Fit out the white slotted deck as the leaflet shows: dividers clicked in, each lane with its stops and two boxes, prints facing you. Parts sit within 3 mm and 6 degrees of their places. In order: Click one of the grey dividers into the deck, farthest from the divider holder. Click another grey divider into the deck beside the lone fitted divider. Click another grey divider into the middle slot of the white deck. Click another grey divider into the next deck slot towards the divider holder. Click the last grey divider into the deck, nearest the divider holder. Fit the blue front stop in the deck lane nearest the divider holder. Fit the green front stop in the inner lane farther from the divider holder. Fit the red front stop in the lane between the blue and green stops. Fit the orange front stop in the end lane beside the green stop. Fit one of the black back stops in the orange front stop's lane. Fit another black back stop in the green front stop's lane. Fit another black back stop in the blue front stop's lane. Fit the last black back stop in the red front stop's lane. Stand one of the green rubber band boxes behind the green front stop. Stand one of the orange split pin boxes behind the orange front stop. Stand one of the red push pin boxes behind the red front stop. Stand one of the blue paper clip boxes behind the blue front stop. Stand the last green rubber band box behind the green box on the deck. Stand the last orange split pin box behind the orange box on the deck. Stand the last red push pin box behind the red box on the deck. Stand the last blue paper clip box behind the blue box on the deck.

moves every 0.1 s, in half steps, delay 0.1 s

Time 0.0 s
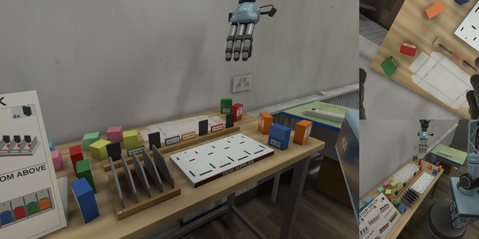C521 R563508448500600500448500415152t500408676i530590678m500590678r470590678e587390346

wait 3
Re501496503
hold
Re500488506
Re499486508
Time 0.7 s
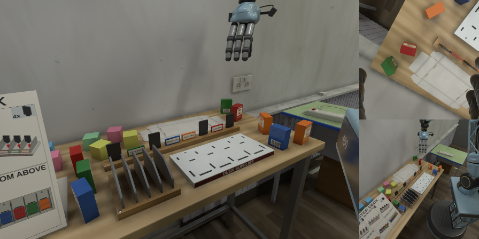C521 R563508448500600500448500415152t500408676i530590678m500590678r470590678e587389346

Re501484509
Re501486509
R500502500e500482511
Re500480511
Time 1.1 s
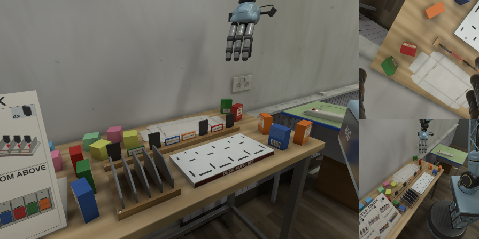C521 R563508448500600500448500415152t500408676i530590678m500590678r470590678e587386348

Re502478512
Re501476513
Re500474515
Re500474515
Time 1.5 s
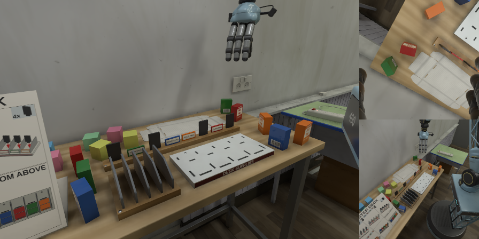C521 R563508448500600500448500415152t500408676i530590678m500590678r470590678e587382351

Re500474517
Re500472517
R500500500e501470520
Re500470522
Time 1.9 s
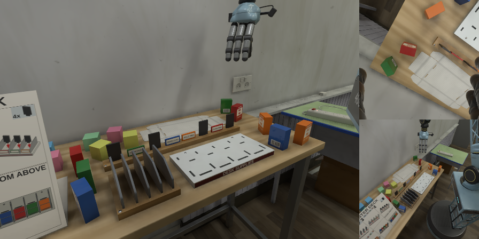C521 R563509448500600500448500415152t500408676i530590678m500590678r470590678e587376354

Re500470522
Re500470522
Re500470522
Re500472522
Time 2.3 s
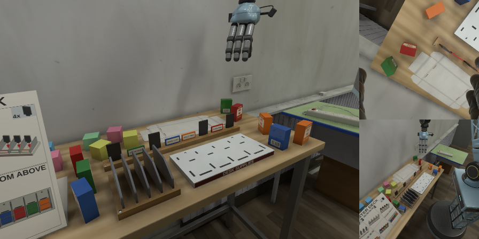C521 R563509448500600499448500415152t500408676i530590678m500590678r470590678e587370359

Re498472521
Re497474523
Re500474522
Re500474522
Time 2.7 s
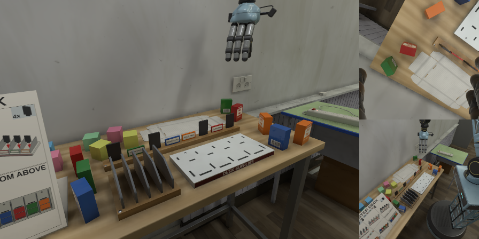C521 R563509448500600499448500415152t500408676i530590678m500590678r470590678e587364364

Re497474523
Re497474523
Re497476523
Re497476523
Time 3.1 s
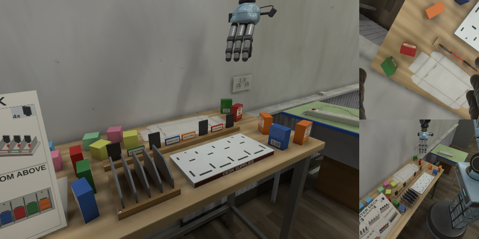C521 R563509448500600499448499415152t500408676i530590678m500590678r470590678e587359369

Re497476523
Re497478523
Re497478523
Re497478523
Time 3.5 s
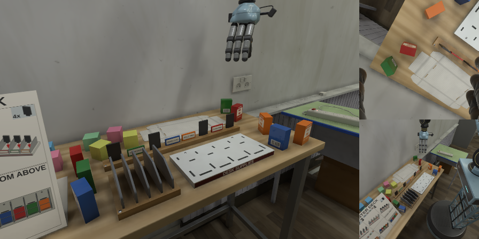C521 R563509448500600499448500415152t500408676i530590678m500590678r470590678e586354374

Re496478522
Re496480522
Re496480522
Re496480522
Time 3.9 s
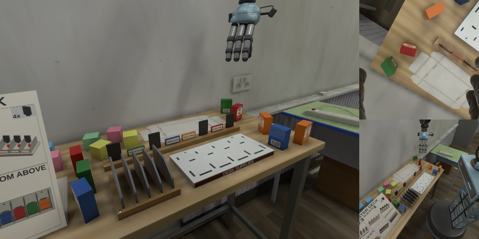C521 R563509448500600499448500415152t500408676i530590678m500590678r470590678e586350379

Re496482522
Re496482522
Re495484517
Re496486516
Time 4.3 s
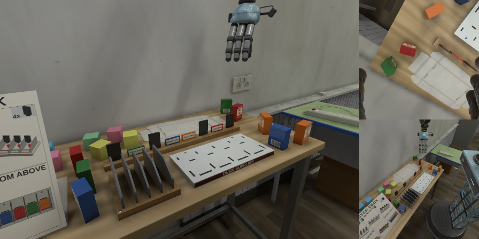C521 R563509448500600499448499415152t500408676i530590678m500590678r470590678e585346383

R500498500e497490512
Re498490510
Re496492509
Re497492507
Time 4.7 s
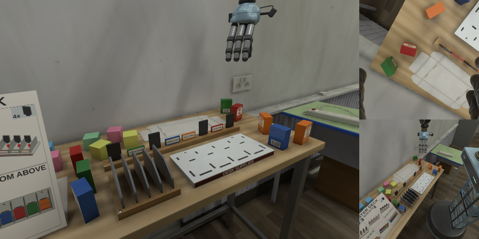C521 R563509448500600500448500415152t500408676i530590678m500590678r470590678e584344386

Re497494507
hold
Re499494504
R501498498
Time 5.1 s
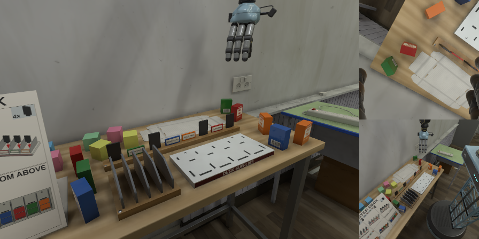C521 R563509448500600500448500415152t500408676i530590678m500590678r470590678e584342388

hold
hold
hold
R492494493500510500500t500502500i500498500m500498500r500498500
R485492483500520500500t500506500i500494500m500494500r500494500
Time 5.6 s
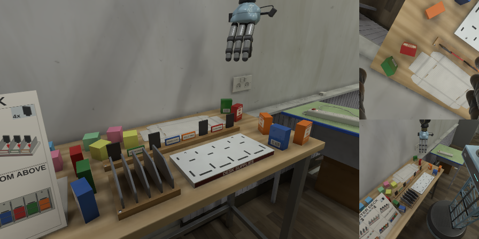C521 R563508448500600500448500415152t500408676i530590678m500590678r470590678e583342388

R477492476500528500500t500509500i500491500m500491500r500491500
R473496470500536500500t500510500i500490500m500490500r500490500
R468500466500542500500t500510499i500490499m500490499r500490499
R465500462500544500500t500508499i500490499m500490499r500490499
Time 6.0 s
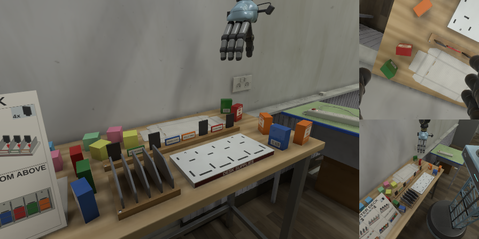C521 R559507443500600500432500427140t500417677i530580679m500580679r470580679e578339386

R464500460500546500500t500507500i500490500m500490500r500490500
R466498461500546500500t500506500i500490500m500490500r500490500
R468498461500546500500t500507500i500489500m500489500r500489500
R466500461498546499500t500508500i500489500m500489500r500489500
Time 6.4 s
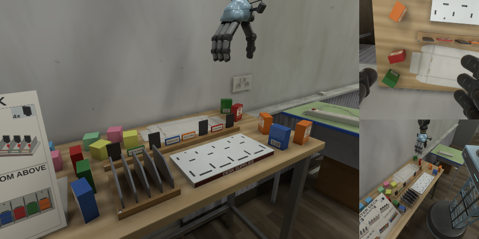C521 R552507435500600500411500454119t500426676i530568678m500568678r470568678e568336382

R464500462498544499500t500508499i500489500m500489500r500489500
R464500462500544500500t500509499i500489500m500489500r500489500
R465498463500546500500t500509500i500489500m500489500r500489500
R466500461500546500500t500510500i500488500m500488500r500488500
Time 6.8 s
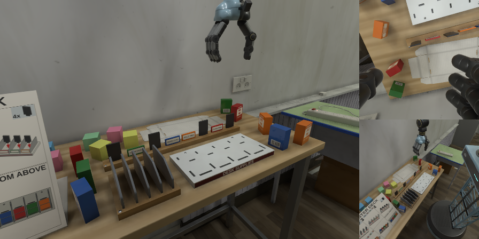C521 R545507427500600500401500486096t500435676i530554678m500554678r470554678e557334378

R465500462500546500500t500510500i500488500m500488500r500488500
R466500461500546500500t500510500i500488500m500488500r500488500
R465498463500546500500t500510500i500488500m500488500r500488500
R466498461500546500500t500510500i500488500m500488500r500488500
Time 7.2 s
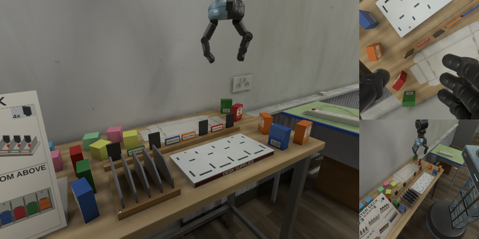C521 R537507419500600500402500521071t500445676i530540678m500540678r470540678e548332373

R466500461500546500500t500511500i500488500m500488500r500488500
R465500463497544501500t500512500i500489500m500489500r500489500
R465500463497544501500t500512500i500489500m500489500r500489500
R465500463500546500500t500512500i500495500m500495500r500495500
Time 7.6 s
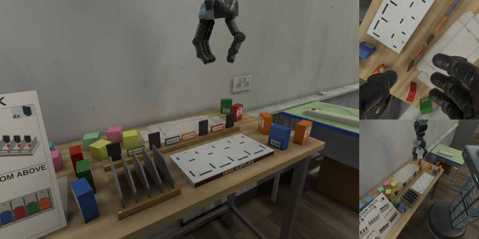C521 R530507411500600500415500553045t500457676i530526678m500526678r470526678e539331367

R466500461500546500500t500512500i500495500m500495500r500495500e448498464
R464500460500546500500t500512500i500496500m500496500r500496500e450498463
R464500462500546500500t500512500
R465502462500546500500t500503499
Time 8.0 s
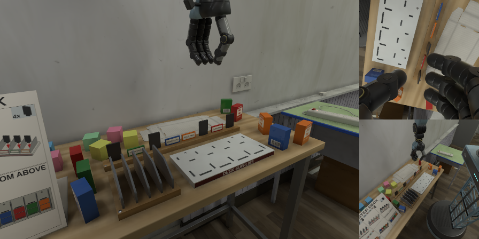C521 R523507402500600500438500578024t500471676i530519678m500519678r470519678e529331360

R466502461500546500500t500509496i500494498m500494498r500494498
R466504461500546500500t500502500i500499500m500499500r500499500
R465506463500546500500t500503501i500501500m500501500r500501500
R467506463500546500500
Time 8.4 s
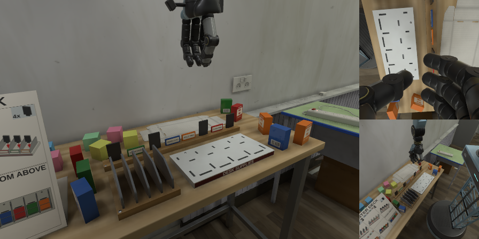C521 R515508394500600500468500595011t500479674i530514677m500514677r470514677e520331353

R466508461500546500500t500503500i500499500m500499500r500499500
R464508460500546500500t500510496i500494498m500494498r500494498
R465510463500544500500t500502500i500499500m500499500r500499500
R465512463500544500500t500499501i500502501m500502501r500502501
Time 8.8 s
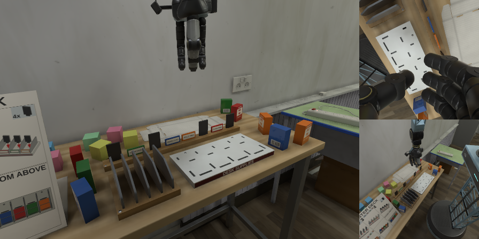C521 R508510386500600500503500600009t500482675i530514677m500514677r470514677e512332345

R465516462499546502500i500504501m500504501r500504501
R464518460499546502500
R466522461500546500500
R466524461500546500500
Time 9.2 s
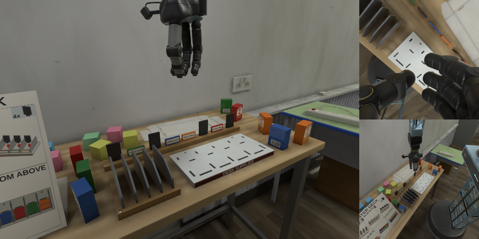C521 R501513378500600500536500593011t500482676i530516678m500516678r470516678e504335338

R465528463500546500500e457526468
R465534463500546500500e455532471
R465544462500546500500e459538484
R465556463500544500500e463544496
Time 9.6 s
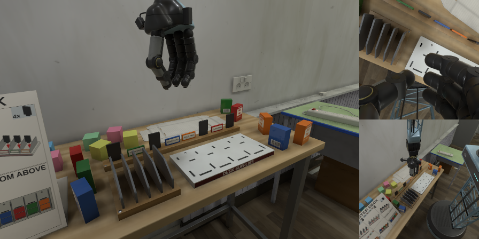C521 R494519370500600500566500575012t500482676i530517678m500517678r470517678e494341331

R470566467499540502500e465550512
R475572471499534502500e471554529
R482572480502524501500e484554550
R489568489500514500500e491552555
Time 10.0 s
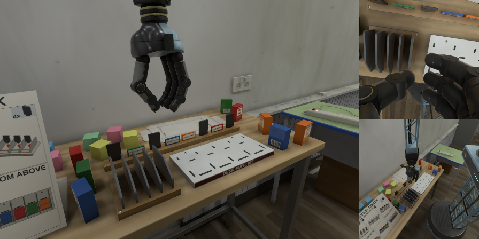C521 R487533363500600500585500553012t500482676i530517678m500517678r470517678e486352332

R495556496499506502500e494544547
R498542499e493536529
R498522499
hold
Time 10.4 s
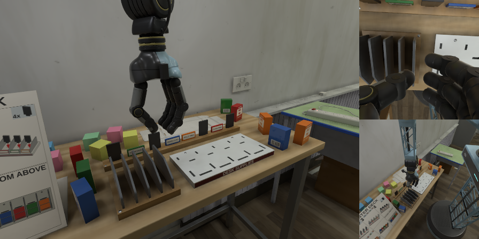C521 R486545361500600500588500547012t500482676i530517678m500517678r470517678e484362341

R500498500500502500500
hold
hold
R499522493
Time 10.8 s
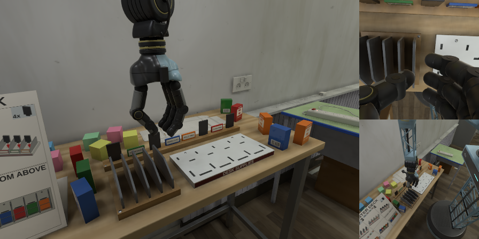C521 R486546361500600500589500546012t500482676i530517678m500517678r470517678e484363341

R497544486502498501500
R498552484
R495542485
R499524493
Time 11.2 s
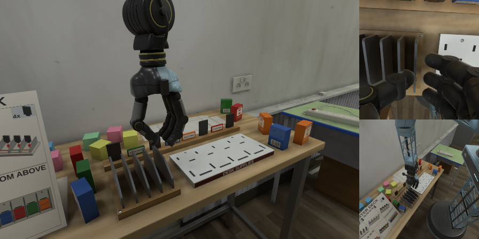C521 R485553359500600500588500547012t500482676i530517678m500517678r470517678e477371336

hold
hold
hold
R503516499
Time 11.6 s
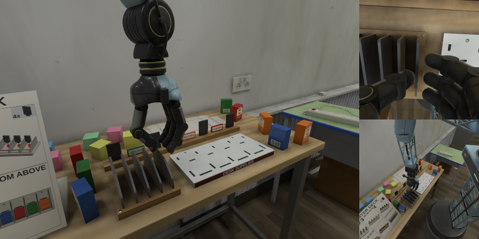C521 R485556358500600501588500547012t500482676i530517678m500517678r470517678e474374333

R503532499
R502536501
R500526500
R502514501
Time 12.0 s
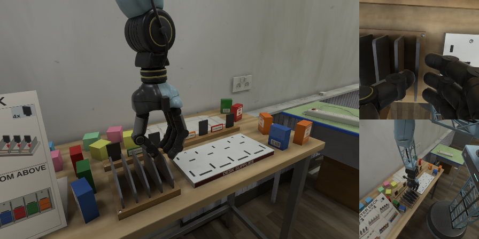C521 R486562358500600500588500547012t500482676i530517678m500517678r470517678e472380332

R502504501
hold
hold
Rt500502500i500499500m500499500r500499500
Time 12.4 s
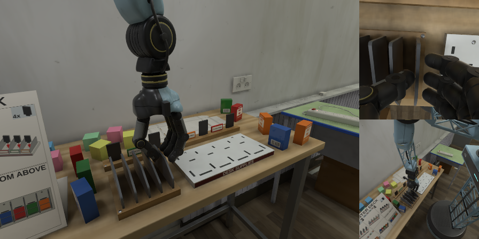C521 R486563358500600500588500547012t500482676i530517678m500517678r470517678e471382331

R500500500t500505500i500495500m500495500r500495500
hold
Rt500505500i500495500m500495500r500495500
Rt500505500i500495500m500495500r500495500
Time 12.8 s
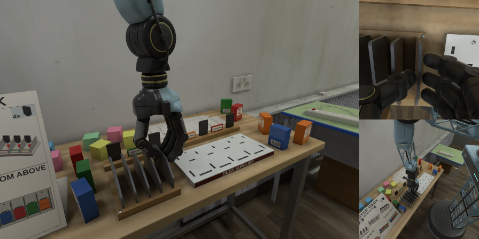C521 R486563358500600501588500547005t500485676i530513678m500513678r470513678e471382331

Rt500500499i500495500m500495500r500495500
Rt500505498i500498499m500498499r500498499
Rt500514493i500494497m500494497r500494497
Rt500524488i500491495m500491495r500491495
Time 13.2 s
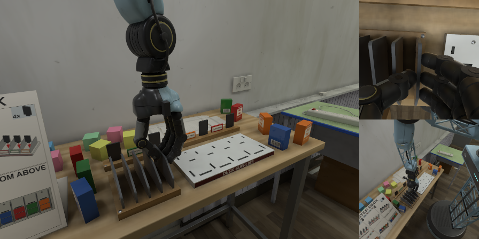C521 R486563358500600501588500547002t500485676i530510678m500510678r470510678e471382331

Rt500524488i500489495m500489495r500489495
R502496501m500488495r500488495
R507476503i500488495
R520458510
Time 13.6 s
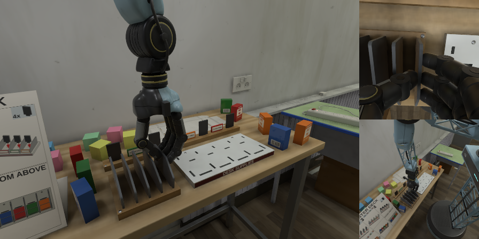C521 R486563358500600501588500547000t500488675i530510678m500510678r470510678e471382331

R553466528501500498500
R585486545
R603500556500500496500
R608500558501500496500
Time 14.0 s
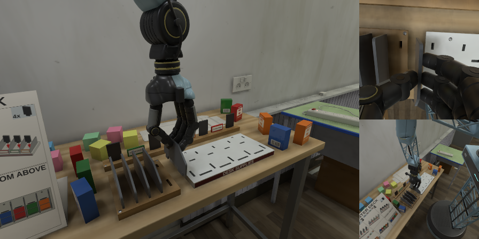C521 R496557363501600501588499547000t500488675i530510678m500510678r470510678e473378333

R611498557501500496500
R611500557501500496500
R610500559504500495500
R610500559504500495500
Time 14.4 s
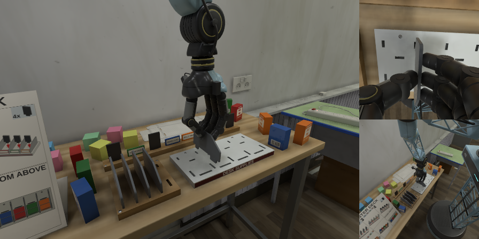C521 R519557375503600502588497547000t500488675i530510678m500510678r470510678e474385342

R609500556
R609500556501500496500
R605500555502500494500
R594500551504500495500
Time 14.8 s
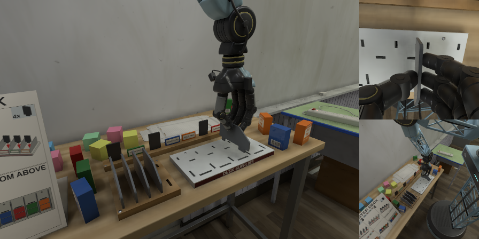C521 R543557388506600503588494547000t500488675i530510678m500510678r470510678e479394355

R573504538
R548508526
R525508512501502498500
R507504503
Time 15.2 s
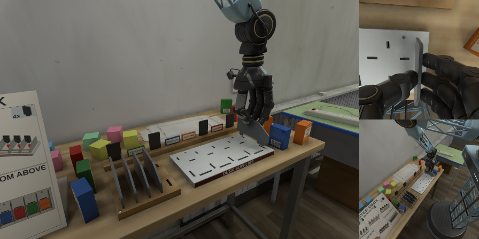C521 R559558396507600504588491547000t500488675i530510678m500510678r470510678e485400365

R500500500501500498500
hold
hold
hold
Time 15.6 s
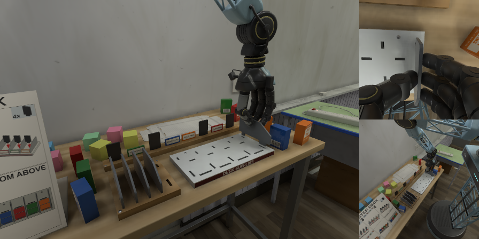C521 R560559397508600505588490546000t500488675i530510678m500510678r470510678e485401366

hold
R500500500
R498504499501500498500
R498506499
R498508499
R500510500
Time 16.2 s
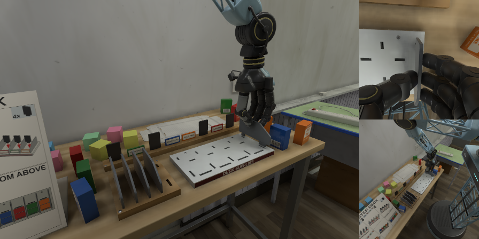C521 R559559397509599505588490546000t500488675i530510678m500510678r470510678e484402365

R502510501
R500510500
R500508500
R500506500
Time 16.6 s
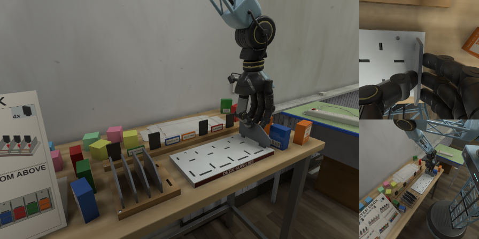C521 R559562397509599505588489546000t500488675i530510678m500510678r470510678e484404366

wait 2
R500500500
hold
R500504500
R500510500
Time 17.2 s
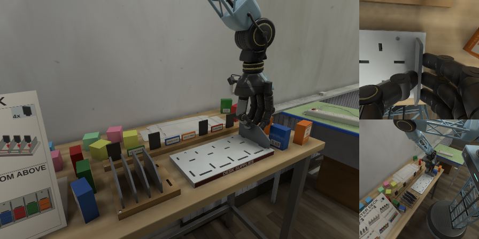C521 R559563397509599505588489546000t500488675i530510678m500510678r470510678e484405366

R500516500
R500520500
R501522498
hold
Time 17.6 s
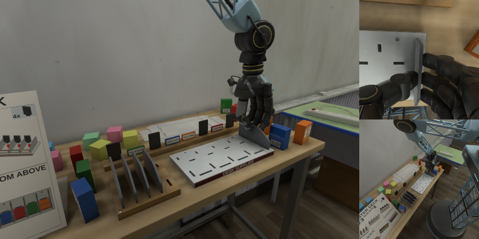C521 R559564397509599505588489546000t500488675i530510677m500510677r470510677e484406366

R500516500
R500508500
R500500500
R500496500
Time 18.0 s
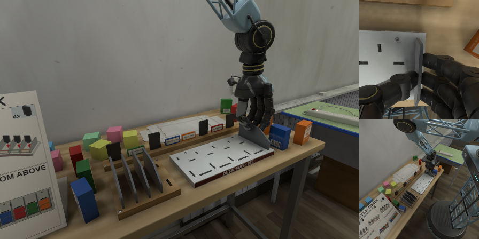C521 R559564397509599505588489546000t500488675i530510677m500510678r470510678e484406366

R500496500
hold
R500496500
hold
hold
R500500500
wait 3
Rt500514493i500493497m500493497r500493497
Rt500502499i500499500m500499500r500499500
Rt500499500i500501500m500501500r500501500
hold
Rt500499500i500501500m500501500r500501500
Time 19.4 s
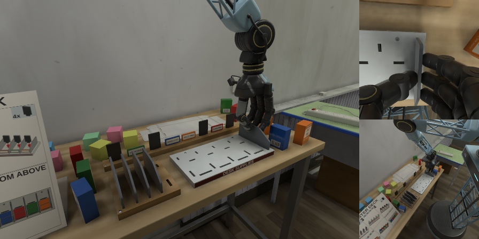C521 R559563397509599505588489546003t500486676i530512678m500512678r470512678e484406366

hold
Rt500496500i500504500m500504500r500504500
hold
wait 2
R499490497t500499500i500501500m500501500r500501500
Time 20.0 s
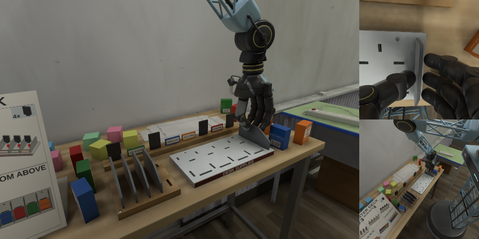C521 R559564397509599505588489546010t500482676i530516678m500516678r470516678e484406366

R495464496
R478446489
R447448472499500502500
R416464456499500504500
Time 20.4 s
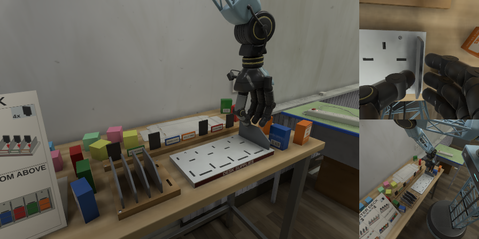C521 R558557396509599505588489546011t500482676i530516678m500516678r470516678e484399364

R399480447
R393494444497500503500
R393498444497500503500
R395500445497500503500
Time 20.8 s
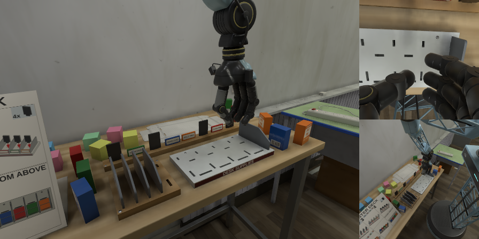C521 R538552385507600504588492546011t500482676i530516678m500516678r470517678e478386350

R393500444498500506500
R393500444498500506500
R394500442
R394500442497500503500
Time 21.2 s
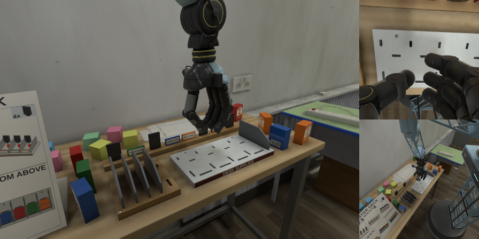C521 R515552373504600503588495546011t500482676i530516678m500516678r470517678e475378339

R394500442496500505500
R397500446e504476480
R400502449498498506500e503482486
R415508455e503492499
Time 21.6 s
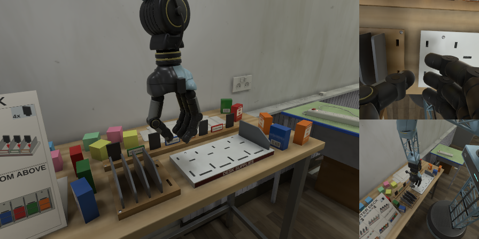C521 R493552361502600501589497546011t500482676i530516678m500516678r470517678e476372333

R441520470e495512502
R468526483e490522498
R488516493497500501500e493516497
R496504499e495506496
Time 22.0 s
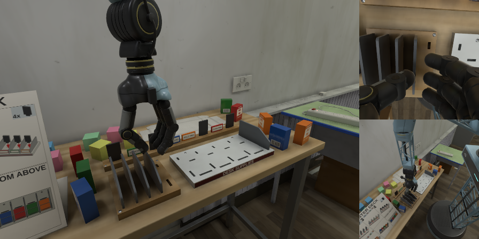C521 R479556354501600501588499547011t500482676i530516678m500516678r470517678e475373333

Re497502497
Re499500497
hold
hold
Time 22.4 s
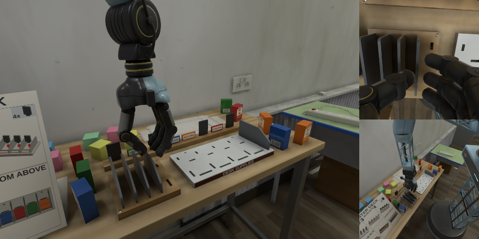C521 R479556354501600500588499547011t500482676i530516678m500516678r470517678e474374333

R502516501
R502532501499500502500
R502536501
R499526502
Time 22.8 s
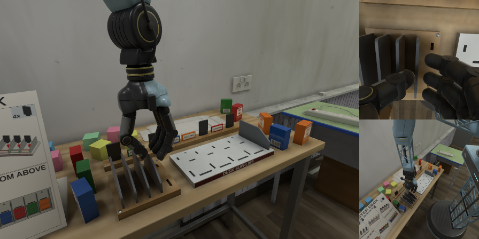C521 R479560354500600500588500547011t500482676i530516678m500516678r470517678e472377331

hold
hold
R500500500
hold
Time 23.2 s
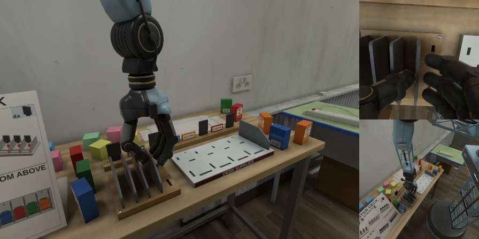C521 R479563354500600500588500547011t500482676i530516678m500516678r470517678e471381330

Rt500501500i500498500m500498500r500498500
Rt500504500i500495500m500495500r500495500
Rm500495500r500495500
Rt500504500i500495500m500495500r500494500
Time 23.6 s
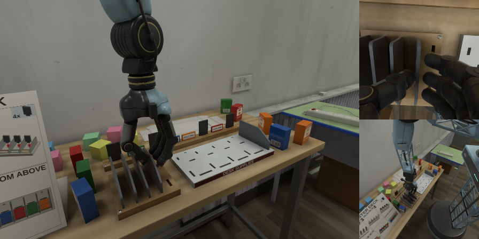C521 R479563354500600500588500547009t500483676i530515678m500515678r470515678e470381330

Rt500504500i500495500m500495500r500494500
Rt500499500i500495500m500495500
Rt500508496i500496498m500496498r500496498
Rt500518492i500493496m500493496r500493496
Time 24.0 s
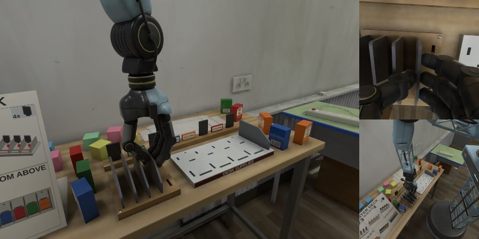C521 R479563354500600500588500547002t500485676i530510679m500510679r470510679e470381330

R502498501t500525487i500490494m500490494r500490494
R509476504r500489495
R522458511i500488495m500488495r500488495
R555464530501500498500t500522489
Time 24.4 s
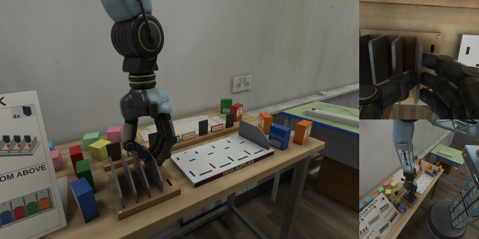C521 R480562354500600500588500547000t500487675i530510677m500510678r470510678e471380330

R591486547501500496500
R608498558501500496500
R614500560501500496500
R616500561502500494500
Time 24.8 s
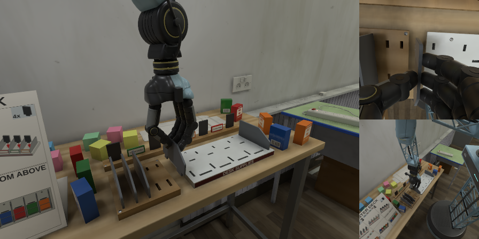C521 R496557363501600501588498547000t500487675i530510678m500510678r470510678e472379332

R616500561504500495500
R614500561504500495500
R613500558
R609498556502500494500
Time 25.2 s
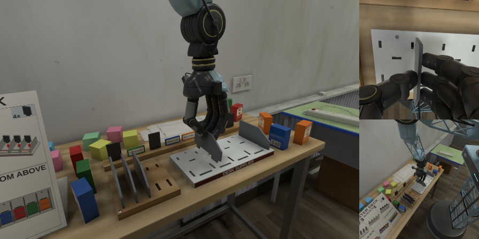C521 R520557376504600503588495547000t500487675i530510678m500510678r470510678e473387340

R603500554
R578504542503500497500
R552510527
R525508514
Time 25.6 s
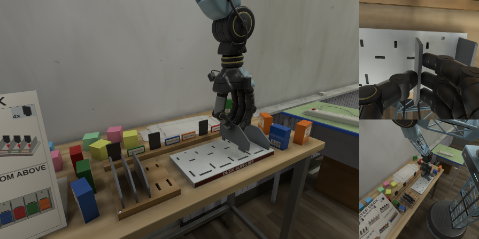C521 R541557387506600504588493547000t500487675i530510678m500510678r470510678e477395352

R509504504501502498500
hold
R498498499501500498500
hold
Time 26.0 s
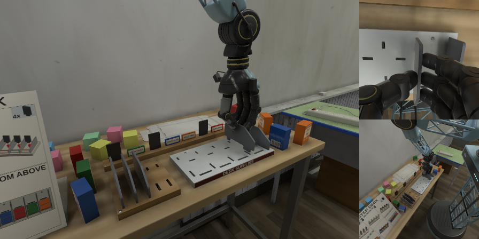C521 R544558389507600504588492546000t500487675i530510678m500510678r470510678e478397354

R500500500
hold
hold
hold
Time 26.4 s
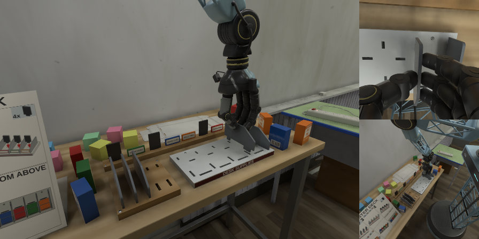C521 R544558389508600504588491547000t500487675i530510678m500510678r470510678e477397354

R500500500r500487494
R500504500501500496500
R500508500502500494500
R498510499
R500510500
R502510501
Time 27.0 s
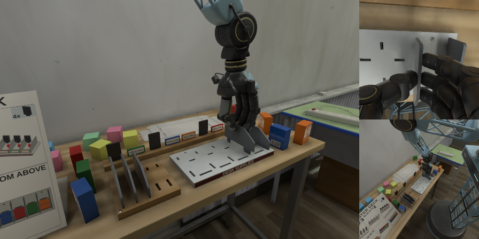C521 R544560389510599505588489546000t500487675i530510678m500510678r470509678e476399352

R502510501
R500508500
R500506500
hold
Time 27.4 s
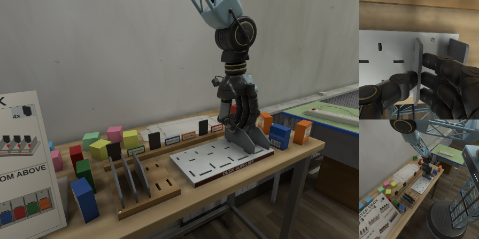C521 R544562389510599505588489547000t500487675i530510678m500510678r470509678e476401353

hold
hold
R500508500
R500516500
R500518500
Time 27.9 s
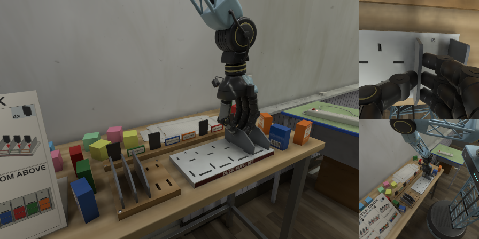C521 R544563389510599505588489546000t500487675i530510678m500510678r470509678e476402353

R501520498
R500520500
hold
R500512500
R500502500
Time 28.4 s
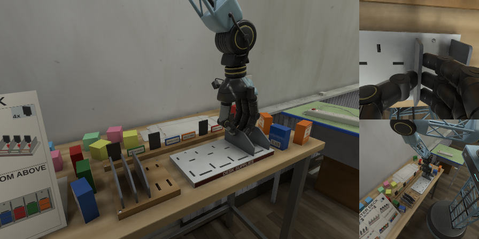C521 R544564389510599506588488546000t500488674i530510677m500510677r470509677e476403353

R500498500
R500496500
hold
R500496500
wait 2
R500500500
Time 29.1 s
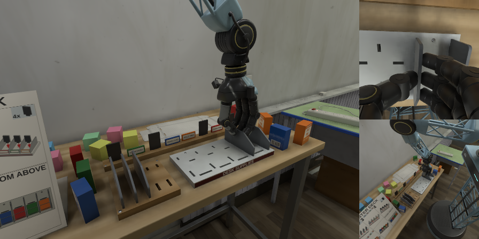C521 R545564389510599505588489546000t500487675i530510678m500510678r470510678e476402353

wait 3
Rt500514494i500493497m500492497r500492497
Rt500502499i500499499m500499499r500499499
Rt500499500i500501500m500501500r500501500
hold
Rt500499500i500501500m500501500r500501500
hold
Rt500497500i500503500m500503500r500503500
Rt500497500
hold
Ri500503500m500503500r500503500
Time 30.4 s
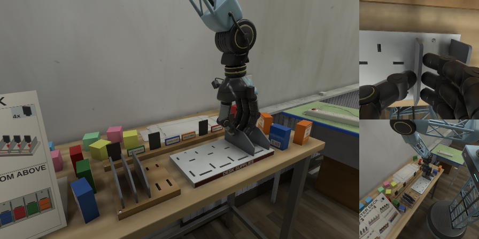C521 R544564389510599505588489546007t500483675i530514678m500514678r470514678e476402353

R498488499
R495462496t500499500
R477444487
R442448468499500502500
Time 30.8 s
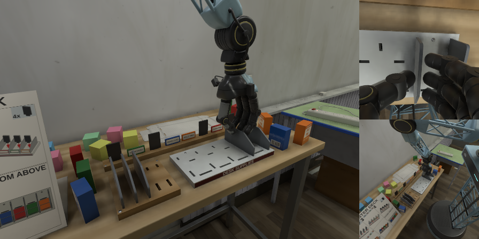C521 R544560389510599505588489546011t500482675i530516678m500516678r470516678e476399352

R409466453499500504500t500499501
R396484443497500503500
R392494442496500505500
R391498444498500506500
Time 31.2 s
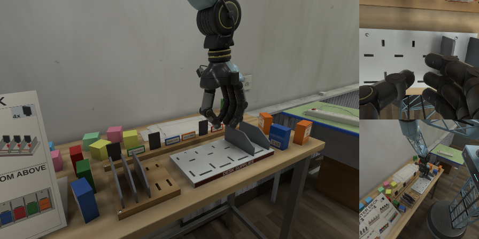C521 R528552380508600505588491547012t500481676i530517678m500517678r470516678e475384342

R390500441498500506500
R388500440496500505500
R389500443496500505500
R391500444496500505500
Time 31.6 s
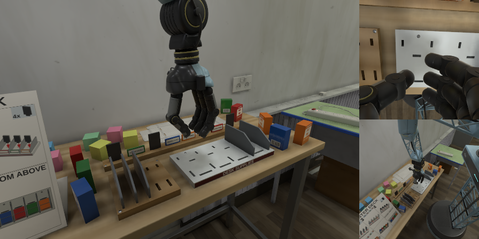C521 R504552367505600503588494547012t500481676i530517678m500517678r470516678e474375333

R392500442498500506500
R395502445498500506500e507484499
R411508454
R439520469497500503500e495514502
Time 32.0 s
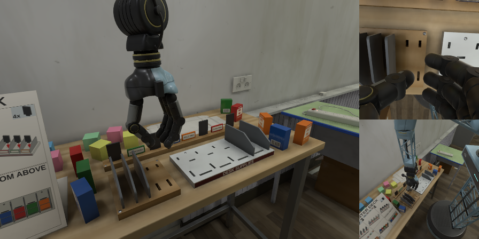C521 R481552355502600502588498547012t500481676i530517678m500517678r470516678e476370332

R465524484e481528482
R484516491e484522481
Re496504494
hold
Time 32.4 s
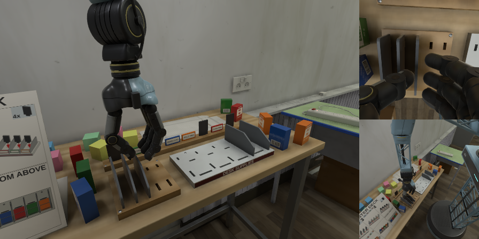C521 R472556350501600500588499547012t500481676i530517678m500517678r470516678e474373330

hold
hold
R501518498e492518499
R502532501499500502500
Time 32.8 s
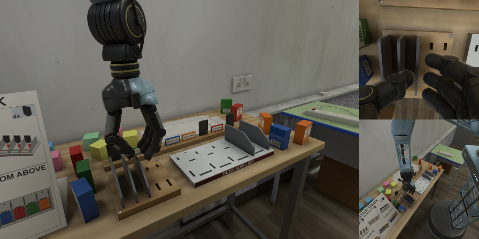C521 R472556351500600500588500547012t500481676i530517678m500517678r470516678e474373330

R502536501
R501526503
R502514501
hold
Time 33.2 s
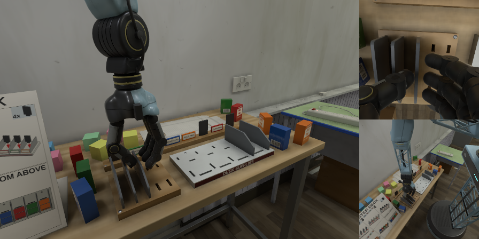C521 R472563351500600500588500547012t500481676i530517678m500517678r470516678e471380329

hold
hold
Rt500504500i500497500m500496500r500497500
R500500500t500506500i500495500m500495500r500495500
Rm500495500
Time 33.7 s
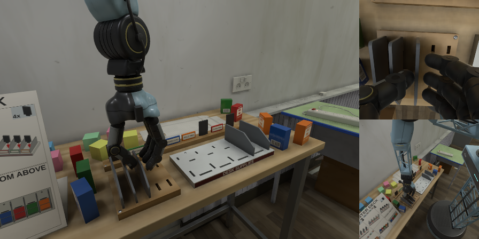C521 R472563351500600500588500547011t500481676i530516678m500516678r470516678e470380329

Rt500506500i500495500m500495500r500495500
Rt500506500i500495500m500495500r500495500
Rt500501500i500495500m500499500r500499500
Rt500510496i500496498m500495498r500496498
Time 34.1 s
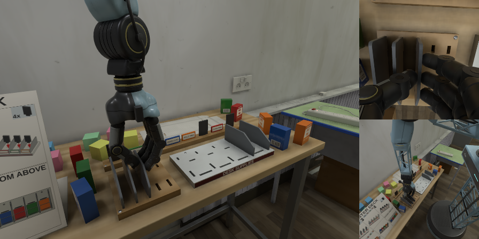C521 R472563351500600500588500547002t500486677i530511679m500511679r470511679e470380329

Rt500519490i500492495m500491495r500491495
Rt500526486i500488494m500487494r500487494
hold
R504488501m500487494r500487495
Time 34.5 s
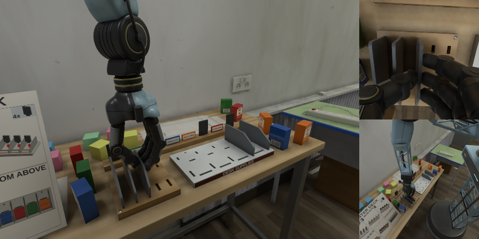C521 R472563351500600500588500547000t500488676i530510678m500510678r470511678e470381329

R507466503
R528460516501500498500
R564476534
R591492547501500496500
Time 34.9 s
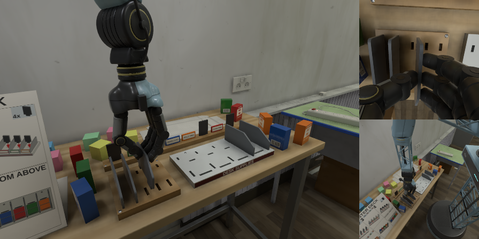C521 R477557353500600500588500547000t500488676i530510678m500510678r470510678e473375330

R600498553
R600500553501500496500
R603500556504500495500
R603500554505500493500
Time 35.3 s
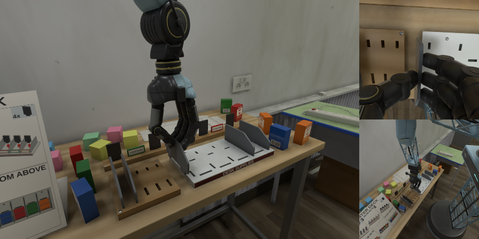C521 R498557364502600501588497547000t500488676i530510678m500510678r470510678e472379331

R601500553
R600500551502500494500
R594500550
R576504541501500496500
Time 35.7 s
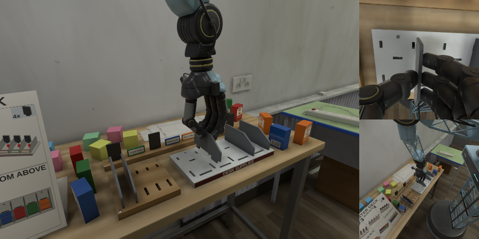C521 R519557375506600503588493547000t500488676i530510678m500510678r470510678e472386337

R555508529
R532508517503500497500
R512504507
R502502501
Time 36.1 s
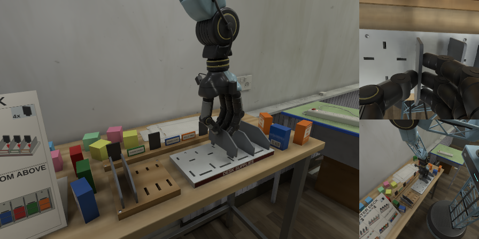C521 R529558381507600504588491547000t500488676i530510678m500510678r470510678e473392343

hold
hold
hold
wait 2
R502500501498500499500
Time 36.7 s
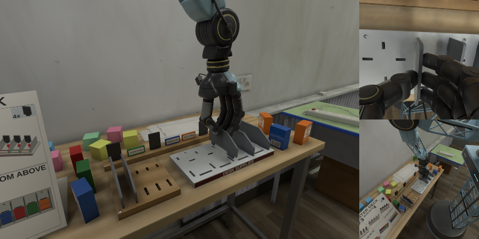C521 R529559381508600505588491547000t500488676i530510678m500510678r470510678e472393342

R502504501
R500506500
R500508500
R500508500
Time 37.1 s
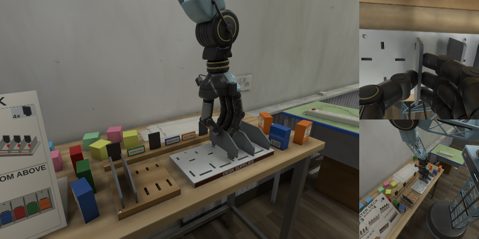C521 R529559381508600504588491547000t500488676i530510678m500510678r470510678e473393343

R500510500
R500510500
R500510500
R500508500
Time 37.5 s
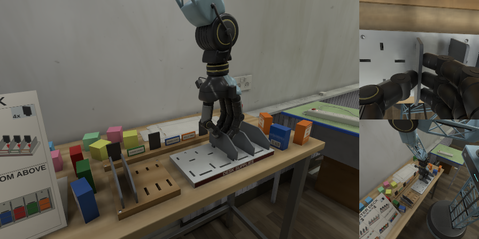C521 R529561381508600504588491547000t500488676i530510678m500510678r470510678e472395343

hold
hold
hold
R500506500
R500514500
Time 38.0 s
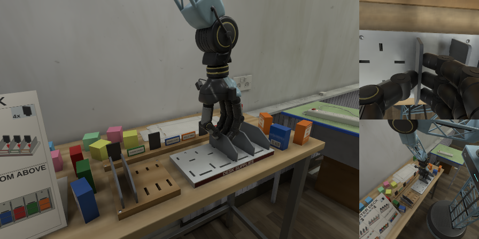C521 R529563381508600504588491547000t500488676i530510678m500510678r470510678e472396343

R500520500
R499522497
hold
hold
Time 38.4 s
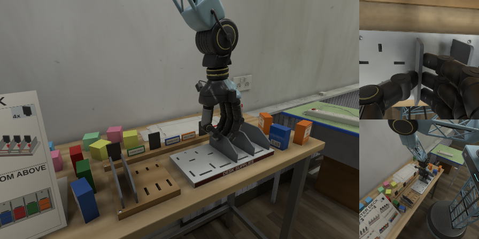C521 R529564381508600504588491547000t500489675i530511678m500510677r470510678e472398344

R500512500
R500504500
R500498500
R500496500
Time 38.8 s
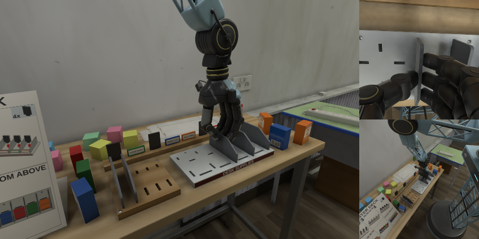C521 R529564381508600504588491547000t500489675i530511678m500511677r470510678e472398343

R500496500
hold
R500496500
hold
R500500500
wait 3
Rt500520490i500489496m500489496r500489496
Rt500509496i500495498m500495498r500495498
Rt500499500i500501500m500501500r500501500
hold
Ri500501500r500501500
Rt500500499m500501500
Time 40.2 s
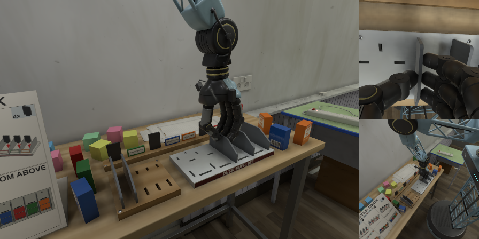C521 R529563381508600504588491547004t500486676i530513678m500513678r470513678e472397343

Rt500498500i500502500m500502500r500502500
Rt500495500i500505500m500505500r500505500
Rt500494500
Rt500496500i500502500m500502500r500503500
R500498500
R496476499
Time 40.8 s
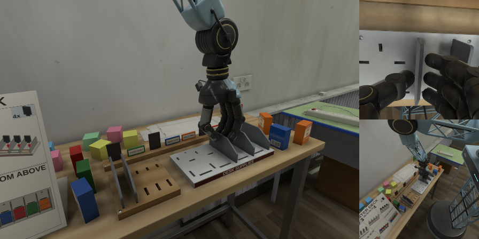C521 R529564381508600504588491547013t500481676i530517678m500517678r470517678e472397344

R488448493
R458442477
R423456456499500502500
R395476445497500503500
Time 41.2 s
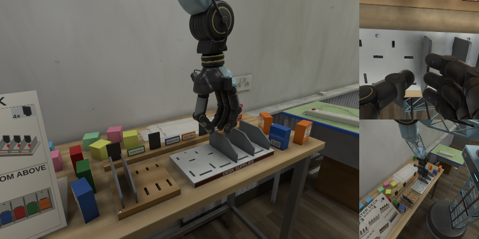C521 R523554378507600504588492547012t500481676i530517678m500517678r470517678e473387340

R386490440497500503500
R386498441498500506500
R385500439498500506500
R385500437496500505500e507470483
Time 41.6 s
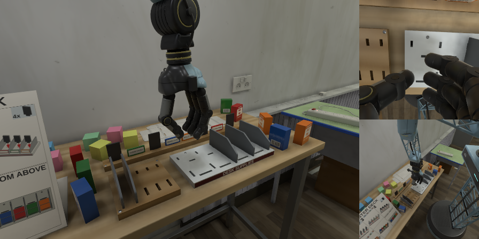C521 R499552365505600503588495547012t500481676i530517678m500517678r470517678e474375332

R386500440496500505500e509476493
R389502443498500506500
R395504445498500506500
R418514457
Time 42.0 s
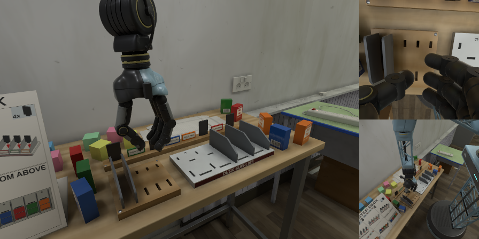C521 R476552352502600501588498547012t500481676i530517678m500517678r470517678e475370328

R447524470
R473522487
hold
hold
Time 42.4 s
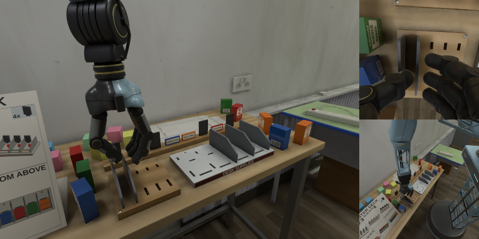C521 R465556347501600501588499547012t500481676i530516678m500516678r470517678e470375319

hold
R502518501499500502500
R502534501e502526544
R503536503e499530534
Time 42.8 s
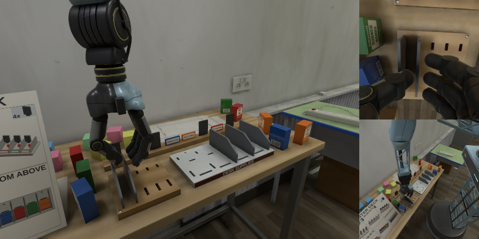C521 R466559347500600500588500547012t500481676i530516678m500516678r470517678e470375322

R499526502e499522523
R503514499e500514515
Re500502504
hold
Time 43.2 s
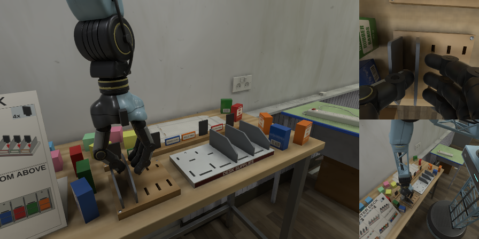C521 R466564347500600500588500547012t500481676i530516678m500516678r470517678e470380327

hold
Rt500502500i500498500m500498500r500498500
Rt500505500i500495500m500495500r500494500
Rt500505500i500495500
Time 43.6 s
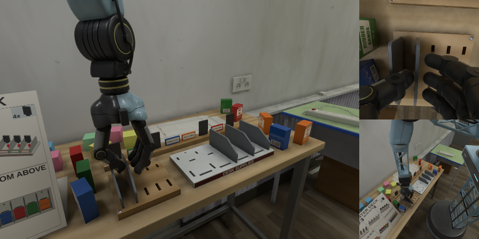C521 R466563347500600500588500547011t500481676i530516678m500516678r470516678e470380327

R500500500t500505500i500495500m500495500r500494500
Rt500505500i500495500m500495500r500494500
Rt500501500i500495500m500495500
Rt500509496i500496498m500496498r500496498
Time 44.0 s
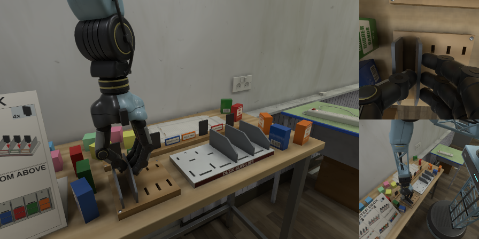C521 R466563347500600500588500547002t500485677i530510679m500511679r470510679e470380327

Rt500518491i500492496m500493496r500492495
R500498500t500526486i500489494m500489494r500488493
R505478504t500524488
R518458509i500488495
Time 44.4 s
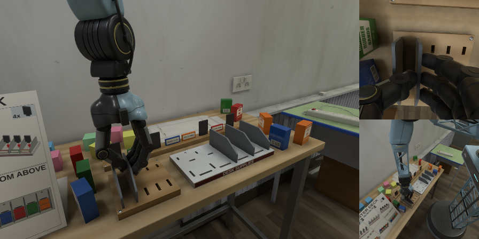C521 R466563347500600500588500547000t500487675i530509678m500509678r470509678e470380327

R551464524501500498500t500523488r500488495e514468503
R584484542501500496500e500492494
R601498553502500494500e492514493
R605500555502500494500
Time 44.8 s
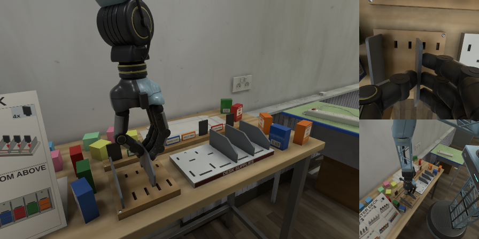C521 R478557354501600501588498547000t500487675i530510678m500510678r470509678e472375327

R607500556502500494500
R607500556504500495500
R601502553505500493500
R593500548
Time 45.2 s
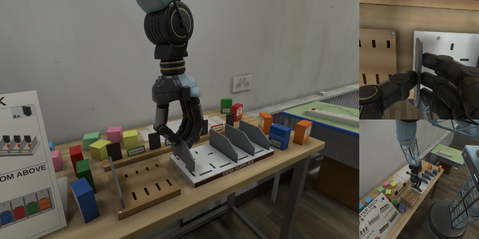C521 R501557366505600503588495547000t500487675i530510678m500510678r470509678e470380328

R571504537502500494500
R546510525
R522510511
hold
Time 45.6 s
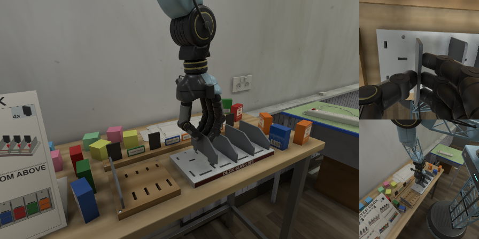C521 R514558373507600504588492547000t500487675i530510678m500510678r470509678e470387332

R502498501
hold
hold
R500500500
hold
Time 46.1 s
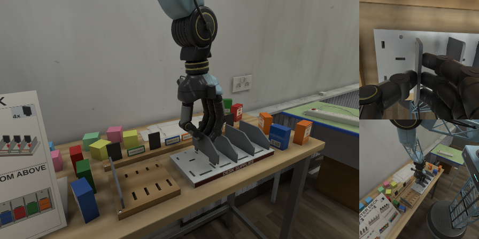C521 R515558373508600504588491547000t500487675i530510678m500510678r470509678e470388333

hold
R500502500
R500506500502500501500
R499508502
R500508500
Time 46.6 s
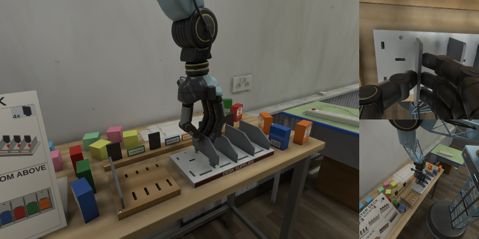C521 R515559373507600505588491547000t500487675i530510678m500510678r470509678e469389332

R502508501
R502510501
R500510500
R498510499
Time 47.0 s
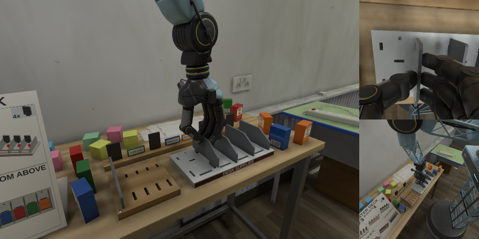C521 R515561373507600505588491547000t500487675i530510678m500510678r470509678e468391332

R500506500
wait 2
R500500500
hold
R500504500
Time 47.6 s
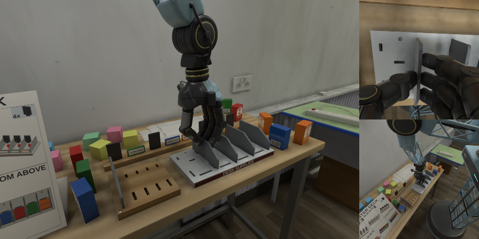C521 R515563373507600505588491547000t500487675i530510678m500510678r470509678e468393332

R500512500
R500518500i500487494m500488495
R501520498
R500520500
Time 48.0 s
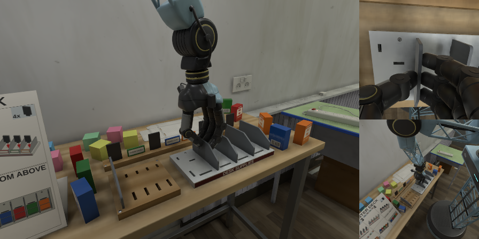C521 R515564373507600505588491547000t500488675i530509678m500509677r470509677e468394332

R500520500
R500516500
R500506500
R500500500
R500496500
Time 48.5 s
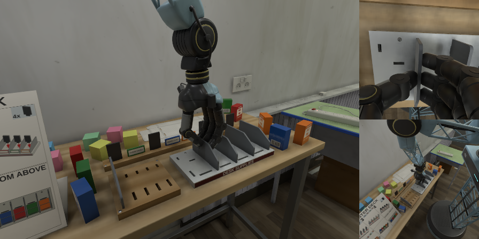C521 R515564373507600505588491547000t500487675i530509677m500509677r470509677e468394332

R500496500
R500496500
hold
hold
R500500500
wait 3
Rt500514494i500493497m500493497r500492497
Rt500502499i500499500m500499500r500499500
Rt500499500i500501500m500501500r500501500
hold
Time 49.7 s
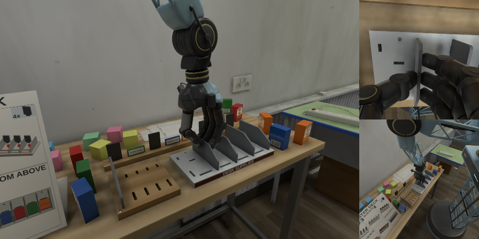C521 R515564373507600505588491547001t500486675i530510678m500510678r470510678e468394332

Rt500500499i500501500m500501500r500501500
Rt500499500
Rt500497500i500504500m500504500r500504500
Rt500496500
Ri500502500
Rt500499500i500502500m500502500r500502500
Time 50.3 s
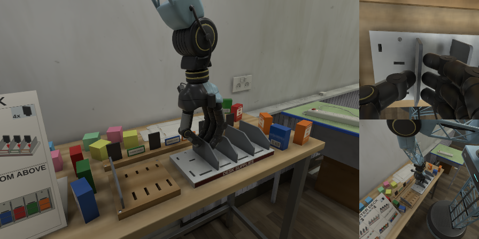C521 R515564373507600505588491547009t500482675i530515678m500515678r470514678e468394332

R500490500i500502500r500502500
R496464499m500501500
R480446490t500500501m500501500
R451448472499500502500
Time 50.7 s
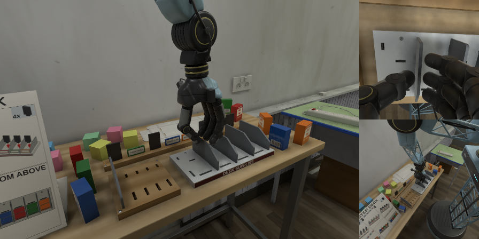C521 R514559373507600505588491547011t500482675i530516678m500516678r470516678e469390332

R420464457t500499500
R402480448497500503500
R397492446496500505500
R397498446496500505500
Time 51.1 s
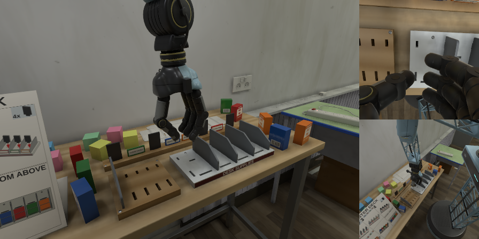C521 R497552364505600504588493547012t500481676i530517678m500516678r470517678e472375328

R399500447497500503500e512476503
R400500449496500505500
R404500449
R408502450496500505500
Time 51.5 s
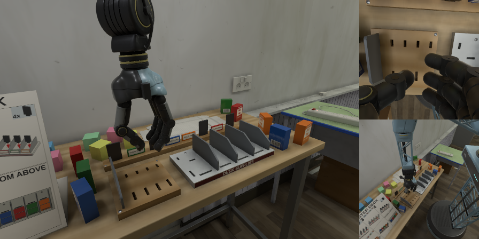C521 R475552353503600502588497547012t500481676i530517678m500516678r470517678e474370326

R413508452
R440518467499502504500e477528445
R464524481e486526477
R485518494
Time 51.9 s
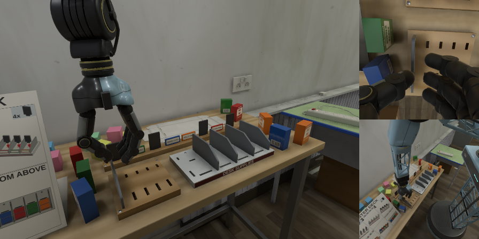C521 R460555344501600501589499546012t500481676i530517678m500516678r470517678e468375310

R496506500
hold
hold
R501518503
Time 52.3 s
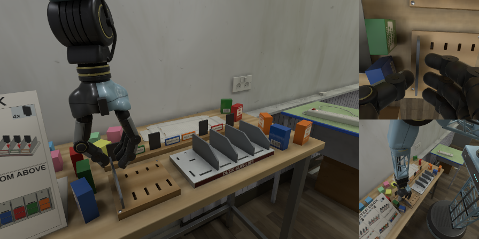C521 R459556343500600500589500546012t500481676i530517678m500516678r470517678e467377310

R501534503
R501536503
R502526501499498502500
R502514501
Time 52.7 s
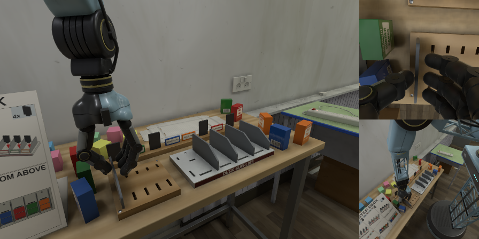C521 R459562344500600500588500547012t500481676i530517678m500516678r470517678e466381313

hold
R500500500
hold
hold
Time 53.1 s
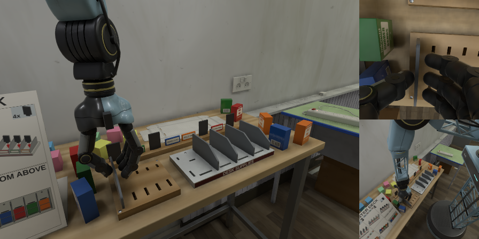C521 R459564344499600500588500547012t500481676i530517678m500516678r470517678e467382317

Rt500501500i500498500m500499500r500498500
Rt500504500i500495500m500495500r500495500
hold
Rt500504500i500495500m500495500r500495500
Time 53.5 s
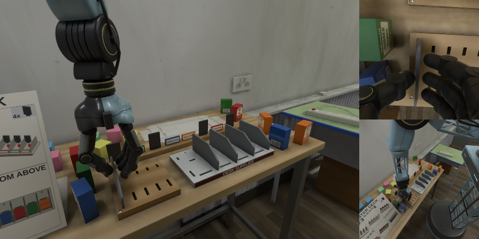C521 R459564344499600500588501547008t500483676i530514678m500514678r470514678e467382317

Rt500504500i500495500m500495500r500495500
Rt500504500i500495500m500495500r500495500
Rt500504498i500498499m500498499r500498499
Rt500513494i500494497m500495497r500494497
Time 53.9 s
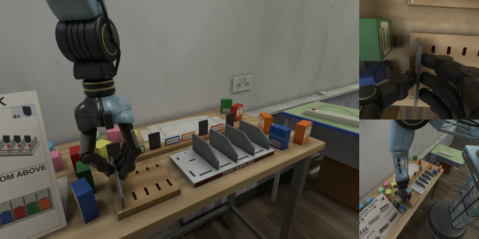C521 R459564344499600500588501547002t500485676i530510679m500510679r470510679e467382317

Rt500521489i500490495m500490495r500490495
Rt500523488i500488494m500489494r500489494
R502496501m500488495r500488495
R507476503i500488495
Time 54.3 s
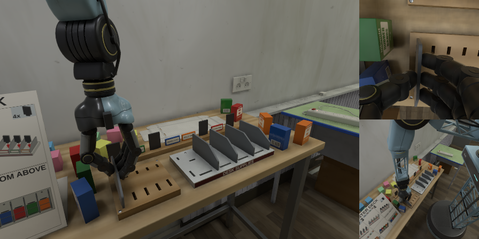C521 R459564344499600500588500547000t500487675i530509678m500509677r470509677e467382317

R520458510501500498500
R555464530501500496500e519462523
R587484546502500494500e530476577
R601498553502500494500e523490567
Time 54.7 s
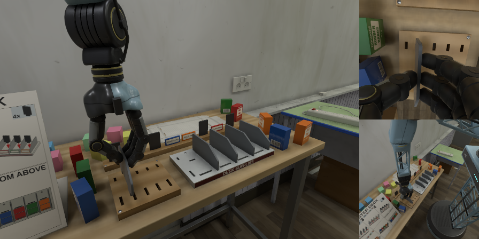C521 R467557348501600501588498547000t500487675i530509678m500509677r470509678e469376319

R601500553502500494500e501510518
R598500546502500494500e487522488
R596500547504500495500e488526493
R585504547504500495500e491530501
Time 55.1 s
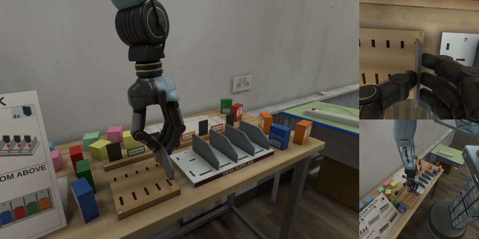C521 R488557359504600503588495547000t500487675i530509678m500509677r470509678e471377326

R565510537e490530503
R534508518501500496500e492522499
R513504505e496510499
Re499502497
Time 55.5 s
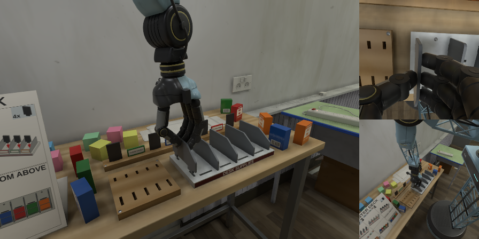C521 R499558365507600504588492547000t500487675i530509678m500509677r470509678e469383326

R502500501
hold
hold
hold
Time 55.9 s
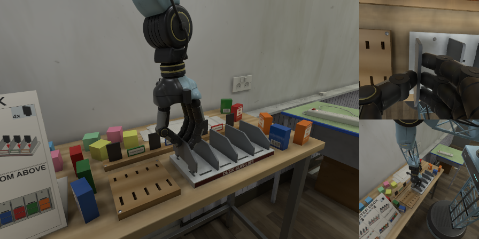C521 R499559365507600504588492547000t500487675i530509678m500509677r470509678e469383326

hold
R500502500
R502506501501500498500
R502508501
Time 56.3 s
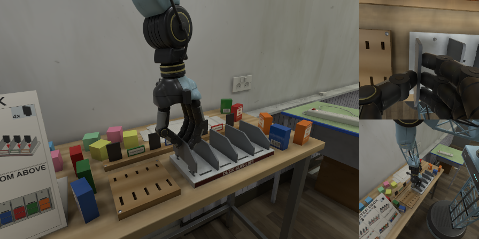C521 R499559365507600505588492547000t500487675i530509678m500509677r470509678e469383326

R500508500
R500508500
R500510500
R502510501
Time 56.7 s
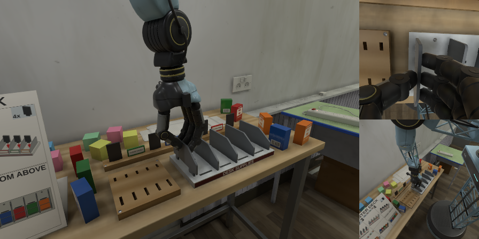C521 R500561365508600505588491547000t500487675i530509678m500509677r470509678e468385326

R500510500
R500506500
hold
R500500500
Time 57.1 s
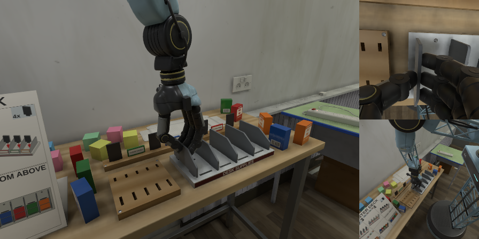C521 R500563365508600505588491547000t500487675i530509678m500509677r470509678e468387326

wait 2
R500504500
R500512500
R500518500
R500520500
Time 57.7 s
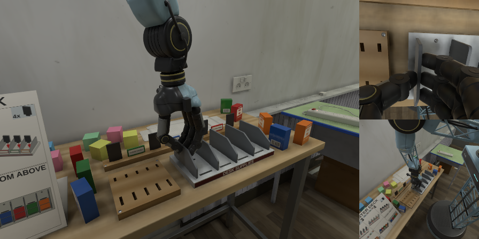C521 R500564365508600505588491547000t500487675i530509678m500509677r470509678e467388326

R501522498
hold
R500514500
R500506500
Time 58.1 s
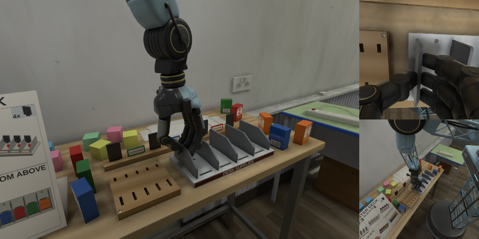C521 R500564365508600505588491547000t500487674i530509677m500509677r470509677e467389326

R500500500
R500496500
R500496500
R500496500
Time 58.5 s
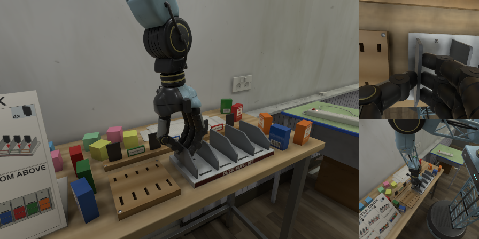C521 R500564365508600505588491547000t500487675i530509678m500509678r470509678e467388326

hold
hold
R500500500
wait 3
Rt500518492i500490496m500490496r500490496
Rt500507498i500496499m500496499r500496499
Rt500499500i500501500m500501500r500501500
hold
hold
Rt500500499i500501500m500501500r500501500
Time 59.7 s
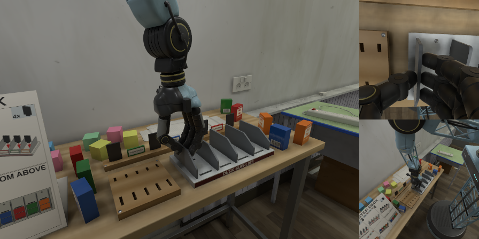C521 R500564365508600505588491547003t500485675i530511678m500511678r470511678e467388326

Rt500498500i500502500m500503500r500503500
Rt500497500i500504500m500504500r500504500
Rt500497500i500502500m500502500r500502500
Ri500503500m500503500r500503500
R500498500
R500480500t500499501i500502500r500502500
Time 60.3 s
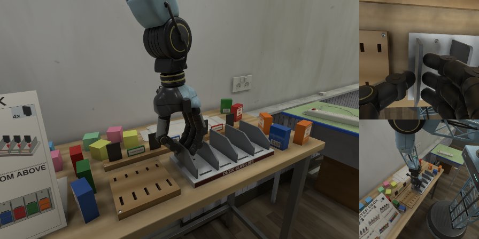C521 R500564365508600505588491547009t500482675i530514678m500515678r470514678e467388326

R500462500
R500456500i500501500
R503462499
R502476501
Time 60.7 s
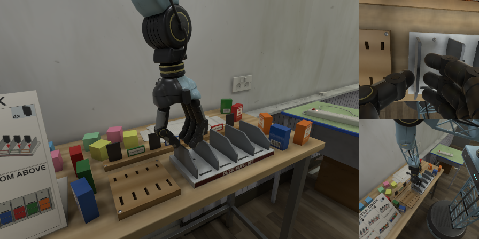C521 R500558365508600505588491547012t500481676i530516678m500516678r470516678e469381326

hold
hold
hold
Rm500501500r500501500
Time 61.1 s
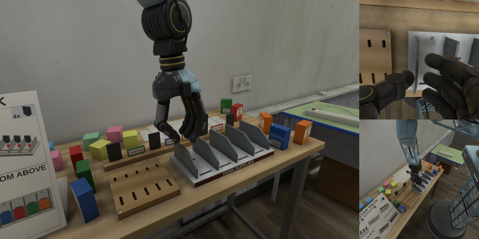C521 R500554365508600505588491547012t500481676i530517678m500516678r470516678e471378327

Rt500491503i500514504m500509503r500514504
Rt500473507i500546506m500532507r500546506
Rt500444505i500573498m500553505r500573498
Rt500436498i500582482m500557498r500582482
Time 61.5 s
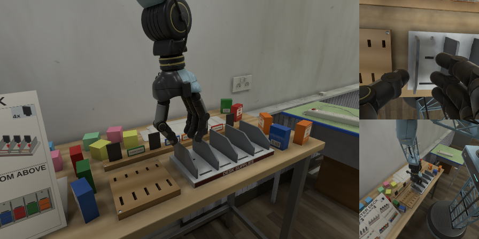C521 R500555365508600505588491547046t500466681i530545685m500536684r470545685e471378327

Rt500453494i500555480m500545493r500555480
Ri500528485r500528486
Rt500486495i500516489r500516489
Ri500512491r500513490
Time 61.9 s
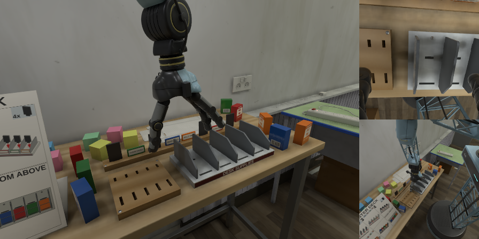C521 R500555365508600505588491547152t500413678i530613666m500589679r470614666e471378327

R500498500500502500500t500498498i500509493m500499499
R499492502500504500500t500505500m500495500
R499482504500506500500t500508500i500503497m500492500
R497480507500510500500t500509499m500491500
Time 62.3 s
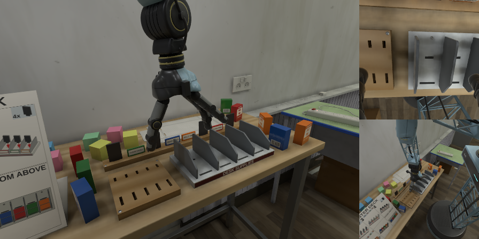C521 R500553366508600505589491545152t500411677i530623658m500586678r470624657e471377328

R497482512500516500500t500510499m500490499
R497486514498522499500t500509499m500490499
R495486517500524500500t500508500m500490500
R493488519500526500500t500506500m500490500e510490513
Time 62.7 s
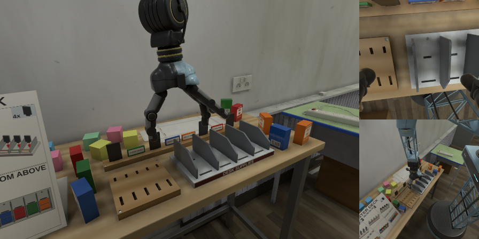C521 R499550368509600503594491533127t500423676i530621660m500573678r470625657e477371335

R491492516499528502500t500506500m500489500e497500492
R493494517500528500500t500507499m500489500e491506486
R495494517500528500500t500508499m500489500e490510483
R494494519500528500500t500508499m500489500
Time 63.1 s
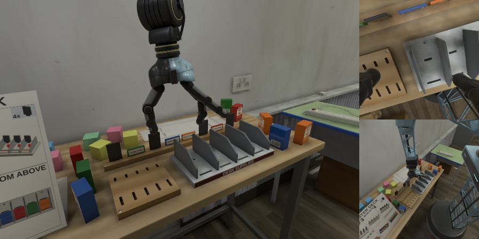C521 R497548372509600502599491514107t500430676i530621660m500560678r470625657e477370335

R493498519499528502500t500508500m500488500
R493498519499528502500t500509500m500488500
R494498519500528500500t500509500m500488500
R492498520500528500500t500510500m500489500
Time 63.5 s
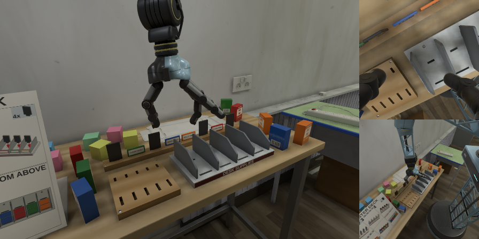C521 R496547376508600499599492492084t500439676i530621660m500546678r470625657e476372333

R491498518500528500500t500509500m500489500
R494500519500528500500t500509500m500489500
R494500519500528500500t500510500m500488500
R493500519500528500500t500511500m500488500
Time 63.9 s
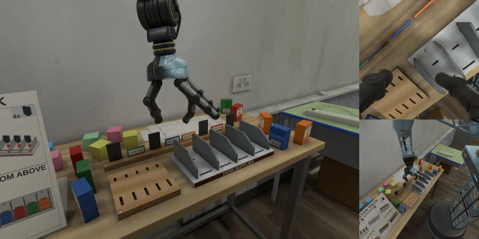C521 R494547380508600498595491471060t500449676i530621660m500533678r470625657e474375331

R493500517499528502500t500512500m500488500
R493502519501528503500t500512500m500494500
R494502519502528501500t500512500m500495500e493518497
R495504517500528500500t500512500m500496500
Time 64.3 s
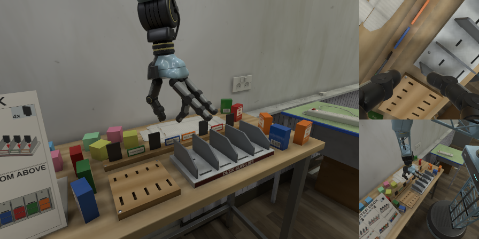C521 R493547384507600496587492452035t500462676i530621660m500521678r470625657e473377332

R493504517500528500500t500512500
R494506521500528500500t500512500
R494508519500528500500t500502499i500503497m500495498
R493510517502528501500t500508497i500501499m500485494r500497503
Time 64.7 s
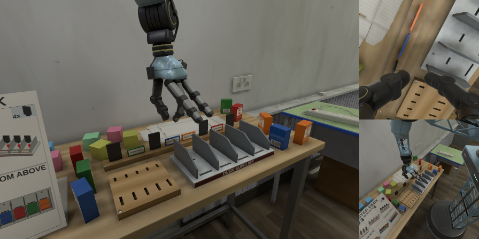C521 R492548388506600495575492435018t500476676i530621660m500518678r470625657e471381332

R493512519502528501500t500502500i500504497m500501500r500500499
R494514519499528502500t500503501m500505502r500500499
R494520519499528502500t500499501m500507503r500502498
R494526519502528501500t500506498i500499501m500491497r500498502
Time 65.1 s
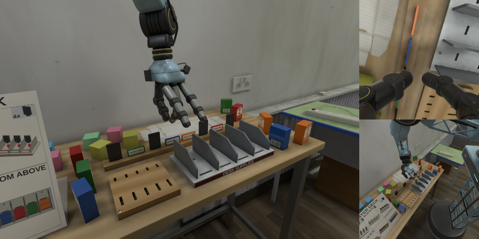C521 R490551391505600494560492420013t500479675i530623658m500516677r470623657e471385334

R493532517502528501500t500500501i500501499m500501500r500501500
R495536513500522500500t500501501m500503501e495540513
R496538509500516500500e496538511
R497536507502510501500i500503497e497532512
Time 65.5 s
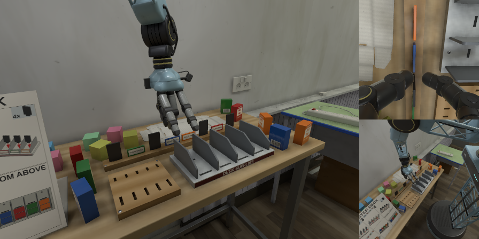C521 R489558395504600493544492411012t500480676i530623659m500515677r470625657e470392337

R499532504501506503500e499528513
R499526502e499522508
R500520500e500516506
R500510500e500506504
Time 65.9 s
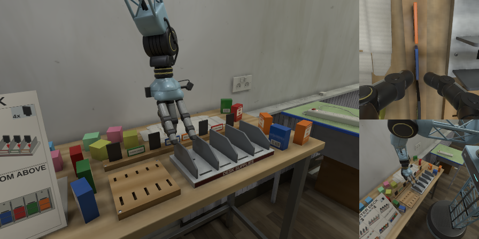C521 R488565395503600493540493409013t500480676i530622659m500517678r470625657e470399339

Re501502503
hold
hold
R500512500
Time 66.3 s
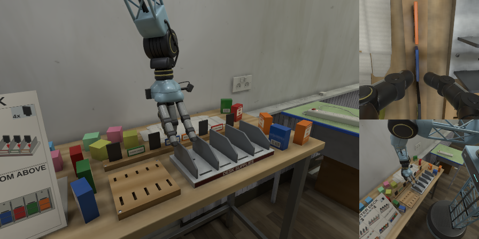C521 R488566395503600493541493409013t500480676i530622659m500517678r470625657e470400339

R500526500
R500532500
R500526500
R500516500
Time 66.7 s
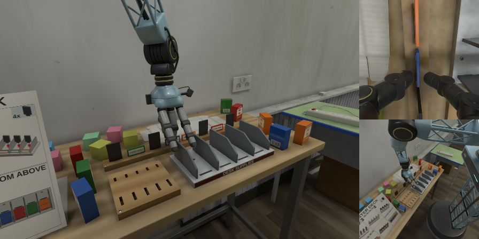C521 R488571395503600493541493409013t500480676i530622659m500517678r470625657e470403341

R500506500
hold
hold
Rt500504500i500502498m500497500
Rt500506500m500495500
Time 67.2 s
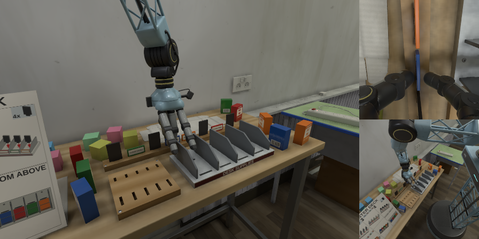C521 R488572395503600494541493409013t500480676i530622659m500517678r470625657e470405341

hold
Rt500506500m500495500
Rt500506500m500495500
Rt500501500m500499500
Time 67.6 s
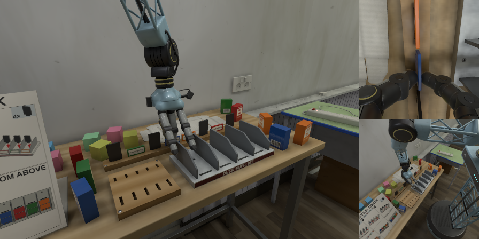C521 R488572395503600494541493409003t500486676i530621660m500512678r470625657e470405341

Rt500504498i500502498m500493497r500498501
Rt500508495i500498502m500486493r500495505
Rt500511494i500494505m500482491r500493506
Ri500492506m500484492r500492506
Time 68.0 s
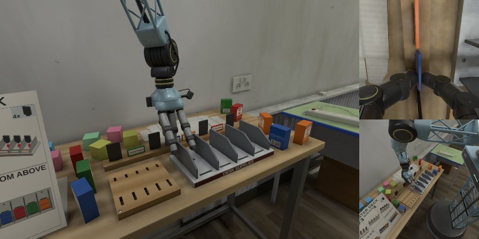C521 R488572395503600494541493409000t500487676i530620662m500511678r470622659e470405341

R500484500t500511496i500492506m500483493r500492506
R501456498i500493505r500492506
R508426486i500493505r500492505
R520406467t500511495r500492505e502414462
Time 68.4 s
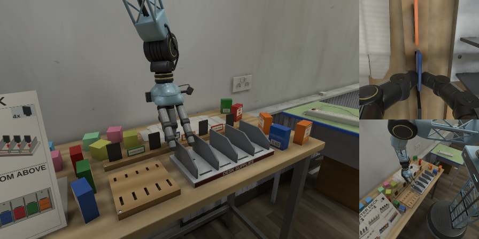C521 R489566395502600494541493409000t500488676i530611668m500510678r470612667e470401341

R535414441501498498500i500497502r500492505
R549438414499496497500i500500499r500492505
R559468396i500501499r500492504e508442469
R563490390498496499500i500499501m500483492e501466470
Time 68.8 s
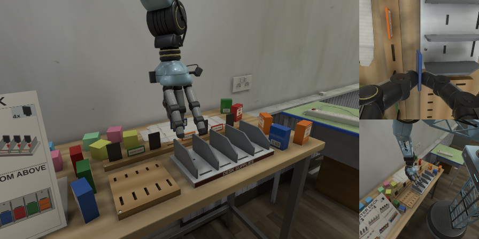C521 R497550381503600494542494410000t500488676i530606671m500510678r470602673e471383333

R561514391i500494503r500496502e489498468
R556532397498496499500i500496502r500496501e476532463
R545546421
R527552455499498497500i500497501
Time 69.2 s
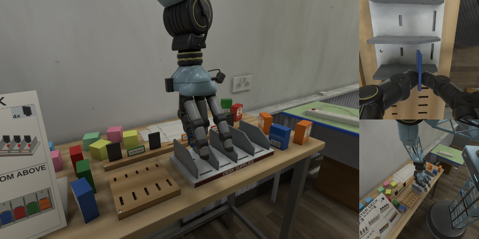C521 R509554359503600494544493411000t500488676i530602673m500510678r470595676e469382326

R512544481
R504522495i500495502
Ri500495502
hold
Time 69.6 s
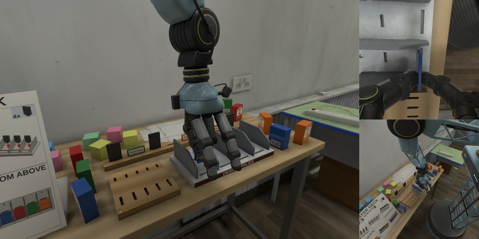C521 R511561355504600494545493411000t500488676i530598675m500510678r470594676e466391323

R500500500
hold
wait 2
R501502498498500499500
R501506496493502497500
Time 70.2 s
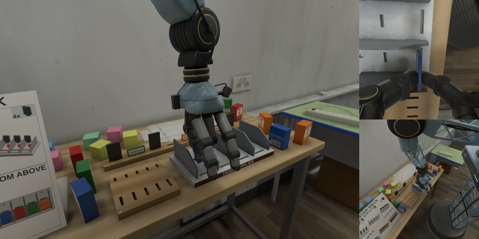C521 R511561355504600493545492411000t500488676i530595676m500510678r470594676e466391323

R503508497491504494500
R505508498
R504508495498500499500
R502510494
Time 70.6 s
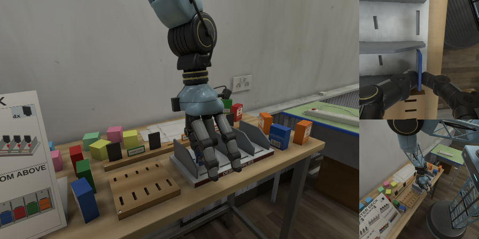C521 R512563354506599489543487411000t500488676i530595676m500510678r470594676e467391328

R501510498
R503512499
R501512498
R500512500
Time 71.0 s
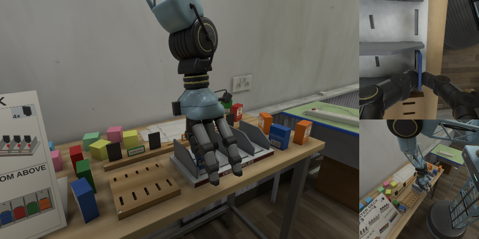C521 R513565353506599489543487411000t500488676i530595676m500510678r470594676e467393328

R499510502
R500510500
R500512500
R500512500
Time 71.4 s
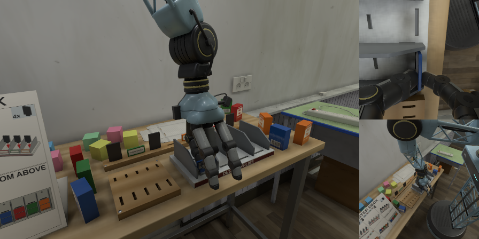C521 R512568353506599489543487411000t500488676i530595676m500510678r470594676e466396329

R500512500
R500510500
R500510500
R500512500
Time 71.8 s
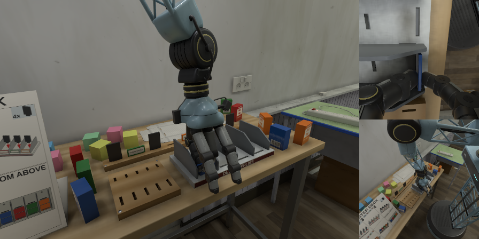C521 R512570353506599489543487411000t500488676i530595676m500510678r470594676e466399329

R500512500
R500510500
hold
hold
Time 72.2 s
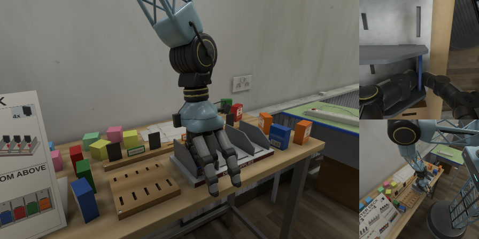C521 R512572353506599489543487411000t500488675i530595676m500510678r470594676e466401329

R500500500
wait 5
Rt500505498m500491497
Rt500499500m500499500
Rm500501500
hold
Rt500499500m500501500
Ri500502499r500502499
Rt500495500i500505497m500505500r500506498
Rt500493500i500516492m500506500r500517491
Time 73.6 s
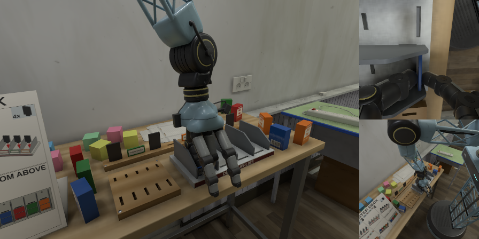C521 R512572353506599489543487411004t500485676i530596676m500513678r470595675e466401329

Rt500495500i500520488m500504500r500520489
Ri500519488r500519488
R502486501i500513490r500514490
R502460501i500508493r500508493
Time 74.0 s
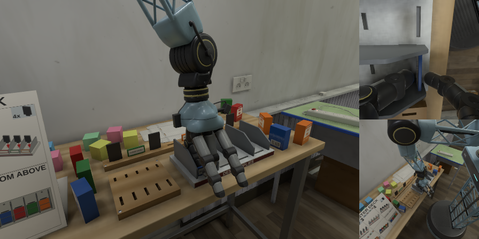C521 R512572353506599489543487411014t500480676i530618663m500517678r470618663e466401329

R500434500i500504496r500505496
R497416501r500503497e520410493
R475418514502500501500i500505496r500505496e523406490
R442434533e525418493
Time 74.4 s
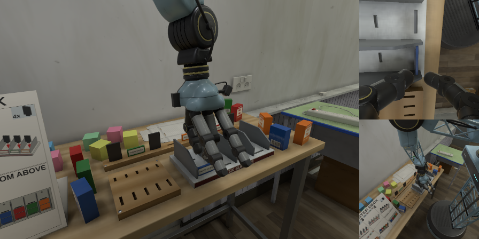C521 R512558354506599489543488411014t500480676i530620661m500517678r470622660e468388329

R414458548504498501500i500505496r500503497
R402482556506498502500i500502498r500501499
R398496556506498502500e492504477
R395500557506498502500i500502498e481522467
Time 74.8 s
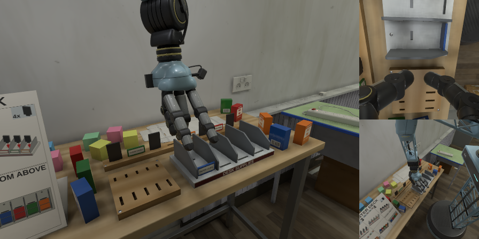C521 R494550364504600493544491411014t500480676i530623658m500517678r470625657e472375327

R395504557506498502500e478532468
R395510557507498503500e480538475
R406528553507498505500e479554487
R423552542505498504500
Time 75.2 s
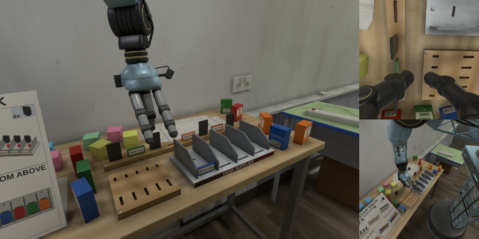C521 R472552376504600496546495411014t500480676i530623659m500517678r470625657e468382320

R448566529
R474564517
R491546507503500503500
hold
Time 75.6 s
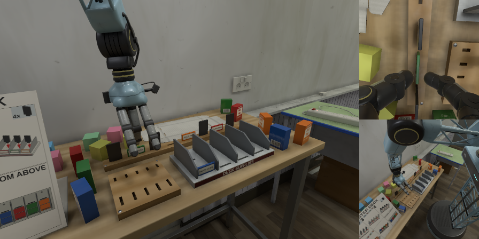C521 R462564382503600498546497412014t500480676i530623659m500517678r470625657e464396321

R501504498
hold
hold
R500512500
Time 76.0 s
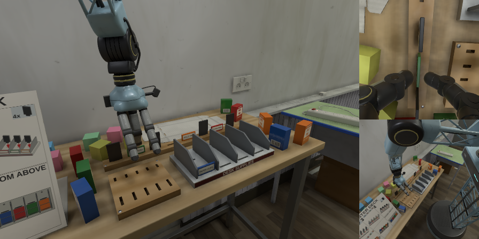C521 R462566381502600499547498412014t500480676i530623659m500517678r470625657e464398322

R500526500
R500532500
R500528500
R500516500
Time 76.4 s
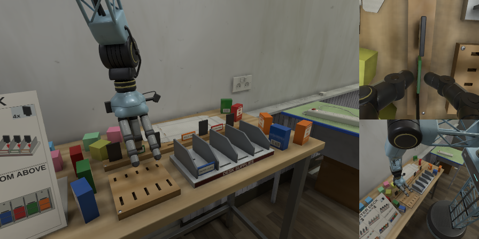C521 R462571381502600499546498411014t500480676i530623659m500517678r470625657e464402323

hold
hold
Rt500502500i500502498m500498500
Rt500505500m500495500
Rt500505500m500495500
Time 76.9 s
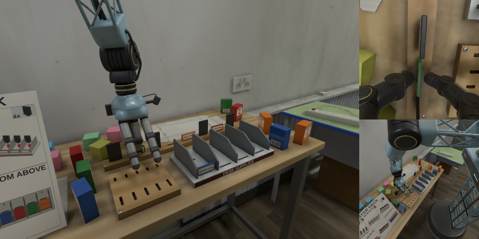C521 R462572381502600499546498411013t500481676i530623659m500517678r470625657e464403324

Rt500505500m500495500
Rt500505500m500495500
Rt500505500m500495500
Rt500502499m500497498
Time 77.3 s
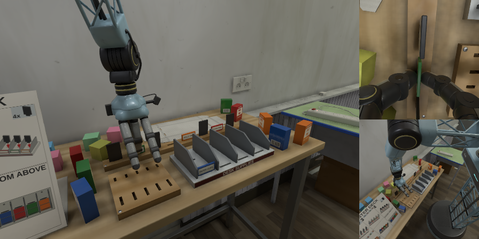C521 R462572381502600499546498411002t500486676i530622659m500512679r470625657e464403324

Rt500505497i500500499m500490495r500496503
Rt500509495i500496503m500484492r500493506
Rt500511495i500493506m500483492r500493506
R500496500i500493505m500483492r500492506
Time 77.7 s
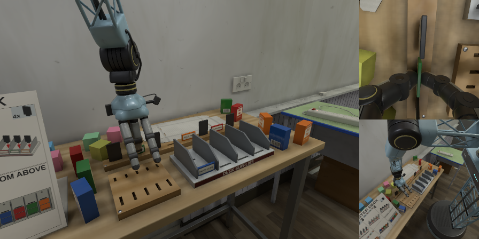C521 R462572381502600499546498411000t500487675i530616664m500510678r470620661e464403324

R503472499i500495504r500492506
R508446497i500496503r500492506e504454484
R530426488i500494504r500492505e510428485
R560422474498498499500i500497502r500492505e518414492
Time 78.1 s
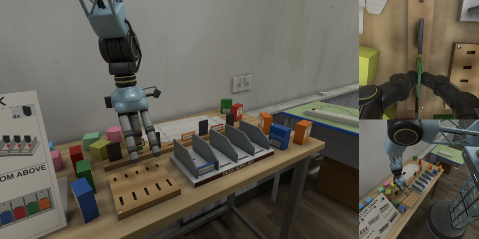C521 R463565381502600499547498411000t500487675i530610669m500510677r470611668e464398323

R584434467r500492505e526414510
R603452464i500499500r500492505e530426523
R612468463496502499500e531442536
R615478466i500497501e529460540
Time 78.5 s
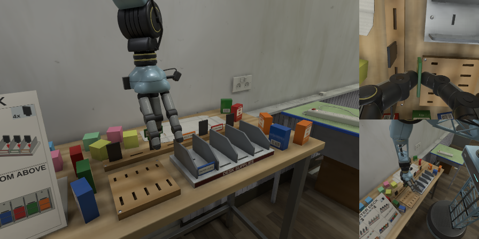C521 R482552374501600499547498412000t500487675i530606671m500510677r470601674e469380325

R619488472497500497500i500495503e523480539
R622494475i500493503e512498530
R623498483e504516527
R624502491497500497500i500496502e498532527
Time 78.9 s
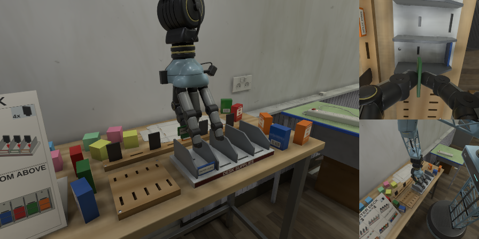C521 R507549368502600497547496412000t500487675i530600674m500510677r470599675e474375332

R622504501i500496502e499544536
R621510510e502554548
R611524519498500499500e506570561
R594540523496500499500e507582563
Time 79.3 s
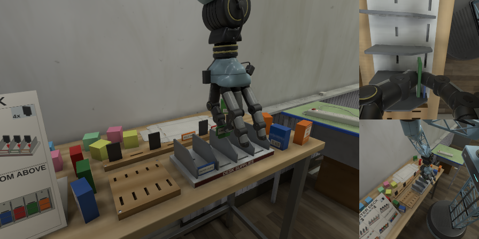C521 R533551369503600496547495412000t500487675i530596676m500510677r470599675e474383340

R562550518
R530548510
R509530504
hold
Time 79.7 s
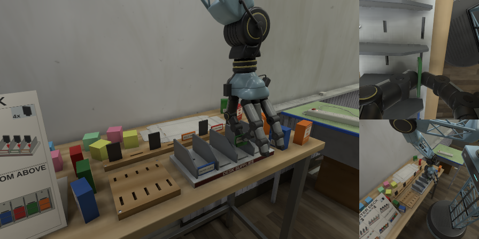C521 R544561372503600494547493412000t500487675i530595676m500510677r470599675e475399351

hold
R500500500
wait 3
R501502498
R502504494
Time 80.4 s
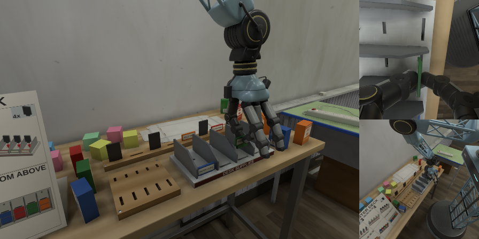C521 R544561372504600494547493412000t500487675i530595676m500510677r470599675e475401351

R503508493
R505508493
R505508493
R502508494
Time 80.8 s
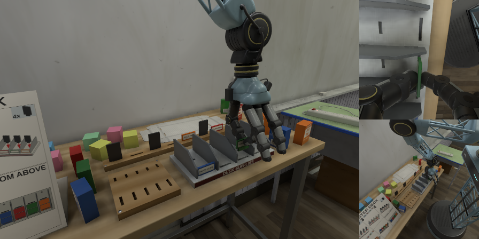C521 R545563371504600494547493412000t500487675i530595676m500510677r470599675e475403351

R501508496
R501510498
R500512500
R499512502
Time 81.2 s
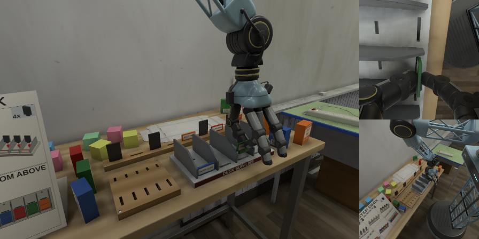C521 R545565370504600494547493412000t500487675i530595676m500510677r470599675e474405351

R499510502
R500510500
R501512498
R501512498
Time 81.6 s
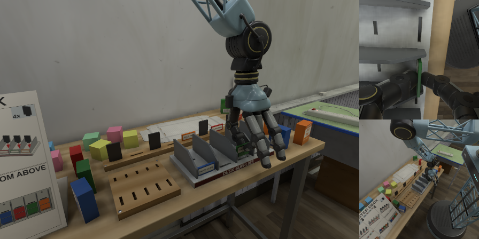C521 R545567370504600494547493412000t500487675i530595676m500510677r470599675e474407351

R502510501
R502510501
R500512500e498514499
R498512499e500514500
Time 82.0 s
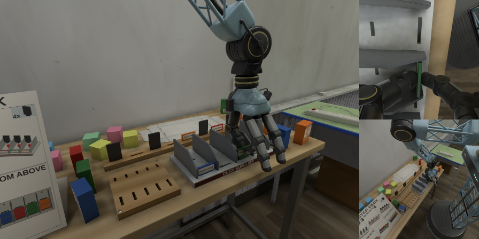C521 R545570370504600494547493412000t500487675i530595676m500510677r470599675e474410352

R498512499e500514500
R500512500e498512499
R500510500e500512500
R500506500e500508500
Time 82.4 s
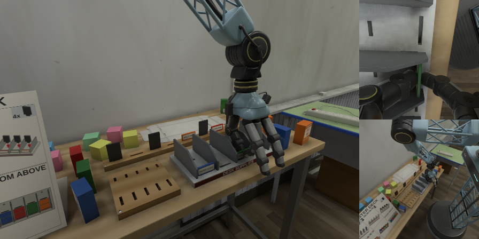C521 R545572370504600494547493412000t500487675i530595676m500510677r470599675e474413352

R500500500
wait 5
Rt500509496m500485493
Rt500504498m500493497
Rt500499500m500500501
Rm500501500
Rt500499500
Rt500499500m500501499
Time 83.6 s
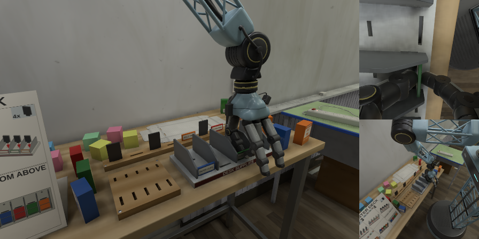C521 R545572370504600494547493412003t500486675i530595676m500512678r470599675e474413351

Rt500498500m500501500
Rt500495500m500504500
Rt500496500
Ri500510495r500508495
R500498500i500517491m500502500r500514491
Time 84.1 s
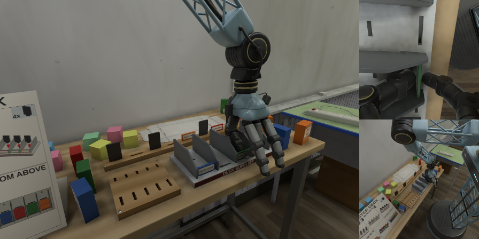C521 R545573370504600494547493412009t500482675i530595676m500515678r470599675e474413352

R499478502i500517490r500515490
R500450504t500499500i500516489m500501500r500516489
R495430528i500513490m500501500r500513490
R484422561498500499500i500510492e532400523
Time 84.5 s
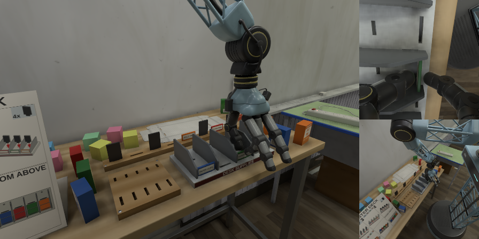C521 R545568371504600494547493412012t500481675i530614666m500517678r470616664e474408352

R476436592i500506495r500503497e540412533
R473460612i500503497r500504496e540442540
R468484623e535478542
R467500627i500501499e521508534
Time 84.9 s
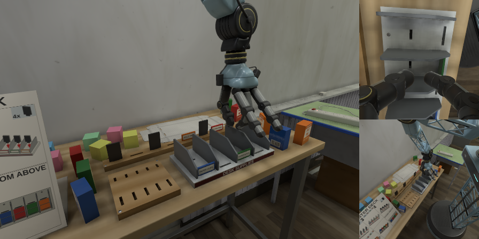C521 R540555388504600494547493412013t500480675i530624658m500517678r470621660e482391358

R468518618e512536530
R470534607500500500500e509556532
R480548578
R488554545
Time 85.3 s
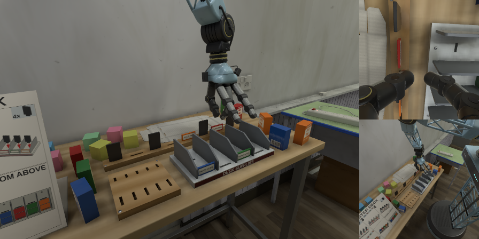C521 R534558413504600492547491412014t500480675i530625657m500517678r470621660e485397365

R494540515502500501500
R497518501
hold
hold
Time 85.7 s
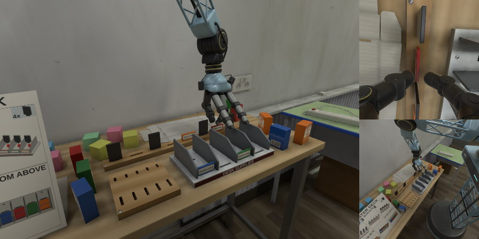C521 R532566419505600492547491412014t500480675i530625657m500517678r470621660e486405368

R499512502
R499526502
R500530500500502500500
R500526500
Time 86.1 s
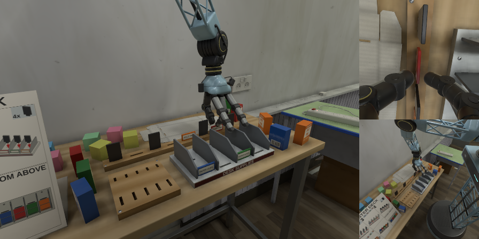C521 R532568419504600493547492412014t500480675i530625657m500517678r470621660e487407369

R498516499
hold
R500500500
hold
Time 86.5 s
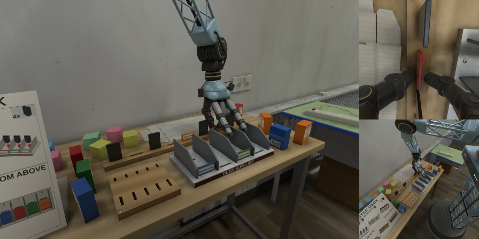C521 R532572419504600493546492412014t500480675i530625657m500517678r470621660e487410370

Rt500501500m500499500r500504496
Rt500504500m500496500
hold
Rt500504500m500496500r500504496
Rt500504500m500496500
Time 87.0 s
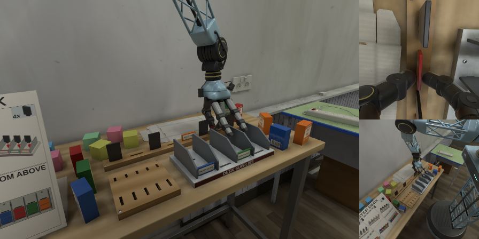C521 R532572419504600493546492412007t500483675i530625657m500514678r470620661e487410370

Rt500504500m500496500
Rt500504500m500495500
Rt500501500m500497499
Rt500504498i500495504m500491496r500502498
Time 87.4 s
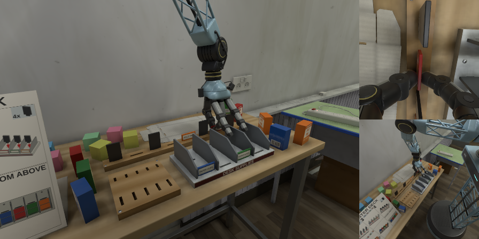C521 R532572419504600493546492412002t500486676i530625657m500512679r470620661e487410370

Rt500509495i500493506m500485492r500498502
R501496498t500510495i500493506m500484492r500494504
R501470498t500511496i500492506m500484493r500493505e494478489
R500440496t500510496i500492506r500493505e489454478
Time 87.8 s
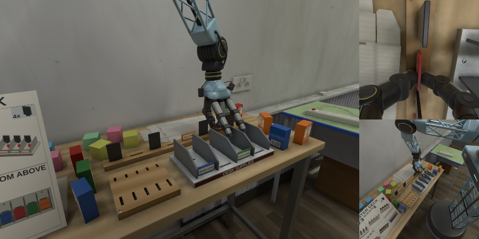C521 R532571419504600493546492412000t500487675i530618662m500510677r470615665e487409370

R496416473i500492506r500492505e487424467
R496408447i500492505r500492505e483410452
R491424415i500492505r500493504e480414442
R489452388i500492505r500493504e476432436
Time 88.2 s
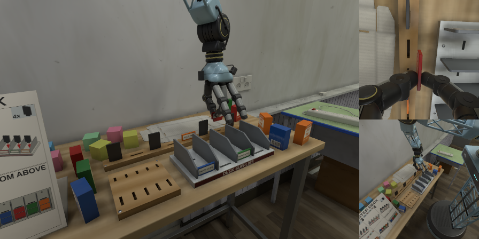C521 R531554411504600494546493412000t500487675i530608670m500510677r470606671e484395363

R488478374i500492505r500494503e472452435
R488492373e473468438
R487500370i500497501r500496502e471478437
R488504373e468490434
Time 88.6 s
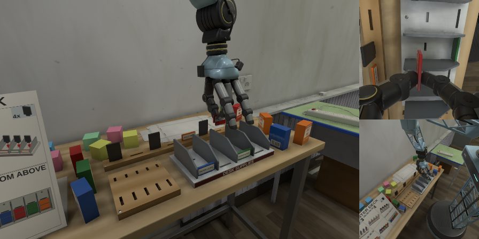C521 R529549385504600494546492412000t500487675i530600675m500510677r470599674e479383350

R489522388498498499500i500499500r500497501e465516441
R492544413i500497501e465544454
R497554454i500496502r500498501e473558476
R500552485e484556498
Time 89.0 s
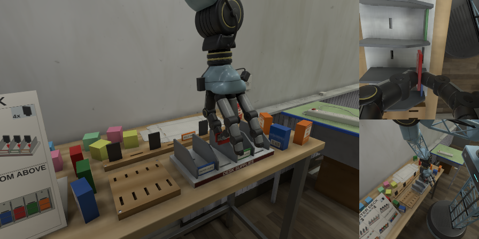C521 R526555363505600493547492412000t500487675i530597675m500510677r470596676e472387337

R500532500
R499512502
hold
hold
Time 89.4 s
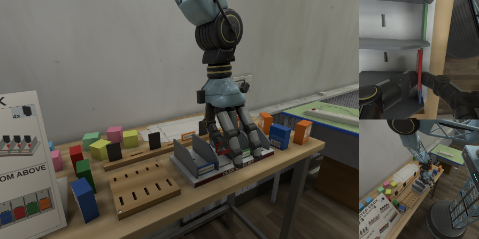C521 R526561363505600493547492412000t500487675i530595676m500510677r470595677e470394337

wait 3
R501502498
R504506495498500499500
R505508493
R505508493
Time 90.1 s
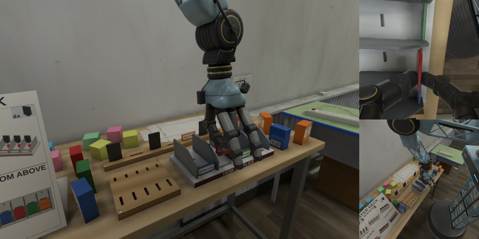C521 R527562362505600492547491412000t500487675i530595676m500510677r470595677e470395337

R505508493
R504510495
R503510497
R500510500
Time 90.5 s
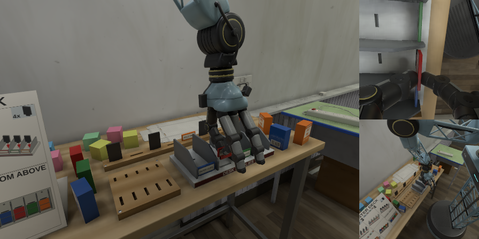C521 R528564361505600492547491412000t500487675i530595676m500510677r470595677e469397337

R500510500
R500512500
R500512500
R500512500
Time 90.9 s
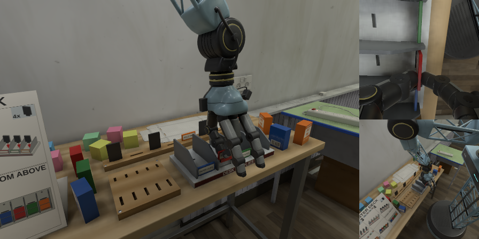C521 R528566361505600492547491412000t500487675i530595676m500510677r470595677e469400337

R500512500
R500512500
R500510500
R500510500
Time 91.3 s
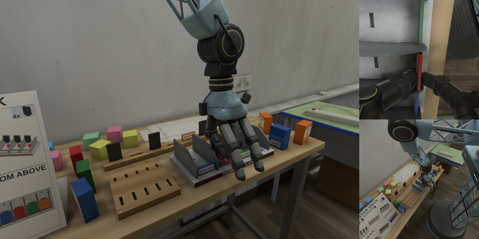C521 R528569361505600492547491412000t500487675i530595676m500510677r470595677e468403338

R500512500
R500512500e497516497
R500512500e497516497
R500510500e498510499
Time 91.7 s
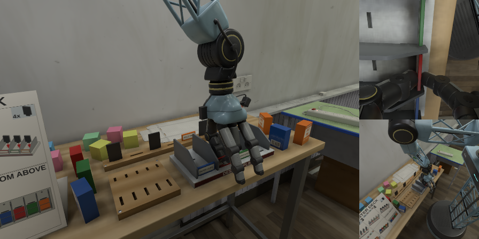C521 R528571361505600492547491412000t500487675i530595676m500510677r470595677e468405338

R500506500e498504499
Re500504500
R500500500
hold
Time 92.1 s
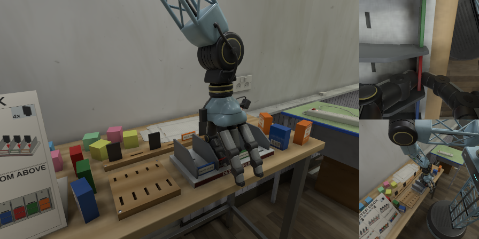C521 R528572361505600492547491412000t500488675i530595676m500510677r470595677e468407338

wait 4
Rt500505498m500491496
Rt500501500m500499500
Rt500499500m500501500
hold
Rt500499500m500500499
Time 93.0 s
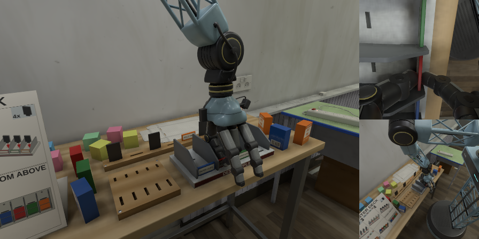C521 R528572361505600492547491412002t500487675i530595676m500512678r470595677e468406338

Rt500499500m500501500
Rt500495500m500504500
Rm500504500
Ri500505497r500505497
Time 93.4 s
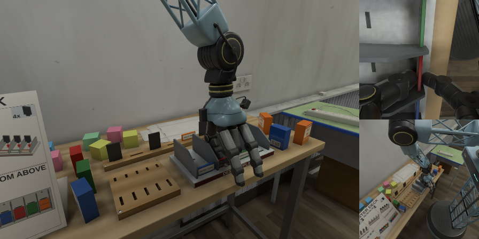C521 R528572361505600492547491412005t500485675i530595676m500513678r470595677e468407338

Ri500517491m500502500r500517491
R500486500i500522486r500522486
R499460502i500518488r500520487
R491436516500502500500t500499500i500514490m500501500
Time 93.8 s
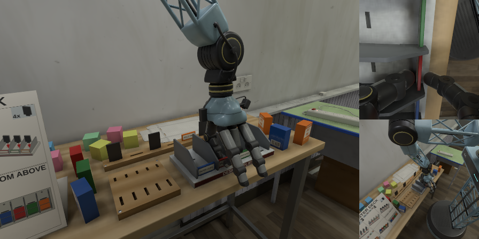C521 R528571361505600492547491412012t500481675i530609669m500517678r470610669e468406338

R476424544502504501500i500509493r500508493e530404521
R460432572502504501500r500505496e536406527
R448454593504504501500i500503498e536432534
R441478605504504501500r500502498e527464535
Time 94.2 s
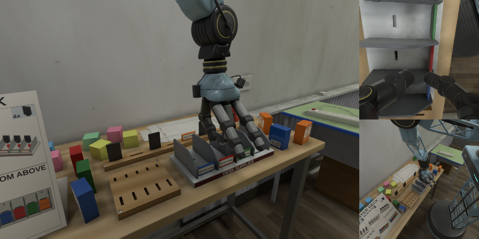C521 R523557369504600493545492411014t500481675i530623658m500518678r470622659e473388341

R437496610506504502500e515496527
R438512607506506502500e506522524
R442530595506506502500i500502498e496544520
R455544575
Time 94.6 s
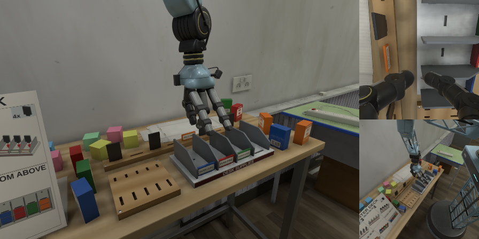C521 R510555392503600496542495409014t500480675i530623659m500518678r470624657e477385347

R473552547504502501500
R489544522
R496524505
hold
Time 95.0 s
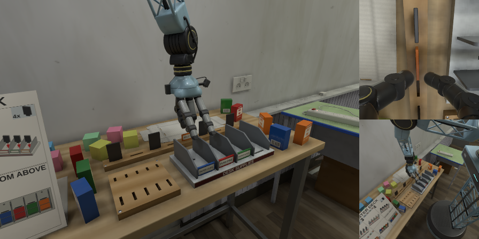C521 R503565403502600497540497408014t500480675i530623659m500518678r470624657e476396351

hold
hold
R500512500
R500526500
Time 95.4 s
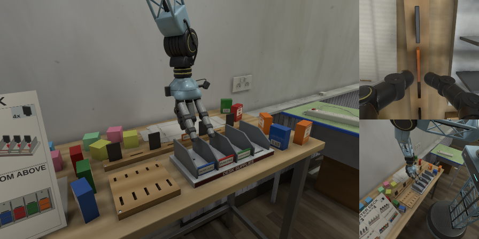C521 R503566403502600498540498408014t500480675i530623659m500518678r470624657e476397352

R501532498
R501526498
R501516498
hold
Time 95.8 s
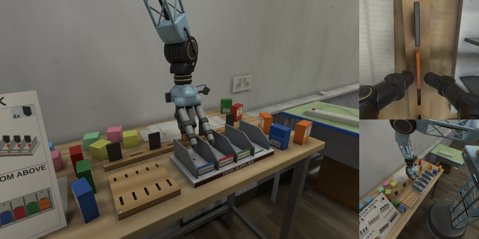C521 R503571403502600498540497408014t500480675i530623659m500518678r470624657e477402354

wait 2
Rt500501500i500502498m500499500
Rt500504500m500496500
hold
Rt500504500m500496500
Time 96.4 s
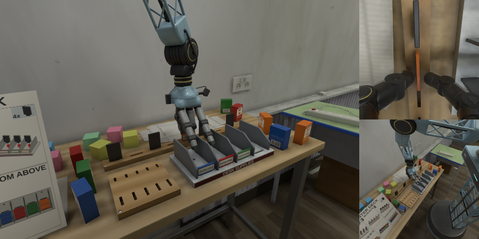C521 R503572403502600498540498408012t500481675i530622659m500516678r470624657e477402354

Rt500504500m500496500
Rt500504500m500496500
Rt500504500m500496500
Rt500501500m500498499
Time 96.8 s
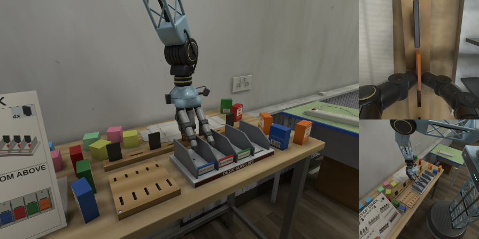C521 R503572403502600498540498408003t500486676i530622659m500512678r470624657e477402354

Rt500504498i500500499m500491496r500496504
Rt500508496i500496503m500485493r500493506
R500496500t500510495i500493506m500483492r500493506
R500474500t500510496i500493505r500492506e496480488
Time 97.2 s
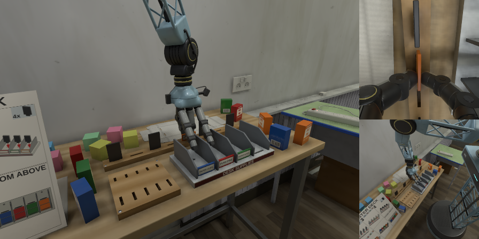C521 R503572403502600498540498408000t500487675i530618663m500510677r470622660e477402354

R500446500t500510496i500495504r500492506e499458482
R503422499i500496503r500492506e501438477
R510414496i500494504r500492505
R540422481i500497502r500492505
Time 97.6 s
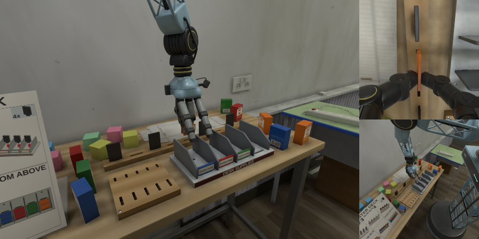C521 R503562403502600499540498408000t500487675i530611668m500510677r470612667e476394351

R573442469498498499500r500492505e524438505
R596468459496496499500i500499500r500492505e526462521
R605490454e526484532
R608500451496498499500i500497501r500497501e523500535
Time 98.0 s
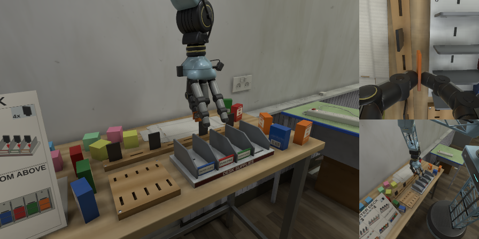C521 R516549397502600498542497409000t500487675i530607671m500510677r470602673e481380351

R608502451496498499500i500495503e515512532
R610502451497496497500i500494503r500499500e512524530
R607508452i500494503r500497501e507538531
R597524457496498499500e502560533
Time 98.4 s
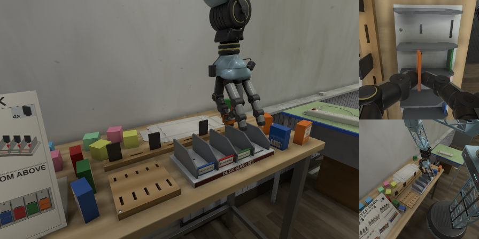C521 R539549387503600496544495410000t500487675i530602673m500510677r470599675e485382358

R579544463496498499500i500496502r500496501
R550552477
R523548490
R505530498
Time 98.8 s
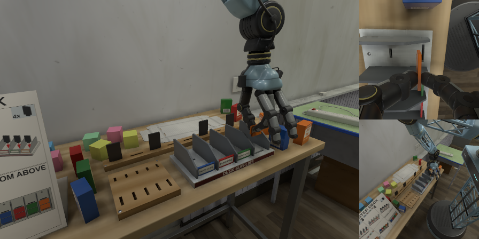C521 R556557379503600494545494411000t500487675i530597676m500510677r470594676e485397364

hold
hold
R500500500
hold
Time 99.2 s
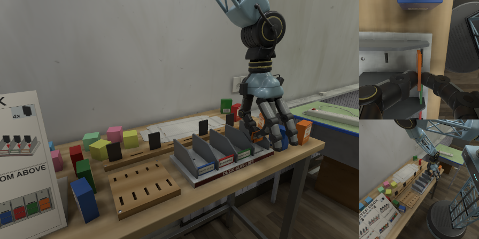C521 R557561379504600494545493411000t500487675i530596676m500510677r470594676e485401366

hold
hold
R501502498
R501504496497502497500
R502508494
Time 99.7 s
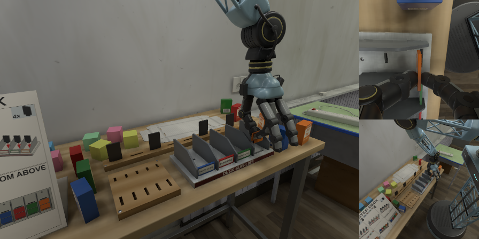C521 R557562379504600494544493411000t500487675i530596676m500510677r470594676e485402366

R503508493499502497500
R506508491
R502508494
R501512496
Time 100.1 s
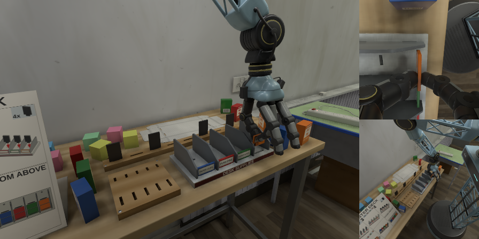C521 R557563377506600493543491410000t500487675i530596676m500510677r470594676e485403366

R501512498
R501512498
R500510500e498514499
R500512500e496512499
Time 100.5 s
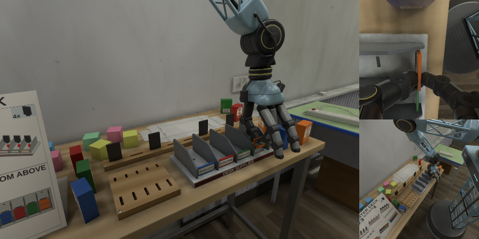C521 R557566377506600493543491410000t500487675i530596676m500510677r470594676e484405366

R499512502e498514499
R500512500e496512499
R500510500e498512499
R501512498
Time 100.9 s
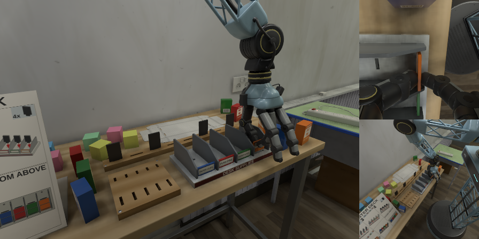C521 R557568377506600493543491410000t500487675i530596676m500510677r470594676e484408366

R500512500
R500510500
R500510500
R500512500
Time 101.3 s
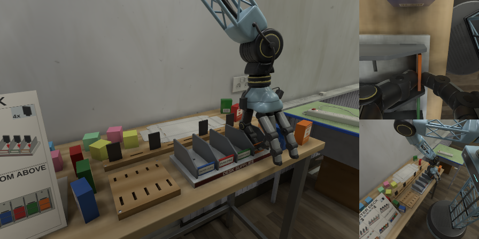C521 R557571377506600493543491410000t500487675i530596676m500510677r470594676e484411366

R500510500
R500506500
hold
R500500500
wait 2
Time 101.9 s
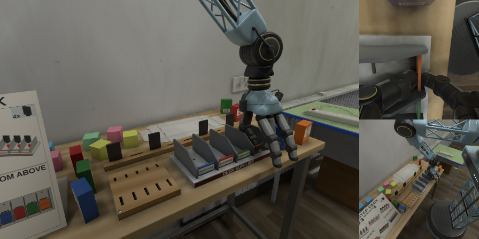C521 R557572377506600493543491410000t500487675i530596676m500510677r470594676e484412366

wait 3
Rt500507497i500499500m500490496
Rt500502499i500499500m500497499
Rt500499500i500501500m500501500
Ri500501500
Rt500499500
Rt500499500m500501500
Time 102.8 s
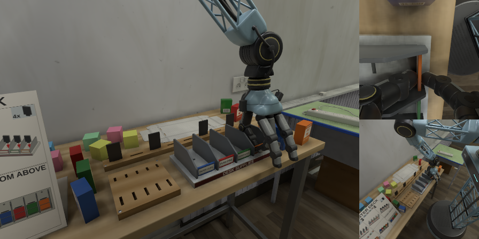C521 R557572377506600493543491410003t500486675i530596676m500512678r470594676e484412366

Rt500496500i500503498m500504500r500504498
Rt500495500m500505500
Rt500496500i500506497m500503500r500507497
Ri500515491m500502500r500513493
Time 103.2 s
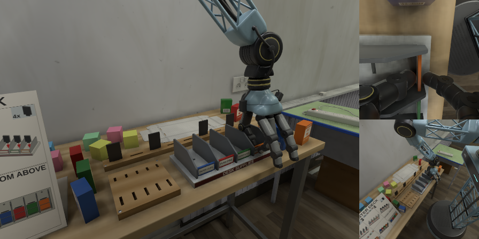C521 R557572377506600493543491410010t500482675i530599675m500516678r470597674e484413366

R502490501i500516490r500520488
R501466503i500516489r500518488
R497440512i500513490r500514490
R491424539i500509493e524406510
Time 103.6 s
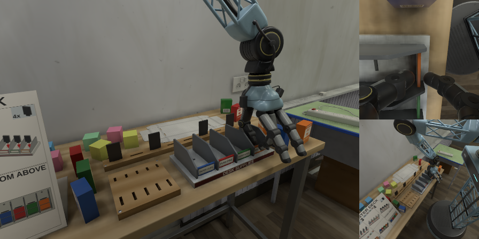C521 R557568377506600493543491410012t500481675i530616664m500517678r470617663e484409366

R487424570i500506495r500505496e535404516
R480444600r500503498e539424522
R477470616497500501500m500501500r500502498e535460527
R475488621e527494528
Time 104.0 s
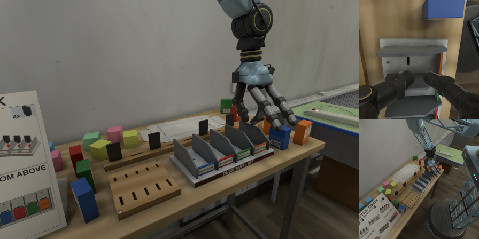C521 R554554394505600493543492410013t500481675i530624658m500517678r470625657e490391369

R475496621e516516524
R475502617e511528522
R478508603502500501500r500503497e509534521
R486520572r500503497e506538517
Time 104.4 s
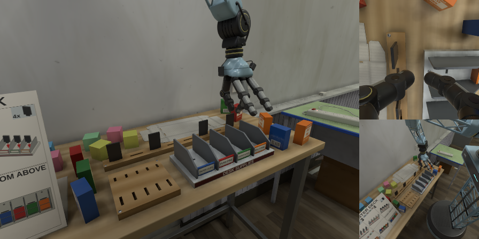C521 R549554419505600492543490410013t500481675i530624657m500518678r470619662e494393374

R492526542r500503497
R496518516r500506494
hold
hold
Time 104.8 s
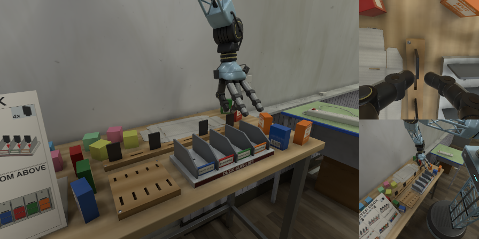C521 R547558427505600492543491410013t500481675i530624657m500518678r470618663e495400377

hold
R500514500
R500528500
R500532500
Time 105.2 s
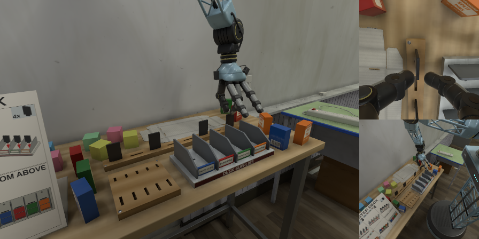C521 R547559427505600492543491410013t500481675i530624657m500518678r470619662e495400377

R498526499502498501500
R499516497
hold
hold
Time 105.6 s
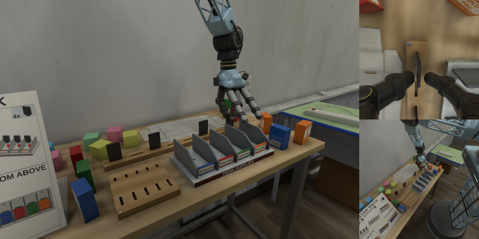C521 R547564427504600493544492411013t500481675i530624657m500518678r470619662e496404379

hold
Rt500502500m500497500
Rt500504500m500496500
Rm500496500
Rt500504500m500496500
Rt500504500m500496500
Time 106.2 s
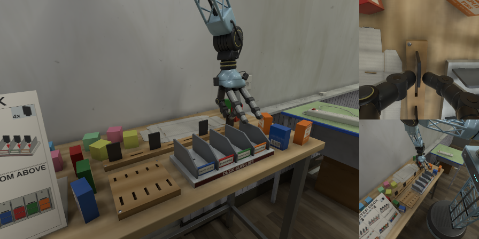C521 R547564427504600493544492411008t500484675i530624657m500515678r470619662e496404379

Rm500496500
Rt500504500m500495500
Rt500502499i500499501m500495498r500505496
Rt500506497i500493506m500489494r500501499
Rt500510495m500483491r500497503
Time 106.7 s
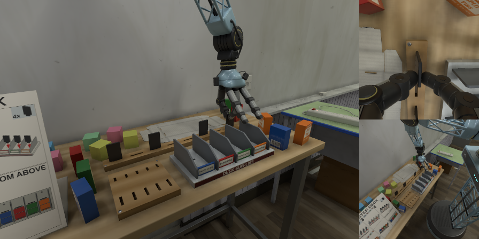C521 R547564427504600493544492411001t500487676i530624657m500511679r470619662e496404379

R500486500i500492506m500485492r500493506
R500462500t500510496i500492506m500484493r500493505
R501434496i500492506r500493505e494454483
R500412489i500492505e488434470
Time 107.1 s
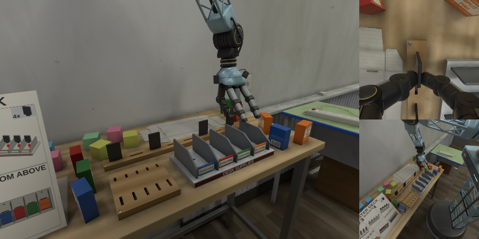C521 R547561427504600493544492411000t500487675i530615665m500510677r470613667e496401378

R501404470i500492505e490420461
R502408447i500492505r500501499e490414455
R505432422i500492505e492426456
R504464403498498499500i500493504e490442460
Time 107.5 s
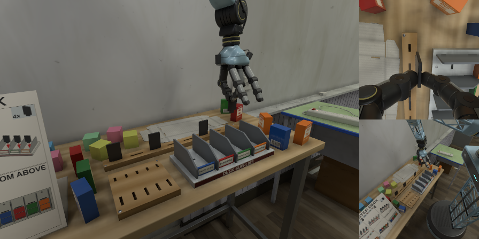C521 R547542421504600494544493411000t500487675i530605671m500510677r470606672e494384370

R504502394e488472470
R503534400498498499500e488504487
R504560426e489536506
R504574463i500498501e490562520
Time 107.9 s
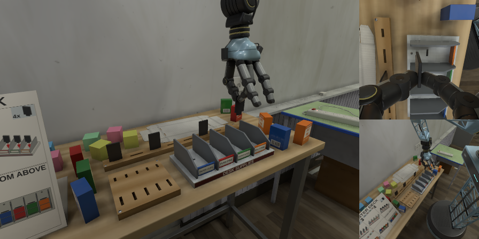C521 R548540400504600494545492411000t500487675i530599675m500510677r470603673e492377364

R502574490e491568522
R501560498
R500538500
hold
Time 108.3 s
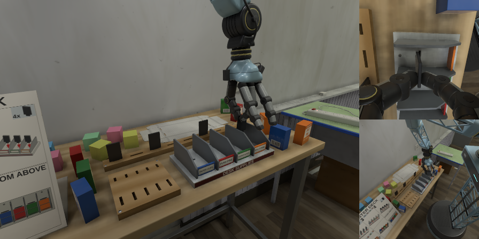C521 R549555395505600493545492411000t500487675i530597676m500510677r470603673e490390368

hold
R500500500
hold
hold
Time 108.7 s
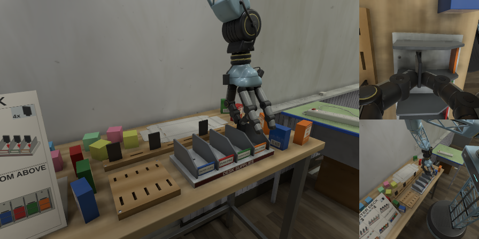C521 R548557395504600493546492411000t500487675i530597676m500510677r470603673e490391369

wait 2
R501500498
R502502494499500497500
R504506491
R503508493
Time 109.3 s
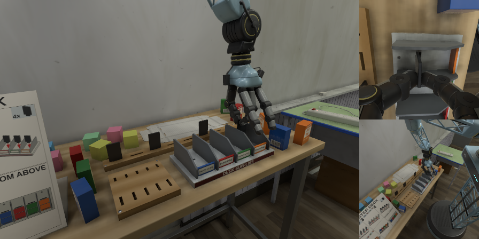C521 R549557395505600493545491411000t500487675i530597676m500510677r470603673e490392369

R505510493
R504510495
R501510496
R498510499
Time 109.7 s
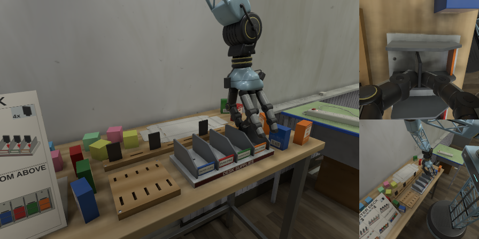C521 R550559393506600492545491411000t500487675i530597676m500510677r470603673e489394369

R500512500
R500512500
R500512500
R500510500
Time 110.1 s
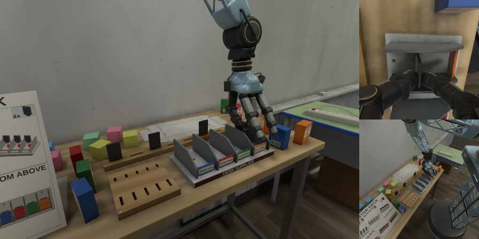C521 R550562393506600492545491411000t500487675i530597676m500510677r470603673e489396370

R500510500
R500510500
R500508500
hold
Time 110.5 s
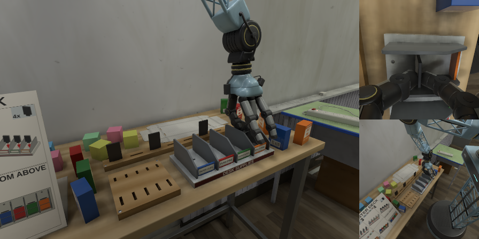C521 R549564393506600492545491411000t500487675i530597676m500510677r470603673e489398370

R500500500
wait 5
Rt500506498m500491497r500503498
Rt500501500m500499500r500501500
Rt500499500m500501500
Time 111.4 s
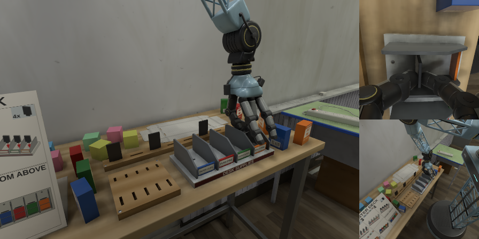C521 R549564393506600493545491411000t500487675i530597676m500511678r470603674e489398371

hold
Rt500499499m500500499r500500501
Rt500498500m500501500r500498501
Rt500495500i500503498m500504500r500502499
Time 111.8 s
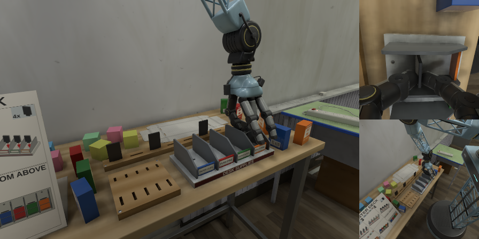C521 R549564393506600492545491411003t500486675i530597676m500512677r470604673e489398371

Rt500495500m500504500
Rt500497500i500509495r500510494
Ri500515491r500512491
R500488500t500499501i500516490r500516488
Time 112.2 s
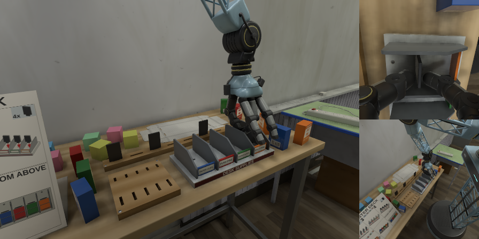C521 R549564393506600492545491411011t500482675i530603672m500516678r470607671e489398371

R497464501i500516489m500501501r500513490
R480448512i500512491r500509493
R450450527500504500500r500505496e497446475
R424466545499506502500i500504497r500505496e487464469
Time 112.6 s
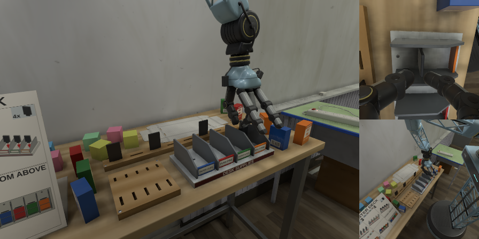C521 R547557395505600493545491411013t500481676i530622660m500517678r470617664e490391369

R406484557499508502500r500505496e478490468
R403496558500508500500r500505495e472508467
R405500555500508500500i500501499r500504496e471518469
R422508544501506503500r500504496e477524478
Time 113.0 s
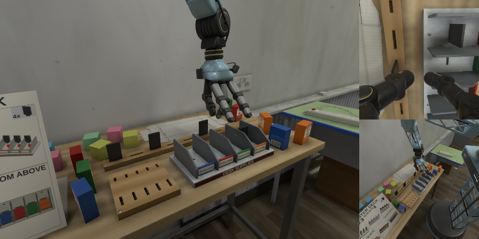C521 R527553406504600492540491409013t500481676i530624658m500517678r470621660e486388362

R455524527501504503500r500503497e487530495
R480528513e496524505
R494518504502502501500e501512507
Rr500503497
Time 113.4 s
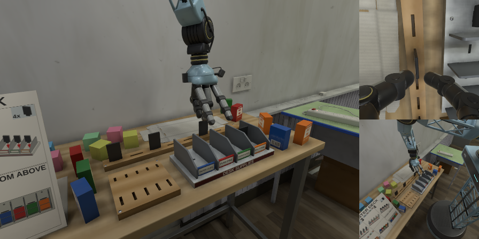C521 R518558411504600492537491408013t500481676i530624657m500517678r470619662e482394360

Rr500503497
Rr500503497
R500506500r500503497
R499518497r500503497
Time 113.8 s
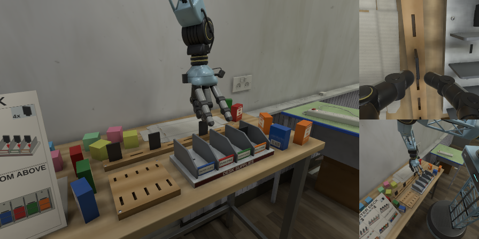C521 R518558411504600493537492407013t500481676i530624657m500517678r470617663e482394360

R497526497r500504496
R494528498
R496524499500502500500r500506495
R499512497
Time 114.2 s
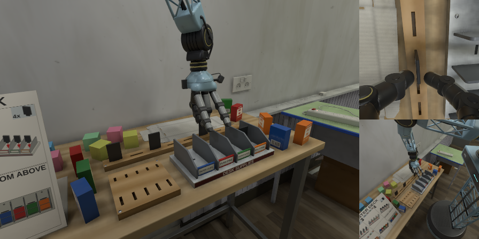C521 R517563411504600493537492407013t500481676i530624657m500517678r470615665e482397361

hold
Rr500505496
Rr500505496
Rt500503500m500496500r500506494
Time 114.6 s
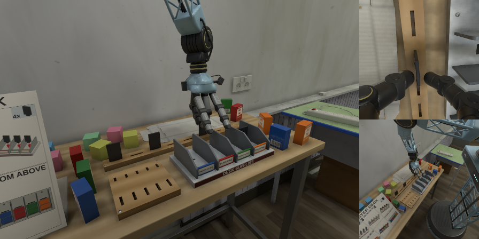C521 R517564411504600493536492407013t500481676i530624657m500517678r470619662e482398361

Rt500505500m500494500
Rt500505500m500494500
Rt500505500m500494500
Rt500505500m500494500
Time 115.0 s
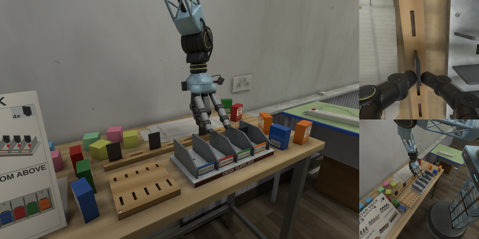C521 R517564411504600493536492407004t500485676i530624657m500512679r470620661e482398361

Rt500502499m500496498
Rt500505497i500497503m500490495r500503497
Rt500510495i500493506m500484492r500499501
R500488500t500511495i500493506m500482492r500495504
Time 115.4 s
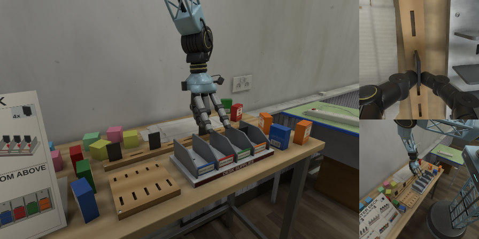C521 R517564411504600493536492407001t500486676i530623658m500510678r470618662e482398361

R500462500t500511495i500492506m500483492r500494505
R504434495i500492506r500493505e498448478
R508410486i500492506e500426468
R516400470500498500500i500492505r500497502e505412461
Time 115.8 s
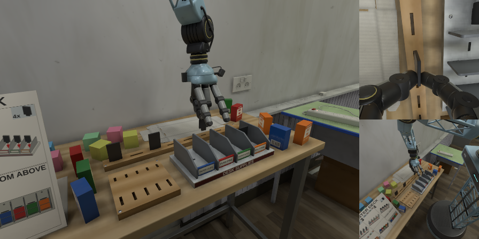C521 R518554410503600493536492407000t500487675i530613666m500509678r470610669e482392359

R529400454i500492505e512406460
R541416435498496499500e514414460
R552436419498494499500i500493504r500501499e519424469
R553476416498494499500e516454487
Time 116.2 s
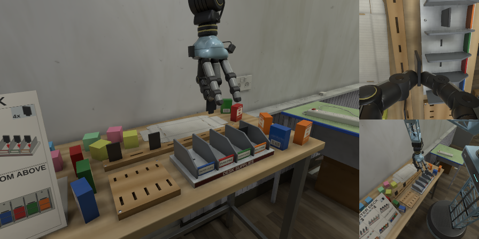C521 R525535399503600494539493408000t500487675i530605672m500509678r470606671e485372351

R549524431498492499500
R537566457496492499500i500497501
R517594483e486584542
R504596500498498499500i500497501
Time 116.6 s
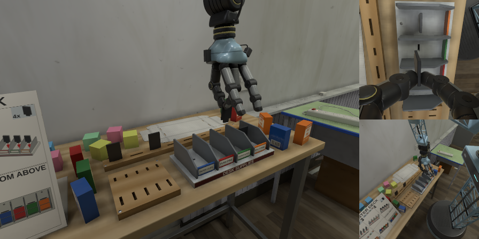C521 R534542387504600493543492410000t500487675i530599675m500509678r470603674e487370353

R501578503i500496502
R502550501
R500524500
hold
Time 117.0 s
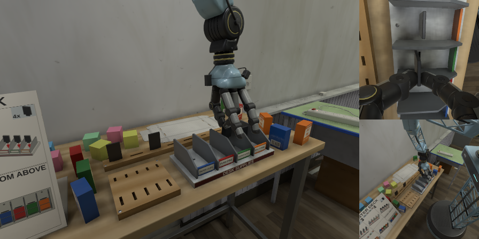C521 R534556387504600492544491411000t500487675i530595676m500509678r470602674e485386360

hold
hold
R502500501
hold
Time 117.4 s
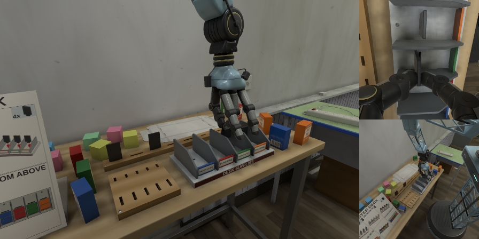C521 R534557387504600492544491411000t500487675i530595677m500509678r470602674e485387360

R500500500
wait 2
R499500497501500498500
R500502494498502495500
R499506491497502492500
R500508494
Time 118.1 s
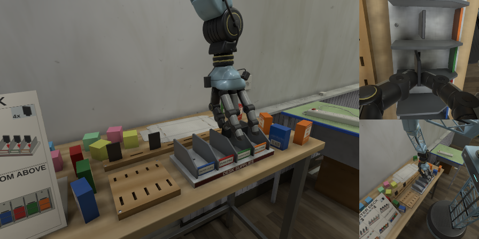C521 R534557386505600492543490410000t500487675i530595677m500509678r470602674e484387359

R503508493
R505508493
R504510495
R501512498
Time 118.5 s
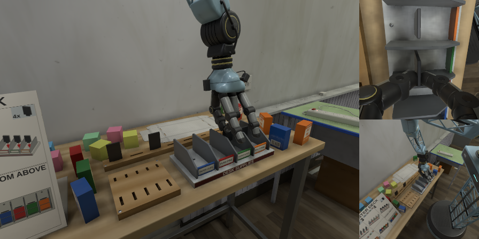C521 R534559385508599491542489410000t500487675i530595677m500509678r470602674e483389359

R500512500
R500512500
R500510500
R498510499
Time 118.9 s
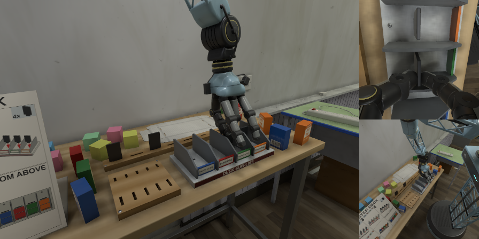C521 R534561385508599491543488410000t500487675i530595677m500509678r470602674e483391360

R500498500
hold
hold
hold
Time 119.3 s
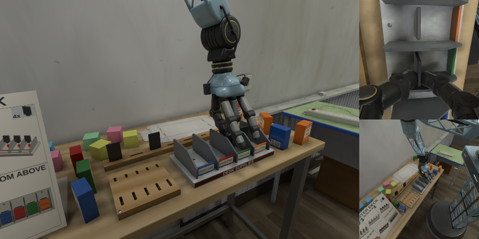C521 R534561385508599491543489410000t500487675i530595677m500510678r470602674e483391360

hold
R500500500
R500502500
R500506500
R500510500
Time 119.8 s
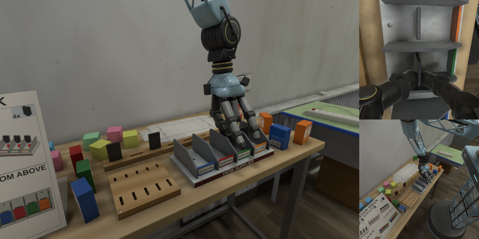C521 R534561385508599491543489410000t500487675i530595677m500510678r470602674e483391360

R500500500
hold
hold
hold
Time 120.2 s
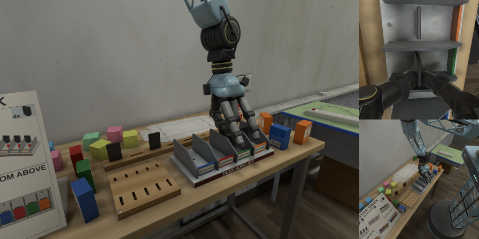C521 R534562385508599491543489410000t500487675i530595677m500510678r470602674e483391360

hold
hold
R499496502
R497484507
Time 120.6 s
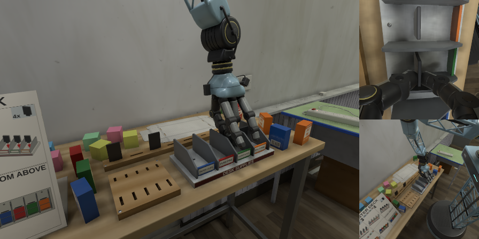C521 R534562385508599491543488410000t500487675i530595677m500510678r470602674e483391360

R495474513
R496478511
hold
hold
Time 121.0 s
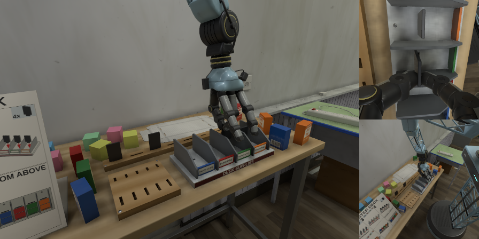C521 R533558387508599491543489410000t500487675i530595677m500510678r470602674e484387360

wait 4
R501500498
R504502495497498503500
R505504493
R505506493497500501500
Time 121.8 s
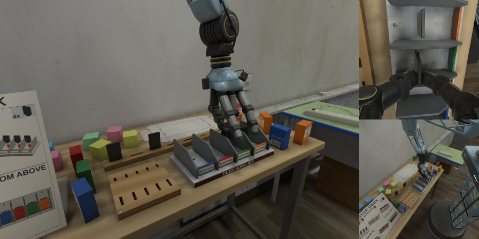C521 R533558386507599490543488411000t500487675i530595677m500510678r470602674e485387360

R501508492
R500510494
R501510496
R503512499
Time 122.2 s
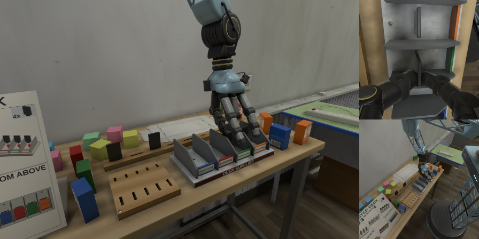C521 R534559385506599489543487411000t500487675i530595677m500510678r470602674e485389361

R500512500
R500512500
R499510502
R500510500
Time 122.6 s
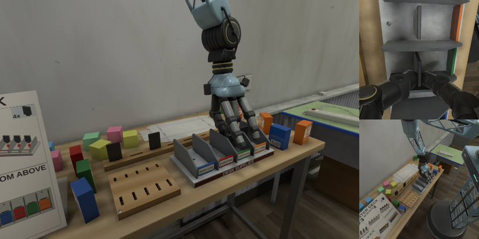C521 R534562385507599489543487411000t500487675i530595677m500510678r470602674e485391362

R500510500
R500508500
R500504500
hold
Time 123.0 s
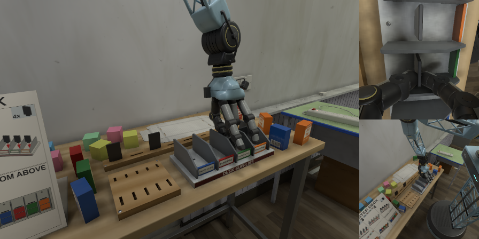C521 R534564385506599489543487411000t500487675i530595677m500510678r470602674e485393363

hold
Rt500507498m500487495r500504498
Rt500502499m500496498r500501499
Rt500499500m500501500r500499500
Rr500499501
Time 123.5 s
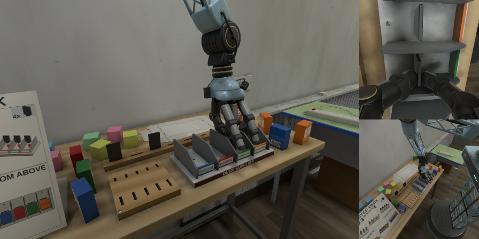C521 R534564385506599489543487411000t500487675i530595677m500510678r470604673e485393363

Rt500499500r500496502
Rm500500499
Rt500496500i500505497m500504500r500503498
Rt500494500i500515492m500507500r500514492
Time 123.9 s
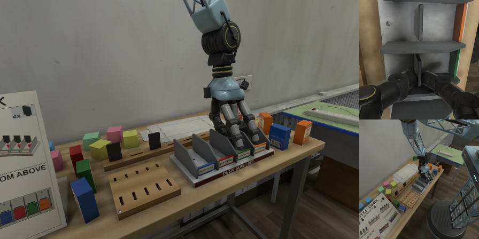C521 R534564385506599489543487411004t500485675i530595677m500512678r470599675e485393363

Rt500494500i500517491m500506500r500516490
Rt500497500i500516490m500503500r500514490
R500494500i500514490r500511491e496496494
R500472500t500501500i500511491r500505495e498478488
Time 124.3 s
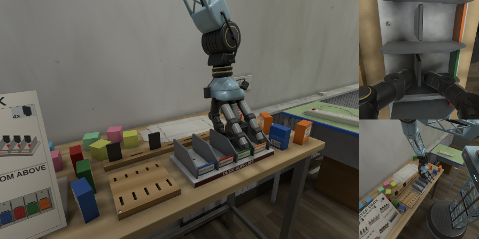C521 R534564385506599489543487411015t500480676i530613666m500518678r470616664e485393363

R494452500i500509493r500509492e499454480
R467448502r500509492e499446471
R436458503i500505496e487454456
R405476505502502501500r500505496e472474441
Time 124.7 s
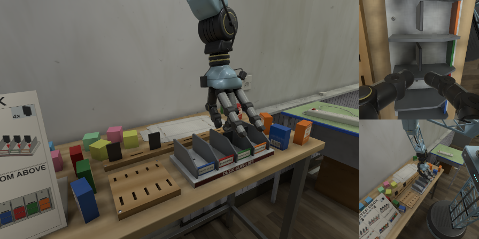C521 R530555385506599489543488411014t500480675i530622660m500518678r470620661e484385359

R387492507i500502498r500505496e463494436
R381500506502502501500e460506432
R381502506504502501500r500501499e462512433
R381500506r500501499e465514436
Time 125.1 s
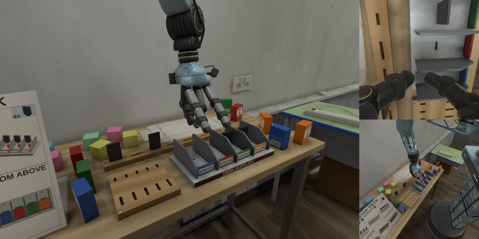C521 R506553386506599490542489410014t500481675i530624657m500518678r470624658e477383346

R381498506503502503500e468518440
R387500507r500502498
R401506506
R432518503
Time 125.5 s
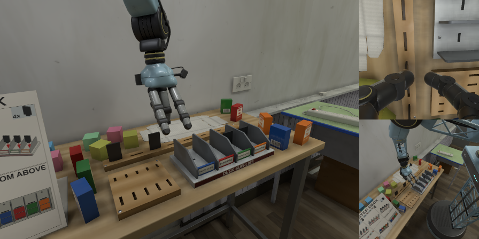C521 R482553388505600492541491409014t500481675i530624657m500518678r470623659e470387332

R462528502
R487522501
hold
Rr500503497
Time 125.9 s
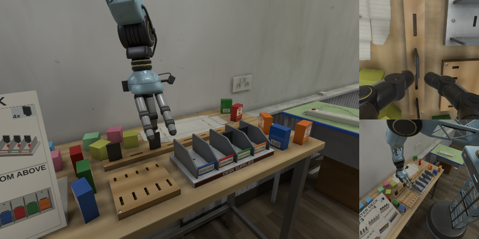C521 R474558388505600492541491409014t500481675i530624657m500518678r470623659e467393329

R502498501502500501500
R502500501
hold
hold
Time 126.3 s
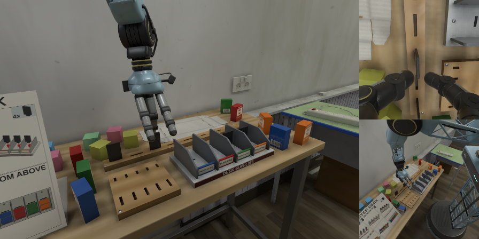C521 R475558388504600493541492409014t500481675i530624657m500518678r470622659e468392329

R500502500
R500512500
R500524500
R500530500
R497528501
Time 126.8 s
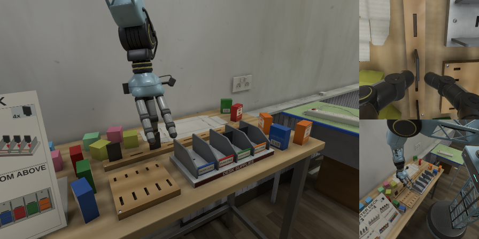C521 R475560388504600493541492409014t500481675i530624657m500518678r470622659e467394330

R497516501
R500506500
hold
hold
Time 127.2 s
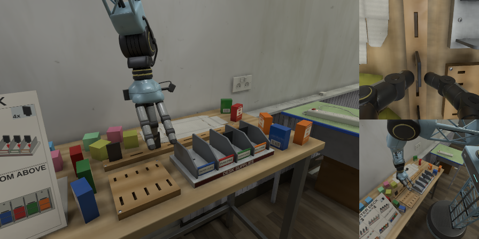C521 R474564388504600493541492409014t500481675i530624657m500518678r470622659e467397331

Rt500503500m500497500r500502498
Rt500504500m500495500
hold
Rt500504500m500495500r500503497
Rt500504500m500495500
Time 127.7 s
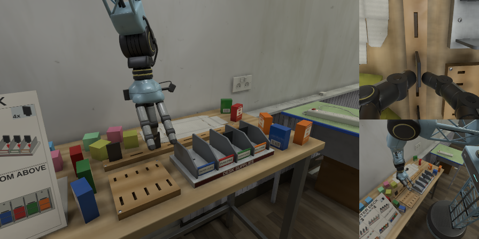C521 R474564388504600493541492409006t500484675i530624657m500514678r470621660e467397331

Rt500504500m500495500
Rt500499500m500499499
Rt500503498i500497502m500493496r500502498
Rt500508496i500493506m500486493r500498501
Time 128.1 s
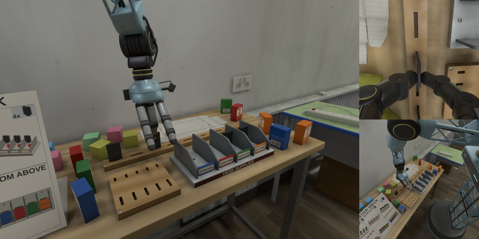C521 R474564388504600493541492409003t500485676i530624657m500511678r470621660e467397331

Rt500511495i500493506m500484492r500494504
R500486500i500492506m500485493r500493505
R502460501i500492506r500496503
R499432508i500492506r500499501e506450481
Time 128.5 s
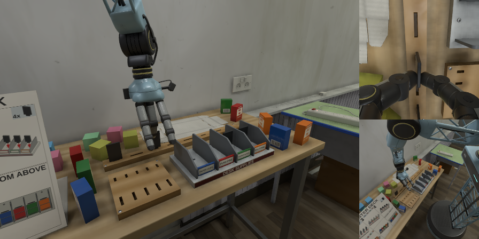C521 R474562388504600493541492409000t500487675i530615664m500510677r470609670e467397331

R499408519i500492505r500501500e509438478
R506402535i500492505e513438488
R516406552498496499500i500492505e519444506
R540434533498496499500i500492505r500497502e522450511
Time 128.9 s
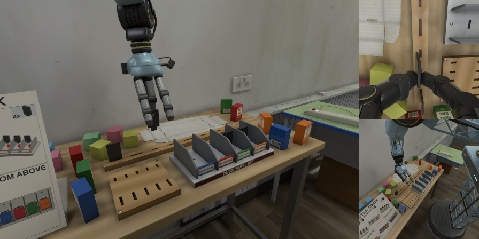C521 R475543393504600493541492409000t500487675i530606671m500510677r470608670e469384328

R569468483500496500500e521452506
R585496437e519456501
R585508418500498500500e517460500
R577520415
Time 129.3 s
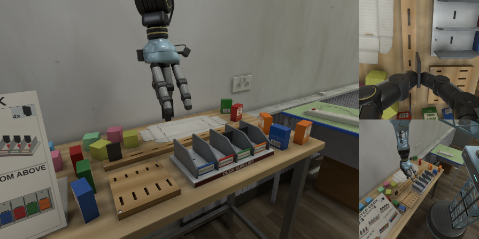C521 R489537388504600493544492410000t500487675i530599675m500510677r470605672e474373330

R573532415499498497500
R556550430
R532568457
R514572482e486562529
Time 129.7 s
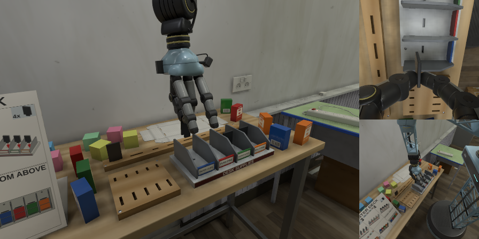C521 R503546372504600493545492411000t500487675i530599675m500510677r470605672e477370334

R504562495e486558520
R501540498e489538511
R500518500
hold
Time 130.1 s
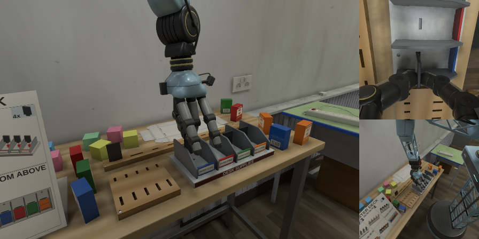C521 R504557371505600493545491411000t500487675i530599675m500510677r470605672e474382338

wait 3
R500500500
hold
hold
R501500498
R502502494501500498500
R504504491501500496500
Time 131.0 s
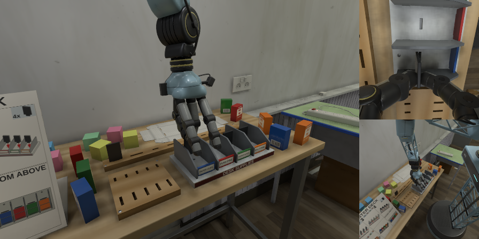C521 R504557371505600493545491411000t500487675i530599675m500510677r470605672e474382338

R504508491
R503510493
R504510495
R503510497
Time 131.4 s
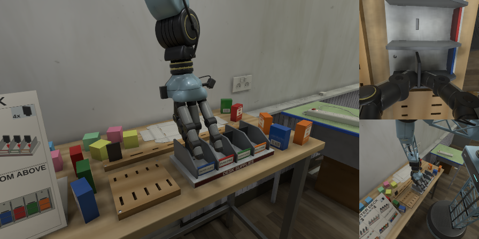C521 R504559369506600493544491411000t500487675i530599675m500510677r470605672e473384337

R501510498
R500510500
R500512500
R500512500
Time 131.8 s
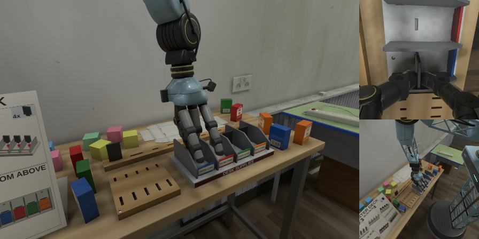C521 R505561369506600493544491411000t500487675i530599675m500510677r470605672e473386338

R500512500
R500510500
R500510500
R500508500
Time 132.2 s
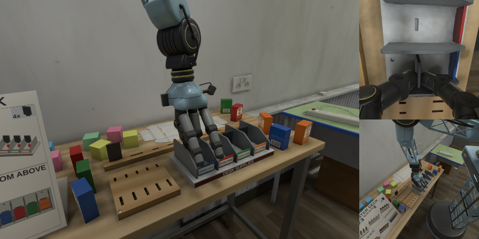C521 R505564369506600493544491411000t500487675i530599675m500510677r470605672e472388339

hold
R500500500
hold
R500500500
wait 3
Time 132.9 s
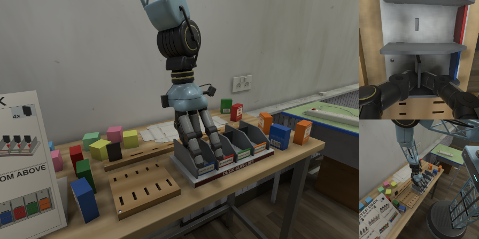C521 R505564369506600493544491411001t500486675i530599675m500510677r470605672e472389339

Rt500506498m500491497
Rt500501500m500498500
Rt500499500m500501500
hold
Rt500499499m500500499
Rt500499500m500501500
Rt500496500m500503500
hold
Ri500503498m500503500r500502498
Ri500514491m500503500r500510493
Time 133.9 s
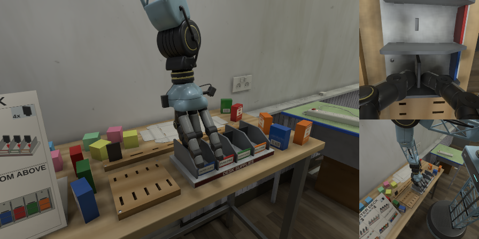C521 R505564369506600493544491411007t500483675i530599675m500514677r470605672e472389339

R500490500t500499501i500519487r500511492
R500468500t500499501i500519487m500502501r500513490
R488450502i500513490r500511491
R464448503i500507494
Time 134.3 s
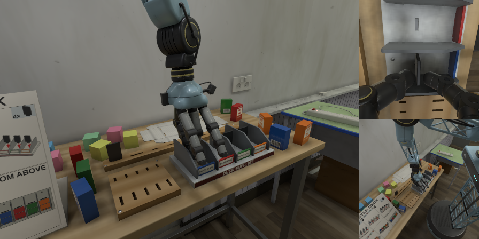C521 R505561369506600493544491411012t500481675i530617664m500516678r470615665e473386338

R433462506500498500500i500503497r500505496e493470454
R406482508i500503497e479496440
R391496508500498500500i500503497r500501499e470518434
R385500508i500503497e471524437
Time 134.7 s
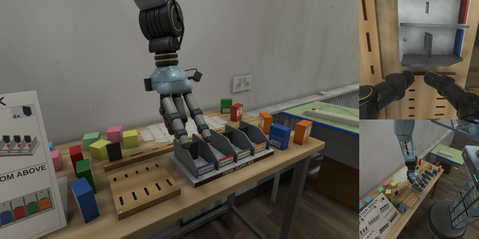C521 R492553370506600493545492411013t500481676i530620661m500517678r470624657e472379330

R384500510499500502500i500503497e474530442
R384500510i500503497e476534447
R386500510501498503500i500506494e479536455
R393502509501498503500e484534465
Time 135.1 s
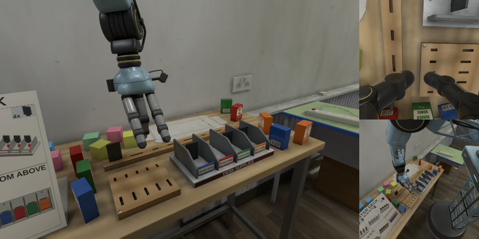C521 R467553372506600493545491411013t500481676i530618663m500517678r470624657e466385317

R411508507e487536480
R441520507e490536494
R471528503e494528504
R491518501e498516506
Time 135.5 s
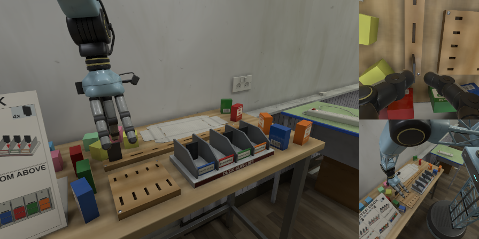C521 R449555374506600493546491412013t500481676i530619662m500517678r470624657e463394312

Re500502504
hold
hold
R500514500499500502500
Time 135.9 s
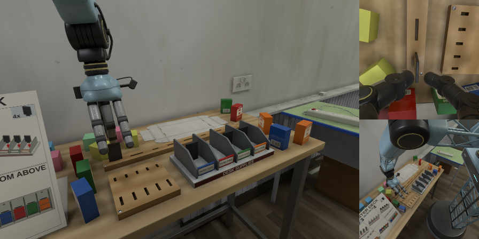C521 R447557374505600493546492412013t500481676i530619662m500517678r470624657e462396312

R500528500
R501532503
R501528503
R500516500
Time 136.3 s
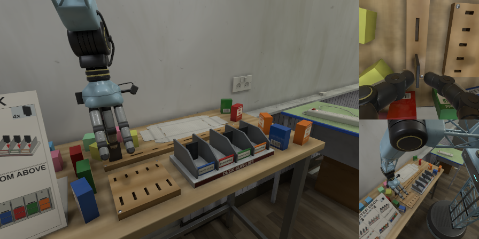C521 R447562374504600493546492412013t500481676i530619662m500517678r470624657e462399314

hold
hold
hold
Rt500503500m500496500
Rt500505500m500495500
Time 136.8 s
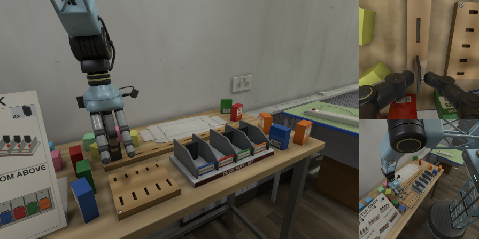C521 R447564374504600493546492412013t500481676i530619662m500517678r470624657e462400315

Rt500505500m500494500
Rt500505500m500494500
Rt500505500m500494500
Rt500501500m500498499
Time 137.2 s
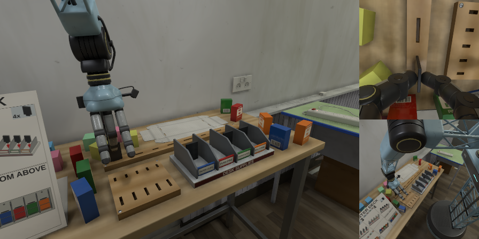C521 R447564374504600493546492412003t500485676i530619662m500512679r470624657e462400315

Rt500504498i500504496m500492496r500498502
Rt500508496i500501499m500486493r500493506
Rt500511494i500497503m500482491
Rt500510495i500495504m500483492r500492506
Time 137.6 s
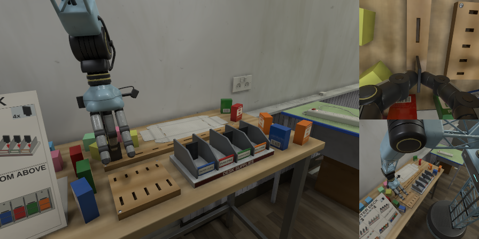C521 R447564374504600493546492412000t500486676i530618663m500510678r470622659e462400315

R500484500t500511496i500494504m500482492r500492506
R500458500i500494504m500483492r500492506e502470484
R506426500i500495503r500492505
R513400501i500494504r500492505
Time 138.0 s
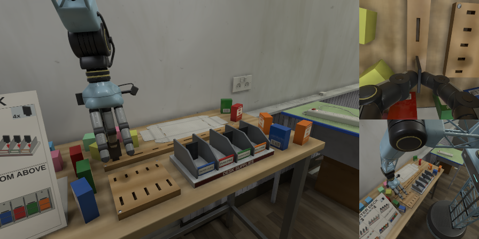C521 R447560374504600493546492412000t500487675i530610668m500510678r470612667e462397313

R526390504i500493504r500492505
R543390504r500492505
R565400504
R585416508i500496502e533418498
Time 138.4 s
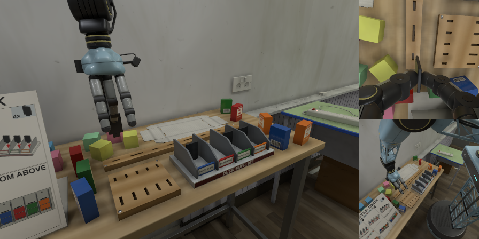C521 R453539374503600493546492412000t500487676i530603673m500510678r470603673e467378310

R603438511
R614458511
R620476511i500497501
R623490510
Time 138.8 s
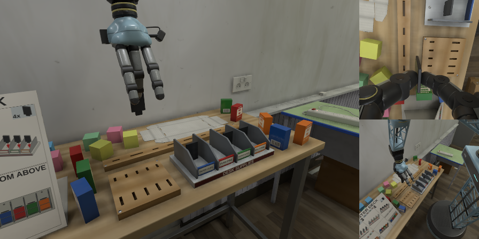C521 R473524376503600493547492412000t500487676i530600674m500510678r470599675e475362313

R623498510i500497501
R623502510i500497501e534480561
R620512511
R615528509
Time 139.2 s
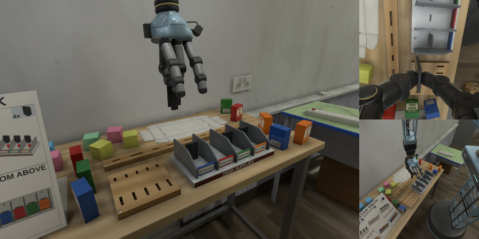C521 R499523378503600493547492412000t500487676i530596676m500510678r470599675e483355326

R596554508
R568586508e506562593
R537602504e490586578
R513604501
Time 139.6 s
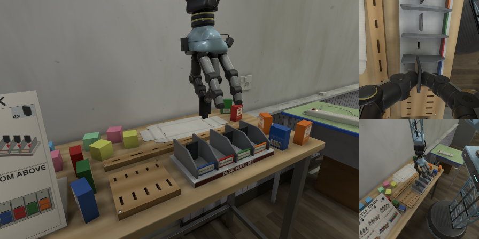C521 R519534380504600493546492412000t500487676i530595676m500510678r470599675e488361345

R503588499
R500566500
R500540500
R500518500
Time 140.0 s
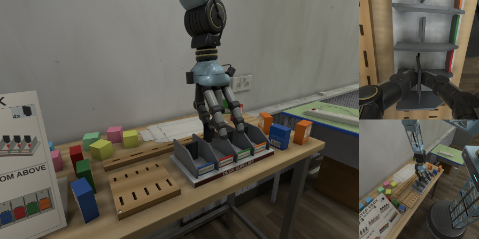C521 R521554380504600492546491412000t500487676i530595676m500510678r470599675e485378355

hold
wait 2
R500500500
hold
hold
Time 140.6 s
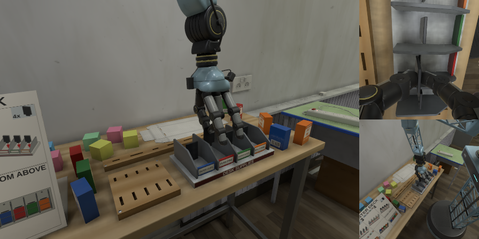C521 R521556380504600493546492412000t500487676i530595676m500510678r470599675e485380356

R501502498
R501504496
R503508493501498498500
R503508493
R503508493
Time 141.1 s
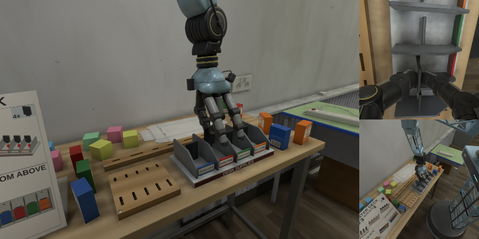C521 R521557379504600493547492412000t500487676i530595676m500510678r470599675e484381356

R504510495
R503512497
R501512498
R500510500
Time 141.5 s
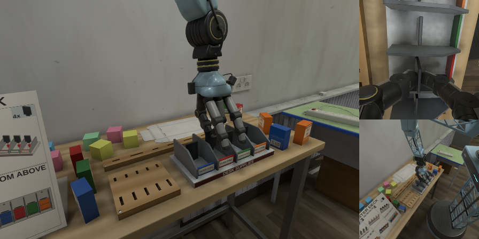C521 R522559378505600493547492412000t500487676i530595676m500510678r470599675e483383356

R500510500e496512500
R500510500e497514501
R500512500e496514500
R502512501e496514500
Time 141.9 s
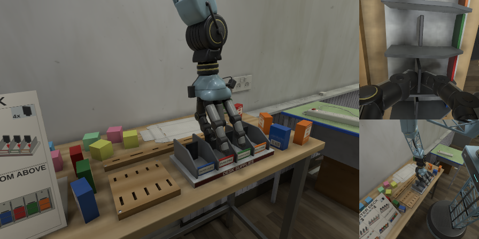C521 R521561378505600493547492412000t500487676i530595676m500510678r470599675e482386356

R502510501e497512501
R500510500e497512501
R500510500e497510501
Re499506502
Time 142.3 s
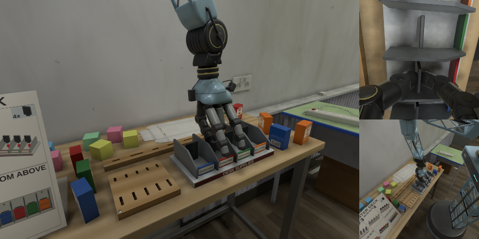C521 R522564378505600493547492412000t500487676i530595676m500510678r470599675e482388357

R500500500
R500500500
hold
hold
hold
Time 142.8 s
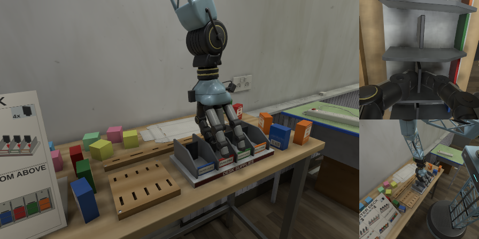C521 R522564378505600493547492412000t500487676i530595676m500510678r470599675e482389357

hold
Rt500509496m500486494
Rt500504498m500494498
Rt500499500m500500499
Rm500501500
Rt500499500
Rt500499500
Rt500498500m500502500
Rt500493500i500507497m500506500r500506497
Rt500489500i500518490m500511500r500514491
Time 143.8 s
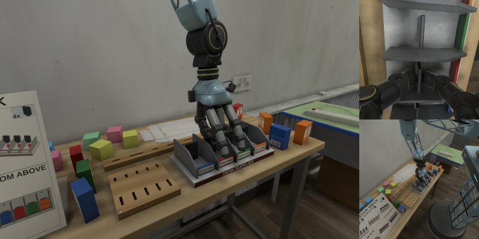C521 R522564378505600493547492412005t500484676i530595676m500513678r470600675e482389357

Rt500488500i500520488m500512500r500514491
Rt500488500i500518488m500512500r500512491
Rt500489500i500513491m500511500r500513490
Rt500489500i500509493m500511500r500510492
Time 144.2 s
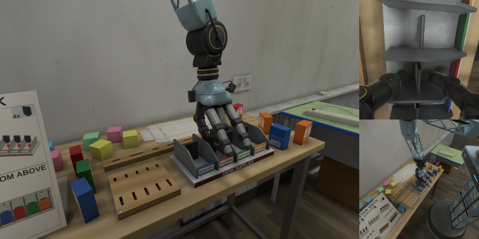C521 R522564378505600493547492412031t500472676i530617663m500526678r470615665e482389357

Rt500488500i500505496m500511500r500507494
Rt500488500m500511500
Rt500491500i500502498m500509500
Rt500494500r500501499
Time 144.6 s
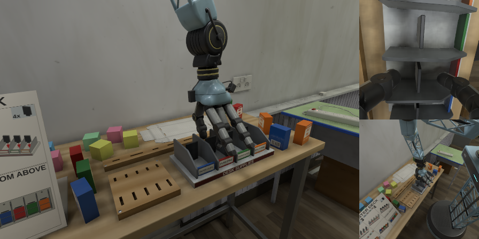C521 R522564378505600493547492412057t500459676i530624657m500539678r470624658e482389357

hold
R500498500i500503497
R500476500
R502450505
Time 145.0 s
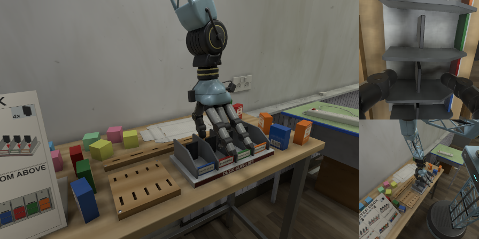C521 R522564378505600493547492412065t500455676i530622659m500543678r470624657e482389357

R513452538501490496500e518456503
R529472578503478493500e514488514
R536490609506470491500e512514524
R540498621506468491500e509528527
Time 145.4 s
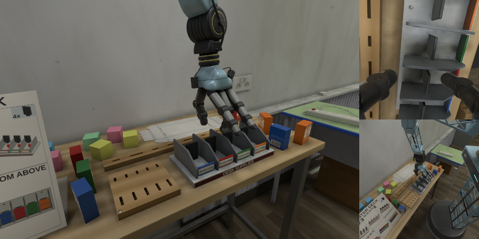C521 R526556389509600496556491417065t500455676i530622659m500543678r470624657e485381358

R542500620507466492500e508534529
R542498622510466491500
R542500622512466492500
R543500625511466494500
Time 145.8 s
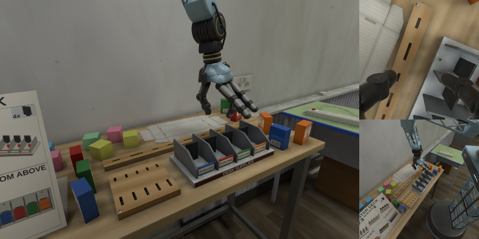C521 R534555415515599503574491434065t500455676i530622659m500543678r470624657e487388364

R543500623511466494500e538522552
R543500623513466494500e543520554
R542500620512466496500
R544500621512466496500
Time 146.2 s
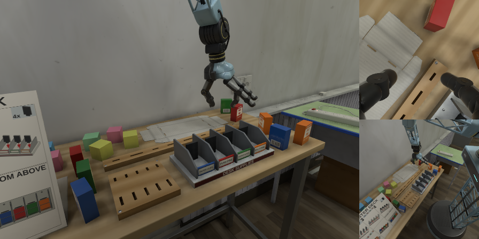C521 R544556442517598514588492454065t500454676i530622659m500543678r470624657e494393374

R543500623514466497500
R542500622514466497500e579506566
R541498620513468499500e586504565
R539500613513470501500e594506566
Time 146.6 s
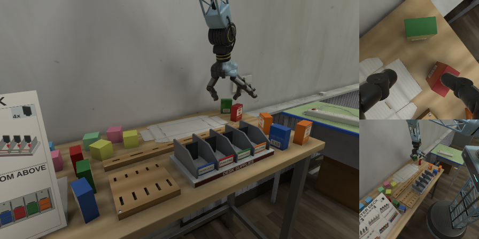C521 R553556468514596526597492477065t500454676i530622659m500543678r470624657e508396388

R533504591511476500500e585506556
R524508564508482501500e564506539
R508508533506490502500e542502523
R501504513e523498512
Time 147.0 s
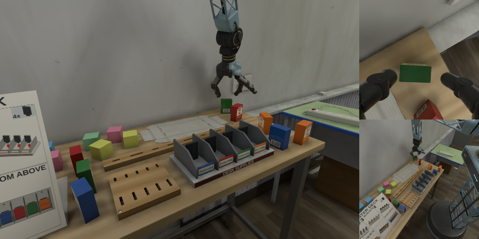C521 R559557485509594533599493493065t500454676i530622659m500543678r470624657e523399398

R497500503
hold
hold
R498514499500502500500
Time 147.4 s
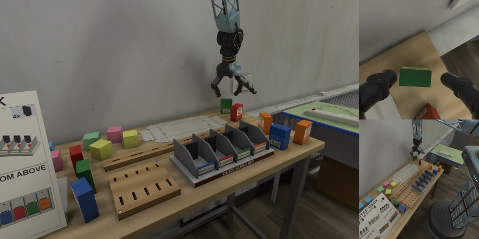C521 R559557486509594534600493493065t500454676i530622659m500543678r470624657e526399400

R497532501
R496540500497504501500
R498536499
R498522499
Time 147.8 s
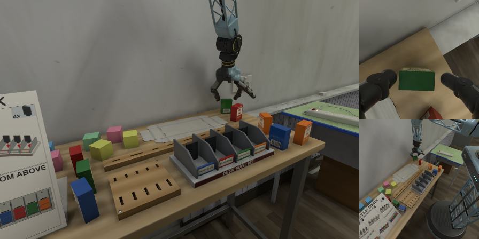C521 R559563486509594532599494491065t500454676i530622659m500543678r470624657e525404400

hold
hold
hold
hold
Rt500503500i500502498m500497500
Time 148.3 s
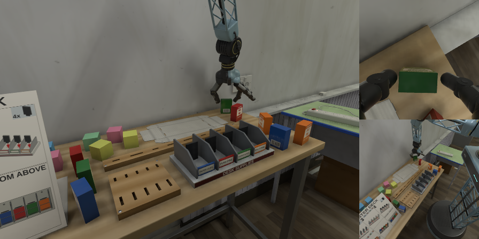C521 R558565486509594532599494491065t500455676i530622659m500543678r470624657e525407401

R500500500t500505500m500495500
Rt500505500m500495500
Rt500505500m500495500
Rt500505500m500495500
Rt500505500m500495500
Rt500502499m500498499
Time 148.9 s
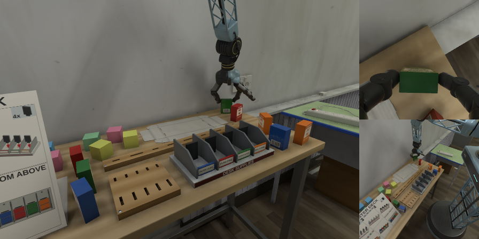C521 R558565486509594532599494491053t500460676i530621660m500537678r470624657e525407401

Rt500506498i500501499m500490497r500497503
Rt500511497i500497502m500482495r500493506
Rt500514497i500493505m500478495r500493506
R501488498i500493506r500492506
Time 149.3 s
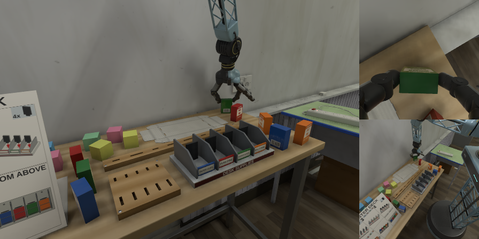C521 R558565486509594532599494491050t500462675i530617664m500535677r470620661e525407401

R500460496500498500500t500514497i500496503r500492506
R499442491500492500500i500498501r500492506
R500450483500486500500i500498501r500492505e533434504
R500468478498482499500i500496502r500492505e556434511
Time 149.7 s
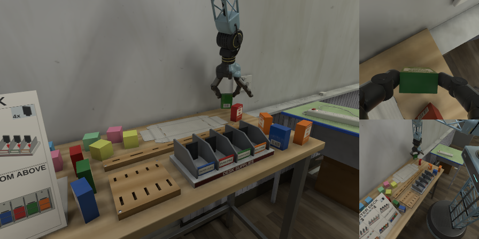C521 R558557484508594533600494495050t500462676i530609669m500535678r470611668e527399400

R498474478498480499500i500494503r500492505e565442515
R497474480499480502500i500494504r500492505e566444511
R499476476499480502500i500493504e580450515
R499476476499480502500e595450514
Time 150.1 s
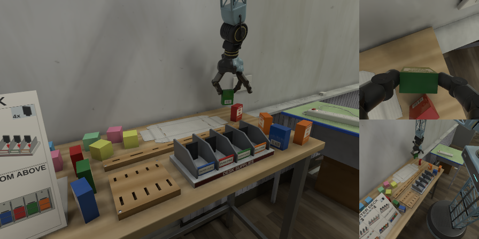C521 R558551480503594534599494509050t500462676i530604673m500535678r470601674e540386403

R500480478497480501500i500498501e566462507
R498486478498480499500i500499500e519476497
R493492474500478500500e486488492
R494492476499480502500i500498501e477488489
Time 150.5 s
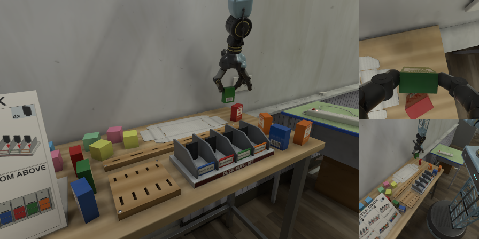C521 R557548476498594533597493524050t500462676i530599675m500535678r470599675e552378404

R499490480499480502500i500497501e478490489
R501490481500480500500e480492490
R498490478500480500500e482490491
R496486462500466500500i500498501e477486487
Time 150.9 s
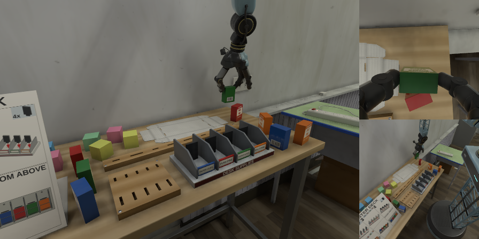C521 R557546471493594533592494538050t500462676i530596676m500535678r470599675e546376401

R493482441500444500500e478482485
R494484429500432500500e486482486
R493486426500430500500
R492490428499430502500
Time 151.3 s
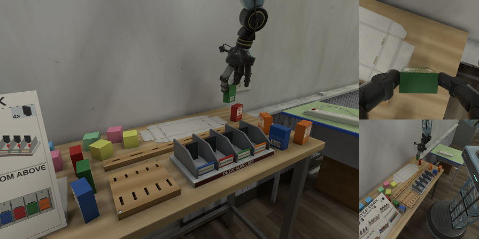C521 R555542459481594528569493572050t500462676i530595677m500535678r470599675e542373398

R491492430497430501500
R492496428497430501500
R492496428497430501500
R492498428498430499500
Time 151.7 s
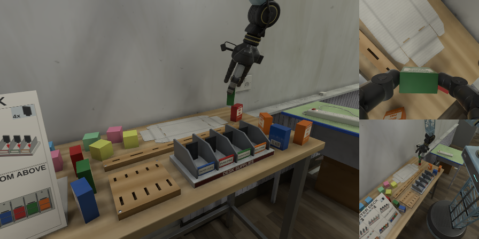C521 R553541443469594515525493597050t500462676i530594677m500535678r470599675e542371397

R491498430498430499500
R490500429497428501500e484504496
R490500429497428501500e477504493
R490502429498430499500e473502491
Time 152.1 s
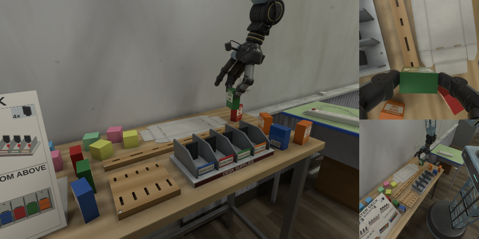C521 R551540428466594497473493596050t500462676i530594677m500535678r470599675e541370396

R490502429498430499500e472500489
R488500428498430499500e467500485
R488500428498430499500e462500481
R488500428498430499500
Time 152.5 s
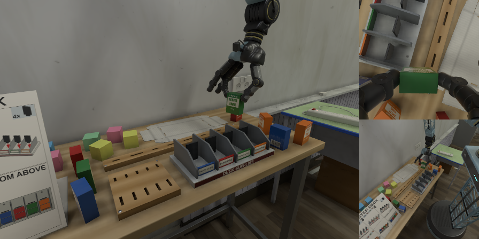C521 R549540412471594481430493571050t500462676i530594677m500535678r470599675e535370394

R486502428496430499500
R485500429498428499500
R485500429499428497500e445494465
R486500428499430497500e440496461
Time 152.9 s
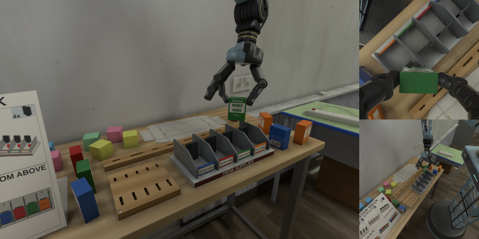C521 R546540397485594468404493526050t500462676i530594677m500535678r470599675e527368389

R486502428499430497500e440494457
R486502428499432497500e443492454
R486500432498434499500e447492455
R489504446500448500500e455496462
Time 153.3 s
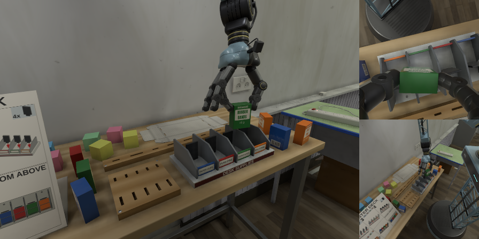C521 R544540381503594465403494476050t500462676i530594677m500535678r470599675e516367381

R491508462501462498500e465504473
R496508479499480497500e478506485
Re490504494
R501502498500500500500
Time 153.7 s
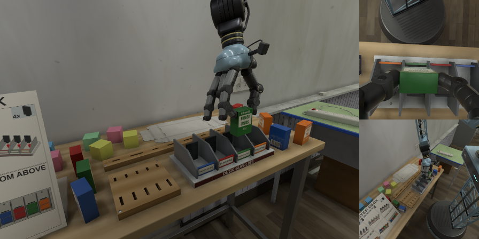C521 R543542374512593466412494454050t500462676i530594677m500535678r470599675e509366375

hold
hold
hold
hold
R499510504496500499500
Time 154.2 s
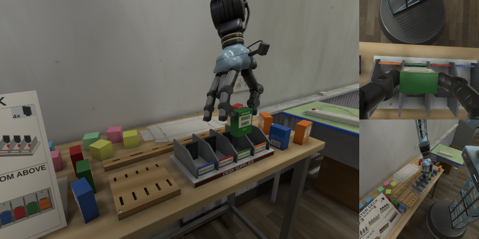C521 R543542374511594466412494454050t500462676i530594677m500535678r470599675e509367375

R498524506493500497500
R499536504
R499544502e494544519
R501550496e499548523
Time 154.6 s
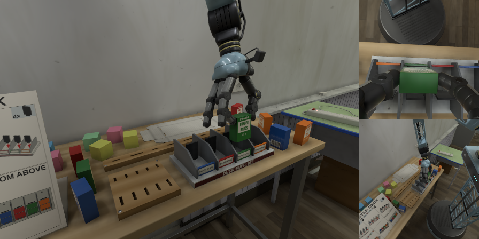C521 R542548375513592463411494454050t500462676i530594677m500535678r470599675e507372377

R501554496e501548524
R501548496
R501536496
R502526494
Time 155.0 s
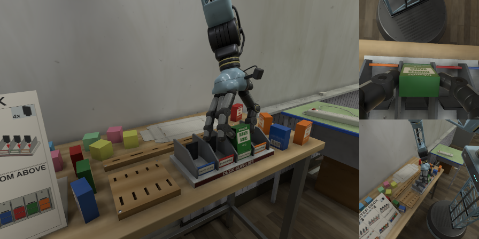C521 R543558375513592463411494454049t500462675i530594677m500535678r470599675e506382381

R501516496
R501510498500500500500
hold
R500508496
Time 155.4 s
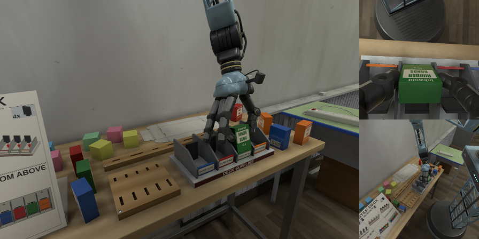C521 R543559375511592463412492454049t500463675i530594677m500535678r470601674e509384384

hold
R500504496
R500482496
R500456496e480464468
R501440498
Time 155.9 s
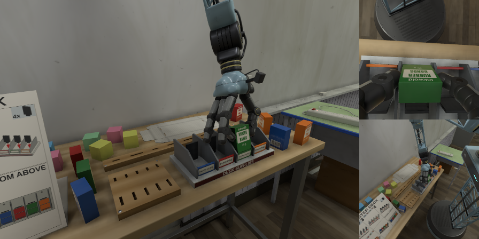C521 R543558374511592463412492454049t500462675i530594677m500535678r470600675e509383384

R500442500
R500466500
R500488500
hold
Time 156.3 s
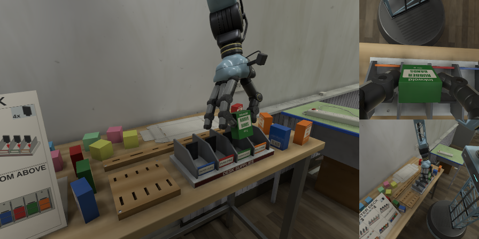C521 R543548374512592463412493454049t500462675i530594677m500535678r470600675e508373378

R500500500
R499498504
R490484520504500501500
R478472543509500506500
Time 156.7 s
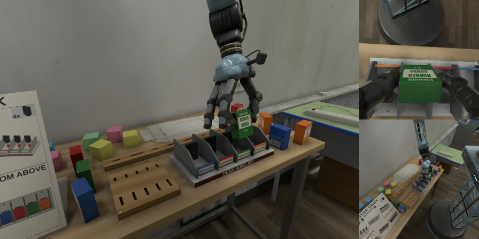C521 R543547374512592463412493454049t500462675i530594677m500535678r470599675e507373378

R462476573514500508500e510470491
R450490598517500511500e509486499
R441504610519502512500e513498510
R442518608521502513500e519510523
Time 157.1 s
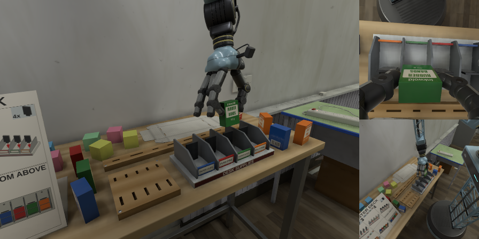C521 R535543389507596472412493453049t500462675i530594677m500535678r470599675e509368376

R451544595519500512500e520534536
R461570577516500509500
R475578546510502506500
R488564519507502505500
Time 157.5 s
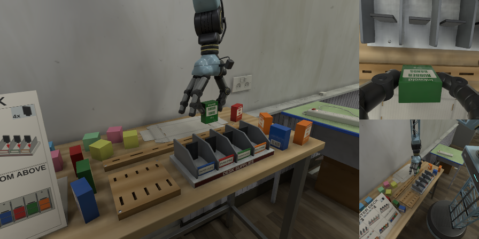C521 R525552409500599483412492453049t500462675i530594677m500535678r470599675e511375382

R499538504
hold
hold
R501500498
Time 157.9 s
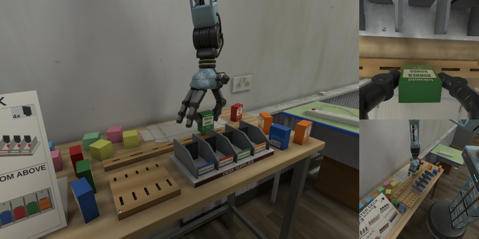C521 R523561412498599486412492453049t500462675i530594677m500535678r470599675e514382387

hold
hold
hold
R500506500
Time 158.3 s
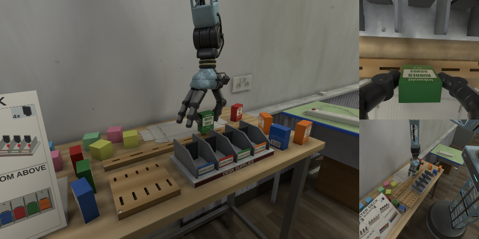C521 R523561412498599486412492453049t500462675i530594677m500535678r470599675e515382388

R500512500
R501516498
R501514498501500503500e505514509
R500510500e504508506
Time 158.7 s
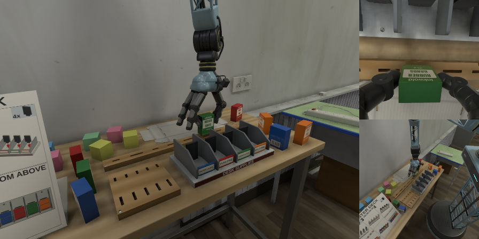C521 R523564412498599486412492453049t500462675i530594677m500535678r470599675e515384389

R502506501e503506503
R500504500e503504503
Re503504503
hold
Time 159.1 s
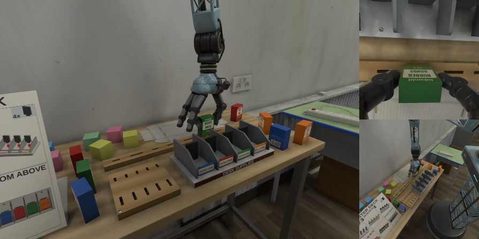C521 R523565412497599487412491453049t500462675i530594677m500535678r470599675e515386390

hold
Rt500510498m500484496
Rt500503499m500494499
Rt500499500m500501500
hold
Rt500499500
Rt500499500m500500499
Rt500497500m500502500
Rt500493500i500510495m500507500r500508495
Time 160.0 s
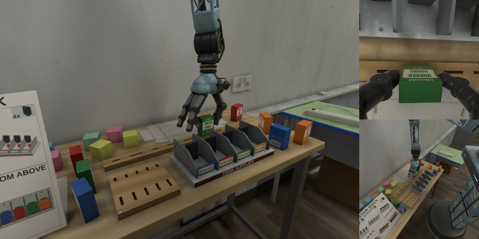C521 R523565412497599487412491453054t500460675i530594677m500538678r470599675e515385390

Rt500493500i500517491r500514491
Rt500496500i500517490m500504500r500519487
R500494500i500516489r500515489
R500472500500504500500i500514490r500511491
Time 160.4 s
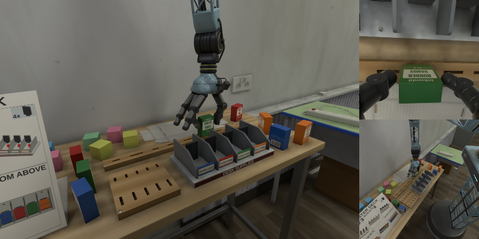C521 R523565412497599487412491453066t500454675i530611668m500544678r470615665e516386390

R500446500500510500500i500511491r500507494
R500438500501530503500
R501446503500552504500i500503497
R503464503500564504500r500501499e532460502
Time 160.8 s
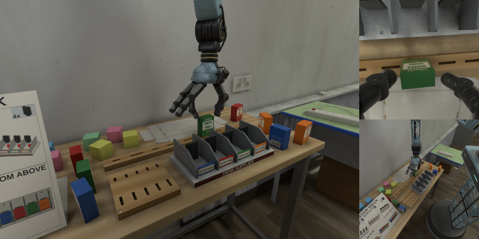C521 R523555412494599488406490468066t500454675i530623658m500544678r470624658e517377387

R501478503502566505500i500501499e538470509
R497488501504566506500e547476517
R500494500505564504500
R502496501505556504500
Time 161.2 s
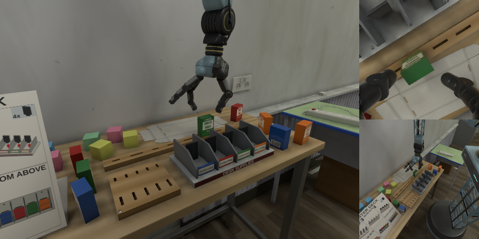C521 R523550413486599496402487516066t500454675i530624657m500544678r470624657e525370389

R500498500503546503500
R500500500503542503500e504496500
R497500501504544501500e449504475
R496500500506546502500
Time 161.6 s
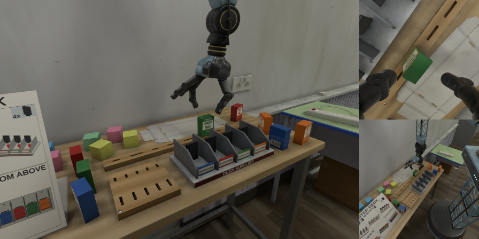C521 R523550413484599503414484549066t500454675i530624657m500544678r470624657e533367392

R497500501506550500500
R499502502506556500500
R497504501506554500500
R497506501504544500500e456512476
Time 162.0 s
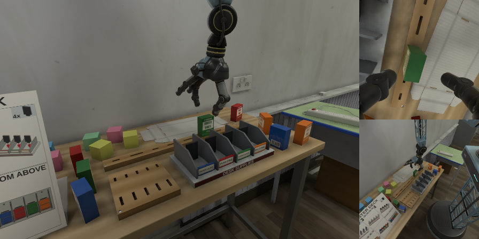C521 R522550414487598513440482578066t500454675i530624657m500544678r470624657e520369385

R497506501503528499500
R499504502503514499500
hold
hold
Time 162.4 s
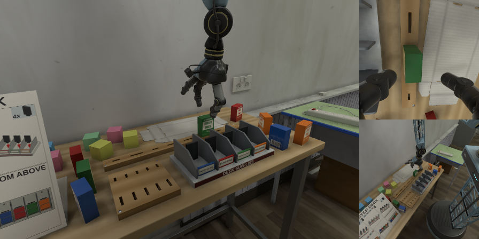C521 R522551414490598517455480587066t500454675i530624657m500544678r470624657e514371382

hold
R502520501t500502501m500498500e495524507
R501540498502498501500t500506501m500494500e484546509
R501548498t500509500m500491500e474554505
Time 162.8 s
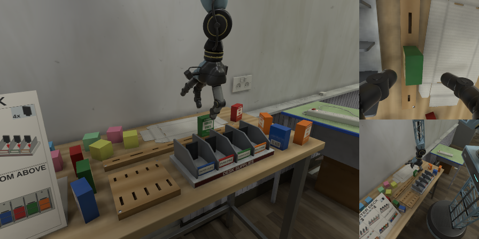C521 R522554414490598517454480587065t500455676i530624657m500543678r470624657e512372382

R501540498t500511500m500489500
R500524500t500503499i500500501m500496499r500500501
Rt500507499i500497503m500490498r500496504
Rt500502500i500501500m500498500r500501500
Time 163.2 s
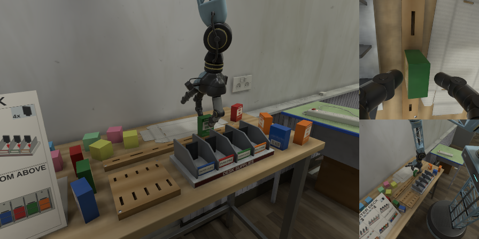C521 R522561414490598518454480586046t500464676i530625657m500533678r470624657e508381383

Rt500502500i500501500m500498500r500500499
Rm500501501r500502498
Rt500503501m500497501r500501499
Rt500504500
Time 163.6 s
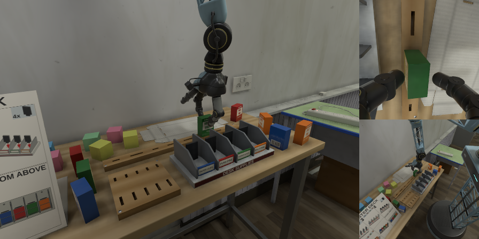C521 R522561414489598518454479586041t500466675i530625657m500530678r470621660e508381382

Rt500504500m500495500
Rt500505500m500495500
Rt500505500m500495500
Rt500505500m500495500
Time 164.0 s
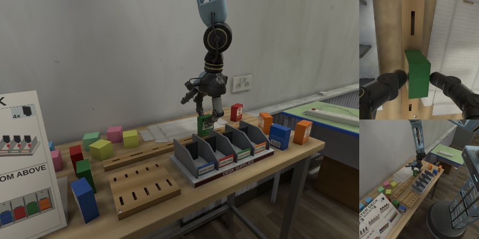C521 R522561414490598518454479586031t500471676i530624658m500525678r470622659e508381382

Rt500501500m500495500
Rt500504499i500500499m500492498r500501499
Rt500509497i500496503m500485494r500498502
R501496498t500514495i500493506m500480491r500494505
R501474498i500493506m500482492r500492507
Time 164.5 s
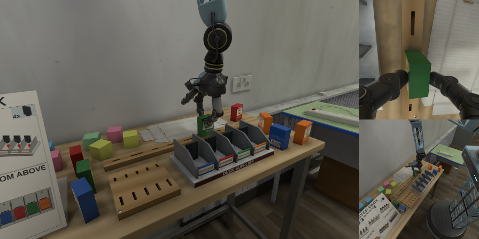C521 R522561414490598518454479586026t500472676i530620661m500522678r470621660e508381382

R502448494t500515495i500494504m500482493r500491506
R510426480i500495504r500493505e522426478
R523420458498500499500i500495503r500493505e522418472
R535434434i500494504r500492505e507434466
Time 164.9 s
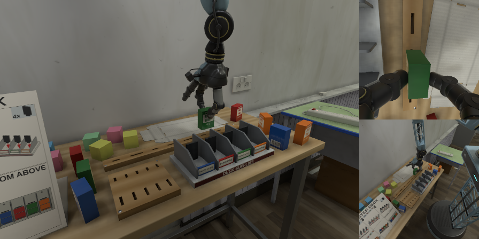C521 R523552412489598518454479586024t500473676i530611668m500520677r470611668e510372379

R545456415496500499500m500482494r500496503
R550480402495500496500i500495503r500499500
R551492400i500497501r500499500e461508469
R549500403496500499500i500498501r500501499
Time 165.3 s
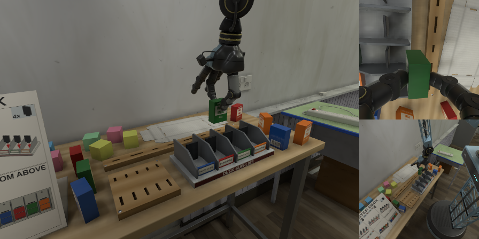C521 R532541395490598516454481587024t500473676i530605672m500521677r470607671e507362371

R547502415496500499500i500497501
R534508436i500496502e459534479
R521510459499500497500e456536476
R511508478i500496502e471526482
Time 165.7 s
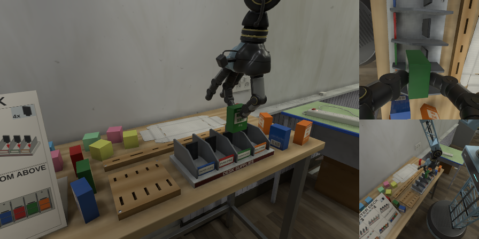C521 R541541377491599515454483587024t500473676i530601674m500521677r470602674e499368367

R505504493498500499500e488510493
Re498502499
R500500500
hold
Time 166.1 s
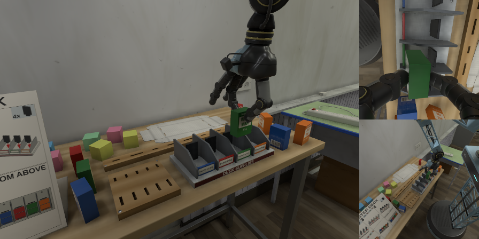C521 R543543375492599514453484587024t500473676i530597676m500521677r470603674e495372365

Ri500498500
hold
hold
R499510502501502503500
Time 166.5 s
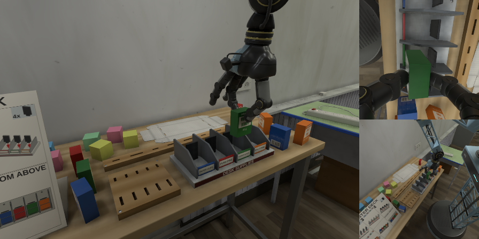C521 R543543374492599514453484587024t500473676i530595676m500521677r470603674e495372365

R500522506505502504500
R500534506
R499542502e488554514
R500552500
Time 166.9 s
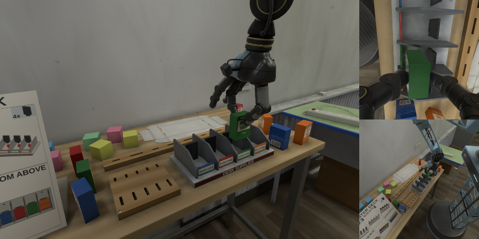C521 R543547375490598516455482587024t500473676i530595676m500521677r470603674e493378366

R501556496
R501550496
R502538494e494546509
R501522496e500528506
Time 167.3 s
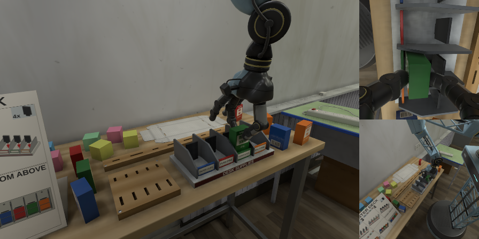C521 R543558375491598515455482587024t500473676i530595676m500521677r470603674e489391368

R503510499499500502500e500516504
R501504498e499508502
Re498504499
R500500500
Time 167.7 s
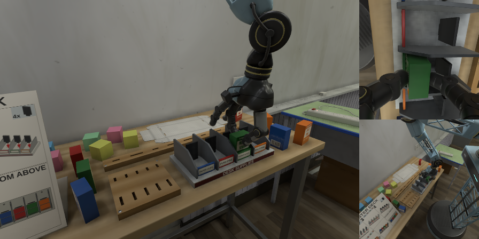C521 R543561374490598515455482587024t500473676i530595676m500521677r470603674e489395369

hold
Rt500511497m500486496r500504497
Rt500504499m500495499r500502499
Rt500499500m500501500r500501500
hold
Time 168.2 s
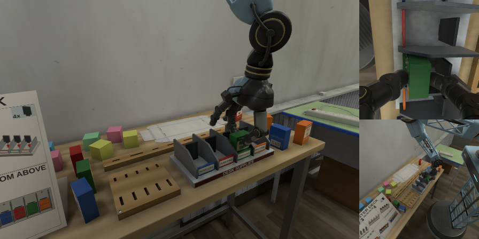C521 R543561374490598515455482587026t500473676i530595676m500522678r470602674e489395369

Rt500499500
Rt500499500m500500499r500499500
Rt500497500i500505498m500504500r500504498
Rt500494500i500513493m500508500r500510493
Rt500494500i500517491r500515490
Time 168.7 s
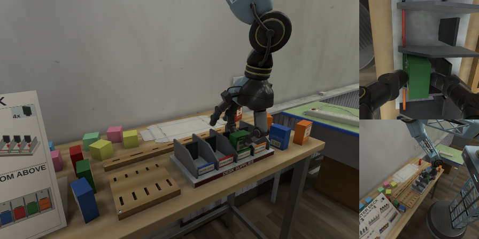C521 R543561374490598515455482587030t500471676i530596675m500524678r470603673e489395369

Rt500497500i500516490m500504500r500515489
R500496500t500501500i500514490r500512491
R506474502500504500500t500501500i500512491r500507494e510470502
R514454503500514500500t500501500r500504496e523446507
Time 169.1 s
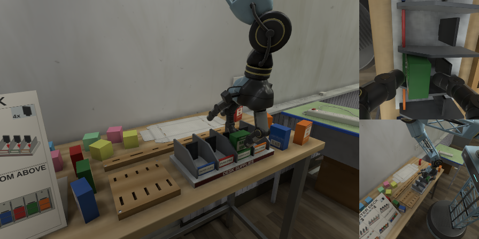C521 R543561374490598515455482587041t500466676i530615664m500531678r470620661e489395369

R533454509500534500500i500505496r500504496e542442525
R550468516500552500500i500502498r500504496e538462528
R558484523500562500500r500503497e517492516
R556492527501564498500e498512499
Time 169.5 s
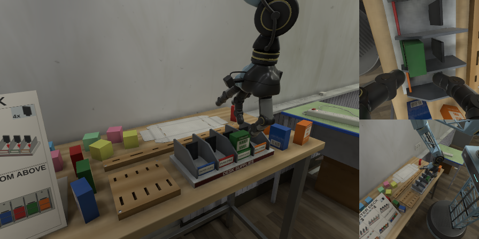C521 R549553376493598518476481595040t500467676i530624658m500531678r470620661e495385373

R552496532501564498500e504508506
R552498538501566498500r500503497e511506511
R551500546503566499500e517500517
R547500549501564498500r500503497e527492524
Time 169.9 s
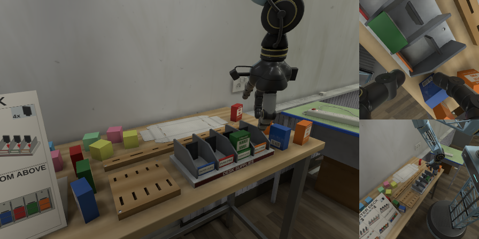C521 R561552383503598519523481596040t500467676i530624657m500531678r470619662e497386375

R542500551501564498500r500503497e548478536
R542500556501564498500r500503497e561474542
R541498564501564498500e567470542
R536498566500564500500r500505496e574470542
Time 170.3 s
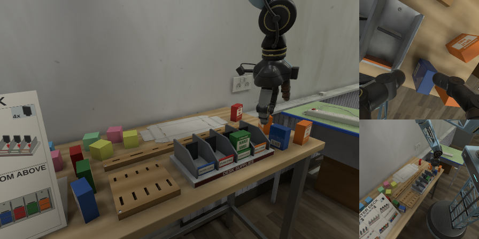C521 R571552394512598516565480574040t500467676i530624657m500531678r470616664e507382382

R530498564500558500500e580470543
R528500561500552500500r500505496e590470545
R523500556499546497500r500505496e601470545
R519502551499538497500r500504496e606474542
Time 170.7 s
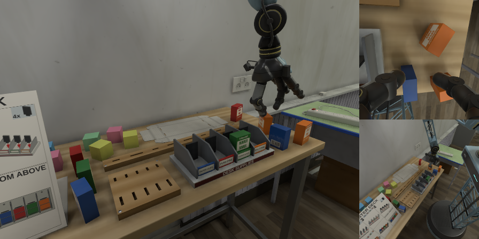C521 R578552407518598509590480540040t500467676i530624657m500531678r470620661e525376392

R514502545500534500500e610480537
R513504544500532500500r500504496
R512510541500528500500r500503497
R512522535499524502500
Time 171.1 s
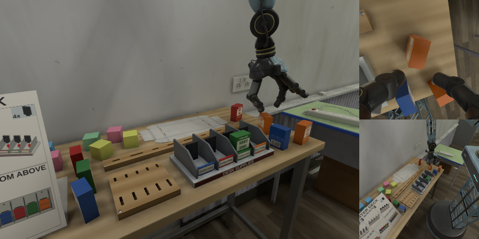C521 R581553418521598503597479514040t500467676i530624657m500531678r470620661e548372400

R507522520499516502500
R501510507r500503497
R497500501
R498498499502500501500r500503497
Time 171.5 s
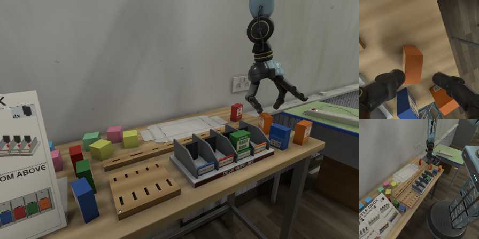C521 R583556423521598500598479502040t500467676i530624657m500531678r470619662e560374404

Rr500503497
Rr500503497
Rr500503497
R500514500
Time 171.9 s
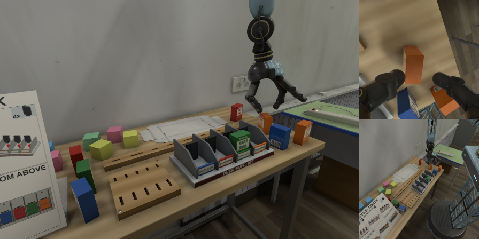C521 R583556423521598501598479502040t500467676i530624657m500531678r470617664e560374404

R500534500r500505496
R500546500
R500544500r500505496
R500528500501502498500r500505496
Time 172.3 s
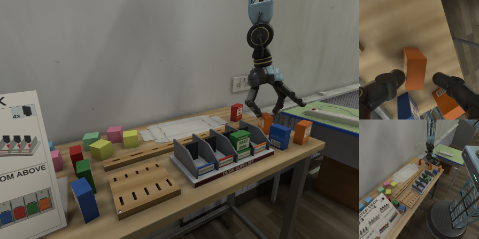C521 R583562423521598501598479502040t500467676i530624657m500531678r470619662e558380406

Rr500504496
R500500500500500500500
R500500500r500504496
Rr500503497
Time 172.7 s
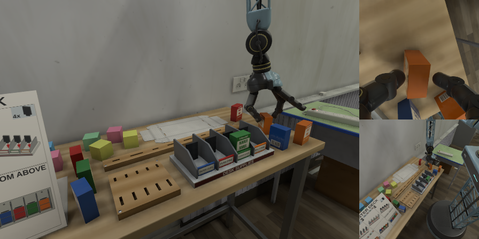C521 R583565423521598501598479501040t500467676i530624657m500531678r470621661e556384407

Rt500501500r500504496
Rt500504500m500496500
Rt500505500
Rt500505500m500496500
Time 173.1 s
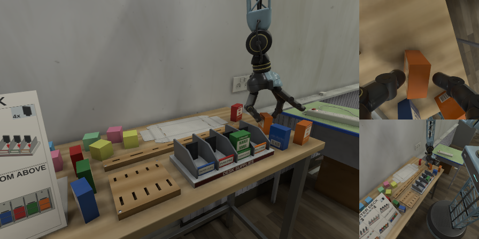C521 R583566423521598501598479502039t500468676i530624657m500530678r470620661e556384407

Rt500505500m500496500
Rt500505500m500496500
Rt500505500m500496500
Rt500503499i500500501m500495499
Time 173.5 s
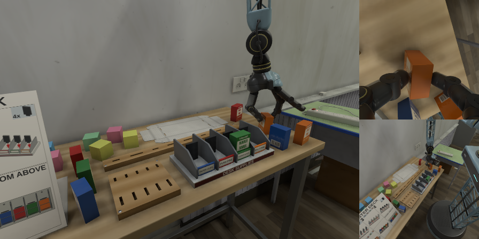C521 R583566423521598501598479502029t500474676i530624657m500526678r470620661e556384407

Rt500507497i500495505m500488496r500501499
Rt500512495i500493506m500480492r500497502
R500498500t500513495i500491508r500494505
R498478499t500514495i500492506m500481493r500494504
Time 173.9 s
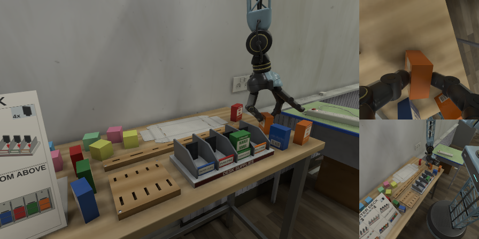C521 R583566423521598501598479502025t500475676i530619662m500523677r470615665e556384407

R499450497500496500500i500492506r500496503
R493424486500482500500i500492506r500497502
R483410472500462500500i500492505r500495503
R477424465500454500500i500495503r500497502
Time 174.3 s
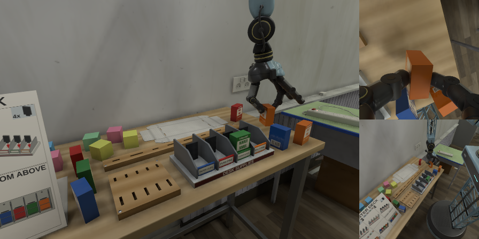C521 R582554421520598503597479510025t500475675i530610669m500523677r470610669e556375404

R477454465500456500500r500497502e403470451
R482474469498458499500i500496502r500497502e409490457
R484478470498454499500i500495503r500498501e406500456
R478480463499448502500e404508455
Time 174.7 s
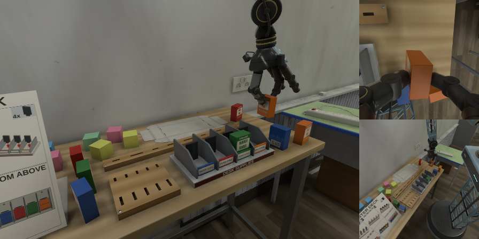C521 R578544414518598509588480542025t500475675i530604672m500523677r470605672e537366393

R474486457499444502500i500496502e408516455
R476492458500442500500i500498501r500498501e403528451
R476496458500440500500e400540447
R473496455500436500500i500498501m500482494r500497501e401548445
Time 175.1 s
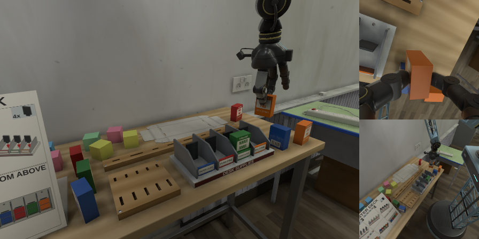C521 R572541406512598515564481575025t500475675i530600674m500523677r470604672e517369383

R472498452498434499500e407552446
R474500453498434499500r500497501e418556448
R473502455500434500500r500495502e428556450
R472502452499434502500
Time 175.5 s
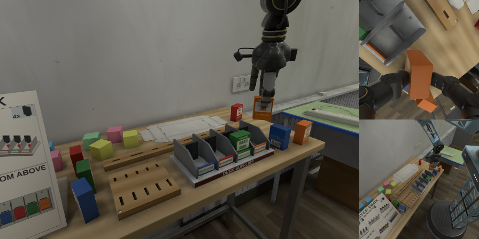C521 R566541396504598518521482596025t500475675i530598675m500523677r470600674e497379372

R472500452497434501500i500499500r500495502
R475500455498436499500
R477502461500440500500
R480506468499452502500i500498501
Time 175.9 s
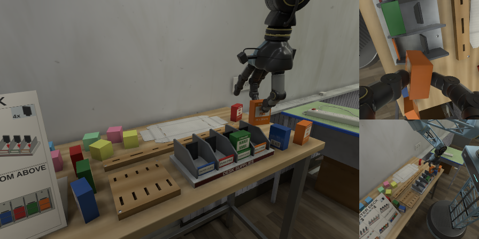C521 R560541386495599516474483595025t500475675i530597675m500523677r470595676e484390361

R487510478497466501500
R494510489498482499500
hold
hold
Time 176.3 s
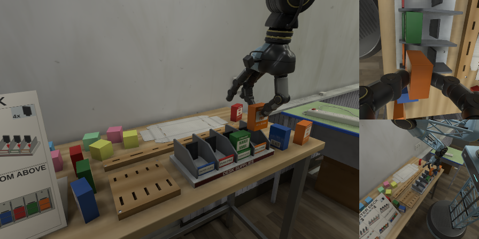C521 R558543382492599514454484587025t500475675i530595676m500523677r470595676e479398356

hold
hold
hold
hold
R498512499505496504500
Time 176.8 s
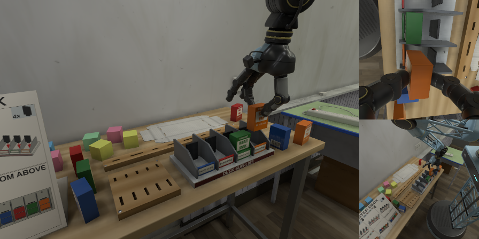C521 R558543382492599514454484587025t500475675i530595676m500523677r470595676e479398355

R497524501510492506500e492548503
R499536502e492556503
R501542503504498501500e497550507
R503552499e497554507
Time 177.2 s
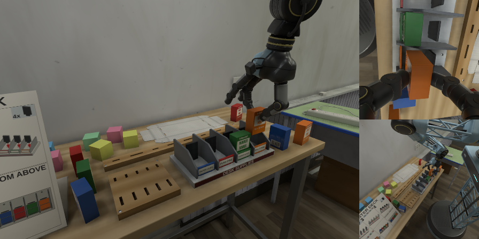C521 R557547383489598518451479585025t500475675i530595676m500523677r470595676e477405356

R503556497e499556508
R501550496e499552504
R502538494e501542503
R502524494e500528500
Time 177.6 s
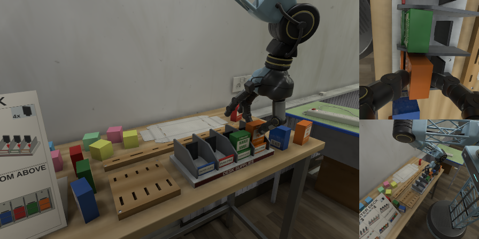C521 R558558382489598518451478585025t500475675i530595676m500523677r470595676e477417358

R501512498e500514500
Re502506501
hold
hold
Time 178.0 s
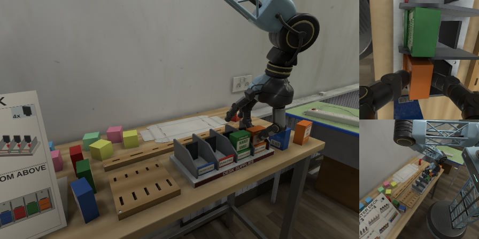C521 R558562382488598519451478585025t500475675i530595676m500523677r470595676e477421358

Rt500507498m500491498
Rt500499500m500499500
Rm500501500
Rt500499500
Rt500499500
Rt500499500m500500499
Rt500495500m500504500
hold
Rt500496500i500502499r500502499
Ri500515491r500515492
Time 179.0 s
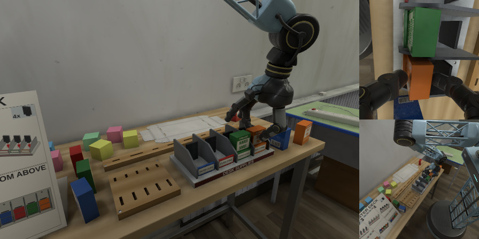C521 R558562382488598519451478585034t500470676i530595676m500528677r470595676e477421358

R500484500i500517491r500520489
R497458501t500499500i500516490r500520488
R483434504501504498500i500515489m500501501r500516489
R461424512501510498500i500511491r500510492e479402451
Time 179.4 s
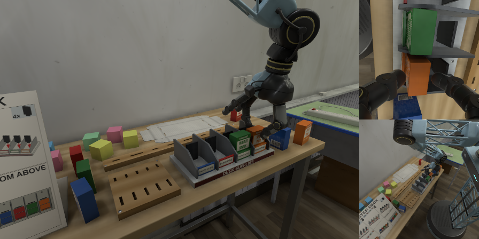C521 R558558382488598519451478585038t500468676i530613667m500529677r470613666e477417357

R437428518501516498500i500512490r500506495
R412444525501522498500r500503497
R396462529500528496500i500503497r500502498
R382478530500532496500i500501499e509388445
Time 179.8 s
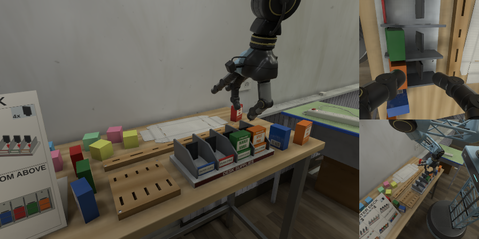C521 R545543386492598520461478589039t500468676i530624658m500530678r470624658e474394346

R377490526501534496500i500501499e519402464
R374496523501536496500i500503497
R375500521500536496500
R377500517500536496500e553430539
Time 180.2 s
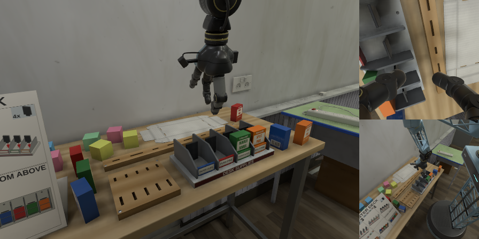C521 R520541391500598522484478596039t500468676i530623659m500530678r470625657e478373338

R378500514500536496500e567444565
R380498508500536496500e567464576
R380496504500536496500e559486578
R373498494497540497500e541506566
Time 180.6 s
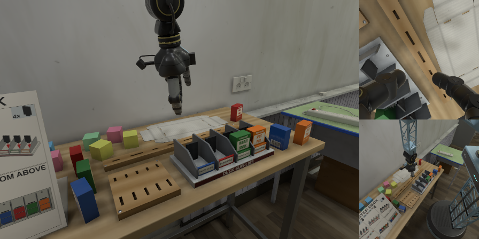C521 R495541394509597521509478597039t500468676i530622659m500530678r470625657e489362349

R372500492499540497500e516524545
R377502483497542497500e497538529
R378500477497542497500e494546530
R378502471497542497500e495556535
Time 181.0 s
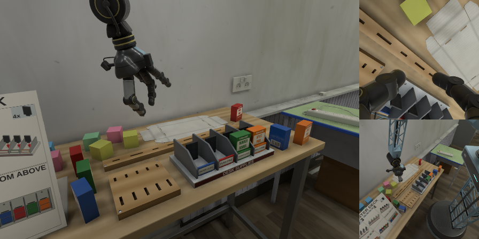C521 R468540392518597516537478590039t500468676i530622659m500530678r470625657e494366359

R380502465496544499500e495562535
R383502458496544499500e487566523
R386502450496544499500e481572516
R392504442496544499500e478578513
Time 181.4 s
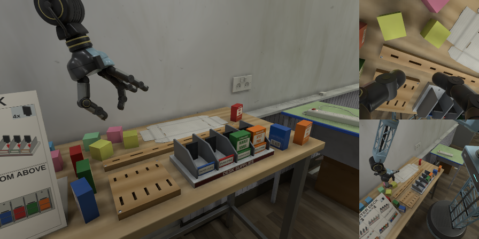C521 R443540385524597507564478574039t500468676i530622659m500530678r470625657e491379365

R399510440496542499500e480586513
R425538451496532499500e480590507
R455568467497520501500e475586497
R479574483499510502500
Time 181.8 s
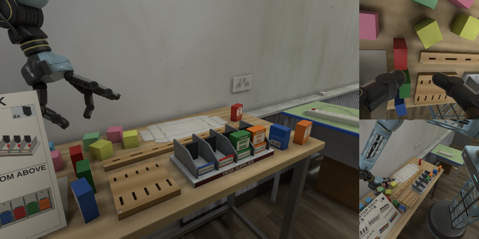C521 R422543373528596497582478552039t500468676i530622659m500530678r470625657e487397366

R493560495
R502536501
R502514501
hold
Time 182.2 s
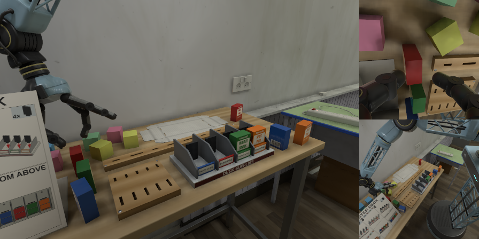C521 R420556371527596496585478548039t500468676i530622659m500530678r470625657e483409365

hold
R500520500500498500500
R500540500500494500500
R501548498500494500500
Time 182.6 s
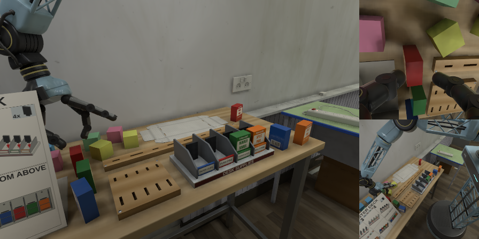C521 R419557371527596496585478549039t500468676i530622659m500530678r470625657e483410365

R500538500501494503500
R503524499
hold
hold
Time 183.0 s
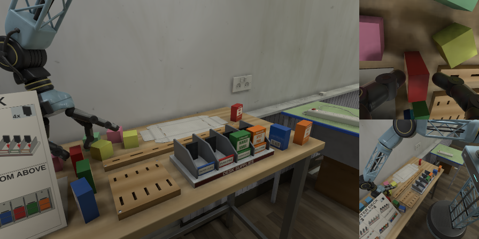C521 R420566370527596497583479552039t500468676i530622659m500530678r470625657e482416365

hold
Rt500503500i500503497m500496500
Rt500504500m500495500
Rt500504500m500495500
Rt500504500i500503497m500495500
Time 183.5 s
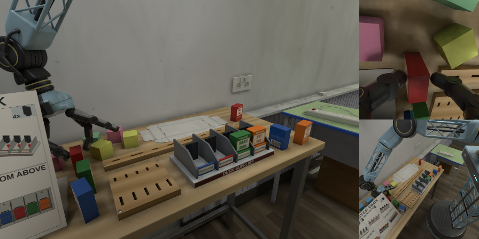C521 R420566370526596497583479552033t500470676i530622660m500527678r470625657e482416365

Rt500504500m500495500
Rt500504500m500495500
Rt500502499i500503497m500495498r500499501
Rt500507498i500500499m500488496r500494505
Rt500512496i500497503m500481492r500493506
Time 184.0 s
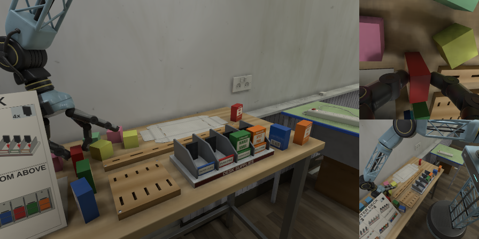C521 R420566370526596497583479552027t500473676i530621661m500523679r470624657e482416365

Rt500513495i500494505m500481492r500492506
R500484500t500514495i500494505m500481493r500492506
R502454501i500493505r500492506e504458501
R510424508500494500500r500492505e509428504
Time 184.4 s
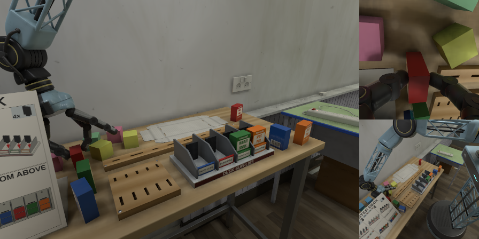C521 R420565370526596497583479552024t500473675i530615666m500521677r470616664e483415365

R524402520500484500500i500496503r500492505
R546400536498472499500i500495503r500492505
R571412548498460499500i500496502r500492505
R592434550498452499500i500499501r500492505
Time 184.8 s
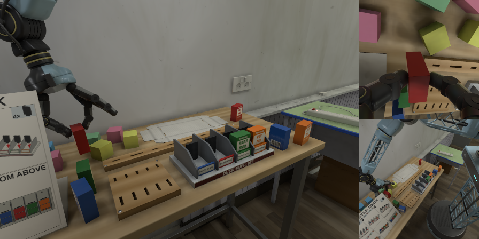C521 R425547375526597500576479561024t500473675i530608670m500521677r470606671e488397368

R608454543498448499500i500497502r500493503
R617470532498444499500e561420524
R623482521498444499500i500499501r500497501e556426516
R626490507498446499500e552432510
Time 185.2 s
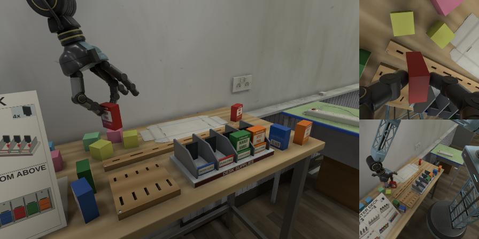C521 R446536384523597509548481586024t500473675i530604672m500521677r470597675e502377375

R626496497498450499500
R626498486499452497500i500502498r500498501
R624498476499454497500
R616498469498458499500
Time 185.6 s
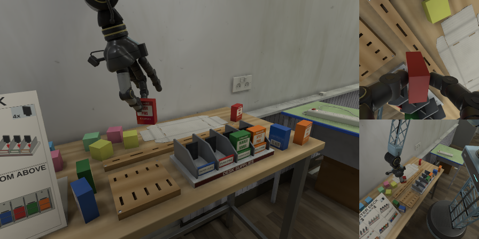C521 R473535384518597516512481598024t500473675i530605672m500521677r470596676e512364376

R606500467498464499500i500496502
R597500468499468497500i500493504e488468465
R586502468499470497500
R580502467499474497500i500495502
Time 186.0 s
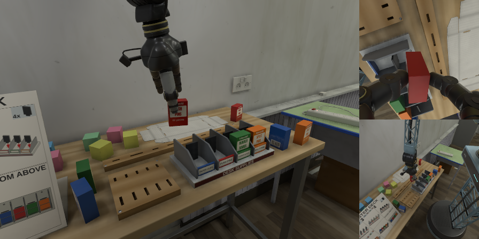C521 R496535377513597520484482597024t500473675i530603673m500521677r470594676e513355370

R582504468499476497500
R585512465499476497500i500497501m500482494
R587520460498474499500i500496502e552536564
R571530464500478500500e536548560
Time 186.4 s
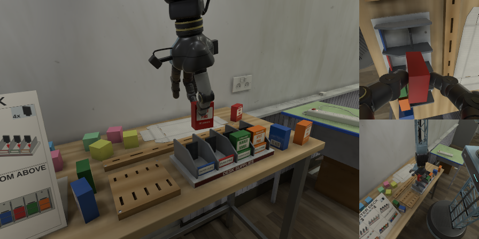C521 R513536370510597521465483592024t500473675i530598675m500521677r470594676e517355374

R546536477500486500500e512552541
R520528487e499538523
R507514494e498516510
R503502499500500500500e499504502
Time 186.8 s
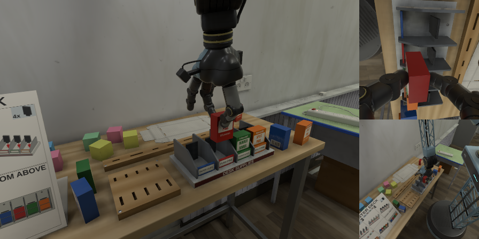C521 R524542365507597522454484587024t500473675i530594677m500521677r470594676e522364384

hold
R500500500
hold
hold
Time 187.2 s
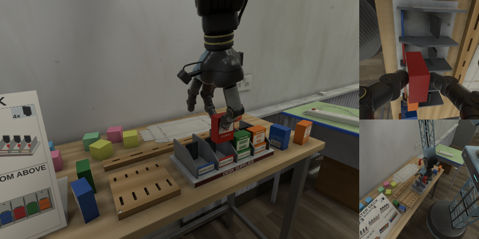C521 R524543364507597522454483587024t500473675i530594677m500521677r470594676e522365384

R499510504502498501500
R495522507506498502500
R498534506504498500500
R499542502
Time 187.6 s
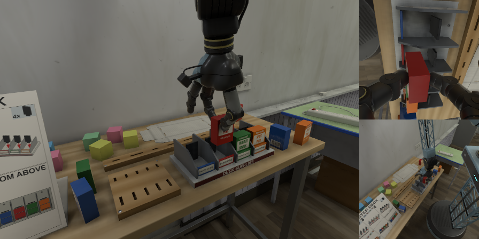C521 R524545365506597524454482587024t500473675i530594677m500521677r470594676e522368386

R501552498
R501556496
R503550497
R503538497
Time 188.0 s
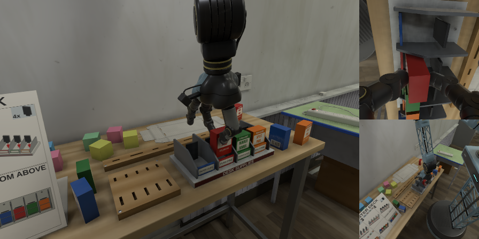C521 R524555365507597524453482586024t500473675i530594677m500521677r470594676e518380390

R501522496
R501510498
R501504498
hold
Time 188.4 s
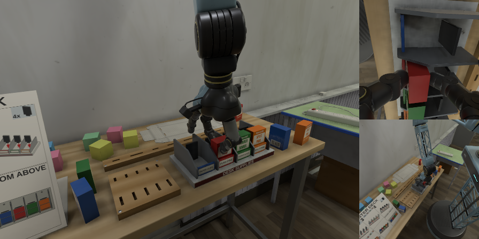C521 R524561365507597525453481586024t500473675i530594677m500521677r470594676e517387391

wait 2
Rt500507498m500491497
Rt500499500m500499500
Rm500501500
Rt500499500
Rt500499500
Rt500499500m500500499
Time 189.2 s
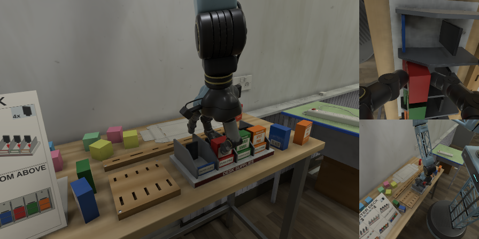C521 R524561364507597525453481586029t500472675i530594677m500524678r470594676e518387392

Rt500495500i500502499m500505500r500502499
Rt500493500i500516491m500508500r500515492
Rt500495500i500517491r500520489
Rt500498500i500516490m500503500r500520488
R496486499500502500500t500501500i500516489r500516489
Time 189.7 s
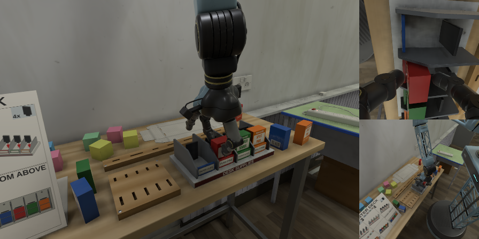C521 R524561364507597525453481586041t500466676i530609669m500531678r470610668e518387392

R487462495499506502500i500513490r500511491e506456490
R462450481499518504500i500509492e493444474
R429460463499536504500e467454459
R397480450496548505500i500505496r500502498
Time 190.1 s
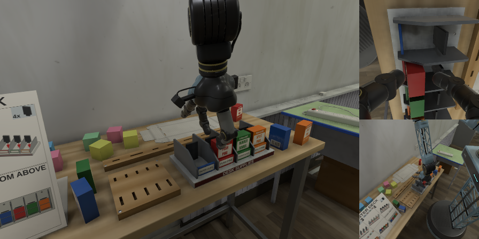C521 R519554362507597523462481591040t500467676i530620661m500531678r470623658e518380389

R383494442495554507500i500503497
R383498442497556507500e449502460
R386498441497556507500i500505496e457510468
R385500443497556507500i500505496e460516471
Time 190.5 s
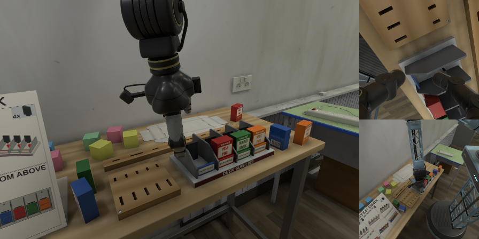C521 R495552350511598518502482598040t500467676i530619662m500531678r470624657e507377380

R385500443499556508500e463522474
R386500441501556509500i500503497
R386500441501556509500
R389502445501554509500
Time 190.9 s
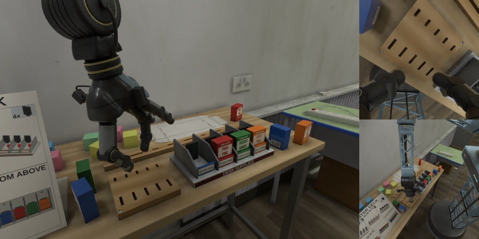C521 R471552338512598513543483588040t500467676i530624658m500531678r470625657e498381373

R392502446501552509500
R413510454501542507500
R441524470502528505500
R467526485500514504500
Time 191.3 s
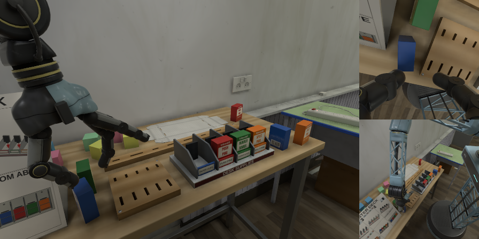C521 R450554327512599510572485568040t500467676i530625657m500531678r470625657e489388367

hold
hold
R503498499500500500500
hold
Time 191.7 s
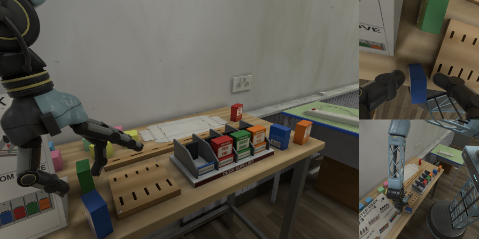C521 R448556326511599509575486565040t500467676i530625657m500531678r470625657e487392365

R500500500
R508496497502498501500
R519488486503496499500
R528486473504494495500
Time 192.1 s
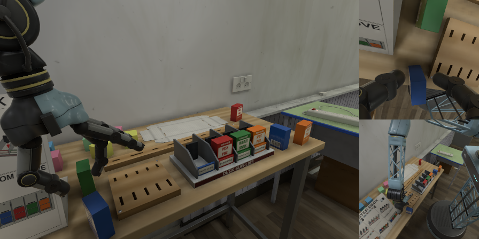C521 R449556325511599510574485565040t500467676i530625657m500531678r470625657e486391364

R537492465505494493500
R539502466505494493500
R531510476504494495500
R519510486503496497500
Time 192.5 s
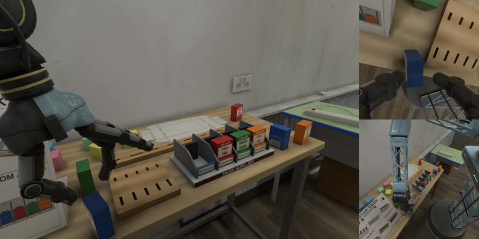C521 R456555318514598514571480568040t500467676i530625657m500531678r470625657e484389359

hold
hold
hold
R500520500
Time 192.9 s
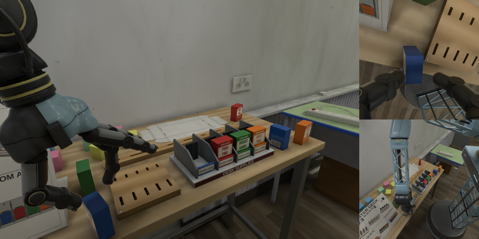C521 R458556317515598515570479568040t500467676i530625657m500531678r470625657e482390357

R500540500
R502548501
R502540501501500503500
R502522501
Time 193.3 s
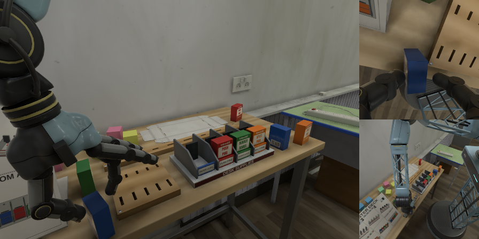C521 R458564317515598515570479568040t500467676i530625657m500531678r470625657e480395357

R501506498
R500500500
R500500500
Rt500501500m500499500
Rt500504500m500496500
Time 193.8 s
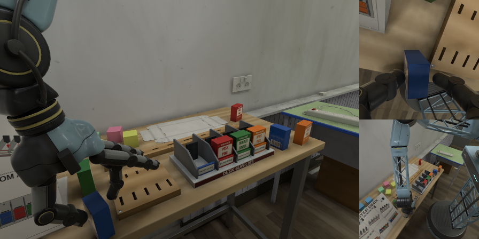C521 R458566317514598515570479568040t500467676i530625657m500531678r470625657e479397356

hold
Rt500504500m500496500
Rt500504500m500496500
Rt500504500m500496500
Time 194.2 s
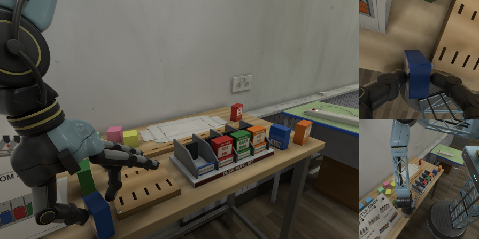C521 R458566317514598515570479568032t500471675i530625657m500526678r470625657e479397356

Rt500504500m500496500
Rt500499500m500499500
Rt500504499i500497503m500492498r500497503
Rt500509497i500493506m500484495r500493506
R500496500t500513496i500493506m500481493r500493506
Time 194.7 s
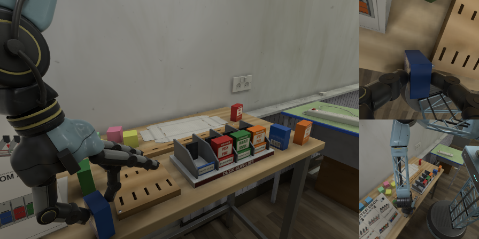C521 R458565317514598515570479568028t500472676i530625657m500524678r470624657e479397356

R502474501i500492506r500492506
R505446504500498500500t500515495i500492506m500482493r500492506e520456514
R518422514500488500500i500492506r500492506
R536414527498476499500i500492505r500492505
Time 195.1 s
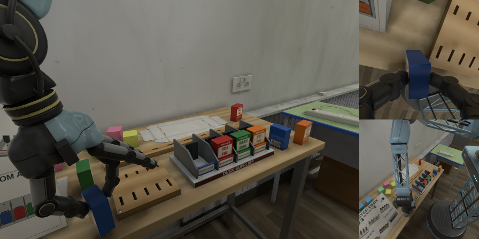C521 R458560318514598516570479569025t500473676i530615665m500521677r470615665e481393357

R558424543498462499500i500492505r500492505
R575440554498450499500i500492505r500492505
R587462563498444499500i500492505r500492505
R593478569498440499500
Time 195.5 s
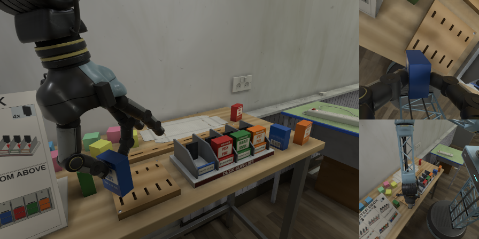C521 R469544326509598518549480585024t500474676i530605671m500521677r470605671e491375362

R595488570498438499500e560466543
R595494570498438499500e564478551
R595498570498440499500e568486555
R595500570500440500500
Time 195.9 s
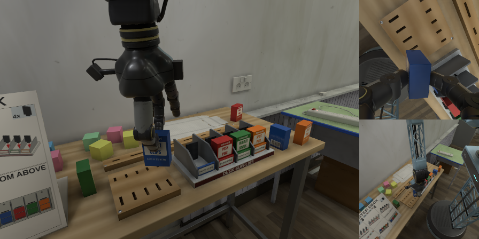C521 R489541341500598518506482598024t500474676i530600675m500521677r470600675e504366371

R590500566498444499500
R580500558498448499500
R559506545500462500500
R540510529501476498500
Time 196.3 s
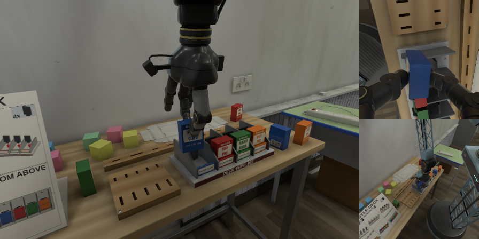C521 R507541354493599515465483592024t500474676i530600675m500521677r470599675e520364382

R520508514501488498500
hold
hold
R499500502500500500500
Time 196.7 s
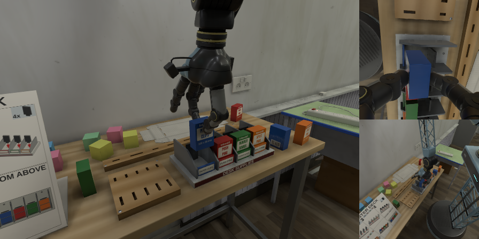C521 R513543358492599515454483587024t500474676i530600675m500521677r470599675e524365386

R499500502
hold
hold
R499510502501500503500
R498522506503498503500
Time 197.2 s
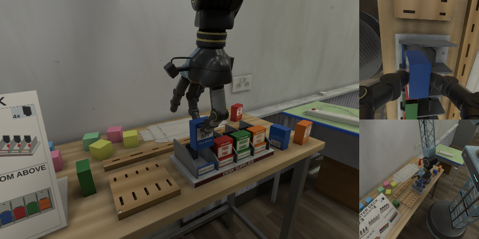C521 R513543358492599515454483587024t500474676i530600675m500521677r470599675e524365386

R498534506e503546525
R499542502
R501552498
R503556497
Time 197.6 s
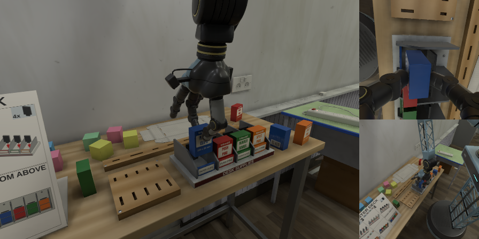C521 R512549359490598516453481587024t500474676i530600675m500521677r470599675e525373391

R501550496
R504538495
R501524496
R501512498
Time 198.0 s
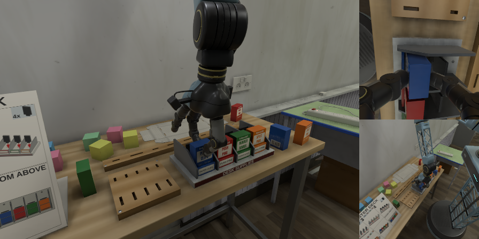C521 R513560359490598516454481587024t500474676i530600675m500521677r470599675e523386394

Ri500499500m500483494r500499500
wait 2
Rt500507498m500491498
Rt500499500m500499500
Rm500501500
Rt500499500
Rt500499500
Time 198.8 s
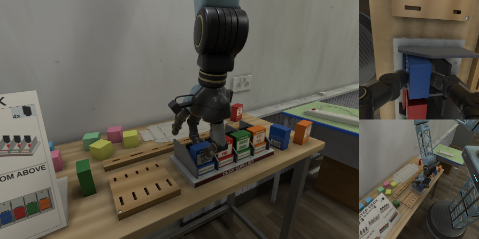C521 R513561358490598516454481587028t500472676i530599675m500524678r470598675e523388395

Rt500499500m500500499
Rt500495500i500502499m500505500r500502499
Rt500494500i500514492m500507500r500514492
Ri500516490r500516490
Rt500499500i500516489r500516489
R500492500i500514490r500514490
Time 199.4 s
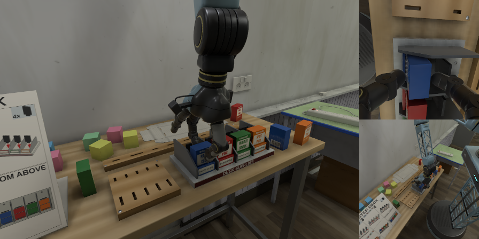C521 R513561358490598516454481587039t500467676i530609669m500530677r470609669e523388395

R500476500i500510492r500510492
R501466498r500507495
R501466498i500503497e511462494
R500474500e510472496
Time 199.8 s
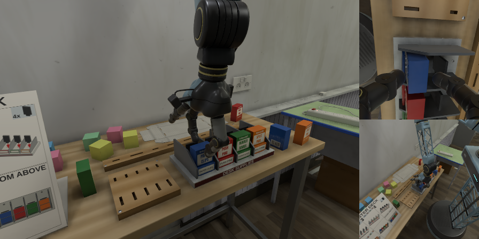C521 R513557358490598516454481587040t500467676i530623659m500531677r470623659e523383394

Rr500501499e503486497
hold
hold
R475486497499500502500t500495500m500504500
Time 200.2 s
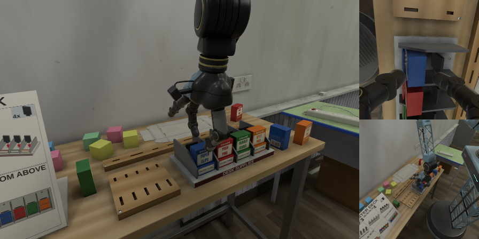C521 R513554358490598516454481587040t500467676i530624657m500531677r470624657e524379393

R447474494497500503500t500492500m500508500
R413478487493498501500t500489500m500510500
R388492483490496503500t500490500m500509500
R376498483488498502500
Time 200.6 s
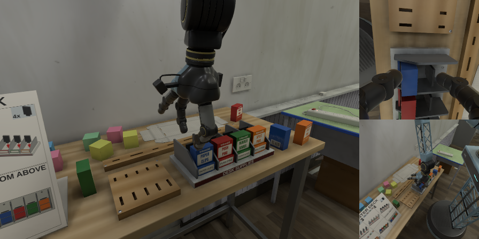C521 R503550357488598513453483587053t500461676i530624657m500538678r470624657e519374387

R373498484488498504500
R372498481490496504500
R374498482490496504500
R374498482490498504500
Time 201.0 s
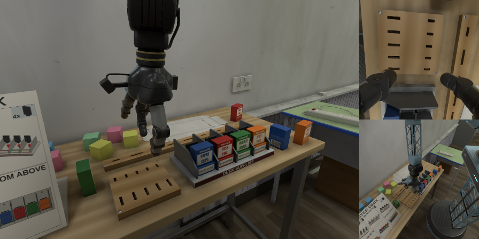C521 R476550353486599505452489587065t500455676i530624657m500543678r470625657e504370373

R378498481490498504500
R384504482490498503500
R392510485492498503500
R416522488494498504500
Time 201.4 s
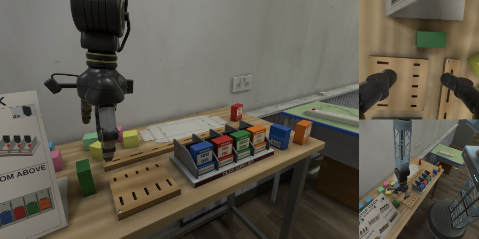C521 R450551349484599497451495587065t500454676i530624657m500543678r470625657e488370354

R450534495497498503500
R479528498e484532496
hold
hold
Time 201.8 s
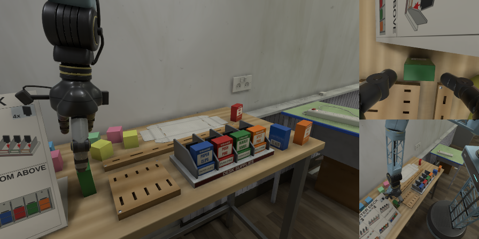C521 R437556347483598493450498586065t500454676i530624657m500543678r470625657e480376345

hold
R501500503
hold
R500506500
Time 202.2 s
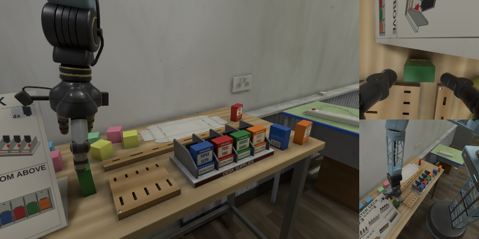C521 R437556347483598493450497586065t500454676i530624657m500543678r470625657e480377346

R501522503
R502534505
R500536504
R501528503
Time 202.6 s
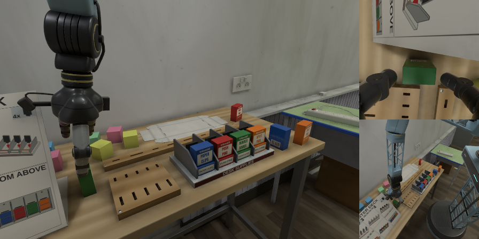C521 R437560347483598494450497586065t500454676i530624657m500543678r470625657e479380348

R500514500
R500504500
hold
hold
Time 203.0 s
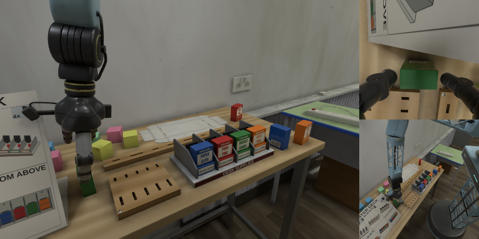C521 R437564348483598493450497586065t500454676i530624657m500543678r470625657e479384350

Rt500503500m500498500
Rt500505500m500496500
hold
Rt500505500m500496500
Rt500505500m500496500
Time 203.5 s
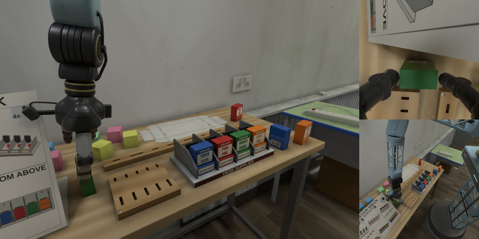C521 R437564348483598494450497586058t500458676i530624657m500540678r470625657e479384350

Rt500505500m500496500
Rt500505500m500496500
Rt500503499i500499501m500495499r500499501
Rt500508498i500495504m500486497r500493506
Rt500513497i500493506m500479495
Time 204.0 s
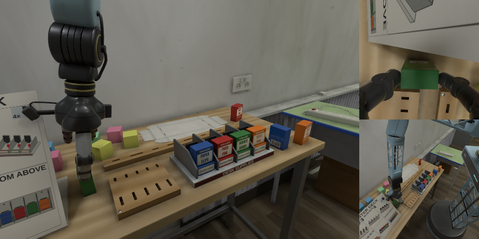C521 R437564348483598494450497586052t500462676i530624657m500537678r470624657e479384350

R502488501i500492506r500492506
R504460501498502499500t500514497i500492506m500479495r500492506
R515430506498508499500t500515497i500492506r500492506
R539410511500518500500i500492505r500492505
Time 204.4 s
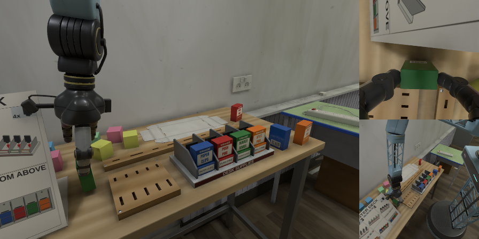C521 R438559348483598493451497587050t500462676i530614665m500535677r470614665e480381349

R564412519500528500500i500492505r500492505
R580432526500534500500t500514497i500492505r500492505
R586454528498536499500i500492505r500492505e577452565
R590468529498540499500i500492504r500492505
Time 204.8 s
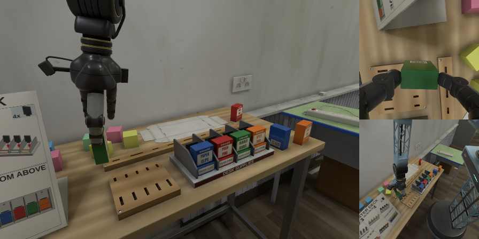C521 R452542352481598498470497595049t500463676i530605671m500536678r470604672e493364356

R596474530498544499500i500491504r500494503e576474563
R608482532499548497500e574478558
R616486538498552499500e572482552
R621492537500554500500r500498501e568486546
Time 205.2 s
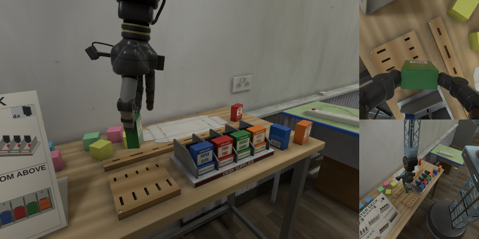C521 R473537359482598503504497600049t500463676i530595675m500536678r470597676e510358370

R621496537500554500500e569494547
R616500538500554500500
R616500538501552498500
R618502539499552497500
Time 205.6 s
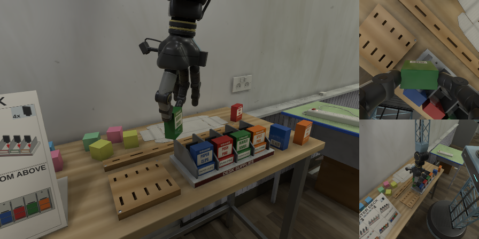C521 R498536368484598510542497591049t500463676i530595676m500536678r470596676e527356382

R619500537498554499500
R620500539500554500500
R618500539500552500500
R607502534501548498500
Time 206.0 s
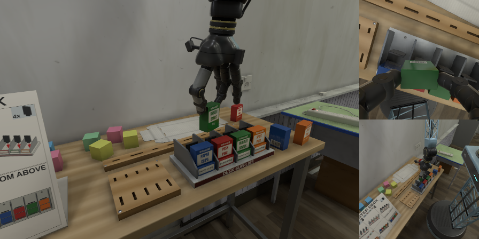C521 R523536376489598515574498567049t500463676i530595676m500536678r470595676e550358393

R580506526501538498500
R552510514500526500500
R527508509
R509502504501502498500
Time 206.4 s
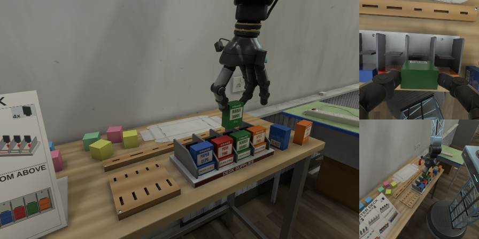C521 R539538381493598517588498547049t500463676i530595676m500536678r470595676e568360399

hold
hold
hold
R502500501
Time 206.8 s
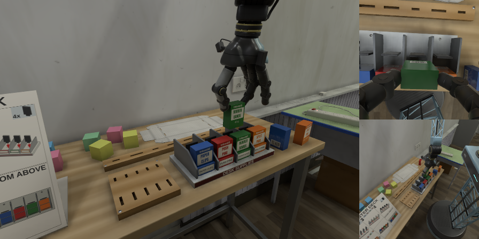C521 R539538381494598517588497547049t500463676i530595676m500536678r470595676e568360399

hold
hold
hold
R497502501
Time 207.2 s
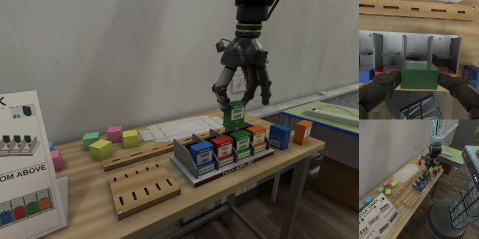C521 R539538381494598517588497547049t500463676i530595676m500536678r470595676e568360399

R492504503502500501500
R495508502
R499510502
R500512500
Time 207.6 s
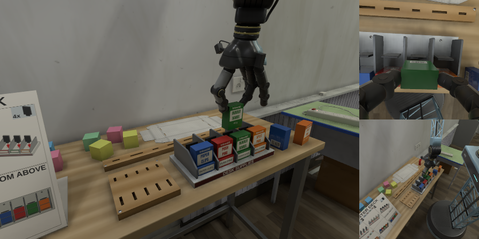C521 R538539382494598518588497547049t500463676i530595676m500536678r470595676e567362400

R500510500
R501510498
R501510496
R501510496
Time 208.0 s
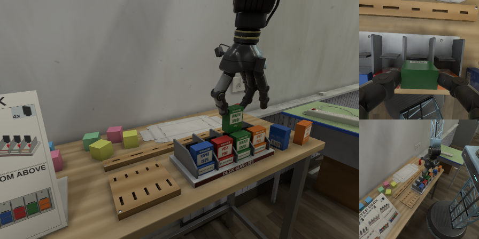C521 R538541382494598518588497547049t500463676i530595676m500536678r470595676e567365401

R501510498
R501510498
R501512498
R500512500
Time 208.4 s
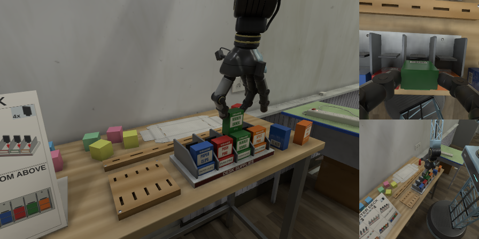C521 R538544381494598518588497547049t500463676i530595676m500536678r470595676e568367403

R500510500
hold
hold
R500504500
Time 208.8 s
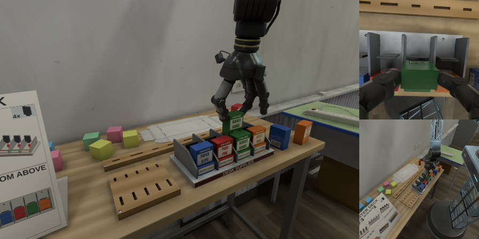C521 R539546381494598518588497547049t500463676i530595676m500536678r470595676e568370404

R500520500
R500538500
R500546500
R499542502
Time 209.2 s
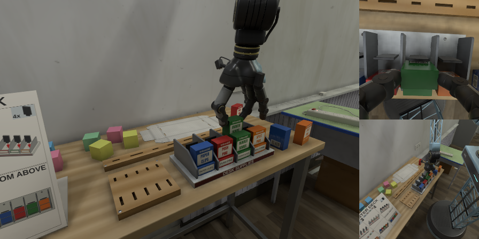C521 R538551381494598518588497547049t500463676i530595676m500536678r470595676e568375406

R500534500
R500524500
R499514497
hold
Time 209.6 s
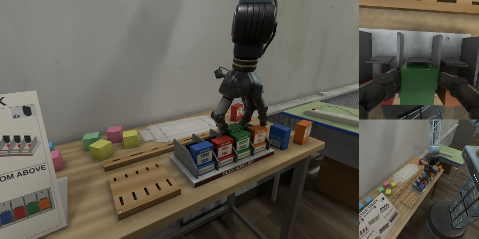C521 R539557381495598518588496547049t500463676i530595676m500536678r470600674e566383408

hold
R502504501499500504500
hold
hold
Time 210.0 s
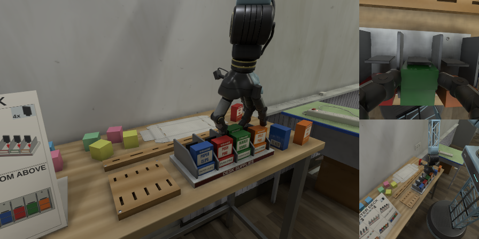C521 R538557381497598519588494547049t500463676i530595676m500536678r470601674e564383408

R500504500
R498504499
hold
hold
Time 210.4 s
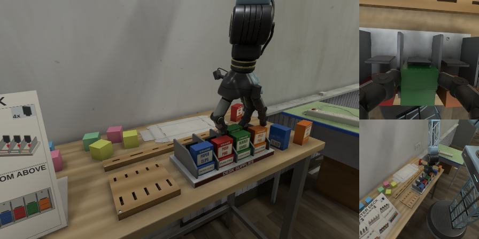C521 R538557381497598519588494547049t500463676i530595676m500536678r470601674e563383408

Rm500478494r500495502
hold
R500500500500500500500
Rr500493503
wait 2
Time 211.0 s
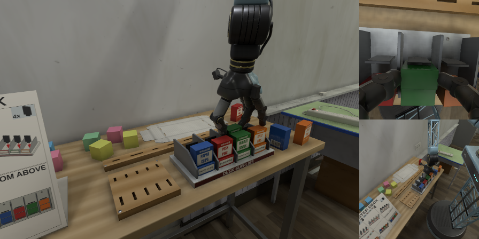C521 R538557381498598519588493547049t500463676i530595676m500536678r470599674e561382408

hold
hold
hold
R500500500500500500500
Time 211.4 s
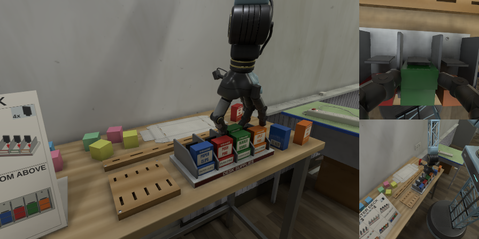C521 R538557381498598519588493547049t500463676i530595676m500536678r470598674e562382408

hold
hold
hold
hold
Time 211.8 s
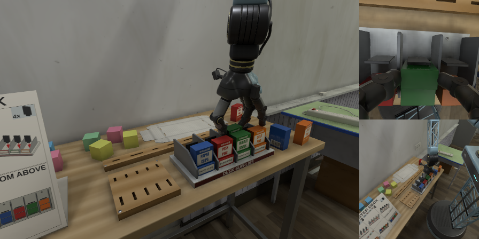C521 R538557381499598519588492547049t500463676i530595676m500536678r470597675e561382407

R500500500
hold
R500500500500500500500
hold
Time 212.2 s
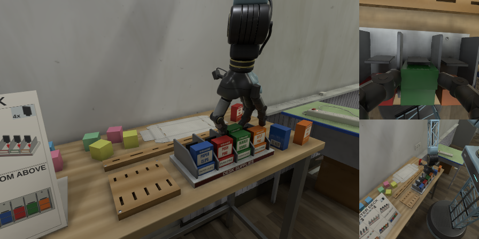C521 R538557381498598519588492547049t500463676i530595676m500536678r470596675e561382407

hold
hold
hold
Rt500507498m500488497r500499501
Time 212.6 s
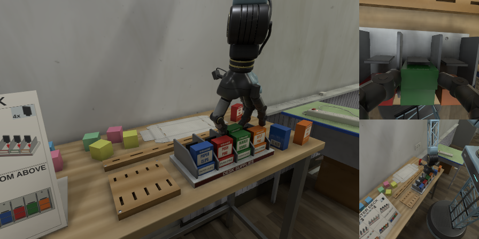C521 R538557381499598519588492547049t500463676i530595676m500536678r470596675e560382407

Rt500501500m500499500r500500501
Rt500499500m500501500r500499500
Rr500500499
Rt500499500
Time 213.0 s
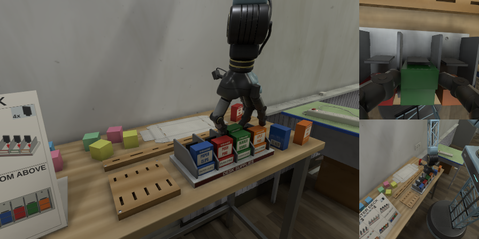C521 R538557381499598519588492547053t500462676i530595676m500538678r470597675e560382407

Rt500499500m500500499r500499500
Rt500495500i500502499m500504500r500501500
Rt500492500i500514493m500507500r500510495
Rt500493500i500517491r500519490
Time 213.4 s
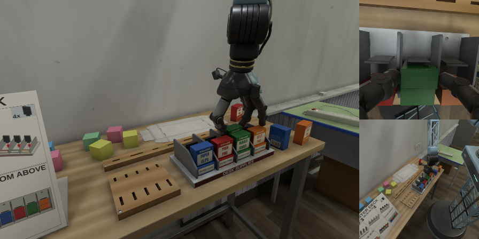C521 R538557381499598519588492547056t500460676i530595676m500539678r470597674e560382407

Rt500496500i500520488m500502500r500520488
Rt500499500i500517488r500517488
Ri500512491r500510492
R506490500498504506500i500507494r500506495e523490501
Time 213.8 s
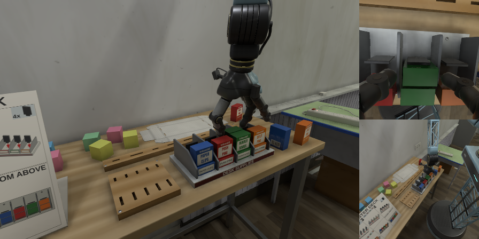C521 R538557381498598519588492547067t500454676i530617663m500544678r470618663e561382407

R516472502496510509500r500503497e543468496
R543464511496524505500e559458493
R578474520496546500500i500501499e579466497
R605490529492562499500e600476499
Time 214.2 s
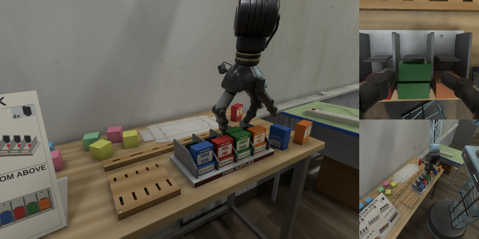C521 R542552382497598517592496539066t500454676i530624658m500544678r470624658e568377407

R618498532490570498500e607482495
R620498535490570498500e605482490
R616498533491570501500e598480485
R617500531491570501500e591480482
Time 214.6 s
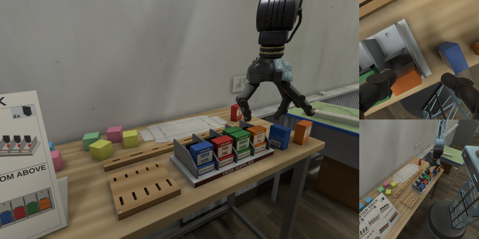C521 R566551389505599511600496492066t500454676i530624657m500544678r470624657e590372405

R620500533490570503500e582480479
R618500532492568503500e569482478
R614504533494564504500
R597514528494556504500
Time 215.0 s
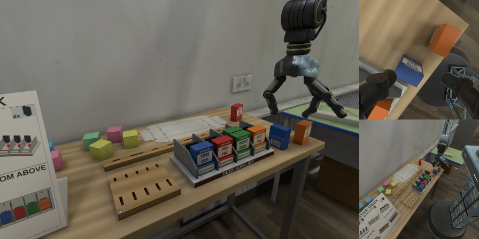C521 R591551396506600502582496443066t500454676i530624657m500544678r470624657e609368401

R568528519497538503500
R535530510497520501500
R514516503
R502504501
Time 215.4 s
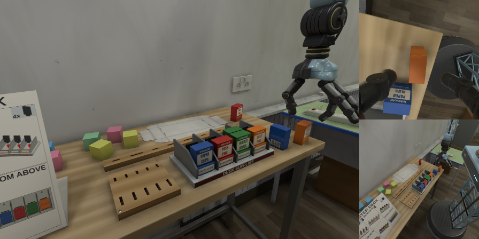C521 R607556400503600497561496421066t500454676i530624657m500544678r470624657e616372400

R499500497501500498500
R501500498
hold
R497506501t500503500m500497500
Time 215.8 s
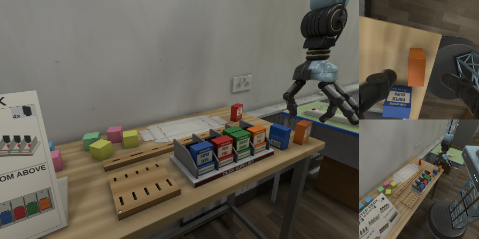C521 R607556400503600497561496421066t500454676i530624657m500544678r470624657e616372401

R496522500t500507500m500494500
R494532498500502500500t500510500m500491500
R494534498t500511500m500489500
R496526499t500504499i500499501m500495499r500499501
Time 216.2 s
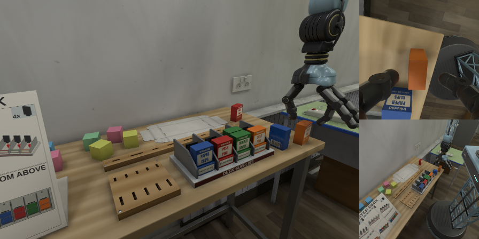C521 R606560400503600497560495420056t500459676i530624657m500539678r470624657e618376402

R498512499t500501500i500501500m500500501r500501500
Rt500502500m500499500
Rt500502500m500497500r500500501
Rt500508498i500496503m500488497r500495504
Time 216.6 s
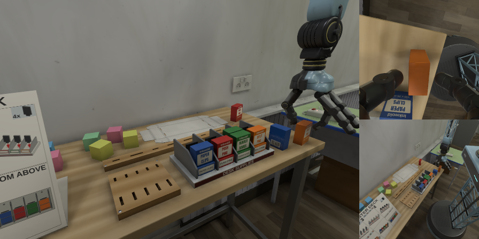C521 R606564399503600497560495420047t500464676i530625656m500534678r470625656e620380403

Rt500502500i500501499m500498500r500499500
Rt500503500i500502498m500497500r500501499
Rt500500501m500501502
Rt500504501m500497501
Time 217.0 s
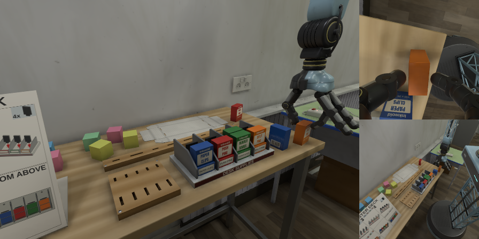C521 R606564400503600497560496420037t500468675i530621660m500528677r470619662e620380403

Rm500496500
Rt500505500m500495500
Rt500505500m500495500
Rt500505500m500495500
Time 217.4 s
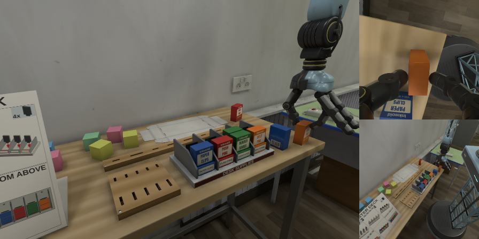C521 R606564400503600497560496420029t500472676i530621660m500524678r470622659e620380403

Rt500503499m500496498
Rt500507497i500500499m500488495r500499500
Rt500512495i500496503m500481492r500495504
R498488499t500513495i500493505m500480492r500492506
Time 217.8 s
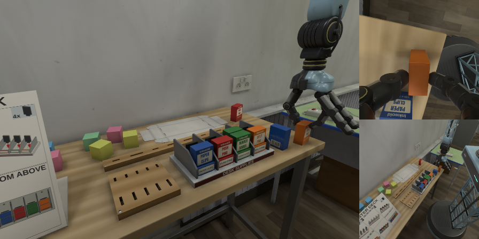C521 R606564399503600497560496420025t500474676i530619662m500522677r470620661e620380403

R498464499i500494504m500480493r500494505
R492434499i500497502r500496503
R480410496499502502500i500499500r500498501
R458406492500504500500
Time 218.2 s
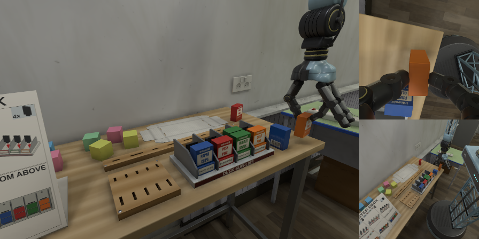C521 R605554399503600497560496420024t500475675i530606671m500522677r470610669e617372401

R434416487500506500500
R412436482500508500500r500496503
R396460480500508500500i500505497r500494503
R388480479498508499500r500496502
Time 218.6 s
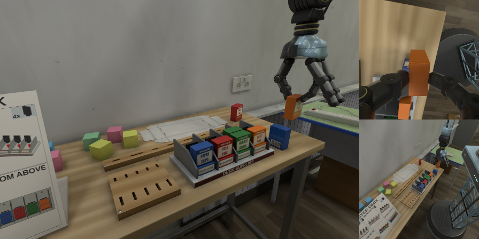C521 R590538397503600498556497417024t500475675i530602674m500522677r470607671e600354395

R386492478497510501500
R385498480500510500500r500497502
R395502477500508500500
R412502482499508502500
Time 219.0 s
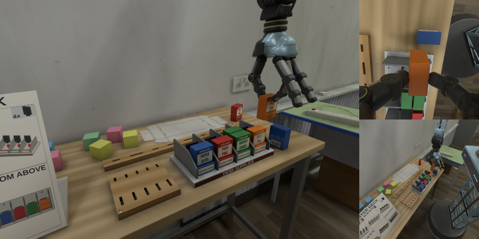C521 R566536392503600497550496413024t500475675i530607671m500522677r470602673e584353395

R435508489499506502500r500499500
R462510493
R486506497
R496500500r500498501
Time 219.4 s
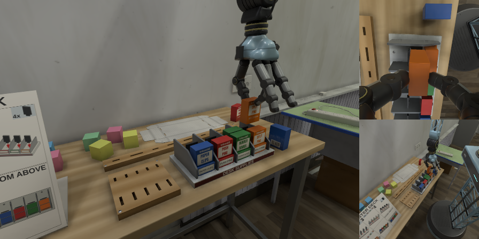C521 R554538390503600497547496412024t500475675i530607671m500522677r470600674e576355397

hold
hold
hold
hold
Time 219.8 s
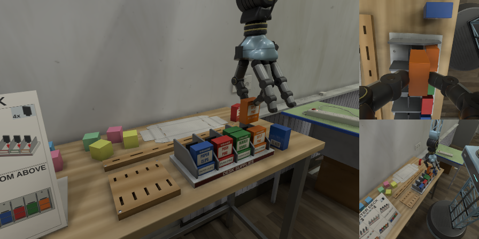C521 R554538390502600497547496412024t500475675i530607671m500522677r470598675e576355397

hold
hold
R497504501
R496506505498500499500
R497510503
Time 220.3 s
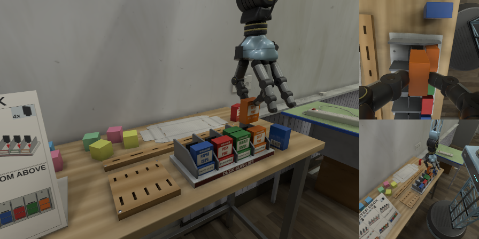C521 R554538390502600497547496412024t500475675i530607671m500522677r470598675e576356397

R497510501
R503512499
R504510500
R501510498
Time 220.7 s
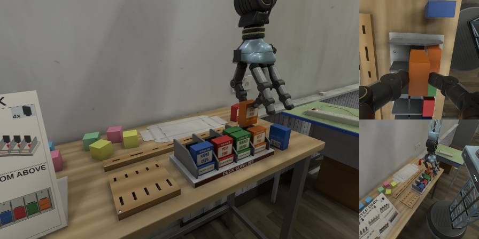C521 R553540390502600496547495412024t500475675i530607671m500522677r470598675e574358398

R501510498
R501510496
R501510496
R501510498
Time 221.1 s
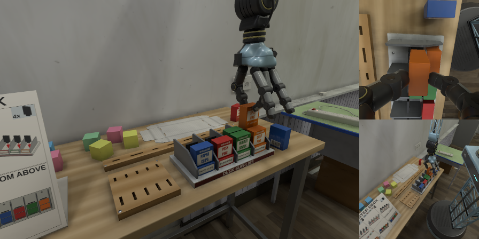C521 R554543390502600496547495412024t500475675i530607671m500522677r470598675e577361400

R500512500
R500512500
R500510500
R500506500
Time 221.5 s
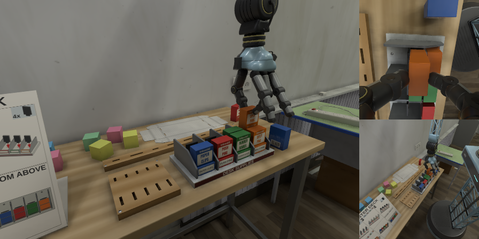C521 R554545390502600496547495412024t500475675i530607671m500522677r470598675e578364402

hold
R501500498
hold
R500502500
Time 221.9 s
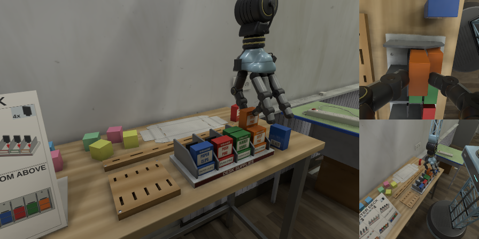C521 R554546390502600496547495412024t500475675i530607671m500522677r470598675e579365402

R498514499
R498530499
R500536500
R499532502
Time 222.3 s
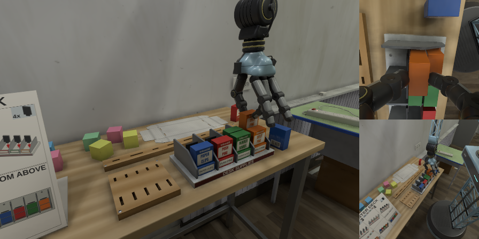C521 R553549390503600496547495412024t500475675i530607671m500522677r470598675e580368404

R499526502
R501520498
R500510500
R500504500
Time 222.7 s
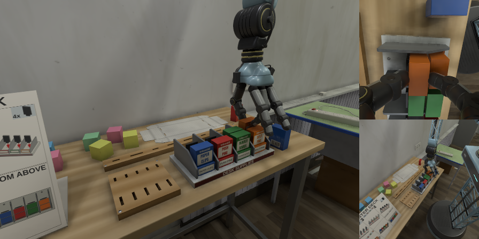C521 R553555390502600496547495412024t500475675i530607671m500522677r470598675e582375407

hold
hold
R500500500
hold
hold
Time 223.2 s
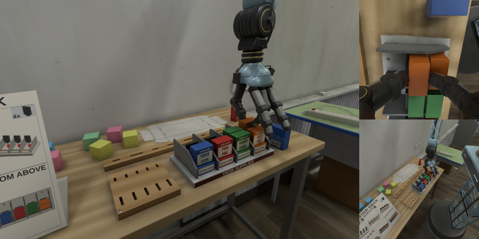C521 R553555390502600496547495412024t500474675i530607671m500522677r470598675e582375407

hold
R500500500
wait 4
Rt500506498m500490497r500499500
Rt500500501m500499500r500501500
Rt500499500m500501500r500501500
hold
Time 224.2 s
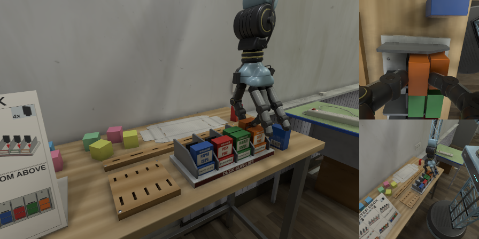C521 R553555390502600496547495412026t500473676i530607671m500522677r470599675e582375407

Rt500500499m500501500r500499500
Rt500500499m500501500
Rt500496499i500501499m500506500r500501499
Rt500494500i500508494m500508501r500514492
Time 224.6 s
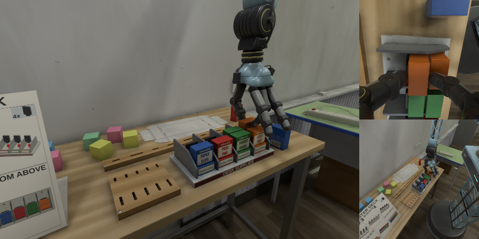C521 R553555390502600496547495412028t500472675i530608671m500523677r470598675e582375407

Ri500511492m500509501r500516490
Rt500498501i500511492m500508501r500520487
R501494507i500507495m500507501r500514490
R503480520500498500500i500509492r500510492
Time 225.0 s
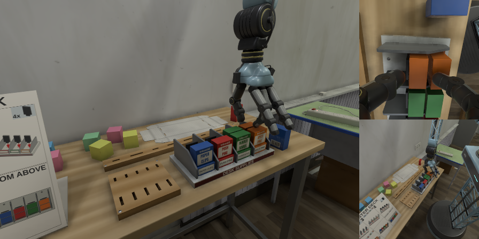C521 R553555390502600496547495412041t500467676i530616664m500531678r470617664e582375407

R506478533500496500500i500505496m500501500r500505496
R505486541500496500500i500505496m500497500r500503497
R506496545500494500500i500505496m500496500
R507498548500494500500i500504496e446488489
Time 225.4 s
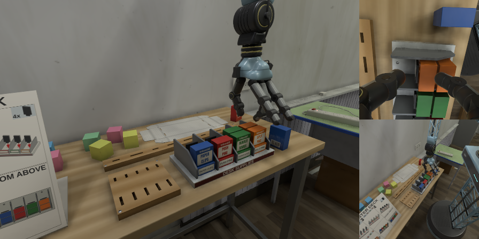C521 R555552397502600496549495413042t500467676i530621661m500533678r470623658e575369404

R507500546501494498500i500503497e482498497
R510500551503494499500e536506506
R511500558500492500500e583514514
R513498565500492500500e600520514
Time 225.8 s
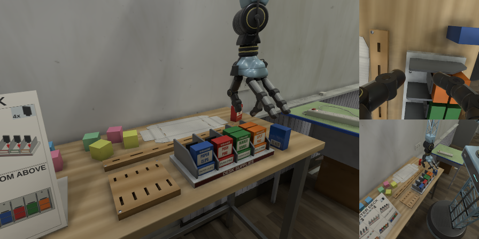C521 R556552408503600497553496416040t500467676i530624657m500531678r470625657e571368403

R513500570500492500500e592524511
R513500587502490501500
R515500607502486501500
R521500620501486503500
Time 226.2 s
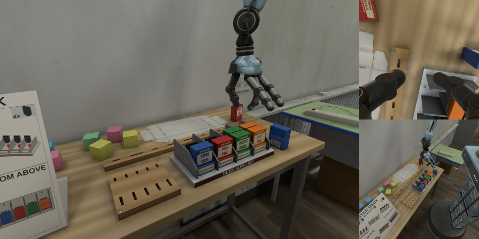C521 R559552424504600497559495420040t500467676i530624657m500531678r470625657e592374406

R523502621501486503500
R520504616502486501500
R516506605502486501500
R512518578502490501500
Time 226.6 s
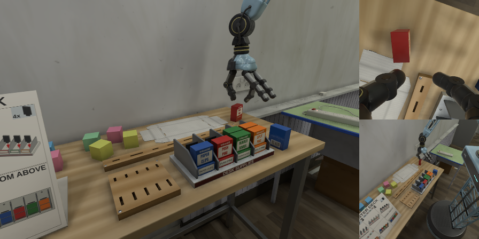C521 R563552450503600496568495427040t500467676i530624657m500531678r470625657e608386408

R509528547
R503524520503498499500
hold
hold
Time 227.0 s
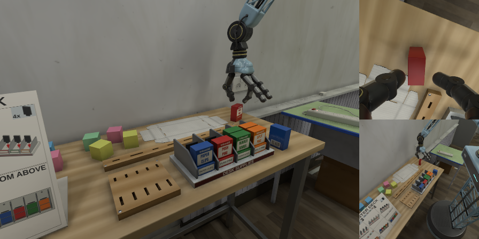C521 R565557459503600497570495429040t500467676i530624657m500531678r470625657e612396410

R499498497502500501500
R498500499
hold
R498514499
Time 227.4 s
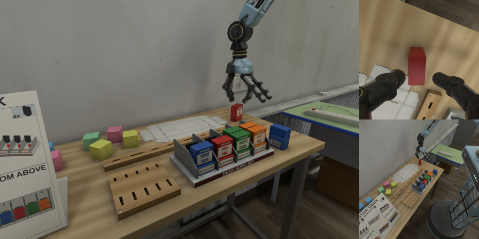C521 R565557459503600497570496429040t500467676i530624657m500531678r470625657e611395410

R498528499
R496536499
R496532500
R498520499502500501500
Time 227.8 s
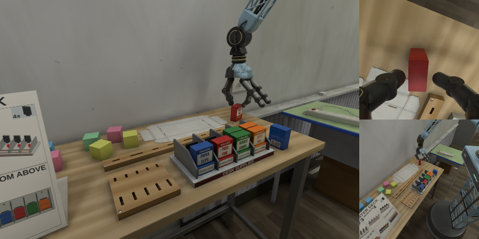C521 R564562459503600497570496429040t500467676i530624657m500531678r470625657e610399411

hold
R501500498
hold
Rt500502500m500498500
Rt500506500m500495500
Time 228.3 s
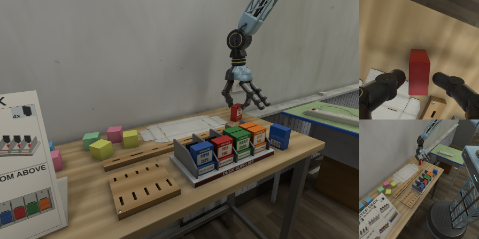C521 R564564459503600498570497429040t500467676i530624657m500531678r470625657e609401411

Rm500495500
Rt500506500m500495500
Rt500506500m500495500
Rt500506500m500495500
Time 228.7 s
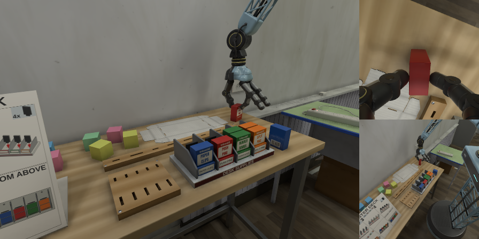C521 R564564459503600498570497429029t500473676i530624657m500525678r470625657e609401411

Rt500502499m500497499
Rt500506497i500496504m500489496r500495504
Rt500511496i500493506m500481493r500493506
Rt500513495i500493506m500479492r500493506
R500496500t500514495i500492506r500492506
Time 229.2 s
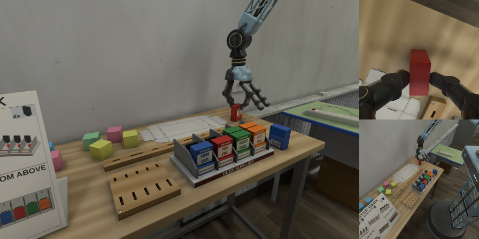C521 R564564459503600498570497429025t500475676i530622660m500523678r470621660e609401411

R499472497i500492506r500492506
R496440494i500492506r500492506
R487414473500502500500i500492505r500492505
R475404449500504500500i500492505r500492505
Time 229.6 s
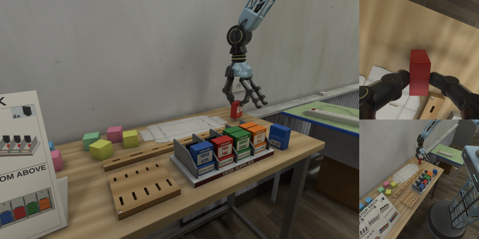C521 R564558458503600498570497429024t500476675i530612667m500523678r470612667e610396410

R462414422500508500500i500493504r500492505
R452432403498510499500i500493504r500492505
R445456390498510499500
R443472384498510499500i500495502
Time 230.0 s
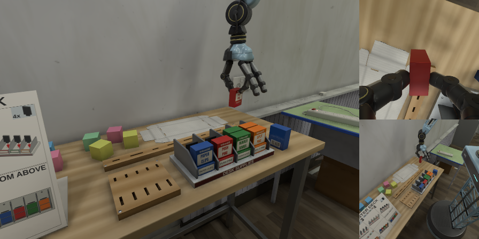C521 R557541443503600499567497425024t500476675i530603673m500523678r470602673e605375405

R442484380497512501500e414444483
R444490383497512501500i500497501r500499500
R448496389498512499500i500496502
R451500396498510499500
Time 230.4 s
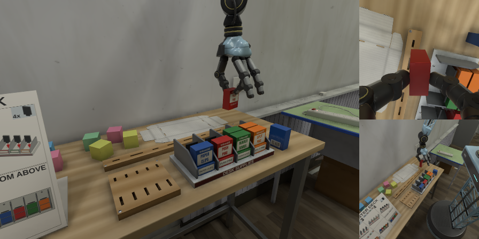C521 R545536419502600498560498420024t500476675i530598675m500523678r470599675e587361400

R451500401498510499500r500497501e412480482
R452500403498510499500e427488484
R456500405498510499500e419490481
R455500407498508499500e422492480
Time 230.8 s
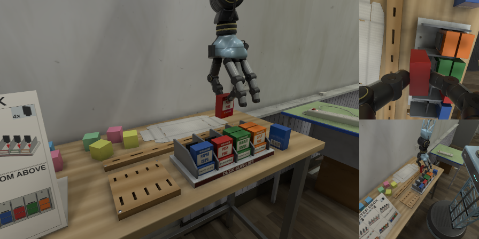C521 R535536397502600498553497416024t500476675i530594677m500523678r470596676e566356396

R457500409498508499500e452504491
R465504421498508499500e478516502
R476508441500506500500
R483510463500504500500
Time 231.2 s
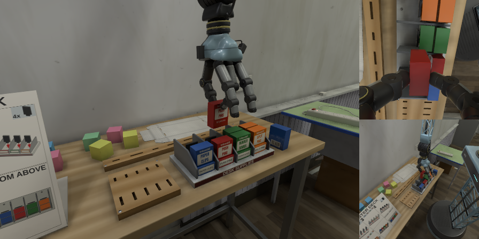C521 R526536379503600497548496412024t500476675i530594677m500523678r470595676e555356394

R490506483
hold
hold
hold
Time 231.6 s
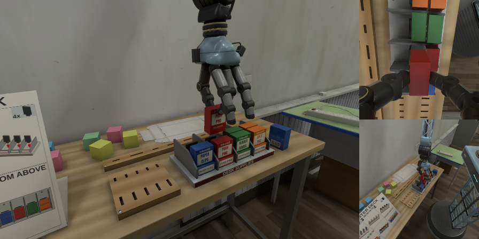C521 R524538374503600497547496412024t500476675i530594677m500523678r470595676e553359395

hold
hold
hold
R500502500497500501500
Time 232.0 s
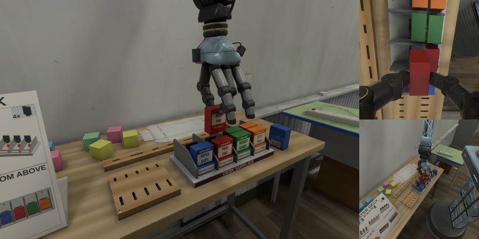C521 R524538374503600497547496412024t500476675i530594677m500523678r470595676e553359395

R499504504496500500500
R498508506
R497510503
R500512500
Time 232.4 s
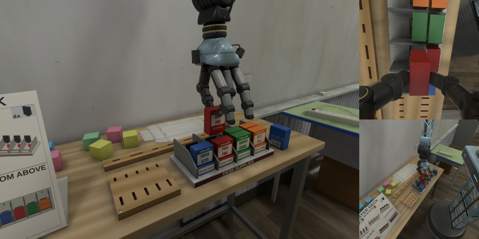C521 R523539374502600495547495412024t500476675i530594677m500523678r470595676e552359395

R500510500
R501510498
R501510496
R501510496
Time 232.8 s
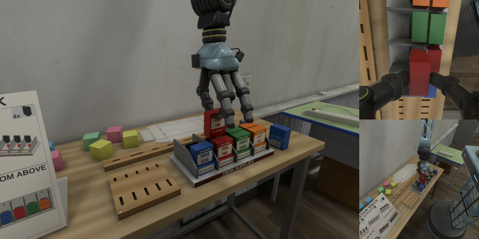C521 R523541374502600495547495412024t500476675i530594677m500523678r470595676e552362396

R503510497
R501510496
R501512498
R500512500
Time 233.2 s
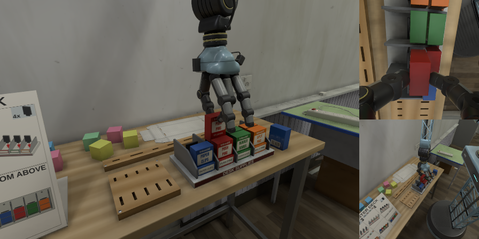C521 R524544374502600495547495412024t500476675i530594677m500523678r470595676e553365398

R500512500
hold
R500502500
hold
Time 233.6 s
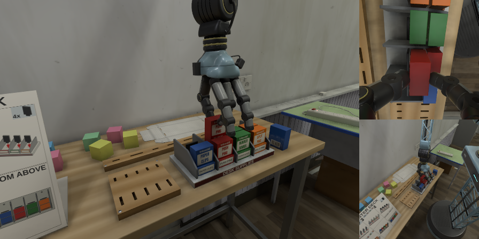C521 R524546374502600495547495412024t500476675i530594677m500523678r470595676e553367399

hold
R498518499
R498534499
R499538502
R499532502
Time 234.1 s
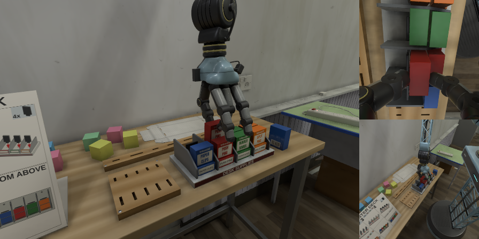C521 R523550374502600495547494412024t500476675i530594677m500523678r470595676e553371401

R500524500
R501520498
hold
hold
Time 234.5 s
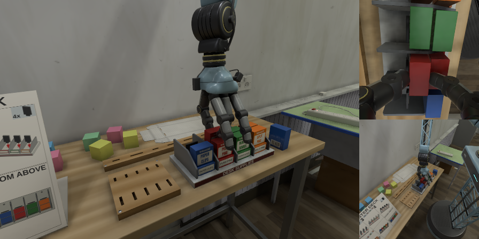C521 R523555374502600495547494412023t500476675i530594677m500522677r470595676e554378404

hold
R500500500
hold
hold
hold
R500500500
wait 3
Rt500513496r500499500
Rt500506498m500491497
Rt500499500m500499500r500501500
Rm500501500r500501500
hold
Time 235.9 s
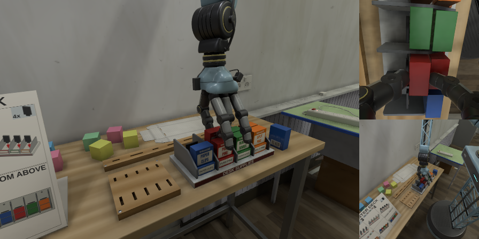C521 R523555374502600495547495412025t500475676i530594677m500523677r470595676e554378404

Rt500500499m500501500
Rt500499500m500502500
Rt500495500i500504498m500506500r500503498
Rt500493500i500516491m500507500r500516491
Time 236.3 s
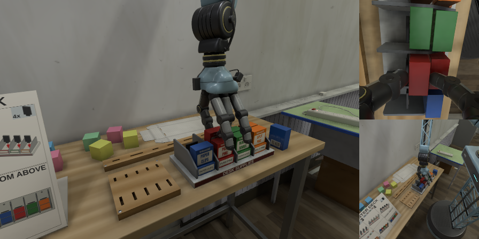C521 R523555374502600495547495412029t500473676i530594677m500525677r470596676e554378404

Rt500495500i500523486m500508501r500517490
Ri500522486m500506501r500516490
R506492502500496500500i500514490r500514490
R517478505500486500500i500508493r500511492
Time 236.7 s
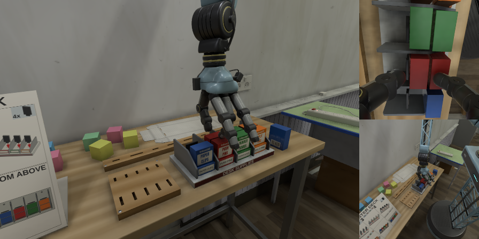C521 R524555374502600495547495412041t500467676i530619662m500532678r470614665e554378404

R539476511500470500500m500499500r500508493
R565488522500450500500i500503497m500497500
R579498527500438500500i500503497
R586500528500434500500i500506495r500502499
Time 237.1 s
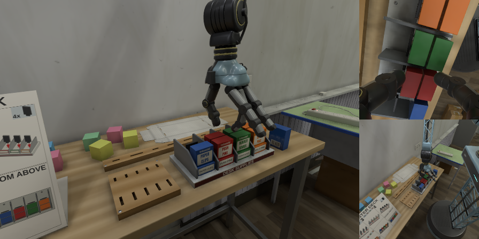C521 R534552377503600496569495428041t500467676i530619662m500532678r470623658e555372402

R586500528502434501500
R586500528502434501500i500505496
R588500529500434500500i500503497
R586498528501434498500
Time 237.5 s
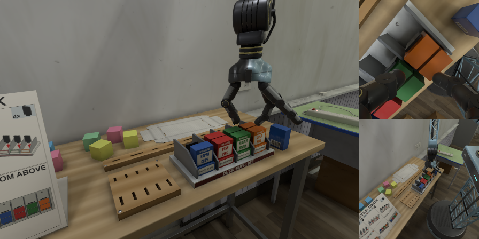C521 R552552383504600499595496470040t500467676i530623658m500531678r470625657e562369403

R586498528501434498500
R587500526500434500500
R586504528500436500500
R582506526502438501500
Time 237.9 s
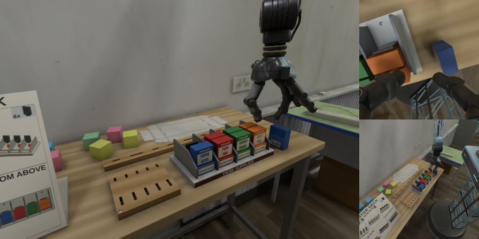C521 R570552389504600501598496519040t500467676i530625657m500531678r470625657e572368403

R565514522500450500500
R544526513500466500500
R523526507500482500500
R509512504
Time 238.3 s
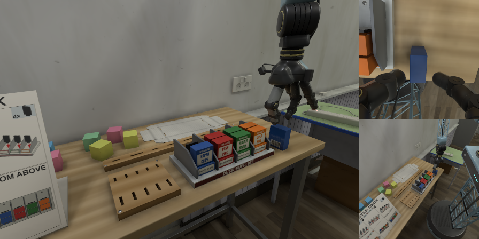C521 R582556393502600502586497551040t500467676i530625657m500531678r470625657e583371405

hold
hold
R498502499
R497516497
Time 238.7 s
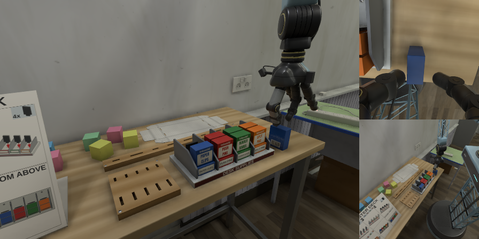C521 R583556394502600502586497551040t500467676i530625657m500531678r470625657e584372406

R493530495502502501500
R493534495
R498530499
R500518500
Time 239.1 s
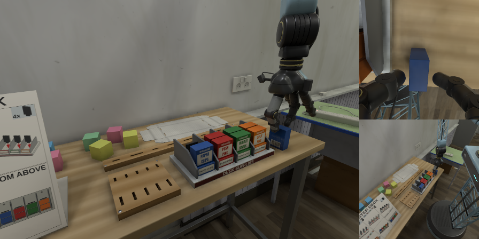C521 R582562393502600502586497551040t500467676i530625657m500531678r470625657e584378408

hold
hold
hold
Rt500503500m500496500
Rt500505500m500495500
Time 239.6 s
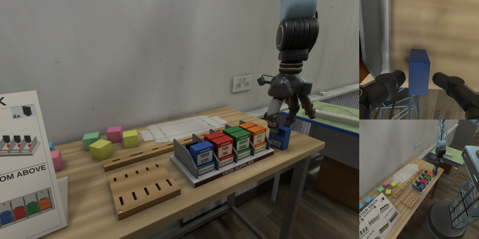C521 R582564393502600503586497551040t500467676i530625657m500531678r470625657e585380409

Rm500495500
Rt500505500m500495500
Rt500505500m500495500
Rt500505500m500495500
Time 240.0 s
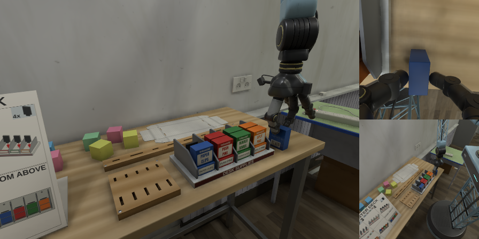C521 R582564393502600503586497551029t500472676i530625657m500525678r470625657e585380409

Rt500501500m500497499
Rt500506498i500495504m500489496r500498502
Rt500511496i500493506m500481493r500494505
Rt500513495i500493506m500480492r500490508
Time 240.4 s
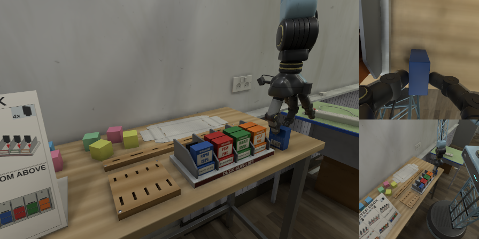C521 R582564393502600503586497551025t500474676i530622659m500523678r470624658e585380409

R500484500t500514495i500492506m500480492
R498454499i500492506r500492506
R489424496500506500500i500492506r500492505
R472402489500518500500i500492505r500492505
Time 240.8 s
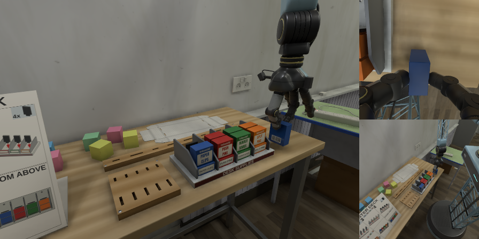C521 R582558393502600503586497550024t500475675i530613666m500522678r470613666e584376407

R447400481500532500500i500492505r500492505
R422412473498546499500i500492505r500492505
R404434466498558499500i500492505r500492505
R393456461498566499500
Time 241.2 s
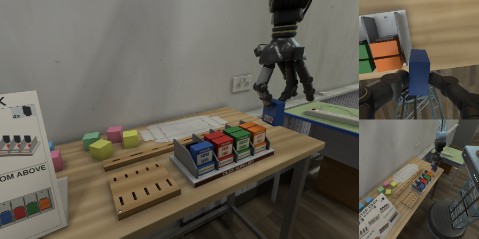C521 R569538388503600502597497525024t500475675i530604672m500522678r470603673e575355397

R390476458500568500500
R389490460500568500500
R391496461499568502500
R391498461499566502500
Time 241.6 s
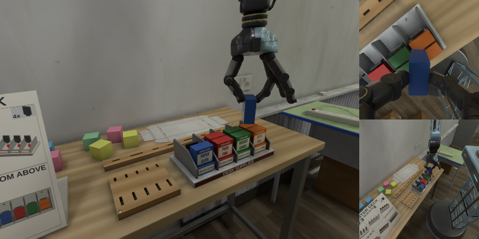C521 R546533380504600500597496475024t500475675i530599675m500522678r470599675e555349389

R393500460499566502500e419502470
R392500459499566502500e418504467
R393500461500566500500e428504469
R400500464500562500500e438504471
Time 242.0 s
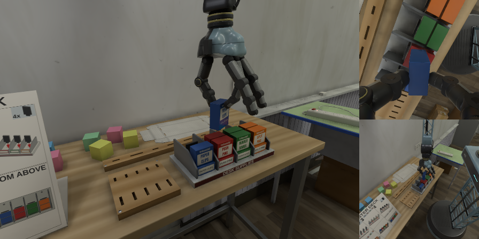C521 R523533371503600498573497431024t500475675i530599675m500522678r470599675e538350383

R421508471499550502500e457514485
R451522483499530502500
R478526491499514502500
R494514500
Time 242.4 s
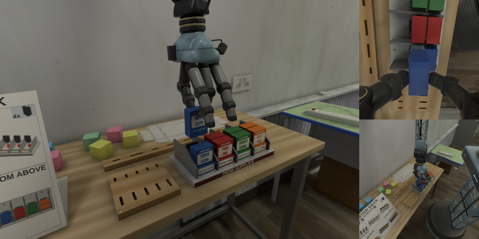C521 R509537365503600497547496412024t500475675i530599675m500522678r470599675e528353380

hold
hold
R500500500
hold
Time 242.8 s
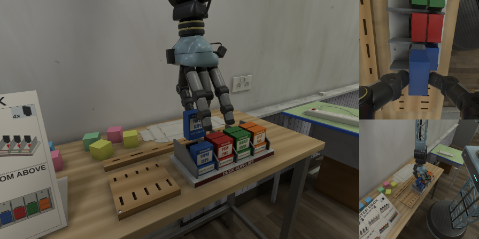C521 R509537365502600497547497412024t500475675i530599675m500522678r470599675e528355382

hold
hold
hold
R499504502
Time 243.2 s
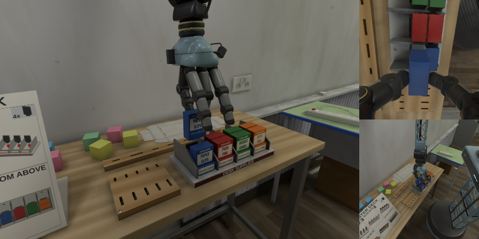C521 R509538366502600497547497412024t500475675i530599675m500522678r470599675e528355382

R499508504
R499510504
R499510502
R500512500
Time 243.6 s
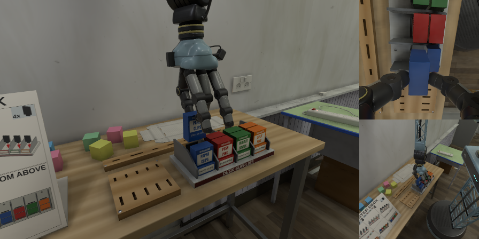C521 R508539366502600497547497412024t500475675i530599675m500522678r470599675e528357383

R502512501
R502510501
R501510498
R501510496
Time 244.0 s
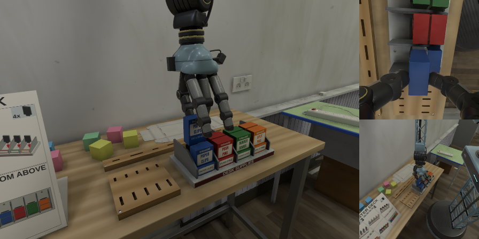C521 R509542366502600497547497412024t500475675i530599675m500522678r470599675e529360385

R501510496
R501510498
R501510498
R500510500
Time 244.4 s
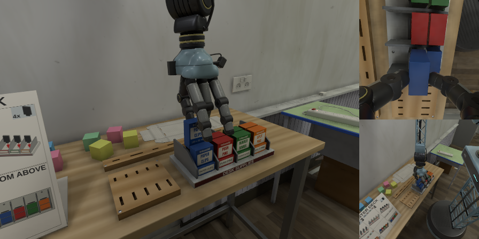C521 R509544366502600497547497412024t500475675i530599675m500522678r470599675e530363388

R500510500
R500508500
hold
hold
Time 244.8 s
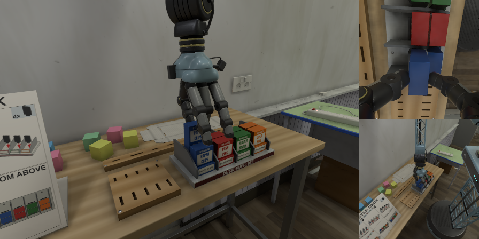C521 R509546366502600497547497412024t500475675i530599675m500522678r470599675e530365389

hold
R500516500
R500532500
R499538502
R499532502
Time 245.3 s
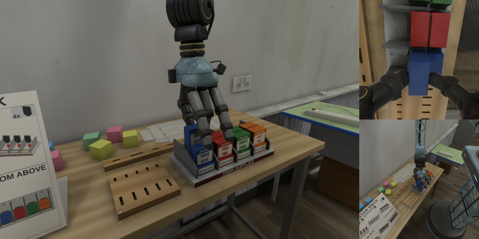C521 R509549366502600497547497412024t500475675i530599675m500522678r470599675e531369392

R501526498
R501520498
hold
hold
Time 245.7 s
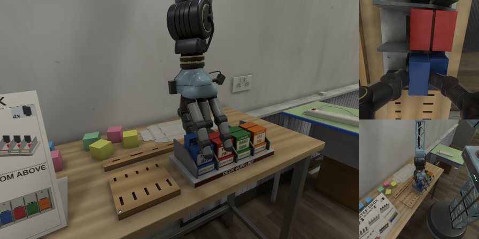C521 R509555365502600497547497412024t500475675i530599675m500522677r470599675e531376395

Rt500510497m500486496
Rt500503499m500495499
Rt500499500m500500501
Rm500501500
hold
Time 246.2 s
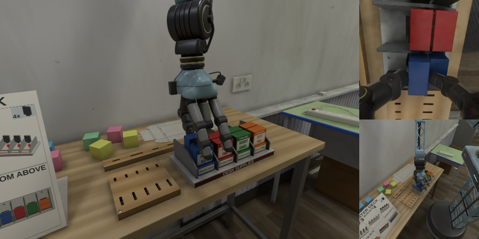C521 R509555366502600497547497412026t500473676i530599675m500522677r470599675e531376395

Rt500500499m500502500
Rt500498499m500504500
R500502500t500494500i500509495m500510501r500509495
Rt500489500i500514491m500516501r500514491
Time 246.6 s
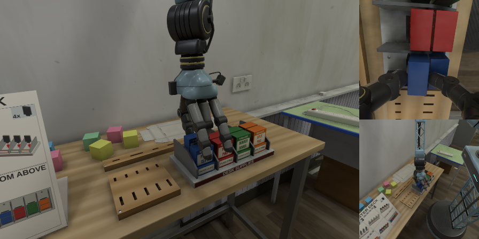C521 R509555366502600497547497412028t500471675i530599675m500523677r470599675e531376395

Rt500488500i500518488m500521501r500518488
Rt500488500i500516488m500524501r500516488
Rt500489500i500512491m500526501r500512491
Ri500507494m500518501r500507494
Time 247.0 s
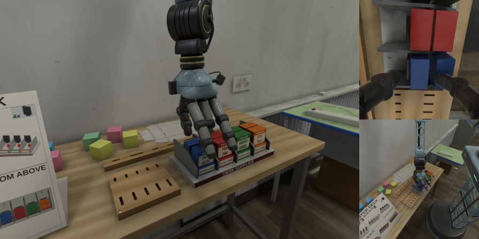C521 R509555366502600497547496412056t500460676i530617664m500539676r470617664e531376395

Ri500504496m500502501
R500498500m500494501r500502498
R499480502m500491501
R501458503m500492500
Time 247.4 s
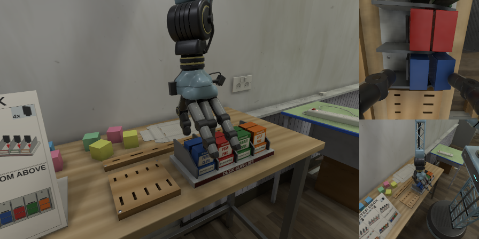C521 R509555366502600497547496412076t500453676i530624658m500552678r470624658e531376395

R509430504
R525414508m500498500
R558424523
R591444536502500501500
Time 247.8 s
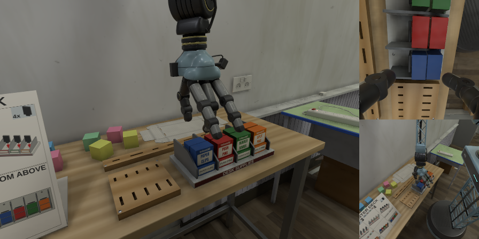C521 R511542367502600498547497412069t500452676i530624657m500545678r470624657e532361388

R611462544
R618470549
R611474545502500501500
R600478540
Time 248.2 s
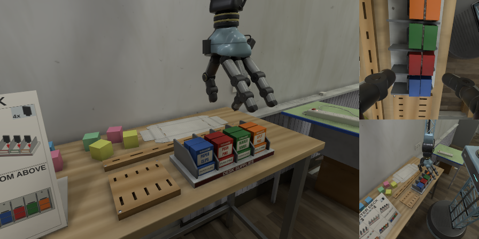C521 R532533376501600499547498412070t500452676i530624657m500545678r470624657e551350388

R585482534502502501500
R559488524
R528492511
R507498503
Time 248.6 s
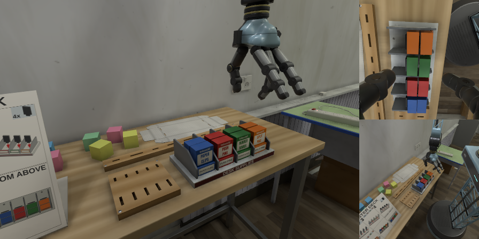C521 R550529383500600500546500411070t500452676i530624657m500545678r470624657e568345389

hold
hold
R498498499500482500500t500499500m500501500
R496494499500464500500
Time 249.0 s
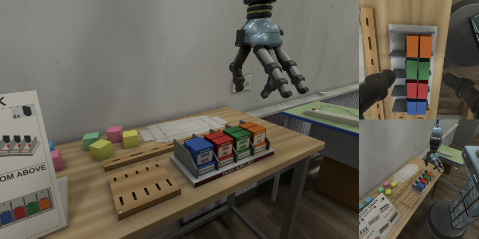C521 R551528383500600500546500411070t500452676i530624657m500545678r470624657e569345389

R493494497501450498500
R493496495499440497500
R491498494499434497500
R491498496498434499500
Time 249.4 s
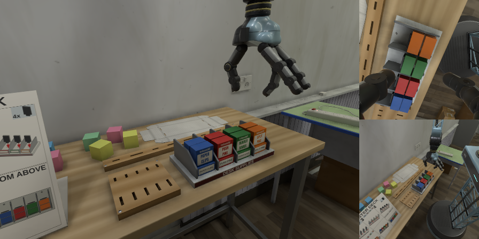C521 R550528383501600500574499433071t500452675i530624657m500546678r470624657e561343386

R493500497500434500500
R493500497501434498500
R493500495501434498500
R490500494501434498500
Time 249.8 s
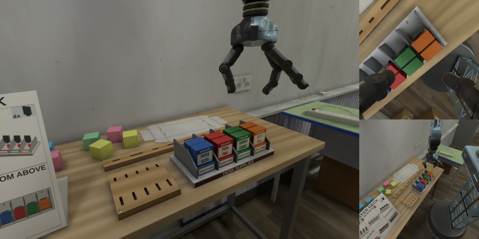C521 R549527382501600500597499476071t500452675i530624657m500546678r470624657e554343384

R491500494501434498500
R493500495501434498500
R493500495501434498500
R491500494501434498500
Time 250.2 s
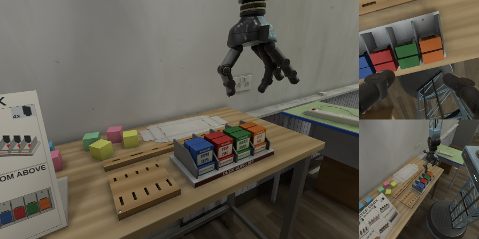C521 R547527381502600501597498526071t500452675i530624657m500546678r470624657e549342382

R493500497501434498500
R493502497501434498500
R493504495501434498500
R491506494501434498500
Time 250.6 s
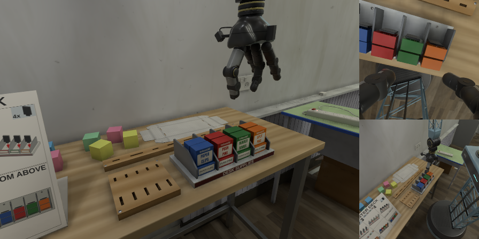C521 R545528380502600503572497569071t500452675i530624657m500546678r470624657e544343380

R491508496503434499500
R493512497502434501500
R493518495500434500500e471518501
R495522496501434498500e464524503
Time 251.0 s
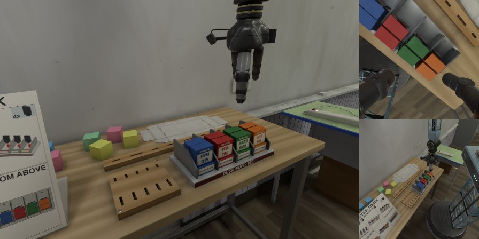C521 R543529380501600505530495595071t500452675i530624657m500546678r470624657e539345379

R491530496503434499500e463532507
R493538497502436501500e461544512
R495560496502438501500e451568521
R495576496502444501500e444586527
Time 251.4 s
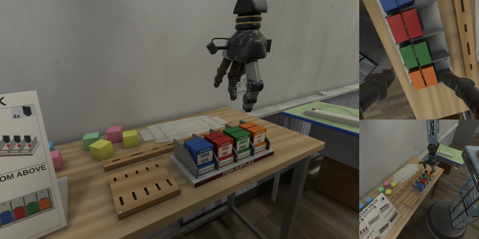C521 R542536379498600505481495598071t500452675i530624657m500546678r470624657e531352381

R494578498502464501500e451588526
R498564499500484500500e464572520
R501536498e480542512
R501512498
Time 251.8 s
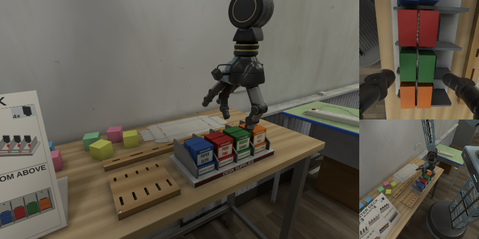C521 R541551378497600505454494589071t500452675i530624657m500546678r470624657e522369386

R500500500502500501500
hold
hold
R500512500
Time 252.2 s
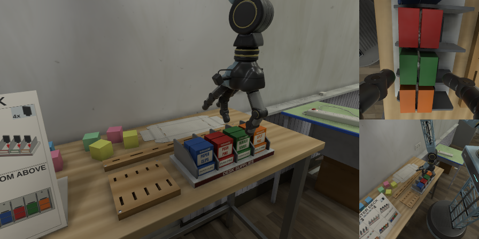C521 R541553378496600505453494588071t500452675i530624657m500546678r470624657e521371387

R500526500
R500532500
R500526500
R501516498502500501500
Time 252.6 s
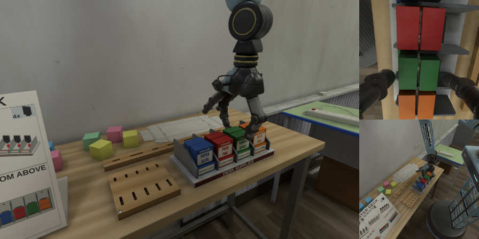C521 R541557378496600505453494588071t500452675i530624657m500546678r470624657e519376388

hold
hold
hold
Rt500502500m500498500
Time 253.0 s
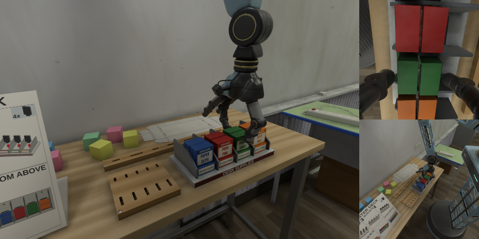C521 R541559378496600506453493588071t500452675i530624657m500546678r470624657e518378389

Rt500505500m500495500
hold
Rt500505500m500495500
Rt500505500m500495500
Rt500505500m500495500
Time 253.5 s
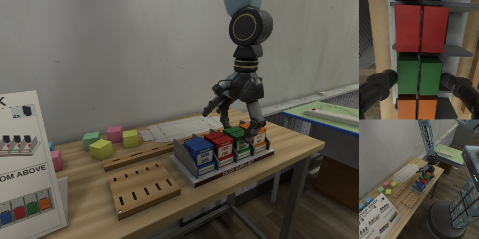C521 R541559378496600506454493588062t500456676i530624657m500542678r470624657e518378389

Rt500505500m500495500
Rt500501500i500500501m500497499
Rt500504499i500497503m500492498r500496503
Rt500507499i500493506m500486497r500493506
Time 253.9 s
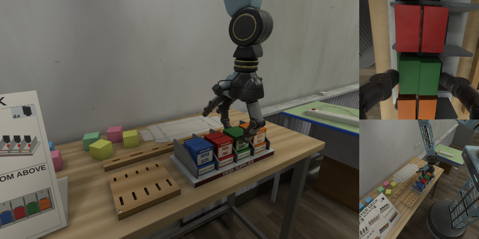C521 R541559378496600506454493588057t500459676i530625657m500539678r470624657e518378389

Rt500509498i500493506m500485497r500492506
Rt500511498i500492506m500485497r500492506
Ri500492506r500492506
Ri500492506r500492505
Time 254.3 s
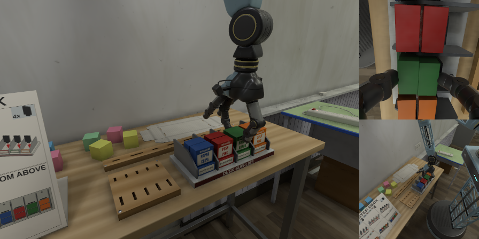C521 R541559378496600506453493588054t500459676i530617663m500537678r470616664e518378389

Ri500492505r500492505
Ri500492505m500485497r500492505
Ri500492505r500492505
Ri500492505r500492505
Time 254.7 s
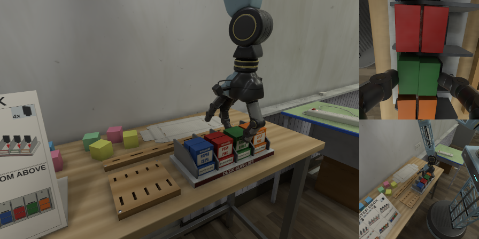C521 R541559378496600506453493588054t500459676i530607670m500537678r470606670e518378389

Ri500493504r500491504
Ri500496502r500494503
Rr500496502
Ri500498500r500498501
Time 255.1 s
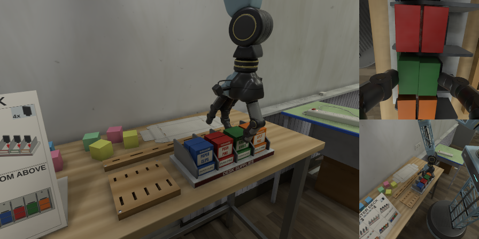C521 R541559378496600506454493588054t500459676i530599675m500537678r470596675e518378389

Ri500498501
Ri500497501
hold
hold
Ri500499500
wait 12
Rt500511498
hold
hold
hold
Rm500485497
hold
hold
hold
hold
hold
hold
hold
R500498500
R500496500
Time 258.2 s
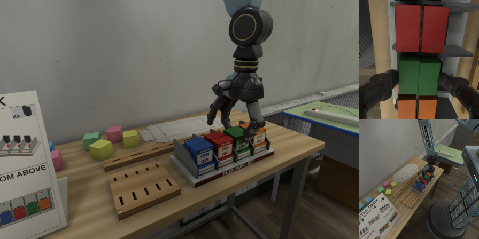C521 R541559378496600506454493588054t500460676i530594676m500537678r470594676e518378389

hold
hold
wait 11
R498500499
R498502499
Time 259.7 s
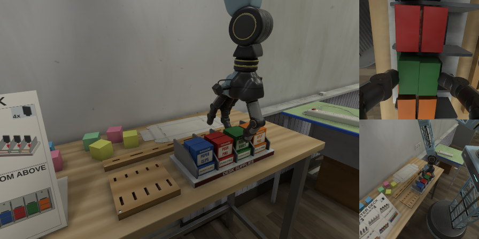C521 R541559378496600506454493588054t500460676i530594676m500537678r470594676e518378389

R499504497
hold
hold
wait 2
Rt500505499m500492499
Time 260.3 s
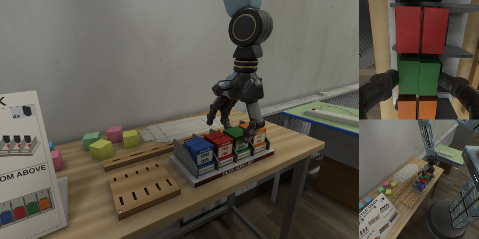C521 R541559378496600506454493588054t500460676i530594676m500537678r470594676e518378388

Rt500501500m500499500
Rt500499500m500501500
Rt500499500
Rt500499500m500500499
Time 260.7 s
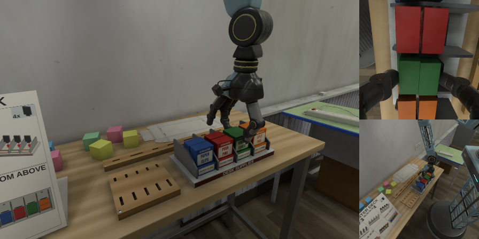C521 R541559378496600506454493588057t500459676i530594676m500539678r470594676e518378388

Rt500498500m500501500
Rt500494500i500502499m500504500r500502499
Rt500492500i500515492m500508500r500515492
Rt500494500i500520489m500506500r500520489
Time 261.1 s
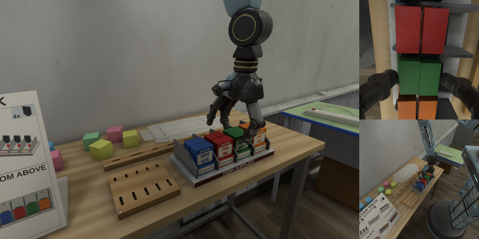C521 R541559378496600506454493588063t500455676i530595676m500542678r470595676e518378388

Rt500497500i500517490r500520488
Ri500514490r500515489
Ri500512491r500511491
R500490500
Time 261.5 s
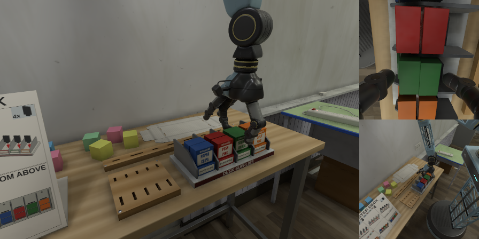C521 R541559378496600506454493588072t500451676i530617663m500547678r470619662e518378388

R500470500i500505496
R496444499r500502498
R491420494498500499500i500501499
R469412486
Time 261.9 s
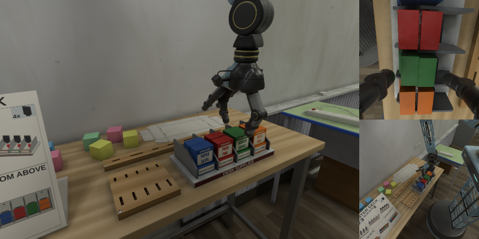C521 R540551378496600506454493588072t500451676i530624658m500547678r470624657e520372386

R439418469494500498500
R416430456493500495500
R409442453493500495500
R419456459495500496500
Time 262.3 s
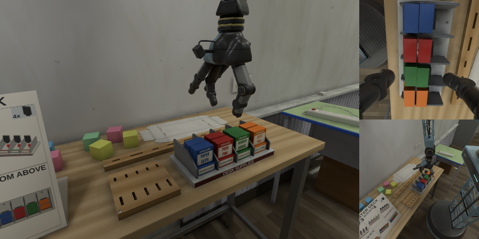C521 R527534371498600503453497588072t500451676i530625657m500547678r470624657e520352373

R439468469494500498500
R461480480496500499500
hold
R496498499
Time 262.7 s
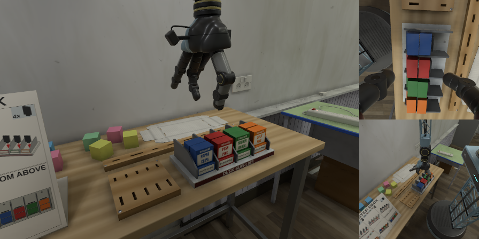C521 R516528365500600500454500589072t500451676i530625657m500547678r470624657e515344362

hold
hold
hold
hold
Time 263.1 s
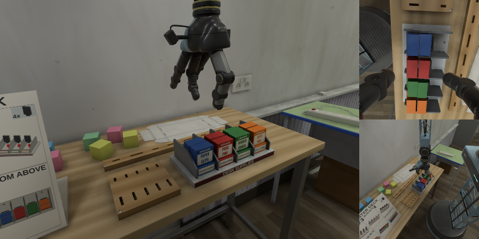C521 R516528365500600500454500589072t500451676i530625657m500547678r470624657e516343362

hold
hold
hold
hold
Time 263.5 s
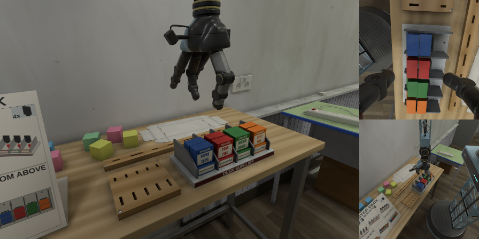C521 R516528365500600500453500589072t500451676i530625657m500547678r470624657e516343362

hold
hold
hold
hold
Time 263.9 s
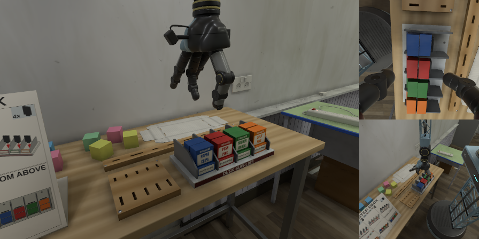C521 R516528365500600500453500589072t500451676i530625657m500547678r470624657e516343362

done
